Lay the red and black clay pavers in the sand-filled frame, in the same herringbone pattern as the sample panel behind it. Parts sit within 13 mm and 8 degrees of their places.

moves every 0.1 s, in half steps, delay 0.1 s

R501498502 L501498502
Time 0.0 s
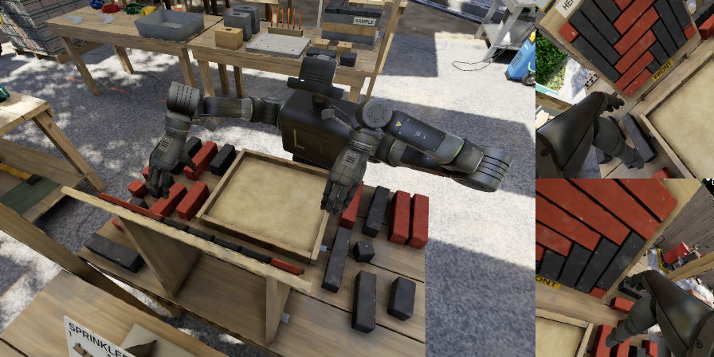C549 R434632361500600500446500416096t515488623i521606624m504606625r487607622l472604602e426625446 L541636352499600501554500584096t515512623i521394624m504394625r487393622l472396602e627614352

R502492503 L502492503
R503480505498500501500e504484502 L503482505e491500489
R504464507e508468507 L503466505498500501500e488492486
R504450507e512452509 L503454505e487480489
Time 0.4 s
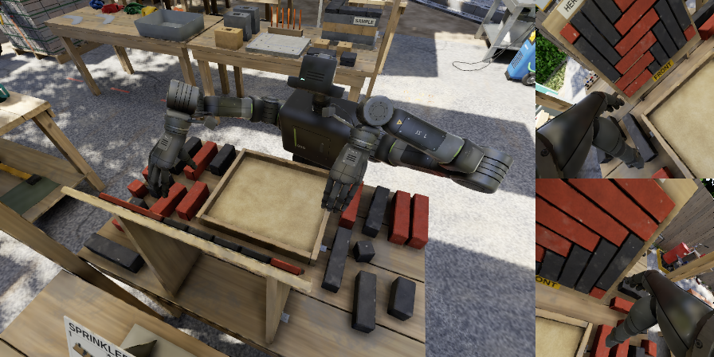C549 R434630361500600500446500416096t515488623i521606624m504606625r487607622l472604602e426624446 L542633352499600500554500584096t515512623i521394624m504394625r487393622l472396602e626614351

R503446505e516446507 L503446505498500501500e487472493
R501438502e519438505 L500438504e484466495
R500440500e518442504 L499442503e487464498
R500450500e515448506 L498450501e492464502
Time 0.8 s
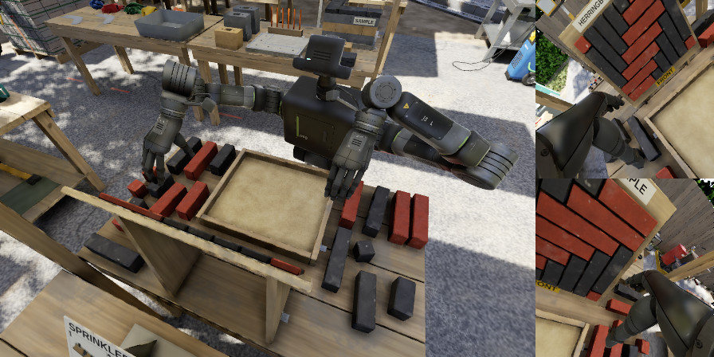C549 R435618362500600499446499416096t515488623i521606624m504606625r487607622l472604602e429613448 L542622353499600500554501584096t515512623i521394624m504394625r487393622l472396602e623608350

R501458502e510456506 L500458500e497468502
R499458503e511454507 L500458500e497468502
R499454503e510454506 L501456502e495466503
R501456502e512452505 L501456502e494466501
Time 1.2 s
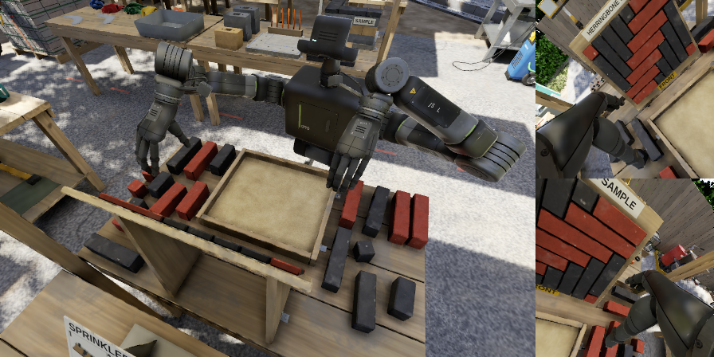C549 R435609362500600500446500416096t515488623i521606624m504606625r487607622l472604602e432603449 L542613352499600500554501584096t515512623i521394624m504394625r487393622l472396602e622601350

R500454500e512450505 L501454502e494466501
R500458500e511452503 L498456501e494466501
R500460500e509456504 L498458501e493468499
R498458501e510454501 L498456501e490468499
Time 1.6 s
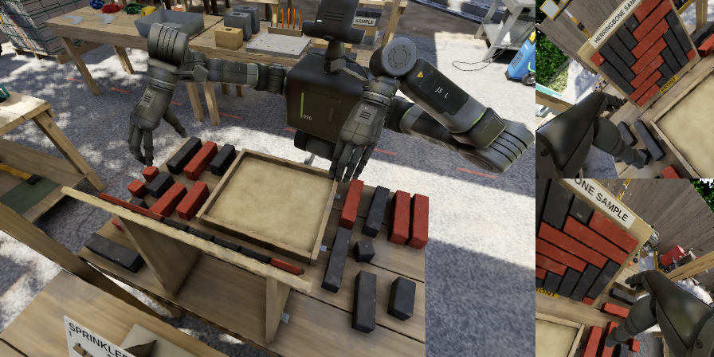C549 R435601362500600500446500416096t515488623i521606624m504606625r487607622l472604602e434593450 L542604352499600500554501584096t515512623i521394624m504394625r487393622l472396602e621594351

R498456501e510452501 L500456500502500499500e490470499
R500462500500500500500e508456502 L500460500e489476497
R500472500e504464502 L500470500e490484494
R500484500e501478502 Le492496493
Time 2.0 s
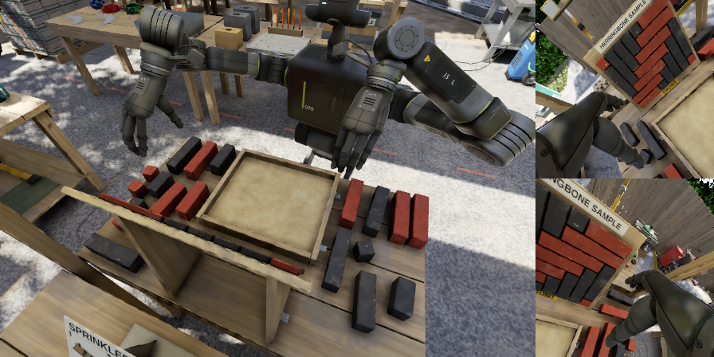C549 R434593361500600500446500416096t515488623i521606624m504606625r487607622l472604602e436584450 L541596352499600501554500584096t515512623i521394624m504394625r487393622l472396602e619588350

hold
hold
R499496503500500500500
hold
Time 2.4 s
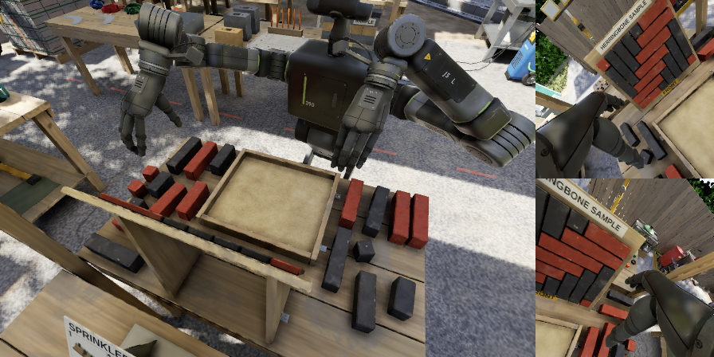C549 R434592361500600500446500416096t515488623i521606624m504606625r487607622l472604602e436581450 L541596352499600501554500584096t515512623i521394624m504394625r487393622l472396602e618588349

hold
hold
R502496503 Lr500503501
Li501500500m501500500r500525500l501510505
Li502500500m502500500r501555484l504540505
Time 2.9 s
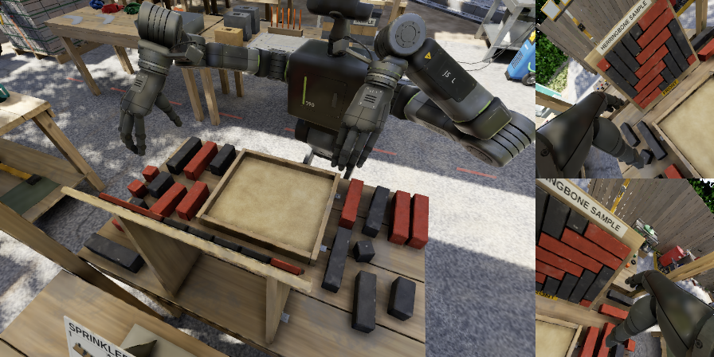C549 R434592361500600500446500416096t515488623i521606624m504606625r487607622l472604602e436581450 L541596352499600500554500584096t515512623i521394624m504394625r488395622l472396602e618588350

Lr502560458l507563484
Li502500500r502540445l506553458
Lr501514460l503526456
Lr501502483l501504471
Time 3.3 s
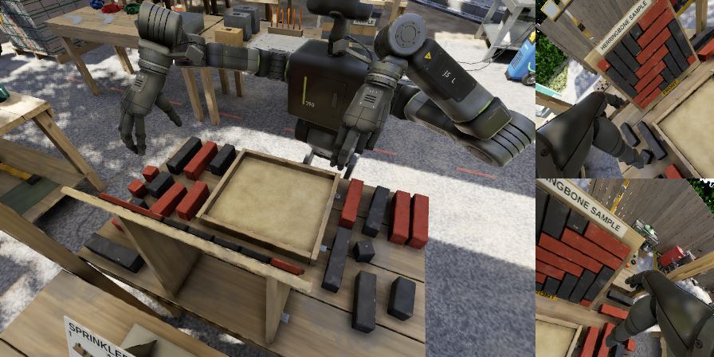C549 R434592361500600500446500416096t515488623i521606624m504606625r487607622l472604602e436581450 L541596352499600500554500584096t515512623i523395624m506394625r489460576l478462579e618588350

Lr501500496
hold
Rr500498500 Lr500500499l500500498
Ri501500500m501500500r500475500l501490505
Ri502500500m502500500r501445484l504460505
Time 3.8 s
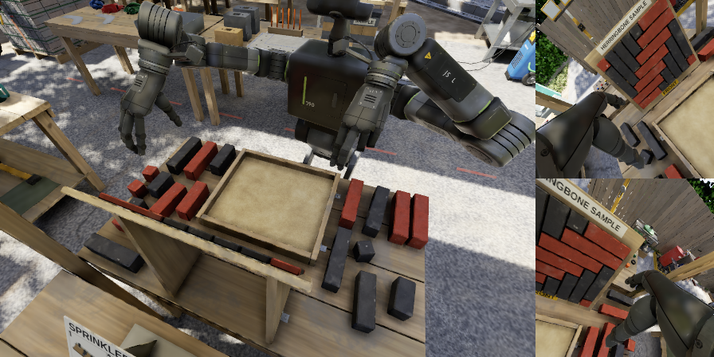C549 R434592361500600500446500416096t515488623i521606624m504606625r487606622l472604602e436581450 L541596352499600500554500584096t515512623i524395624m506394625r490460566l479461561e618588350

Rr502440459l507437484
Ri502500500r503460446l506447458
Rr501486460l503474456
Rr501498482l501496471
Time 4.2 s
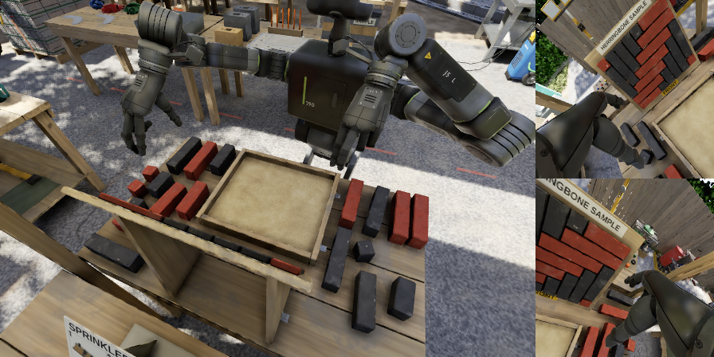C549 R434592361500600500446500416096t515488623i523605624m506606625r489542585l478542590e436581450 L541596352499600500554500584096t515512623i524395624m506394625r490460566l478461560e618588350

hold
Rr500500498
R503498501499500498500r500500499l500500498
R509500500497500495500
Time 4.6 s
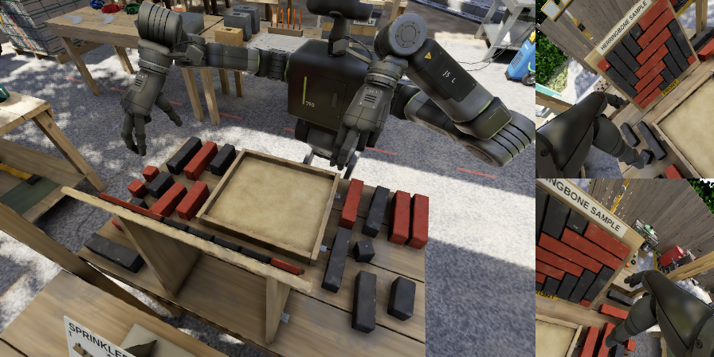C549 R434592361500600500446500416096t515488623i524605624m506606625r490540567l479539561e436581450 L541596352499600500554500584096t515512623i524395624m506394625r490460566l478461560e618588350

R514504497496502489500
R520506495494502481500
R527506491492502474500e497508502
R535506489489504469500e494510506
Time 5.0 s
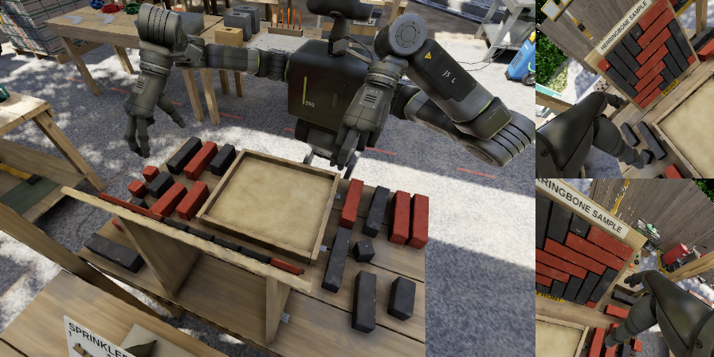C549 R437593360507600497446502416096t515488623i524605624m506606625r490540566l478539560e436582450 L541596352499600500554500584096t515512623i524395624m506394625r490460566l478461560e618588350

R542504490487506461500e492512507
R549502489488506454500e492518502
R553498488488508447500e491522505
R557492491489510440500e490522506
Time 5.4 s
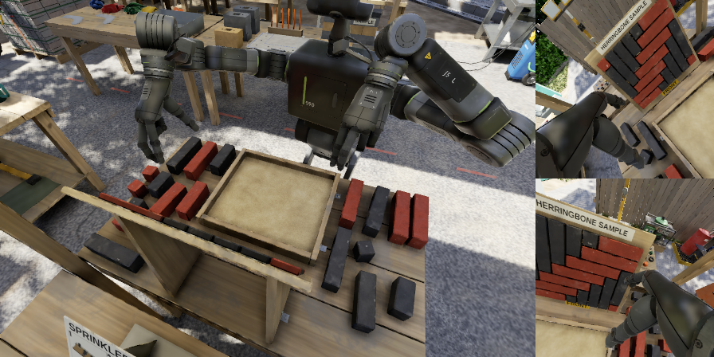C549 R446594357533594489444510418096t515488623i524605624m506606625r490540566l478539560e434585451 L541596352499600500553500584096t515512623i524395624m506394625r490460566l478461560e618588350

R559486494489512432500e488524507
R562476495493514426500e489524509
R560466496496514420500e490528506
R554454502500516410500e487532514
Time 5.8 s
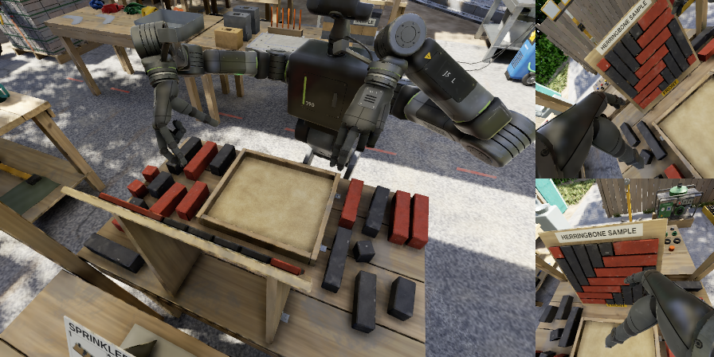C549 R459591355569569480447530421096t515488623i524605624m506606625r490540566l478539560e432590453 L541596352499600500553500584096t515512623i524395624m506394625r490460566l478461560e618588350

R544444505504516406500e487532514
R535434510511516397500e487536514
R521424513516514394500e488536516
R504422516522510389500e488536516
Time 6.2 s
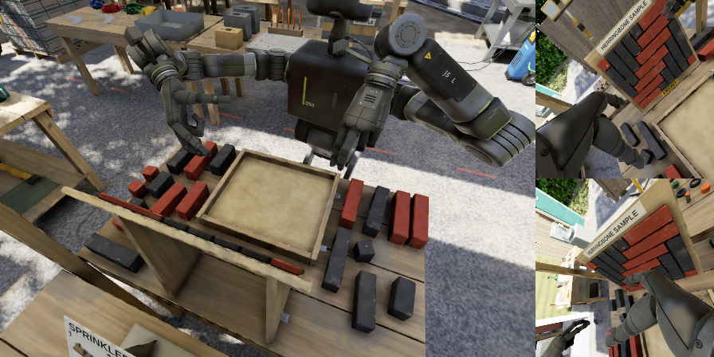C549 R470578354595515471468561428096t515488623i524605624m506606625r490540566l478539560e430596456 L541595352499600500554500584096t515512623i524395624m506394625r490460566l478461560e618588350

R488416519528506383500e489534518
R468420520533502380500e489540522
R451420523537498378500e490538519
R435432523542492375500e490540524
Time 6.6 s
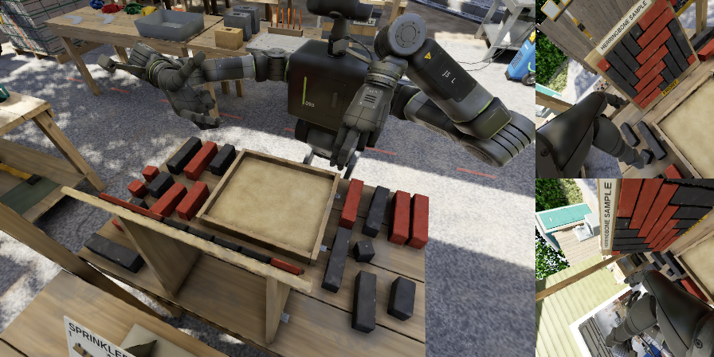C549 R467559357577449462524578443096t515488623i524605624m506606625r490540566l478539560e427603459 L541595352499600500554500584096t515512623i524395624m506394625r490460566l478461560e618588350

R421442522544484371500e491538526
R409456522546476370500
R400470522546470370500
R397486521544464370500
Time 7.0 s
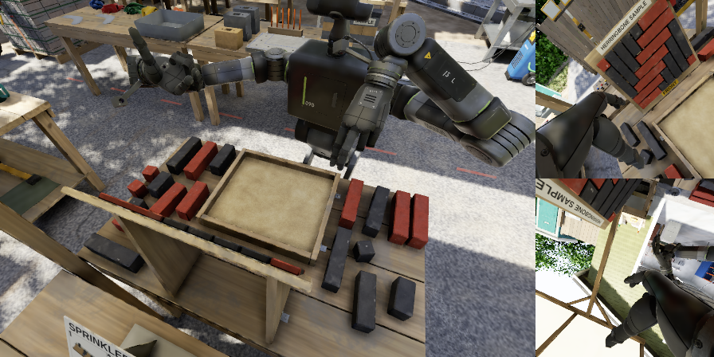C549 R449546360519420443585542469096t515488623i524605624m506606625r490540566l478539560e426610465 L541596352499600500554500584096t515512623i524395624m506394625r490460566l478461560e618588350

R396500520543458368500 L501498502
R400514518539454370500
R400526518536452372500
R397544517533454371500
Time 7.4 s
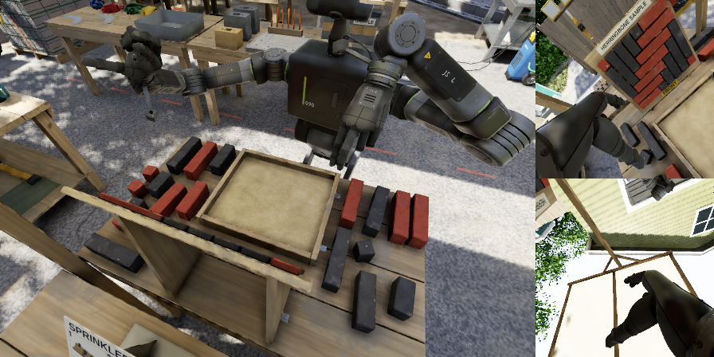C549 R426547363474447419592460497096t515488623i524605624m506606625r490540566l478539560e425617471 L541595352499600500554500584096t515512623i524395624m506394625r490460566l478461560e618588350

R394562516531462372500
R386586514534474377500
R380616515539490391500
R382638519547504412500e502516547
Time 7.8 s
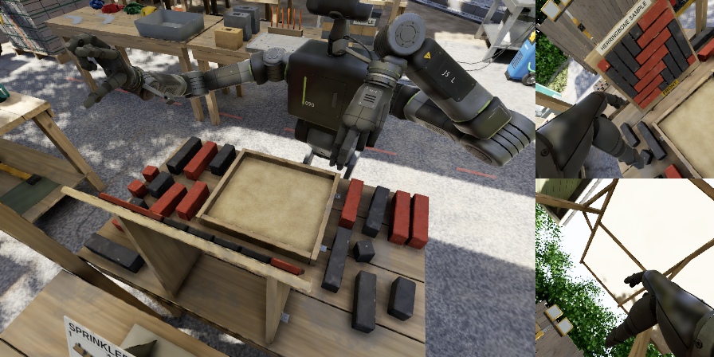C549 R404562365472495404527404497096t515488623i524605624m506606625r490540566l478539560e424623478 L541595352499600500554500584096t515512623i524395624m506394625r490460566l478461560e618588349

R391654527554514433500e501514543
R407652539559518455500e503512537
R418656551565518468500e504512535
R436646561564514480500e503506533
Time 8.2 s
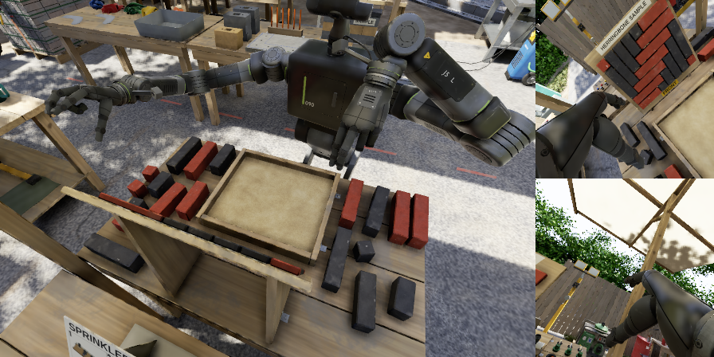C549 R382594370475543413476410463096t515488623i524605624m506606625r490540566l478539560e425626488 L541596352499600500554500584096t515512623i524395624m506394625r490460566l478461560e618588349

R451642571565510484500e503506530
R464628578562504488500e503500530
R476616583558498488500e502500524
R485602584553494488500e502498524
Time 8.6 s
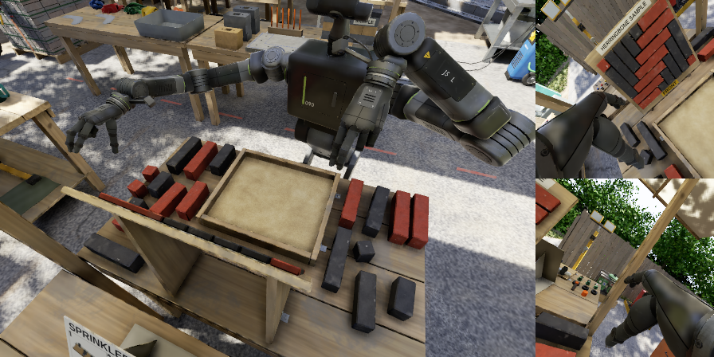C549 R370624385477578442463438431096t515488623i524605624m506606625r490540566l478539560e425627494 L541595352499600500554500584096t515512623i524395624m506394625r490460566l478461560e618588350

R496588583549492489500e503500521
R501574580542490490500e503498521
R507564574537490488500e501496518
R511554568534490488500e502496515
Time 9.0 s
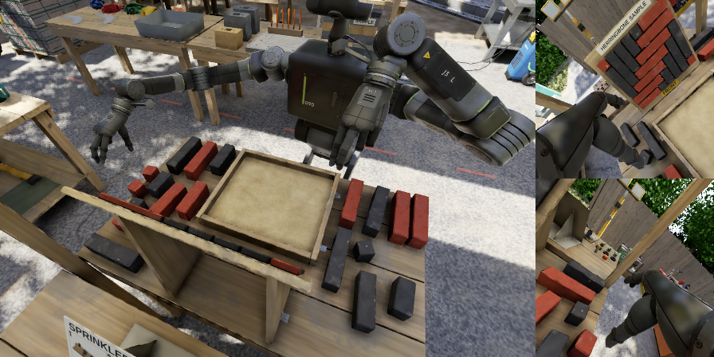C549 R368644403486595471464468413096t515488623i524605624m506606625r490540566l478539560e426627499 L541595352499600500554500584096t515512623i524395624m506394625r490460566l478461560e618588349

R513544564531488489500e502498512
R513534555525488491500e503502510
R513524548520490491500
R512520537516492491500
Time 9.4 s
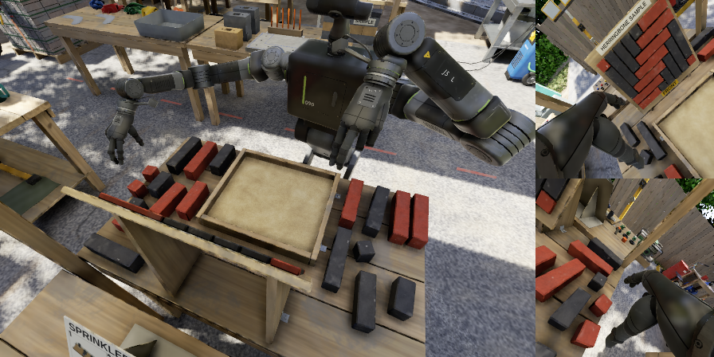C549 R370654416495599491469489405096t515488623i524605624m506606625r490540566l478539560e426627502 L541595352499600500554500584096t515512623i524395624m506394625r490460566l478461560e618588350

R510512529510494494500
R509508520507496496500
R506502510505496497500
hold
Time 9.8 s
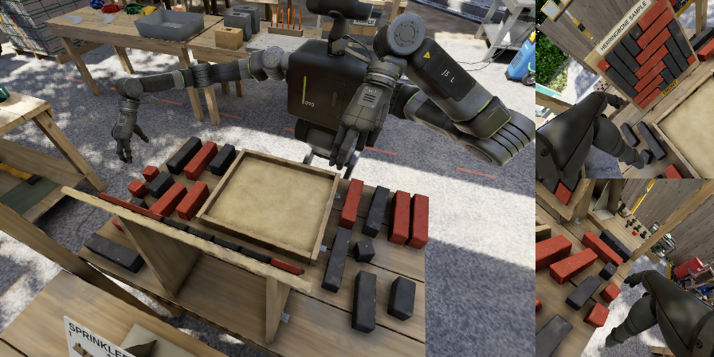C549 R372658423500600499473499404096t515488623i524605624m506606625r490540566l478539560e427626504 L541595352499600500554500584096t515512623i524395624m506394625r490460566l478461560e618588349

hold
hold
R503496501
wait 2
R504496500
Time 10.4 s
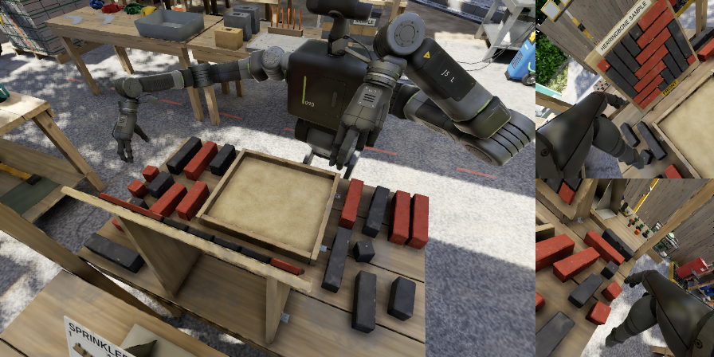C549 R372658424501600500475500403096t515488623i524605624m506606625r490540566l478539560e426626503 L541595352499600500554500584096t515512623i524395624m506394625r490460566l478461560e618588349

R504494500
R504494500
R504494500
hold
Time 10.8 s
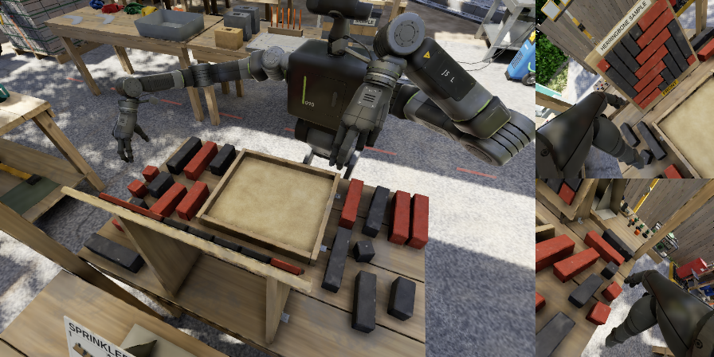C549 R372658424501600500475500403096t515488623i524605624m506606625r490540566l478539560e426626503 L541595352499600500554500584096t515512623i524395624m506394625r490460566l478461560e618588349

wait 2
R503506501t500505501i500491501m500494500 L505506497500504500500t500495501i500509501m500506500
R503516501t500511501i500486501m500489500 L506516494500510500500t500489501i500514501m500511500e520510503
R503532501t500511501i500486501m500488500 L508532491500518500500t500489501i500514501m500512500e535518505
R502544499501502502500t500513500i500489500m500488500 L509542488500524500500t500487500i500511500m500512500e542528506
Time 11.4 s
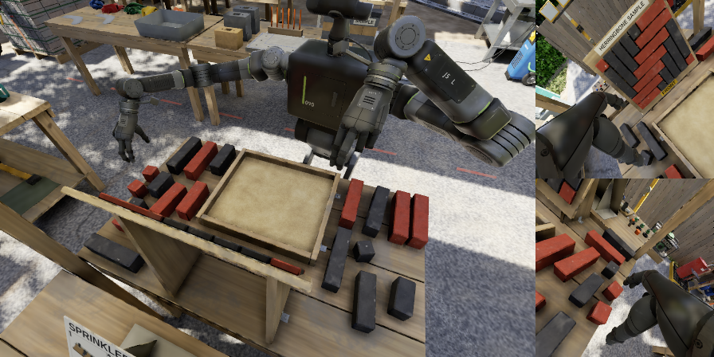C549 R373660424501600500475500403091t515493624i524597626m506601625r490540566l478539560e427627504 L541597352500600500556500583091t515507624i524403626m506399625r490460566l478461560e620589350

R502556499t500512500i500490500m500488500 L511554482500530500500t500488500i500510500m500512500e545540507
R502564499t500511500i500496500m500489500 L512564480500536500500t500489500i500504500m500511500
R503558501498500501500t500506500i500496500m500495500 L512568480500538500500t500494500i500504500m500505500
R503548501t500501500i500499500m501500500 L512568480501538502500t500499500i500501500m501500500
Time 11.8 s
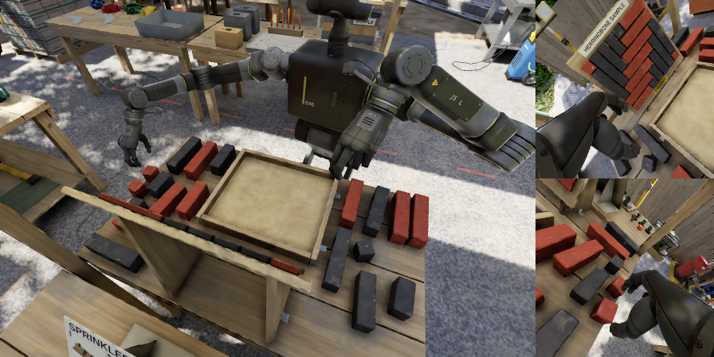C549 R372671424500600501474501404062t515508624i524584626m506586625r490540566l478539560e428630504 L543607348500600500571500570062t515492624i524416626m506414625r490460566l478461560e629596351

R502530499t500508500i500494500m500497500r500500499l501501499 L512566480501538502500t500492500i500506500m500503500r500500499l500499499
R502522499t500501500i500499500m500498500r500501500 L512568480500538500500t500498500i500501500m500502500r500499500
Rt500508500i500497500m500496500r500500499 L512566480500538500500t500493500i500503500m500504500r500500499
Rt500498500i500502500m500499500r500500501 L512568480500538500500t500502500i500498500m500501500r500500501l501500500
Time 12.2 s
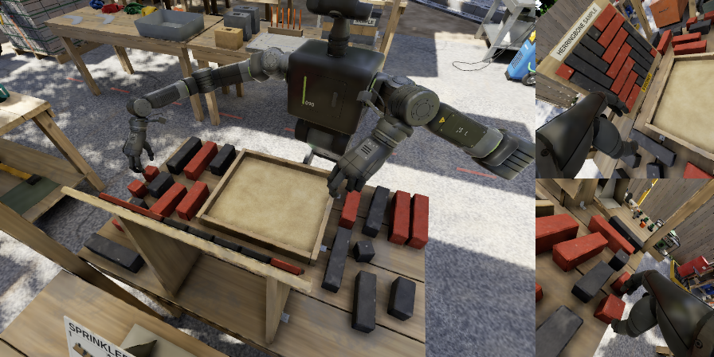C549 R373679424500600500474500404053t515514624i524581626m506583625r490540565l479539559e428633505 L544621344500600500587500548053t515486624i524419626m506417625r490460566l478461559e637605354

Ri500501500l500499501 L512568480501536502500i500499500m501500500
Rm500501500 L510568481498536501500m500499500
L509568479498538501500t500502500
L511568478500538500500
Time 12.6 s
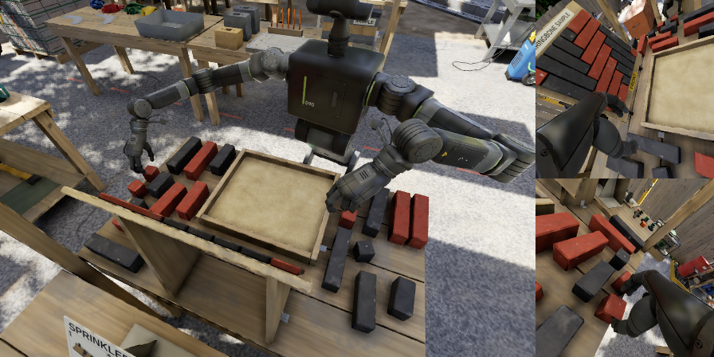C549 R373679424500600500474500404054t515512624i524582626m506582625r490540566l479539560e429633505 L546635340500600500597500524054t515488624i524418626m507418625r490460566l479461559e643612357

L512570480500538500500
L510572481500538500500
L510576481500538500500
L510578481500538500500
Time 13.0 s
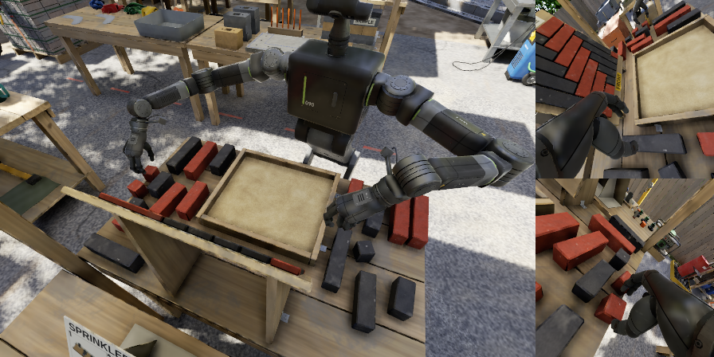C549 R373679424500600500474500404055t515512624i524582626m506582625r490540566l479539560e429633505 L548650336500600500600500498055t515488624i524418626m506418625r490460566l479461559e643617358

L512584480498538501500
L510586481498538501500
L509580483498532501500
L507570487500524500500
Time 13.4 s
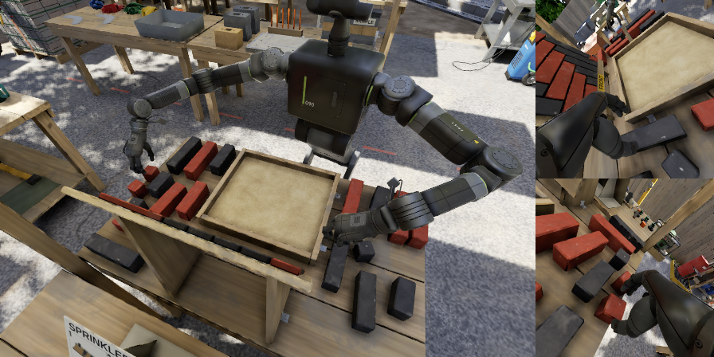C549 R373679424500600500474500404055t515512624i524582626m506582625r490540566l479539560e429633505 L550667332500600500596500472055t515488624i524418626m506418625r490460566l479461559e640623357

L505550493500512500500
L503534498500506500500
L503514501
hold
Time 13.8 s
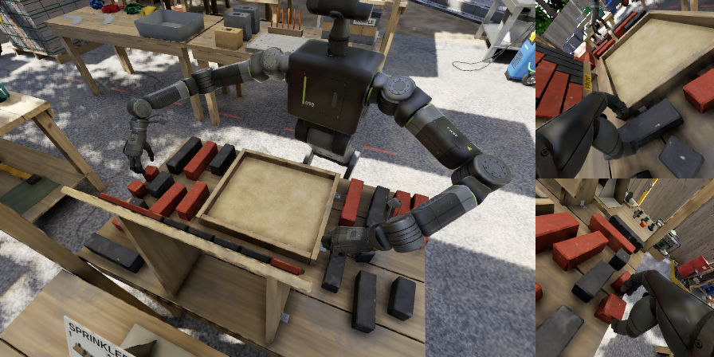C549 R373679423500600500474500404055t515512624i524582626m506582625r490540566l479539560e429633505 L551678330500600500592500461055t515488624i524418626m506418625r490460566l479461559e637628357

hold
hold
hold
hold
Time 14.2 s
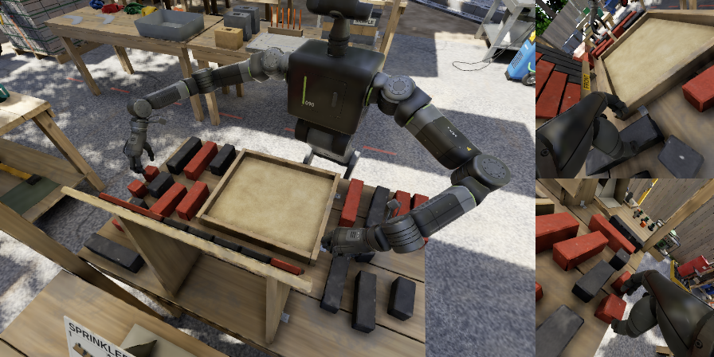C549 R373679424500600500474500404055t515512624i524582626m506582625r490540566l479539560e429633505 L551679330500600500592500461055t515488624i524418626m506418625r490460566l479461559e637628357

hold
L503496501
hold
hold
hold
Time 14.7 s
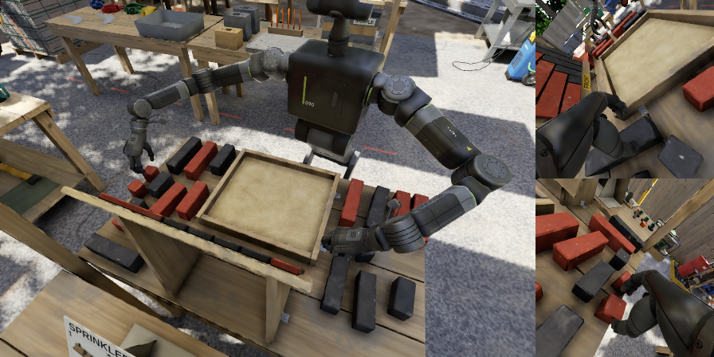C549 R373679424500600500474500404055t515512624i524582626m506582625r490540566l479539560e428633505 L551679330500600500592500461055t515488624i524418626m506418625r490460566l479461559e637628357

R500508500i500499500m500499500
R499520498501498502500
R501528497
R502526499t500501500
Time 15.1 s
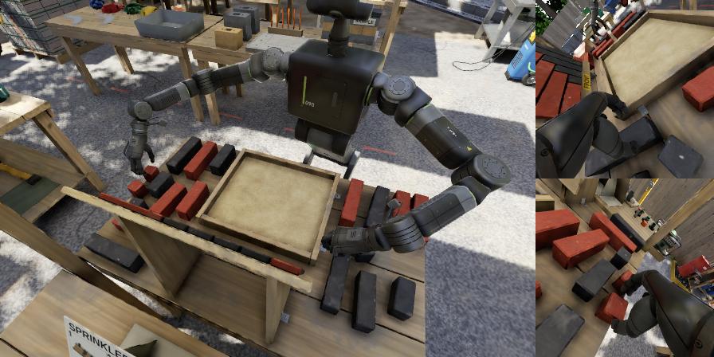C549 R372682423499600500475500403055t515512624i524581626m506582625r490540566l479539560e429634504 L551679330500600500592500461055t515488624i524418626m506418625r490460566l479461559e637628357

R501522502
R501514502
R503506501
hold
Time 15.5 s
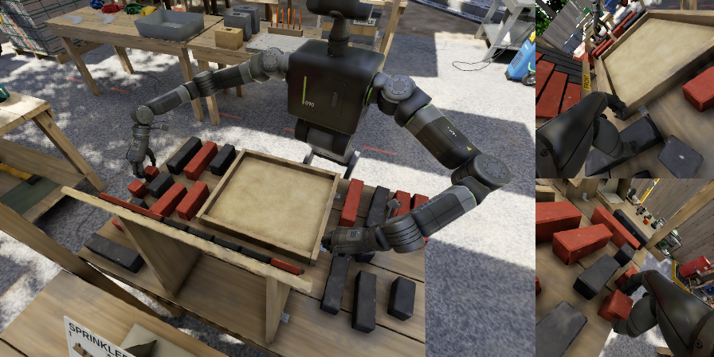C549 R372686423499600500475500403054t515512624i524581626m506582625r490540566l479539560e429636503 L551679330500600500592500461055t515488624i524418626m506418625r490460566l479461559e637628357

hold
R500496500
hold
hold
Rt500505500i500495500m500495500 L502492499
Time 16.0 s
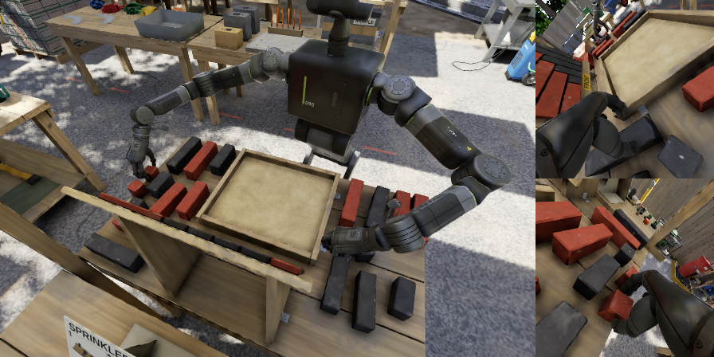C549 R372686423499600500475500403054t515512624i524581626m506582625r490540566l479539560e429636503 L551679330500600500592500461055t515488624i524418626m506418625r490460566l479461559e637628357

L502484499
Ri500495500m500495500 L502470496
Rt500499500i500494500m500495500 L500462491e500482496
Ri500494500m500495500 L497458479
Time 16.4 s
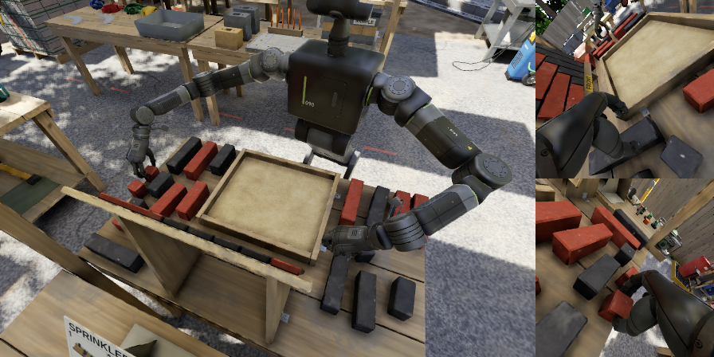C549 R372686423499600500475500403046t515515625i524577626m506577625r490540566l479539560e429636503 L551675330500600500592500461055t515488624i524418626m506418625r490460566l479461559e637627357

Rt500505499i500497499m500498499 L494464464
R501496502t501521496i499493498m500494497r500500497l500501498 L490476453
R501490502t503534492i498487497m500488496l501500497 L488494450
R503478501t503536490i498484496m500485495r500500497 L490516453498502501500
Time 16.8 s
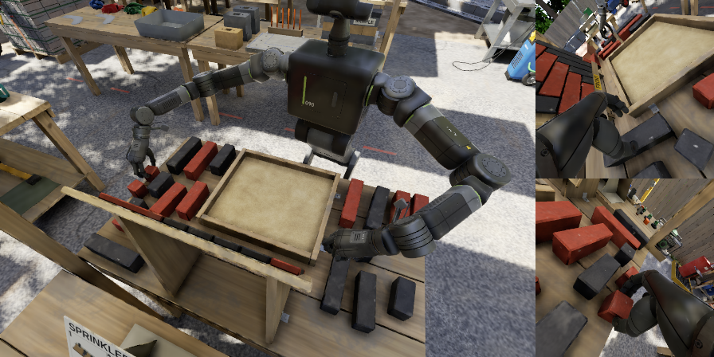C549 R372686423499600500475500403043t515516624i524575625m506575625r490540565l479539559e429636503 L549669322500600500592500461055t515488624i524418626m506418625r490460566l479461559e633625354

R502462499i498481496m499483495r500500497l501500497 L492532461
R503440501r500500497 L498540476
R505418502r500500497l500500497 L500536488
R518400504500494500500r500500497l500500498 L502526496
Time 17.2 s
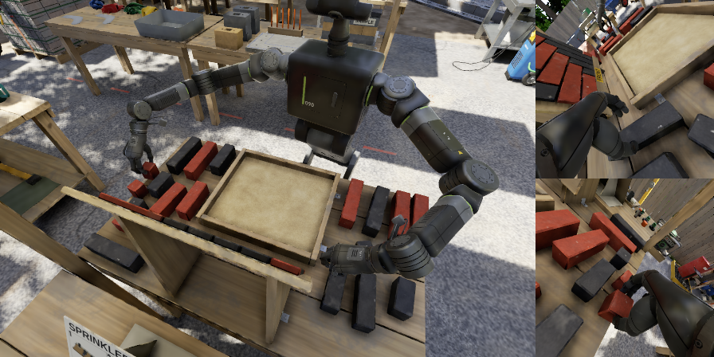C549 R372679423499600500475500403042t515518624i524575626m506574625r490540561l479539556e429634504 L547676315500600500592500460055t515488624i524418626m506418625r490460566l479461559e627627352

R536400507500486500500 L503518501
R563424510500476500500r500501497l500501498 L503508501
R587456515499466498500
R599482517501460497500
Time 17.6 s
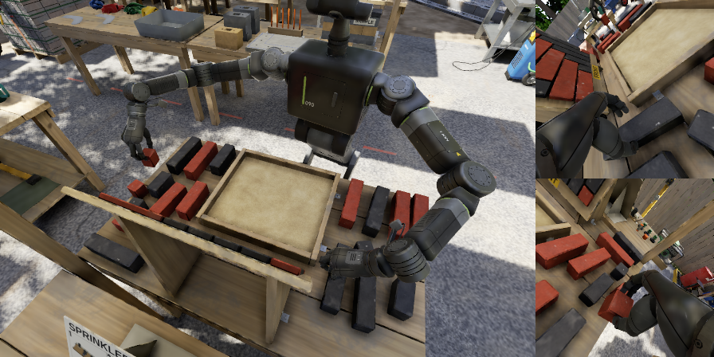C549 R381662425499600500486500401042t515518624i524574626m506574625r491540558l479540553e428627508 L547679315500600500592500460055t515488624i524418626m506418625r490460566l479461559e626629352

R600492519502460499500r499501499l500501499
R601498516502460499500
R601500516499460498500
R601500516499460498500r500501499l500501499
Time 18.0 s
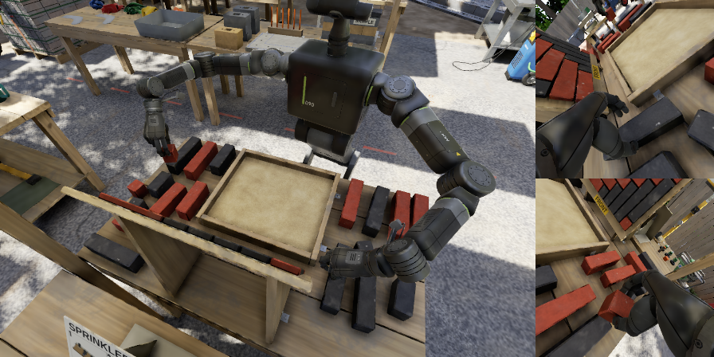C549 R400661428499600501514501401042t515518624i524574626m506574625r490541557l478541552e430621518 L547679315500600500592500460055t515488624i524418626m506418625r490460566l479461559e626629352

R600500519499460498500
R602500518499458498500
R599500517500460500500
R599500517502460499500
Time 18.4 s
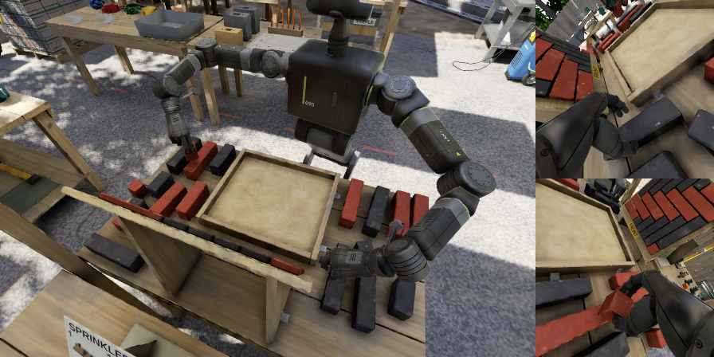C549 R421662432499600500541500409042t515518624i524574626m506574625r490542556l478542551e432612525 L547679315500600499592500460055t515488624i524418626m506418625r490460566l479461559e626629352

R599500517501460497500
R601502516501460497500
R599500517500460500500
R599500517500460500500
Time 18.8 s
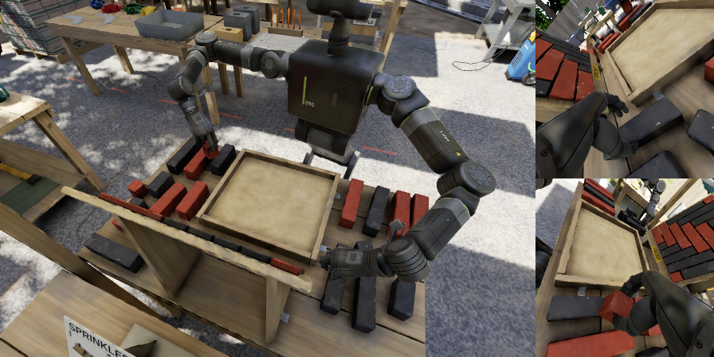C549 R440663435499600500565501424042t515518624i524574626m506574625r490542556l478542551e433607527 L547679315500600499592500460055t515488624i524418626m506418625r490460566l479461559e626629352

R599500517499460498500
R599500517501460497500
R595500518502460499500
R584498515500466500500
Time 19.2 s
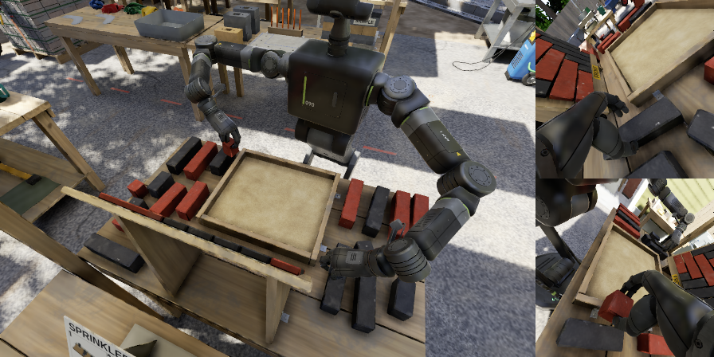C549 R460663439499600500583501445042t515518624i524574626m506574625r490542556l478542551e433609526 L547679315500600499592500460055t515488624i524418626m506418625r490460566l479461559e626629352

R569498512500472500500e492538482
R549498509500480500500
R532498505499488498500
R515498503499494498500
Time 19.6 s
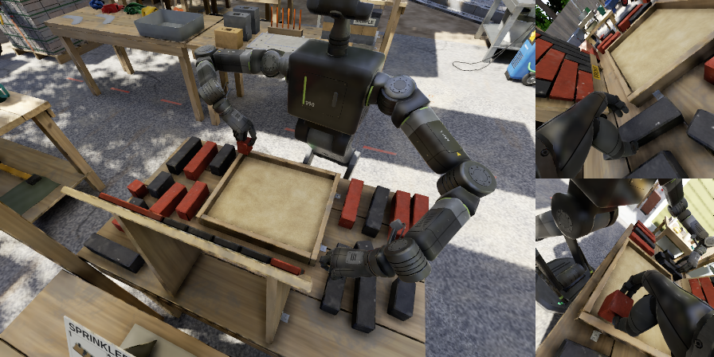C549 R473664441499600500592501461042t515518624i524574626m506574625r490542556l478542551e431618522 L547679315500600499592500460055t515488624i524418626m506418625r490460566l479461559e626629352

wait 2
R500496500
hold
R502506499 L500506500t500499500i500501500m500501500
R503522501502498499500 L498518501
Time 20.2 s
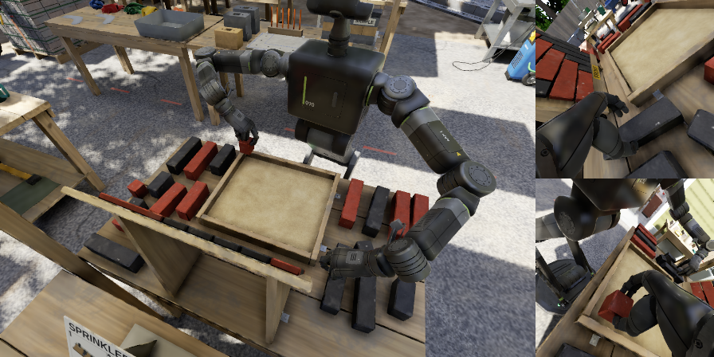C549 R474664441500600500593500462042t515518624i524574626m506574625r490542556l478542551e431619521 L547679315500600499592500460055t515488624i524418626m506418625r490460566l479461559e626629352

R503540501 L499526503
R501554502 L501530502
R499556503 L502526499
R499550507 L500520500
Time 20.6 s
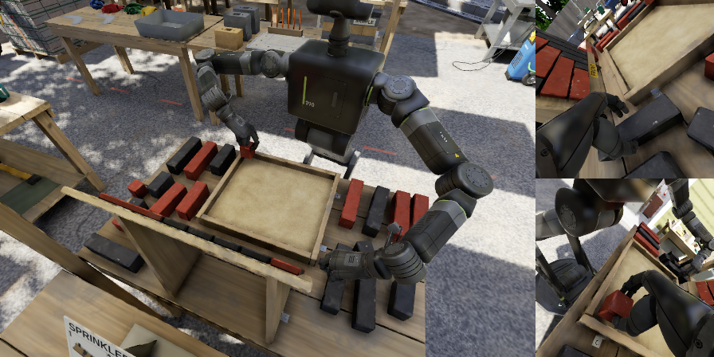C549 R474671441500600501593500463042t515518624i524574626m506574625r490542556l478542551e431622521 L547684315500600500592500460054t515488624i524419626m506419625r490460566l479461559e626631352

R498536508 L501510502
R498522508 L501504502
R498510505
R501502502
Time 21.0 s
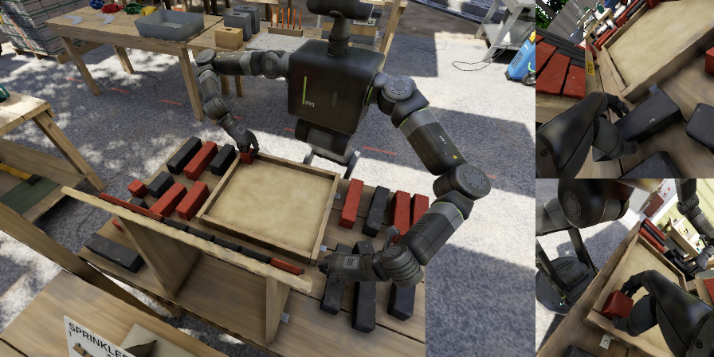C549 R474680443500600501593500463042t515518624i524574626m506574625r490542556l478542551e432623522 L547687315500600500592500460054t515488624i524419626m506419625r490460566l479461559e625632353

hold
hold
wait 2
Rt501518496i499491498m500492498 Lt500495500i500505500m500505500
R501498502t500501500i500500501m500499500
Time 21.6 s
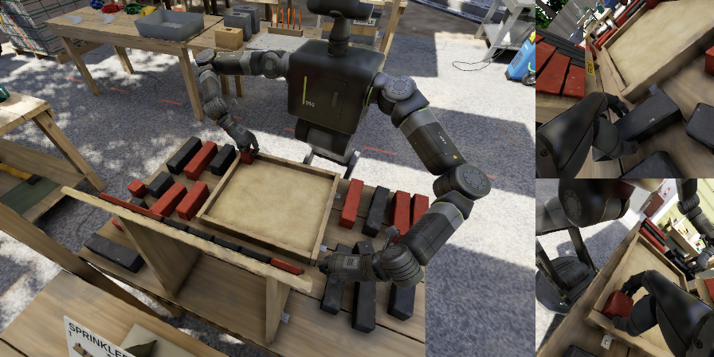C549 R474680443500600500593500463042t515518624i523574626m506574625r490542556l478542551e432623522 L547687315500600499592500460054t515488624i524419626m506419625r490460566l479461559e625632353

R501494502t500499500i500501500m500501500 Li500505500m500505500
R500490500t500499500i500502500m500502500 Lt500501500i500506500m500505500
R500486500t500499500i500502500m500502500 Li500506500m500505500
R500478500t500498500i500503500m500502500 Lt500495499i500503499m500502499r500500499
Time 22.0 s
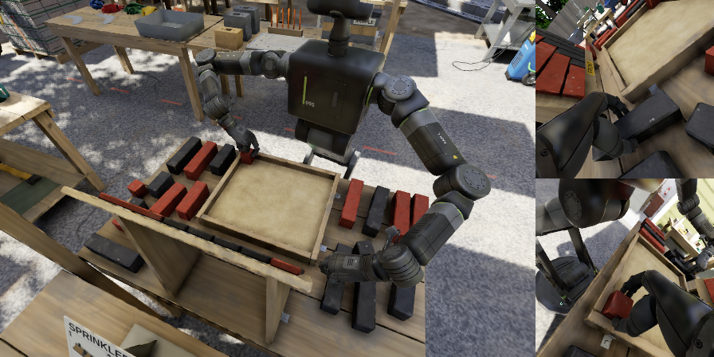C549 R474679443500600501593500463046t515515624i523576626m506576625r490542556l478542551e432622522 L547687315500600500592500460046t515485625i524424626m506424625r490460566l479461559e625632353

R498466501t500494500i500506500m500507500r500499504l501498502 L502496499t501480497i499508498m500507498r500500497l500500498
R494456501t500495500m500505500l501497503 L502492499t502467492i498513497m500512496
R472458504t500498500r500497505l500498505 L500478500501500502500t503465490i498516496m499515495r500500497l500500497
R449468508i500501500r500499505 L501462502t503465490i498519496m499517495r500500497e503480494
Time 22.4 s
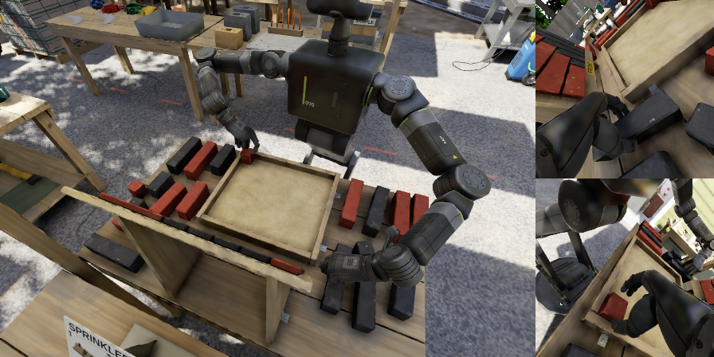C549 R473673443500600500593500463056t515511624i523582626m506582625r490541559l479540553e432619523 L547687315500600500592500460043t515483624i524425625m506425625r490460564l479461558e625632353

R435480511500502500500m501500500r500500504l500500503 L498432501i498520495m499518494r500500497l501499498
R432488513r500501504 L498408505r500500497l501499498
R430496514r500500502l501500502 L498384517500498500500t503465489r500500497l501499498
R432498513500502500500r500500502 L502384536
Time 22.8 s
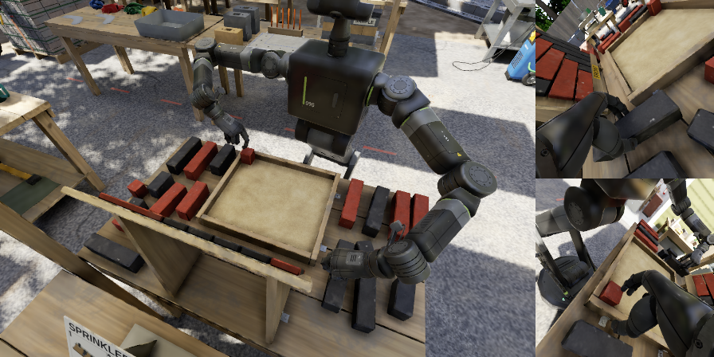C549 R462669444500600501593500463056t515511624i523583626m506582625r490540564l478539557e433611526 L547677315499600500592501460042t515483625i523426626m506426625r490460561l479460555e626628352

R432498513l500500502 L500412569500496500500r500499497l500500498
R432498513 L496454599500494500500
R432500513l500500501 L477480614500494500500l500500498e536490514
R431500512499502503500 L458488609500496500500e508492502
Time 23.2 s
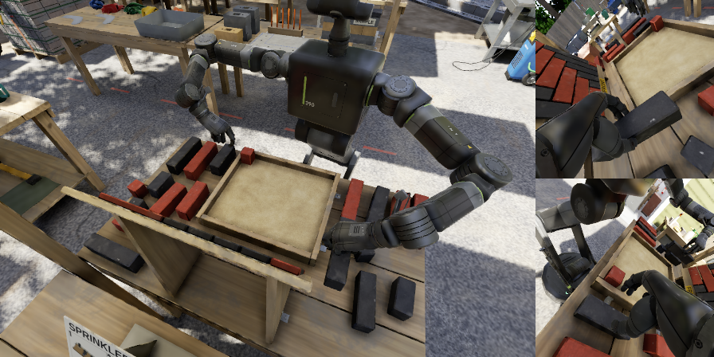C549 R447669446501600501592500462056t515511624i523583626m507582625r490540566l478539559e433608527 L547661327500600500593500463042t515483625i523426626m506426625r491459558l479459553e634623354

R430500510 L436490603r499499499l500499499e481502490
R430498510 L421492593e455510482
R431498512500502500500 L413492586e436512476
R431498512 L409490579t502465489r500499499e423508474
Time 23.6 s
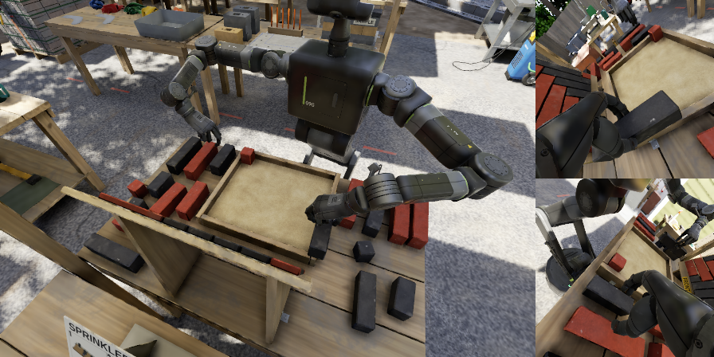C549 R433669448500600500592500461056t515511624i523583626m507582625r490540566l478539559e433611526 L535661348500600500593500464042t515483625i523426626m506426625r490459557l479459551e631623353

R432500511 L410492576e413508476
R432498511 L406490574501502502500e403508479
R432500511501502502500 L407492575e399506484
R435506511 L407490575e396504490
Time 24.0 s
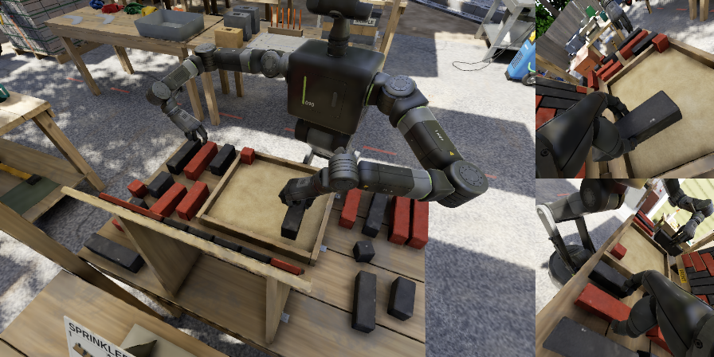C549 R419669450500600500592500460056t515511624i523583626m507582625r490540566l478539559e432617523 L516661363500600500593500464042t515483625i523426626m506426625r490458556l478458551e614625348

R439516509 L413492577498502501500e397502496
R446524510 L413492577e394502503
R460532507 L415494580e393500510
R475534505 L416494579e395502518
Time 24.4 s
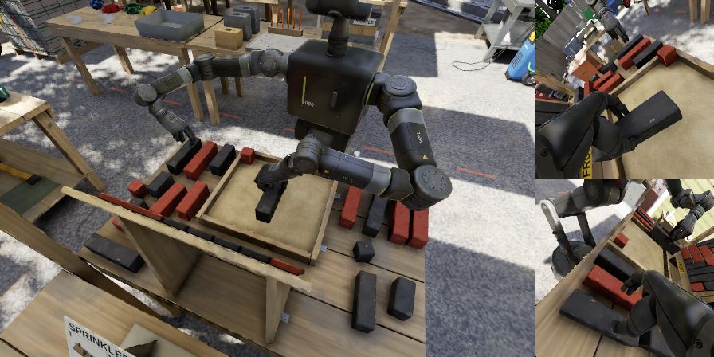C549 R406672452500600500591500459056t515511624i523583626m507582625r490540566l478539559e430625517 L497661378500600500593500462042t515483625i523426626m506426625r490458556l478458551e593626347

R490528503 L417494584e393498526
R499518503 L419494585e394496532
L420494586e396496540
R503500501500502500500 L424496584e402498546
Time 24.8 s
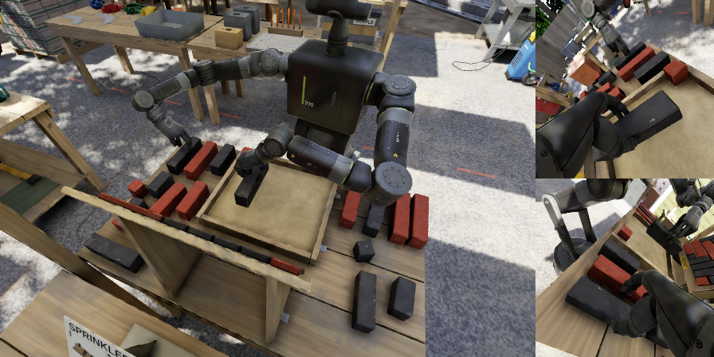C549 R402678452500600500591500459056t515511624i523583626m507582625r490540566l478539559e430628514 L479662395500600500593500462042t515483625i523426626m506426625r490458556l478458551e571627351

R503496501 L434496574e415496546
L447494560e431494541
L464492541e453496531
L478492526e468492520
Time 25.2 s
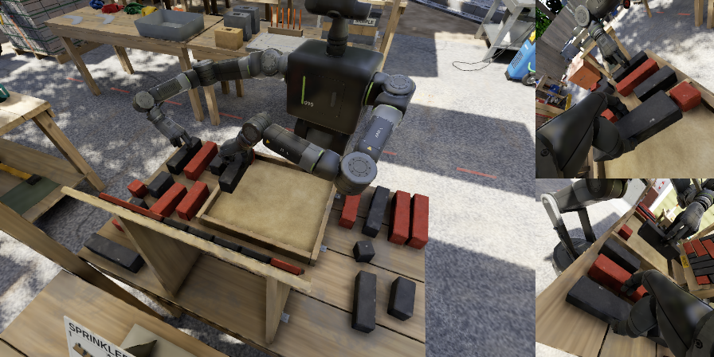C549 R402679452500600500591500458056t515511624i523583626m507582625r490540566l478539559e430628514 L465663410500600500593500462042t515483625i523426626m506426625r490458556l478458551e554626360

L491492512
hold
hold
hold
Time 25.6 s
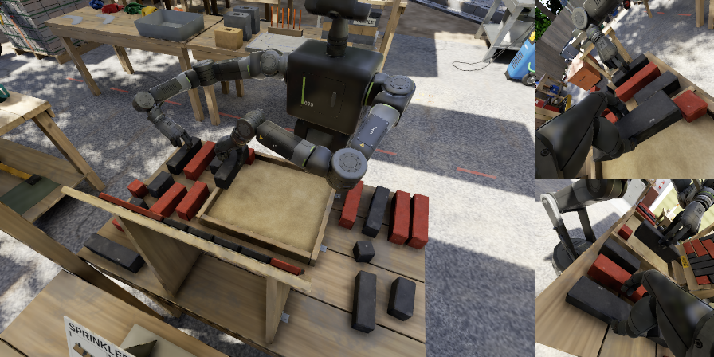C549 R402679452500600500591500458056t515511624i523583626m507582625r490540566l478539559e430628514 L461663413500600500593500463042t515483625i523426626m506426625r490458556l478458551e550626363

hold
hold
L505490502
hold
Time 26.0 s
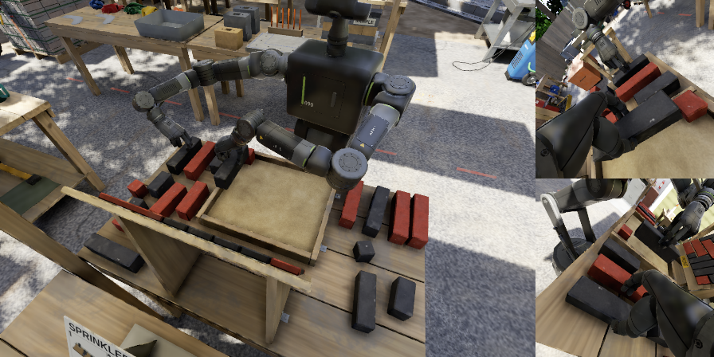C549 R402679452500600500591500458056t515511624i523583626m507582625r490540566l478539559e430628514 L461663413500600500593500463042t515483625i523426626m506426625r490458556l478458551e550626363

hold
hold
R504510500500498500500t500502500m500499500 L504508502
R505522502498496501500t501507500i500497500m500496500r500500499l501500499 L504528502500502500500
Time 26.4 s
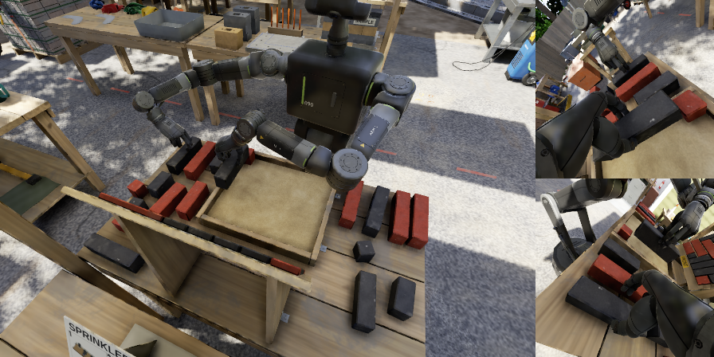C549 R402679452500600500591500458056t515511624i523583626m507582625r490540566l478539559e430628514 L462663413500600500593500463042t515483625i523426626m506426625r490458556l478458551e550626363

R505530502t500502500i500500499m500499500r499500500l501500500 L505548502
R504526502501498502500t500499500i500499500r499500500 L504554502
R504520500t500497500r500500501l500500501 L503548505
R504514500 L500538509
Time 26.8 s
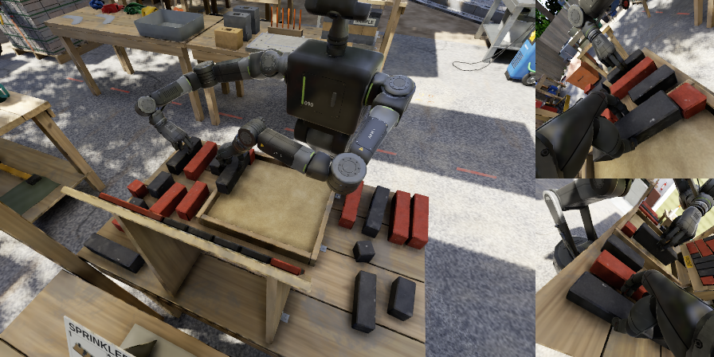C549 R402684452500600500592500460052t515514624i523582625m507580625r490540566l479539559e430630513 L462673413500600500592500462042t515483624i523426626m506426625r490458556l478458551e551631364

R503506501 L499520507
L501510506
L502500503
hold
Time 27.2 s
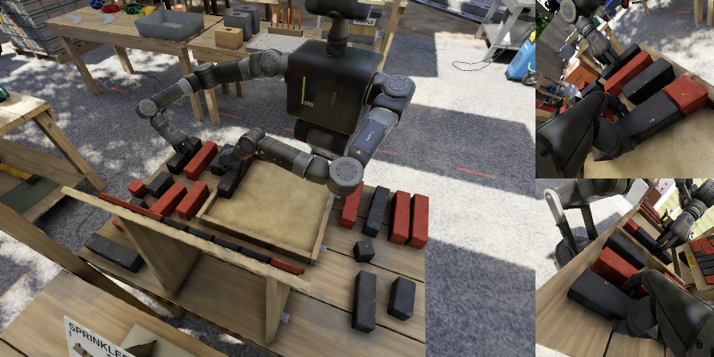C549 R402687452500600501592501460054t515512624i523581626m507581625r490540567l479539560e430631513 L461680415500600500592500462042t515483624i523426625m506426625r490458556l478458551e551636365

Rr500500499 Li499518496r500499499
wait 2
Rt500505500i500495500m500495500 L504500502t501481496i499509498m500509497
L504498502t499500500i499500500m500501500r500501500
Rt500505500m500495500 L504494502t500501500i500499500m500499500
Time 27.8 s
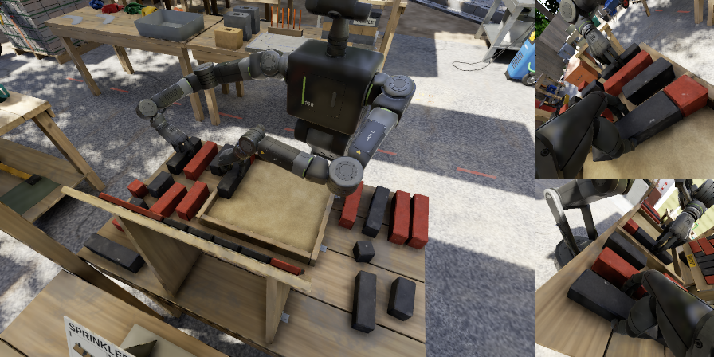C549 R402687452500600501592501460053t515513625i523581626m507580625r490540566l479539560e430631513 L461680415500600500592500462042t514483624i524426626m506426625r490457556l478458551e551636365

Rt500499500i500494500m500495500 L503490501t500501500i500498500m500498500
Rt500499500i500494500m500499500 L503478501t501501500i500498500m500498500e494482497
Rt500506499i500496499m500497499 L505466497t501501500i500497500m500497500e495466491
R503494501t501521496i499492498m499492497r500501498l500500498 L514454485t501506500i500493500m500493500r500502502l500501501e505460481
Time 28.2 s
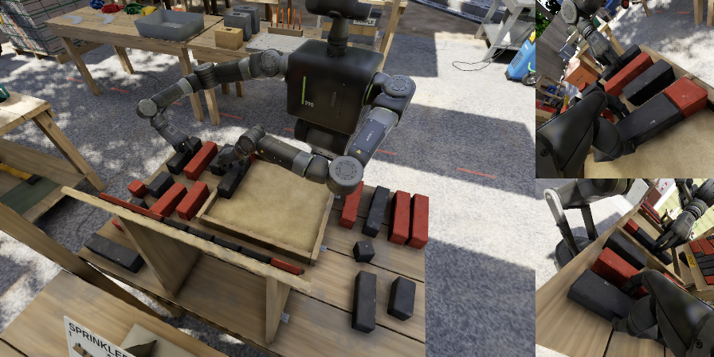C549 R402687452500600500592501460046t515514625i524575626m507576626r490540566l479539560e430631513 L461678415500600500592500462047t514486625i523424626m506424626r490458556l478458551e551634365

R501490502t503533491i499486496m499486495r500500497l501500497 L529450470t500504500i500495500m500494500r500501506l500502505
R503482501t503534490i498483496m499484495 L553460443500498500500t500502500r500501505
R504468500t504534490i498481496m500483495r500500497l501501497 L571476423500498500500l500501503
R504446500498500501500r500500497 L582490410t500499500r500499504l500500502
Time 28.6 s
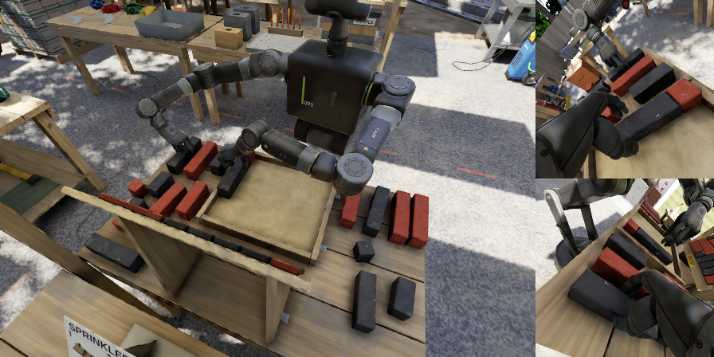C549 R402686453500600501592501460042t515518624i524575625m506575625r490540563l479539557e430631513 L466670409500600500592500462057t515490625i523418626m506418626r490459561l478460555e556628359

R504428500t503534490l500500498 L585496411500498500500
R504406500r500500497l500500498 L582498410l501500502e595494465
R510400497 L581498411502498499500r500500502e594490472
R528410489501500502500r500501497l500501498 L581498411l500500502
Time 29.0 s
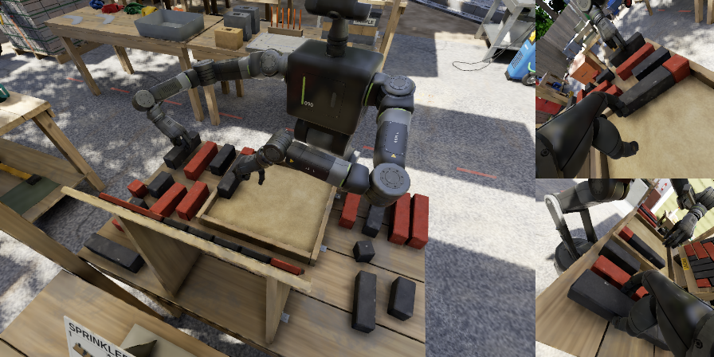C549 R402675452499600500592501460042t515518624i523575626m507575625r490540560l479540555e430627514 L482669391499600500593501463056t515489625i523418626m506417626r490459564l478460557e576628350

R553430479502500503500 L582498413499498498500r500501501l500500502
R571452471503500505500 L581498411499498498500
R581470468501498506500r499501498l500501498 L581498411500498500500r500501501
R584486466501498506500 L581498411500498500500
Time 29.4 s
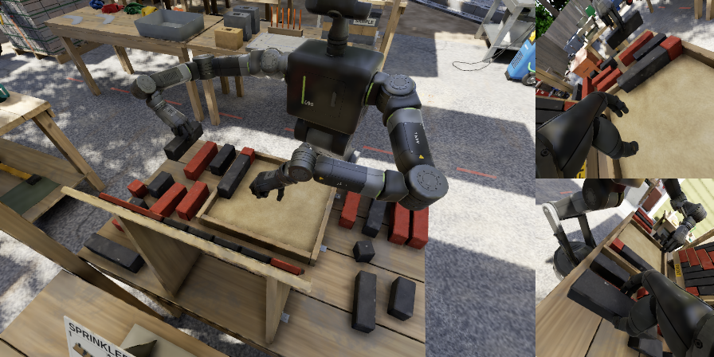C549 R410662449497600501592503460042t515518624i523575626m507575625r490541558l479541553e430622517 L498669373500600500594500465056t515489625i523418626m506417626r490459566l478461559e596627347

R586490465501500506500 L581498411500498500500
R586494465503500505500r500502499 L581498411
R586494465503500505500e497508490 L581500411500498500500e569484509
R583492464501500506500e495512482 L579498412500498500500e560484509
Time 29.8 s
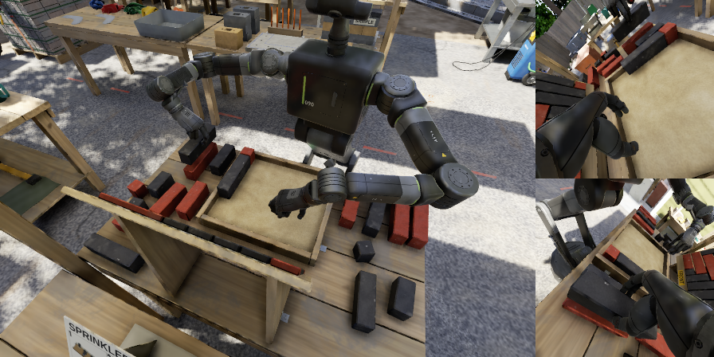C549 R427661442492600503592508461042t515518624i523575626m507575625r490542556l478541551e430622518 L514669355499600500594501466056t515489625i523418626m506417626r490460566l478461560e613626348

R583492464501500506500e494520478 L581498411
R585492463501500506500 L581498411500498500500
R586492465501500506500 L581498411
R586494465503498505500 L581498411499498498500
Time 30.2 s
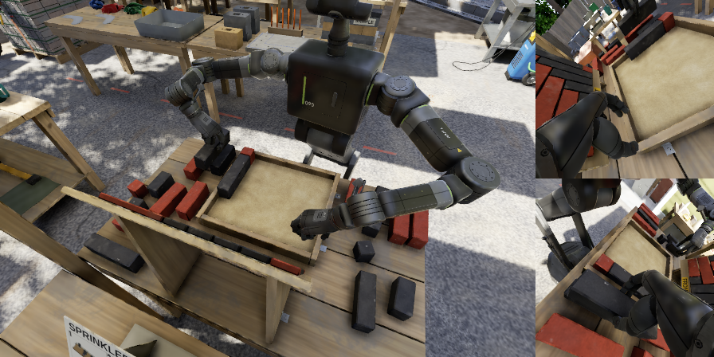C549 R443662435488599505591513462042t515518624i523575626m507575625r490543556l478541551e429626513 L530669337499600500594501467056t515489625i523418626m506417626r490460566l478461560e625624350

R586494465503498505500 L581500411499498498500
R585494463501500506500 L581498411500498500500
R584492466501500506500 L581500411500496500500
R586492465501500506500 L579504412e499492498
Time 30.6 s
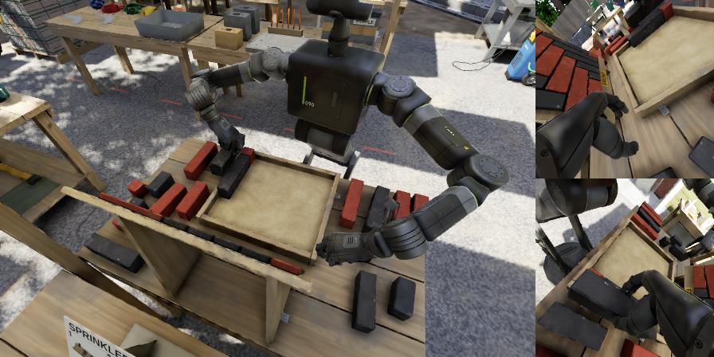C549 R460662428484598507591518463042t515518624i523575626m507575625r490543556l478541551e428634501 L546669318500600500595500468056t515489625i523418626m506417626r490460566l478461560e630623352

R583492467504500507500 L573514417
R573494470503500505500 L561528433
R561494477502498503500 L543542455
R542492485499500503500 L524540477
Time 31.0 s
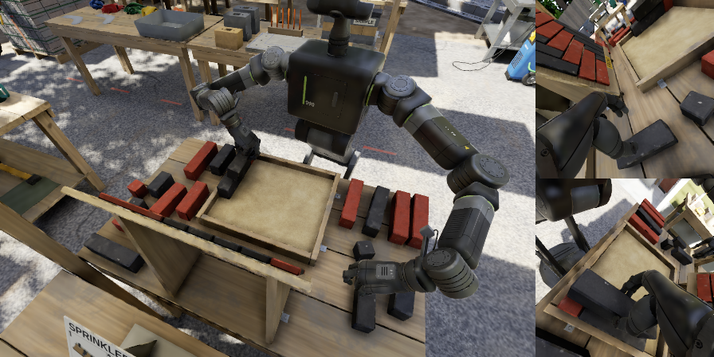C549 R476663421479597509590523463042t515518624i523575626m507575625r490543556l478541551e429641484 L561672302499600500595501470056t515489625i523418626m506417626r490460566l478461560e629623352

R527492491499500503500 L509530492
R512492498 L503514501
hold
L499498503500498500500
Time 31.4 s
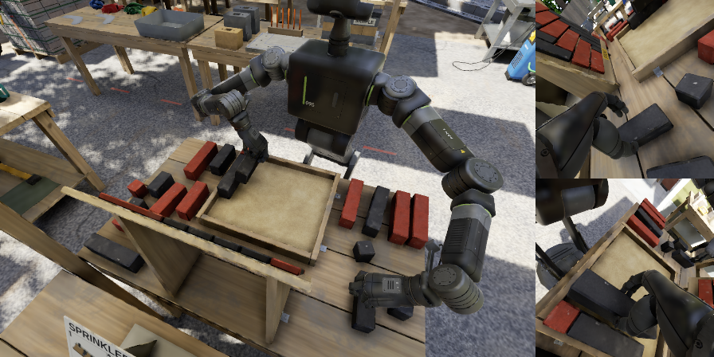C549 R482663418478597509590524463042t515518624i523575626m507575625r490543556l478541551e431643477 L564679298500600500595500470056t515489625i523418626m506417626r490460566l478461560e627626352

hold
hold
hold
hold
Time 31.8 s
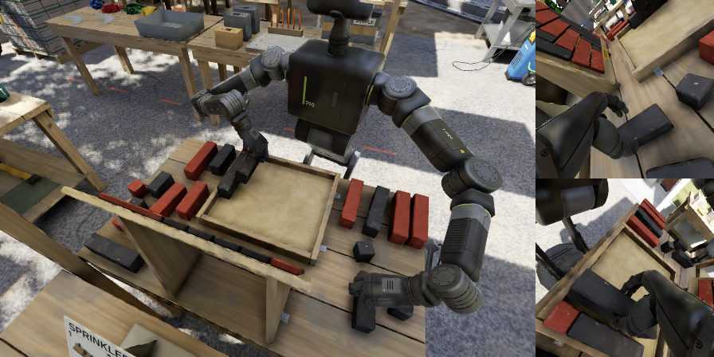C549 R482663418478597509590524463042t515518624i523575626m507575625r490543556l478541551e431643477 L564679298500600500596500470056t515489625i523418626m506417626r490460566l478461560e627626352

R500494504 L498496504
R498494505
hold
hold
hold
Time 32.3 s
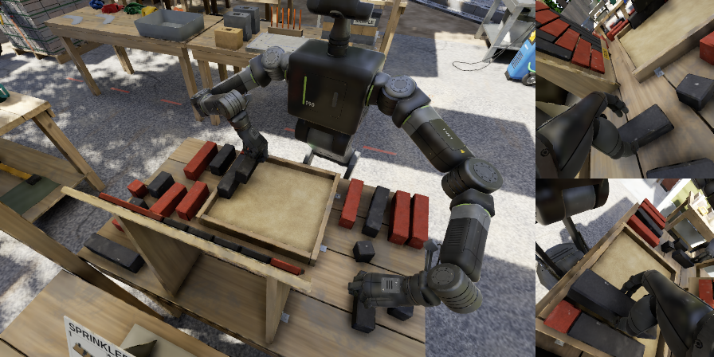C549 R482663418478597509590524463042t515518624i523575626m507575625r490543556l478541551e431643478 L564679298500600500596500470056t515489625i523418626m506417626r490460566l478461560e627626352

R500506500501498502500 L501510502t500497500i500501500m501502500
R498522501 L501522502498500501500t500493499i500503499m500504499r500500498l501500499
R498544501502498499500 L499530503t500498500i500501500m500501500r499500500l501500500
R499552503 L499526503t500501500
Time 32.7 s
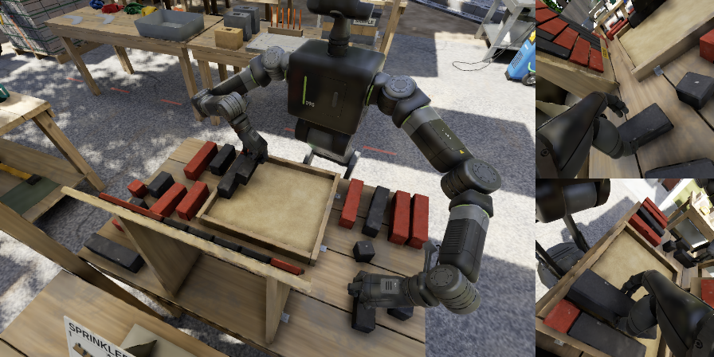C549 R481666418477597509590524464042t515518624i523575626m507575625r490543556l478541551e431644478 L564681298500600500596500470053t515487624i523419625m506419625r490460566l479461560e627627352

R499550507 L499520503r500500501
R498538508 L501514502i500499500
R498524508 L501506502
R499512507
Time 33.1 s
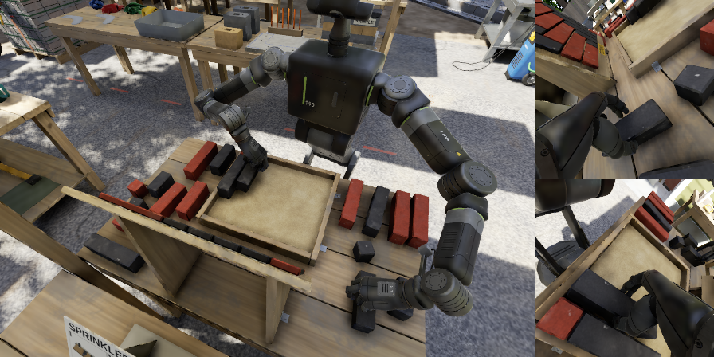C549 R481677419478597509590524465042t515518624i523575626m507575625r490543556l478541551e433647484 L563686298499600500596500470053t515487624i523419626m506419626r490460566l479461560e626629352

R500500504
hold
hold
R501498502t501518496i500491498m499491497 Lt500495500i500505500m500505500
R499496503t500501500i500500501m500499500
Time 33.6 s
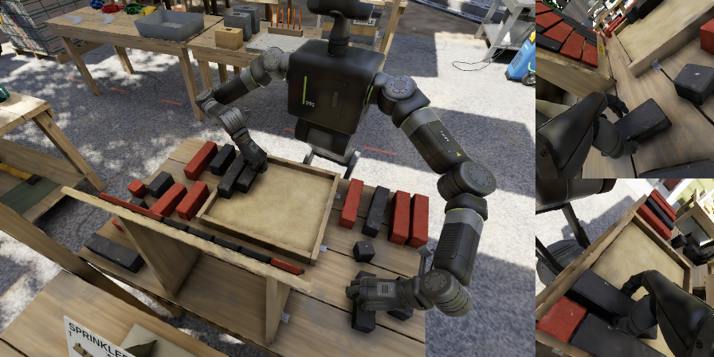C549 R481679420478597509590524465042t515518624i523575626m507575625r490543556l478541551e433648485 L563687298499600500596500470054t515487624i523419625m506419626r490460566l479461560e626629352

R499492503t500499500i500501500m500501500 Lt500495500i500505500m500505500
R499490503t500499500i500502500m500502500 Lt500501500i500505500m500505500
R498490504t500499500i500502500m500502500 Lt500501500i500505500m500505500
R498488504t500499500i500503500m500503500 Lt500499500i500501500m500501500
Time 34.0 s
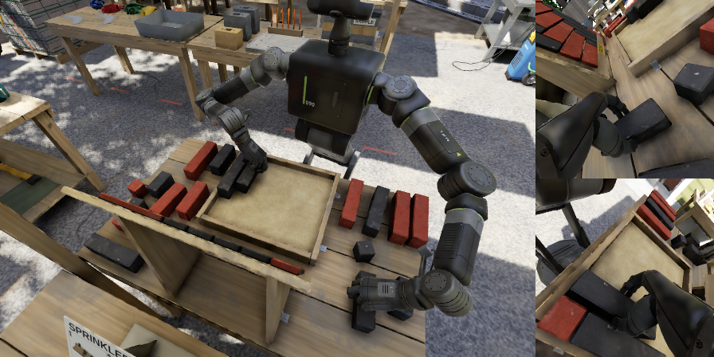C549 R480679420478597509590524465047t515514625i523576626m507576626r490543556l478541551e433647485 L564687298499600500596500470046t515485625i523424626m506424626r490460566l479461560e626629352

R498482504t500494500i500507500m500507500r500498504l500500502 L501494502t501485498i500505499m500505498r500500498l500500499
R497472502500502500500t500495500i500505499m500505500r500499503l500499503 L501490502t502471494i499510498m500510496r500500497l500500497
R483462498500508500500t500497500r500498507l501498506 L501478502t503464489i499516496m500516494
R464458497499516498500r500500504 L499462503t503466490r500500497
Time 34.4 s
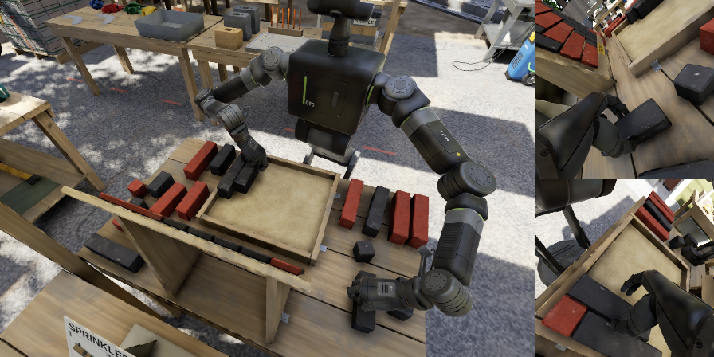C549 R480675420478597509590524464056t515511625i524582626m507582626r490542558l478541552e432646485 L564686298500600500596500470043t515483624i524425626m506425625r490460565l479461559e626629352

R440466495498524497500t500501500r500500504l500500503 L498436504t503465490i498519496m499519494r500500497l501500498e511470496
R425480494495532496500r500500502l500500502 L497416506l501499498
R418492493495536496500r500500502l500500502 L493394516t503465489r500500497l501499498
R418496493496536498500l501499502 L484392529m500518494r500500497l500500498
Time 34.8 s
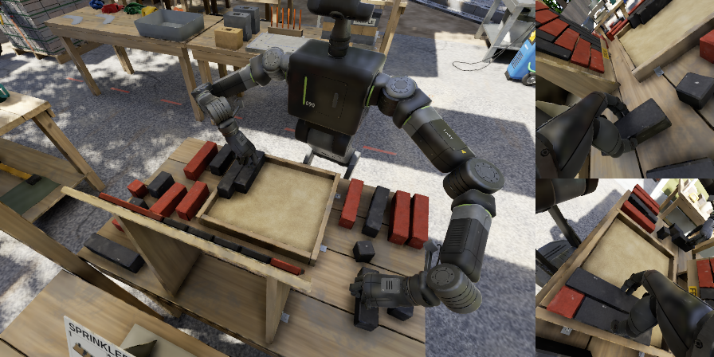C549 R470669418481598511584522450057t515511625i524583625m507582626r490542563l478540557e430641489 L564677298500600500596500470042t515483625i524426626m506426625r490460561l479460556e628624352

R417498492498534497500r500500502 L470414556502502503500
R418498489496534498500r500499501 L457450582502502503500r500499497l500500498
R418498489496536498500r500499501 L448476598503502505500
R417498492495536498500r500499501 L447488601501502506500e528498514
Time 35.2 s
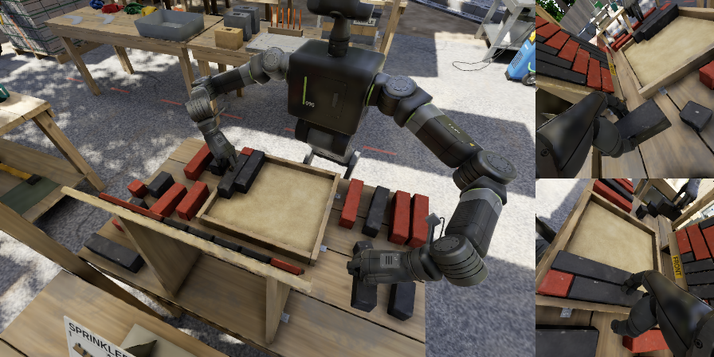C549 R453669416487598513570518431057t515511625i524583625m507582626r490541565l479539559e429638497 L558662308498600500595502470042t515483625i523426626m506426626r491460558l479460553e633620353

R418498493495536498500 L446492599502502508500r499499499l500499499e523500512
R420498492495534498500 L447494601502502508500e510502506
R419498491496534498500 L447496601504502507500e504502502
R419498491495536498500 L447496601503502505500r500498499l500499499
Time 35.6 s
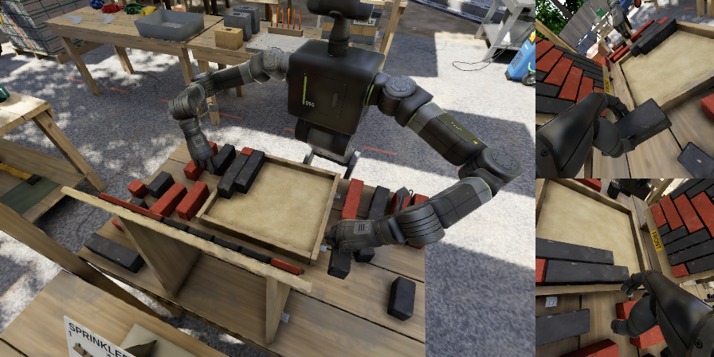C549 R437669413492599513551515415057t515511625i524583625m507582626r490540566l479539559e429635501 L547661328494600501595506468042t515483625i524426626m506426626r490459557l479459552e638621355

R419496491496536500500 L446494599501502506500
R422496491496534500500 L447492601502502508500
R421496490496534500500 L447494601502502508500
R419498491494536501500 L449494600504502507500
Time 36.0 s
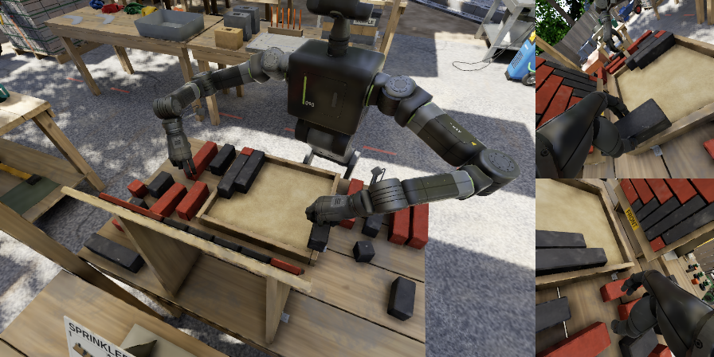C549 R420668411497599512528512405057t515511625i524583625m507582626r490540566l479539559e428635501 L535662348490599503594511467042t515483625i524426626m506426626r490457556l478458551e636622355

R422498491494536501500 L448494598504502507500
R422496491494536501500 L449494600502502508500e459508484
R422496491494536501500 L449496600501502506500e446510482
R422496491494536501500 L449494600501502506500e439514482
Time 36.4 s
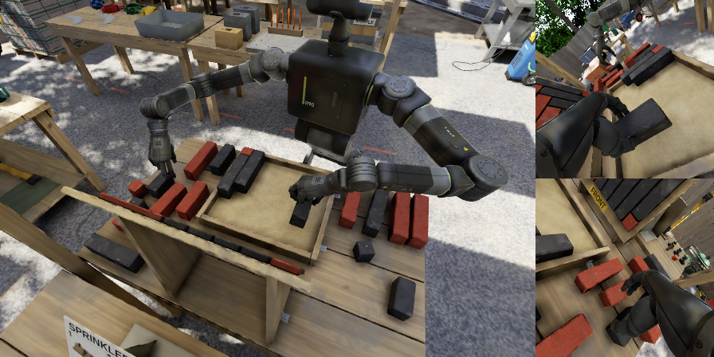C549 R404668408500600508504508400057t515511625i524583625m507582626r490540566l479539559e428635499 L524662368486599505593515466042t515483625i524426626m507426626r490457556l478458551e630625352

R422496491497534502500i500499500 L449494600504502507500e431522484
R422496489497534502500 L449494600502502508500e423524486
R422498489495536503500 L449496598502502508500e414528491
R423500490495536503500 L450496599502502508500e407532498
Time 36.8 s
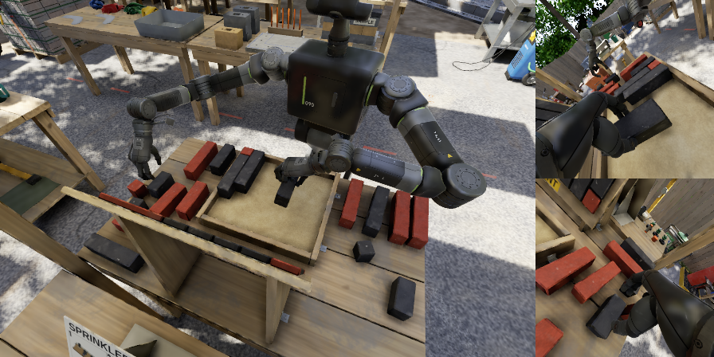C549 R387668406501600505479505402056t515511625i524582625m507582626r490540566l479539559e427635493 L513662388482598506592520465042t515483625i524426626m507426626r490457556l478458551e616629349

R422506491495536503500 L450494602504502507500e402540505
R425512489496534505500 L451494597503502505500e398538511
R438526492496528505500 L457494586503502505500e408534515
R458536494498520504500 L468494569501502506500e426526516
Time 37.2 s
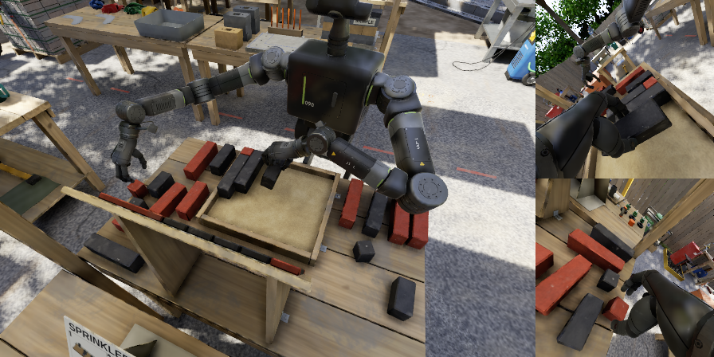C549 R371670404501600501456502410056t515511625i524582625m507582626r490540566l479539559e427635485 L502663408478597509590524464042t515483625i524426626m507426626r490457556l478458551e596636349

R477536497499512503500 L477492550e448518513
R492526498499506503500 L488494532e465510511
R500512500 L496494514501500502500e482504505
L501494506e494500501
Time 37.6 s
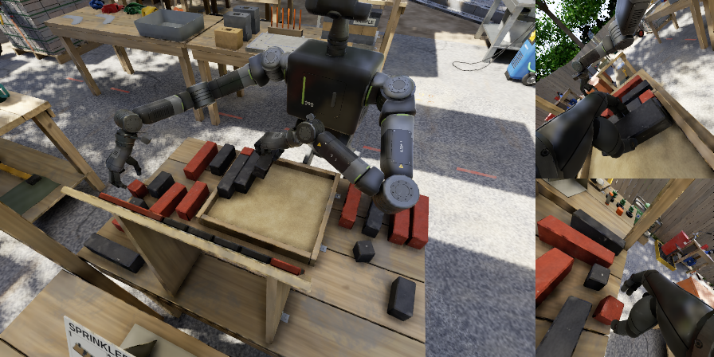C549 R364677403500600500447500415056t515511625i524582625m507582626r490540566l479539559e428637481 L496663419476597509589526463042t515483625i524426626m507426626r490457556l478458551e584641352

L503492501e497498499
Le497498499
hold
hold
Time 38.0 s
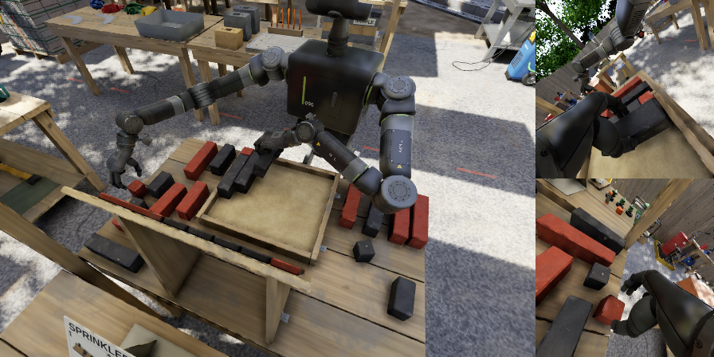C549 R364678403499600500447500415056t515511625i524582625m507582626r490540566l479539559e428637481 L495663420475596510589527463042t515483625i524426626m507426626r490457556l478458551e584641353

hold
R506494499 L506494499
hold
hold
hold
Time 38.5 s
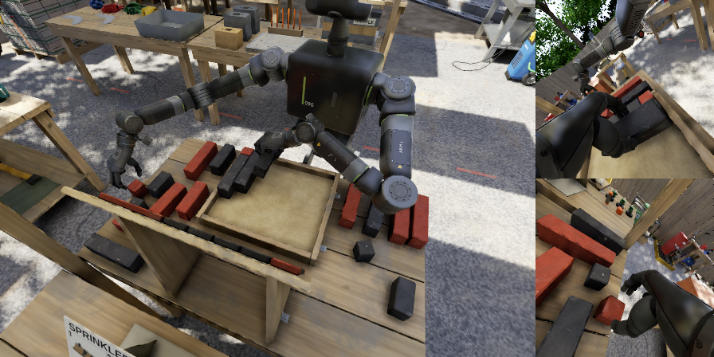C549 R365678402499600500447500415056t515511625i524582625m507582626r490540566l479539559e428637481 L496663420475596510589527463042t515483625i524426626m507426626r490457556l478458551e584641353

R502512503m500499500 L501494502
R503526505499498498500t500505500i500498500m500497500r500500499 L498498501501498502500
R503532505t500501500i500499500m500499500r499500500 L498508501
R504528502t500505499i500497500m500498499r500500499 L501522502
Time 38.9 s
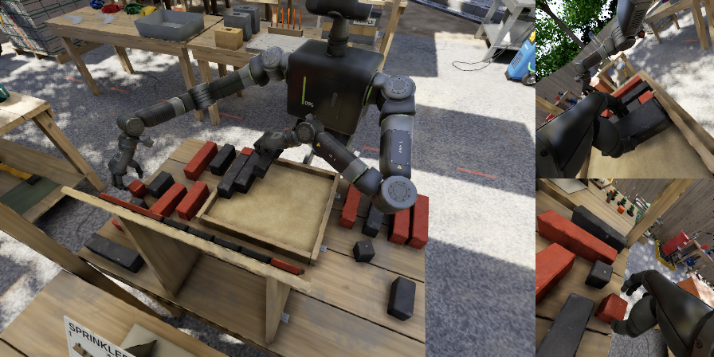C549 R365682403500600500447500415053t515513625i524581625m507581626r490540566l479539559e428638482 L495664420475596510589527464042t515483625i524426626m507426626r490457556l478458551e584642353

R504520500t500499500i500501500m500501500r500500501 L503540501
R504514500i500501500 L504552500
L502552503
R503500501 L501542506
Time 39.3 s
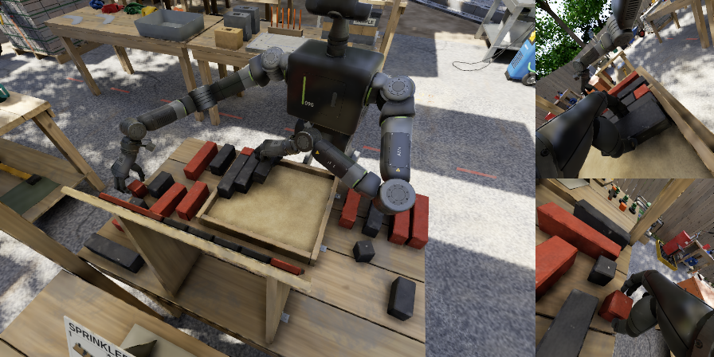C549 R365686403500600500447500415053t515513624i524581625m507581625r490540566l479539559e429640481 L495673420475596510589527464042t515483625i524426626m507426626r490457556l478458551e587647355

L500524509
L501512506
hold
hold
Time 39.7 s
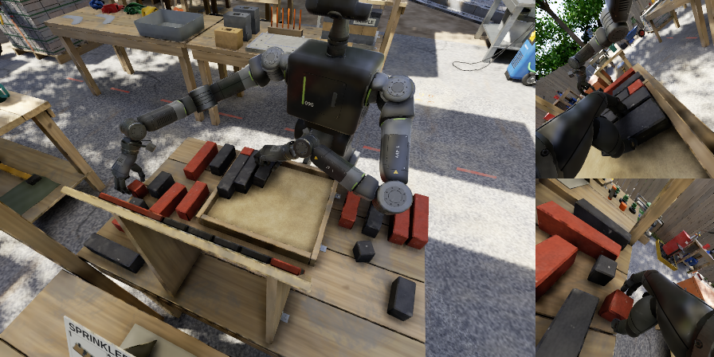C549 R365686403500600500447500415054t515513625i524581625m507581626r490540567l479539559e429640481 L494679421475596510589527464042t515483625i523426626m506426626r490457556l478458551e588651357

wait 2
Rt500505500i500495500m500495500 L503500501t502481496i499509498m499509497
L503498501t500501500i500501500m500501500
Ri500495500m500494500 L501496502i500499500m500499500
Rt500504500i500495500m500494500 L501494502t500501500i500498500m500498500
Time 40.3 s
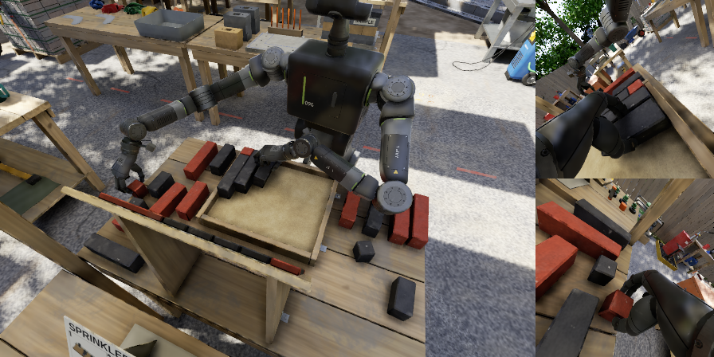C549 R365686403500600500447500415047t515516625i524578625m507578626r490540567l479539559e429640481 L494679421475596510589527464044t515485624i523425626m506425626r490457556l478458551e588651357

Rt500505499i500497500m500497499r500500499 L501490502t500501500i500498500m500498500
Rt501518497i499492499m499492498r500500497l500501498 L501488502t500502500i500498500m500498500
R504494502t502531492i499486497m499486495l500500497 L503482501t500506499i500493499m500493499r500501504l501502502
R503488501t503534490i498484497m499484495r500500497l501500497 L503474498t500505499i500494499m500494499l500501503e491480492
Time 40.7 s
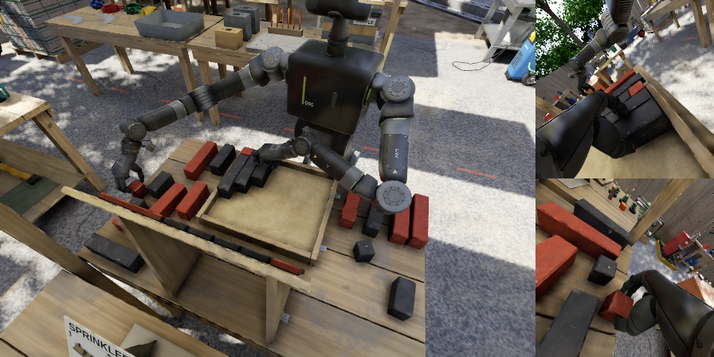C549 R365686403500600500447500415043t515517624i523576625m506576625r490540565l479539558e429640481 L494677421475596510589527464049t515486625i524422626m506422626r490457556l478458551e587651357

R502478499t503535489i499482496m500482494r500500497l501501498 L512464489499500498500t500502500i500496500m500496500r500502507l501502506
R502462499r500500497l501501498 L522458474l500501504
R504440500i499481496r500500497l500500498 L539466455499500498500i500501500m500501500r500500503
R507418501m499481494r500500497l500500498 L552478438498500497500r500500502l500500502
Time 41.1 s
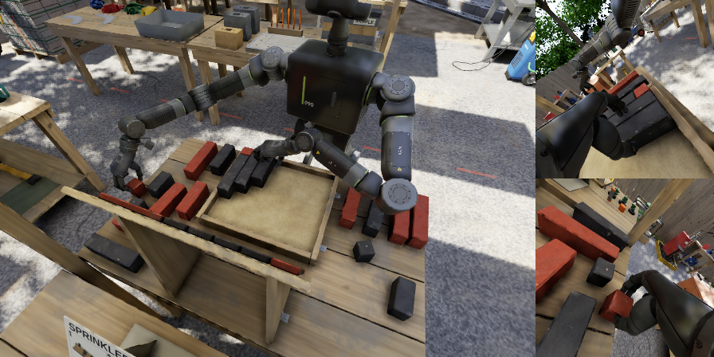C549 R365682403500600500447500415042t515519624i524576625m507576625r490540561l479540555e429639481 L496671418476596510589526464057t515490624i524417626m506417626r490459563l479460557e587646354

R516402496 L559488430498502497500r500500502
R529400490r500501497l500501498 L560494427500502496500
R559422478500498500500 L558498428500502496500r500500502l500500501
R587450467e497494515 L558498428497502495500r500501501l500500501
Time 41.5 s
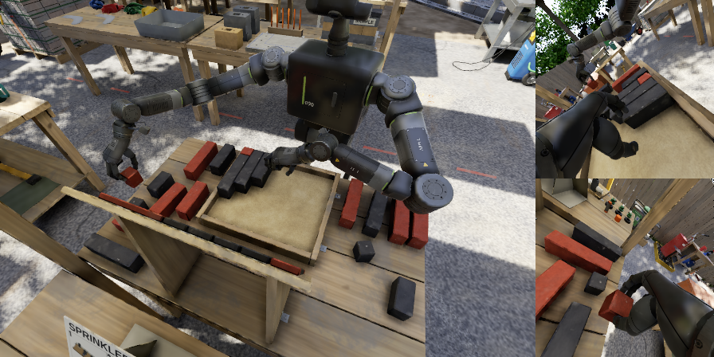C549 R368664401500600500447500415042t515519624i524575625m507576625r490540558l479540553e427634482 L508669404478597509590524463056t515489624i524418625m506418625r490459565l478460558e604637350

R605480462502496499500m499482494r500501498l500501499 L558498428497502495500
R608490460 L559498430
R608498460500496500500 L559498430500502496500
R609496457t504534489r499502499 L558498428497502495500
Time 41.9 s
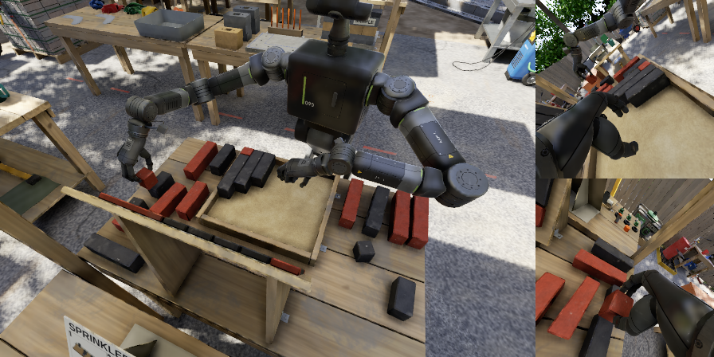C549 R389661394500600500449500414042t515519624i524575625m507576625r490541556l478541551e427634485 L519669390481598508590521462056t515489624i524418625m506418625r490460566l478460559e621629350

R607498458500496500500 L558498428497502495500
R607496458 L559500430497502495500
R608498460499496498500 L559500430e554474522
R606496461499496498500 L556498429498502497500
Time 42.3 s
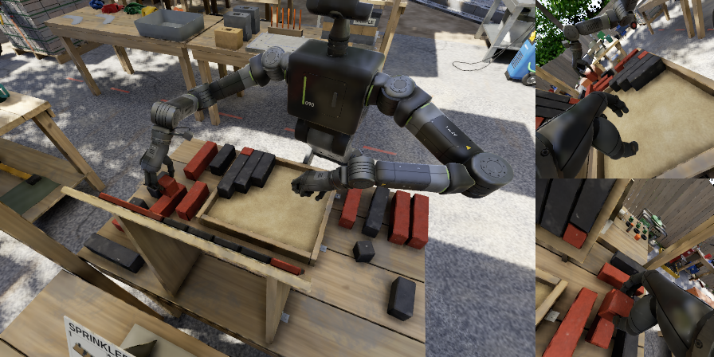C549 R410661385500600500451500413042t515519624i524575625m507576625r490543556l478542551e428638481 L531669375484599507590517460056t515489624i524418625m506418625r490460566l478460559e635624355

R606498461 L556498429497502495500
R605498459500496500500 L557498431
R605498459 L557498431500502496500
R606498461500496500500e521510440 L557498431497502495500
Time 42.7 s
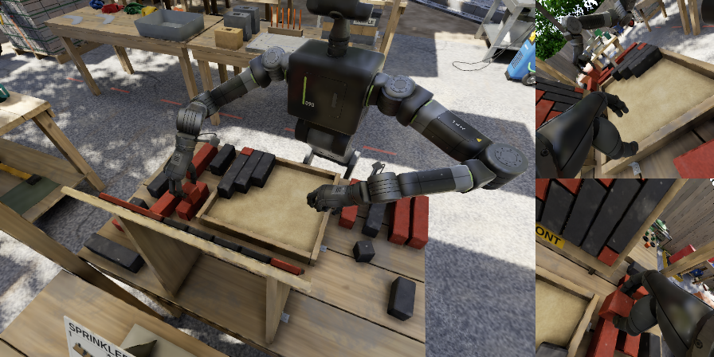C549 R431662377500600500453500412042t515519624i524575625m507576625r490543556l478542551e431642473 L542669360487599506590514459056t515489624i524418625m506418625r490460566l478460559e644620359

R606496461e524508436 L557498431497502495500
R606496461500496500500 L556498429497502495500
R605498462 L555498430
R604498460500496500500 L556498432497500495500
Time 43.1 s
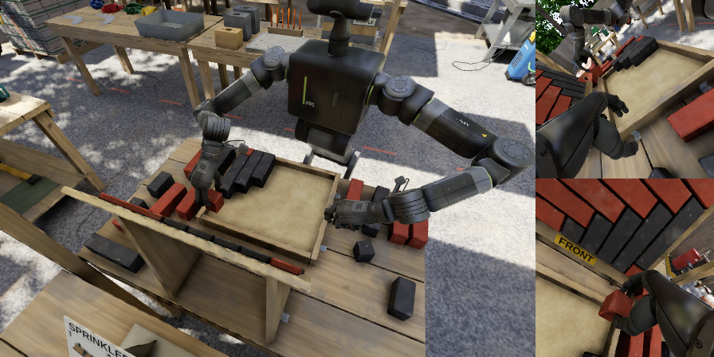C549 R453662369500600500455500411042t515519624i524575625m507576625r490543556l478542551e436645460 L554669345490599504590511458056t515489624i524418625m506418625r490460566l478460559e648618362

R604498460 L556498432497500495500
R605498462499496498500 L556498432497502495500
R605498462499496498500 L556498432497502495500
R605498462 L556496432497502495500
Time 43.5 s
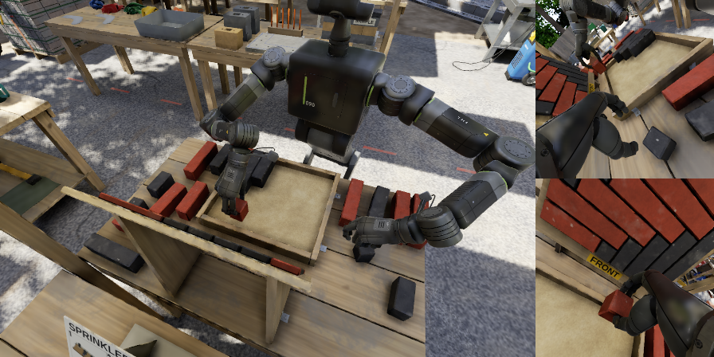C549 R474662360500600500457500410042t515519624i524575625m507576625r490543556l478542551e445647445 L566669331493600503590508457056t515489624i524418625m506418625r490460566l478460559e650618363

R605498462500498500500e548482431 L555496430497502495500e488494491
R605498462500496500500e545468433 L553498431497502495500
R603498463e553472435 L555498430497502495500
R603498463500496500500e569486438 L554500433497502495500
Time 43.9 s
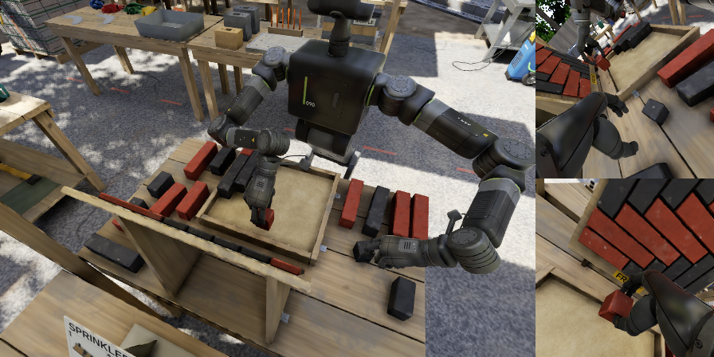C549 R495663352500600500459500409042t515519624i524575625m507576625r490543556l478542551e455644432 L577669316496600502590505456056t515489624i524418625m506418625r490460566l478460559e648617361

R605496462e577490441 L554508433
R603496463499496498500e571476444 L551518439497502495500
R590496468e553458452 L540530452
R571496476e537448460 L526536469
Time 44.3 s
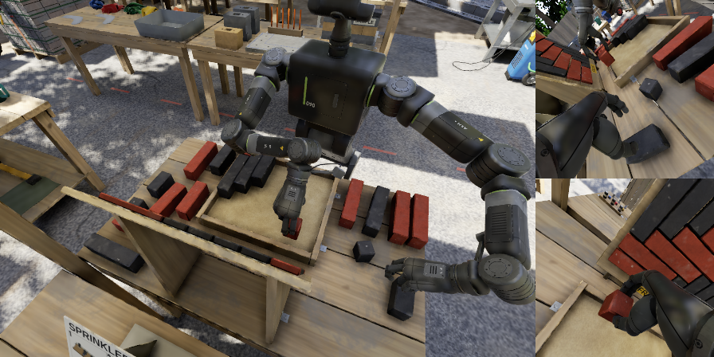C549 R517663344500600501461501408042t515519624i524575625m507576625r490543556l478542551e470641420 L588672303499600501589502455056t515489624i524418625m506418625r490460566l478460559e642618357

R548496484498498501500e528460473 L511534487
R532496491e521472481 L502524496
R517496497e513484490
Re504492495 L499502503
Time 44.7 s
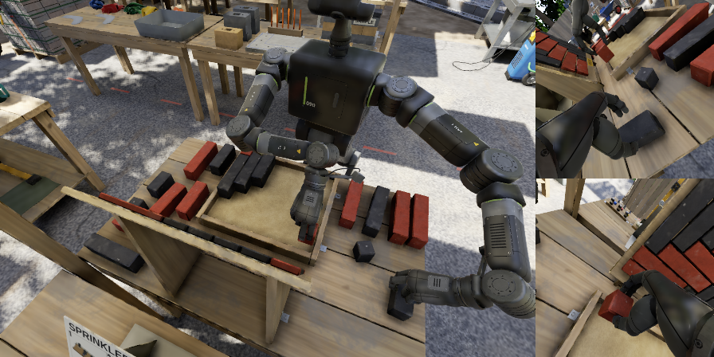C549 R526663340499600500462500407042t515519624i524575625m507575625r490543556l478542551e476633414 L591679299499600501589501455056t515489624i524418625m506418625r490460566l478460559e638621355

L499498503497500499500
hold
hold
hold
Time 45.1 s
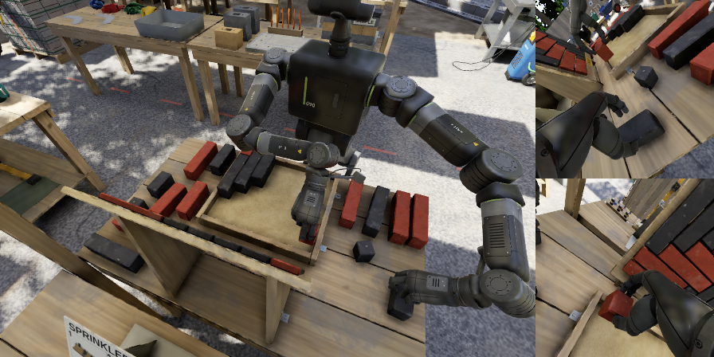C549 R526663340500600500462500407042t515519624i524575625m507575625r490543556l478542551e476632413 L591679299500600500589500455056t515489624i524418625m506418625r490460566l478460559e638621356

hold
hold
R496498505 L497494506
hold
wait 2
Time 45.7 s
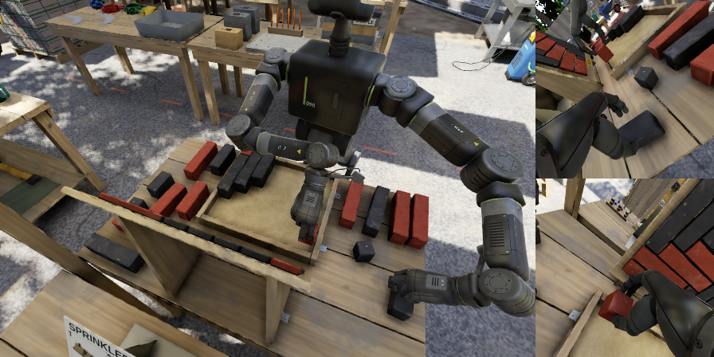C549 R526663340500600500462500407042t515519624i524575625m507575625r490543556l478542551e475632414 L590679300500600500589500454056t515489624i524418625m506418625r490460566l478460559e638621356

R498512504e498496501 L499510503t501498500i500501500m500501500
R496530505500502500500e492492502 L499522503502500499500t501493500i500503500m500503500r500500499
R496550505t505534489i497481495l500500499e489488501 L499530503t500498500i500501500m500501500r500499500
R498558501e490484499 L498528505
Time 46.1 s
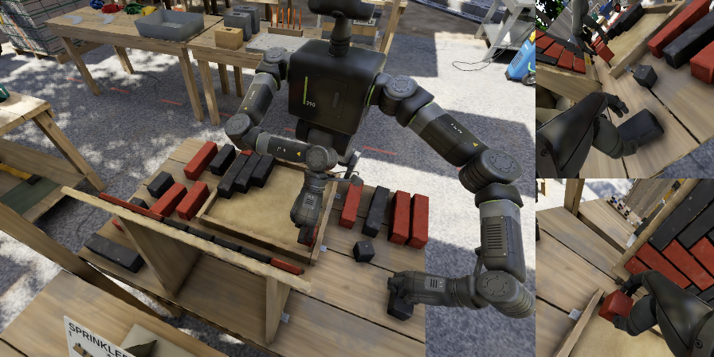C549 R526668340500600500461500408042t515519624i524575625m507575625r490543556l478542551e474632414 L591682300500600500589500455051t515486624i524420625m506419625r490460565l478460559e638621356

R501554497e498486497 L500522504t500503500i500499500r500500501
R501540497e505496497 L500514504t500502500
R503526498e508504498
R502516499t502535489m499484495 L499500503
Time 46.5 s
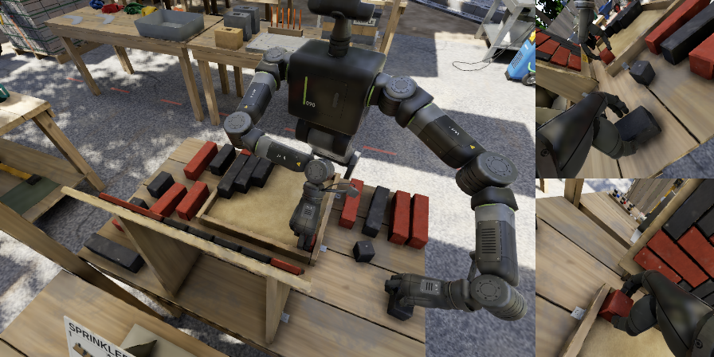C549 R526678340500600500461500408042t517518624i523575625m506574625r490543556l478542550e473630414 L591686300500600500589500455053t515488624i524419625m506419625r490460566l478460559e637623355

R500506500
hold
R498498501
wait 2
Rt501519497i499491499m500492498 Lt500495500i500505500m500505500
R498496501t501500500i500500501m500499500
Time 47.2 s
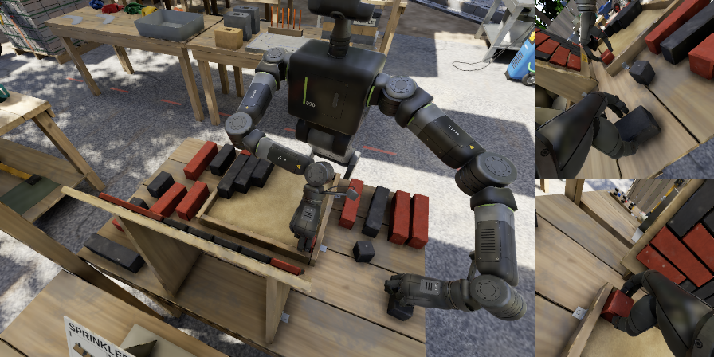C549 R526680339500600500462500408042t516517624i523574625m506574625r490543556l478542550e474631414 L591686300500600500589500455054t515488624i524419625m506419625r490460566l478460559e636624355

R498494501t500499500i500501500m500501500 Lt500495500i500505500m500505500
R499490503t500499500i500502500m500502500 Lt500501500i500505500m500505500
R499480503t500499500i500502500m500503500 Lt500501500i500505500m500505500
R498470504t500499500i500503500m500503500 Lt500495499i500502500m500502499
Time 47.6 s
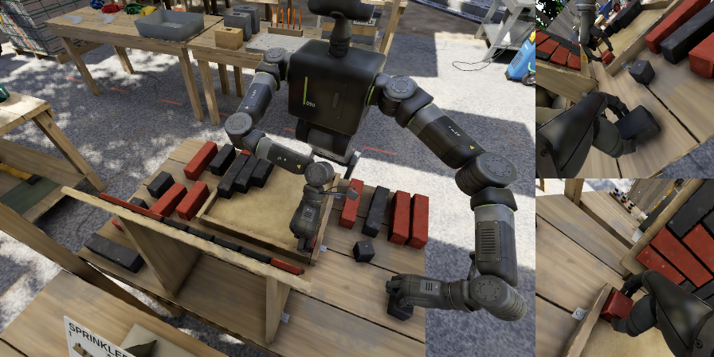C549 R526680339500600500461500408046t516514625i523576625m506575625r490543556l478542550e474631414 L591686300500600500589500455046t515485625i524424625m506424625r490460566l478460559e636624355

R491458508499498498500t500494499i500507500m500506500r500498504l501499503 L499494503t501479497i499507499m500507498r500500497l501500499
R478452515500494500500t499496500i500505500r500499503l500499503e473472506 L501490502t502467492i499512497m500512495l501500497
R452458525500488500500t499498500i501503500r500498507l501498506e445466520 L499478503t503465490i498516496m499515495r500500497
R430472535500482500500r500500504l500499503e422474537 L498462504t503465489i498518495m499518494r500500497
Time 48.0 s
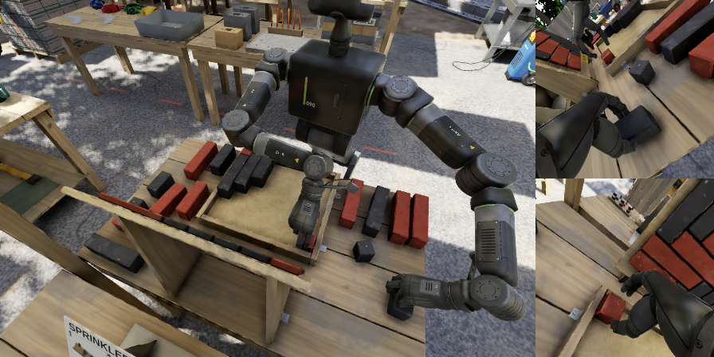C549 R524672340500600500463500407056t516510624i523582626m506581626r490542558l478541553e471627414 L591686300500600501589500455043t515483624i524425625m506425625r490460564l479460558e637624355

R414486544500478500500r500500504e412488552 L498436504i498519496r500500497l500500498
R414492546500478500500t500501500r500500502l500500502e417496561 L497412506t503466490r500500497l500500498
R414496544500478500500r500500502e421500568 L489398513r500500497l500499498
R416500543500478500500r500500502e428498568 L476398527501502502500
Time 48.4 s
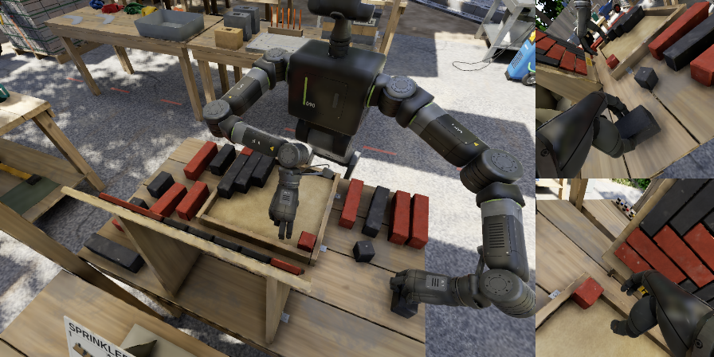C549 R509669347500600500476500403056t515511625i524582626m506582625r490541563l478540556e454623424 L590676300500600500589500455042t515482624i523425626m506425625r490460561l479460555e639620356

R416502543500478500500r500500502l501500502 L451422548502504503500r500499497l500499498
R414500544502478499500 L433452568503506505500
R414500544502478499500r500499501 L419478580503508505500
R414498544500476500500 L417490581503508505500r499499499l500499498
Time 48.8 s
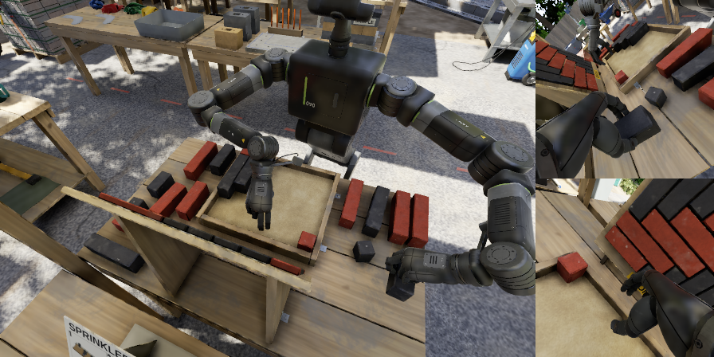C549 R492669355500600500491500400056t515511625i524582626m506582625r490541565l478539559e439623439 L582661308498600501588502452042t515483624i523426626m506426625r491459558l478459553e642616357

R414498544500478500500e456488577 L417494581503506505500e501502502
R416500543500478500500e463486576 L417496581503506505500e496502498
R415500541500478500500 L417494581504508507500t502465489r500499499e490502494
R413500542500478500500 L416496582504508507500
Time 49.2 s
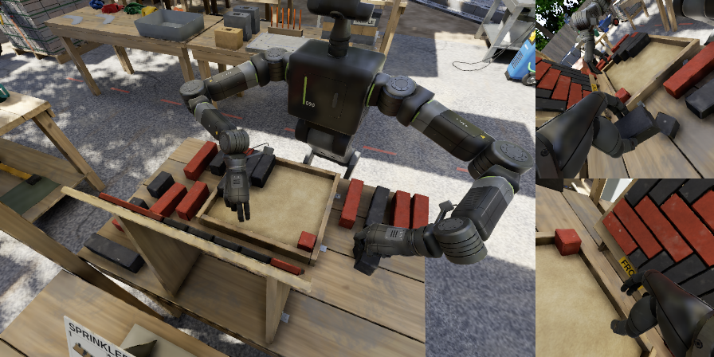C549 R475669364500600500507500400056t515511625i524582626m506582625r490541566l479539559e430621455 L565661324495600503585506448042t515483624i523426626m506426625r490459557l478458551e643617358

R413498542500478500500 L416496582503508505500
R414500544500478500500 L416496582503508505500
R416500543500476500500 L419494580503506505500
R414500544500476500500 L418494583504506507500e457510481
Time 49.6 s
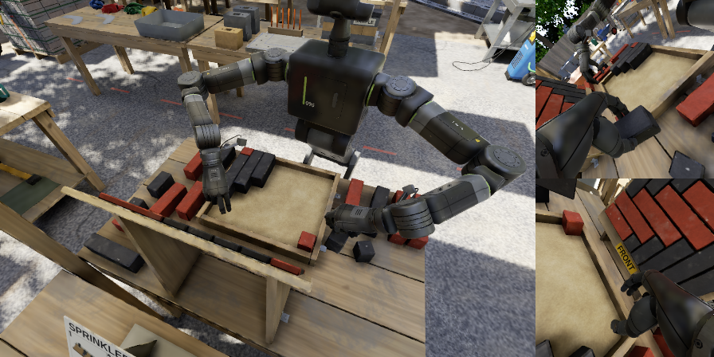C549 R457670371500600500522500403056t515511625i524582626m506582625r490541566l479539559e425620469 L548661340492600506582510444042t515482624i523426626m506426625r490458556l478458551e638619355

R416500543500478500500 L417496581504506507500e451508479
R416500543500478500500 L417496581504508507500e444510479
R416498543500476500500 L417496581503508505500e435514479
R416500543500476500500 L417494581503508505500e429514480
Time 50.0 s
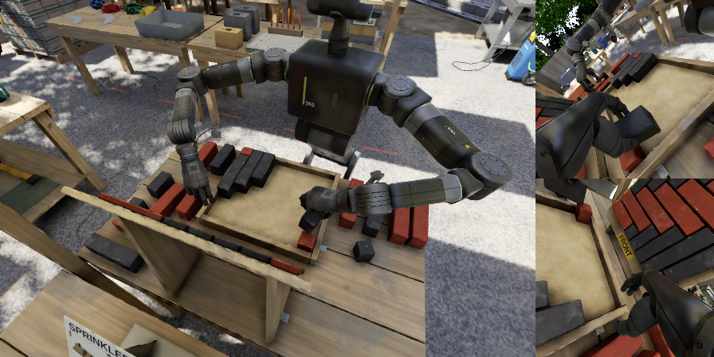C549 R440670380500600500537500407056t515511625i524582626m506582625r490541566l479539559e424620479 L531661356488599509579515440042t515483624i523426626m506426625r490458556l478458551e628621351

R414500544500478500500 L417496581503506505500e426512482
R416500543501478502500 L419496580503506505500e425510485
R416498543499476503500 L419496580504506507500e413510489
R418500542501476502500 L419494580506508506500e411512493
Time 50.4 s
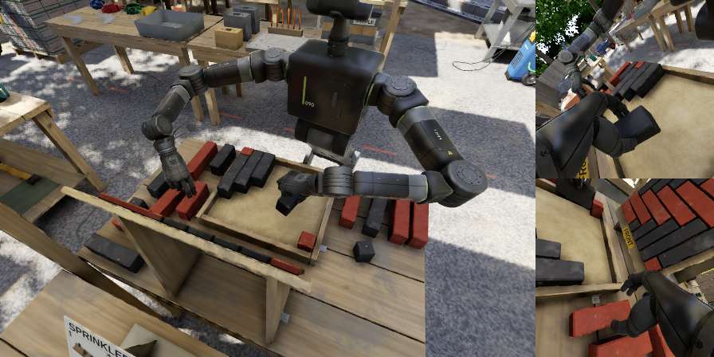C549 R423670388501600500551500414056t515511625i524582626m506582625r490541566l479539559e424620482 L513662372486598512575518437042t515483624i523426626m506426625r490458556l478458551e613624347

R418498542500478500500 L421496579505508504500e411510497
R420498538500478500500 L422496577503506505500e408510504
R430498535501480502500 L433494568503506505500e419508507
R445498529501484502500 L446494556503504505500e433506508
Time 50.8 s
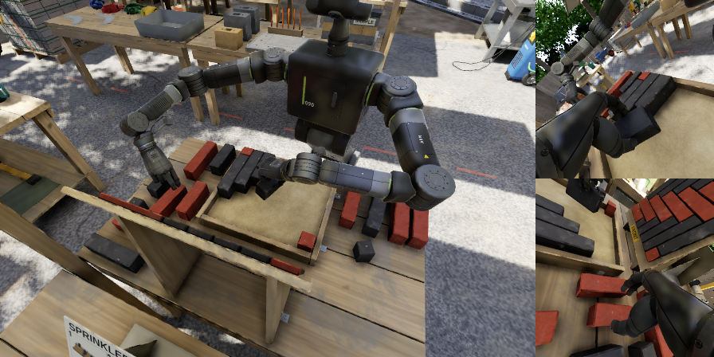C549 R405671396501600500564499423056t515511625i524582626m506582625r490541566l479539559e424620480 L496662388484598515571522434042t515483624i523426626m506426625r490458556l478458551e595626346

R463496521501488502500 L464494539502504503500e454504508
R477494513 L478494526e469502506
R491496505501496502500 L491494512e486502503
L500496504501500502500e496500500
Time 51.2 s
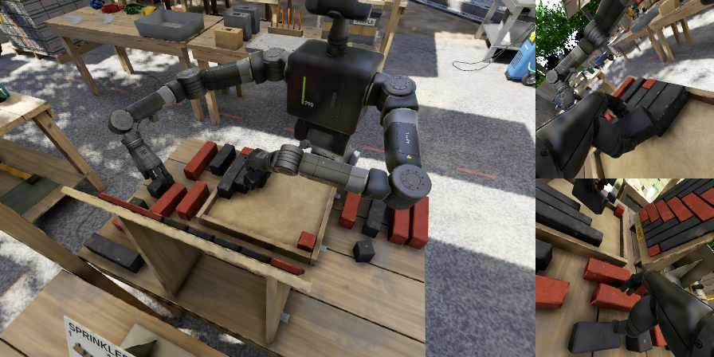C549 R396671400501600500571499429056t515511625i524582626m506582625r490541566l479539559e424620474 L487662397483597517569524432042t515483624i523426626m506426625r490458556l478458551e584627348

R501498502 L503494501
hold
hold
hold
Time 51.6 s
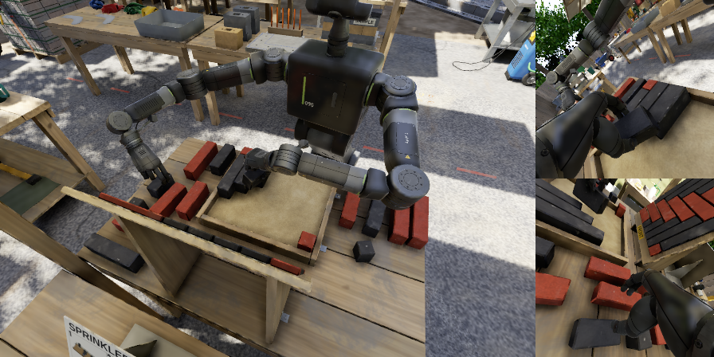C549 R395671401500600500571500430056t515511625i524582626m506582625r490541566l479539559e424620473 L486662398482597518569525432042t515483624i523426626m506426625r490458556l478458551e583627348

R504496500 L504494500
R506496499 L505496497
R509496500 L507496496
hold
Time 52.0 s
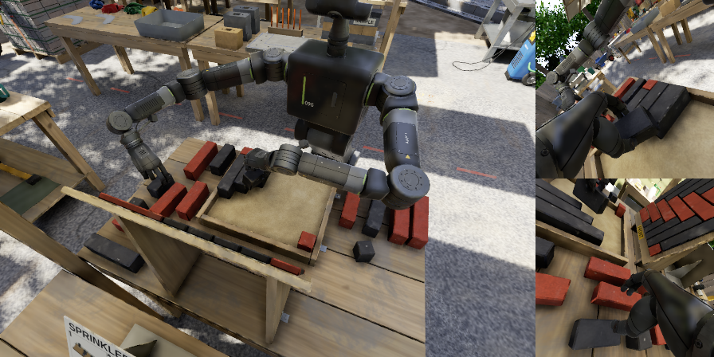C549 R396671400500600500571500430056t515511625i524582626m506582625r490541566l479539559e424620474 L487662397482597518569525432042t515483624i523426626m506426625r490458556l478458551e584627348

R503496501
hold
hold
B498499503
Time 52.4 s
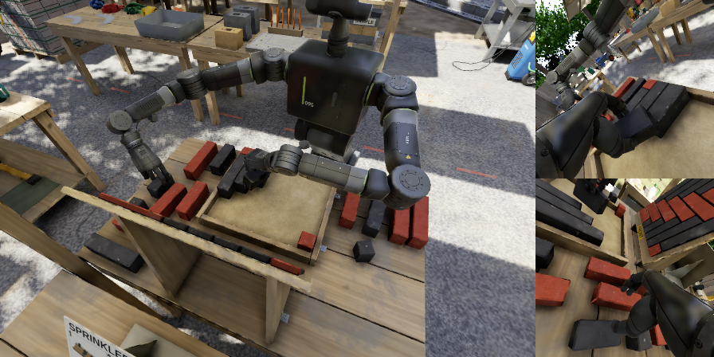C549 R396671400500600500571500430056t515511625i524582626m506582625r490541566l479539559e424620474 L487662397482597518569525432042t515483624i523426626m506426625r490458556l478458551e584627348

B490494514
B479486531
B469479548
R504494512 B461473560
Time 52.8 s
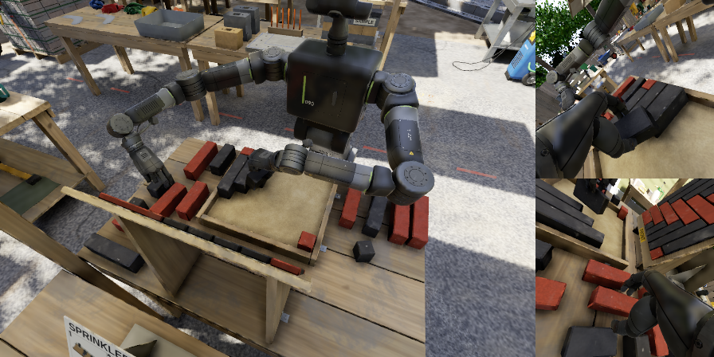C549 R400671397500600501575500434056t515511625i524582626m506582625r490541566l479539559e424620473 L491662399481597517573525436042t515483624i523426626m506426625r490458556l478458551e588627354

B455469567
B453467571
B455468569
B460472562
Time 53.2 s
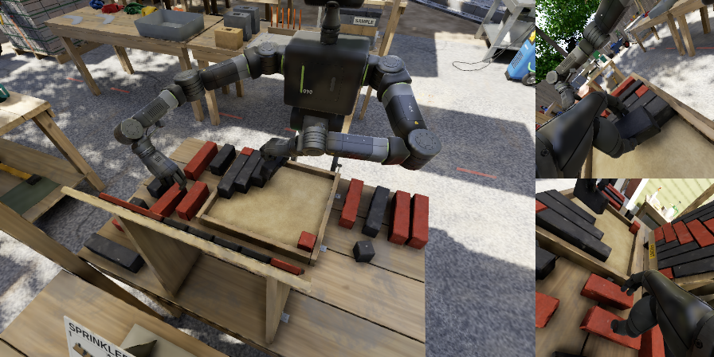C549 R413670392500600500587500450056t515511625i524582626m506582625r490541566l479539559e422620471 L502662412478597513584525451042t515483624i523426626m506426625r490458556l478458551e606627383

L501496496 B467477550
B477484535
B488492518
hold
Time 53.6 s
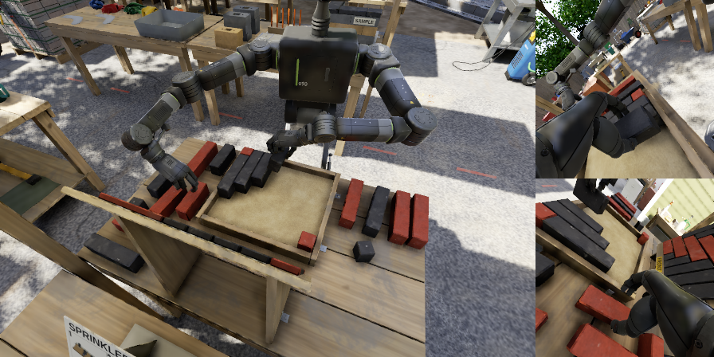C549 R422671389500600500592500462056t515511625i524582626m506582625r490541566l479539559e421620467 L507662421477597510589525463042t515483624i523426626m506426625r490458556l478458551e616627409

hold
hold
hold
hold
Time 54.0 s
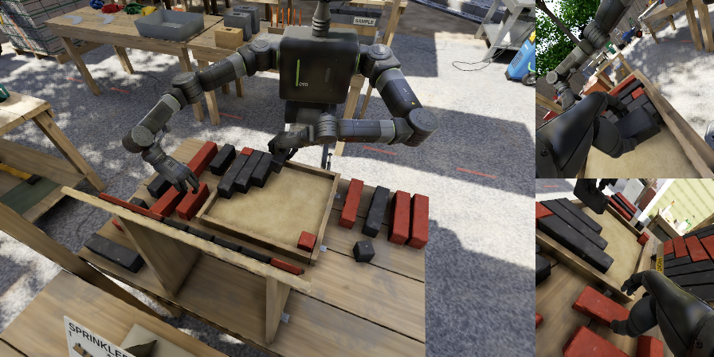C549 R423671388500600501593500462056t515511625i524582626m506582625r490541566l479539559e421620467 L508662419477597510589525463042t515483624i523426626m506426625r490458556l478458551e617627411

hold
hold
hold
R506520501t500501500i500499500m500499500 L506500503t504465490i498519495m500517495r500499500
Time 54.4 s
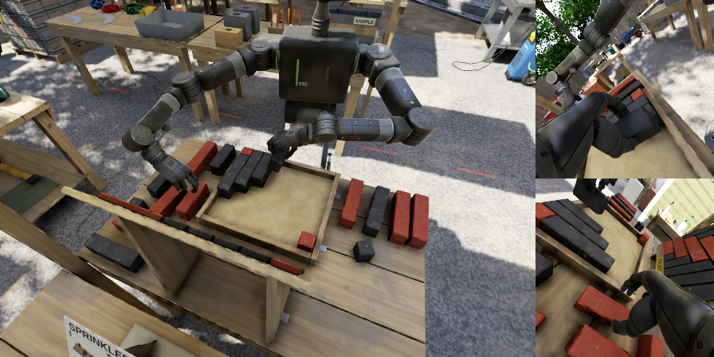C549 R422671389500600500592500462056t515511625i524582626m506582625r490541566l479539559e421620467 L508662420477597510589525463042t515483624i523426626m506426625r490458556l478458551e616627411

R508540501t500503500i500498500m500498500 L507506509
R508554503500498500500t500508499i499496499m500496499r500500498l500500499 L507516511
R506550501t500501500i500500499m501500500r500500501l500500501 L505526505
R504544501i500501500m500501500r500500501 L502542502
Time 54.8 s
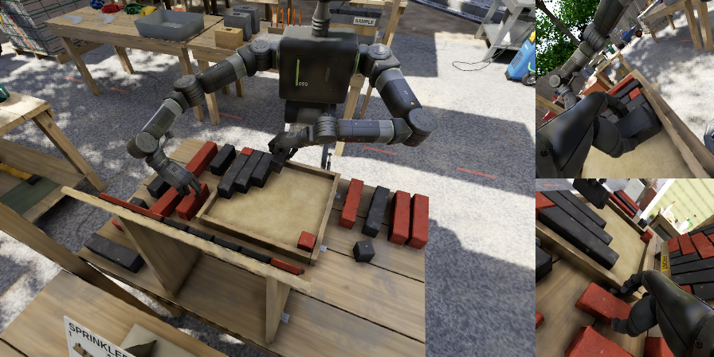C549 R423679389500600501593500463049t515515624i523579625m506580625r490541565l478539559e422623467 L509665421477597510589525463042t515483625i523426626m507426626r490457556l478458551e617628411

R502532502498500502500 L500554502
R502520502m500501500 L501552506
R502514502 L501542510
Rt500499500 L501526508
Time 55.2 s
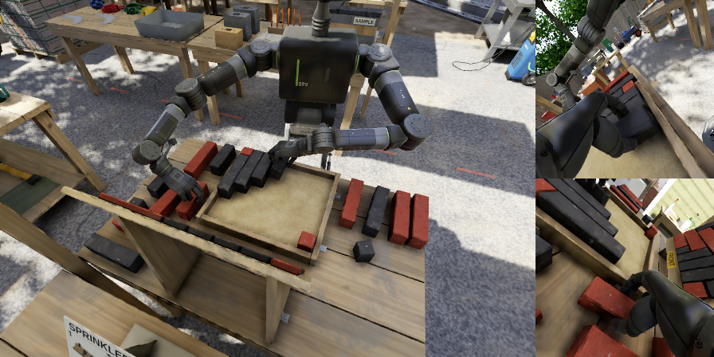C549 R423686388499600500593500463053t515513625i524581625m506581625r490541566l478539560e423626466 L508676421477597510589525463042t515483625i523426626m507426626r490457556l478458551e617634413

L501514506
hold
L502498504
hold
hold
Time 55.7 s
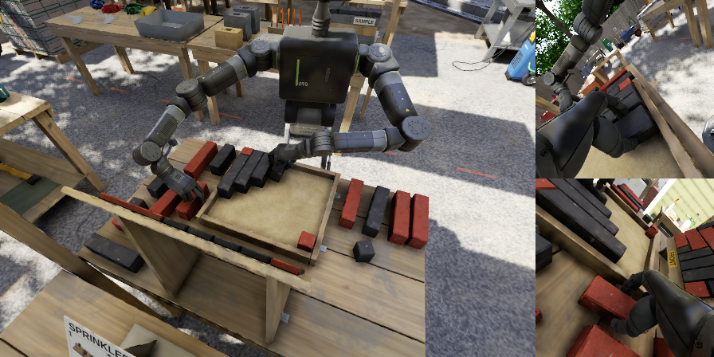C549 R423687388499600500593500463054t515512625i524581625m506581625r490541566l478539560e424627466 L508679422477597510589525463042t515483625i523426626m507426626r490457556l478458551e617637414

Rt500505500i500495500m500495500 L502500502t501481496i499509498m499509497
L502498502t501500500i500501500m500501500
Ri500495500m500495500 L501494504t500501500i500499500m500499500e498492496
Rt500504500i500495500m500495500 L501492504t500502500i500499500m500499500
Rt500505499i500497499m500497499r500500499 L500490502t500501500i500498500m500498500
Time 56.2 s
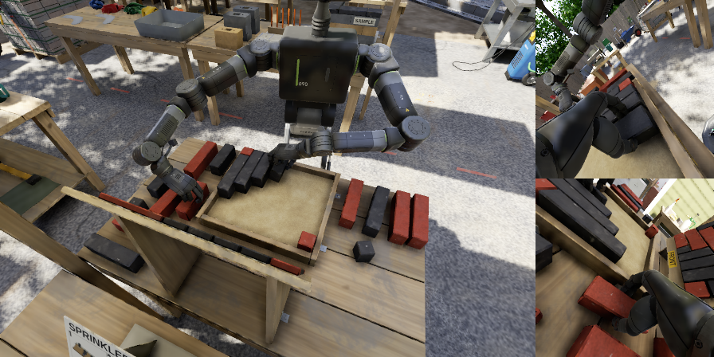C549 R423687388499600500593500463046t515516625i524577625m506577625r490541566l478539560e424627466 L508679422477597510589525463045t515485625i523425626m506425626r490457556l478458551e616636414

Rt501518497i499492499m500492498r500500497l501500498 L500488502t500502500i500497500m500498500
R502494504t502530492i498486497m499486496 L500478502t500506500i500492500m500492500r500501502l500501503
R502490502t503534490i498483497m499484495r500500497l501500497 L504470499498498500500t500504500i500493500r500502506
R502478502t503535490i499482496m499483495r500500497l501500497 L512460486498490500500i500497500m500496500r500501505l501502506
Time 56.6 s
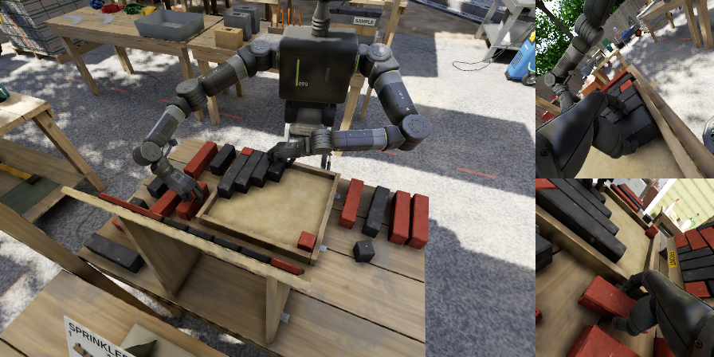C549 R423687388499600500593501463043t515518624i523576625m506576625r490540564l479539558e424627466 L507677423477597510589525463051t515487625i523421626m506421626r490457557l478458551e616635413

R504462501500500500500i499481496m500482495 L527460472498480498500t500499500r500501503l500501504
R504436501r500500497l500500498 L539470457499470496500t500499500r500500502l500500503
R506412501t503535489i498482496r500500497l500500498e490464503 L546480448499464496500r500500502l500500502
R504394503e488456504 L547490444499460496500r500500502
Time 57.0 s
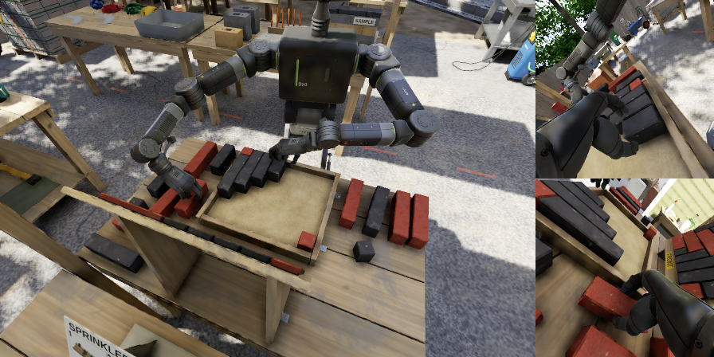C549 R423682388500600500593500463042t515518625i524575625m507575626r490540561l479539556e422625467 L511670417477597506594523474057t515489625i523417626m506417626r490459562l478460557e622629413

R512390502500504500500m499483494r500501497l500501498e489458507 L547494443499460496500r500500502
R542418511500516500500e476470533 L545500444499460496500r500500502l500500501
R577448516500528500500t504535489r500501498l500501498 L545498442499460494500
R600476523500536500500 L547498442499460494500r500501501
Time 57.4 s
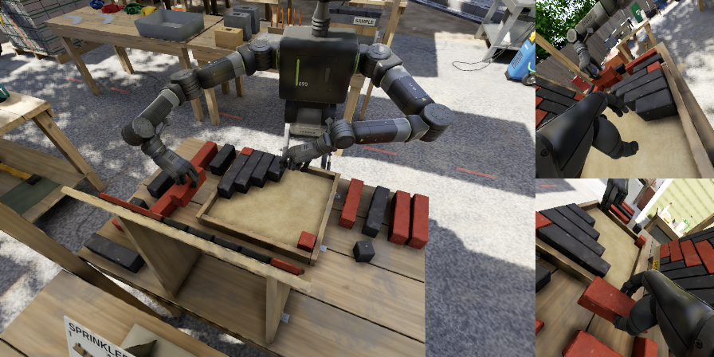C549 R426663389499600500591501459042t514518625i524575625m506575626r490541558l478540553e419617470 L520669405479598500598521501056t515489625i523418626m506417626r490459564l478460558e631626415

R604486523500538498500 L547496443499460494500r500501501l501501501
R604494523500538498500r500501499l500501499 L547498443501460496500
R604496521500538498500 L545498442501460496500
R604494521498538498500 L547498440501460496500e515490506
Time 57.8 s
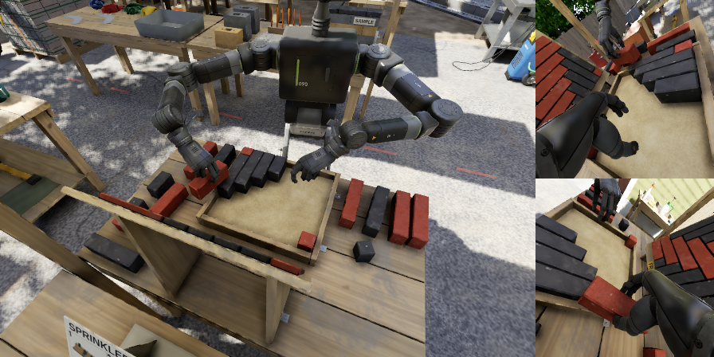C549 R446661393499600500578501437042t515518625i524575626m506575626r490541557l478541552e414617482 L530669393484599495595517528056t515489625i523418626m506417626r490460566l479461559e637624417

R604494523498538498500r499501499 L547498440501460494500
R602494523500538500500e499490496 L547498442501460496500
R602494523500538500500e507490477 L545498444501460496500
R604494521500538498500 L547498442501460496500
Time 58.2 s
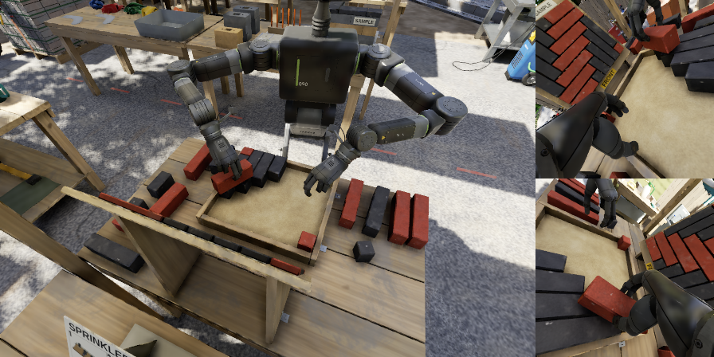C549 R466662398499600500559500419042t516518625i524575626m506575626r490542556l478542551e413616484 L539669381489599493584513553056t515489625i523418626m506417626r490460566l479461560e640622419

R602494521500538498500 L545496442501462496500
R604494521500538498500 L545496440503460496500
R602494521500540500500 L545496442504460498500
R602496523500540500500 L545498442504460498500
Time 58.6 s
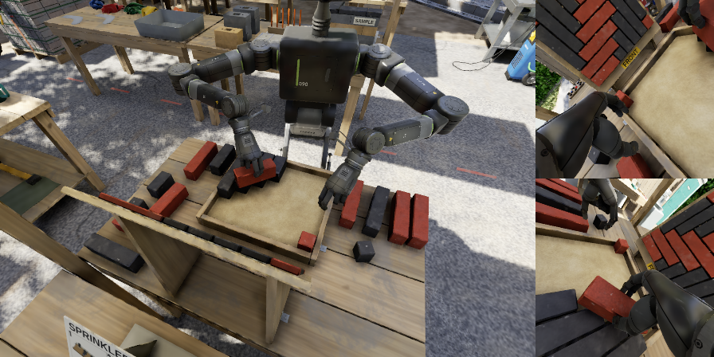C549 R486662402499600500536500407042t516518625i524575626m506575626r490543556l478542551e417617475 L548669368494600493566509575056t515489625i523418626m506417626r490460566l479461560e641622419

R602496523500538500500 L547498442504460498500
R602494521500538498500 L545498442504460498500
R600494521500538498500e592512399 L545496442504460498500e485490490
R600494523500538500500e606510402 L545498442504462498500
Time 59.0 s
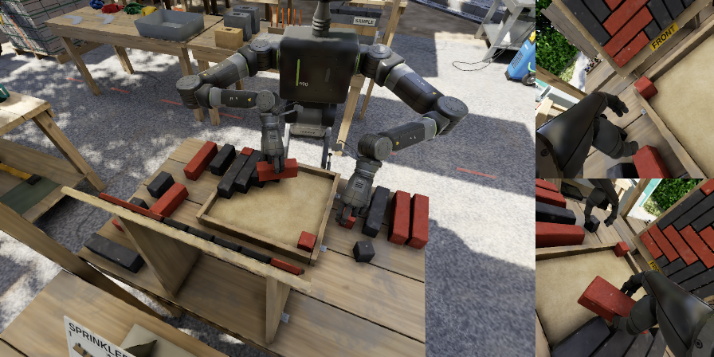C549 R506663406499600500510500401042t516518625i524575626m506575626r490543556l478542551e429621457 L557669356497600495543506590056t515489625i523418626m506417626r490460566l479461560e639622418

R600494523500538500500e619510408 L545500440504462498500
R602494523500540500500e626496415 L545506442504460498500
R600496523500538500500e629468425 L543514442504460498500
R585494519500532500500e614448443 L536526451502466500500
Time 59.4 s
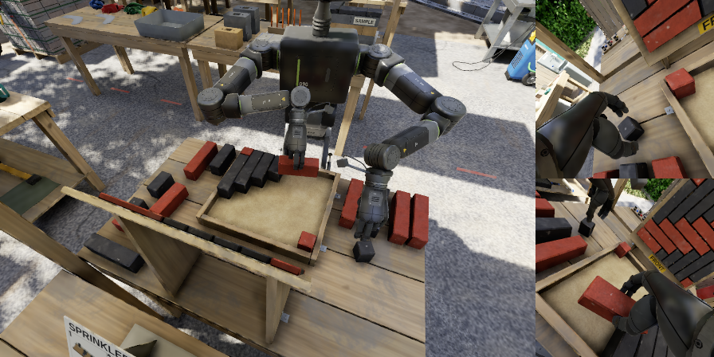C549 R526663410500600500484500401042t516518625i524575626m506575626r490543556l478542551e452622438 L566670344499600498517502599056t515489625i523418626m506417626r490460566l479461560e635620416

R567494516500526500500e594446462 L528536464502474500500
R546494512500520500500e570460477 L516538482502484500500
R530494510500514498500e543472486 L503528494
R513494506e522486495 L500516500
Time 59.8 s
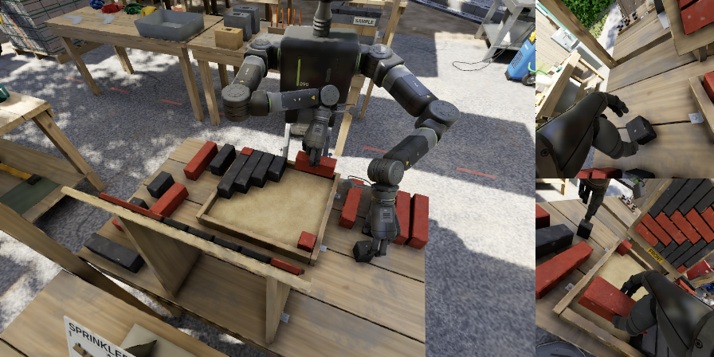C549 R541663413499600500465500406042t516518625i524575626m506575626r490543556l478542551e472613430 L573677335499600500498499600056t515489625i523418626m506417626r490460566l479461560e631623414

Rt502535489e508494499
hold
hold
hold
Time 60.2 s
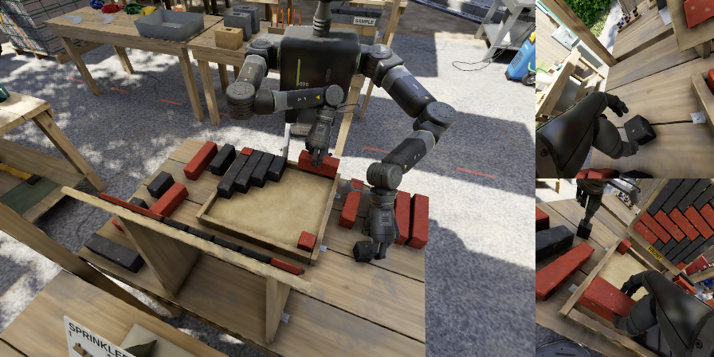C549 R543664414500600500462500407042t515518625i524575626m506575626r490543556l478542551e474612429 L573679335499600500497500600056t515489625i523418626m506417626r490460566l479461560e630624414

hold
hold
R494492503 L494494503
hold
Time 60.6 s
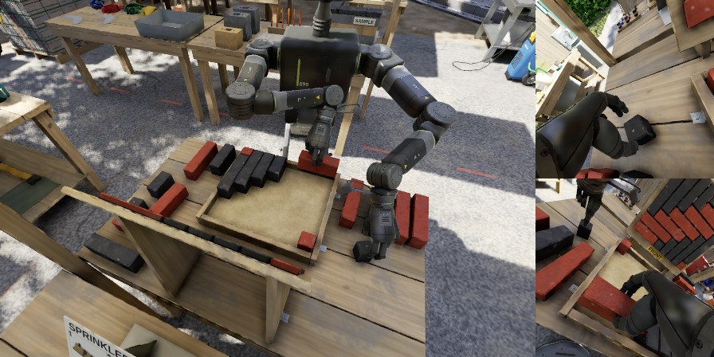C549 R543664414500600500462500407042t515518625i524575626m506575626r490543556l478542551e474612429 L573679335499600500497500600056t515489625i523418626m506417626r490460566l479461560e630624414

hold
R498494502
hold
hold
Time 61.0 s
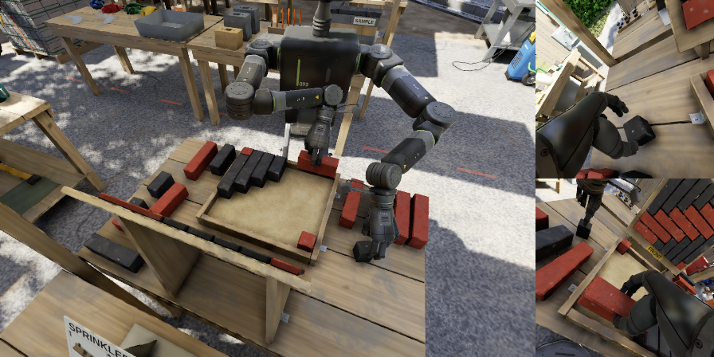C549 R543664414500600500462500407042t515518625i524575626m506575626r490543556l478542551e474612429 L572679335499600500497500600056t515489625i523418626m506417626r490460566l479461560e630624414

R495494505e498490500 L497510504498500498500t500499500m500502499
R493498505e496482501 L497522506t500494500i500503500m500504499r500500499l500500499
R493510505e498478500 L497530506t500498500i500501500m500502500r499500500l500499500
R496522502e502490500 L498524502t500493499i500504499m500503499r500500499l500500499
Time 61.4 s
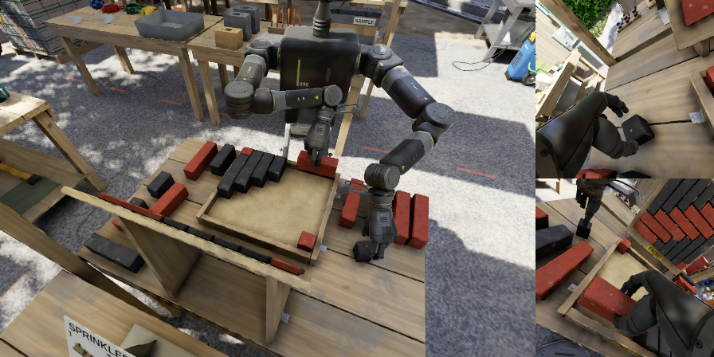C549 R542664414500600500462500407042t515518625i524575626m506575626r490543556l478542551e473611429 L572681335500600500497500600054t515488625i523418626m506419625r490460566l479461559e630625414

R498540502e504512499 L498522502t500502500i501500500m500499500r500500501l500500501
R500552502e508530501 L498514502
R501552504e510532501 L500508502
R505540505e510526501 Li500499500m500499500
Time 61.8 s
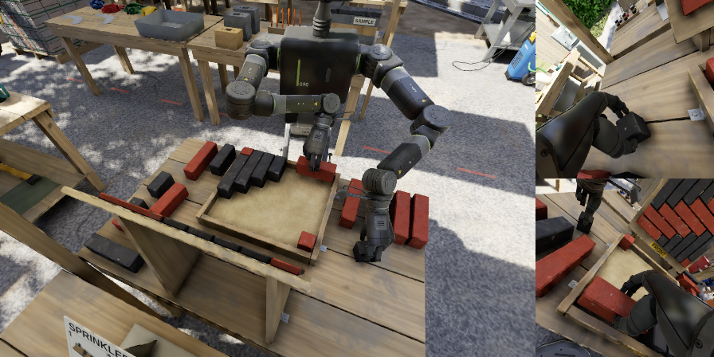C549 R542673414500600500462500407042t515518625i524575626m506575626r490543556l478542551e474612429 L572686335500600500497500600051t515486624i524420626m506420625r490460566l479461560e629627414

R505524505e508516499
R503512506
R501502504 L499496504
hold
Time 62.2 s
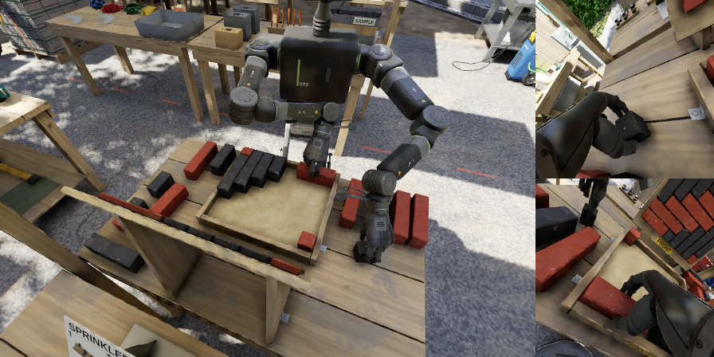C549 R543680414500600500462500407042t515518625i524575626m506575626r490543556l478542551e476617429 L572687335500600500497500600053t515487625i524419626m506419625r490460566l479461560e629627414

hold
hold
R499498504t501518496i499491498m500491497 Lt500495500i500505500m500505500
Rt500499500i500499500m500499500
R499494504500500502500i500501500m500501500 Li500505500m500505500
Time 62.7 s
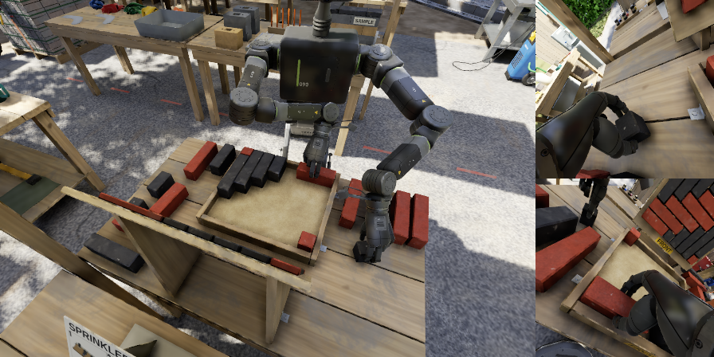C549 R543680414500600500462500407043t515518625i524576625m506576626r490543556l478542551e476617429 L572686335500600500497500600050t515485625i524421626m506421625r490460566l479461560e629627414

R499488504t500498500i500501500m500501500 Lt500495500i500500499m500499500
R501478504t500498500i500501500m500501500 Lt500494499i499503499m500503499l500500499
R497466504500498500500t500497500i500502500m500502500 Lt501481496i499510498m500509497r500500497l500500498
R481454507500494500500t500493500i500507500m500506500r500500503l501498502 L498494502t502470491i498517497m499516495l501500497
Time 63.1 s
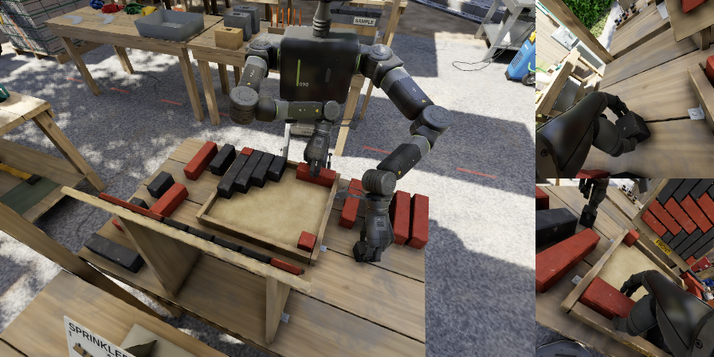C549 R543678414499600500462500407048t515516625i524578626m507579626r490543556l478542551e476616429 L572686335500600500497500600045t515482625i524422625m506422625r490460566l478461560e629627414

R459446507500486498500t500495500i500505500m500505500r500499504l501498503 L498490502t503468490i498519497m499517495r500500497
R425458514500474498500t500497500i500502500m500502500r500498507l501498506e399458529 L498478502t503468490i498519496m499518495r500500497l501499497
R398476519500466500500e365464550 L498462502t503468490r500500497
R384490523500462500500t500501500r500500504e350476574 L496440502r500500497l501500498
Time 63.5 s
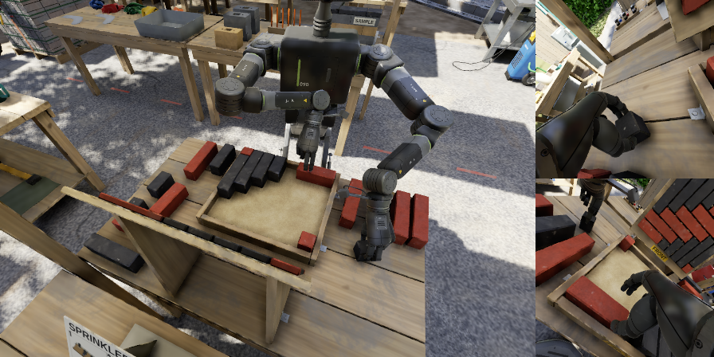C549 R533669416500600500475500403057t515510625i524583626m507583626r490541561l479539556e465609431 L573685336500600500497500600042t515481624i523423625m506424625r490460562l479460556e629627414

R382496525500460500500r500500502l500500502e347482596 L497420504r500500497l500500498
R385496527500458500500m500500499r500500502l500500502e350484620 L493402511
R385498529500458500500e363486643 L489402524500502500500r500499497l500500498
R385496529500460500500r500500502 L470422550500508500500
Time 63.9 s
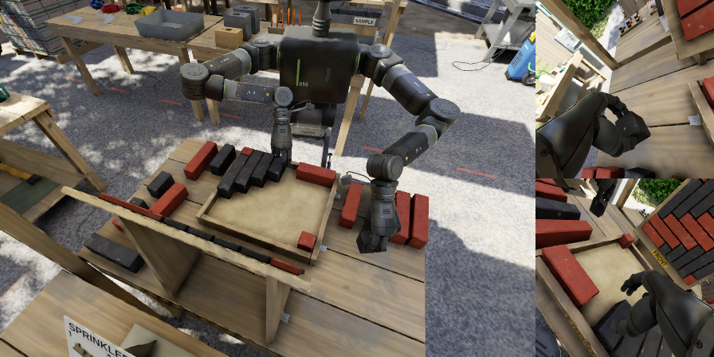C549 R510668420500600500503500400056t515511625i524582626m507582626r490541565l478539559e435605450 L572669337500600499497501600042t515481624i523424625m506424625r490460559l479460554e631621414

R385496531500460500500 L454454579500512500500t502467489l500499498
R385496531500460500500 L444482596502512500500
R385496531500460500500r500499500 L444492596500512500500r499499499
R387496529500460502500 L444500596500514500500e496502499
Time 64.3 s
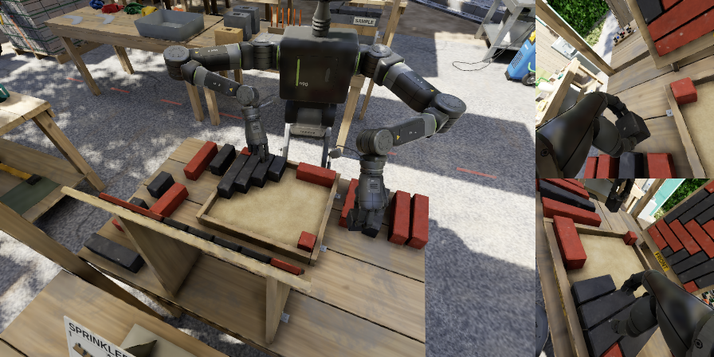C549 R486668426500600500531500405056t515511625i524582626m507582625r490541566l478539559e413604484 L562661352500600499504501600042t515481624i523424625m506424625r490459557l478459552e634617414

R389496528500460502500 L446502594500514500500e492500497
R393496528500460502500 L448502593502512500500r500499499l500499499e485502494
R397498529500460500500 L448500593502512500500e481504492
R397498531500458500500 L446502596502514500500e472506489
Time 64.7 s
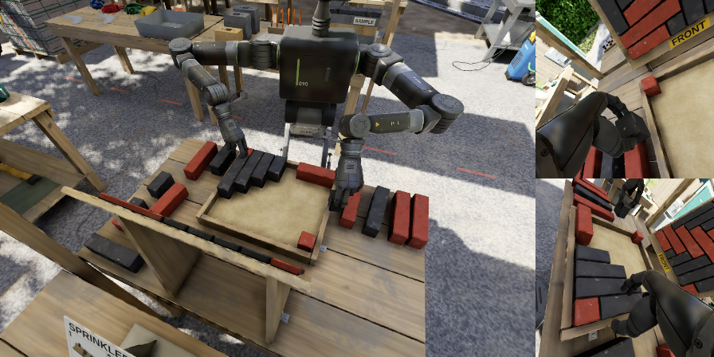C549 R464668432500600500555500416056t515511625i524582626m507582625r490540566l478539559e409608514 L551662371500600499513501599042t515481624i523424625m506424625r490458556l478459551e632618414

R399498531500458500500 L444500594500514500500e466508488
R399498531500458502500 L446502596502512500500e454506486
R401498529500456502500 L444500596502512500500e450504484
R403504529500456502500 L444500596500514500500
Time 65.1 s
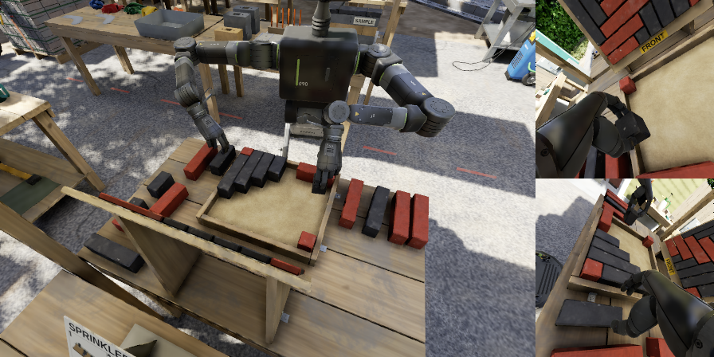C549 R443668438500600500576500435056t515511625i524582626m507582625r490540566l478539559e411611526 L539662390500600499522500598042t515481624i523424625m506424625r490458556l478458551e625619412

R405512528500458500500 L444500596500514500500
R418528525500464502500 L446500598500514500500
R442540518500474502500 L446500596502512500500
R467542510500484502500 L452500585502512500500
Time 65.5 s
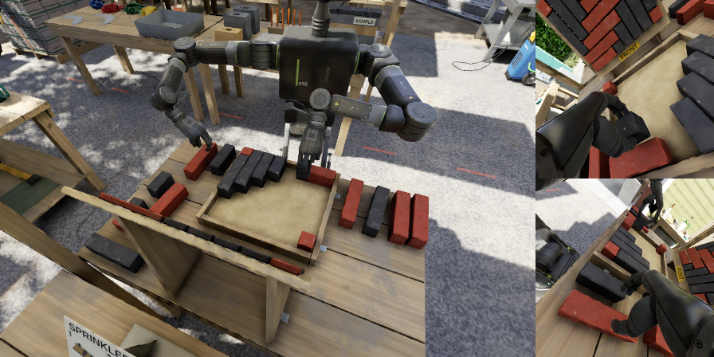C549 R425672443500600500590500457056t515511625i524582626m507582625r490540566l478539559e410611526 L527663409500600499532501595042t515481624i523424625m506424625r490458556l478458551e613621409

R487534506 L461500570500510500500e431504499
R498518502 L472498552500508500500e449492498
R502506502 L482498535e462486499
L494498517e482486498
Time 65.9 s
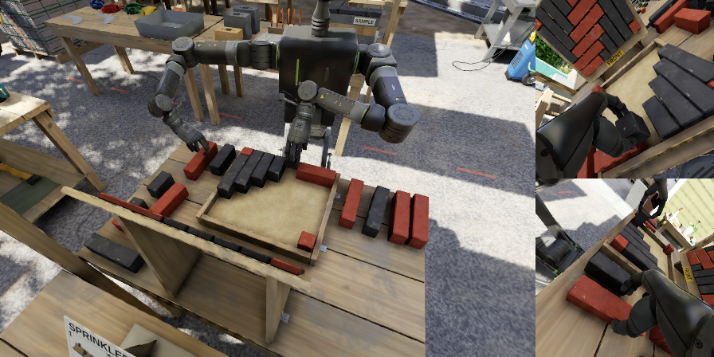C549 R421678444500600500592500462056t515511625i524582626m507582625r490540566l478539559e410610523 L519663422500600499537500593042t515481624i523424625m506424625r490458556l478458551e599622408

L499496506
hold
hold
L502498500
hold
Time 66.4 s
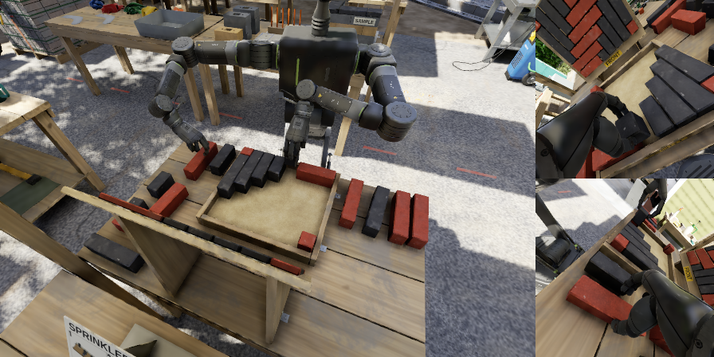C549 R421678444500600500592500462056t515511625i524582626m507582625r490540566l478539559e410610523 L519663424500600500538500593042t515481624i523424625m506424625r490458556l478458551e597620408

R504496499
R506496499 L506500499
hold
hold
L502496500
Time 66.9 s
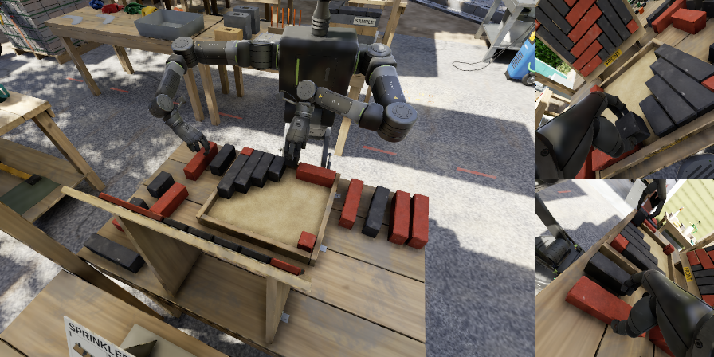C549 R422678444500600500592500462056t515511625i524582626m507582625r490540566l478539559e410610523 L519664424500600500538500593042t515481624i523424625m506424625r490458556l478458551e598621408

R502498500
hold
R502506500500498500500t500502500i500499500m500499500 L502504500
R502520500t500507500i500497500m500497500r500501499l501500499 L502518500500502502500
R502532500t500502500i500499500m500499500r500501500l501500500 L502538500
R504532499t500499500 L502552500
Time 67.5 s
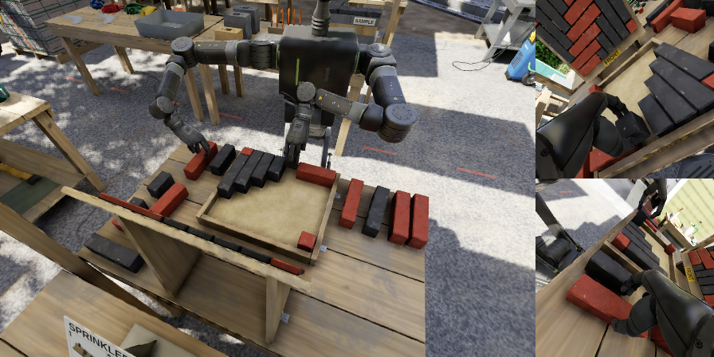C549 R422681444500600500593500462051t515515625i524581626m507581625r490540565l479539559e410610522 L519667423500600500538500592042t515481624i523424625m506424625r490458556l478458551e598622408

R502526500r500500501l500500501 L502558502
R502518502 L502550504e501524504
R502510500 L505536505
L505522505
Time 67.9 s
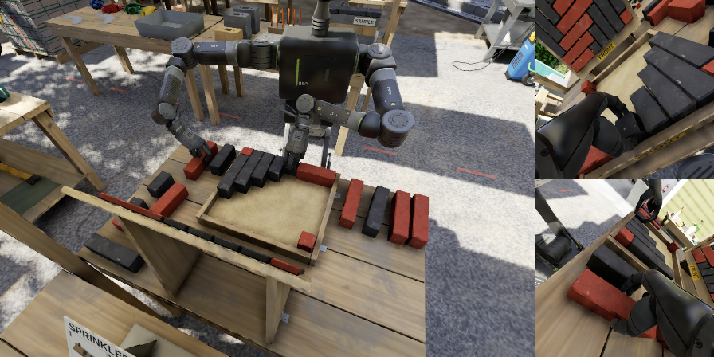C549 R422686444500600500593500462053t515513625i524581626m507581625r490540566l479539560e409610520 L519678424500600500538500592042t515481624i523424625m506424625r490458556l478458551e599628409

L502510504
hold
hold
Rt500503500i500497500m500497500 Lt501475494i500513498m500513497r500499500
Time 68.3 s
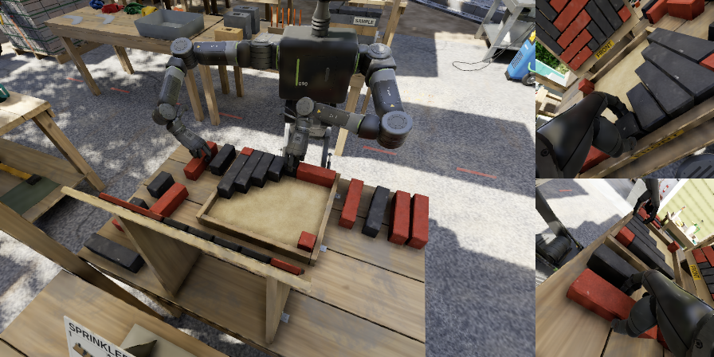C549 R422687443500600500593500462053t515512625i524581626m507581625r490540566l479539560e409610520 L519680424500600500538500592042t514481624i523424625m506424625r490458556l478458551e599630410

Rt500505500i500495500m500495500 Lt500491498i500505499m500505499
L502494500t500501500i500499500m500499500r500501500
Rt500505500i500494500m500495500 L502490500i499499500m500499500r500501500
Rt500499500i500497500m500495500 L502480500t500501500i499498500m500498500
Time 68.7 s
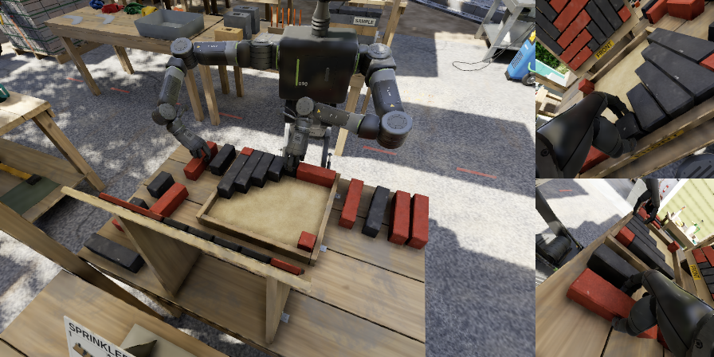C549 R422687443500600500593500462046t515516625i524577626m507577625r490540566l479539560e409610520 L519680424500600500538500592045t514483624i523423625m506422625r490458556l478458551e599630410

Rt501511498i499493499m500495499r500500499l500500499 L504470499t500501500i500498500m500498500
R500494502t502525494i499488497m499490497r500500497l500500497 L512458496500506500500t501506500i500494500m500495500r500500501l500501501
R500490502t503536490i498483496m499485495l501500497 L521454489500512500500t501507500r500501504
R502478502t503533490r500500497 L535462477500520500500t501505500i500498500m500498500l501502505
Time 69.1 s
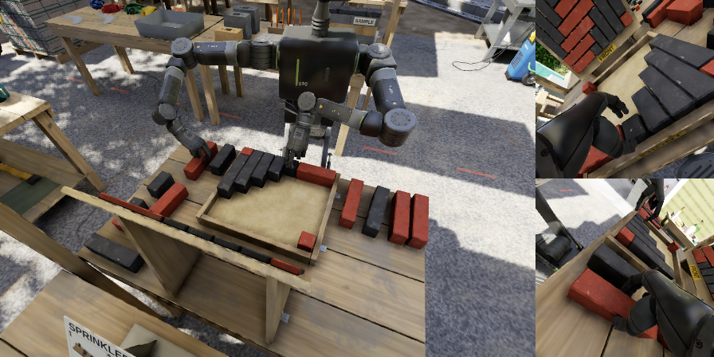C549 R422687444500600500593500462043t515518624i524576626m506576625r490540564l478539558e409610520 L520673424500600500541500591052t514486624i523419625m506419625r490458556l478459551e600627409

R504462499t503534490i498480495m500482494r500500497l501501498 L549476470500528500500i501500500r500501507l501501504e589466501
R504434498500500500500l501501498 L556486465500534500500l501502504
R508412497r500500497l500500498 L558492466500534500500r500500504l500501505
R520390495500506502500r500500497l500500498 L556496467500534502500t500499500r500500502
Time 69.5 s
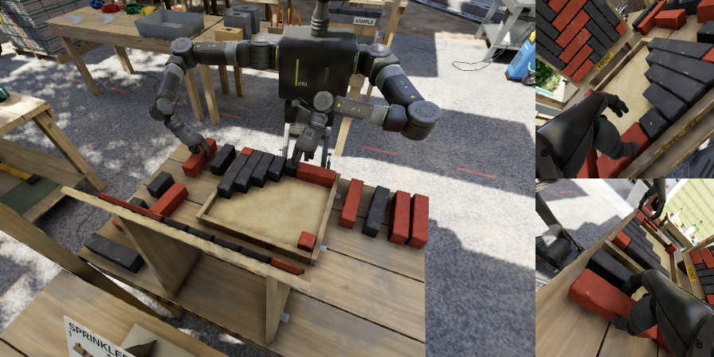C549 R422679443500600500593500462042t515518625i524575625m507575625r490540561l479540555e410610522 L529669417500600500558500582057t515489624i524417625m506418625r490460563l479461556e616620409

R535388489500512502500 L556498467500534502500r500500502
R562414478501524504500t503535489r500501497l500501498 L556498465500534500500
R585450469502534504500 L556498465500534500500
R598476463504538503500 L554498465500534500500
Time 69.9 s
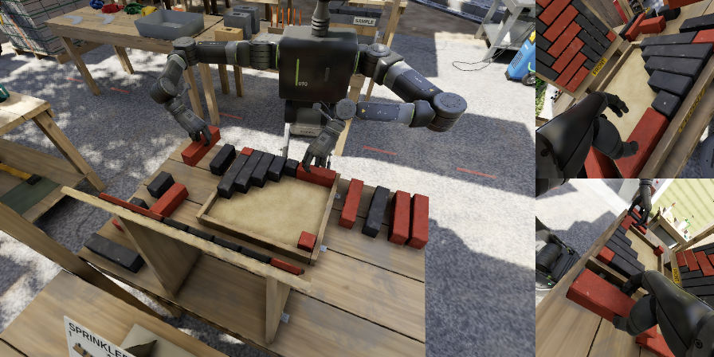C549 R430662440497600501588503452042t515518625i524575625m507575625r490541558l478540553e410610525 L540669410500600500576501566056t515489624i524417625m506418625r490460566l478461559e636618416

R598486461502540504500r500501498l500501498 L554500465500534500500
R598494461502540504500 L554500465500534500500e553474534
R598494461502542504500 L556500465500534500500e545480533
R600494463504542503500t504535489r499502499e493478432 L556496465500534500500e540484529
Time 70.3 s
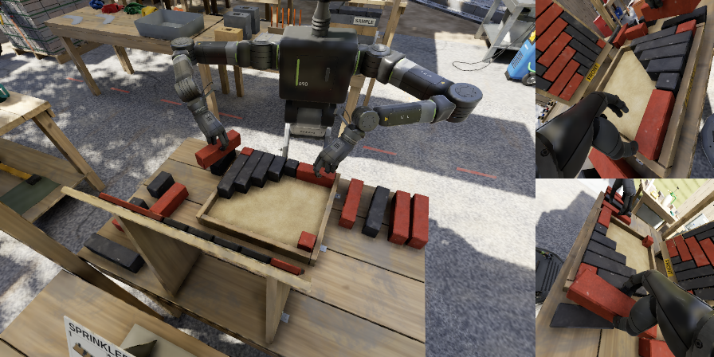C549 R449661433495600504571507430042t515518625i524575625m507575625r490542556l478542551e410609520 L551669403499600500589501546056t515489624i524417625m506418625r490460566l478461559e649614423

R598492463504540503500e497470418 L554498465500534500500
R598492461504540503500e501466401 L554498465500536500500
R598494461504542501500e512466388 L554500467500536500500
R598494461504542501500e524462376 L554500467500536500500
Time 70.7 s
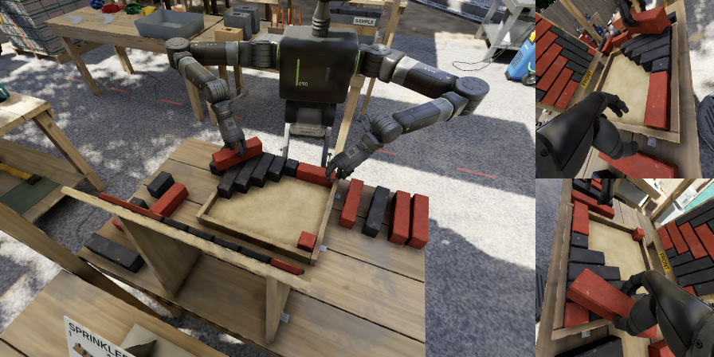C549 R469662425494599509549511414042t515518625i524575625m507575625r490543556l478542551e409604504 L561669396500600500597500524056t515489624i524417625m506418625r490460566l478461559e656611429

R598492463504540501500e536462370 L554500467500534500500
R598490463504540501500e549466367 L554498467500534500500
R598490463504542499500e562470369 L554494467498534500500
R596492463506542499500e578474371 L554498469498536500500
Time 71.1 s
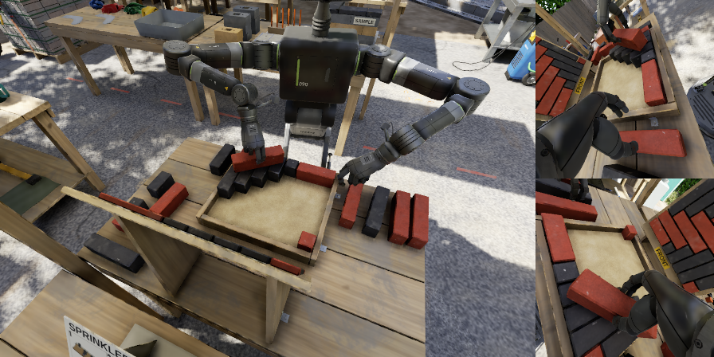C549 R488662418496599514524515404042t515518625i524575625m507575625r489543556l478542551e416597478 L572669389499600500600501501056t515489624i524417625m506418625r490460566l478461559e658613431

R596494463506542499500e585478380 L554500467500536500500
R594492464506540499500e595484391 L552502467500536500500
R594492464506540499500e604488400 L552504467500534500500
R594492464504540499500e606492412 L552508467498534500500
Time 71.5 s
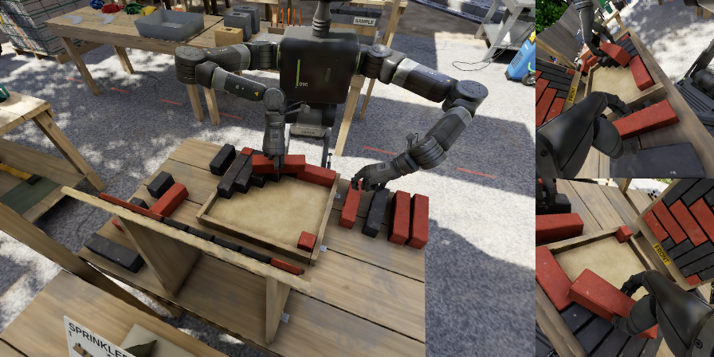C549 R508663410500598519496519402042t515518625i524575625m507575625r489543556l478542551e432593454 L583670382499600500597501476056t515489624i524417625m506418625r490460566l478461559e657614430

R592494466504540499500e609494423 L550518467498534498500
R579494472504534498500e594496444 L541530475500528498500
R563490476504528498500 L530536482500520498500
R542490484502520498500 L515534492500512498500
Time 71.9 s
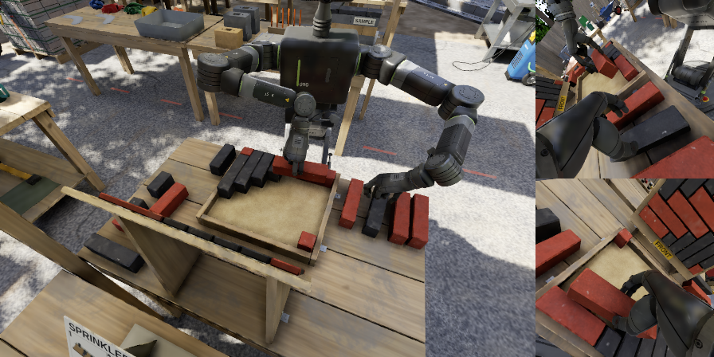C549 R526663404506598521471522407042t516518625i524575625m507575625r489543556l478542551e453592438 L593675375499600500590501457056t515489624i524417625m506418625r490460566l478461559e653616426

R527492490502514498500 L504524498
R512492496 L498512502
L500502502498500500500
hold
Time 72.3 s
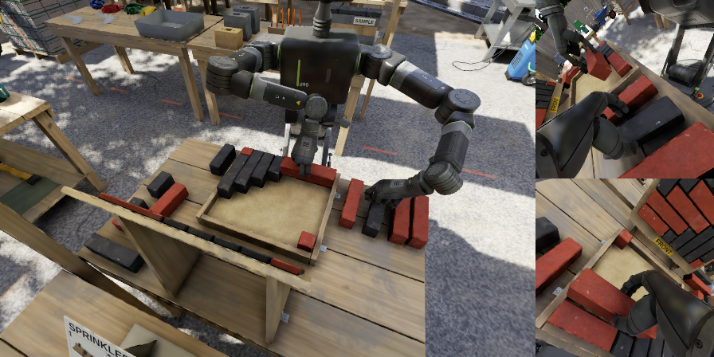C549 R531663401509597522464523410042t516518625i524575625m507575625r489543556l478542551e461593434 L594679374500600500588500453056t515489624i524417625m506418625r490460566l478461559e651619425

hold
hold
hold
hold
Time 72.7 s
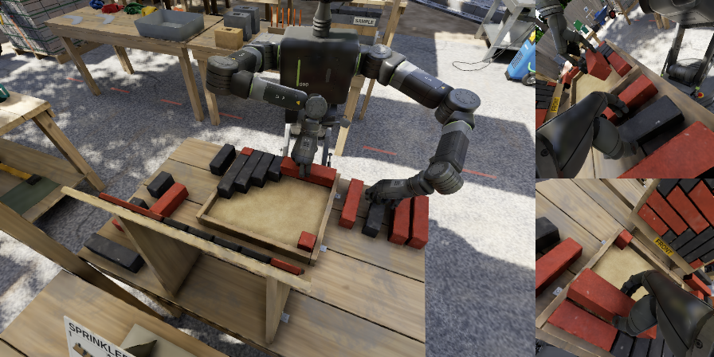C549 R531663401509597522464523410042t516518625i524575625m507575625r489543556l478542551e461593434 L594679374499600500588501453056t515489624i524417625m506418625r490460566l478461559e651619425

R494490503 L495494505
R493492505
hold
hold
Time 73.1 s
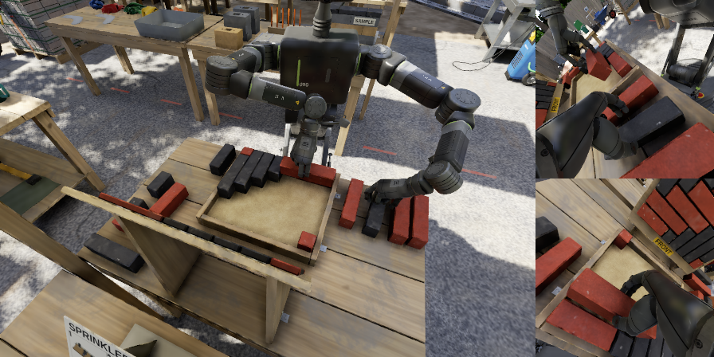C549 R531663402509597522464523410042t516518625i524575625m507575625r489543556l478542551e460593435 L594679374499600500588500453056t515489624i524417625m506418625r490460566l478461559e651619425

hold
R496490499 L501510506t500499500i500501500
R494494497 L501522508502502498500
R494506499 L501528508
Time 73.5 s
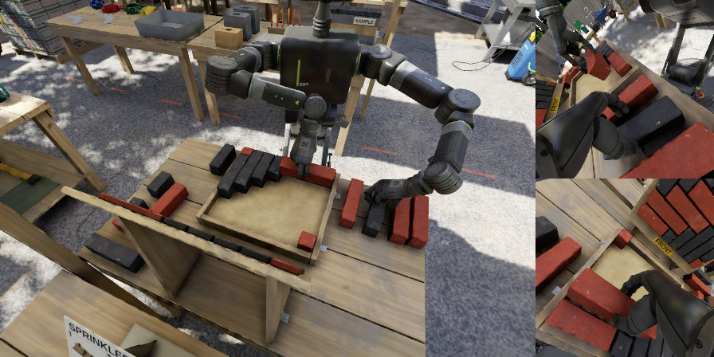C549 R530663401509597522464523410042t516518625i524575625m507575625r489543556l478542551e460593435 L594681374499600500588500453056t515488624i524418625m506418625r490460566l478461559e651619425

R496520501 L499526504
R498538502 L500522502
R501550504e511532491 L498514502
R501550506t502534489i498481496e509528493 Le496498497
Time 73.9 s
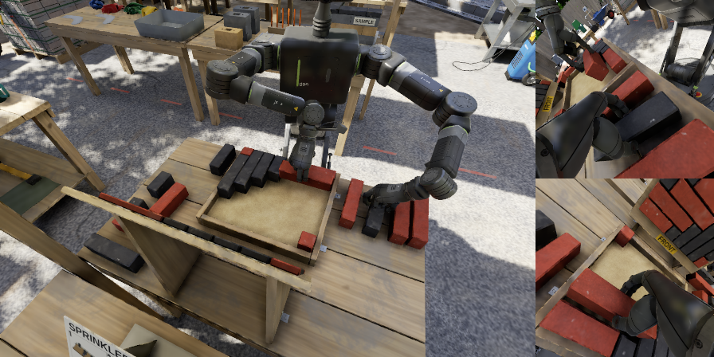C549 R530670401509597522464523410042t516518625i524575625m507575625r489543556l478542551e460596434 L594686375500600501588500452055t515488624i524418625m506418625r490460566l478461559e650622425

R501540506e507522495 L499500504
R501520506e506512497
R499514508e504512498
R499502504e504508498
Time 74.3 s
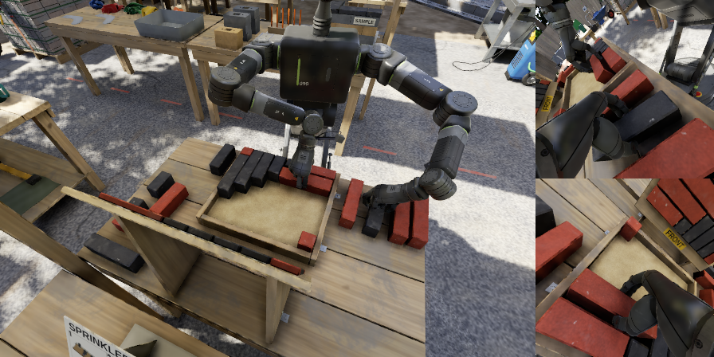C549 R530679402509597522464523410042t515518624i524575626m507575625r489543556l478542551e462601433 L594687375500600500588500452055t515488624i524418625m506418625r490460566l478461559e650621425

Re502498500
hold
hold
hold
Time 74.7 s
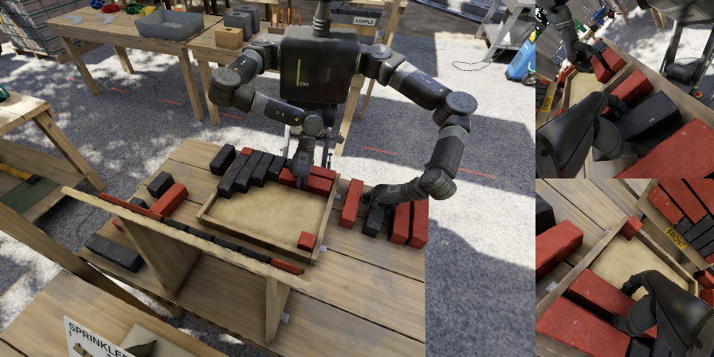C549 R530679402509597522464523410042t515518624i524575626m507575625r489543556l478542551e462602433 L594686375500600500588500452055t515488624i524418625m506418625r490460566l478461559e650621425

hold
R499496504t502526493i499486497m499486496 Lt500497500i500503500m500503500
R499494504t500509499i500495500m500495499 Lt500495500i500505500m500505500
R499492504t500499500i500501500m500501500 Li500505500
R499488504t500499500i500502500 Lt500496500i500505500m501505500
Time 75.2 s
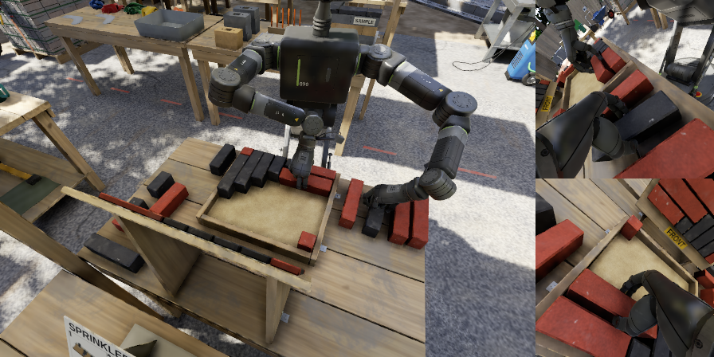C549 R530679402509597522464523410043t515517625i524576626m507576626r489543556l478542551e462602433 L594687375500600500588500452049t515485624i524422625m506421625r490460566l478461559e650621425

R499488504t500499500i500502500m500502500 Lt500501500i500505500m501505500
R499488506t500499500i500503500m500503500 Li499500500m500505500
R499482504t500495500i500505500m500506500r500499502l500499501 L498494500t500493499i499503499m500502499
R494470503t500494500i500505500m500506500r501496503l501498505 L500490500t501478496i499508498m499507497r500500498l501499498
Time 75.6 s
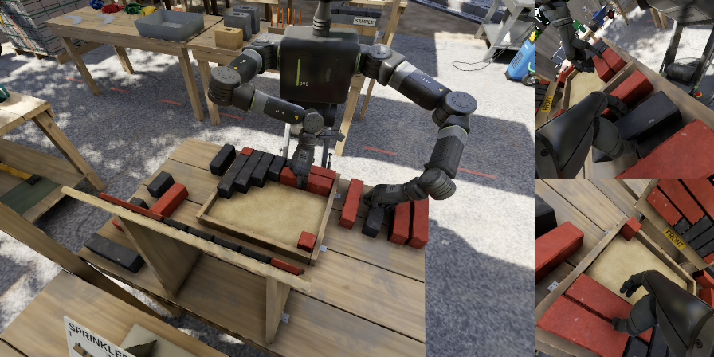C549 R531677403509597522464523410048t515515625i524578626m507578626r489543556l478542551e461601433 L594687375500600501588500452046t515486624i524424625m506425626r490460566l478461559e650621425

R478462499t500496500m499503500r500499505l500499504 L500484500t503467491i499515497m499513495r500500497
R455458496498500502500t500499500r500499504l501498504 L498474502t503466491i499517497m499516495l501499497
R424468492496500502500r500500507l501499505e442474532 L496456502t503467490i498519496m500518494r500500497
R402480490494500503500r500499505l501499504e427482542 L494438503r500500497l500500498
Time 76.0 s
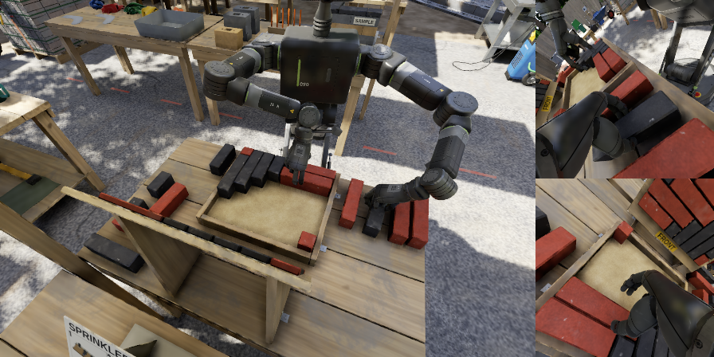C549 R525670401508597521464522410057t515510625i524582626m506582625r490541561l478539555e457597435 L595685375500600501588500452042t515482624i524424625m506425625r490460563l479460557e650621425

R390492490494500503500r500500504e422492550 L496418502t503466490l500500498e504482499
R390498488492500503500l500500501e424500552 L497414504i499518496m499517495r500500497l500500498e508476503
R392500488r500500501e429502556 L493416509498498500500e510470503
R393500486494500503500e433504557 L486424516t503466489r500499497l500499498e508470503
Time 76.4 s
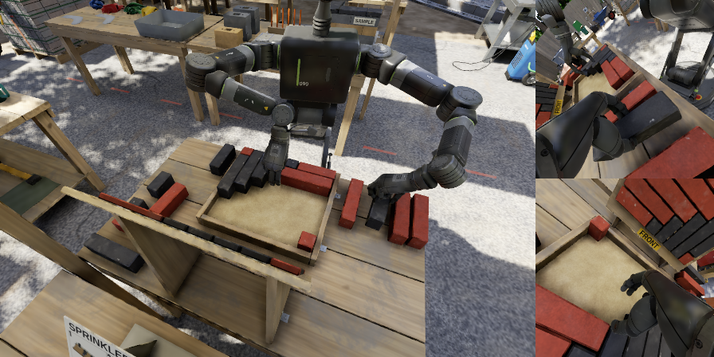C549 R503669398506598517463518409056t515511625i524582626m506582625r490540565l479539559e442595445 L594671375500600500588500452042t515482625i524425625m506425625r490460560l479460554e651617425

R393498486492500503500e439504560 L472438530500496500500e509478505
R391498486492500503500e443506560 L459456542500494500500e509486505
R392500488494500503500e447508561 L448476551500494500500r499499498l500499498e509492507
R391500486494500503500e453510560 L446488551500494500500e504496503
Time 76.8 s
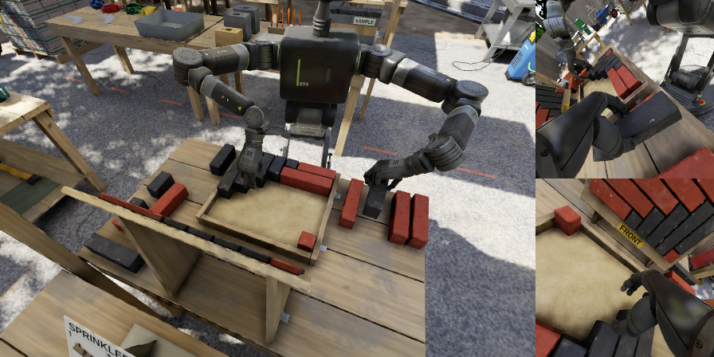C549 R482669395505599513463514408056t515511625i524582626m506582625r490540566l478539559e429596457 L588662381500600500589500455042t515482624i524425625m506425626r490459558l478459553e654612427

R391500486492500503500e459510558 L446494551500492500500e504498503
R391500486492500503500e465510557 L448496551500492502500e502500502
R391498486492500503500e470512550 L453496544500494502500
R391498486494500503500e474508550 L462494537500496500500
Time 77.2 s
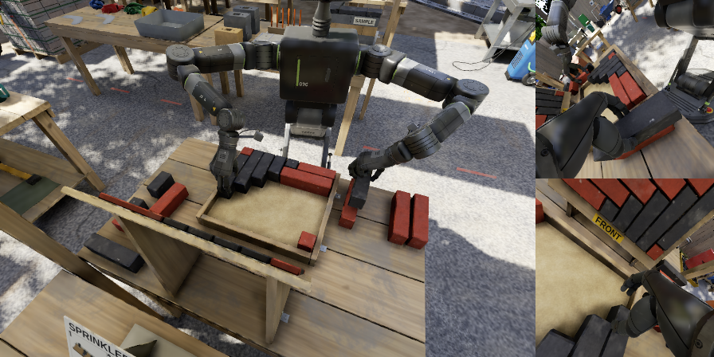C549 R460670391503600508463509407056t515511625i524582626m506582625r490540566l478539559e420598469 L577662391500600500591500459042t515482624i524425625m506425626r490458556l478458551e655612428

R393500486494500503500 L473494526500496500500
R393500486494500503500 L484494518
R393496486492500503500 L493490509
R396498487492500503500
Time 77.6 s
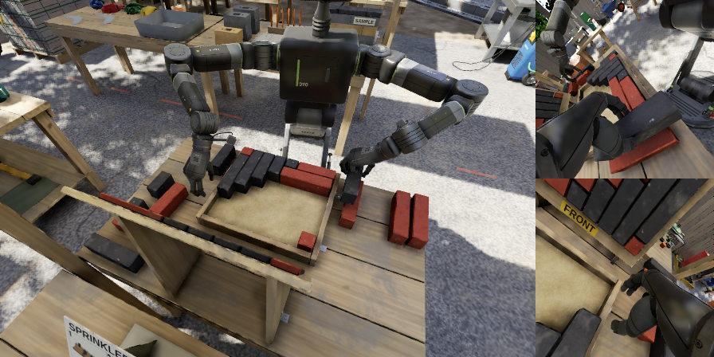C549 R438670387501600505463505407056t515511625i524582626m506582625r490540566l478539559e416600478 L572663395500600500592500461042t515482624i524425625m506425626r490458556l478458551e655613428

R408500490494500503500e490504519
R426500491494500503500e497500508
R449498494
R467498496
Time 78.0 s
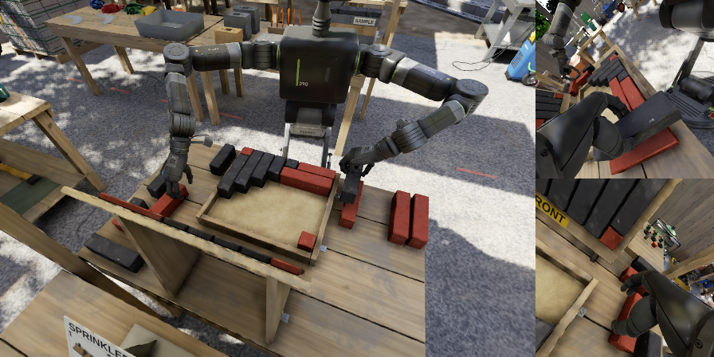C549 R421670384500600501464501407056t515511625i524582626m506582625r490540566l478539559e414601482 L572663395500600500592500461042t515482624i524425625m506425626r490458556l478458551e655612428

R484496498
hold
hold
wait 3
R504496503 L502492502
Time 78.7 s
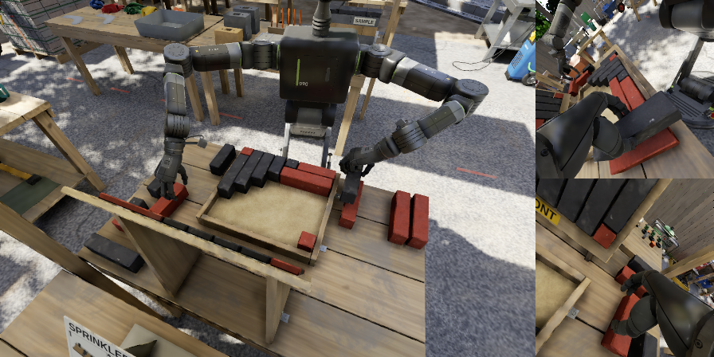C549 R417670384500600500463500407056t515511625i524582626m506582625r490540566l478539559e414602482 L572663395500600500592500461042t515482624i524425625m506425626r490458556l478458551e655612428

hold
hold
hold
B501499500
B506494500
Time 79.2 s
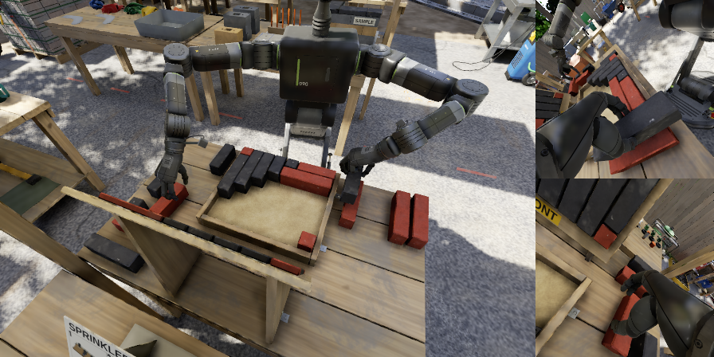C549 R418670384500600500463500407056t515511625i524582626m506582625r490540566l478539559e414602482 L572663395500600500592500461042t515482624i524425625m506425626r490458556l478458551e655612428

B516485500
B527475501
B536466501
B542460501
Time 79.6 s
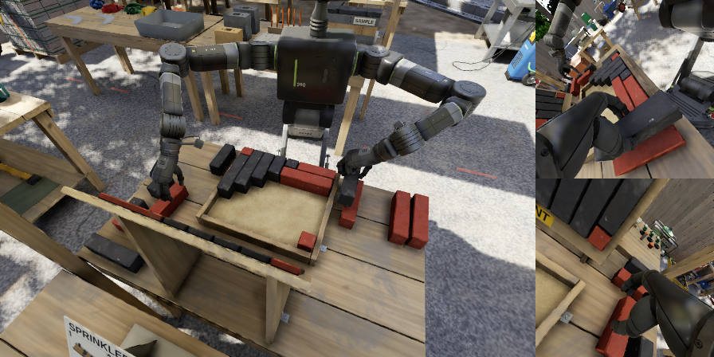C549 R413669380499600500464499407056t515511625i524582626m506582625r490540566l478539559e407602478 L568663392500600500592500462042t515482624i524425625m506425626r490458556l478458551e649612423

B544457501
B542460501
B536465501
B527474500
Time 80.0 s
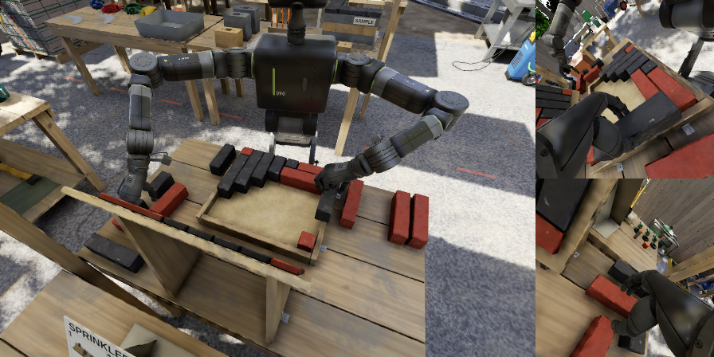C549 R391671364500600501464501407056t515511625i524582626m506582625r490540566l478539559e388602463 L546663376500600501592500462042t515482624i524425625m506425626r490458556l478458551e629612409

B517484500
hold
hold
hold
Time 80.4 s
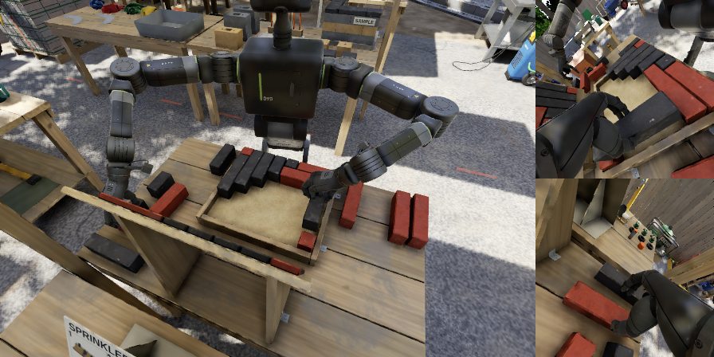C549 R383670358500600501464501407056t515511625i524582626m506582625r490540566l478539559e378601457 L537663369500600500592500462042t515482624i524425625m506425626r490458556l478458551e621612403

hold
Lm500518493r500499500
hold
hold
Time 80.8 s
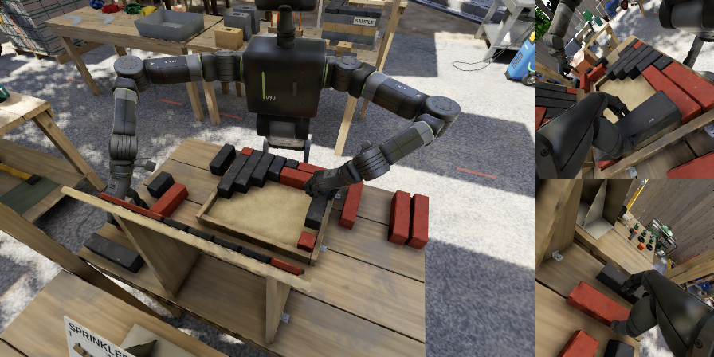C549 R384670358499600500464500407056t515511625i524582626m506582625r490540566l478539559e379602457 L539663370500600500592500462042t515482624i524425625m506425626r490458556l478458551e621612403

hold
hold
R502496504
Rt500501500i499499500m500499500
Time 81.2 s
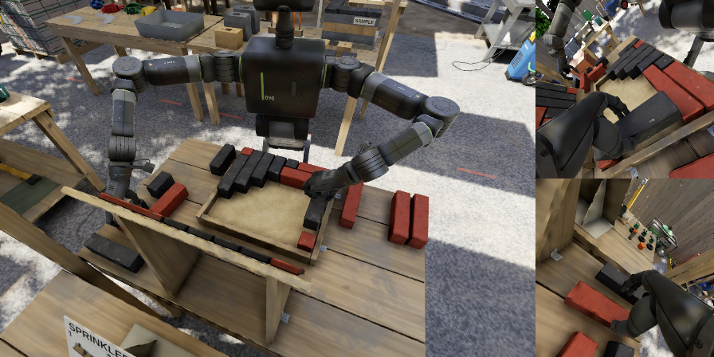C549 R384670358500600500464500407056t515511625i524582626m506582625r490540566l478539559e379602457 L538663370500600500592500462042t515482624i524425625m507425626r490457556l478458551e621612403

R500518500t500503499i499499499m500498499 L498496500
R500538500t500501500m500499500 L498502498
R500554502 L498512500
R500556502498498500500 L500520500
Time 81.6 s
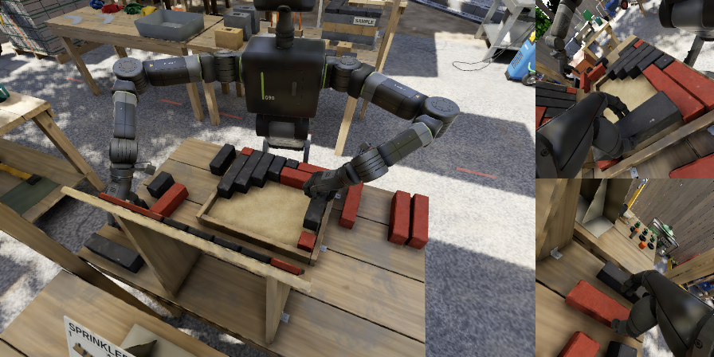C549 R384674358500600501464500407053t515513624i523581625m506581625r490540566l478539559e379603456 L538664370500600500592500462042t515482624i524425625m507425626r490457556l478458551e620613403

R500548502 L500534502
R500536502 L502548502
R500522502 L502550502
R500514502 L504542501
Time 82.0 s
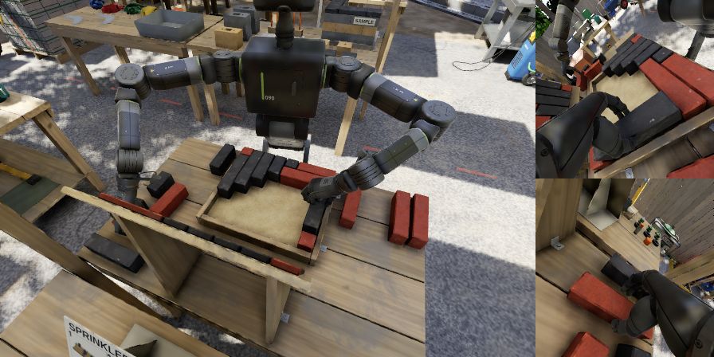C549 R383684358500600500465500406054t515512625i523581625m506581625r490540566l478539559e380607454 L538672369500600500592500462042t515482624i524425625m507425626r490457556l478458551e620616403

R500508502 L504526501
L504514501
hold
L502498502498500500500
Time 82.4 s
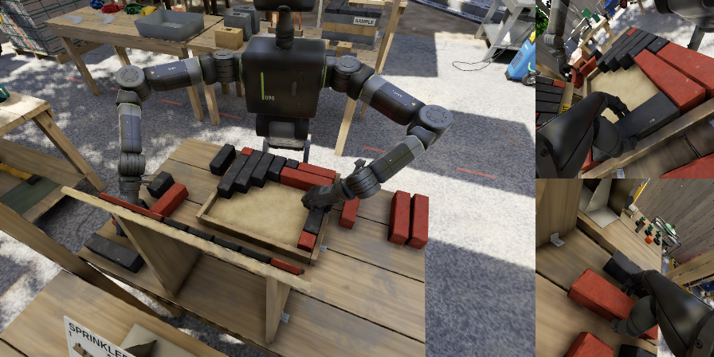C549 R383687358500600500465500406054t515512625i523581625m506581625r490540566l478539559e380608453 L538680369500600500592500462042t515482624i524425625m507425625r490457556l478458551e619620403

hold
hold
R502496502
Rt500501500i500498500m500498500 L502504500t503471492i498515497m499515495
Rt500505500i500495500m500495500 Lt501487498i499506499m499507498
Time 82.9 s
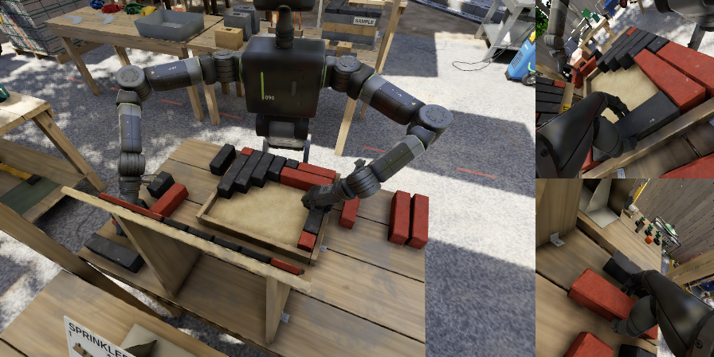C549 R383687358500600500465500406054t515512625i523581625m506581625r490540566l478539559e380608453 L538680369500600500592500462042t515482624i524425625m507425625r490457556l478458551e620620403

Rm500495500 L502500502t500501500i500499500m500499500
Ri500495500m500495500 L502498500i500499500
Rt500504500i501500500m501500500 L502494500t500501500i500498500m500498500e500490498
Rt500502499i500499500m500498499 L502488502t500502500i500498500m500498500
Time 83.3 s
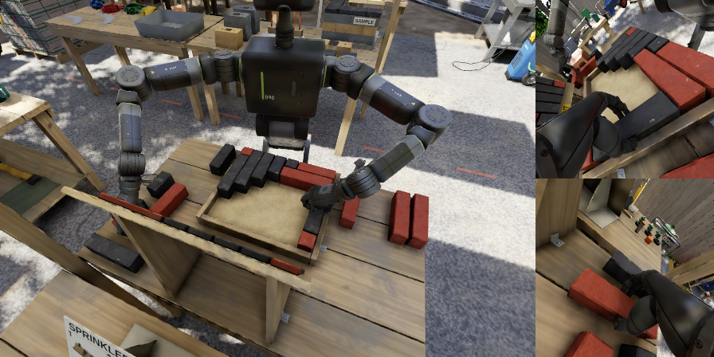C549 R383686358500600500465500406046t515516625i523577625m506577626r490540566l478539559e380608453 L538680369500600500592500462046t516484624i524423625m507423626r490457556l478458551e620620403

Rt501516497i500494499m500493498r500500498l500501499 L502478502t500504500i500496500m500496500
R502494502t503528493i499486498m499486496r500500497l501500497 L504468503t499507500i500493500m500494500r500502503l500500503
R500490502t503533491i498483497m499483495l501501497 L508456503t499504500i500496500m499496500r500502506l500501504
R500480502r500500497 L527456503r500501504l501503504
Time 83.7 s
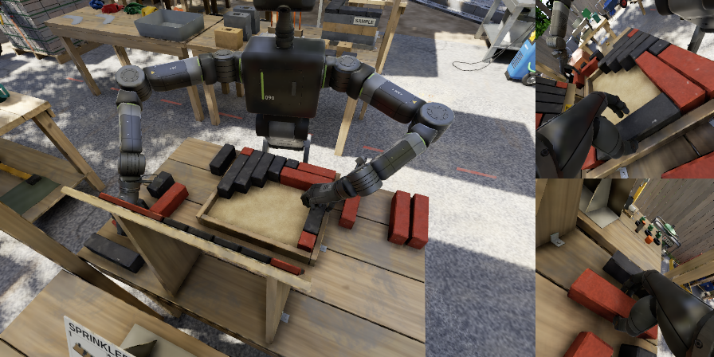C549 R383687358500600500465500406043t515518624i524576625m506576625r490540564l478539558e380608453 L539676369500600500592500462053t516488625i524419625m507419626r490458557l478458552e620617403

R502466502t503534490i498482496m500482494r500500497l501501498 L551464502t500499500i499501500r500500503l501502505
R502440500l500500498e497476508 L567478502r500500502l500500503
R506414499r500500497l500500498e496466515 L575486503l500500503
R509386505l500500498e494464519 L577494503r500500502
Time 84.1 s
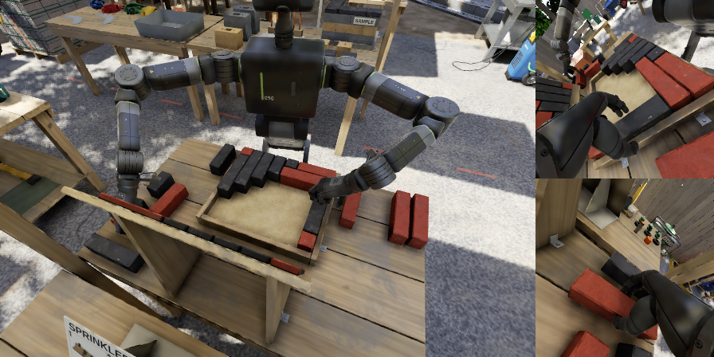C549 R383683358500600500465500406042t515518625i523575625m506575625r490540561l479540555e380606454 L546669369500600499592500462057t515489624i524418625m506417626r490459562l478461557e625615408

R518382512e495470523 L577496501r500500502
R538402532r500501497l500501498e492474533 L575498501r500500502l501500501
R565444556500502500500e489488542 L575500501r500500502
R585470570e491494539 L575500501
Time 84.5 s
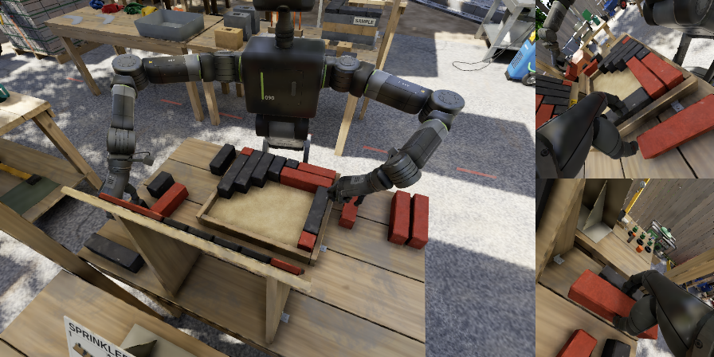C549 R386663360499600500464499407042t515518625i523575625m507575625r490540559l479540553e378600460 L561669369500600499592500462056t515489624i523418625m506417626r490459564l478461559e632614415

R593482569502502500500 L577500501
R600488560504500498500m499483495r500501499l500501499 L575498501
R605492547506500497500 L574498499
R611492533506500497500 L572498499
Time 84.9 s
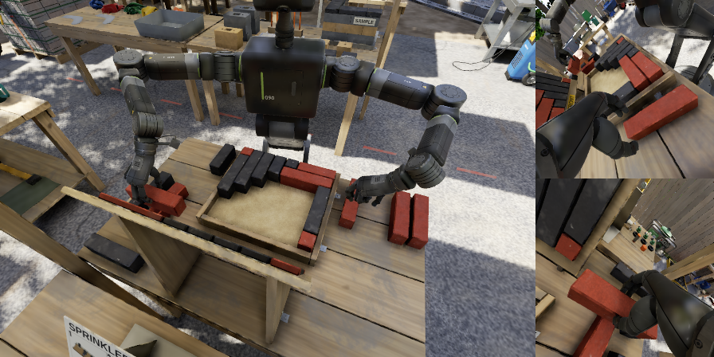C549 R404661374500600501463501407042t515518625i523575625m507575625r490541557l478541552e376600466 L576669369500600499592500462056t515489624i523418625m506417626r490459565l479461559e636613422

R614492522508500497500r499502499e519482441 L573500501
R615492516508500497500e529472426 L573500501
R616492512508500497500e536472417 L575500501
R614492510510500497500e542476414 L573502501
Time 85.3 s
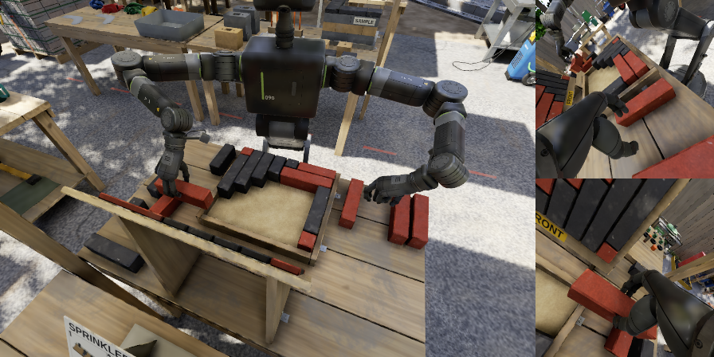C549 R426661379502600505463505407042t515518625i523575625m506575626r490543556l478542551e380597456 L591669369500600500592500462056t515489624i523418625m506417626r490459565l479461559e639612427

R614492510509500495500e550476413 L573504501500500500500
R612492512507500495500e558480414 L569514502
R613492514508500497500e566484413 L565522502
R613494518508500497500e570486417 L551532504
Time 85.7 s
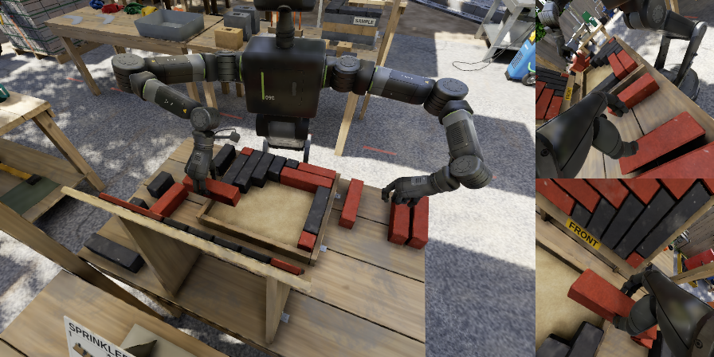C549 R449661381504599511463511408042t515518625i523575625m506575626r490543556l478542551e389592439 L605670368499600500592500462056t515489624i523418625m506417626r490459565l479461559e640612430

R611494518506500497500e575486422 L532534502
R609494521505500495500e580484430 L514530502
R608496523505500495500 L504522501
R608494525506500497500 L498510502
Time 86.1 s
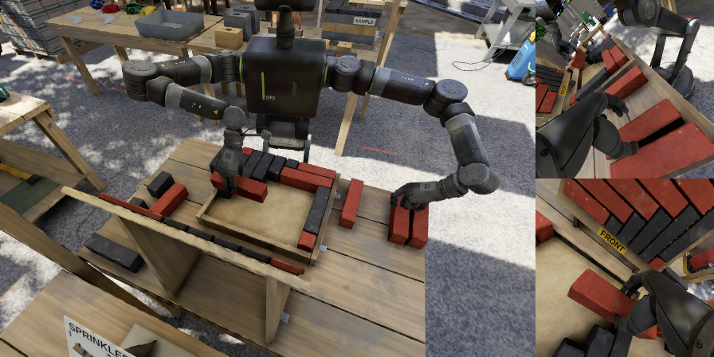C549 R473661385506599515463516408042t515518625i523575625m506575626r490543556l478542551e405590423 L613677369500600500592500462056t515489624i523418625m506417626r490459565l479461559e640614430

R608494527506500497500
R610494527506500497500
R608494525504502498500e601500455
R595494522504502498500e595498466
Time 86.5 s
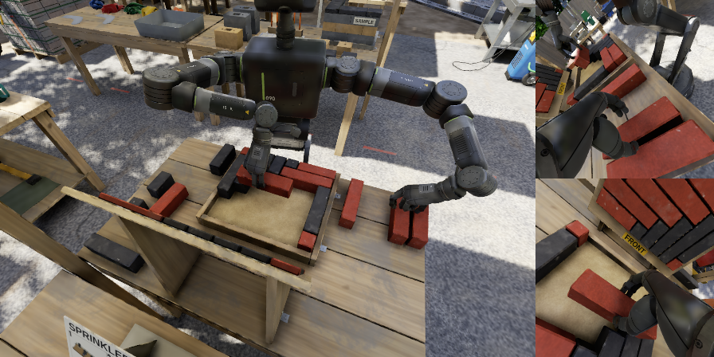C549 R495662390507598519463520409042t515518625i523575625m506575626r490543556l478542551e424591411 L613679368500600500592500462056t515489624i523418625m506417626r490459565l479461559e640614429

R579494518504500498500e580502476 Le500498498
R554496515e557506485
R536492512502500498500e539502491 Le500494496
R517490506e522494497
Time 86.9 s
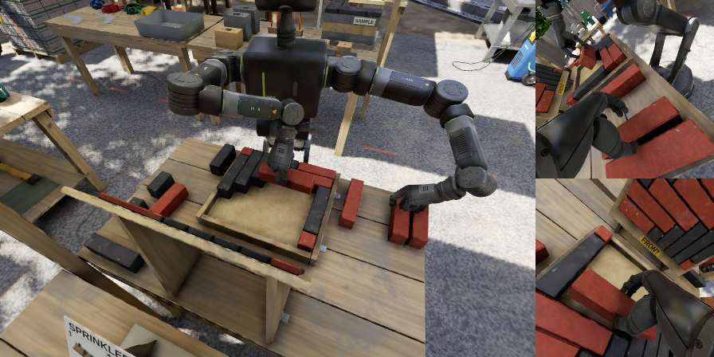C549 R512663394508597522463523410042t515518625i523575625m506575626r490543556l478542551e440592405 L614679369500600500592500462056t515489624i523418625m506417626r490459565l479461559e640613429

hold
hold
hold
hold
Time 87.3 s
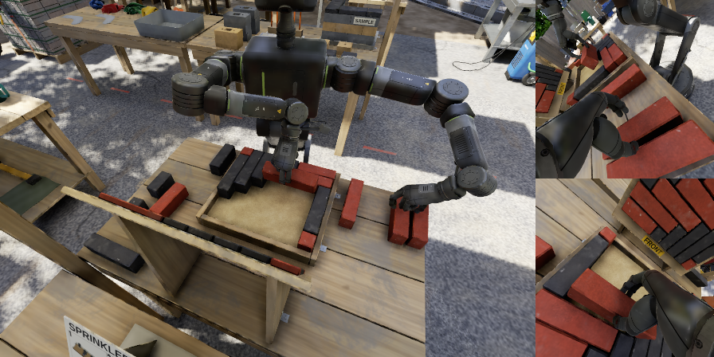C549 R515663394509597522463523410042t515518625i523575625m506575626r490543556l478542551e442591405 L613679368500600500592500462056t515489624i523418625m506417626r490459565l479461559e640613429

hold
hold
R496492502 L496496502
R494492503
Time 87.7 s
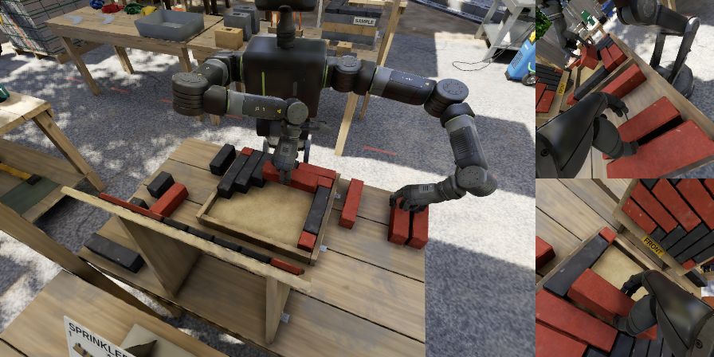C549 R515663394509597522463523410042t515518625i523575625m506575626r490543556l478542551e442591405 L613679368500600500592500462056t515489624i523418625m506417626r490459565l479461559e640613429

hold
hold
hold
R498508500
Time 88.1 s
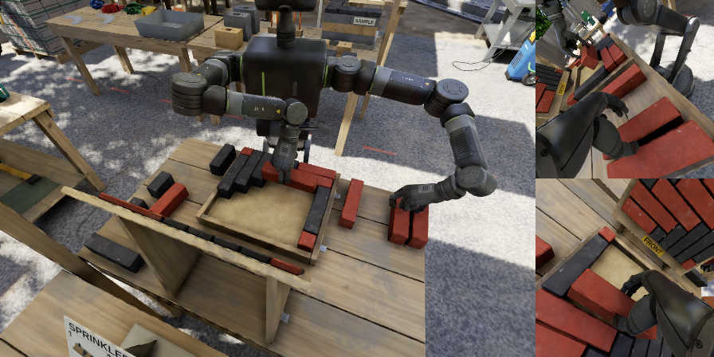C549 R514663394509597522463523410042t515518625i523575625m506575626r490543556l478542551e442591405 L613679368500600500592500462056t515489624i523418625m506417626r490459565l479461559e640613429

R496526500
R496546500
R498552502
R499550504
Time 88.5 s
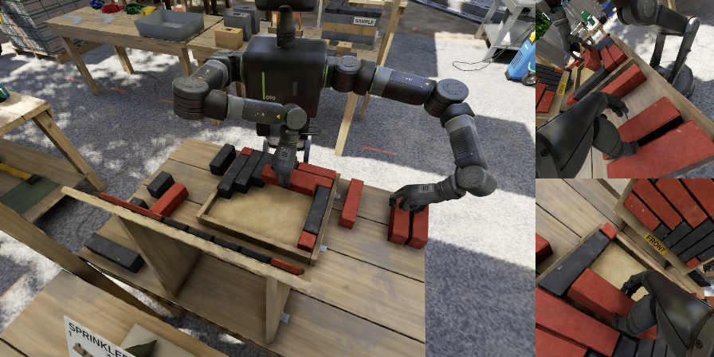C549 R514669394509597522463524410042t515518625i523575625m506575626r490543556l478542551e442595404 L613679368500600500592500462056t515489624i523418625m506417626r490459565l479461559e640613429

R499538506
R499522506
R501510506
R500500504
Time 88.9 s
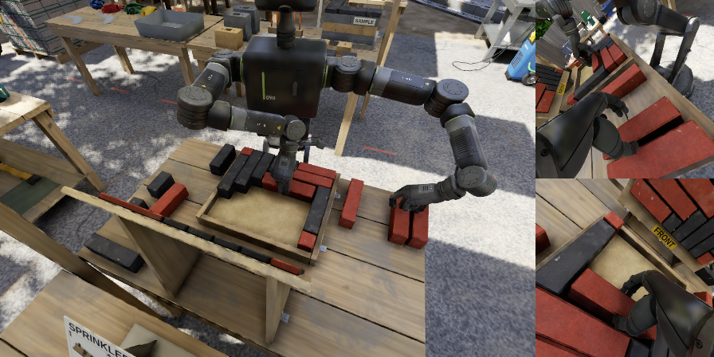C549 R514679395509597522463524410042t515518625i523575625m506575626r490543556l478542551e443601403 L613679368500600500592500462056t515489624i523418625m506417626r490459565l479461559e640613429

hold
R498496502500498500500
hold
hold
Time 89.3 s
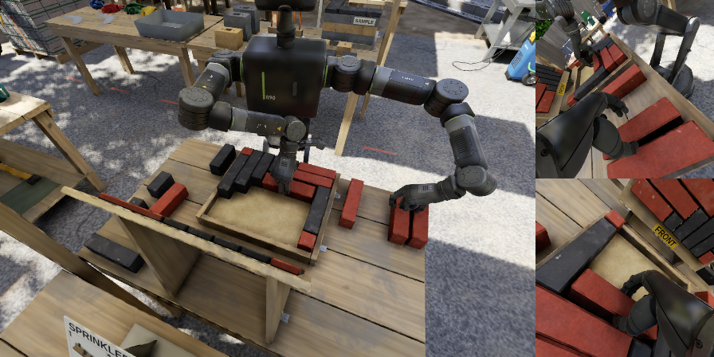C549 R514679395509597522463523410042t515518625i523575625m506575626r490543556l478542551e444602403 L613679369500600500592500462056t515489624i523418625m506417626r490459565l479461559e640613429

R498500502t502518496i499491498m500491497
R498498502t499500500i500500501m500499500
R499494504t500499500i500501500m500501500
R499492504t500499500i500502500m500503500
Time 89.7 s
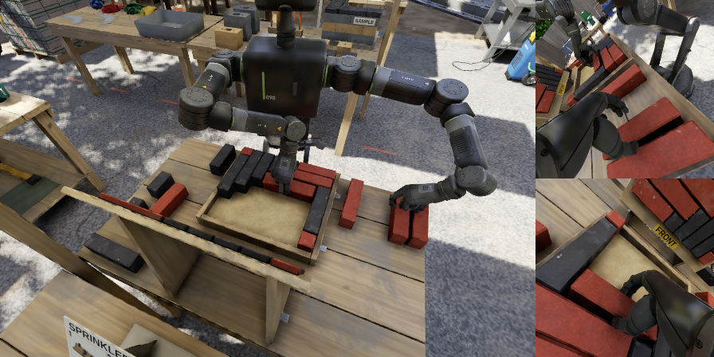C549 R514679395508597521464523410044t515516625i523576626m506575626r490543556l478542551e444602403 L613679369500600500592500462056t515489624i523418625m506417626r490459565l479461559e640613429

R499490504t500499500i500503500m500503500e508488501
R499488504t500499500i500503500m500503500 Le500506500
R499478504t500494499i500507500m500506500r500498504l501498502
R494470503t500495500i500505500m500504500l500499503
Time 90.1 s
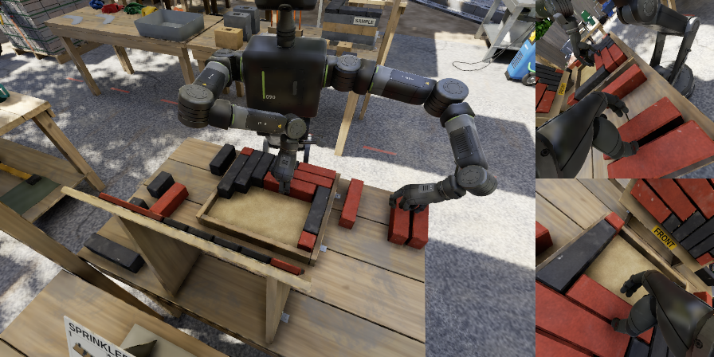C549 R514678396508597522464523410050t515514625i523579626m506579626r490543556l478542551e444600403 L613679369500600500592500462056t515489624i523418625m506417626r490459565l479461559e640612429

R477456495498500500500t500497500i500502500r500498507l501498506
R451458492r500500504l500500504
R420466486494500503500t500502500r500500503e430466523
R399480480494500503500r500500502l500500502e415474531
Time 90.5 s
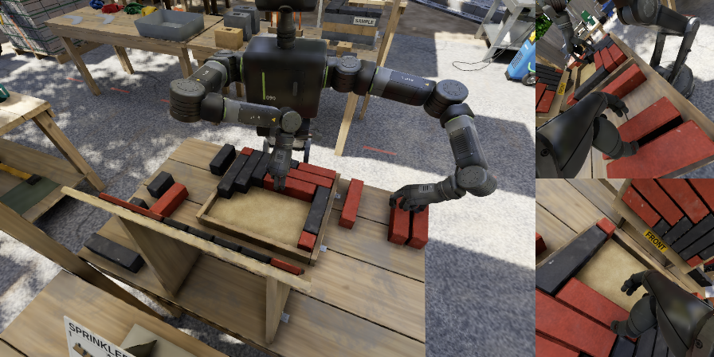C549 R508670394508598521464522409057t515510625i523582626m506582626r490541562l478540556e439596405 L613679368500600500592500462056t515489624i523418625m506417626r490459565l479461559e640613429

R388490476492502503500r500500502e406486538
R386494474494502503500r500500502e403494544
R388498474494500503500r500500502l501500501e409494550 Le500502498
R390496471494500503500e410492558
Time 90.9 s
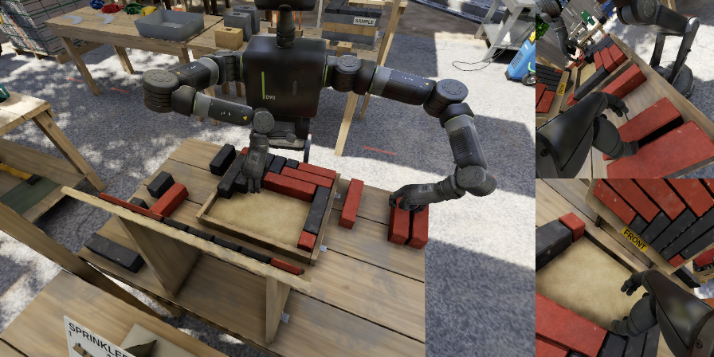C549 R486668389506598516463517409056t515511625i523582626m506582626r490541564l478540558e419593412 L613679369500600500592500462056t515489624i523418625m506417626r490459565l479461559e640613429

R390500471494500503500r500499501l501500501e415504561
R389494469494500503500r500499501l500499501e420500566
R389498469494500503500e428500567
R387498468494502503500
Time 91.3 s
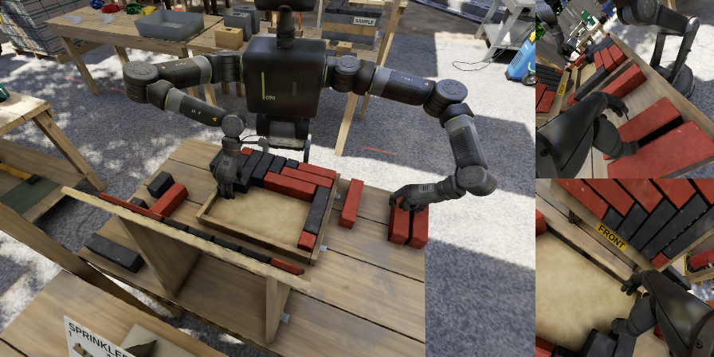C549 R464668382505599512463513408056t515511625i523582626m506582626r490540566l479539559e402592425 L613679368500600500592500462056t515489624i523418625m506417626r490459565l479461559e640613429

R389496465494502503500
R389498467494500503500
R391500467494500503500e457512560
R391500465494500503500e464510555
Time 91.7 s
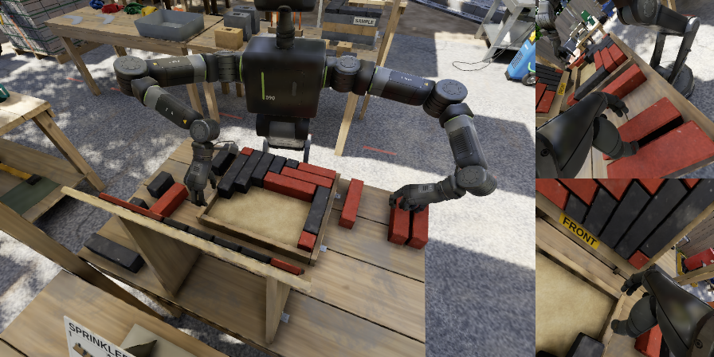C549 R442668375503600509462509408056t515511625i523582626m506582626r490540566l478539560e389594438 L613679369500600500592500462056t515489624i523418625m506417626r490459565l479461559e640613429

R391498465e474504548
R391500465496500502500
R391498463494502503500
R393496463494502503500
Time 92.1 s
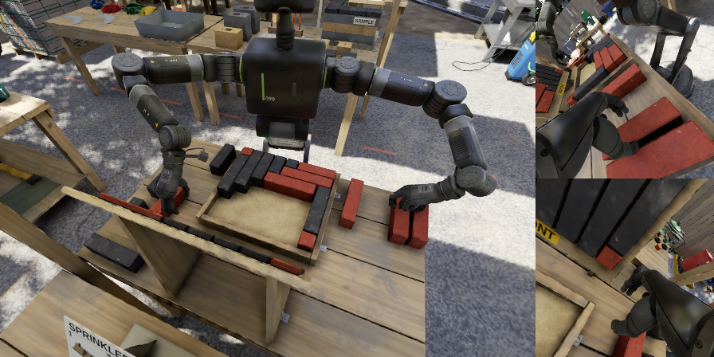C549 R420668368502600506462507408056t515511625i523582626m506582626r490540566l478539560e383596448 L613679369500600500592500462056t515489624i523418625m506417626r490459565l479461559e640614429

R390500461494500503500e490506519
R392500461494500503500
R394498459
R398500454496500502500
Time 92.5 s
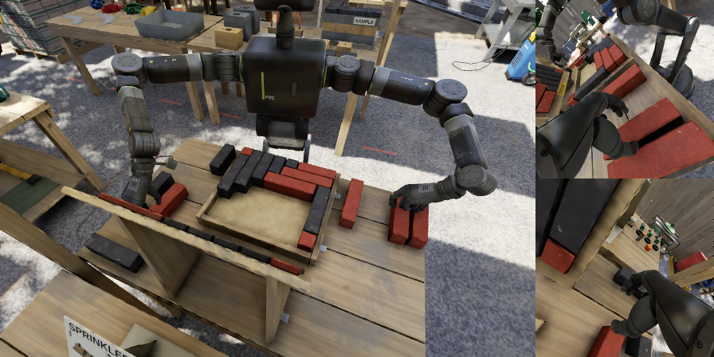C549 R398668359501600503462503408056t515511625i523582626m506582626r490540566l478539560e381598452 L613679369500600500592500462056t515489624i523418625m506417626r490459565l479461559e640613429

R399498448494500503500
R402500444
R411502432496502500500e527516444
R426510425e541522424
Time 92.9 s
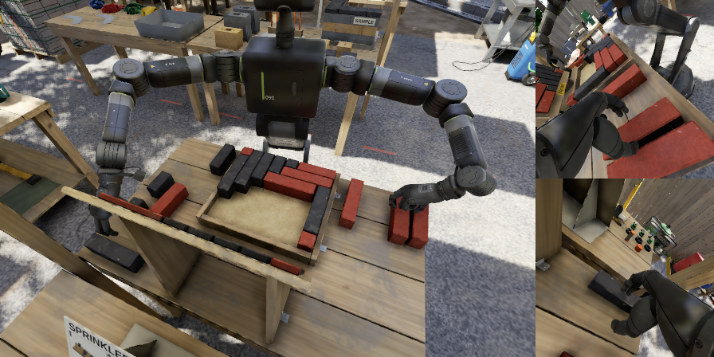C549 R378668348500600501461501408056t515511625i523582626m506582626r490540566l478539560e383600448 L613679369500600500592500462056t515489624i523418625m506417626r490459565l479461559e640613429

R450528438
R469546458
R485544480
R495532493
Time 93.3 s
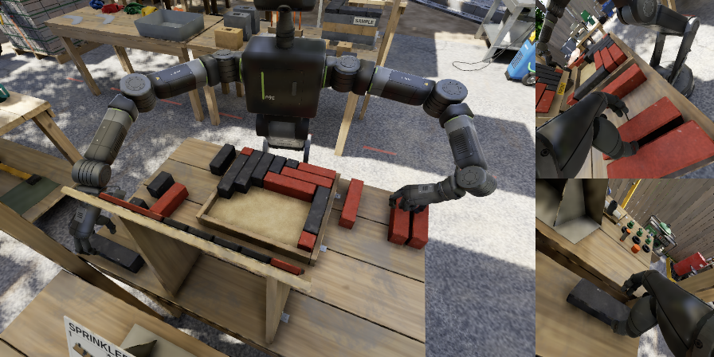C549 R368675336500600500461500408056t515511625i523582626m506582626r490540566l478539560e390607435 L613679368500600500592500462056t515489624i523418625m506417626r490459565l479461559e640613429

R500514502
R500506502
hold
hold
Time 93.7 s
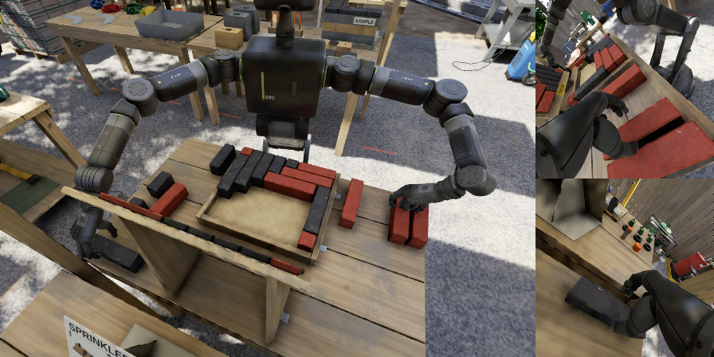C549 R368678336500600500461500408056t515511625i523582626m506582626r490540566l478539560e392610433 L613679369500600500592500462056t515489624i523418625m506417626r490459565l479461559e640613429

R500498502
R500504504t500503500i500499500m500498500
R499518504t500507499i500497499m500496499r500500498l501501499
R500528504t500501500i500499500m500499500r501500500l501500500
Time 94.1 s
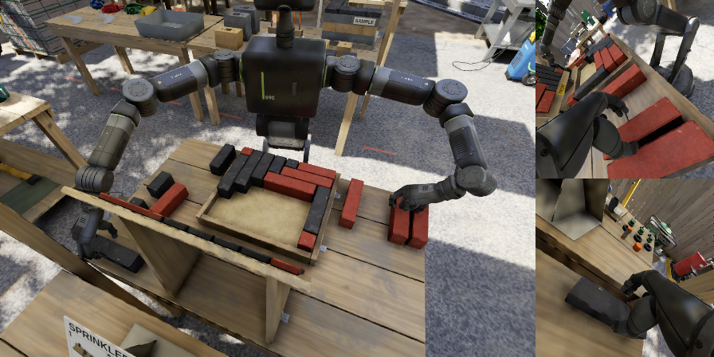C549 R368679336500600500461500408054t515512625i523582626m506581626r490540566l478539560e392610433 L613679368500600500592500462056t515489624i523418625m506417626r490459565l479461559e640613429

R500530502m500501500r500500501
R500526502r500500501
R498520502
R498510502
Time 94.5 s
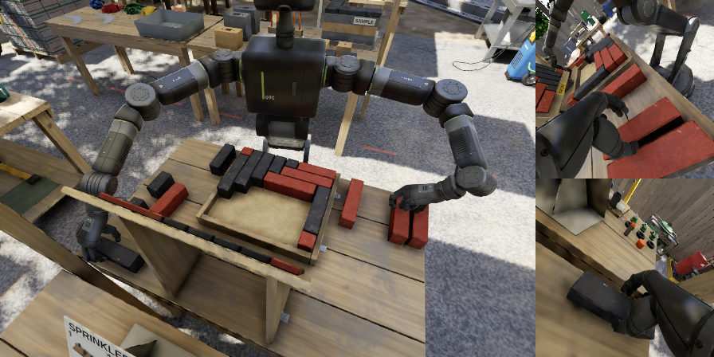C549 R368685336500600500461500408053t515513624i523581626m506581625r490540566l479539560e393613432 L613679368500600500592500462056t515489624i523418625m506417626r490459565l479461559e640613429

hold
R500498502
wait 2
Rt500503500i500497500m500497500 L500492502
Rt500505500i500495500m500495500 L500484504
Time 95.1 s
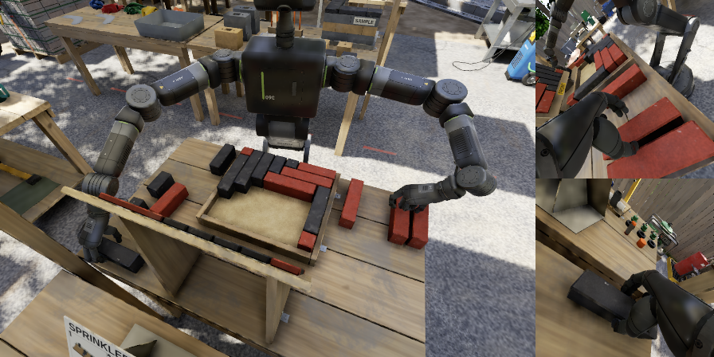C549 R368686336500600500461500408053t515513625i523581626m506581625r490540566l479539560e393614432 L613679368500600500592500462056t515489624i523418625m506417626r490459565l479461559e640613429

Rt500505500m500495500 L499472506500498500500
Rt500505500i500495500m500495500 L497466510
Rt500499500i500495500m500495500 L497462521500494500500
Rt500506499i500497499m500497499 L496464531500490500500
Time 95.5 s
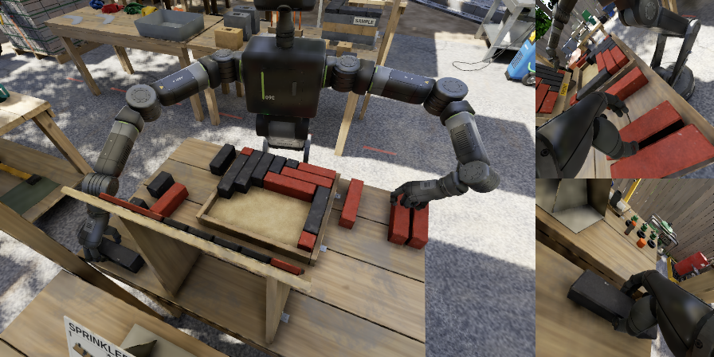C549 R368686336500600500461500408046t515516625i523577626m506577626r490540566l479539560e393614432 L613675369500600500593500462056t515489624i523418625m506417626r490459565l479461559e641612431

R500496502t501520496i499491498m500491497r500500497l500500498 L495474543500486500500
R500490502t503533491i499486497m499487495 L494486549500486500500
R500478502t503535490i499484497m499485495r500500497l501500497 L495496553500484500500
R500462502t503535489i499482496m499483494r500500497l501501497 L495502553500484502500
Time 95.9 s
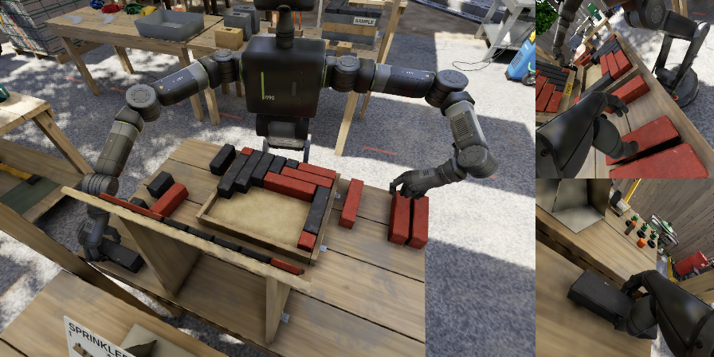C549 R368686336500600500461500408043t515518624i523575625m506575625r490540564l479539558e393614432 L612670377500600500595500470056t515489624i523418625m506417626r490459565l479461559e644610440

R500432500t503534490r500500497e491462509 L496504547500486502500
R502406502r500500497l500500498e490448513 L499502540500488500500
R512384515498498500500r500500497l500500498 L501502528500492500500
R524384531500494500500 L500500518
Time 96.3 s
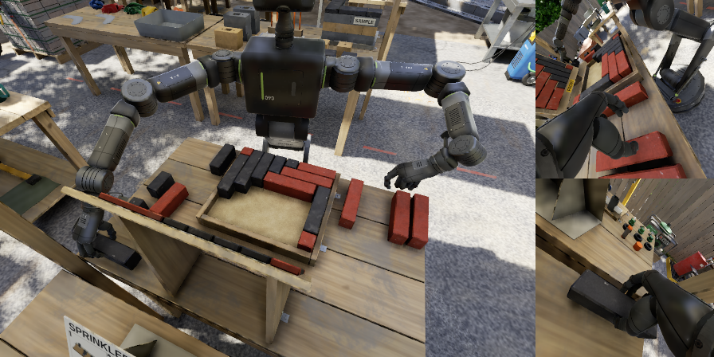C549 R368677336500600500461500408042t515518624i524575625m506575625r490540561l479540555e391608434 L611670386500600500598500480056t515489624i523418625m506417626r490459565l479461559e647608451

R541408557500490500500r500501497l500501498 L499500510502498502500
R560442577500484500500
R574468592500480500500e459478590
R582476589500478498500r500501499l500501498e466490585
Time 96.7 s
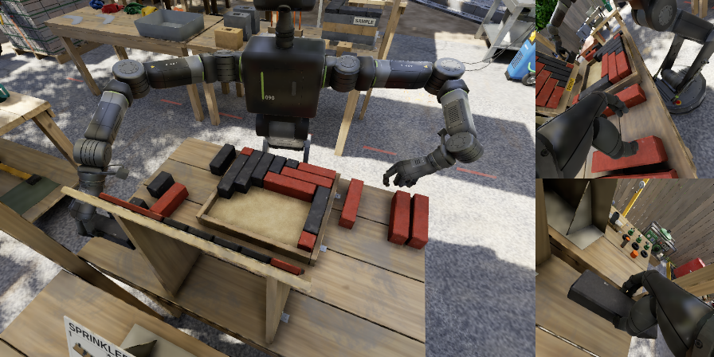C549 R375661346499600500467500406042t515518624i524575625m506575625r490541558l479540553e383599447 L611671388500600501598500482056t515489624i523418625m506417626r490459565l479461559e647607453

R593480579500474498500e475498574
R601478568498470500500e483500557 L502498502
R610480555496466500500r499501499e489500542
R612480544494464501500e493500527
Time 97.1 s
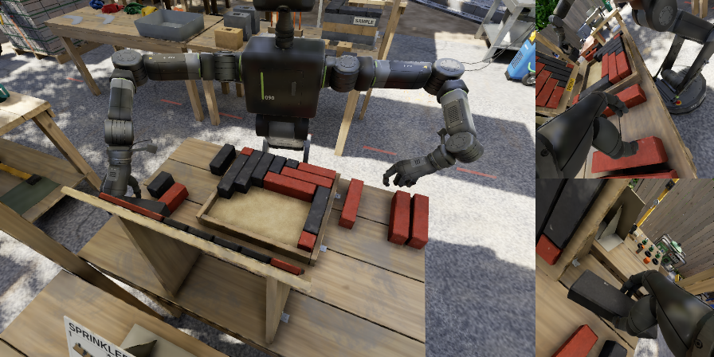C549 R393658362499600499484499401042t515518624i524575625m506575625r490541557l478541551e378598462 L610670388500600501598500482056t515489624i523418625m506417626r490459565l479461559e647607453

R615480536494462499500e498500512
R619480530494460499500e500498500
R616480524494458499500e504492487
R615480520494458497500e509490475
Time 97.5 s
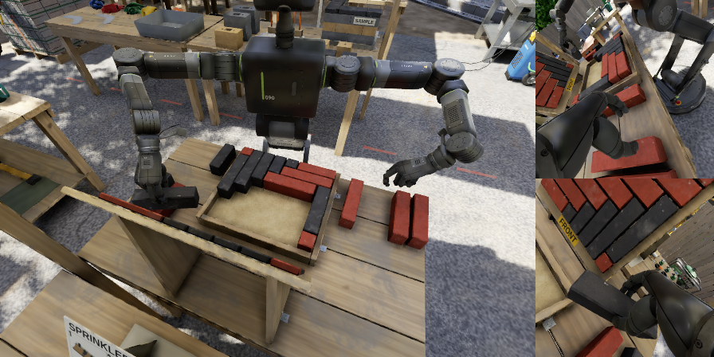C549 R415656370500600495509495401042t515518624i524575625m506575625r490542556l478541551e377598466 L611671388500600501598500482056t515489624i523418625m506417626r490459565l479461559e647607453

R615482516494458497500e510490469
R617484514494460497500e513488460
R614484510494460497500e516486454
R614486506493460495500e523484445
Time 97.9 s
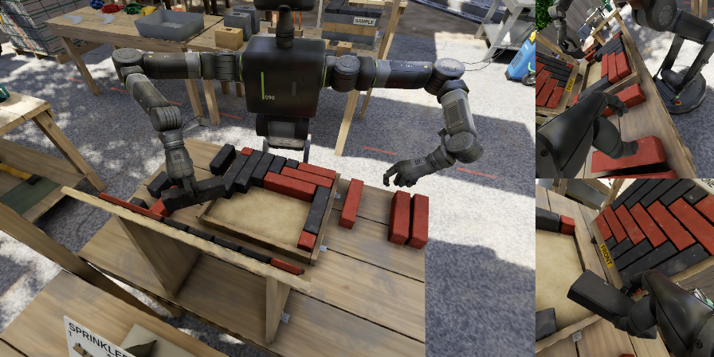C549 R439654373503600491537490408042t515518625i524575625m506575625r490542556l478541551e378596460 L611671388500600501598500482056t515489624i523418625m506417626r490459565l479461559e647607453

R611490504493460495500e527486440
R611492500493460495500e530488436
R608492497493460495500e536494431
R608498495495458495500e543496426
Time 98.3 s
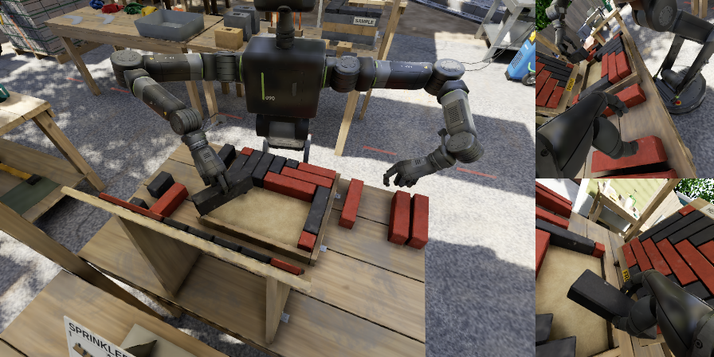C549 R462653374509599488561485422042t515518625i524575625m506575625r490542556l478541551e384594448 L611670388500600501598501482056t515489624i523418625m506417626r490459565l479461559e647607453

R608502491495458495500e549504423
R605506485495460493500e555514423
R604508479495462493500e559526422
R604510475495460493500e565544423
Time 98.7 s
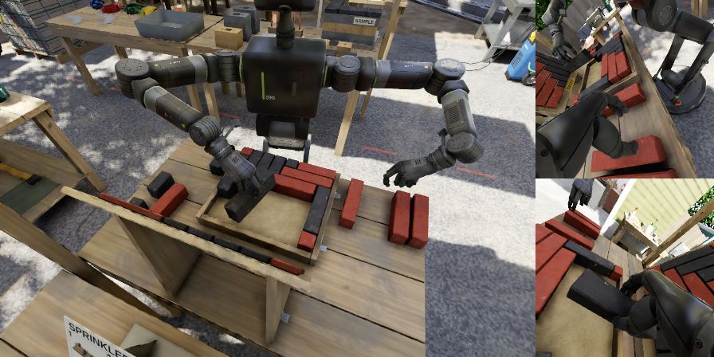C549 R484655372515598489580481443042t515518625i524575625m506575625r490542556l478541551e394595432 L611671388500600501598501482056t515489624i523418625m506417626r490459565l479461559e647607453

R604514475495460493500e568560429
R602514475497460492500e576568432
R588508477497466492500e574560444
R570508483497472494500e565554458
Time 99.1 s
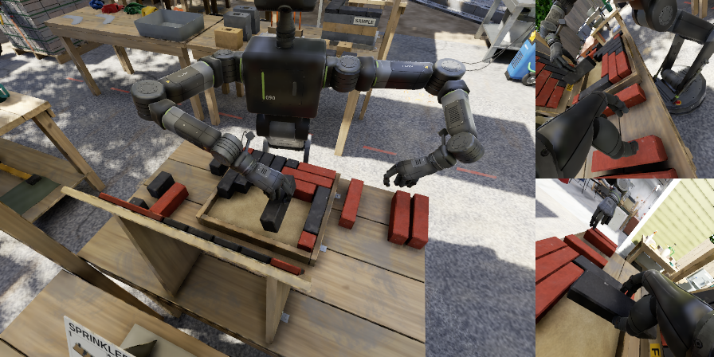C549 R506660366522597493592477468042t515518625i524575625m506575625r490542556l478541551e408605417 L611670388500600500598501482056t515489624i523418625m506417626r490459565l479461559e647607453

R549498488495480495500e547536474
R532496494498488496500e532520484
R514494498e517510492
R502492504500498498500e509502495
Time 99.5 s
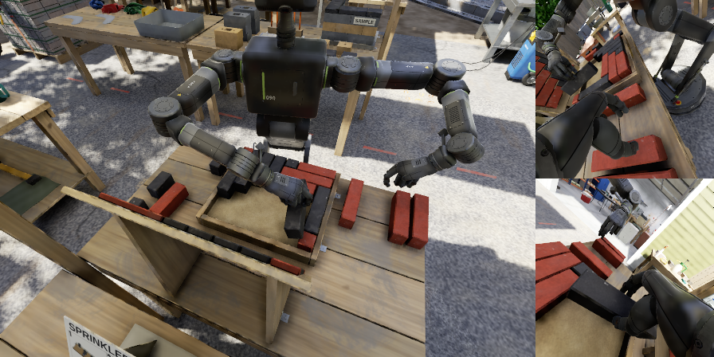C549 R518662363526596495595474482042t515518625i524575625m506575625r490542556l478541551e418614411 L611671388499600501598501482056t515489624i523418625m506417626r490459565l479461559e647607453

R496490502e500496500
Re502494498
hold
hold
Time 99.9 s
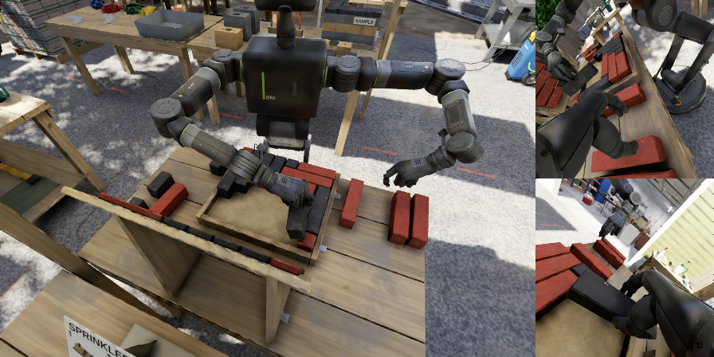C549 R519662363527596496595473483042t515518625i524575625m506575625r490542556l478541551e419615411 L611671388500600501598501482056t515489624i523418625m506417626r490459565l479461559e647607453

B499504495
B497514482
B493528463
B491540448
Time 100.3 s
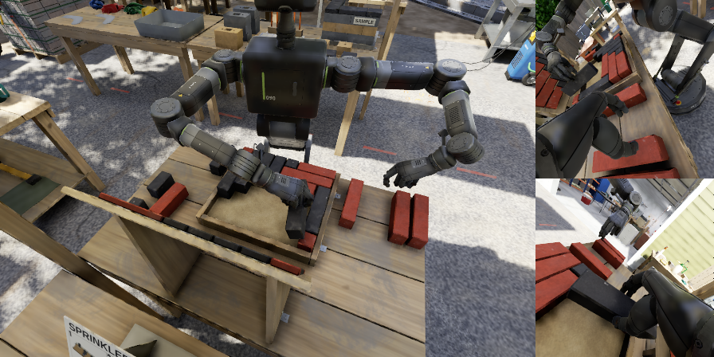C549 R518662363527596495594473482042t515518625i524575625m506575625r490542556l478541551e420615413 L610670386500600501598500481056t515489624i523418625m506417626r490459565l479461559e649607451

B490545442
B491543446
B492533458
Rt504535489i497482496m500484495r500501499l500501500 B496519475
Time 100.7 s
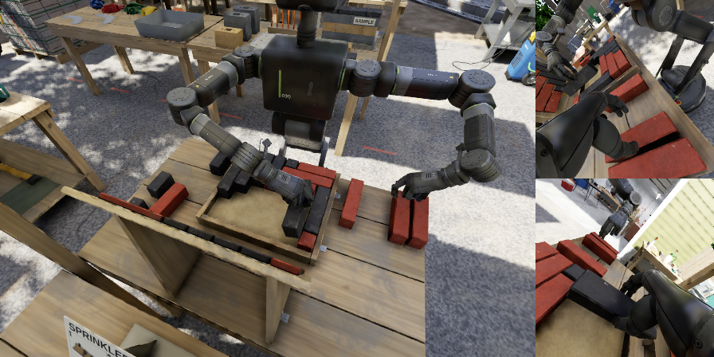C549 R520662364525596491591473467042t515518625i524575625m506575625r490542556l478541551e429614427 L615671372499600501594501466056t515489624i523418625m506417626r490459565l479461559e660607430

hold
hold
hold
hold
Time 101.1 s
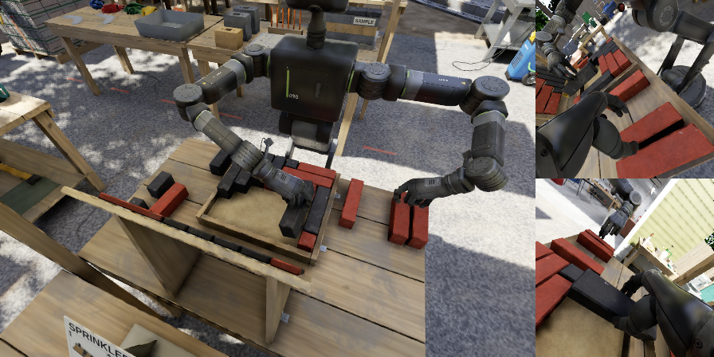C549 R518662363525596490589473463042t516518625i523575626m507574625r490543556l478542551e430615432 L613670368500600501592500462056t515489624i523418625m506417626r490459565l479461559e663607424

hold
hold
hold
hold
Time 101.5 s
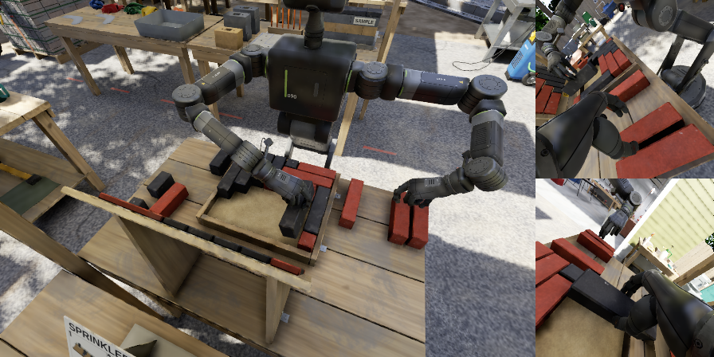C549 R519662363525596490589473463042t516518625i523575626m507574625r490543556l478542551e431615431 L614671368500600501592501462056t515489624i523418625m506417626r490459565l479461559e663607424

Rt502535489
hold
L499502504t500497500i500503500m500503500
R499494504498496501500 L496522506t500495500
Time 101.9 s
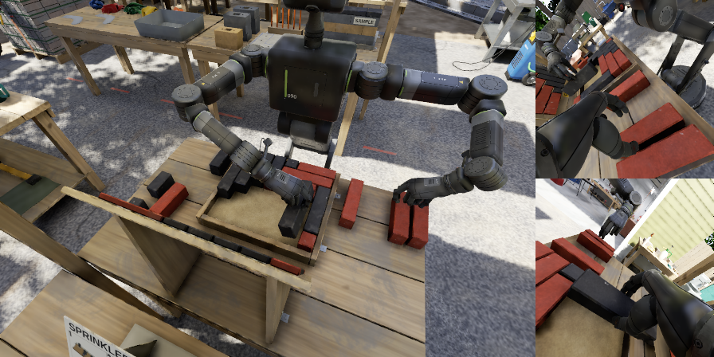C549 R518662363525596490589473463042t516518625i523575626m507574625r490543556l478542551e431615432 L613671368500600501592500462056t515489624i523418625m506417626r490459565l479461559e663607424

R496498508496494501500 L492540507498500501500t501484498i500508499m500508498r500500498l500500498
R496510506 L491550505t500496500i500502500m500503500r500500501l500501500
R496522506 L493548505t500502500i500499500m500499500
R497540503500498500500 L495538504m500497501l500500501
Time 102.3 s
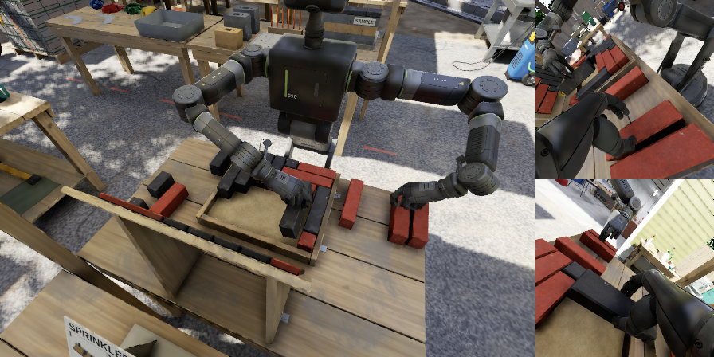C549 R518664364525596489590473466042t515518625i523575626m507574625r490543556l478542551e431616432 L612678369499600500592501462039t516478624i523424625m506424624r490460565l479461559e662608423

R499550503 L498526505
R503548503 L495514504t500502500
R505536502e511522496 L493508505
R504520501e511512494 L492508507
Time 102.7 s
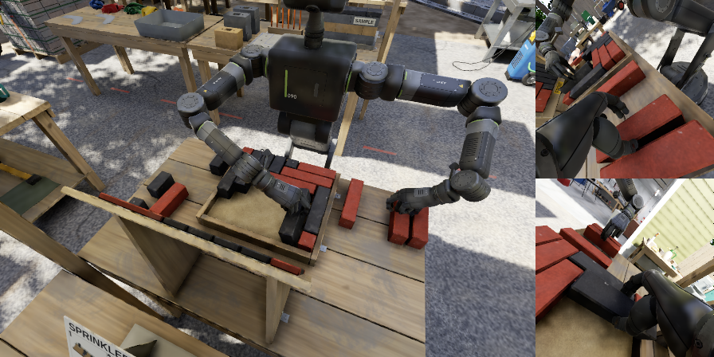C549 R518675364524596490591474467042t515518625i523575626m507574625r490543556l478542551e432623432 L612684369499600500592500462050t515486624i523421625m506421625r490459566l478461560e662608421

R500510500e507506495 L492510507
Re502502499 L494512506
Rt501535489i499482496 L498512505t499495500
Lt499494501
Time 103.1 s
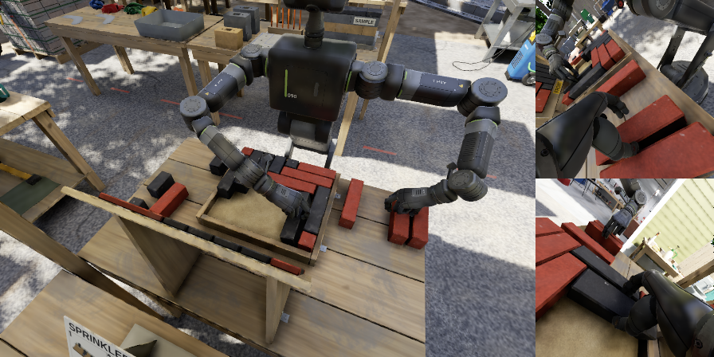C549 R519679363524596490591473467042t515518625i523575626m507574625r490543556l478542551e434626431 L611685369500600499593500462054t515490624i523421625m506421625r490459566l478461560e662608421

Lt500492501
R499494503 Lt500491501
hold
Lt500490500
L496508506t500489500
L494502506
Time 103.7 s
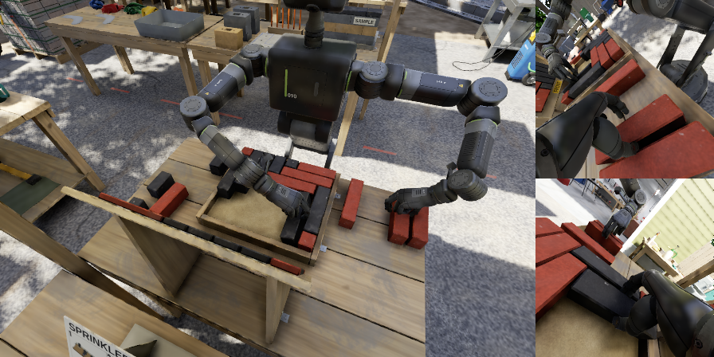C549 R519679364525596490590473467042t515518625i523575626m507575626r490543556l478542551e434626431 L611685369501600499593499462054t515489625i523421625m506421625r490459566l478461560e662608421

L492500507t500488500
L487500507
L487502507t500487499
Lt500485499
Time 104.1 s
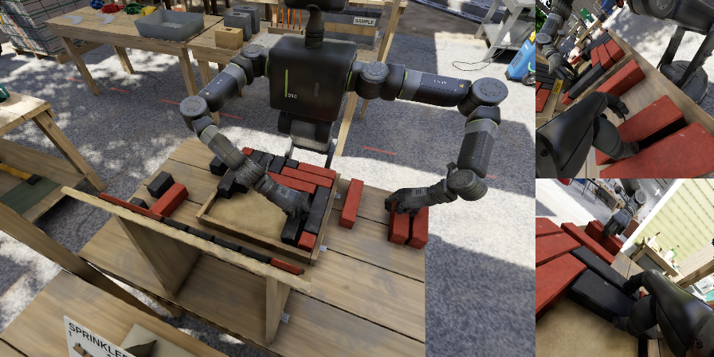C549 R519679364524596490591474467042t515518625i523575626m507575626r490543556l478542551e434625431 L611684369501600499593499462055t515491625i523421625m506421625r490459566l478461560e662608421

Lt500484498
Lt500483498
Lt501482498
L492502507t501483498
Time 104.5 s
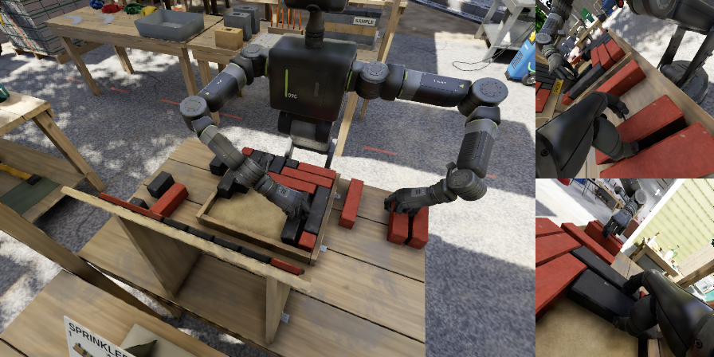C549 R519679364525596490590474467042t515518625i523575626m507575626r490543556l478542551e434626432 L611685369500600499593499462053t515488624i523421625m506421625r490459566l478461560e662608421

Lt501483498
hold
hold
Lt501487499
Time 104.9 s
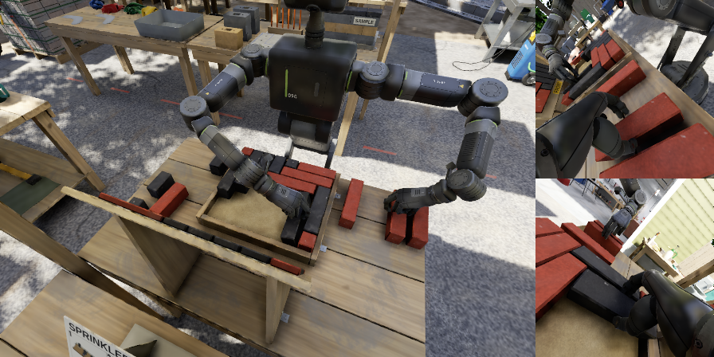C549 R519679364525596490590473467042t514518625i523575626m507575626r490543556l478542551e434626432 L610685369500600499593500462047t515483624i523421625m506421625r490459566l478461560e662608421

Lt501489499
Lt501491499
Lt501493500
Lt501495500
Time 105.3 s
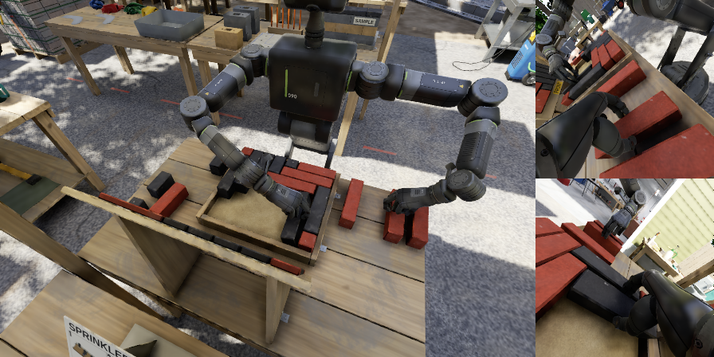C549 R519679364525596490590473467042t514518625i523575626m507575626r490543556l478542551e434626432 L610685369500600499592500462044t515480624i523420625m506420626r490459566l478461560e662608421

Lt501496500
Rt504535489m499483494 Lt501497500
Li500502500m500502500
L498500505500500500500t501503500i500498500m500498499
L498498505t500504500m500497499
Lt500506500i500497500
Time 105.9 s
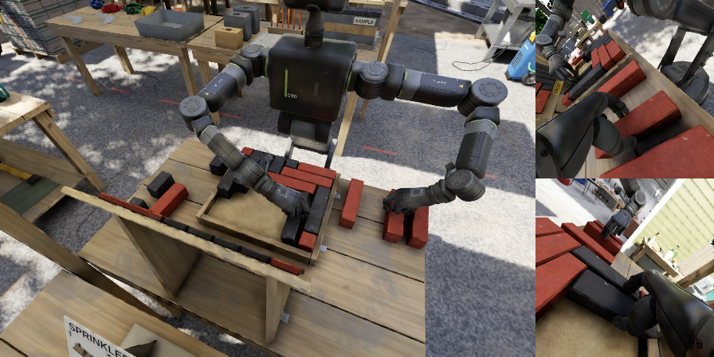C549 R519679364525596490591473467042t514518625i523575626m507575626r490543556l478542551e434626432 L610685370500600500592500462047t515481624i523420625m506420625r490459566l478461560e662608421

L497498503t500505500
L497500503t500505500m500500501
L497504503
L499504503
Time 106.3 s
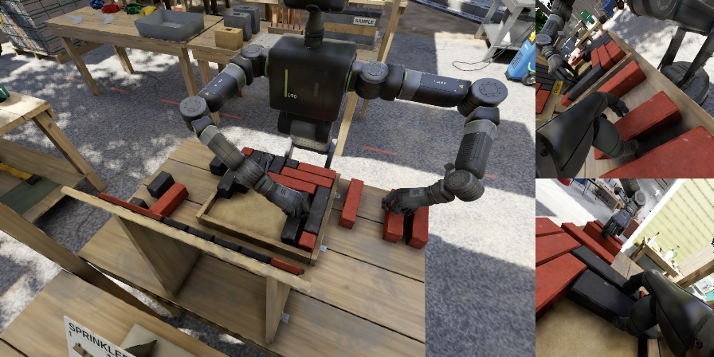C549 R519679363525596490591473467042t515518625i523575626m507575626r490543556l478542551e434626432 L609685370500600500592500462055t515487624i524417625m506417625r490459566l478461560e662608421

L499502503
L499500503
hold
hold
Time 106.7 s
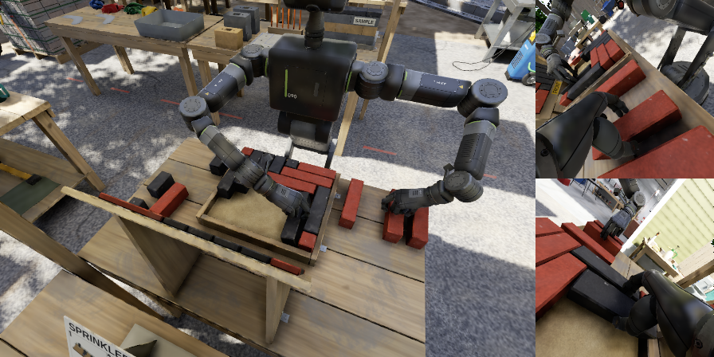C549 R519679363525596490591473467042t515518625i523575626m507575626r490543556l478542551e434626432 L609686370500600500592500462056t515488624i524417625m506418626r490459566l478461560e661609420

R499492503t503531491i498484496m499485495 Lt500498500i500501500m500502500
R499496503t501515497i499493498m500493498 Lt500494500i500505500m500505500
R501494502t500499500i500501500m501500500 Lm500505500
R501492502m500501500 Li500505500m500506500
R501488502t500499500i500502500m500502500 Lt500496500i500505500m500506500
R501488502t500499500i500502500m499502500 Lt500501500i500505500m500501500
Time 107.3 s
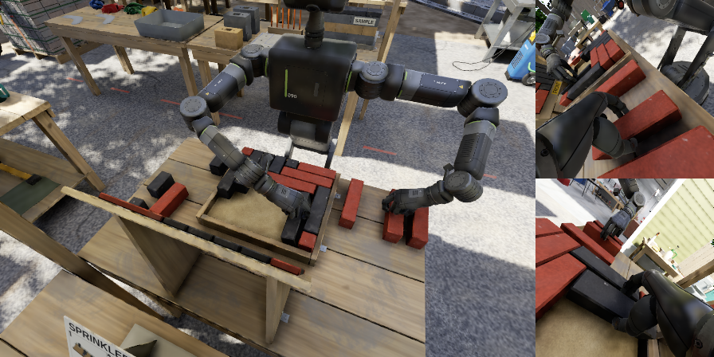C549 R519678363525596490590473467046t515516625i523576626m507576626r490543556l478542551e434625431 L609686370500600500592500462046t515483624i524422625m506422626r490459566l478461560e661609420

R499484503t500496500i500503500m500503500 L499494503t501489498i500505499m500506498r500500499l501500499
R499478504t500493500i500506500m500506500r500498504l501498503 L499490503t502476494i499510498m500512496r500500497l501500497
R491466512t500495500i500504500m500504500r500499504l501497505 L501480502t503465490i499515497m499517494
R481458524501500502500t500498500r500498507l501497505e476462511 L499462503i498516497r500500497
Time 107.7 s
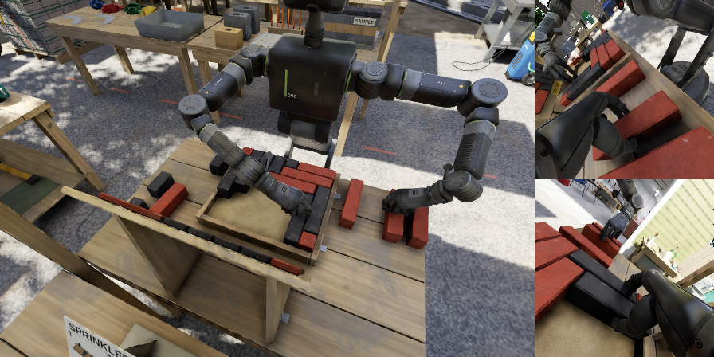C549 R519675363525596490590473467052t515513625i523580626m507580626r490542556l478542551e434624431 L609686370500600500592500462043t515482624i524424625m506424626r490459565l479461559e661609420

R464464542501502504500l500499505 L496434501t503466490i498518496m499519494r500500497l501500497
R450476558502502506500r500500504 L493412505
R440488566r500500502l500500503 L483390506499494498500r500500497
R440494566502500506500r500500502 L465390510499486498500t502465489r500500497l500500498
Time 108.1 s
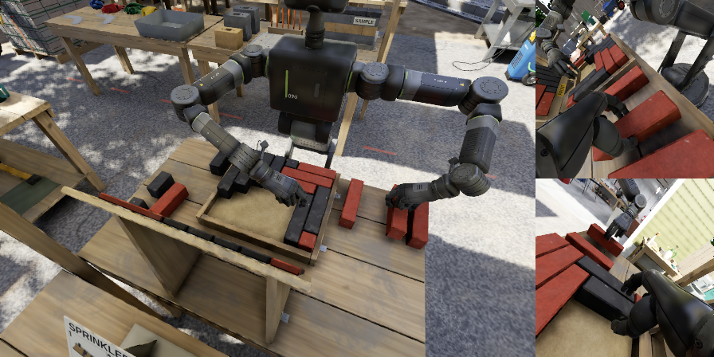C549 R513669370522597490591476466056t515511625i523582626m507582626r490541563l478539557e426617436 L609677370500600500592500462042t516481625i523424625m506425626r490460562l479461555e663607423

R443498567504500505500e454482555 L436414512499474496500
R443498567504500505500r500500502e458478555 L415450517499466496500
R444498564504500505500 L400476518500462494500r500499498l500499498
R442498565502500506500 L398486519500460494500
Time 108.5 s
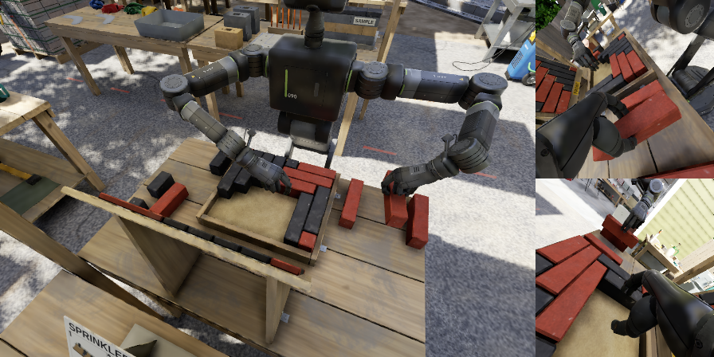C549 R501668383519598492591479465056t515511625i523582626m507582626r490541565l478539559e416613448 L598661372502600499597497477042t515482625i523424625m506425626r490460559l479461553e663606426

R442498565502500506500 L398494519500460494500
R441498567504502505500 L400494518499458496500r499499499l500499499
R442498565505502507500 L400494518499458496500
R443498567505500507500e474488571 L398492519501458496500
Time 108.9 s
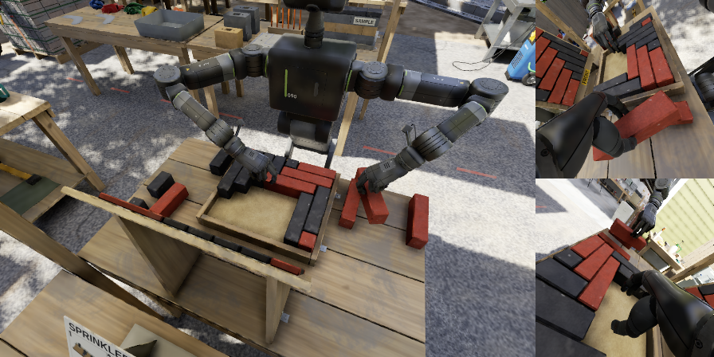C549 R490668396515599493592483464056t515511625i523582626m507582626r490541566l478539559e408612462 L579661375507600500600493504042t515481625i523424625m506425626r490459557l479460551e661608419

R444498564502500506500e477488574 L400492516501460496500r500499499l500499500
R442498565502500506500e479490579 L400492516501460496500e440516413
R442500565504500505500 L400492516501458496500e424512406
R442498565504500505500 L400490518502458495500e408512403
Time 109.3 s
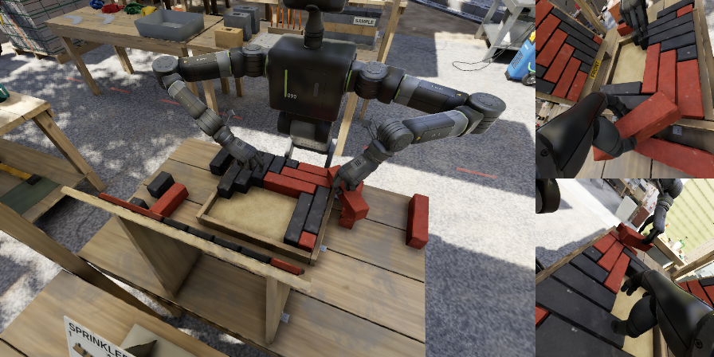C549 R478668409511599494592488463056t515511625i523582626m507582626r490541566l478539559e403610478 L559662378510599503594490531042t515481625i523424625m506425626r490458556l478458551e652612403

R443500567504500505500 L400492518502458495500e394514404
R443498567502500506500 L400492518502460495500e383512410
R445500566502500506500 L402492518502460495500e372508420
R444498564503502508500 L402492516503460497500e368504432
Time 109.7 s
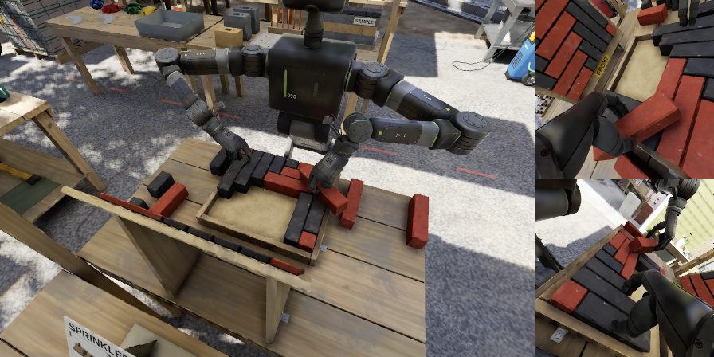C549 R466668422507600496593492463056t515511625i523582626m507582626r490541566l478539559e401609495 L539662381512599508582485556042t515481625i523424625m506425626r490458556l478458551e632615384

R444500564505502507500 L402492518503460497500e362502445
R444504564504500505500 L402494518505458496500e362504458
R446512564504500505500 L404490517505460496500e365502471
R451522560504500505500 L408492516503462497500e371498484
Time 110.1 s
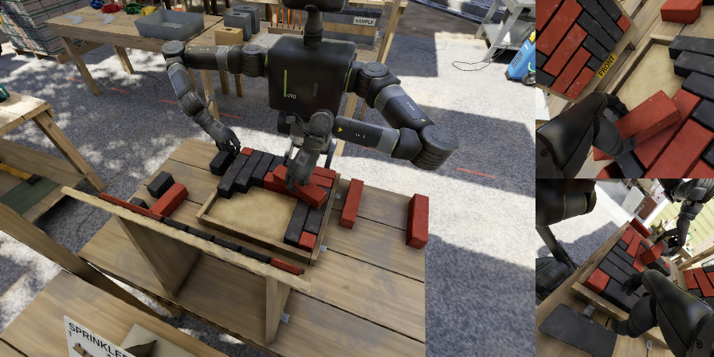C549 R454669435503600498592496462056t515511625i523582626m507582626r490541566l478539559e403609513 L519662385512598515563481576042t515481625i523424625m506425626r490458556l478458551e604616373

R463534545502500506500 L420492513503466497500e387496493
R478536529 L436492512504472499500e411498502
R491532516 L457492509502480499500e439496502
R498522505 L472492506502488499500e461498503
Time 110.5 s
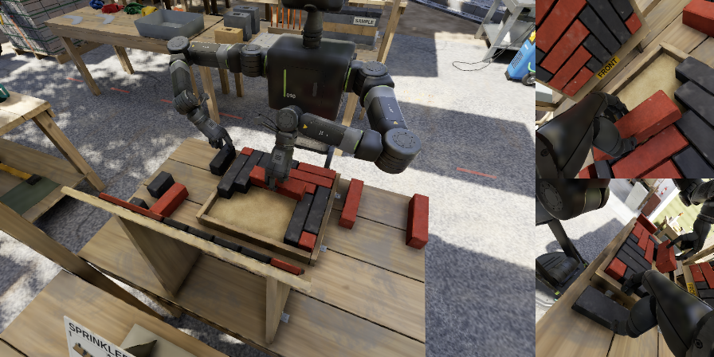C549 R446675444500600499592499462056t515511625i523582626m507582626r490541566l478539559e406610523 L502662388510597520542477588042t515481625i523424625m506424626r490458556l478458551e581617371

R503512501 L488492502500494500500e479496501
Le492498501
hold
hold
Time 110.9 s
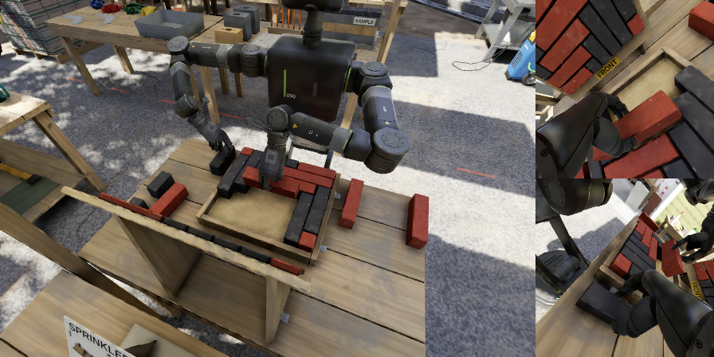C549 R445679445500600499593500462056t515511625i523582626m507582626r490541566l478539559e406610523 L497662388509597521537477590042t515481625i523424625m506424626r490458556l478458551e576617371

hold
hold
hold
R506496500 L506492498
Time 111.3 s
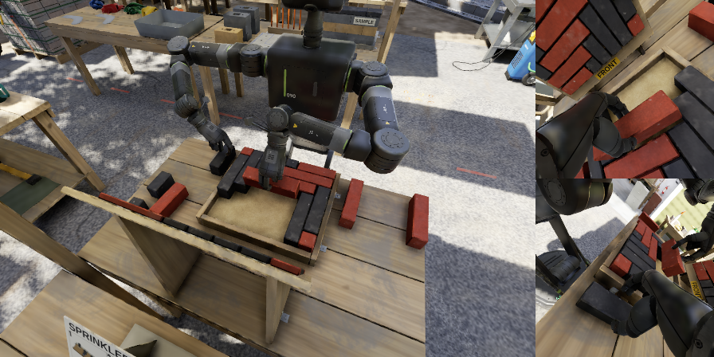C549 R445679445500600499592500462056t515511625i523582626m507582626r490541566l478539559e406610523 L497662388509597521537477590042t515481625i523424625m506424626r490458556l478458551e576617371

hold
L506492500
hold
R503498501
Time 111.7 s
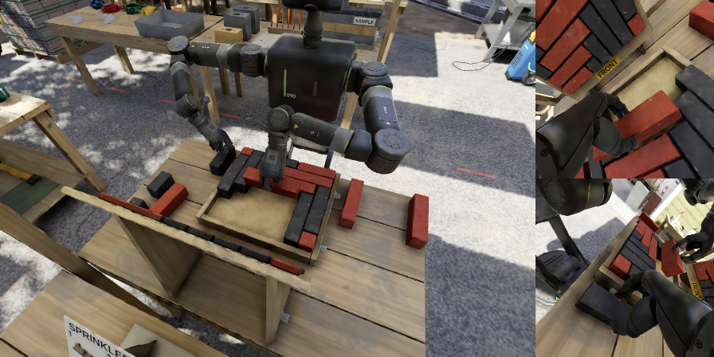C549 R446678444500600499592500462056t515511625i523582626m507582626r490541566l478539559e406610523 L498662388509597521537477590042t515481625i523424625m506424626r490458556l478458551e577617371

hold
R503502501t501502500m500498499 L502498499
R502514499503502501500t501506500i500497500m500496499r500500499l501500499 L502514499501500502500
R504526499t500501500i500499500m500499500r500499500l501500500 L502532499e504518501
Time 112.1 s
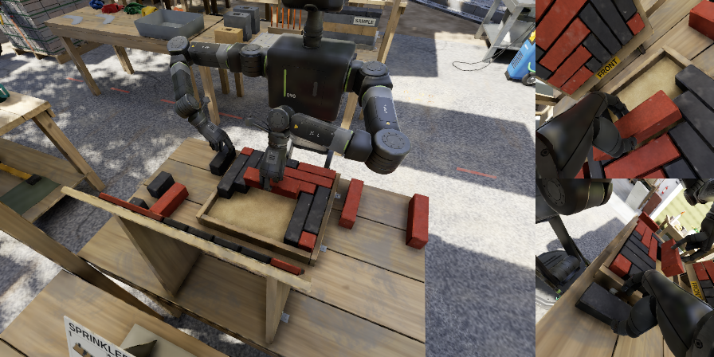C549 R446679444500600499592500462055t515511625i523582626m506581625r490541566l478539559e406610523 L498663388509597521537477590042t515481625i523424625m506424626r490458556l478458551e577617371

R504530499m500501500 L501548502e504522501
R503526501l500500501 L503552501e503528503
R501520504t500499500 L504546505e504528505
R503512501 L504532505e501520504
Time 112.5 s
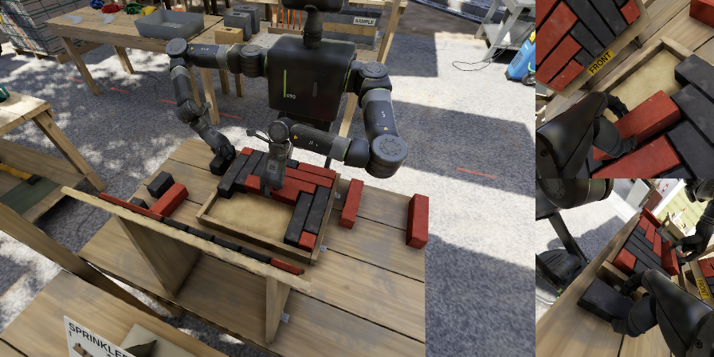C549 R446685444500600501592500461054t515512625i523581626m507581625r490540566l479539559e405611520 L498674388509597521537477590042t515481625i523424625m506424626r490458556l478458551e578622372

R503504501 L502520506e501510502
L503508503e500506500
hold
L503496501
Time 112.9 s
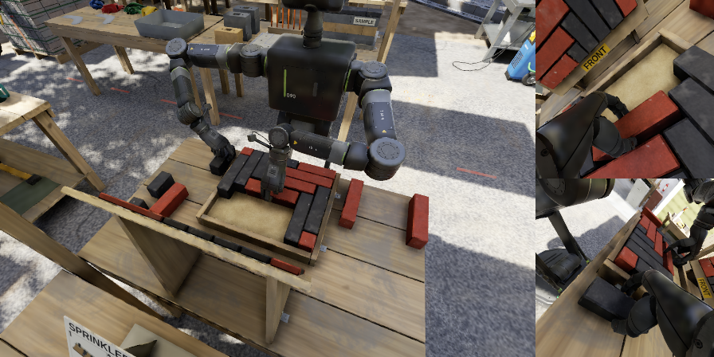C549 R446687444500600501592500461054t515512625i523581626m507581625r490540566l479539560e405611520 L498679389508597521537477590042t515481625i523424625m506425626r490458556l478458551e578626372

hold
hold
Rt500504500i500496500m500496500 L503500501t500478495i500510498m500511497
Rt500505500i500495500m500495500 L503498501t500496500i500502500m500502500
Rm500495500 L503494501t500501500i500499500m500499500
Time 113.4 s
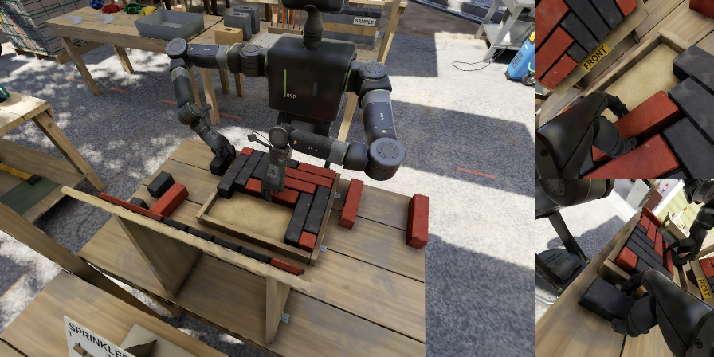C549 R446686444500600500592500461051t515514625i523579626m507580625r490540566l479539560e405611520 L498679389508597521537477590042t515482625i523425625m506425626r490458556l478458551e578626372

Rt500505500i500495500m500495500 L503492501t500501500i500498500m500498500
Rt500499500i500495500m500498500 L503490503t500501500i500498500m500498500
Rt501511498i500494499m500495499r500501499l500500499 L505488502t500501500i500497500m500497500
R502496499t502525495i499489498m499489497r500500497l501500497 L504480501t500506499i500493500m500493500r500501502l500501502
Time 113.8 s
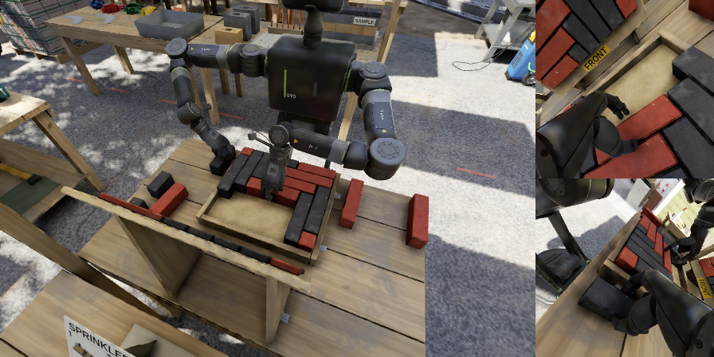C549 R446686444500600500592500461046t515515625i524575626m507576625r490540566l479539560e405611520 L498678390508597521537477590047t515485625i523422625m506423626r490458556l478458551e578626372

R502492499t503536490i498484496m499484495 L506470500500502500500t500505499i500494500m500495499r500501504l501502503
R502480499t503534490r500500497 L527460497500510500500i500498500r500503505l501502506e529472492
R502464499t503535489i498481495m500482494r500500497l501501497 L554458491499520503500t501500500r500501506l500500504e563468493
R504438499r500500497 L586468485497528503500t500499500l500501503e605476497
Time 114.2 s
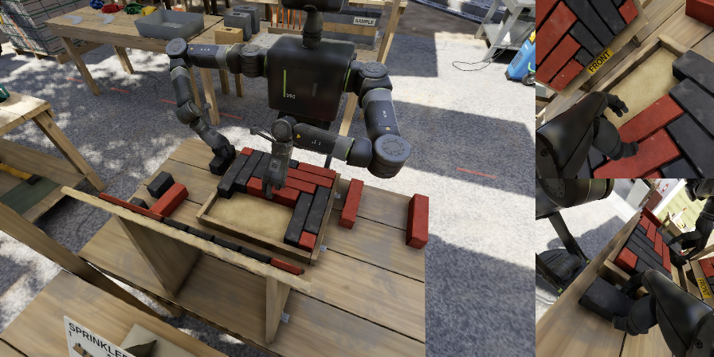C549 R445685444500600501592500461042t515518624i523575626m506575625r490540563l479539557e405611520 L501672389509597520541478588057t515490624i523417625m506417625r490460561l479460555e580623372

R506412500r500500497 L610482480497536503500r500499503l500500502e632482508
R508396499r500500497l500500498 L620494479497540503500r500500502
R510392492 L620498479495542504500r500500502l501500502
R527418463499500496500r500501497l500500498 L615498478495542504500
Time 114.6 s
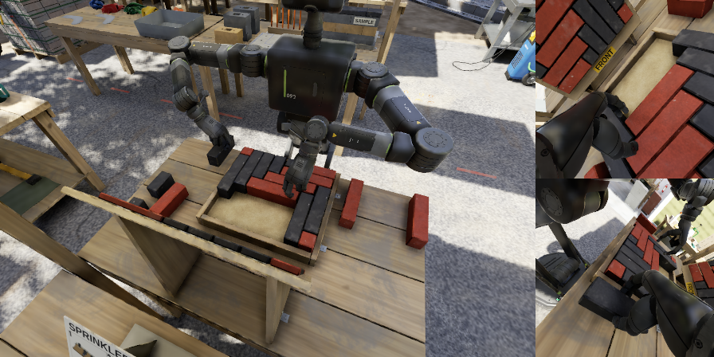C549 R446669444500600500592501461042t515518625i523575625m507575625r490540560l479540554e406610524 L523669385511598515563481576056t515489624i523418625m506417625r490460565l478460558e605618373

R548452432498500494500 L615500478497540503500
R562480410497500492500 L617500476497540503500
R564490405497500492500r500501499l500501499e477492387 L618502475498540505500
R565498407495500491500e487494390 L619500477498542505500
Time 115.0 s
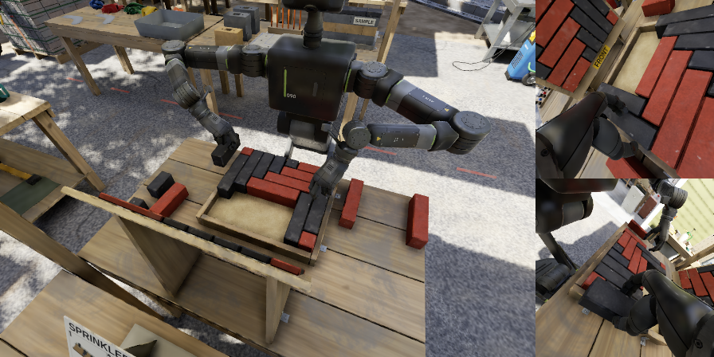C549 R456661431504600499592496461042t515518625i523575625m507575625r490541557l479540552e402609511 L546669381512599509582486556056t515489624i523418625m506417625r490460566l479461559e636616388

R564498410495500491500e495496389 L619500477498542505500
R564498412495500491500r499501499l500501499e502498391 L617498478498542505500
R562496410495500493500e510500390 L615500478498542505500
R562496410495500491500e515502397 L617498478498542507500
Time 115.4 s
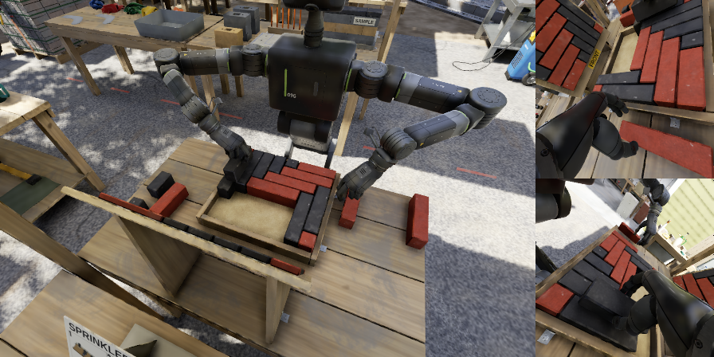C549 R469662412509600497592490462042t515518625i523575625m507575625r490542556l478541551e401608489 L569669376510599504595490531056t515489624i523418625m506417625r490460566l479461559e656610410

R561494408495500491500e525502396 L617498478498542507500
R562498410495500491500e527506403 L618500480500542506500
R564492410495500491500e533506408 L613498479499542504500
R560498413495502491500e540514409 L613502479499542504500
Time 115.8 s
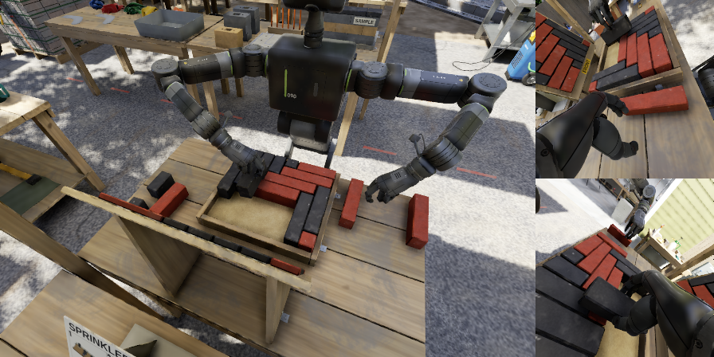C549 R482662394515599494591484462042t515518625i523575625m507575625r490542556l478542551e406608467 L593669371505600501600495503056t515489624i523418625m506417625r490460566l479461559e663607425

R560494411495502491500e547514411 L613498479500542506500
R558496412495500491500e551516416 L613506479500542506500
R559496415495500493500e555518421 L607514479501542504500
R552496424495500493500e549516436 L588530484501534502500
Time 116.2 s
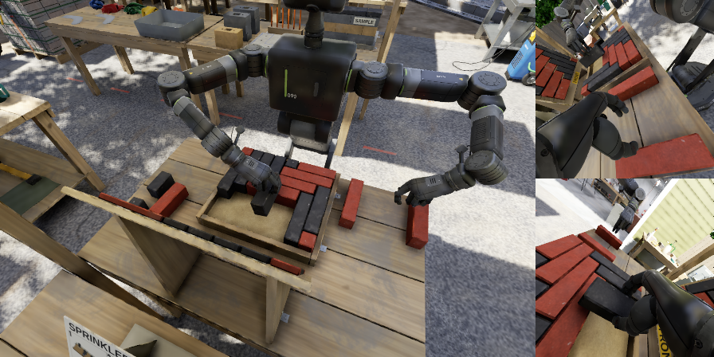C549 R495663375521598493590478463042t515518625i523574625m507575625r490542556l478542551e415612449 L616670367501600500597499475056t515489624i523418625m506417625r490460566l479461559e664607428

R540494439495500493500e543512449 L561540491501524502500
R526494459 L533542497500514500500
R517490477 L513530500
R507490491497502499500 L501516504
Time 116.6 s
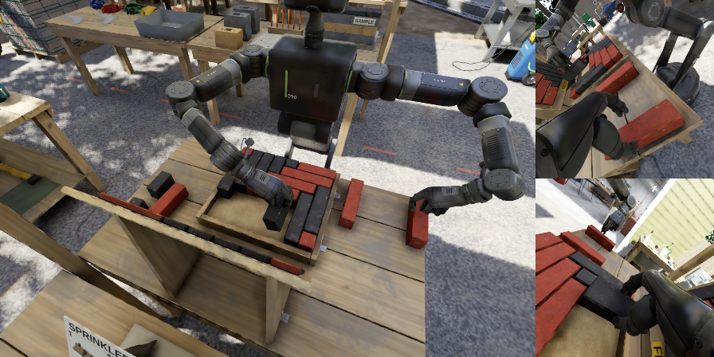C549 R504663364524597491589475463042t515518625i523574625m507575625r490542556l478542551e424615438 L628678364499600501592501461056t515489624i523418625m506417625r490460566l479461559e663608423

hold
R497492503497500499500
hold
hold
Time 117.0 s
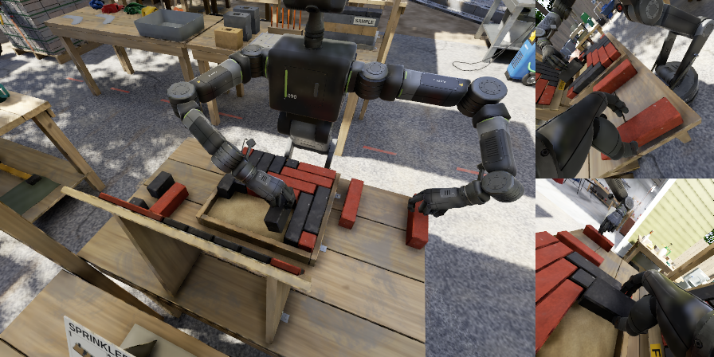C549 R504663363524597490589474463042t515518625i523574625m507575625r490542556l478542551e425615437 L628679365499600500592501461056t515489624i523418625m506417625r490460566l479461559e662608423

hold
hold
hold
R496494506 L495496504
hold
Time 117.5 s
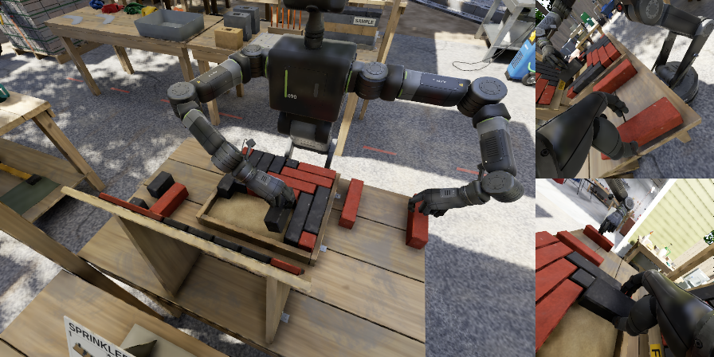C549 R504663363524596490589474463042t515518625i523574625m507575625r490542556l478542551e425615437 L628680365500600500592501461056t515489624i523418625m506417625r490460566l479461559e662608422

L495496504
hold
hold
hold
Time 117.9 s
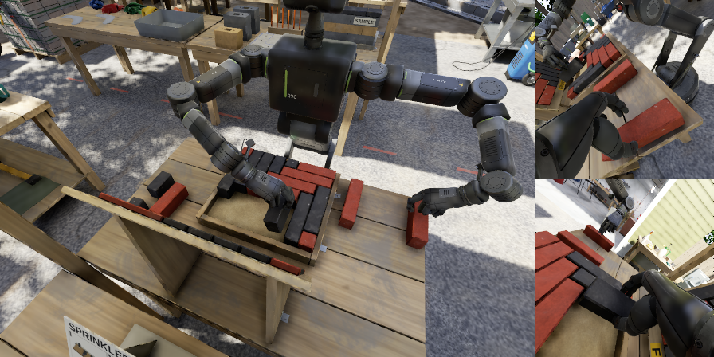C549 R504663363524596490589474463042t515518625i523574625m507575625r490542556l478542551e425615437 L627679365500600500592501461056t515489624i523418625m506417625r490460566l479461559e662608423

R499492504 L501506502500502500500t500497500i500501500m500501500
R501494504 L502516499t500493500i500503500m500503500r500500499l500500499
R501506504 L500524500t500498500i500501500m500501500r500500501l500500501
R501522504 L501526502497500499500t500501500
R499542504 L499522503r500500501
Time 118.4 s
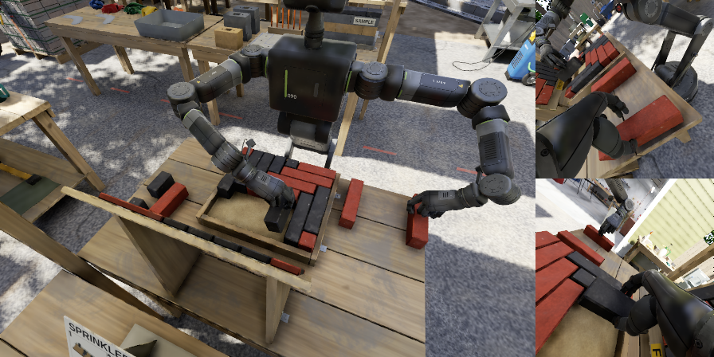C549 R504664363524596490589474463042t515518625i523574625m507575625r490542556l478542551e425616437 L628682364500600501592501460050t515485624i523420625m506419625r490460566l479461559e662609421

R499550503 L499514503
R501550502e511530496 L497506503
R504538501i499482496m499483494r500501500e509520497
R504524501e509514495
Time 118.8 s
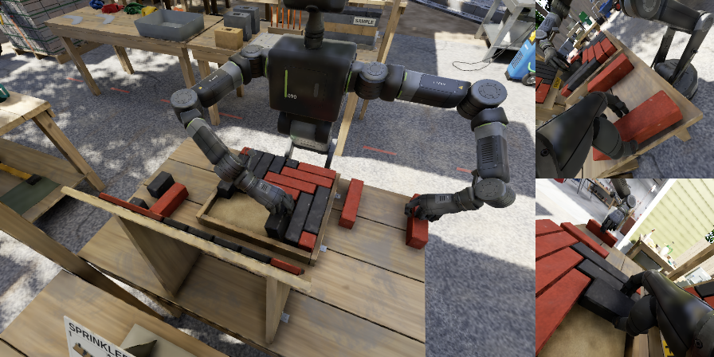C549 R504674363524597490589474463042t515518625i523574625m507575625r490542556l478542551e426622437 L628686364500600500592500460053t515487624i523419625m506418625r490460567l479461560e661609420

R503512501e505510496
R499500503e502504499
Re502500499
hold
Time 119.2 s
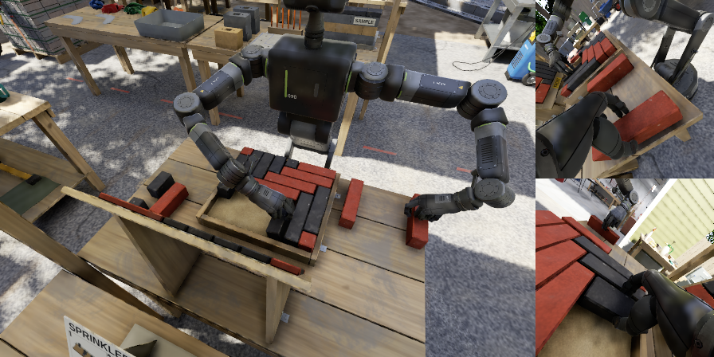C549 R505679362524596490589474463042t515518625i524574625m507575625r490543556l478542551e428625436 L628686364500600500592500460053t515487624i523419625m506418625r490460567l479461560e661609420

R499494503
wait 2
R499496503t502527493i499487497m499487496 Lt500497500i500503500m500502500
R501494502t500510499i500495499m500495499 Lt500494500i500505500m500505500
R501492502t500499500i500501500m500501500
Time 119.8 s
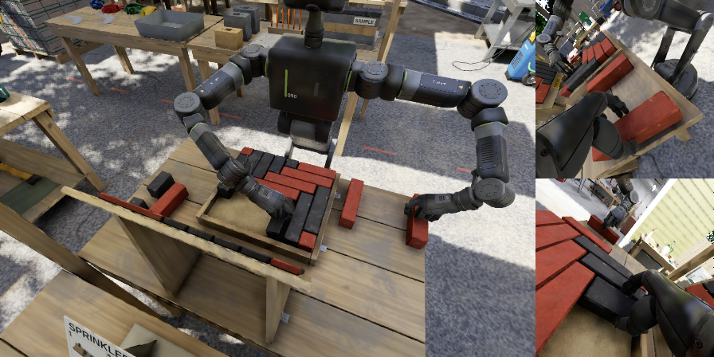C549 R505679363524597490589474463042t515517625i524574625m507575625r490543556l478542551e428625437 L627686364500600500592500460053t515487624i523420625m506419625r490460567l479461560e661609420

R501490502t500499500 Lt500500501i500505500m500505500
R501488502t500499500i500502500m500502500 Lt500501500i500505500m500504500
R501488502t500498500i500502500m500502500 L499496503i501500500m500504500
R499484503t500494500i500505500m500505500r500499502l500499501 L500494500t501487498i500505499m500504499r500500498l500500499
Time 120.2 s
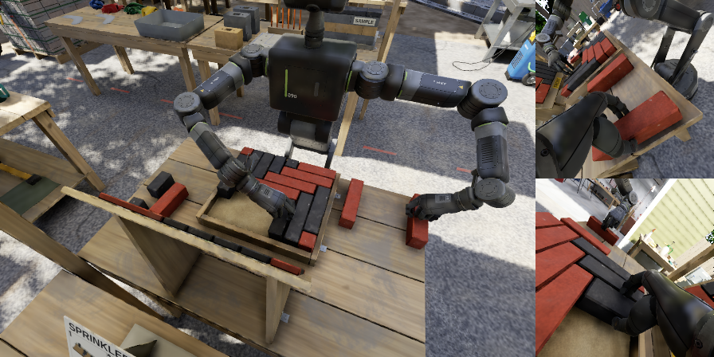C549 R506678362524596490589473463045t515516625i524576626m507576625r490543556l478542551e428624436 L628686364500600500592500460046t515485625i523424626m506424625r490460567l479461560e661609420

R497476503i499506500m500506500l500499503 L500490500t502473495i499510498m500509498r500500497l500500497
R486464507m499504500r500498506l501498506e487474505 L501478502t503464490i498517496m500514495l501500497
R469458515501500502500t500499500r500499504 L499462503t503467490m500515495r500500497
R444464526501500504500t500501500l500499503 L497434503t503466489i498520495m499519493r500500497l501499498
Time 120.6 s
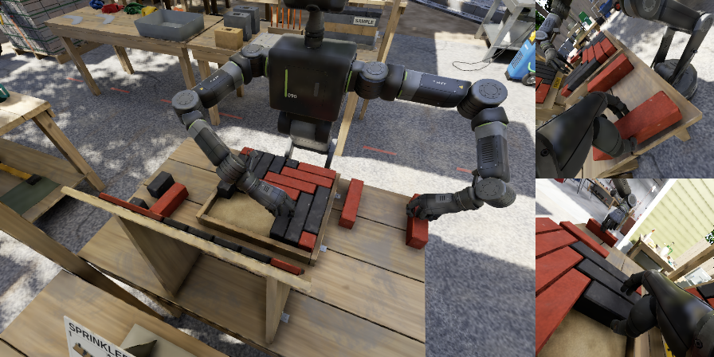C549 R505673363524596490589474463056t515510625i524582626m507582625r490541559l478540553e427622437 L628686364500600500592500460042t515482624i524424625m506424626r490460564l479461558e661609420

R425476535501500504500r500500502l500500502 L492412503m499519494l501500498
R413488537501500504500r500500502e460490548 L479388505500496500500r500500497l500500498
R413496537504500505500l501500502e463490547 L460388508499488498500m500518494r500500497l500500498
R413498535504500505500r500500502e467492545 L427414511499478498500
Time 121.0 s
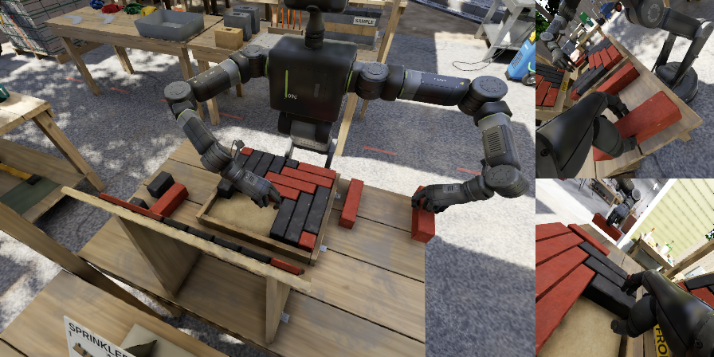C549 R492668368522597490590476463056t515511625i524582626m506582625r490541563l478539557e418618445 L627671364500600500592500461042t515482624i524425625m506425625r490460561l479460555e663607424

R413500535502500506500r500500502l500500502e468494547 L402450516499470496500t503465489r500499497l500499498
R415498534502500506500r500500502e470492549 L383476518499464496500
R415498536502500506500l500500501e474490545 L381486517498462494500
R415496536504500505500 L379494517499462496500r499499498l500499498
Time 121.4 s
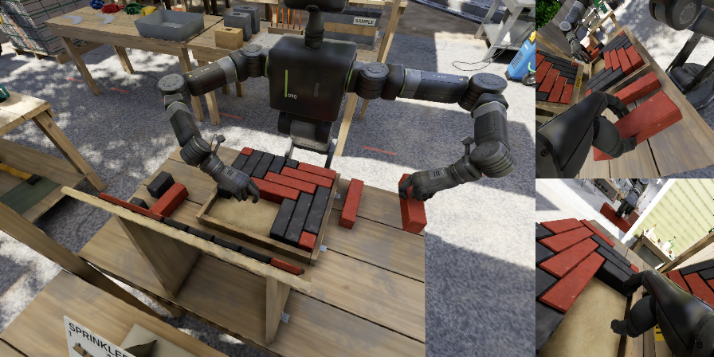C549 R474668375518598492590480462056t515511625i524582626m506582625r490541565l478539559e412617455 L609661367503600499598497479042t515482624i524425625m506425626r490459558l479459553e664607427

R413498537502500506500 L378494515499462496500
R413498535502500506500 L379494517501462496500
R413500535502500506500 L378492515501462496500r500498499
R415498534504500505500e486492539 L381492517501462496500
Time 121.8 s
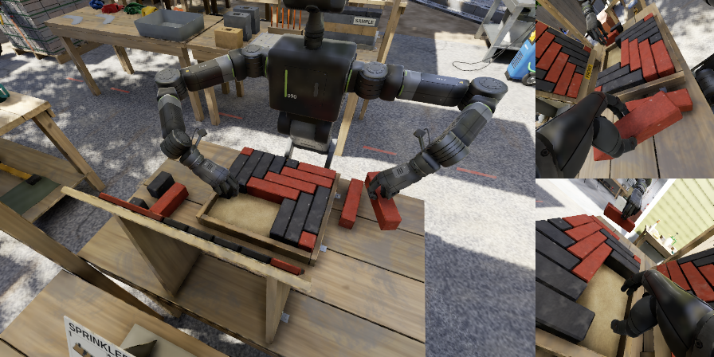C549 R457668381514599493591484462056t515511625i524582626m506582625r490541566l478539560e407616465 L585661369507600500600493505042t515482624i524425625m506425626r490458556l478458551e661608420

R415498536504502505500e487490536 L380492515501462496500e452510417
R415496536502502506500e489490536 L378490515501462496500e439508405
R415500536502500506500e490494533 L380490515501462496500e422508400
R415498536502500506500e493494528 L381492517501460496500e406510397
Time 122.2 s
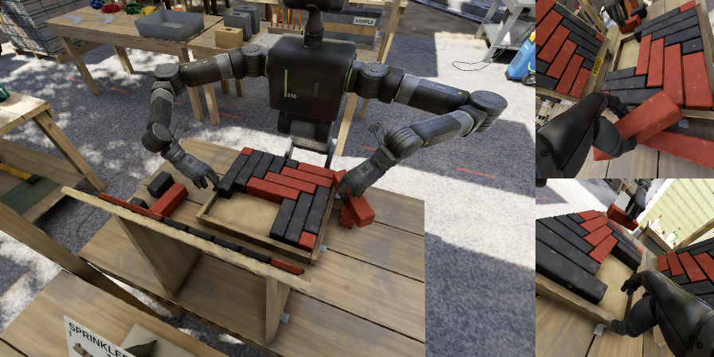C549 R440668388511599495591488461056t515511625i524582626m506582625r490541566l478539560e404615473 L561661372510599503595489530042t515482624i524425625m506425626r490457556l478458551e652610404

R415498536504500505500e494496525 L381492517501460496500e391508401
R415496536502500506500e495496523 L381490517502462495500e378504405
R417498536502500506500e496496518 L383490516502462495500e364502416
R417498536502500506500e497496516 L383492516503462497500e359500431
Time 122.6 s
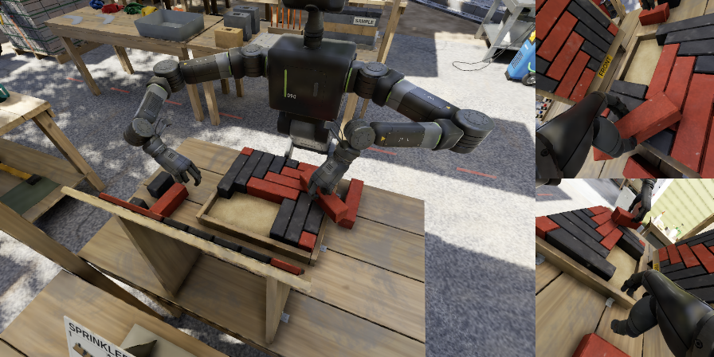C549 R422668395507600497592492461056t515511625i524582626m506582625r490541566l478539560e403614478 L537661375512599508583485553042t515482624i524425625m506425626r490457556l478458551e631612384

R417498536502500506500e497496510 L383492518503462497500e354498446
R415498536502500506500 L385492515503462497500e348496460
R417500536502500506500 L385492515503462497500e351496474
R421508534502502506500 L385492515503462497500e354496488
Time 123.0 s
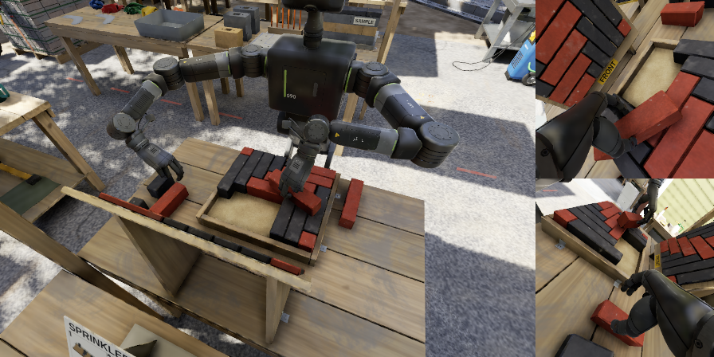C549 R405668402504600498592495461056t515511625i524582626m506582625r490541566l478539560e402613481 L513662378513598514566481572042t515482624i524425625m506425626r490457556l478458551e602613372

R427518532502500506500 L389492516504464499500e363496502
R444530526504500505500 L401492514504468499500e381496510
R464536517 L421490511502474499500e403496515
R484534510501500504500 L448492508502480499500e433496513
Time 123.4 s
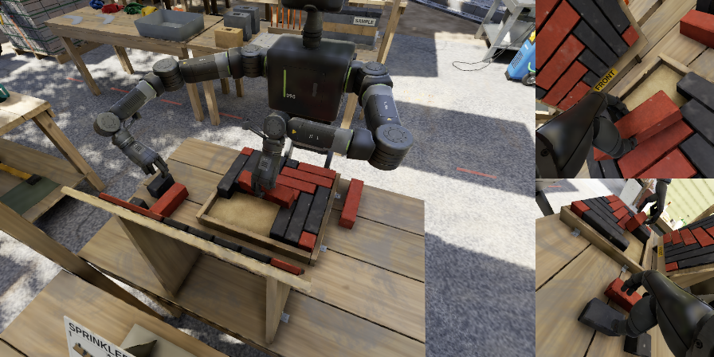C549 R389672408501600499592499460056t515511625i524582626m506582625r490541566l478539560e402614480 L490662381510598520546478586042t515482624i524425625m506425626r490457556l478458551e574612371

R495522504 L468492505502488499500e459498510
R503510501 L486490503e479496505
Le492498503
hold
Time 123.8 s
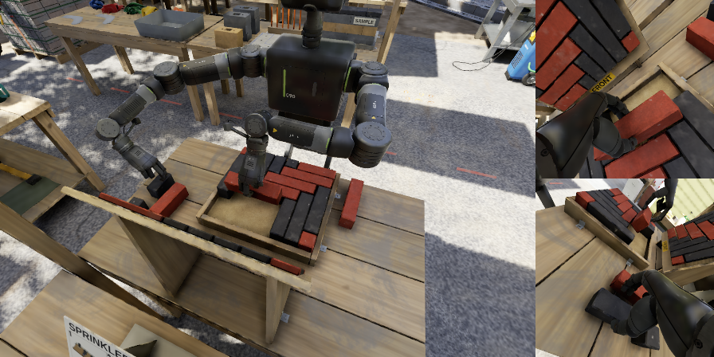C549 R386678409500600500592500460056t515511625i524582626m506582625r490541566l478539560e403616479 L482662382509597522537476590042t515482624i524425625m506425626r490457556l478458551e564612373

hold
hold
hold
hold
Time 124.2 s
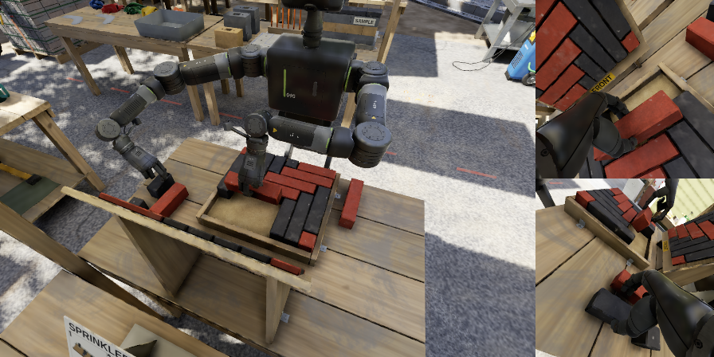C549 R386678409500600500592500460056t515511625i524582626m506582625r490541566l478539560e403616479 L482662382509597522537476590042t515482624i524425625m506425626r490457556l478458551e564612373

R506494500 L506490500
hold
hold
R505496502
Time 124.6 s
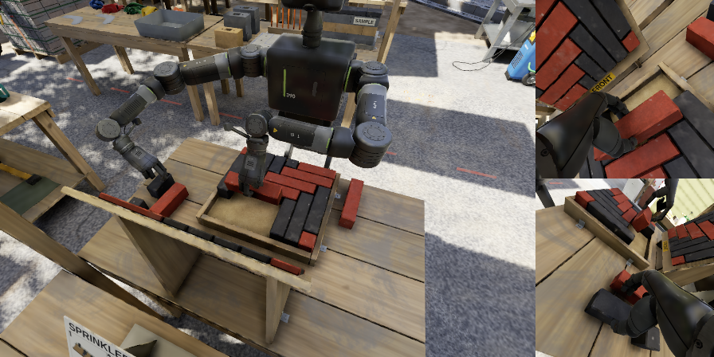C549 R387678408500600500592500460056t515511625i524582626m506582625r490541566l478539560e403616479 L482662381509597522537476590042t515482624i524425625m506425626r490457556l478458551e565612373

hold
hold
R503510501t500502500i500499500m500499500 L501496497499498503500
R503524501t500507500i500497500m500496500r500500499l501500499 L501504496
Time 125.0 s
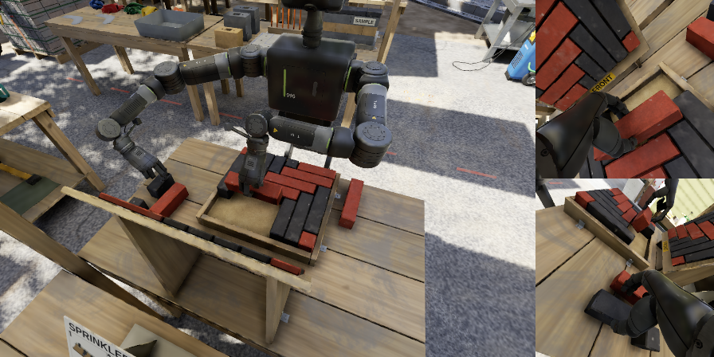C549 R387678409500600500592500460056t515511625i524582626m506582625r490541566l478539560e403616479 L482662382509597522538476590042t515482624i524425625m506425626r490457556l478458551e565612373

R503532501t500502500i500499500m500499500r500499500l501500500 L503514497499498503500
R503528501t500499500 L502522499
R503520501 L503538501e496518501
R503514503 L503550501e499526503
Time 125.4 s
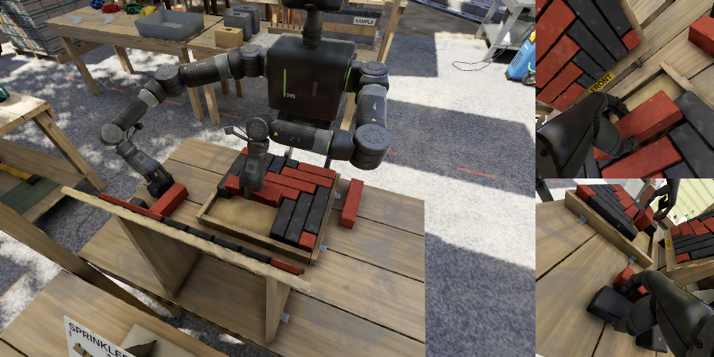C549 R387684408500600500592500460051t515514625i524581626m506580625r490540566l479539559e403618477 L482666381508598521537478590042t515482624i524425625m506425626r490457556l478458551e565615373

R503506503 L503550503e497526503
R503498501 L504536505e495520504
L505524507e497514503
L504510505e499510503
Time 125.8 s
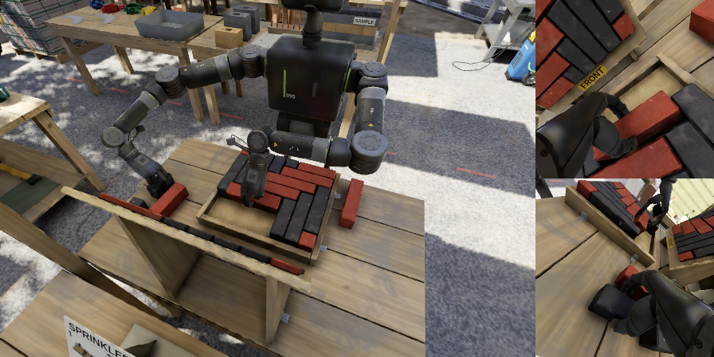C549 R387686408500600500592500460054t515512625i524581625m506581625r490540566l479539560e403620477 L482677381508597521537478590042t515482624i524425625m506425626r490457556l478458551e565620374

L503500503e496502501
Le494496500
hold
hold
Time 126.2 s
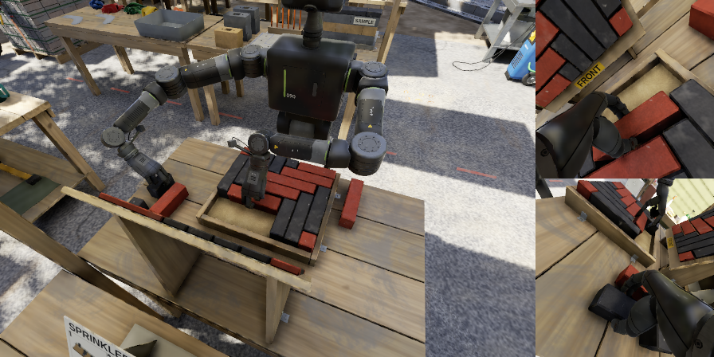C549 R387686409500600500592500460054t515512625i524581625m506581625r490540566l479539560e403620477 L482679382508598521537478590042t515482624i524425625m506425625r490457556l478458551e565621374

hold
Rt500505500i500495500m500495500 L504500501t501482496i499509498m500509497
L504498501t499500500i500500501m500501500
Ri500495500m500495500 L504494501t500501500i500499500m500499500
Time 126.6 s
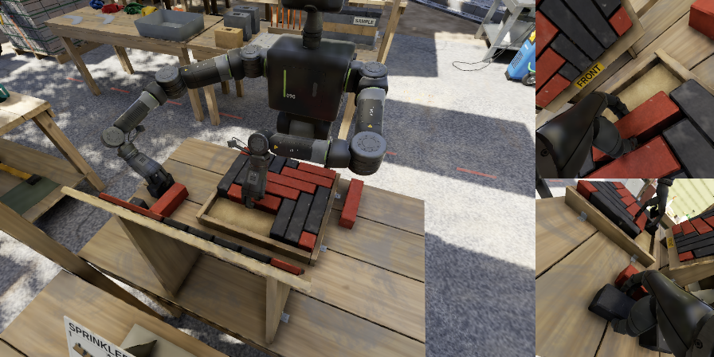C549 R387686409500600500592500460050t515514625i524579626m506579625r490540566l479539560e403620477 L482679382507598521537478590043t515483624i524426625m507426625r490457556l478458551e565621374

Rt500504500i500495500m500495500 L503492503t500501500i500498500m500498500
Rt500505499i500497499m500497499 L503490503i500497500m500497500
Rt501518496i499492498m500492497r500501498l500500498 L503488503t500500499i500496500m500496500
R503494501t502531492i499486497m500486495r500500497 L503480503t500506500i500492500m500493500r500502504l500501503
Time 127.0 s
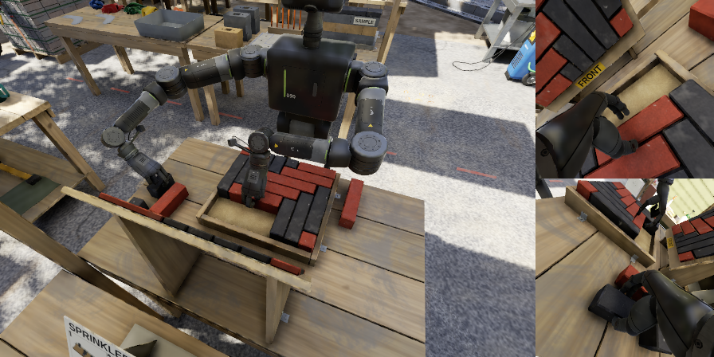C549 R387686408500600500592500460045t515516625i524576625m506576625r490540566l479539559e404620477 L483678382507598521537478590048t515486625i524423626m507423625r490457556l478458551e565621374

R503490501t503534490i498484497m500484495l501500497 L506470504t500505500i500495500m500495500
R503478501t503534490i498482497m499483495r500500497 L520462503498508501500t500503500r500502507l501502506
R504462501i498482496m499482495r500500497l501500497 L539460503496518501500r500500504l500501504
R504438501 L560468502496528501500t500499500i500501500r500500504l500500503
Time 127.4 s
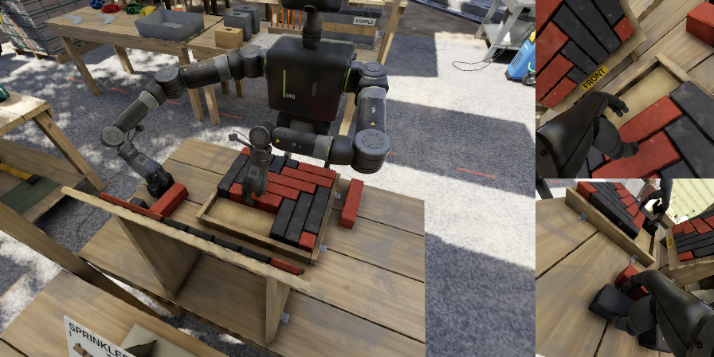C549 R386685409500600500592500460042t515518624i523575625m506575625r490540562l479539556e403619477 L484672382508598520540479589057t515490624i524417626m507418625r490459561l478460555e566618373

R508416499500500500500r500500497l500500498 L571480503496534501500r500500502l500500502
R514398497l500500498e494462508 L577490502497536503500r500500502e586488491
R530398489499500498500e496462508 L575494503497536503500r500500502
R556420478499500496500t503535489r500501498l500501498e498472505 L575498503497536503500l501500501
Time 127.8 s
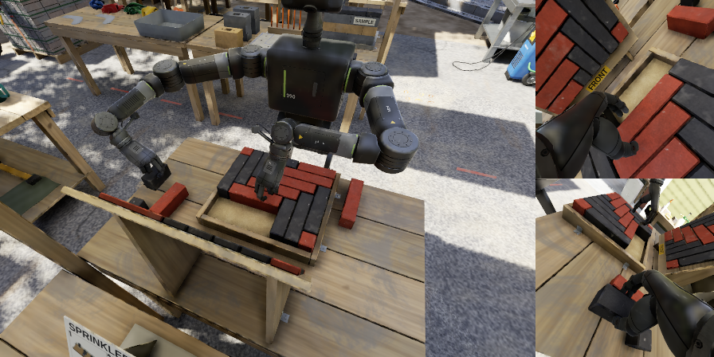C549 R388669408500600500592500460042t515518624i523575625m506575625r490540559l479539554e402614480 L498669383510598515560482578056t515489624i524418626m507418625r490459564l478460558e582616371

R583450464498500494500e499486498 L575500503497538503500r500501501
R597476457497500492500e501498496 L575500503497538503500r500501501
R602488453497500492500r499501499l500501499e502502489 L577498502497536503500l500501501
R603496455497500492500e503506484 L578500504497536503500
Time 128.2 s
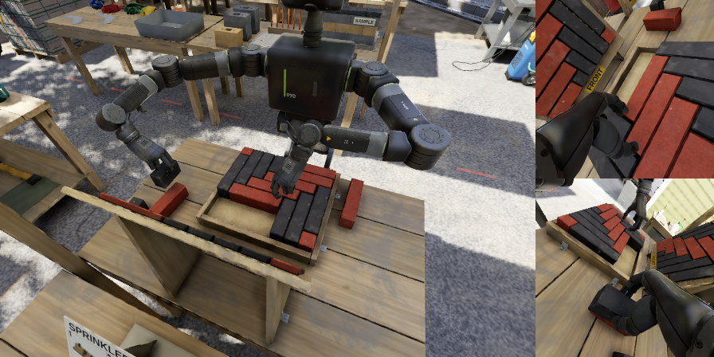C549 R404661401504600499592496460042t515518624i523575625m506575625r490541557l479540552e402610480 L513669383511599509578486560056t515489624i524418626m507418625r490460566l479460559e601614372

R603494455495498493500e505504477 L575498503498536505500
R604496457495498493500r500501499l500501499e506504475 L575500503498538505500
R603494455495500493500e508504468 L575498503499538504500
R603496455497500492500e510506463 L578498504499538504500
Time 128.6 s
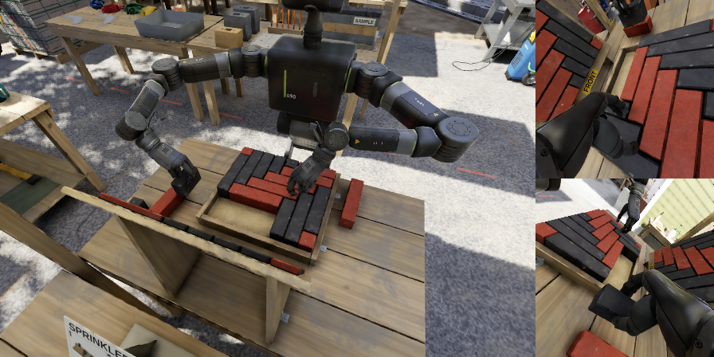C549 R425661391508600497592491461042t515518624i523575625m506575625r490542556l478542551e403611476 L528669383510599504592490539056t515489624i524418626m507418625r490460566l478461560e622614378

R603496455497500492500e513506457 L577498502499536504500
R603496455495500493500e514506457 L575500503499536504500
R603496455495500493500e518506449 L575500503499538504500
R601494456495498493500e521504446 L575498503500538506500
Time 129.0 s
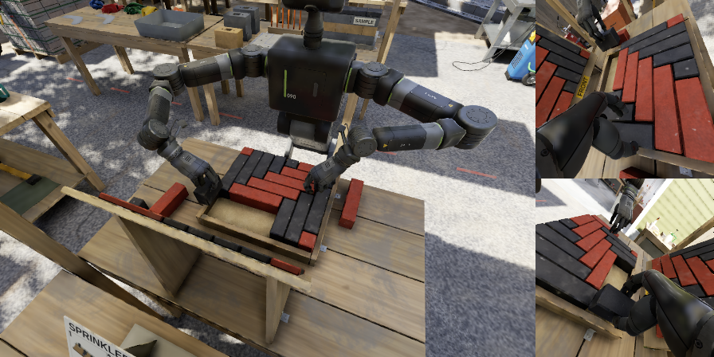C549 R446661382513599495591486461042t515518624i523575625m506575625r490542556l478542551e405612468 L543669384507600501599493514056t515489624i524418626m507418625r490460566l478461560e639612390

R601496456495498493500e524506447 L577498502500538506500
R601496456495500493500e528506441 L577500502499538504500
R602496458497500492500e532504440 L575502503499538504500
R600496458498500494500 L573510504499538504500
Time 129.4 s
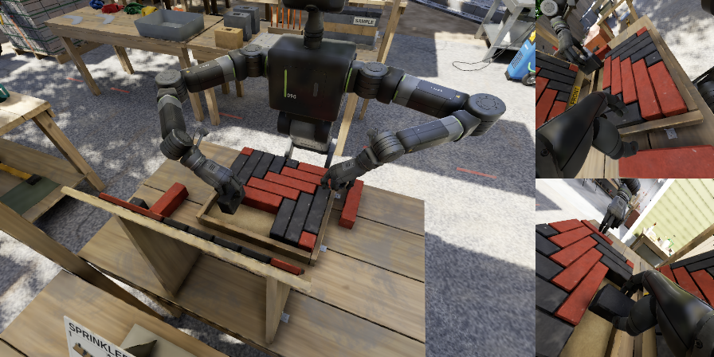C549 R467662373518598493591481462042t515518624i523575625m506575625r490542556l478542551e410614457 L558669384503600500599497488056t515489624i524418626m507418625r490460566l478461560e651611403

R595496458496500495500 L571518503502538506500
R585496464495500493500 L561530504501532504500
R568494472 L546538503501524502500
R546494481497500497500e524500470 L527536503500514500500
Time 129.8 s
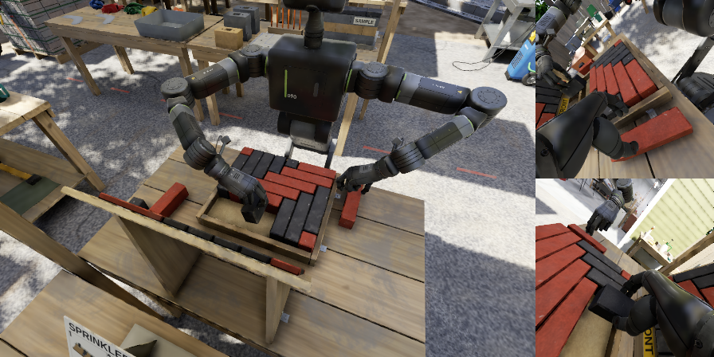C549 R485662364522597492590477463042t515518624i523575625m506575625r490542556l478542551e418615445 L571674384499600500594500466056t515489624i524418626m507418625r490460566l478461560e657610412

R530494487497500497500e516496479 L510528503500508500500
R513494495 L501516504
Rt502534489i499483496r500501500
hold
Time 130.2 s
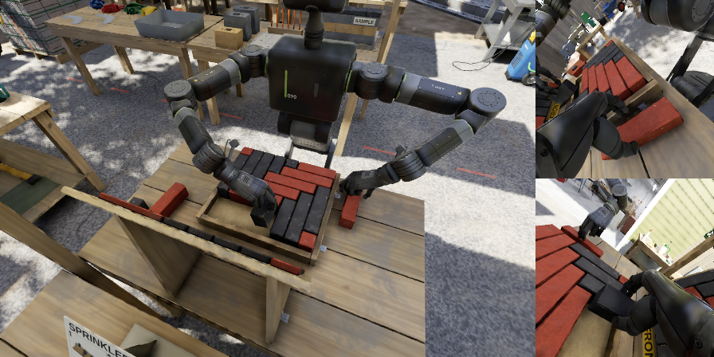C549 R491662361523597491590475463042t515518624i523575625m506575625r490542556l478542551e422616441 L574680384499600500592501461056t515489624i524418626m507418625r490460566l478461560e657611412

L499496503
hold
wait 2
R495496504 L494498502
hold
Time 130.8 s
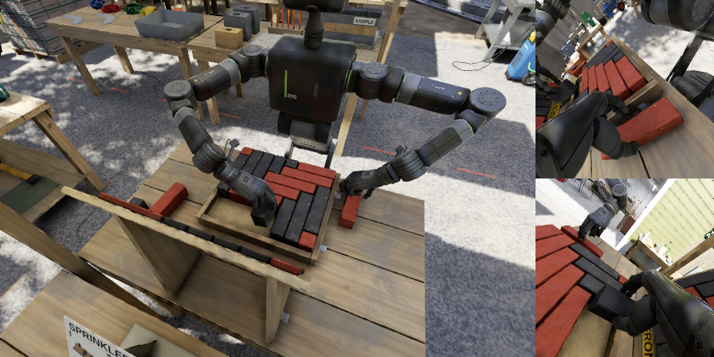C549 R491662362523597491590475463042t515518624i524575625m506575625r490543556l478542551e422616441 L574679384499600500592501461056t515489624i524418626m507418625r490460566l478461560e657611412

R495496504
hold
hold
hold
R499510503 L501506502t500498500i500501500m500501500
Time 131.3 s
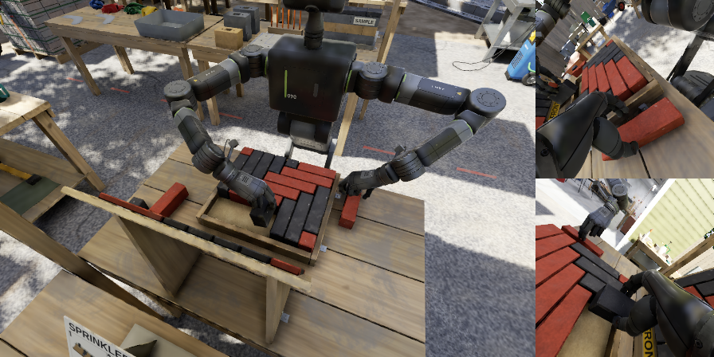C549 R491662362523597491590475463042t515518624i524575625m506575625r490543556l478542551e421616441 L573679384499600500592501461056t515489624i524418626m507418625r490460566l478461560e657611411

R501526504 L503516501t500493500i500503500m500503500r500500499l501499499
R501548504 L501524502499502498500t500498500i500501500m500501500r500499500l501500500
R501554502 L499526503t500501500r500499500
R501552502500502500500e509524495 L499522503t500503500r500500501
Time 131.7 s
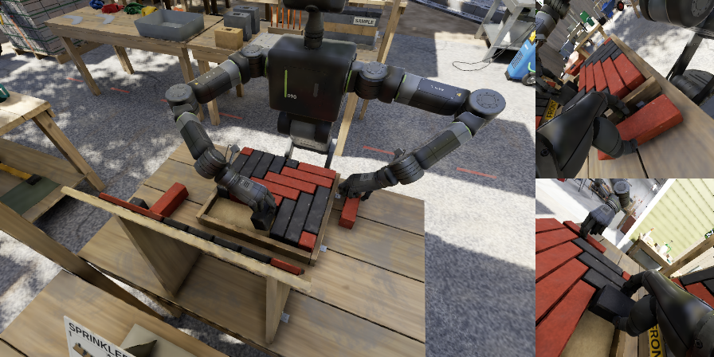C549 R491670362523597491590475463042t515518624i524575625m506575625r490543556l478542551e422619441 L574683384500600500592500461051t515485624i524420626m507419625r490460566l479461559e657612411

R503540501 L499514503
R505526502 L499506503
R503516501
hold
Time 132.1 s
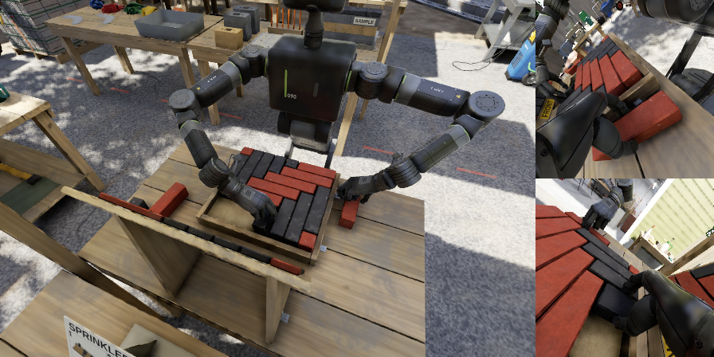C549 R492678362523597491589475462042t515518624i524575625m506575625r490543556l478542551e423624440 L574686384500600500592500460054t515488624i524419626m507419625r490460566l479461560e656613410

hold
hold
R499496503t501518497i499491499m500491498 Lt500495500i500505500m500505500
R501494502t500499500i500499500m500499500
R501492502i500501500m500501500 Lt500495500i500505500m500505500
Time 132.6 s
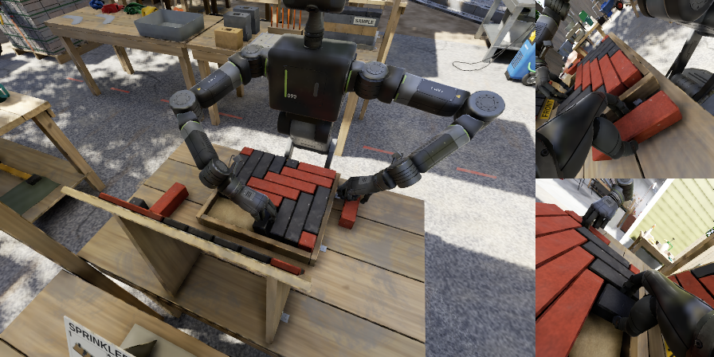C549 R492679361523597490589475462042t515518624i524575625m506575626r490543556l478542551e424625440 L574686384500600500592500460052t515487624i524420626m507420625r490460566l479461560e656613410

R501490502t500499500i500502500m500502500 Lt500496500i500506500m500505500
R501490502t500499500i500503500m500502500 Lt500495499i500503499m500503499r500500499
R501490504t500498500i500502500m500502500 Lt501482497i499509498m499508498r500500497l500499498
R501482504t500493500i500506500m500506500r500499502l500499503 L501494502t502470492i498515496m499514495l500500497
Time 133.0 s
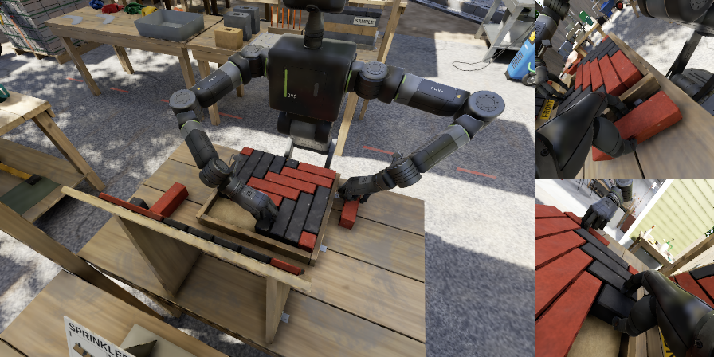C549 R492677361523597490589475462047t515516624i524577626m506577626r490543556l478542551e424624440 L574686384500600500592500460045t515484625i524424626m507424626r490460566l479461560e656613410

R497472503t500495500i500504500m500505500r500498506 L501490502t503466490i498517496m499516495r500500497
R482462504500506500500t500497500r500499505l501498506 L499478503t503466490i498519496m500517495r500500497l501500497
R463460509501512502500r500499503l500499503 L499460503r500500497
R438466516501522504500t500501500r500500502l500500503e464464536 L497432503r500500497l501499498
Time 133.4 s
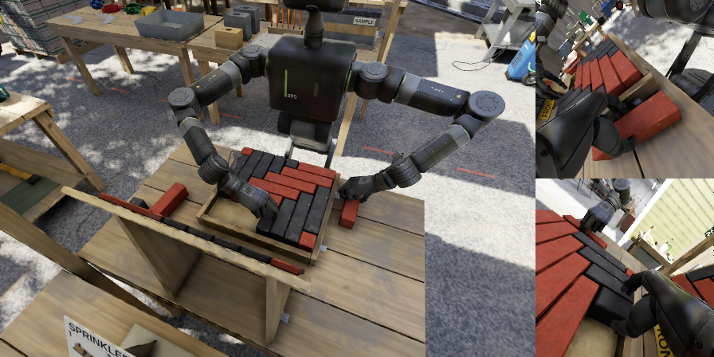C549 R491673361522597490589475461057t515510625i524582626m506583626r490541561l478541554e423622441 L574686384500600500592500460042t515482624i523425625m506425625r490460563l479461557e656612410

R417478519503528503500r500500502l500500502e458462549 L495404504498498501500m499517494r500500497l500500498
R408490522503532503500r500500503 L488388502498496501500
R407496520504532505500 L477390502499492498500t503465489r500499497l500500498
R407496518504534505500r500500502l501500501 L449420499499480496500
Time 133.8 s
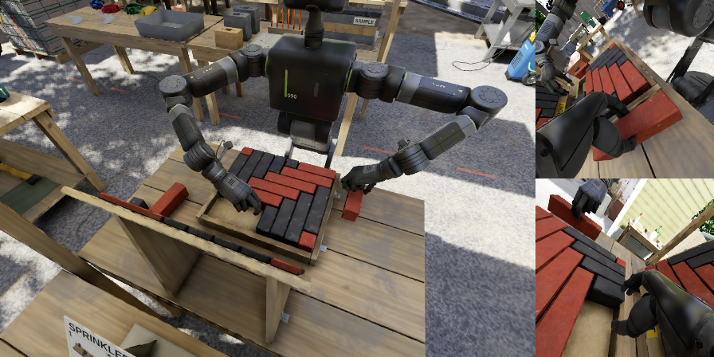C549 R477668364518598488581478446056t515511625i524582626m506583626r490541563l478540558e414615450 L573670384500600499592500462042t515482624i523425625m506425625r491460559l479461554e658610413

R409498517504532505500 L422454496499466496500
R407498518503532503500r500499501e474476552 L402480494498460494500r499499499l500499499
R407500518503532503500r500499501l500499501 L400488493498458494500e447498428
R407498518504534505500 L400494493498458494500e432496422
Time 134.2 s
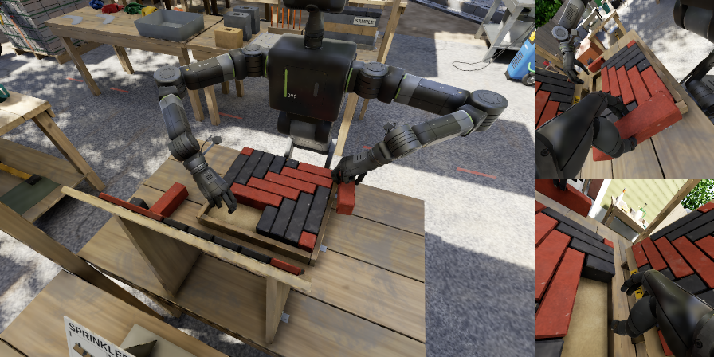C549 R458668367512598487567482428056t515511625i524582626m506583626r490541565l479540559e408611461 L560661383503600499598497480042t515482624i523425625m506425625r490459557l479460552e653610405

R409496519504534505500 L402494492499458496500r500499499l500499499e429494425
R409496519505534502500 L401494495501458496500e413496422
R409496517505532502500 L402492494498458494500e406494425
R407498518505532502500 L402492492500458494500e399494430
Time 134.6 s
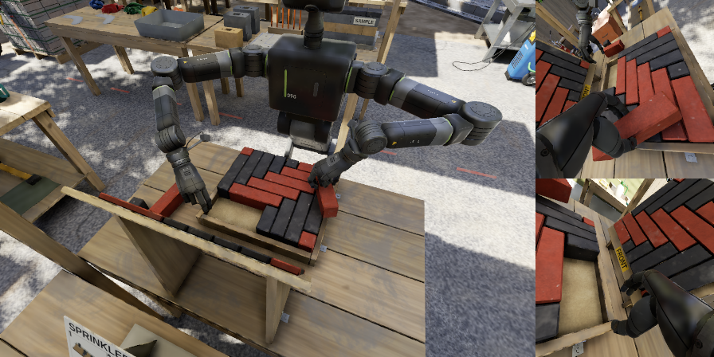C549 R439668370507599488549486414056t515511625i524582626m506583626r490540566l479539559e405607469 L541661381507600501599493508042t515482624i523425625m506425625r490458556l478459551e638609389

R407496518505532502500 L402492492501458496500e391492439
R409498519505532502500 L402490492501458496500e388492446
R410496517505534502500 L402492494501458496500e382492455
R411498519505534502500 L406492493501458496500e382492465
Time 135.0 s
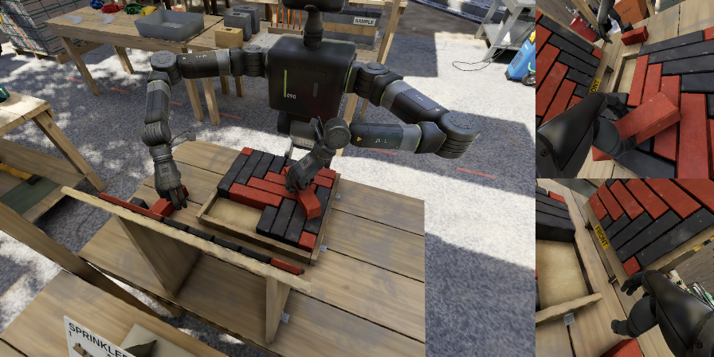C549 R420668373503599490528490405056t515511625i524582626m506583626r490540566l479539559e403605476 L521661379511599504593488536042t515482624i523425626m506425625r490458556l478459551e616608376

R410494517505532502500 L406492491501458496500e379490475
R411498519505532502500 L406492491502458495500e378492484
R410498517505532502500 L406492491503458497500e381492493
R410496517506534500500 L406492493503458497500e380494502
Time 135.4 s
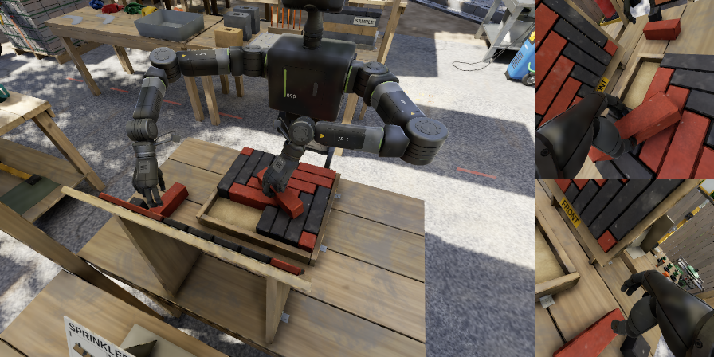C549 R401668376501600494506494400056t515511625i524582626m506583626r490540566l479539559e402604479 L501662377513599510578484561042t515482624i523425626m506425625r490458556l478459551e592607370

R410496517506534500500 L408490492503460497500e387494510
R412508516506532500500 L408492492503460497500e388496518
R416516515504530501500 L410490491504460499500e390494526
R436530512504524501500 L423492493504464499500e402498528
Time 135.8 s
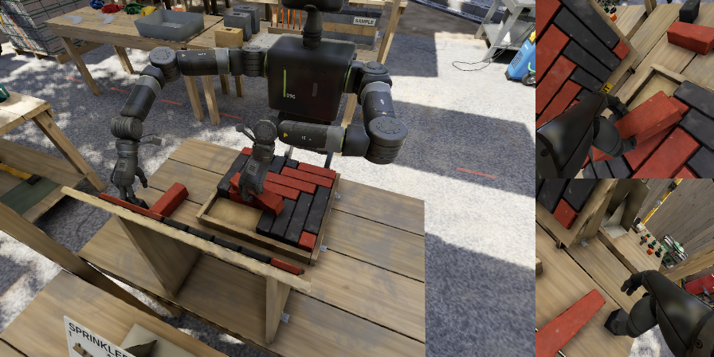C549 R382669379500600498482498402056t515511625i524582626m506583626r490540566l479539559e403603479 L482662376512598516557480580042t515482624i523425626m506425625r490458556l478459551e569607372

R457536509503518501500 L439492494504472499500e423500527
R480532505 L458490496502480499500e442498523
R495522504 L476490498500486500500e464498517
R503512503 L491492499e480498509
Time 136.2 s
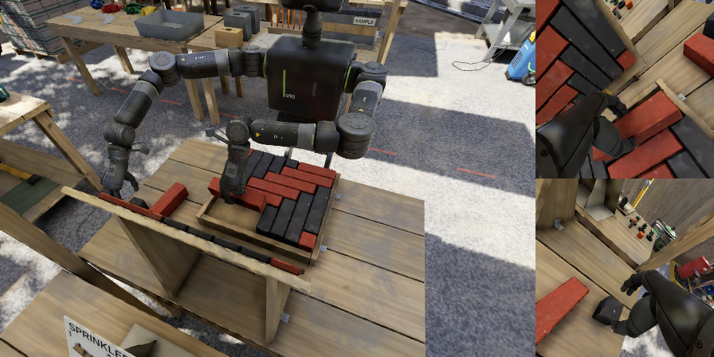C549 R372676381500600500470500405056t515511625i524582626m506583626r490540566l479539559e403606476 L468662374509597521539477589042t515482624i523425626m506425625r490458556l478459551e553607377

Le493496505
hold
L503488501
hold
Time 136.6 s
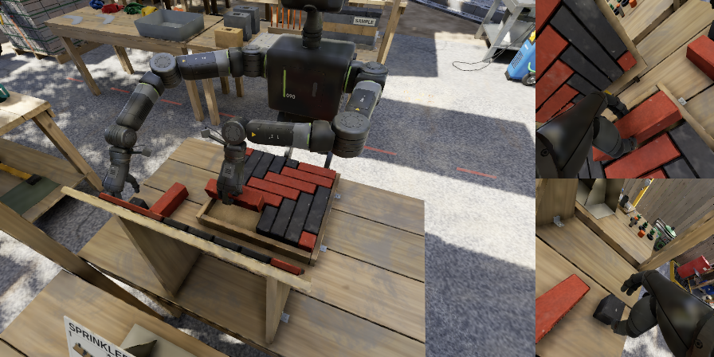C549 R372678381500600500470500405056t515511625i524582626m506583626r490540566l479539559e403607475 L466662374509597521537477590042t515482624i523425626m506425625r490458556l478459551e551607378

R503496503500502500500 L503490501502500499500
R503498503m500499500 L503494501
R505508502500500500500t500501500 L503508501503502501500
R506522504500498500500 L503528501
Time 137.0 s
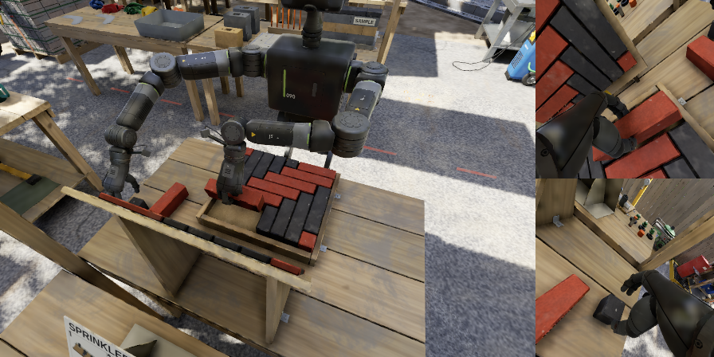C549 R371678381500600500469500405056t515511625i524582626m506583626r490540566l479539559e403607475 L466662374509597522536477590042t515482624i523425626m506425625r490458556l478459551e551607378

R506528504 L502546499
R505526502 L503554501e495530504
R504520501 L504550505e495526504
R503512501 L505538507e495520504
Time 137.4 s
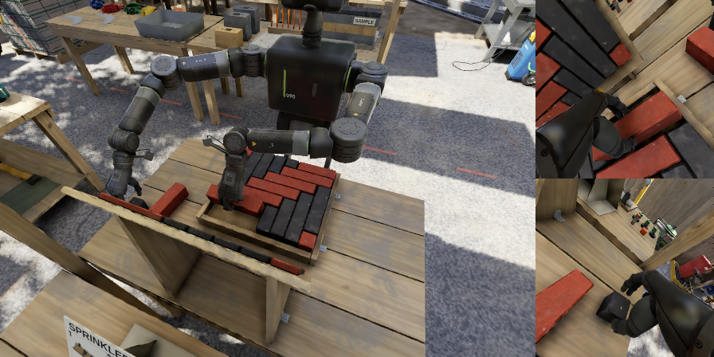C549 R372684382500600500470500405055t515512625i524582626m506582626r490540566l479539559e403609475 L466672374509597522537476590042t515482624i523425626m506425625r490458556l478459551e551613378

R503504503 L504522505e497516503
L504508505e494506502
L503498503e496502501
Le496498501
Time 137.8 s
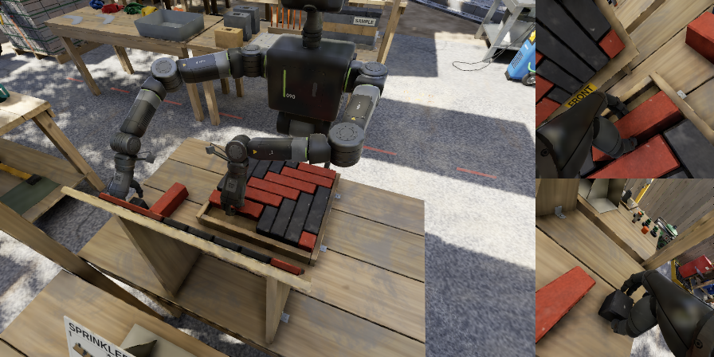C549 R372686382500600500470500405055t515512625i524582626m506582626r490540566l479539559e403611474 L466679375509597522537476590042t515482624i523425626m506425625r490458556l478459551e551616378

hold
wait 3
R504496501
R506496500
R509494501
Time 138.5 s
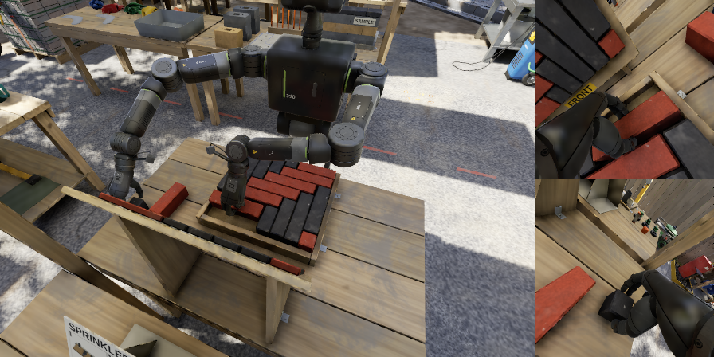C549 R372686381500600500470500405055t515512625i524582626m506582626r490540566l479539559e403611474 L466679375509597522537476590042t515482624i523425626m506425625r490458556l478459551e551616378

R507494502
hold
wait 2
Rt500504500i500496500m500495500 L503498503t501477495i499512498m500511497
Rt500505500i500495500m500494500 L503496503t500495499i500503499m500503499
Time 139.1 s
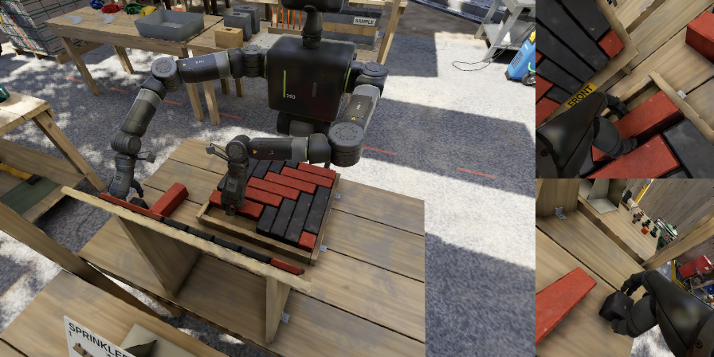C549 R372686381500600500470500405055t515512625i524582626m506582626r490540566l479539559e403610474 L466679375509597522537476590042t515482624i523425626m506425625r490458556l478459551e551616378

Ri500495500m500494500 L505492502t500501500i500499500m500499500
Rt500504500i500495500m500499499 L503490503t500501500i500498500m500498500
Rt500504500i500499500 L505488502t500501500i500498500m500498500
Rt500501500i500499500m500498499 L505490502t500501500i500497500m500497500
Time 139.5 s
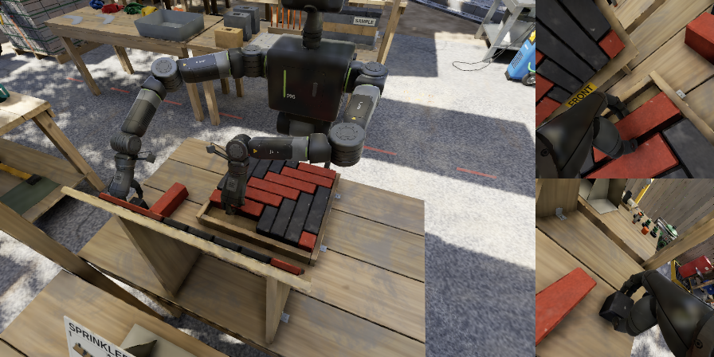C549 R372686381500600500470500405046t515516625i524577626m506577626r490540566l479539559e403610474 L466678375508597522538477590046t515485625i523424625m506424625r490458556l478459551e551616378

R503494501t501512498i499493499m500491498r500500499l500500499 L505484502t500506500i500493500m500493500r500500503l500500503
R503490501t502524494i498486497m500485496r500500497l501500497 L505476502t500505500i500495500m500495500r500501504l500501503
R503478501t503533490i498482496m499482495 L515464499500504500500r500502507l501502506
R504462501t503533490r500500497 L530456494498506501500t500501500
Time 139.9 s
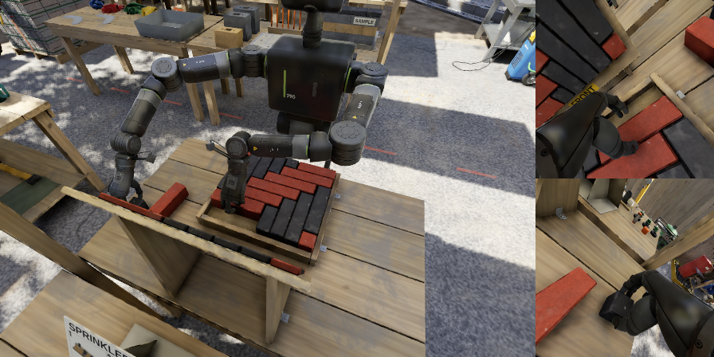C549 R372686382500600500470501405043t515518624i524576625m506576625r490540565l479539558e403610474 L467676376509597522537476590055t515489625i523418625m506418625r490458559l478459553e551615378

R504440501t503534490i499482496m499482495r500500497l501501498 L555460487496510501500r500501505l500500503e550472478
R506420500499498503500l501500498 L574472482496514501500t500499500r500500502l500500502e574478474
R515402499499494503500m500482494r500500497l500500498 L584482479496516501500r500500502l500500502e586486474
R532400495498490501500r500500497l500500498 L586490480497516503500e592494478
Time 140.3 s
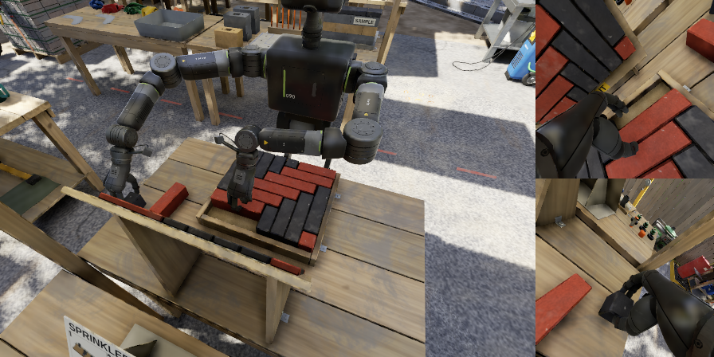C549 R372676382500600500470500405042t515518625i524575625m506575625r490540561l479540555e403606476 L476668373509598519543478587057t514490625i523418625m506418625r490460565l478460558e561610374

R556422491496478501500 L586494480497516503500
R579450485494468500500r500501497l500501498 L586492478497518503500
R594478484494464500500 L586494478496518501500
R596490483496464499500 L584494479496516501500
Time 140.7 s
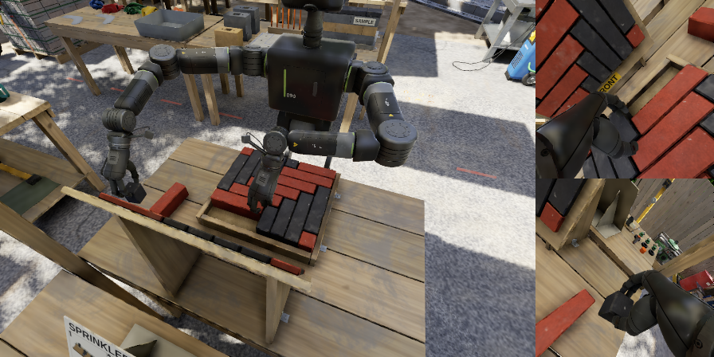C549 R382661379499600497484497401042t515518625i524575625m506575625r491540558l479540553e402601480 L493667369509598516554482582056t515489625i523418625m506418625r490460566l479461559e581609370

R594496484494462500500t502534489r499501499l500501499e500502494 L584494481497516503500
R596496483494462500500 L586494480497516503500e600494512
R596496483493462498500 L588492479497516503500e600492518
R595494481493462498500t503534489r500502499l500501499 L586492478497516503500e595494524
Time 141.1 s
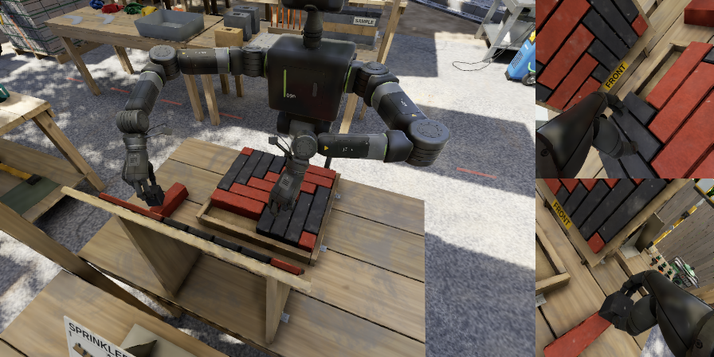C549 R401661376500600493510493401042t515518624i524575625m506575625r490541557l478541552e402602480 L509666364509599512563485576056t515489625i523418625m506418625r490460566l479461559e600609371

R593498482493462498500 L586494478497518503500
R593498482495462498500 L586494478497518503500
R596498483495462498500 L586494478497516503500
R596498483495462498500e509514465 L586494478497516503500
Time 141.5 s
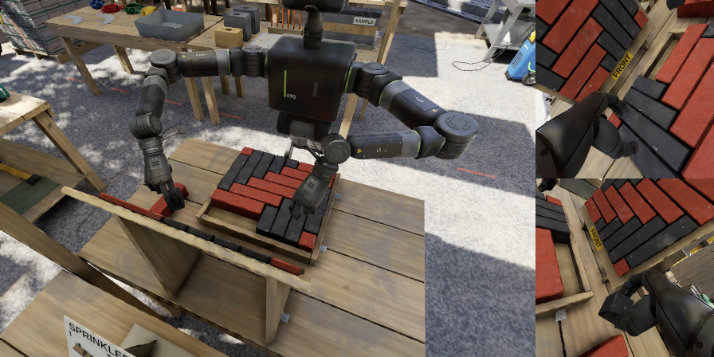C549 R420661372503599489535489407042t515518624i524575625m506575625r490543556l478542551e403604475 L526665360508599508572489568056t515489625i523418625m506418625r490460566l479461559e620609377

R594498484494462496500e511512460 L586494480498516505500
R591498483494462496500e514510457 L586494480498516505500
R591498483494464496500 L586494478498516505500
R593498482494464496500 L586494478497518503500
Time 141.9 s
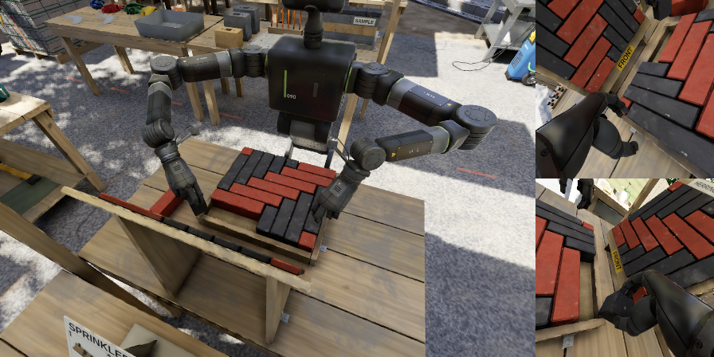C549 R439661368509599488558485420042t515518624i524575625m506575625r490543556l478542551e405607468 L544664355505600505580492560056t515489625i523418625m506418625r490460566l479461559e636609388

R591500483496462495500 L586494478497518503500
R591498483496462495500 L584492479497518503500
R591498483495462493500e531518443 L584494479498516505500
R590498483495464493500 L582494480498516505500
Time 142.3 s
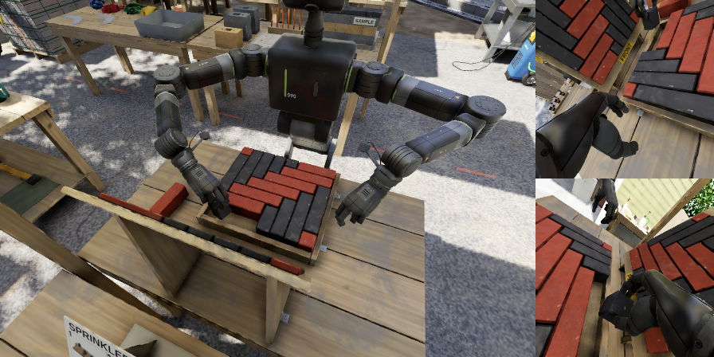C549 R458661364515598488577481439042t515518624i524575625m506575625r490543556l478542551e410611457 L561663351503600503587496550056t515489625i523418625m506418625r490460566l479461559e648609399

R578496485496468495500 L572494483497514503500
R562496489497474497500 L557492488497512503500
R542496492499482496500 L540496492499510503500
R527498497499488496500 L526496495
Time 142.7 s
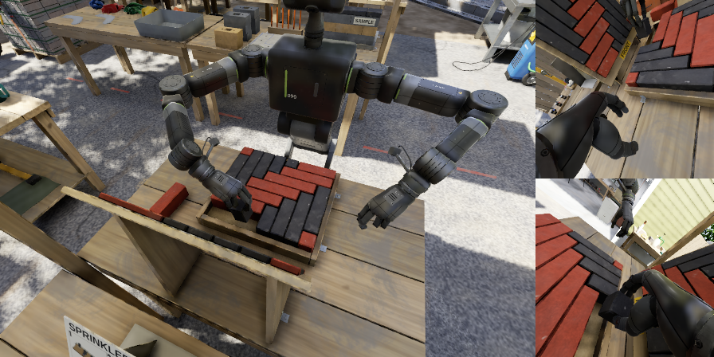C549 R474661361521597490588476458042t515518624i524575625m506575625r490543556l478542551e417615446 L575663347500600501591500541056t515489625i523418625m506418625r490460566l479461559e654610407

R511496500 L510496499500504500500
hold
hold
R499496503
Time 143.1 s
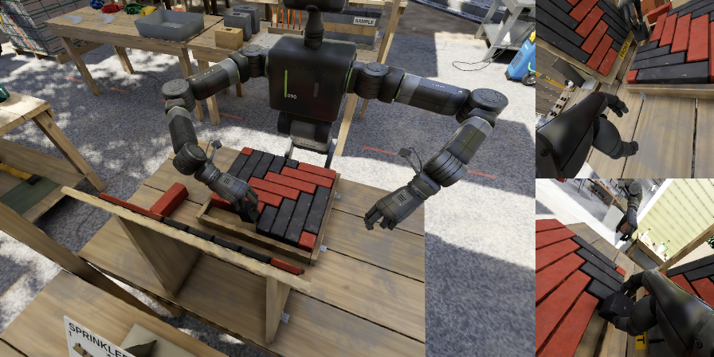C549 R478662360523597490589475463042t515518624i524575625m506575625r490543556l478542551e419616444 L579663346499600501592500538056t515489625i523418625m506418625r490460566l479461559e655609408

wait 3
R495498504
hold
hold
R499496503
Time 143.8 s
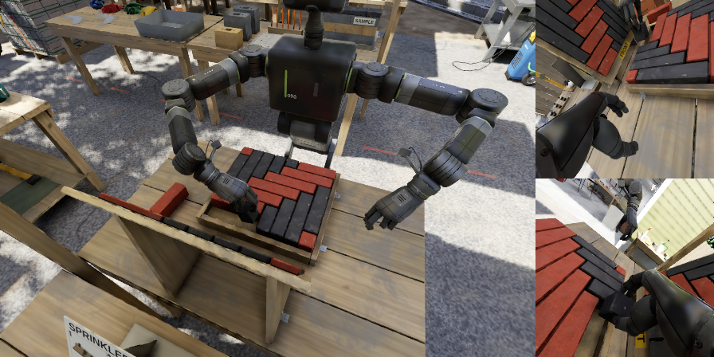C549 R477662360523597490589475463042t515518624i524575625m506575625r490543556l478542551e419616444 L579663346499600501592500538056t515489625i523418625m506418625r490460566l479461559e655609408

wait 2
R498500507501498502500
R497504510499496503500
R497516510
R498528505e502510499
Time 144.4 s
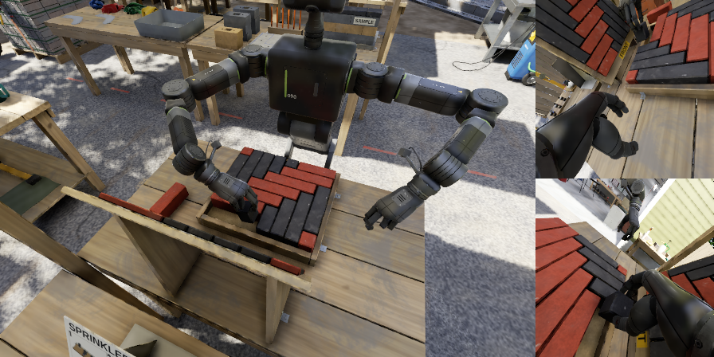C549 R477663361522597490590476464042t515518624i524575625m506575625r490543556l478542551e419616444 L579663346499600501592500538056t515489625i523418625m506418625r490460566l479461559e655609408

R499544504e505518496
R499554503e507524495
R501554502
R503544501
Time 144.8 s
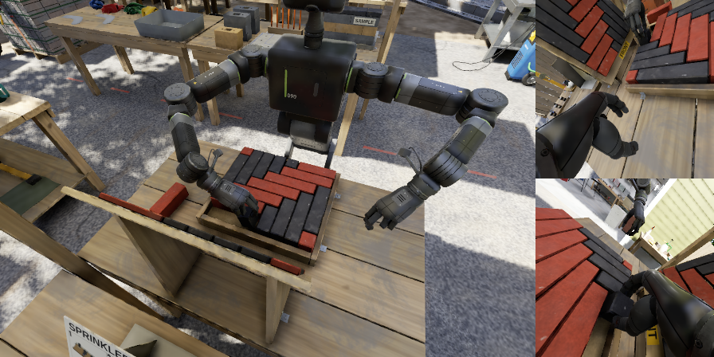C549 R477673361522597491590476465042t515518624i524575625m506575625r490543556l478542551e420620444 L579663346499600501592500538056t515489625i523418625m506418625r490460566l479461559e655609408

R503528501
R501516502
R501504502
hold
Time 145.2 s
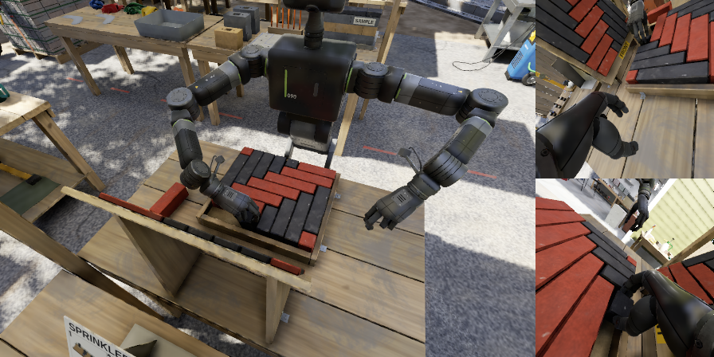C549 R478679361522597490590476464042t515518624i524575625m506575625r490543556l478542551e421624443 L579663346499600501592500538056t515489625i523418625m506418625r490460566l479461559e655609408

hold
hold
R498500501t503526493i498486497m499487496 L499498503
R498498501t501509498i499495499m500495499
R500496500t500499500i500501500m500501500
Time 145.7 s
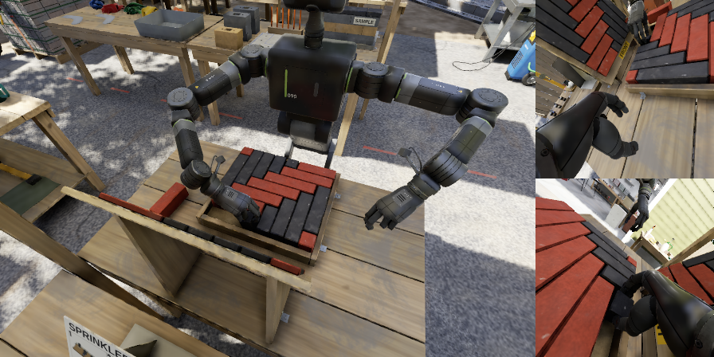C549 R478679361522597490590476465042t515518624i524575625m506575625r490543556l478542551e421624443 L579663346499600501592500538056t515489625i523418625m506418625r490460566l479461559e655609408

R501494502t499499500
R503490501t499499500i500502500m500502500
R503486501t500499500i500502500m500502500
R501476502t500494500i500506500m500506500r500499501l500499501
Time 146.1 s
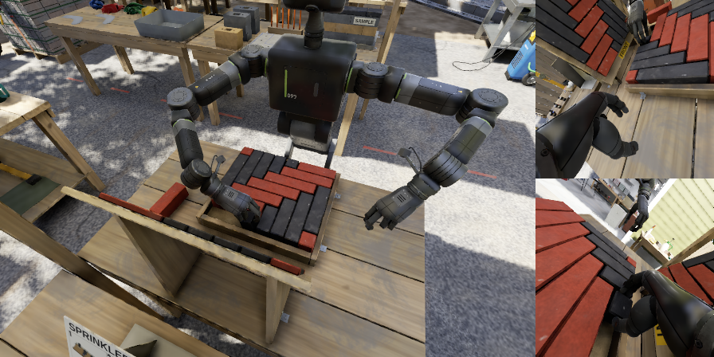C549 R478678361522597490590476464047t515516624i524577625m507577626r490543556l478542551e421624443 L579663346499600501592500538056t515489625i523418625m506418625r490460566l479461559e655609408

R497468503r500499502
R476460511501502502500t500496500i500503500r500498506l501498505
R452458519503502503500m500501500r500499504l501499503
R421468530504504505500t500501500r500497504l501498506e468470537
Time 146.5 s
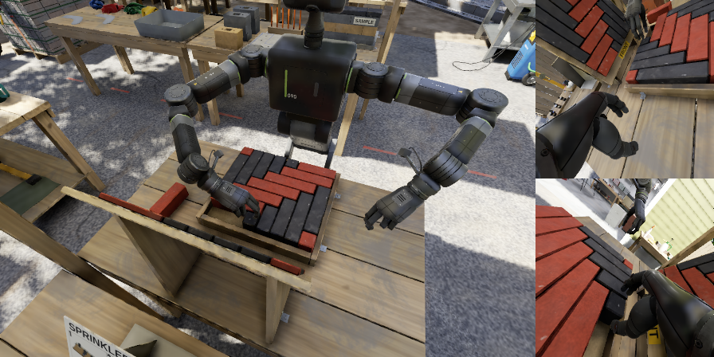C549 R476672361521597491590477464057t515510624i524582625m507583626r490541560l478540554e420621444 L579663346499600501592500538056t515489625i523418625m506418625r490460566l479461559e655609408

R401480537503504508500r500498503l500499504e465474544
R391492540503504509500r500499503l500499504e467482545
R389496541505504509500r500500502e472488546
R391496540505504509500e475490545
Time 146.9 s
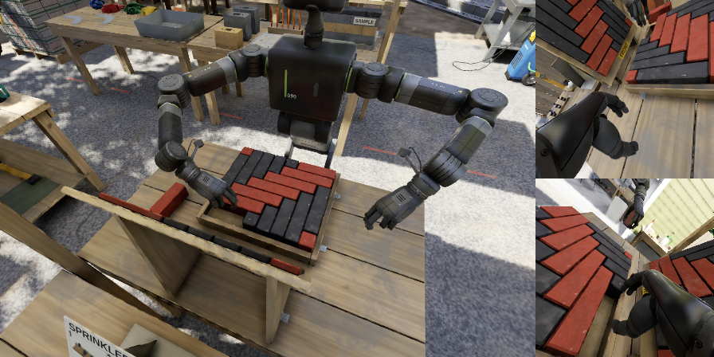C549 R456668368516598492590482461056t515511624i524582625m507583626r490539564l478539559e413616453 L579663346499600501592500538056t515489625i523418625m506418625r490460566l479461559e655609408

R389498541506504511500r500501502e479490541
R391496540504504511500e481490536
R389496541504504511500e484488533
R391498540505504509500e488490527
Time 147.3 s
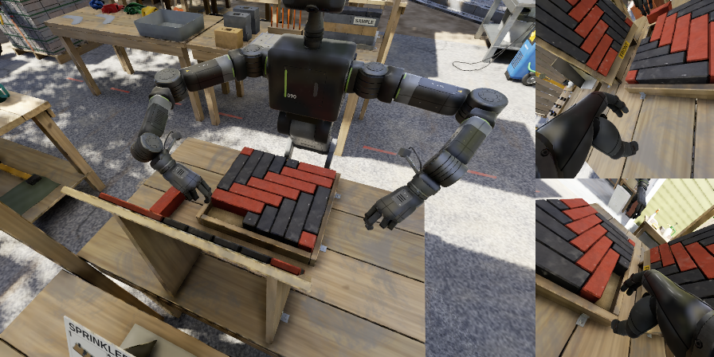C549 R434668376509599495590490458056t515511624i524582625m507583626r490540565l478539559e408614461 L579663346499600501592500538056t515489625i523418625m506418625r490460566l479461559e655609408

R393500540505504509500e492492524
R393506540505506509500e493496515
R397514538505504509500
R418528531505504507500
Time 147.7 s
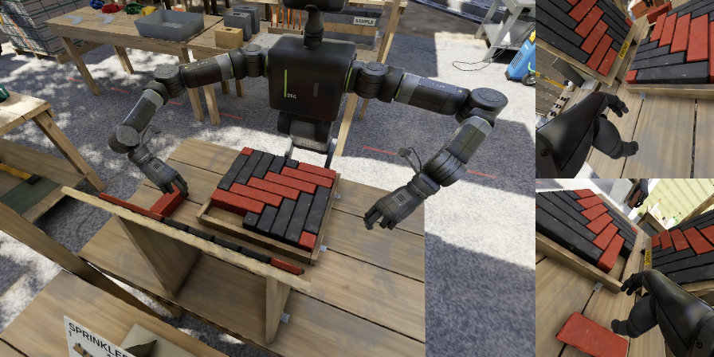C549 R412669384503600498589497454056t515511624i524582625m507583626r490540566l478539559e406613466 L579663346499600501592500538056t515489625i523418625m506418625r490460566l479461559e655609408

R443540520502502506500
R470540511
R487530505501500504500
R499516503
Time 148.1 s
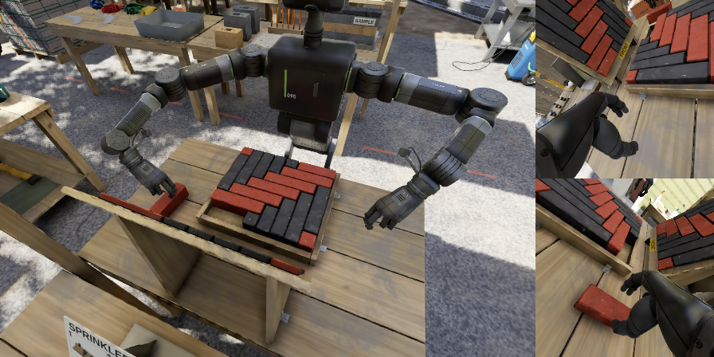C549 R401676388500600500588500453056t515511624i524582625m507583626r490540566l478539559e407616466 L579663346500600501592500538056t515489625i523418625m506418625r490460566l479461559e655609408

hold
hold
hold
R501512502499500498500t500501500i500499500m500499500
R501526502
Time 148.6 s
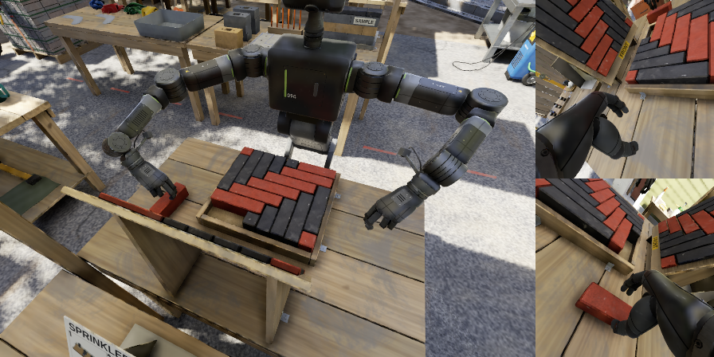C549 R401678388499600500588501453056t515511624i524582625m507583626r490540566l478539559e407617465 L579663346500600501592500538056t515489625i523418625m506418625r490460566l479461559e655609408

R501534502499502498500
R500528500
R501522502
R501516502
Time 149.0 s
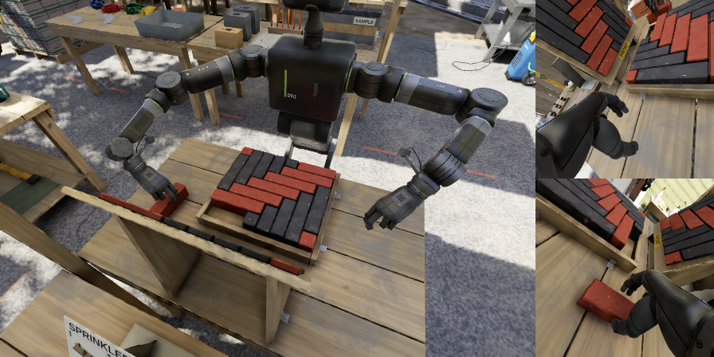C549 R401684388500600500588500452055t515512624i524581625m507582626r490540566l478539559e407620464 L579663346500600501592500538056t515489625i523418625m506418625r490460566l479461559e655609408

R501508502
hold
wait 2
Rt500505500i500495500m500495500
hold
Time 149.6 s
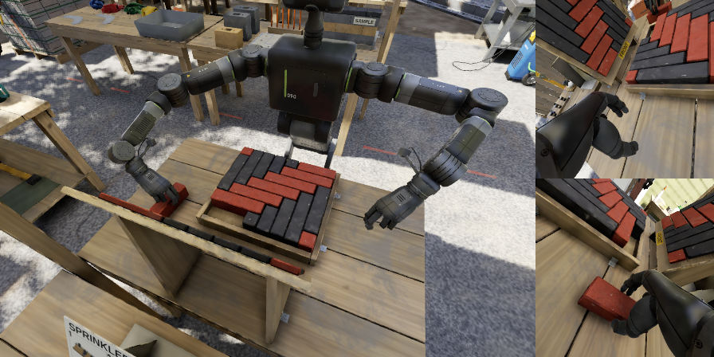C549 R401686388500600500588500452055t515512624i524581625m507582626r490540566l478539559e408621464 L579663346500600501592500538056t515489625i523418625m506418625r490460566l479461559e655609408

Rt500505500i500495500m500495500
Rt500504500i500495500m500494500
Rt500499500i499500500m500498500
Rt501512498i499494499m500494498r500500499
Rt502525495i498488498m499489496r500500497l501501498
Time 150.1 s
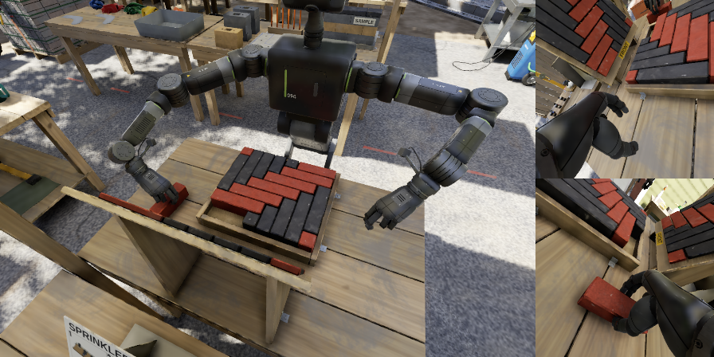C549 R401686387500600500588500452046t515515624i524577626m507576626r490540566l478539559e408621464 L579663346499600501592500538056t515489625i523418625m506418625r490460566l479461559e655609408

Rt503535490i499483496m499484494
Rr500500497l501501497
Rt503534490i499482496m499482495r500500497
Ri498482496l500500498
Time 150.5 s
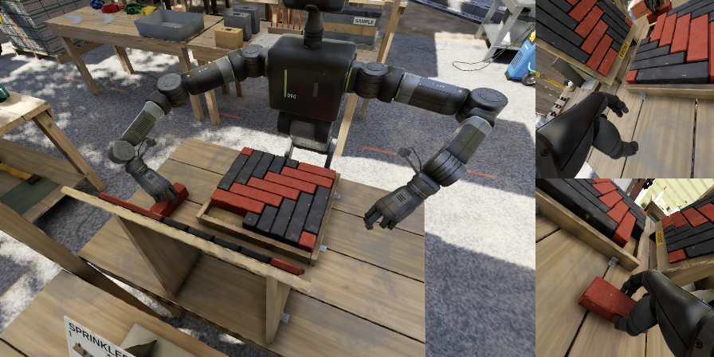C549 R401686388500600500588500452042t515518624i524575625m506576625r490540562l479540557e408621464 L579663346500600501592500538056t515489625i523418625m506418625r490460566l479461559e655609408

Rr500500497l500500498
R501496502l500500498
R501494502r500501497l500501498
R500484500
R500472500r500501498l500501498e497482503
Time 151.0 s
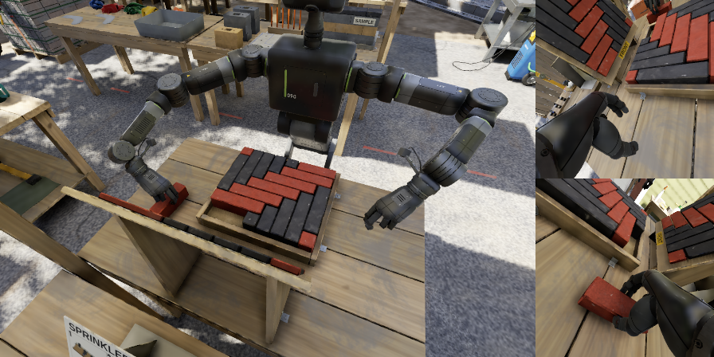C549 R401686388500600500588500452042t515518624i524575625m506575626r490540559l479540554e408621464 L579663346500600501592500538056t515489625i523418625m506418625r490460566l479461559e655609408

R500448500e494470506
R501424502m500483494r499501498l500501498
R509400501500504500500
R518392496501510502500
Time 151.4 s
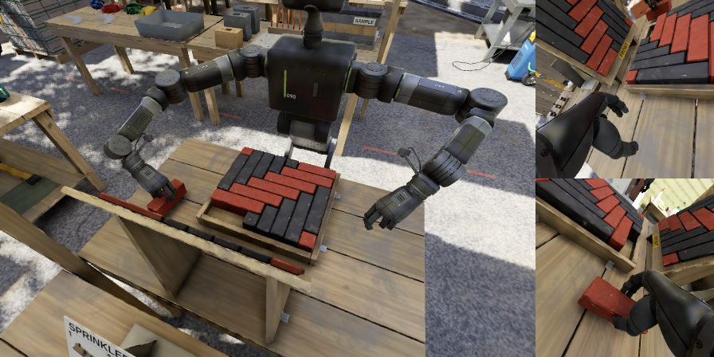C549 R401679387500600500588500452042t515518624i523575625m506575626r490541557l478541552e407617465 L579663346500600501592500538056t515489625i523418625m506418625r490460566l479461559e655609408

R532406489501522504500
R543440483501532504500
R553468481503538503500e492476526
R555482481503540503500e495474515
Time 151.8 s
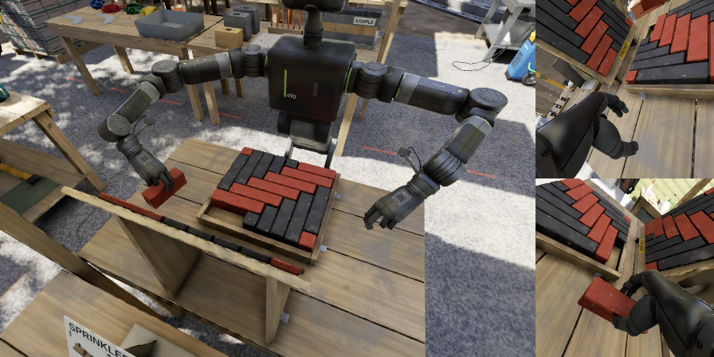C549 R406662385498600501581502441042t515518624i524575625m506575626r490542556l478542551e404610471 L579662346500600501592500538056t515489625i523418625m506418625r490460566l479461559e655609408

R556486478504540505500
R554490479504540505500
R556494478505542502500
R554494479505542502500
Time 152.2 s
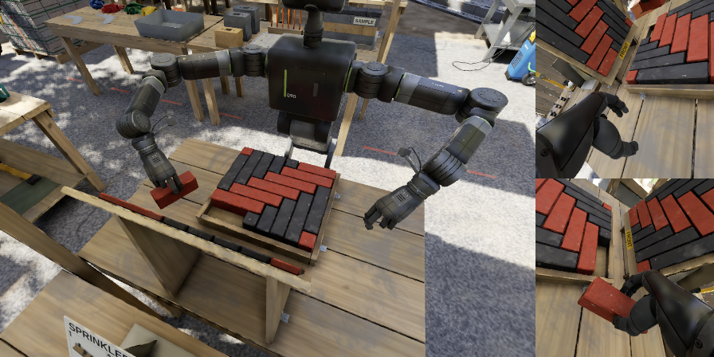C549 R417661381495600505561507421042t515518624i524575625m506575626r490542556l478542551e404605473 L579662346500600501592500538056t515489625i523418625m506418625r490460566l479461559e655609408

R554492479505540502500
R552492479505540502500
R552492479505540502500
R552494479507542502500t502535489r500501500e515472463
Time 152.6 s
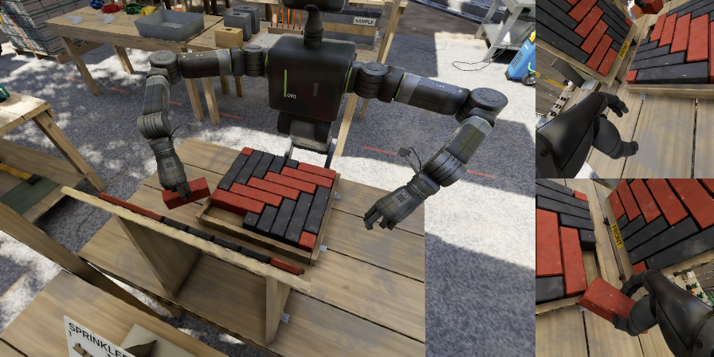C549 R427661377496599510537511408042t515518624i524575625m506575626r490542556l478542551e405602469 L579663346500600501592500538056t515489625i523418625m506418625r490460566l479461559e655609408

R554494479506542500500e520472459
R552494479506542500500e524470453
R552494479506540500500
R551492478506540500500
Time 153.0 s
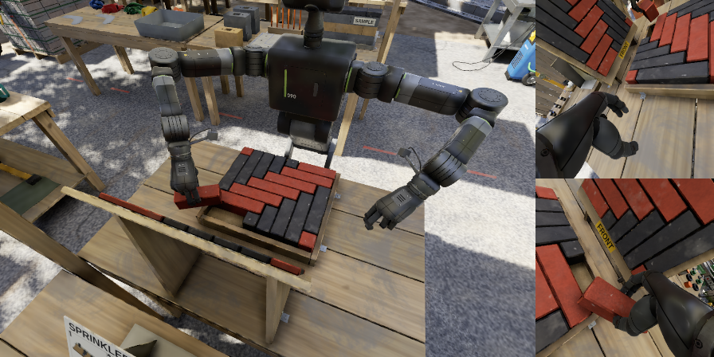C549 R438662373499599516509516402042t515518624i524575625m506575626r490542556l478542551e409597462 L579663346500600501592500538056t515489625i523418625m506418625r490460566l479461559e655609408

R552494479506542500500
R550494480506542500500
R546494481504538499500
R539494484504532499500
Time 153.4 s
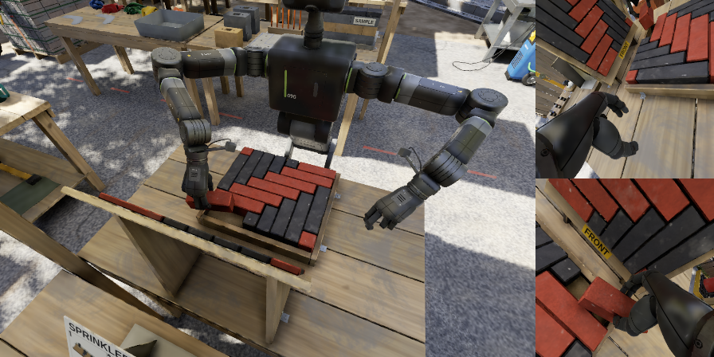C549 R449662368504598520481520404042t515518624i524575625m506575626r490542556l478542551e415593451 L579663346500600501592500538056t515489625i523418625m506418625r490460566l479461559e655609408

R528494490504524499500
R520492495504516499500
R510492499502510499500e512492487
Re508490493
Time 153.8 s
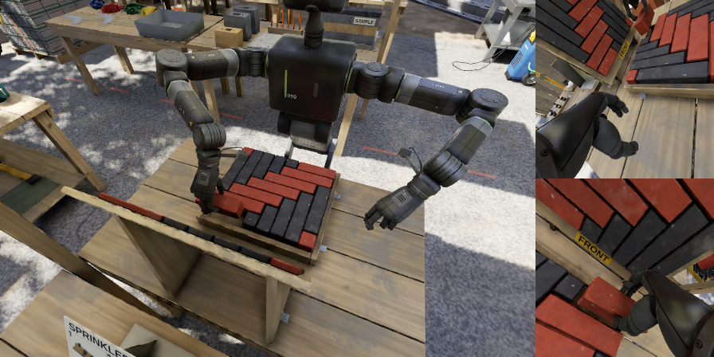C549 R455662365508597521465523409042t515518624i524575625m506575626r490542556l478542551e420592445 L579663346499600501592500538056t515489625i523418625m506418625r490460566l479461559e655609408

hold
hold
hold
R499512504499500498500
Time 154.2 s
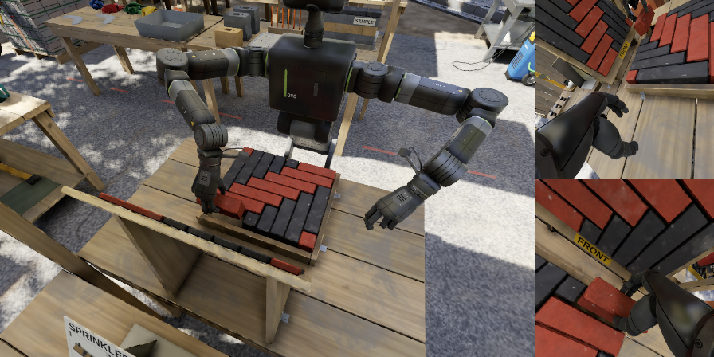C549 R456662365508597521463523410042t515518624i524575625m506575626r490542556l478542551e421591444 L579663346499600501592500538056t515489625i523418625m506418625r490460566l479461559e655609408

R498530505
R498550505
R497554503
R499552504
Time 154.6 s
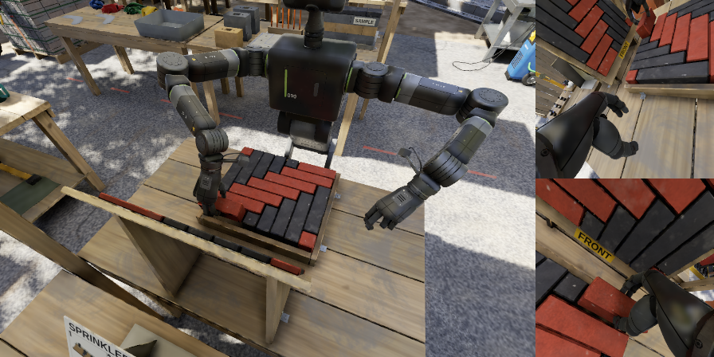C549 R456668365509597521463523410042t515518624i524575625m506575626r490543556l478542551e420595444 L579663346499600501592500538056t515489625i523418625m506418625r490460566l479461559e655609408

R502540506e505518490
R502524506e502510495
R499512504e501506497
R499502503e501504497
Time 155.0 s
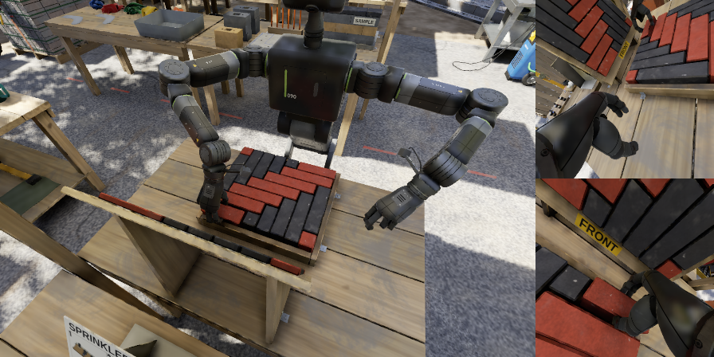C549 R456678366509597521463523410042t515518624i523575625m506575626r490543556l478542551e421599442 L579663346499600501592500538056t515489625i523418625m506418625r490460566l479461559e655609408

Re503498497
hold
R498496501500500500500
hold
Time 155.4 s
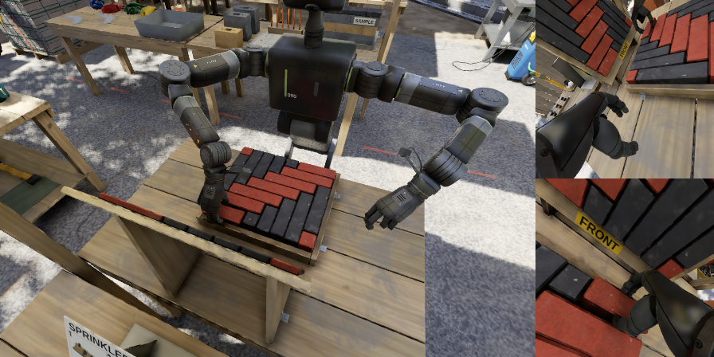C549 R456679366509597521463523410042t515518624i523575625m506575626r490543556l478542551e421599442 L579662346499600501592500538056t515489625i523418625m506418625r490460566l479461559e655609408

R499498503t501518497i500491499m500491498
Rt500501500i500501500m500500501
R497496503t500499500m500501500
R498492505t500499500i500502500m500502500
R500490506t500499500i500502500m500502500
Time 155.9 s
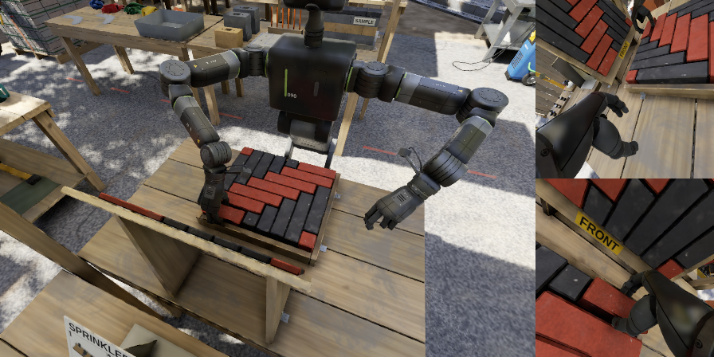C549 R456679366509597521463523410045t515515625i524576625m506576626r490543556l478542551e421599442 L579663346499600501592500538056t515489625i523418625m506418625r490460566l479461559e655609408

R500490506t500499500i500503500m500503500
R499486504t500495499i500507500m500507500r500500503l501498502
R499476504t500496499i500505500m500505499r500499504l501498503
R493462511498500501500t500498500r500498507l501498506
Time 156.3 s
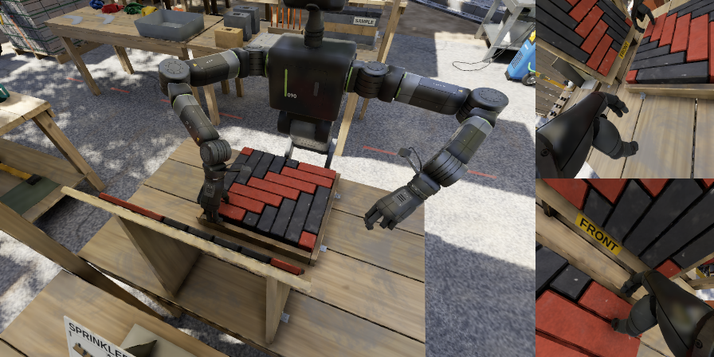C549 R456677367509597521463523410051t515513625i524579625m506579626r490542557l478542551e420598442 L579663346499600501592500538056t515489625i523418625m506418625r490460566l479461559e655609408

R480452526496500501500l500499505
R459452546492500503500r500500504l500499503
R440458566489500504500r500500502l500500502e451480583
R429468580487500505500r500500502l500500502e447486602
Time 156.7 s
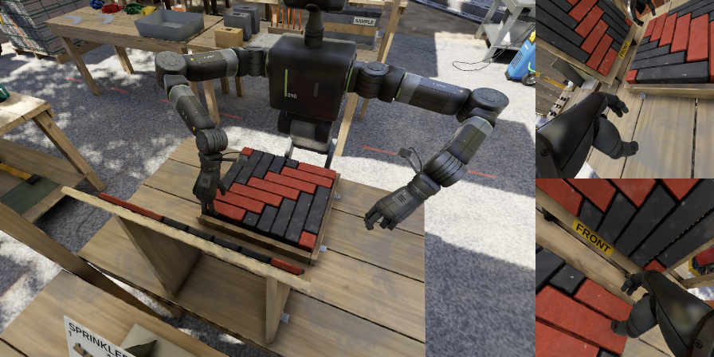C549 R452669371508598518462520409057t515511625i524582625m506582625r490541563l478539557e416595449 L579663346499600501592500538056t515489625i523418625m506418625r490460566l479461559e655609408

R424474586487500505500e449496613
R424478584487500505500e455504620
R426480584487500507500r500500501
R432482577487500507500
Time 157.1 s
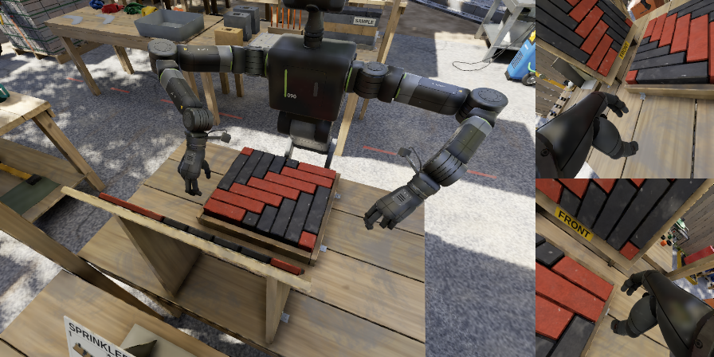C549 R437664386504600509462510408056t515511625i524582625m506582625r490541565l478539559e406593472 L579663346499600501592500538056t515489625i523418625m506418625r490460566l479461559e655609408

R440482566489500506500
R456486549492498503500
R469490532496498501500
R483496519498500501500
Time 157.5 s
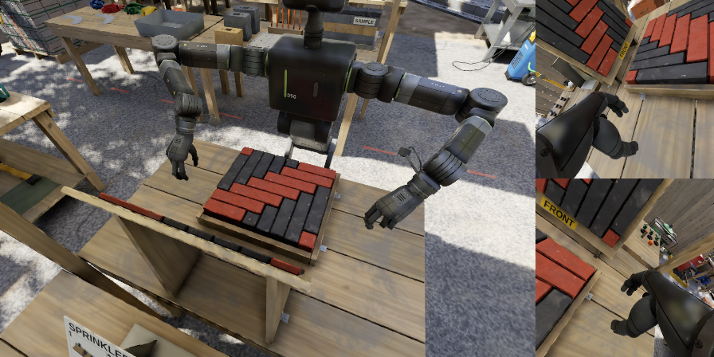C549 R425660399501600501462501407056t515511625i524582625m506582625r490541566l478539559e401598493 L579662346499600501592500538056t515489625i523418625m506418625r490460566l479461559e655610408

R494498506
hold
hold
R498498501
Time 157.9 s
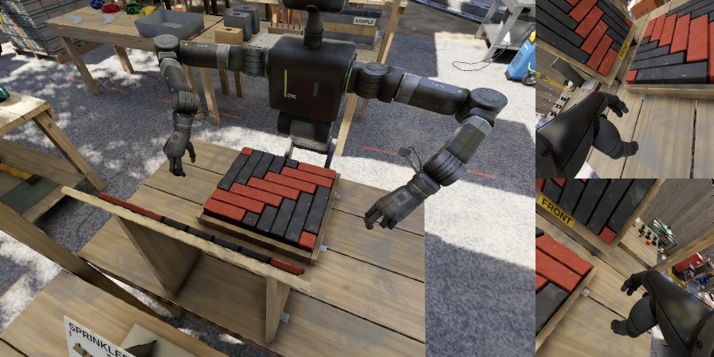C549 R423660402500600500462500407056t515511625i524582625m506582625r490541566l478539559e401599497 L579662346499600501592500538056t515489625i523418625m506418625r490460566l479461559e655610408

hold
hold
hold
hold
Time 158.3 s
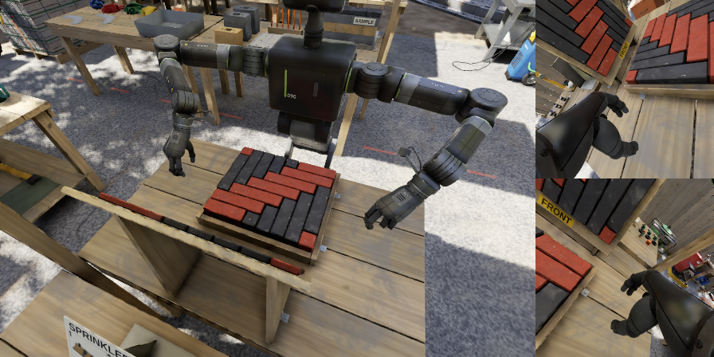C549 R423660402500600500462500407056t515511625i524582625m506582625r490541566l478539559e401599497 L579662346499600501592500538056t515489625i523418625m506418625r490460566l479461559e655610408

hold
hold
hold
hold
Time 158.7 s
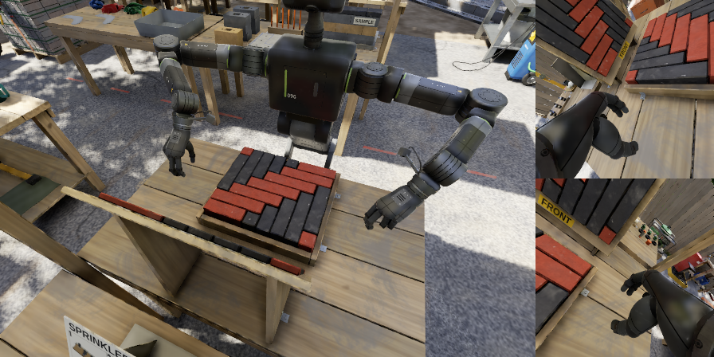C549 R423660402500600500462500407056t515511625i524582625m506582625r490541566l478539559e401599497 L579662346499600501592500538056t515489625i523418625m506418625r490460566l479461559e655610408

hold
hold
hold
hold
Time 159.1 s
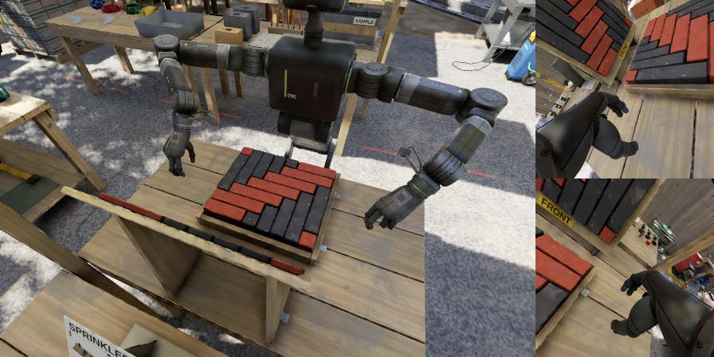C549 R423660402500600500462500407056t515511625i524582625m506582625r490541566l478539559e401599497 L579662346499600501592500538056t515489625i523418625m506418625r490460566l479461559e655610408

done
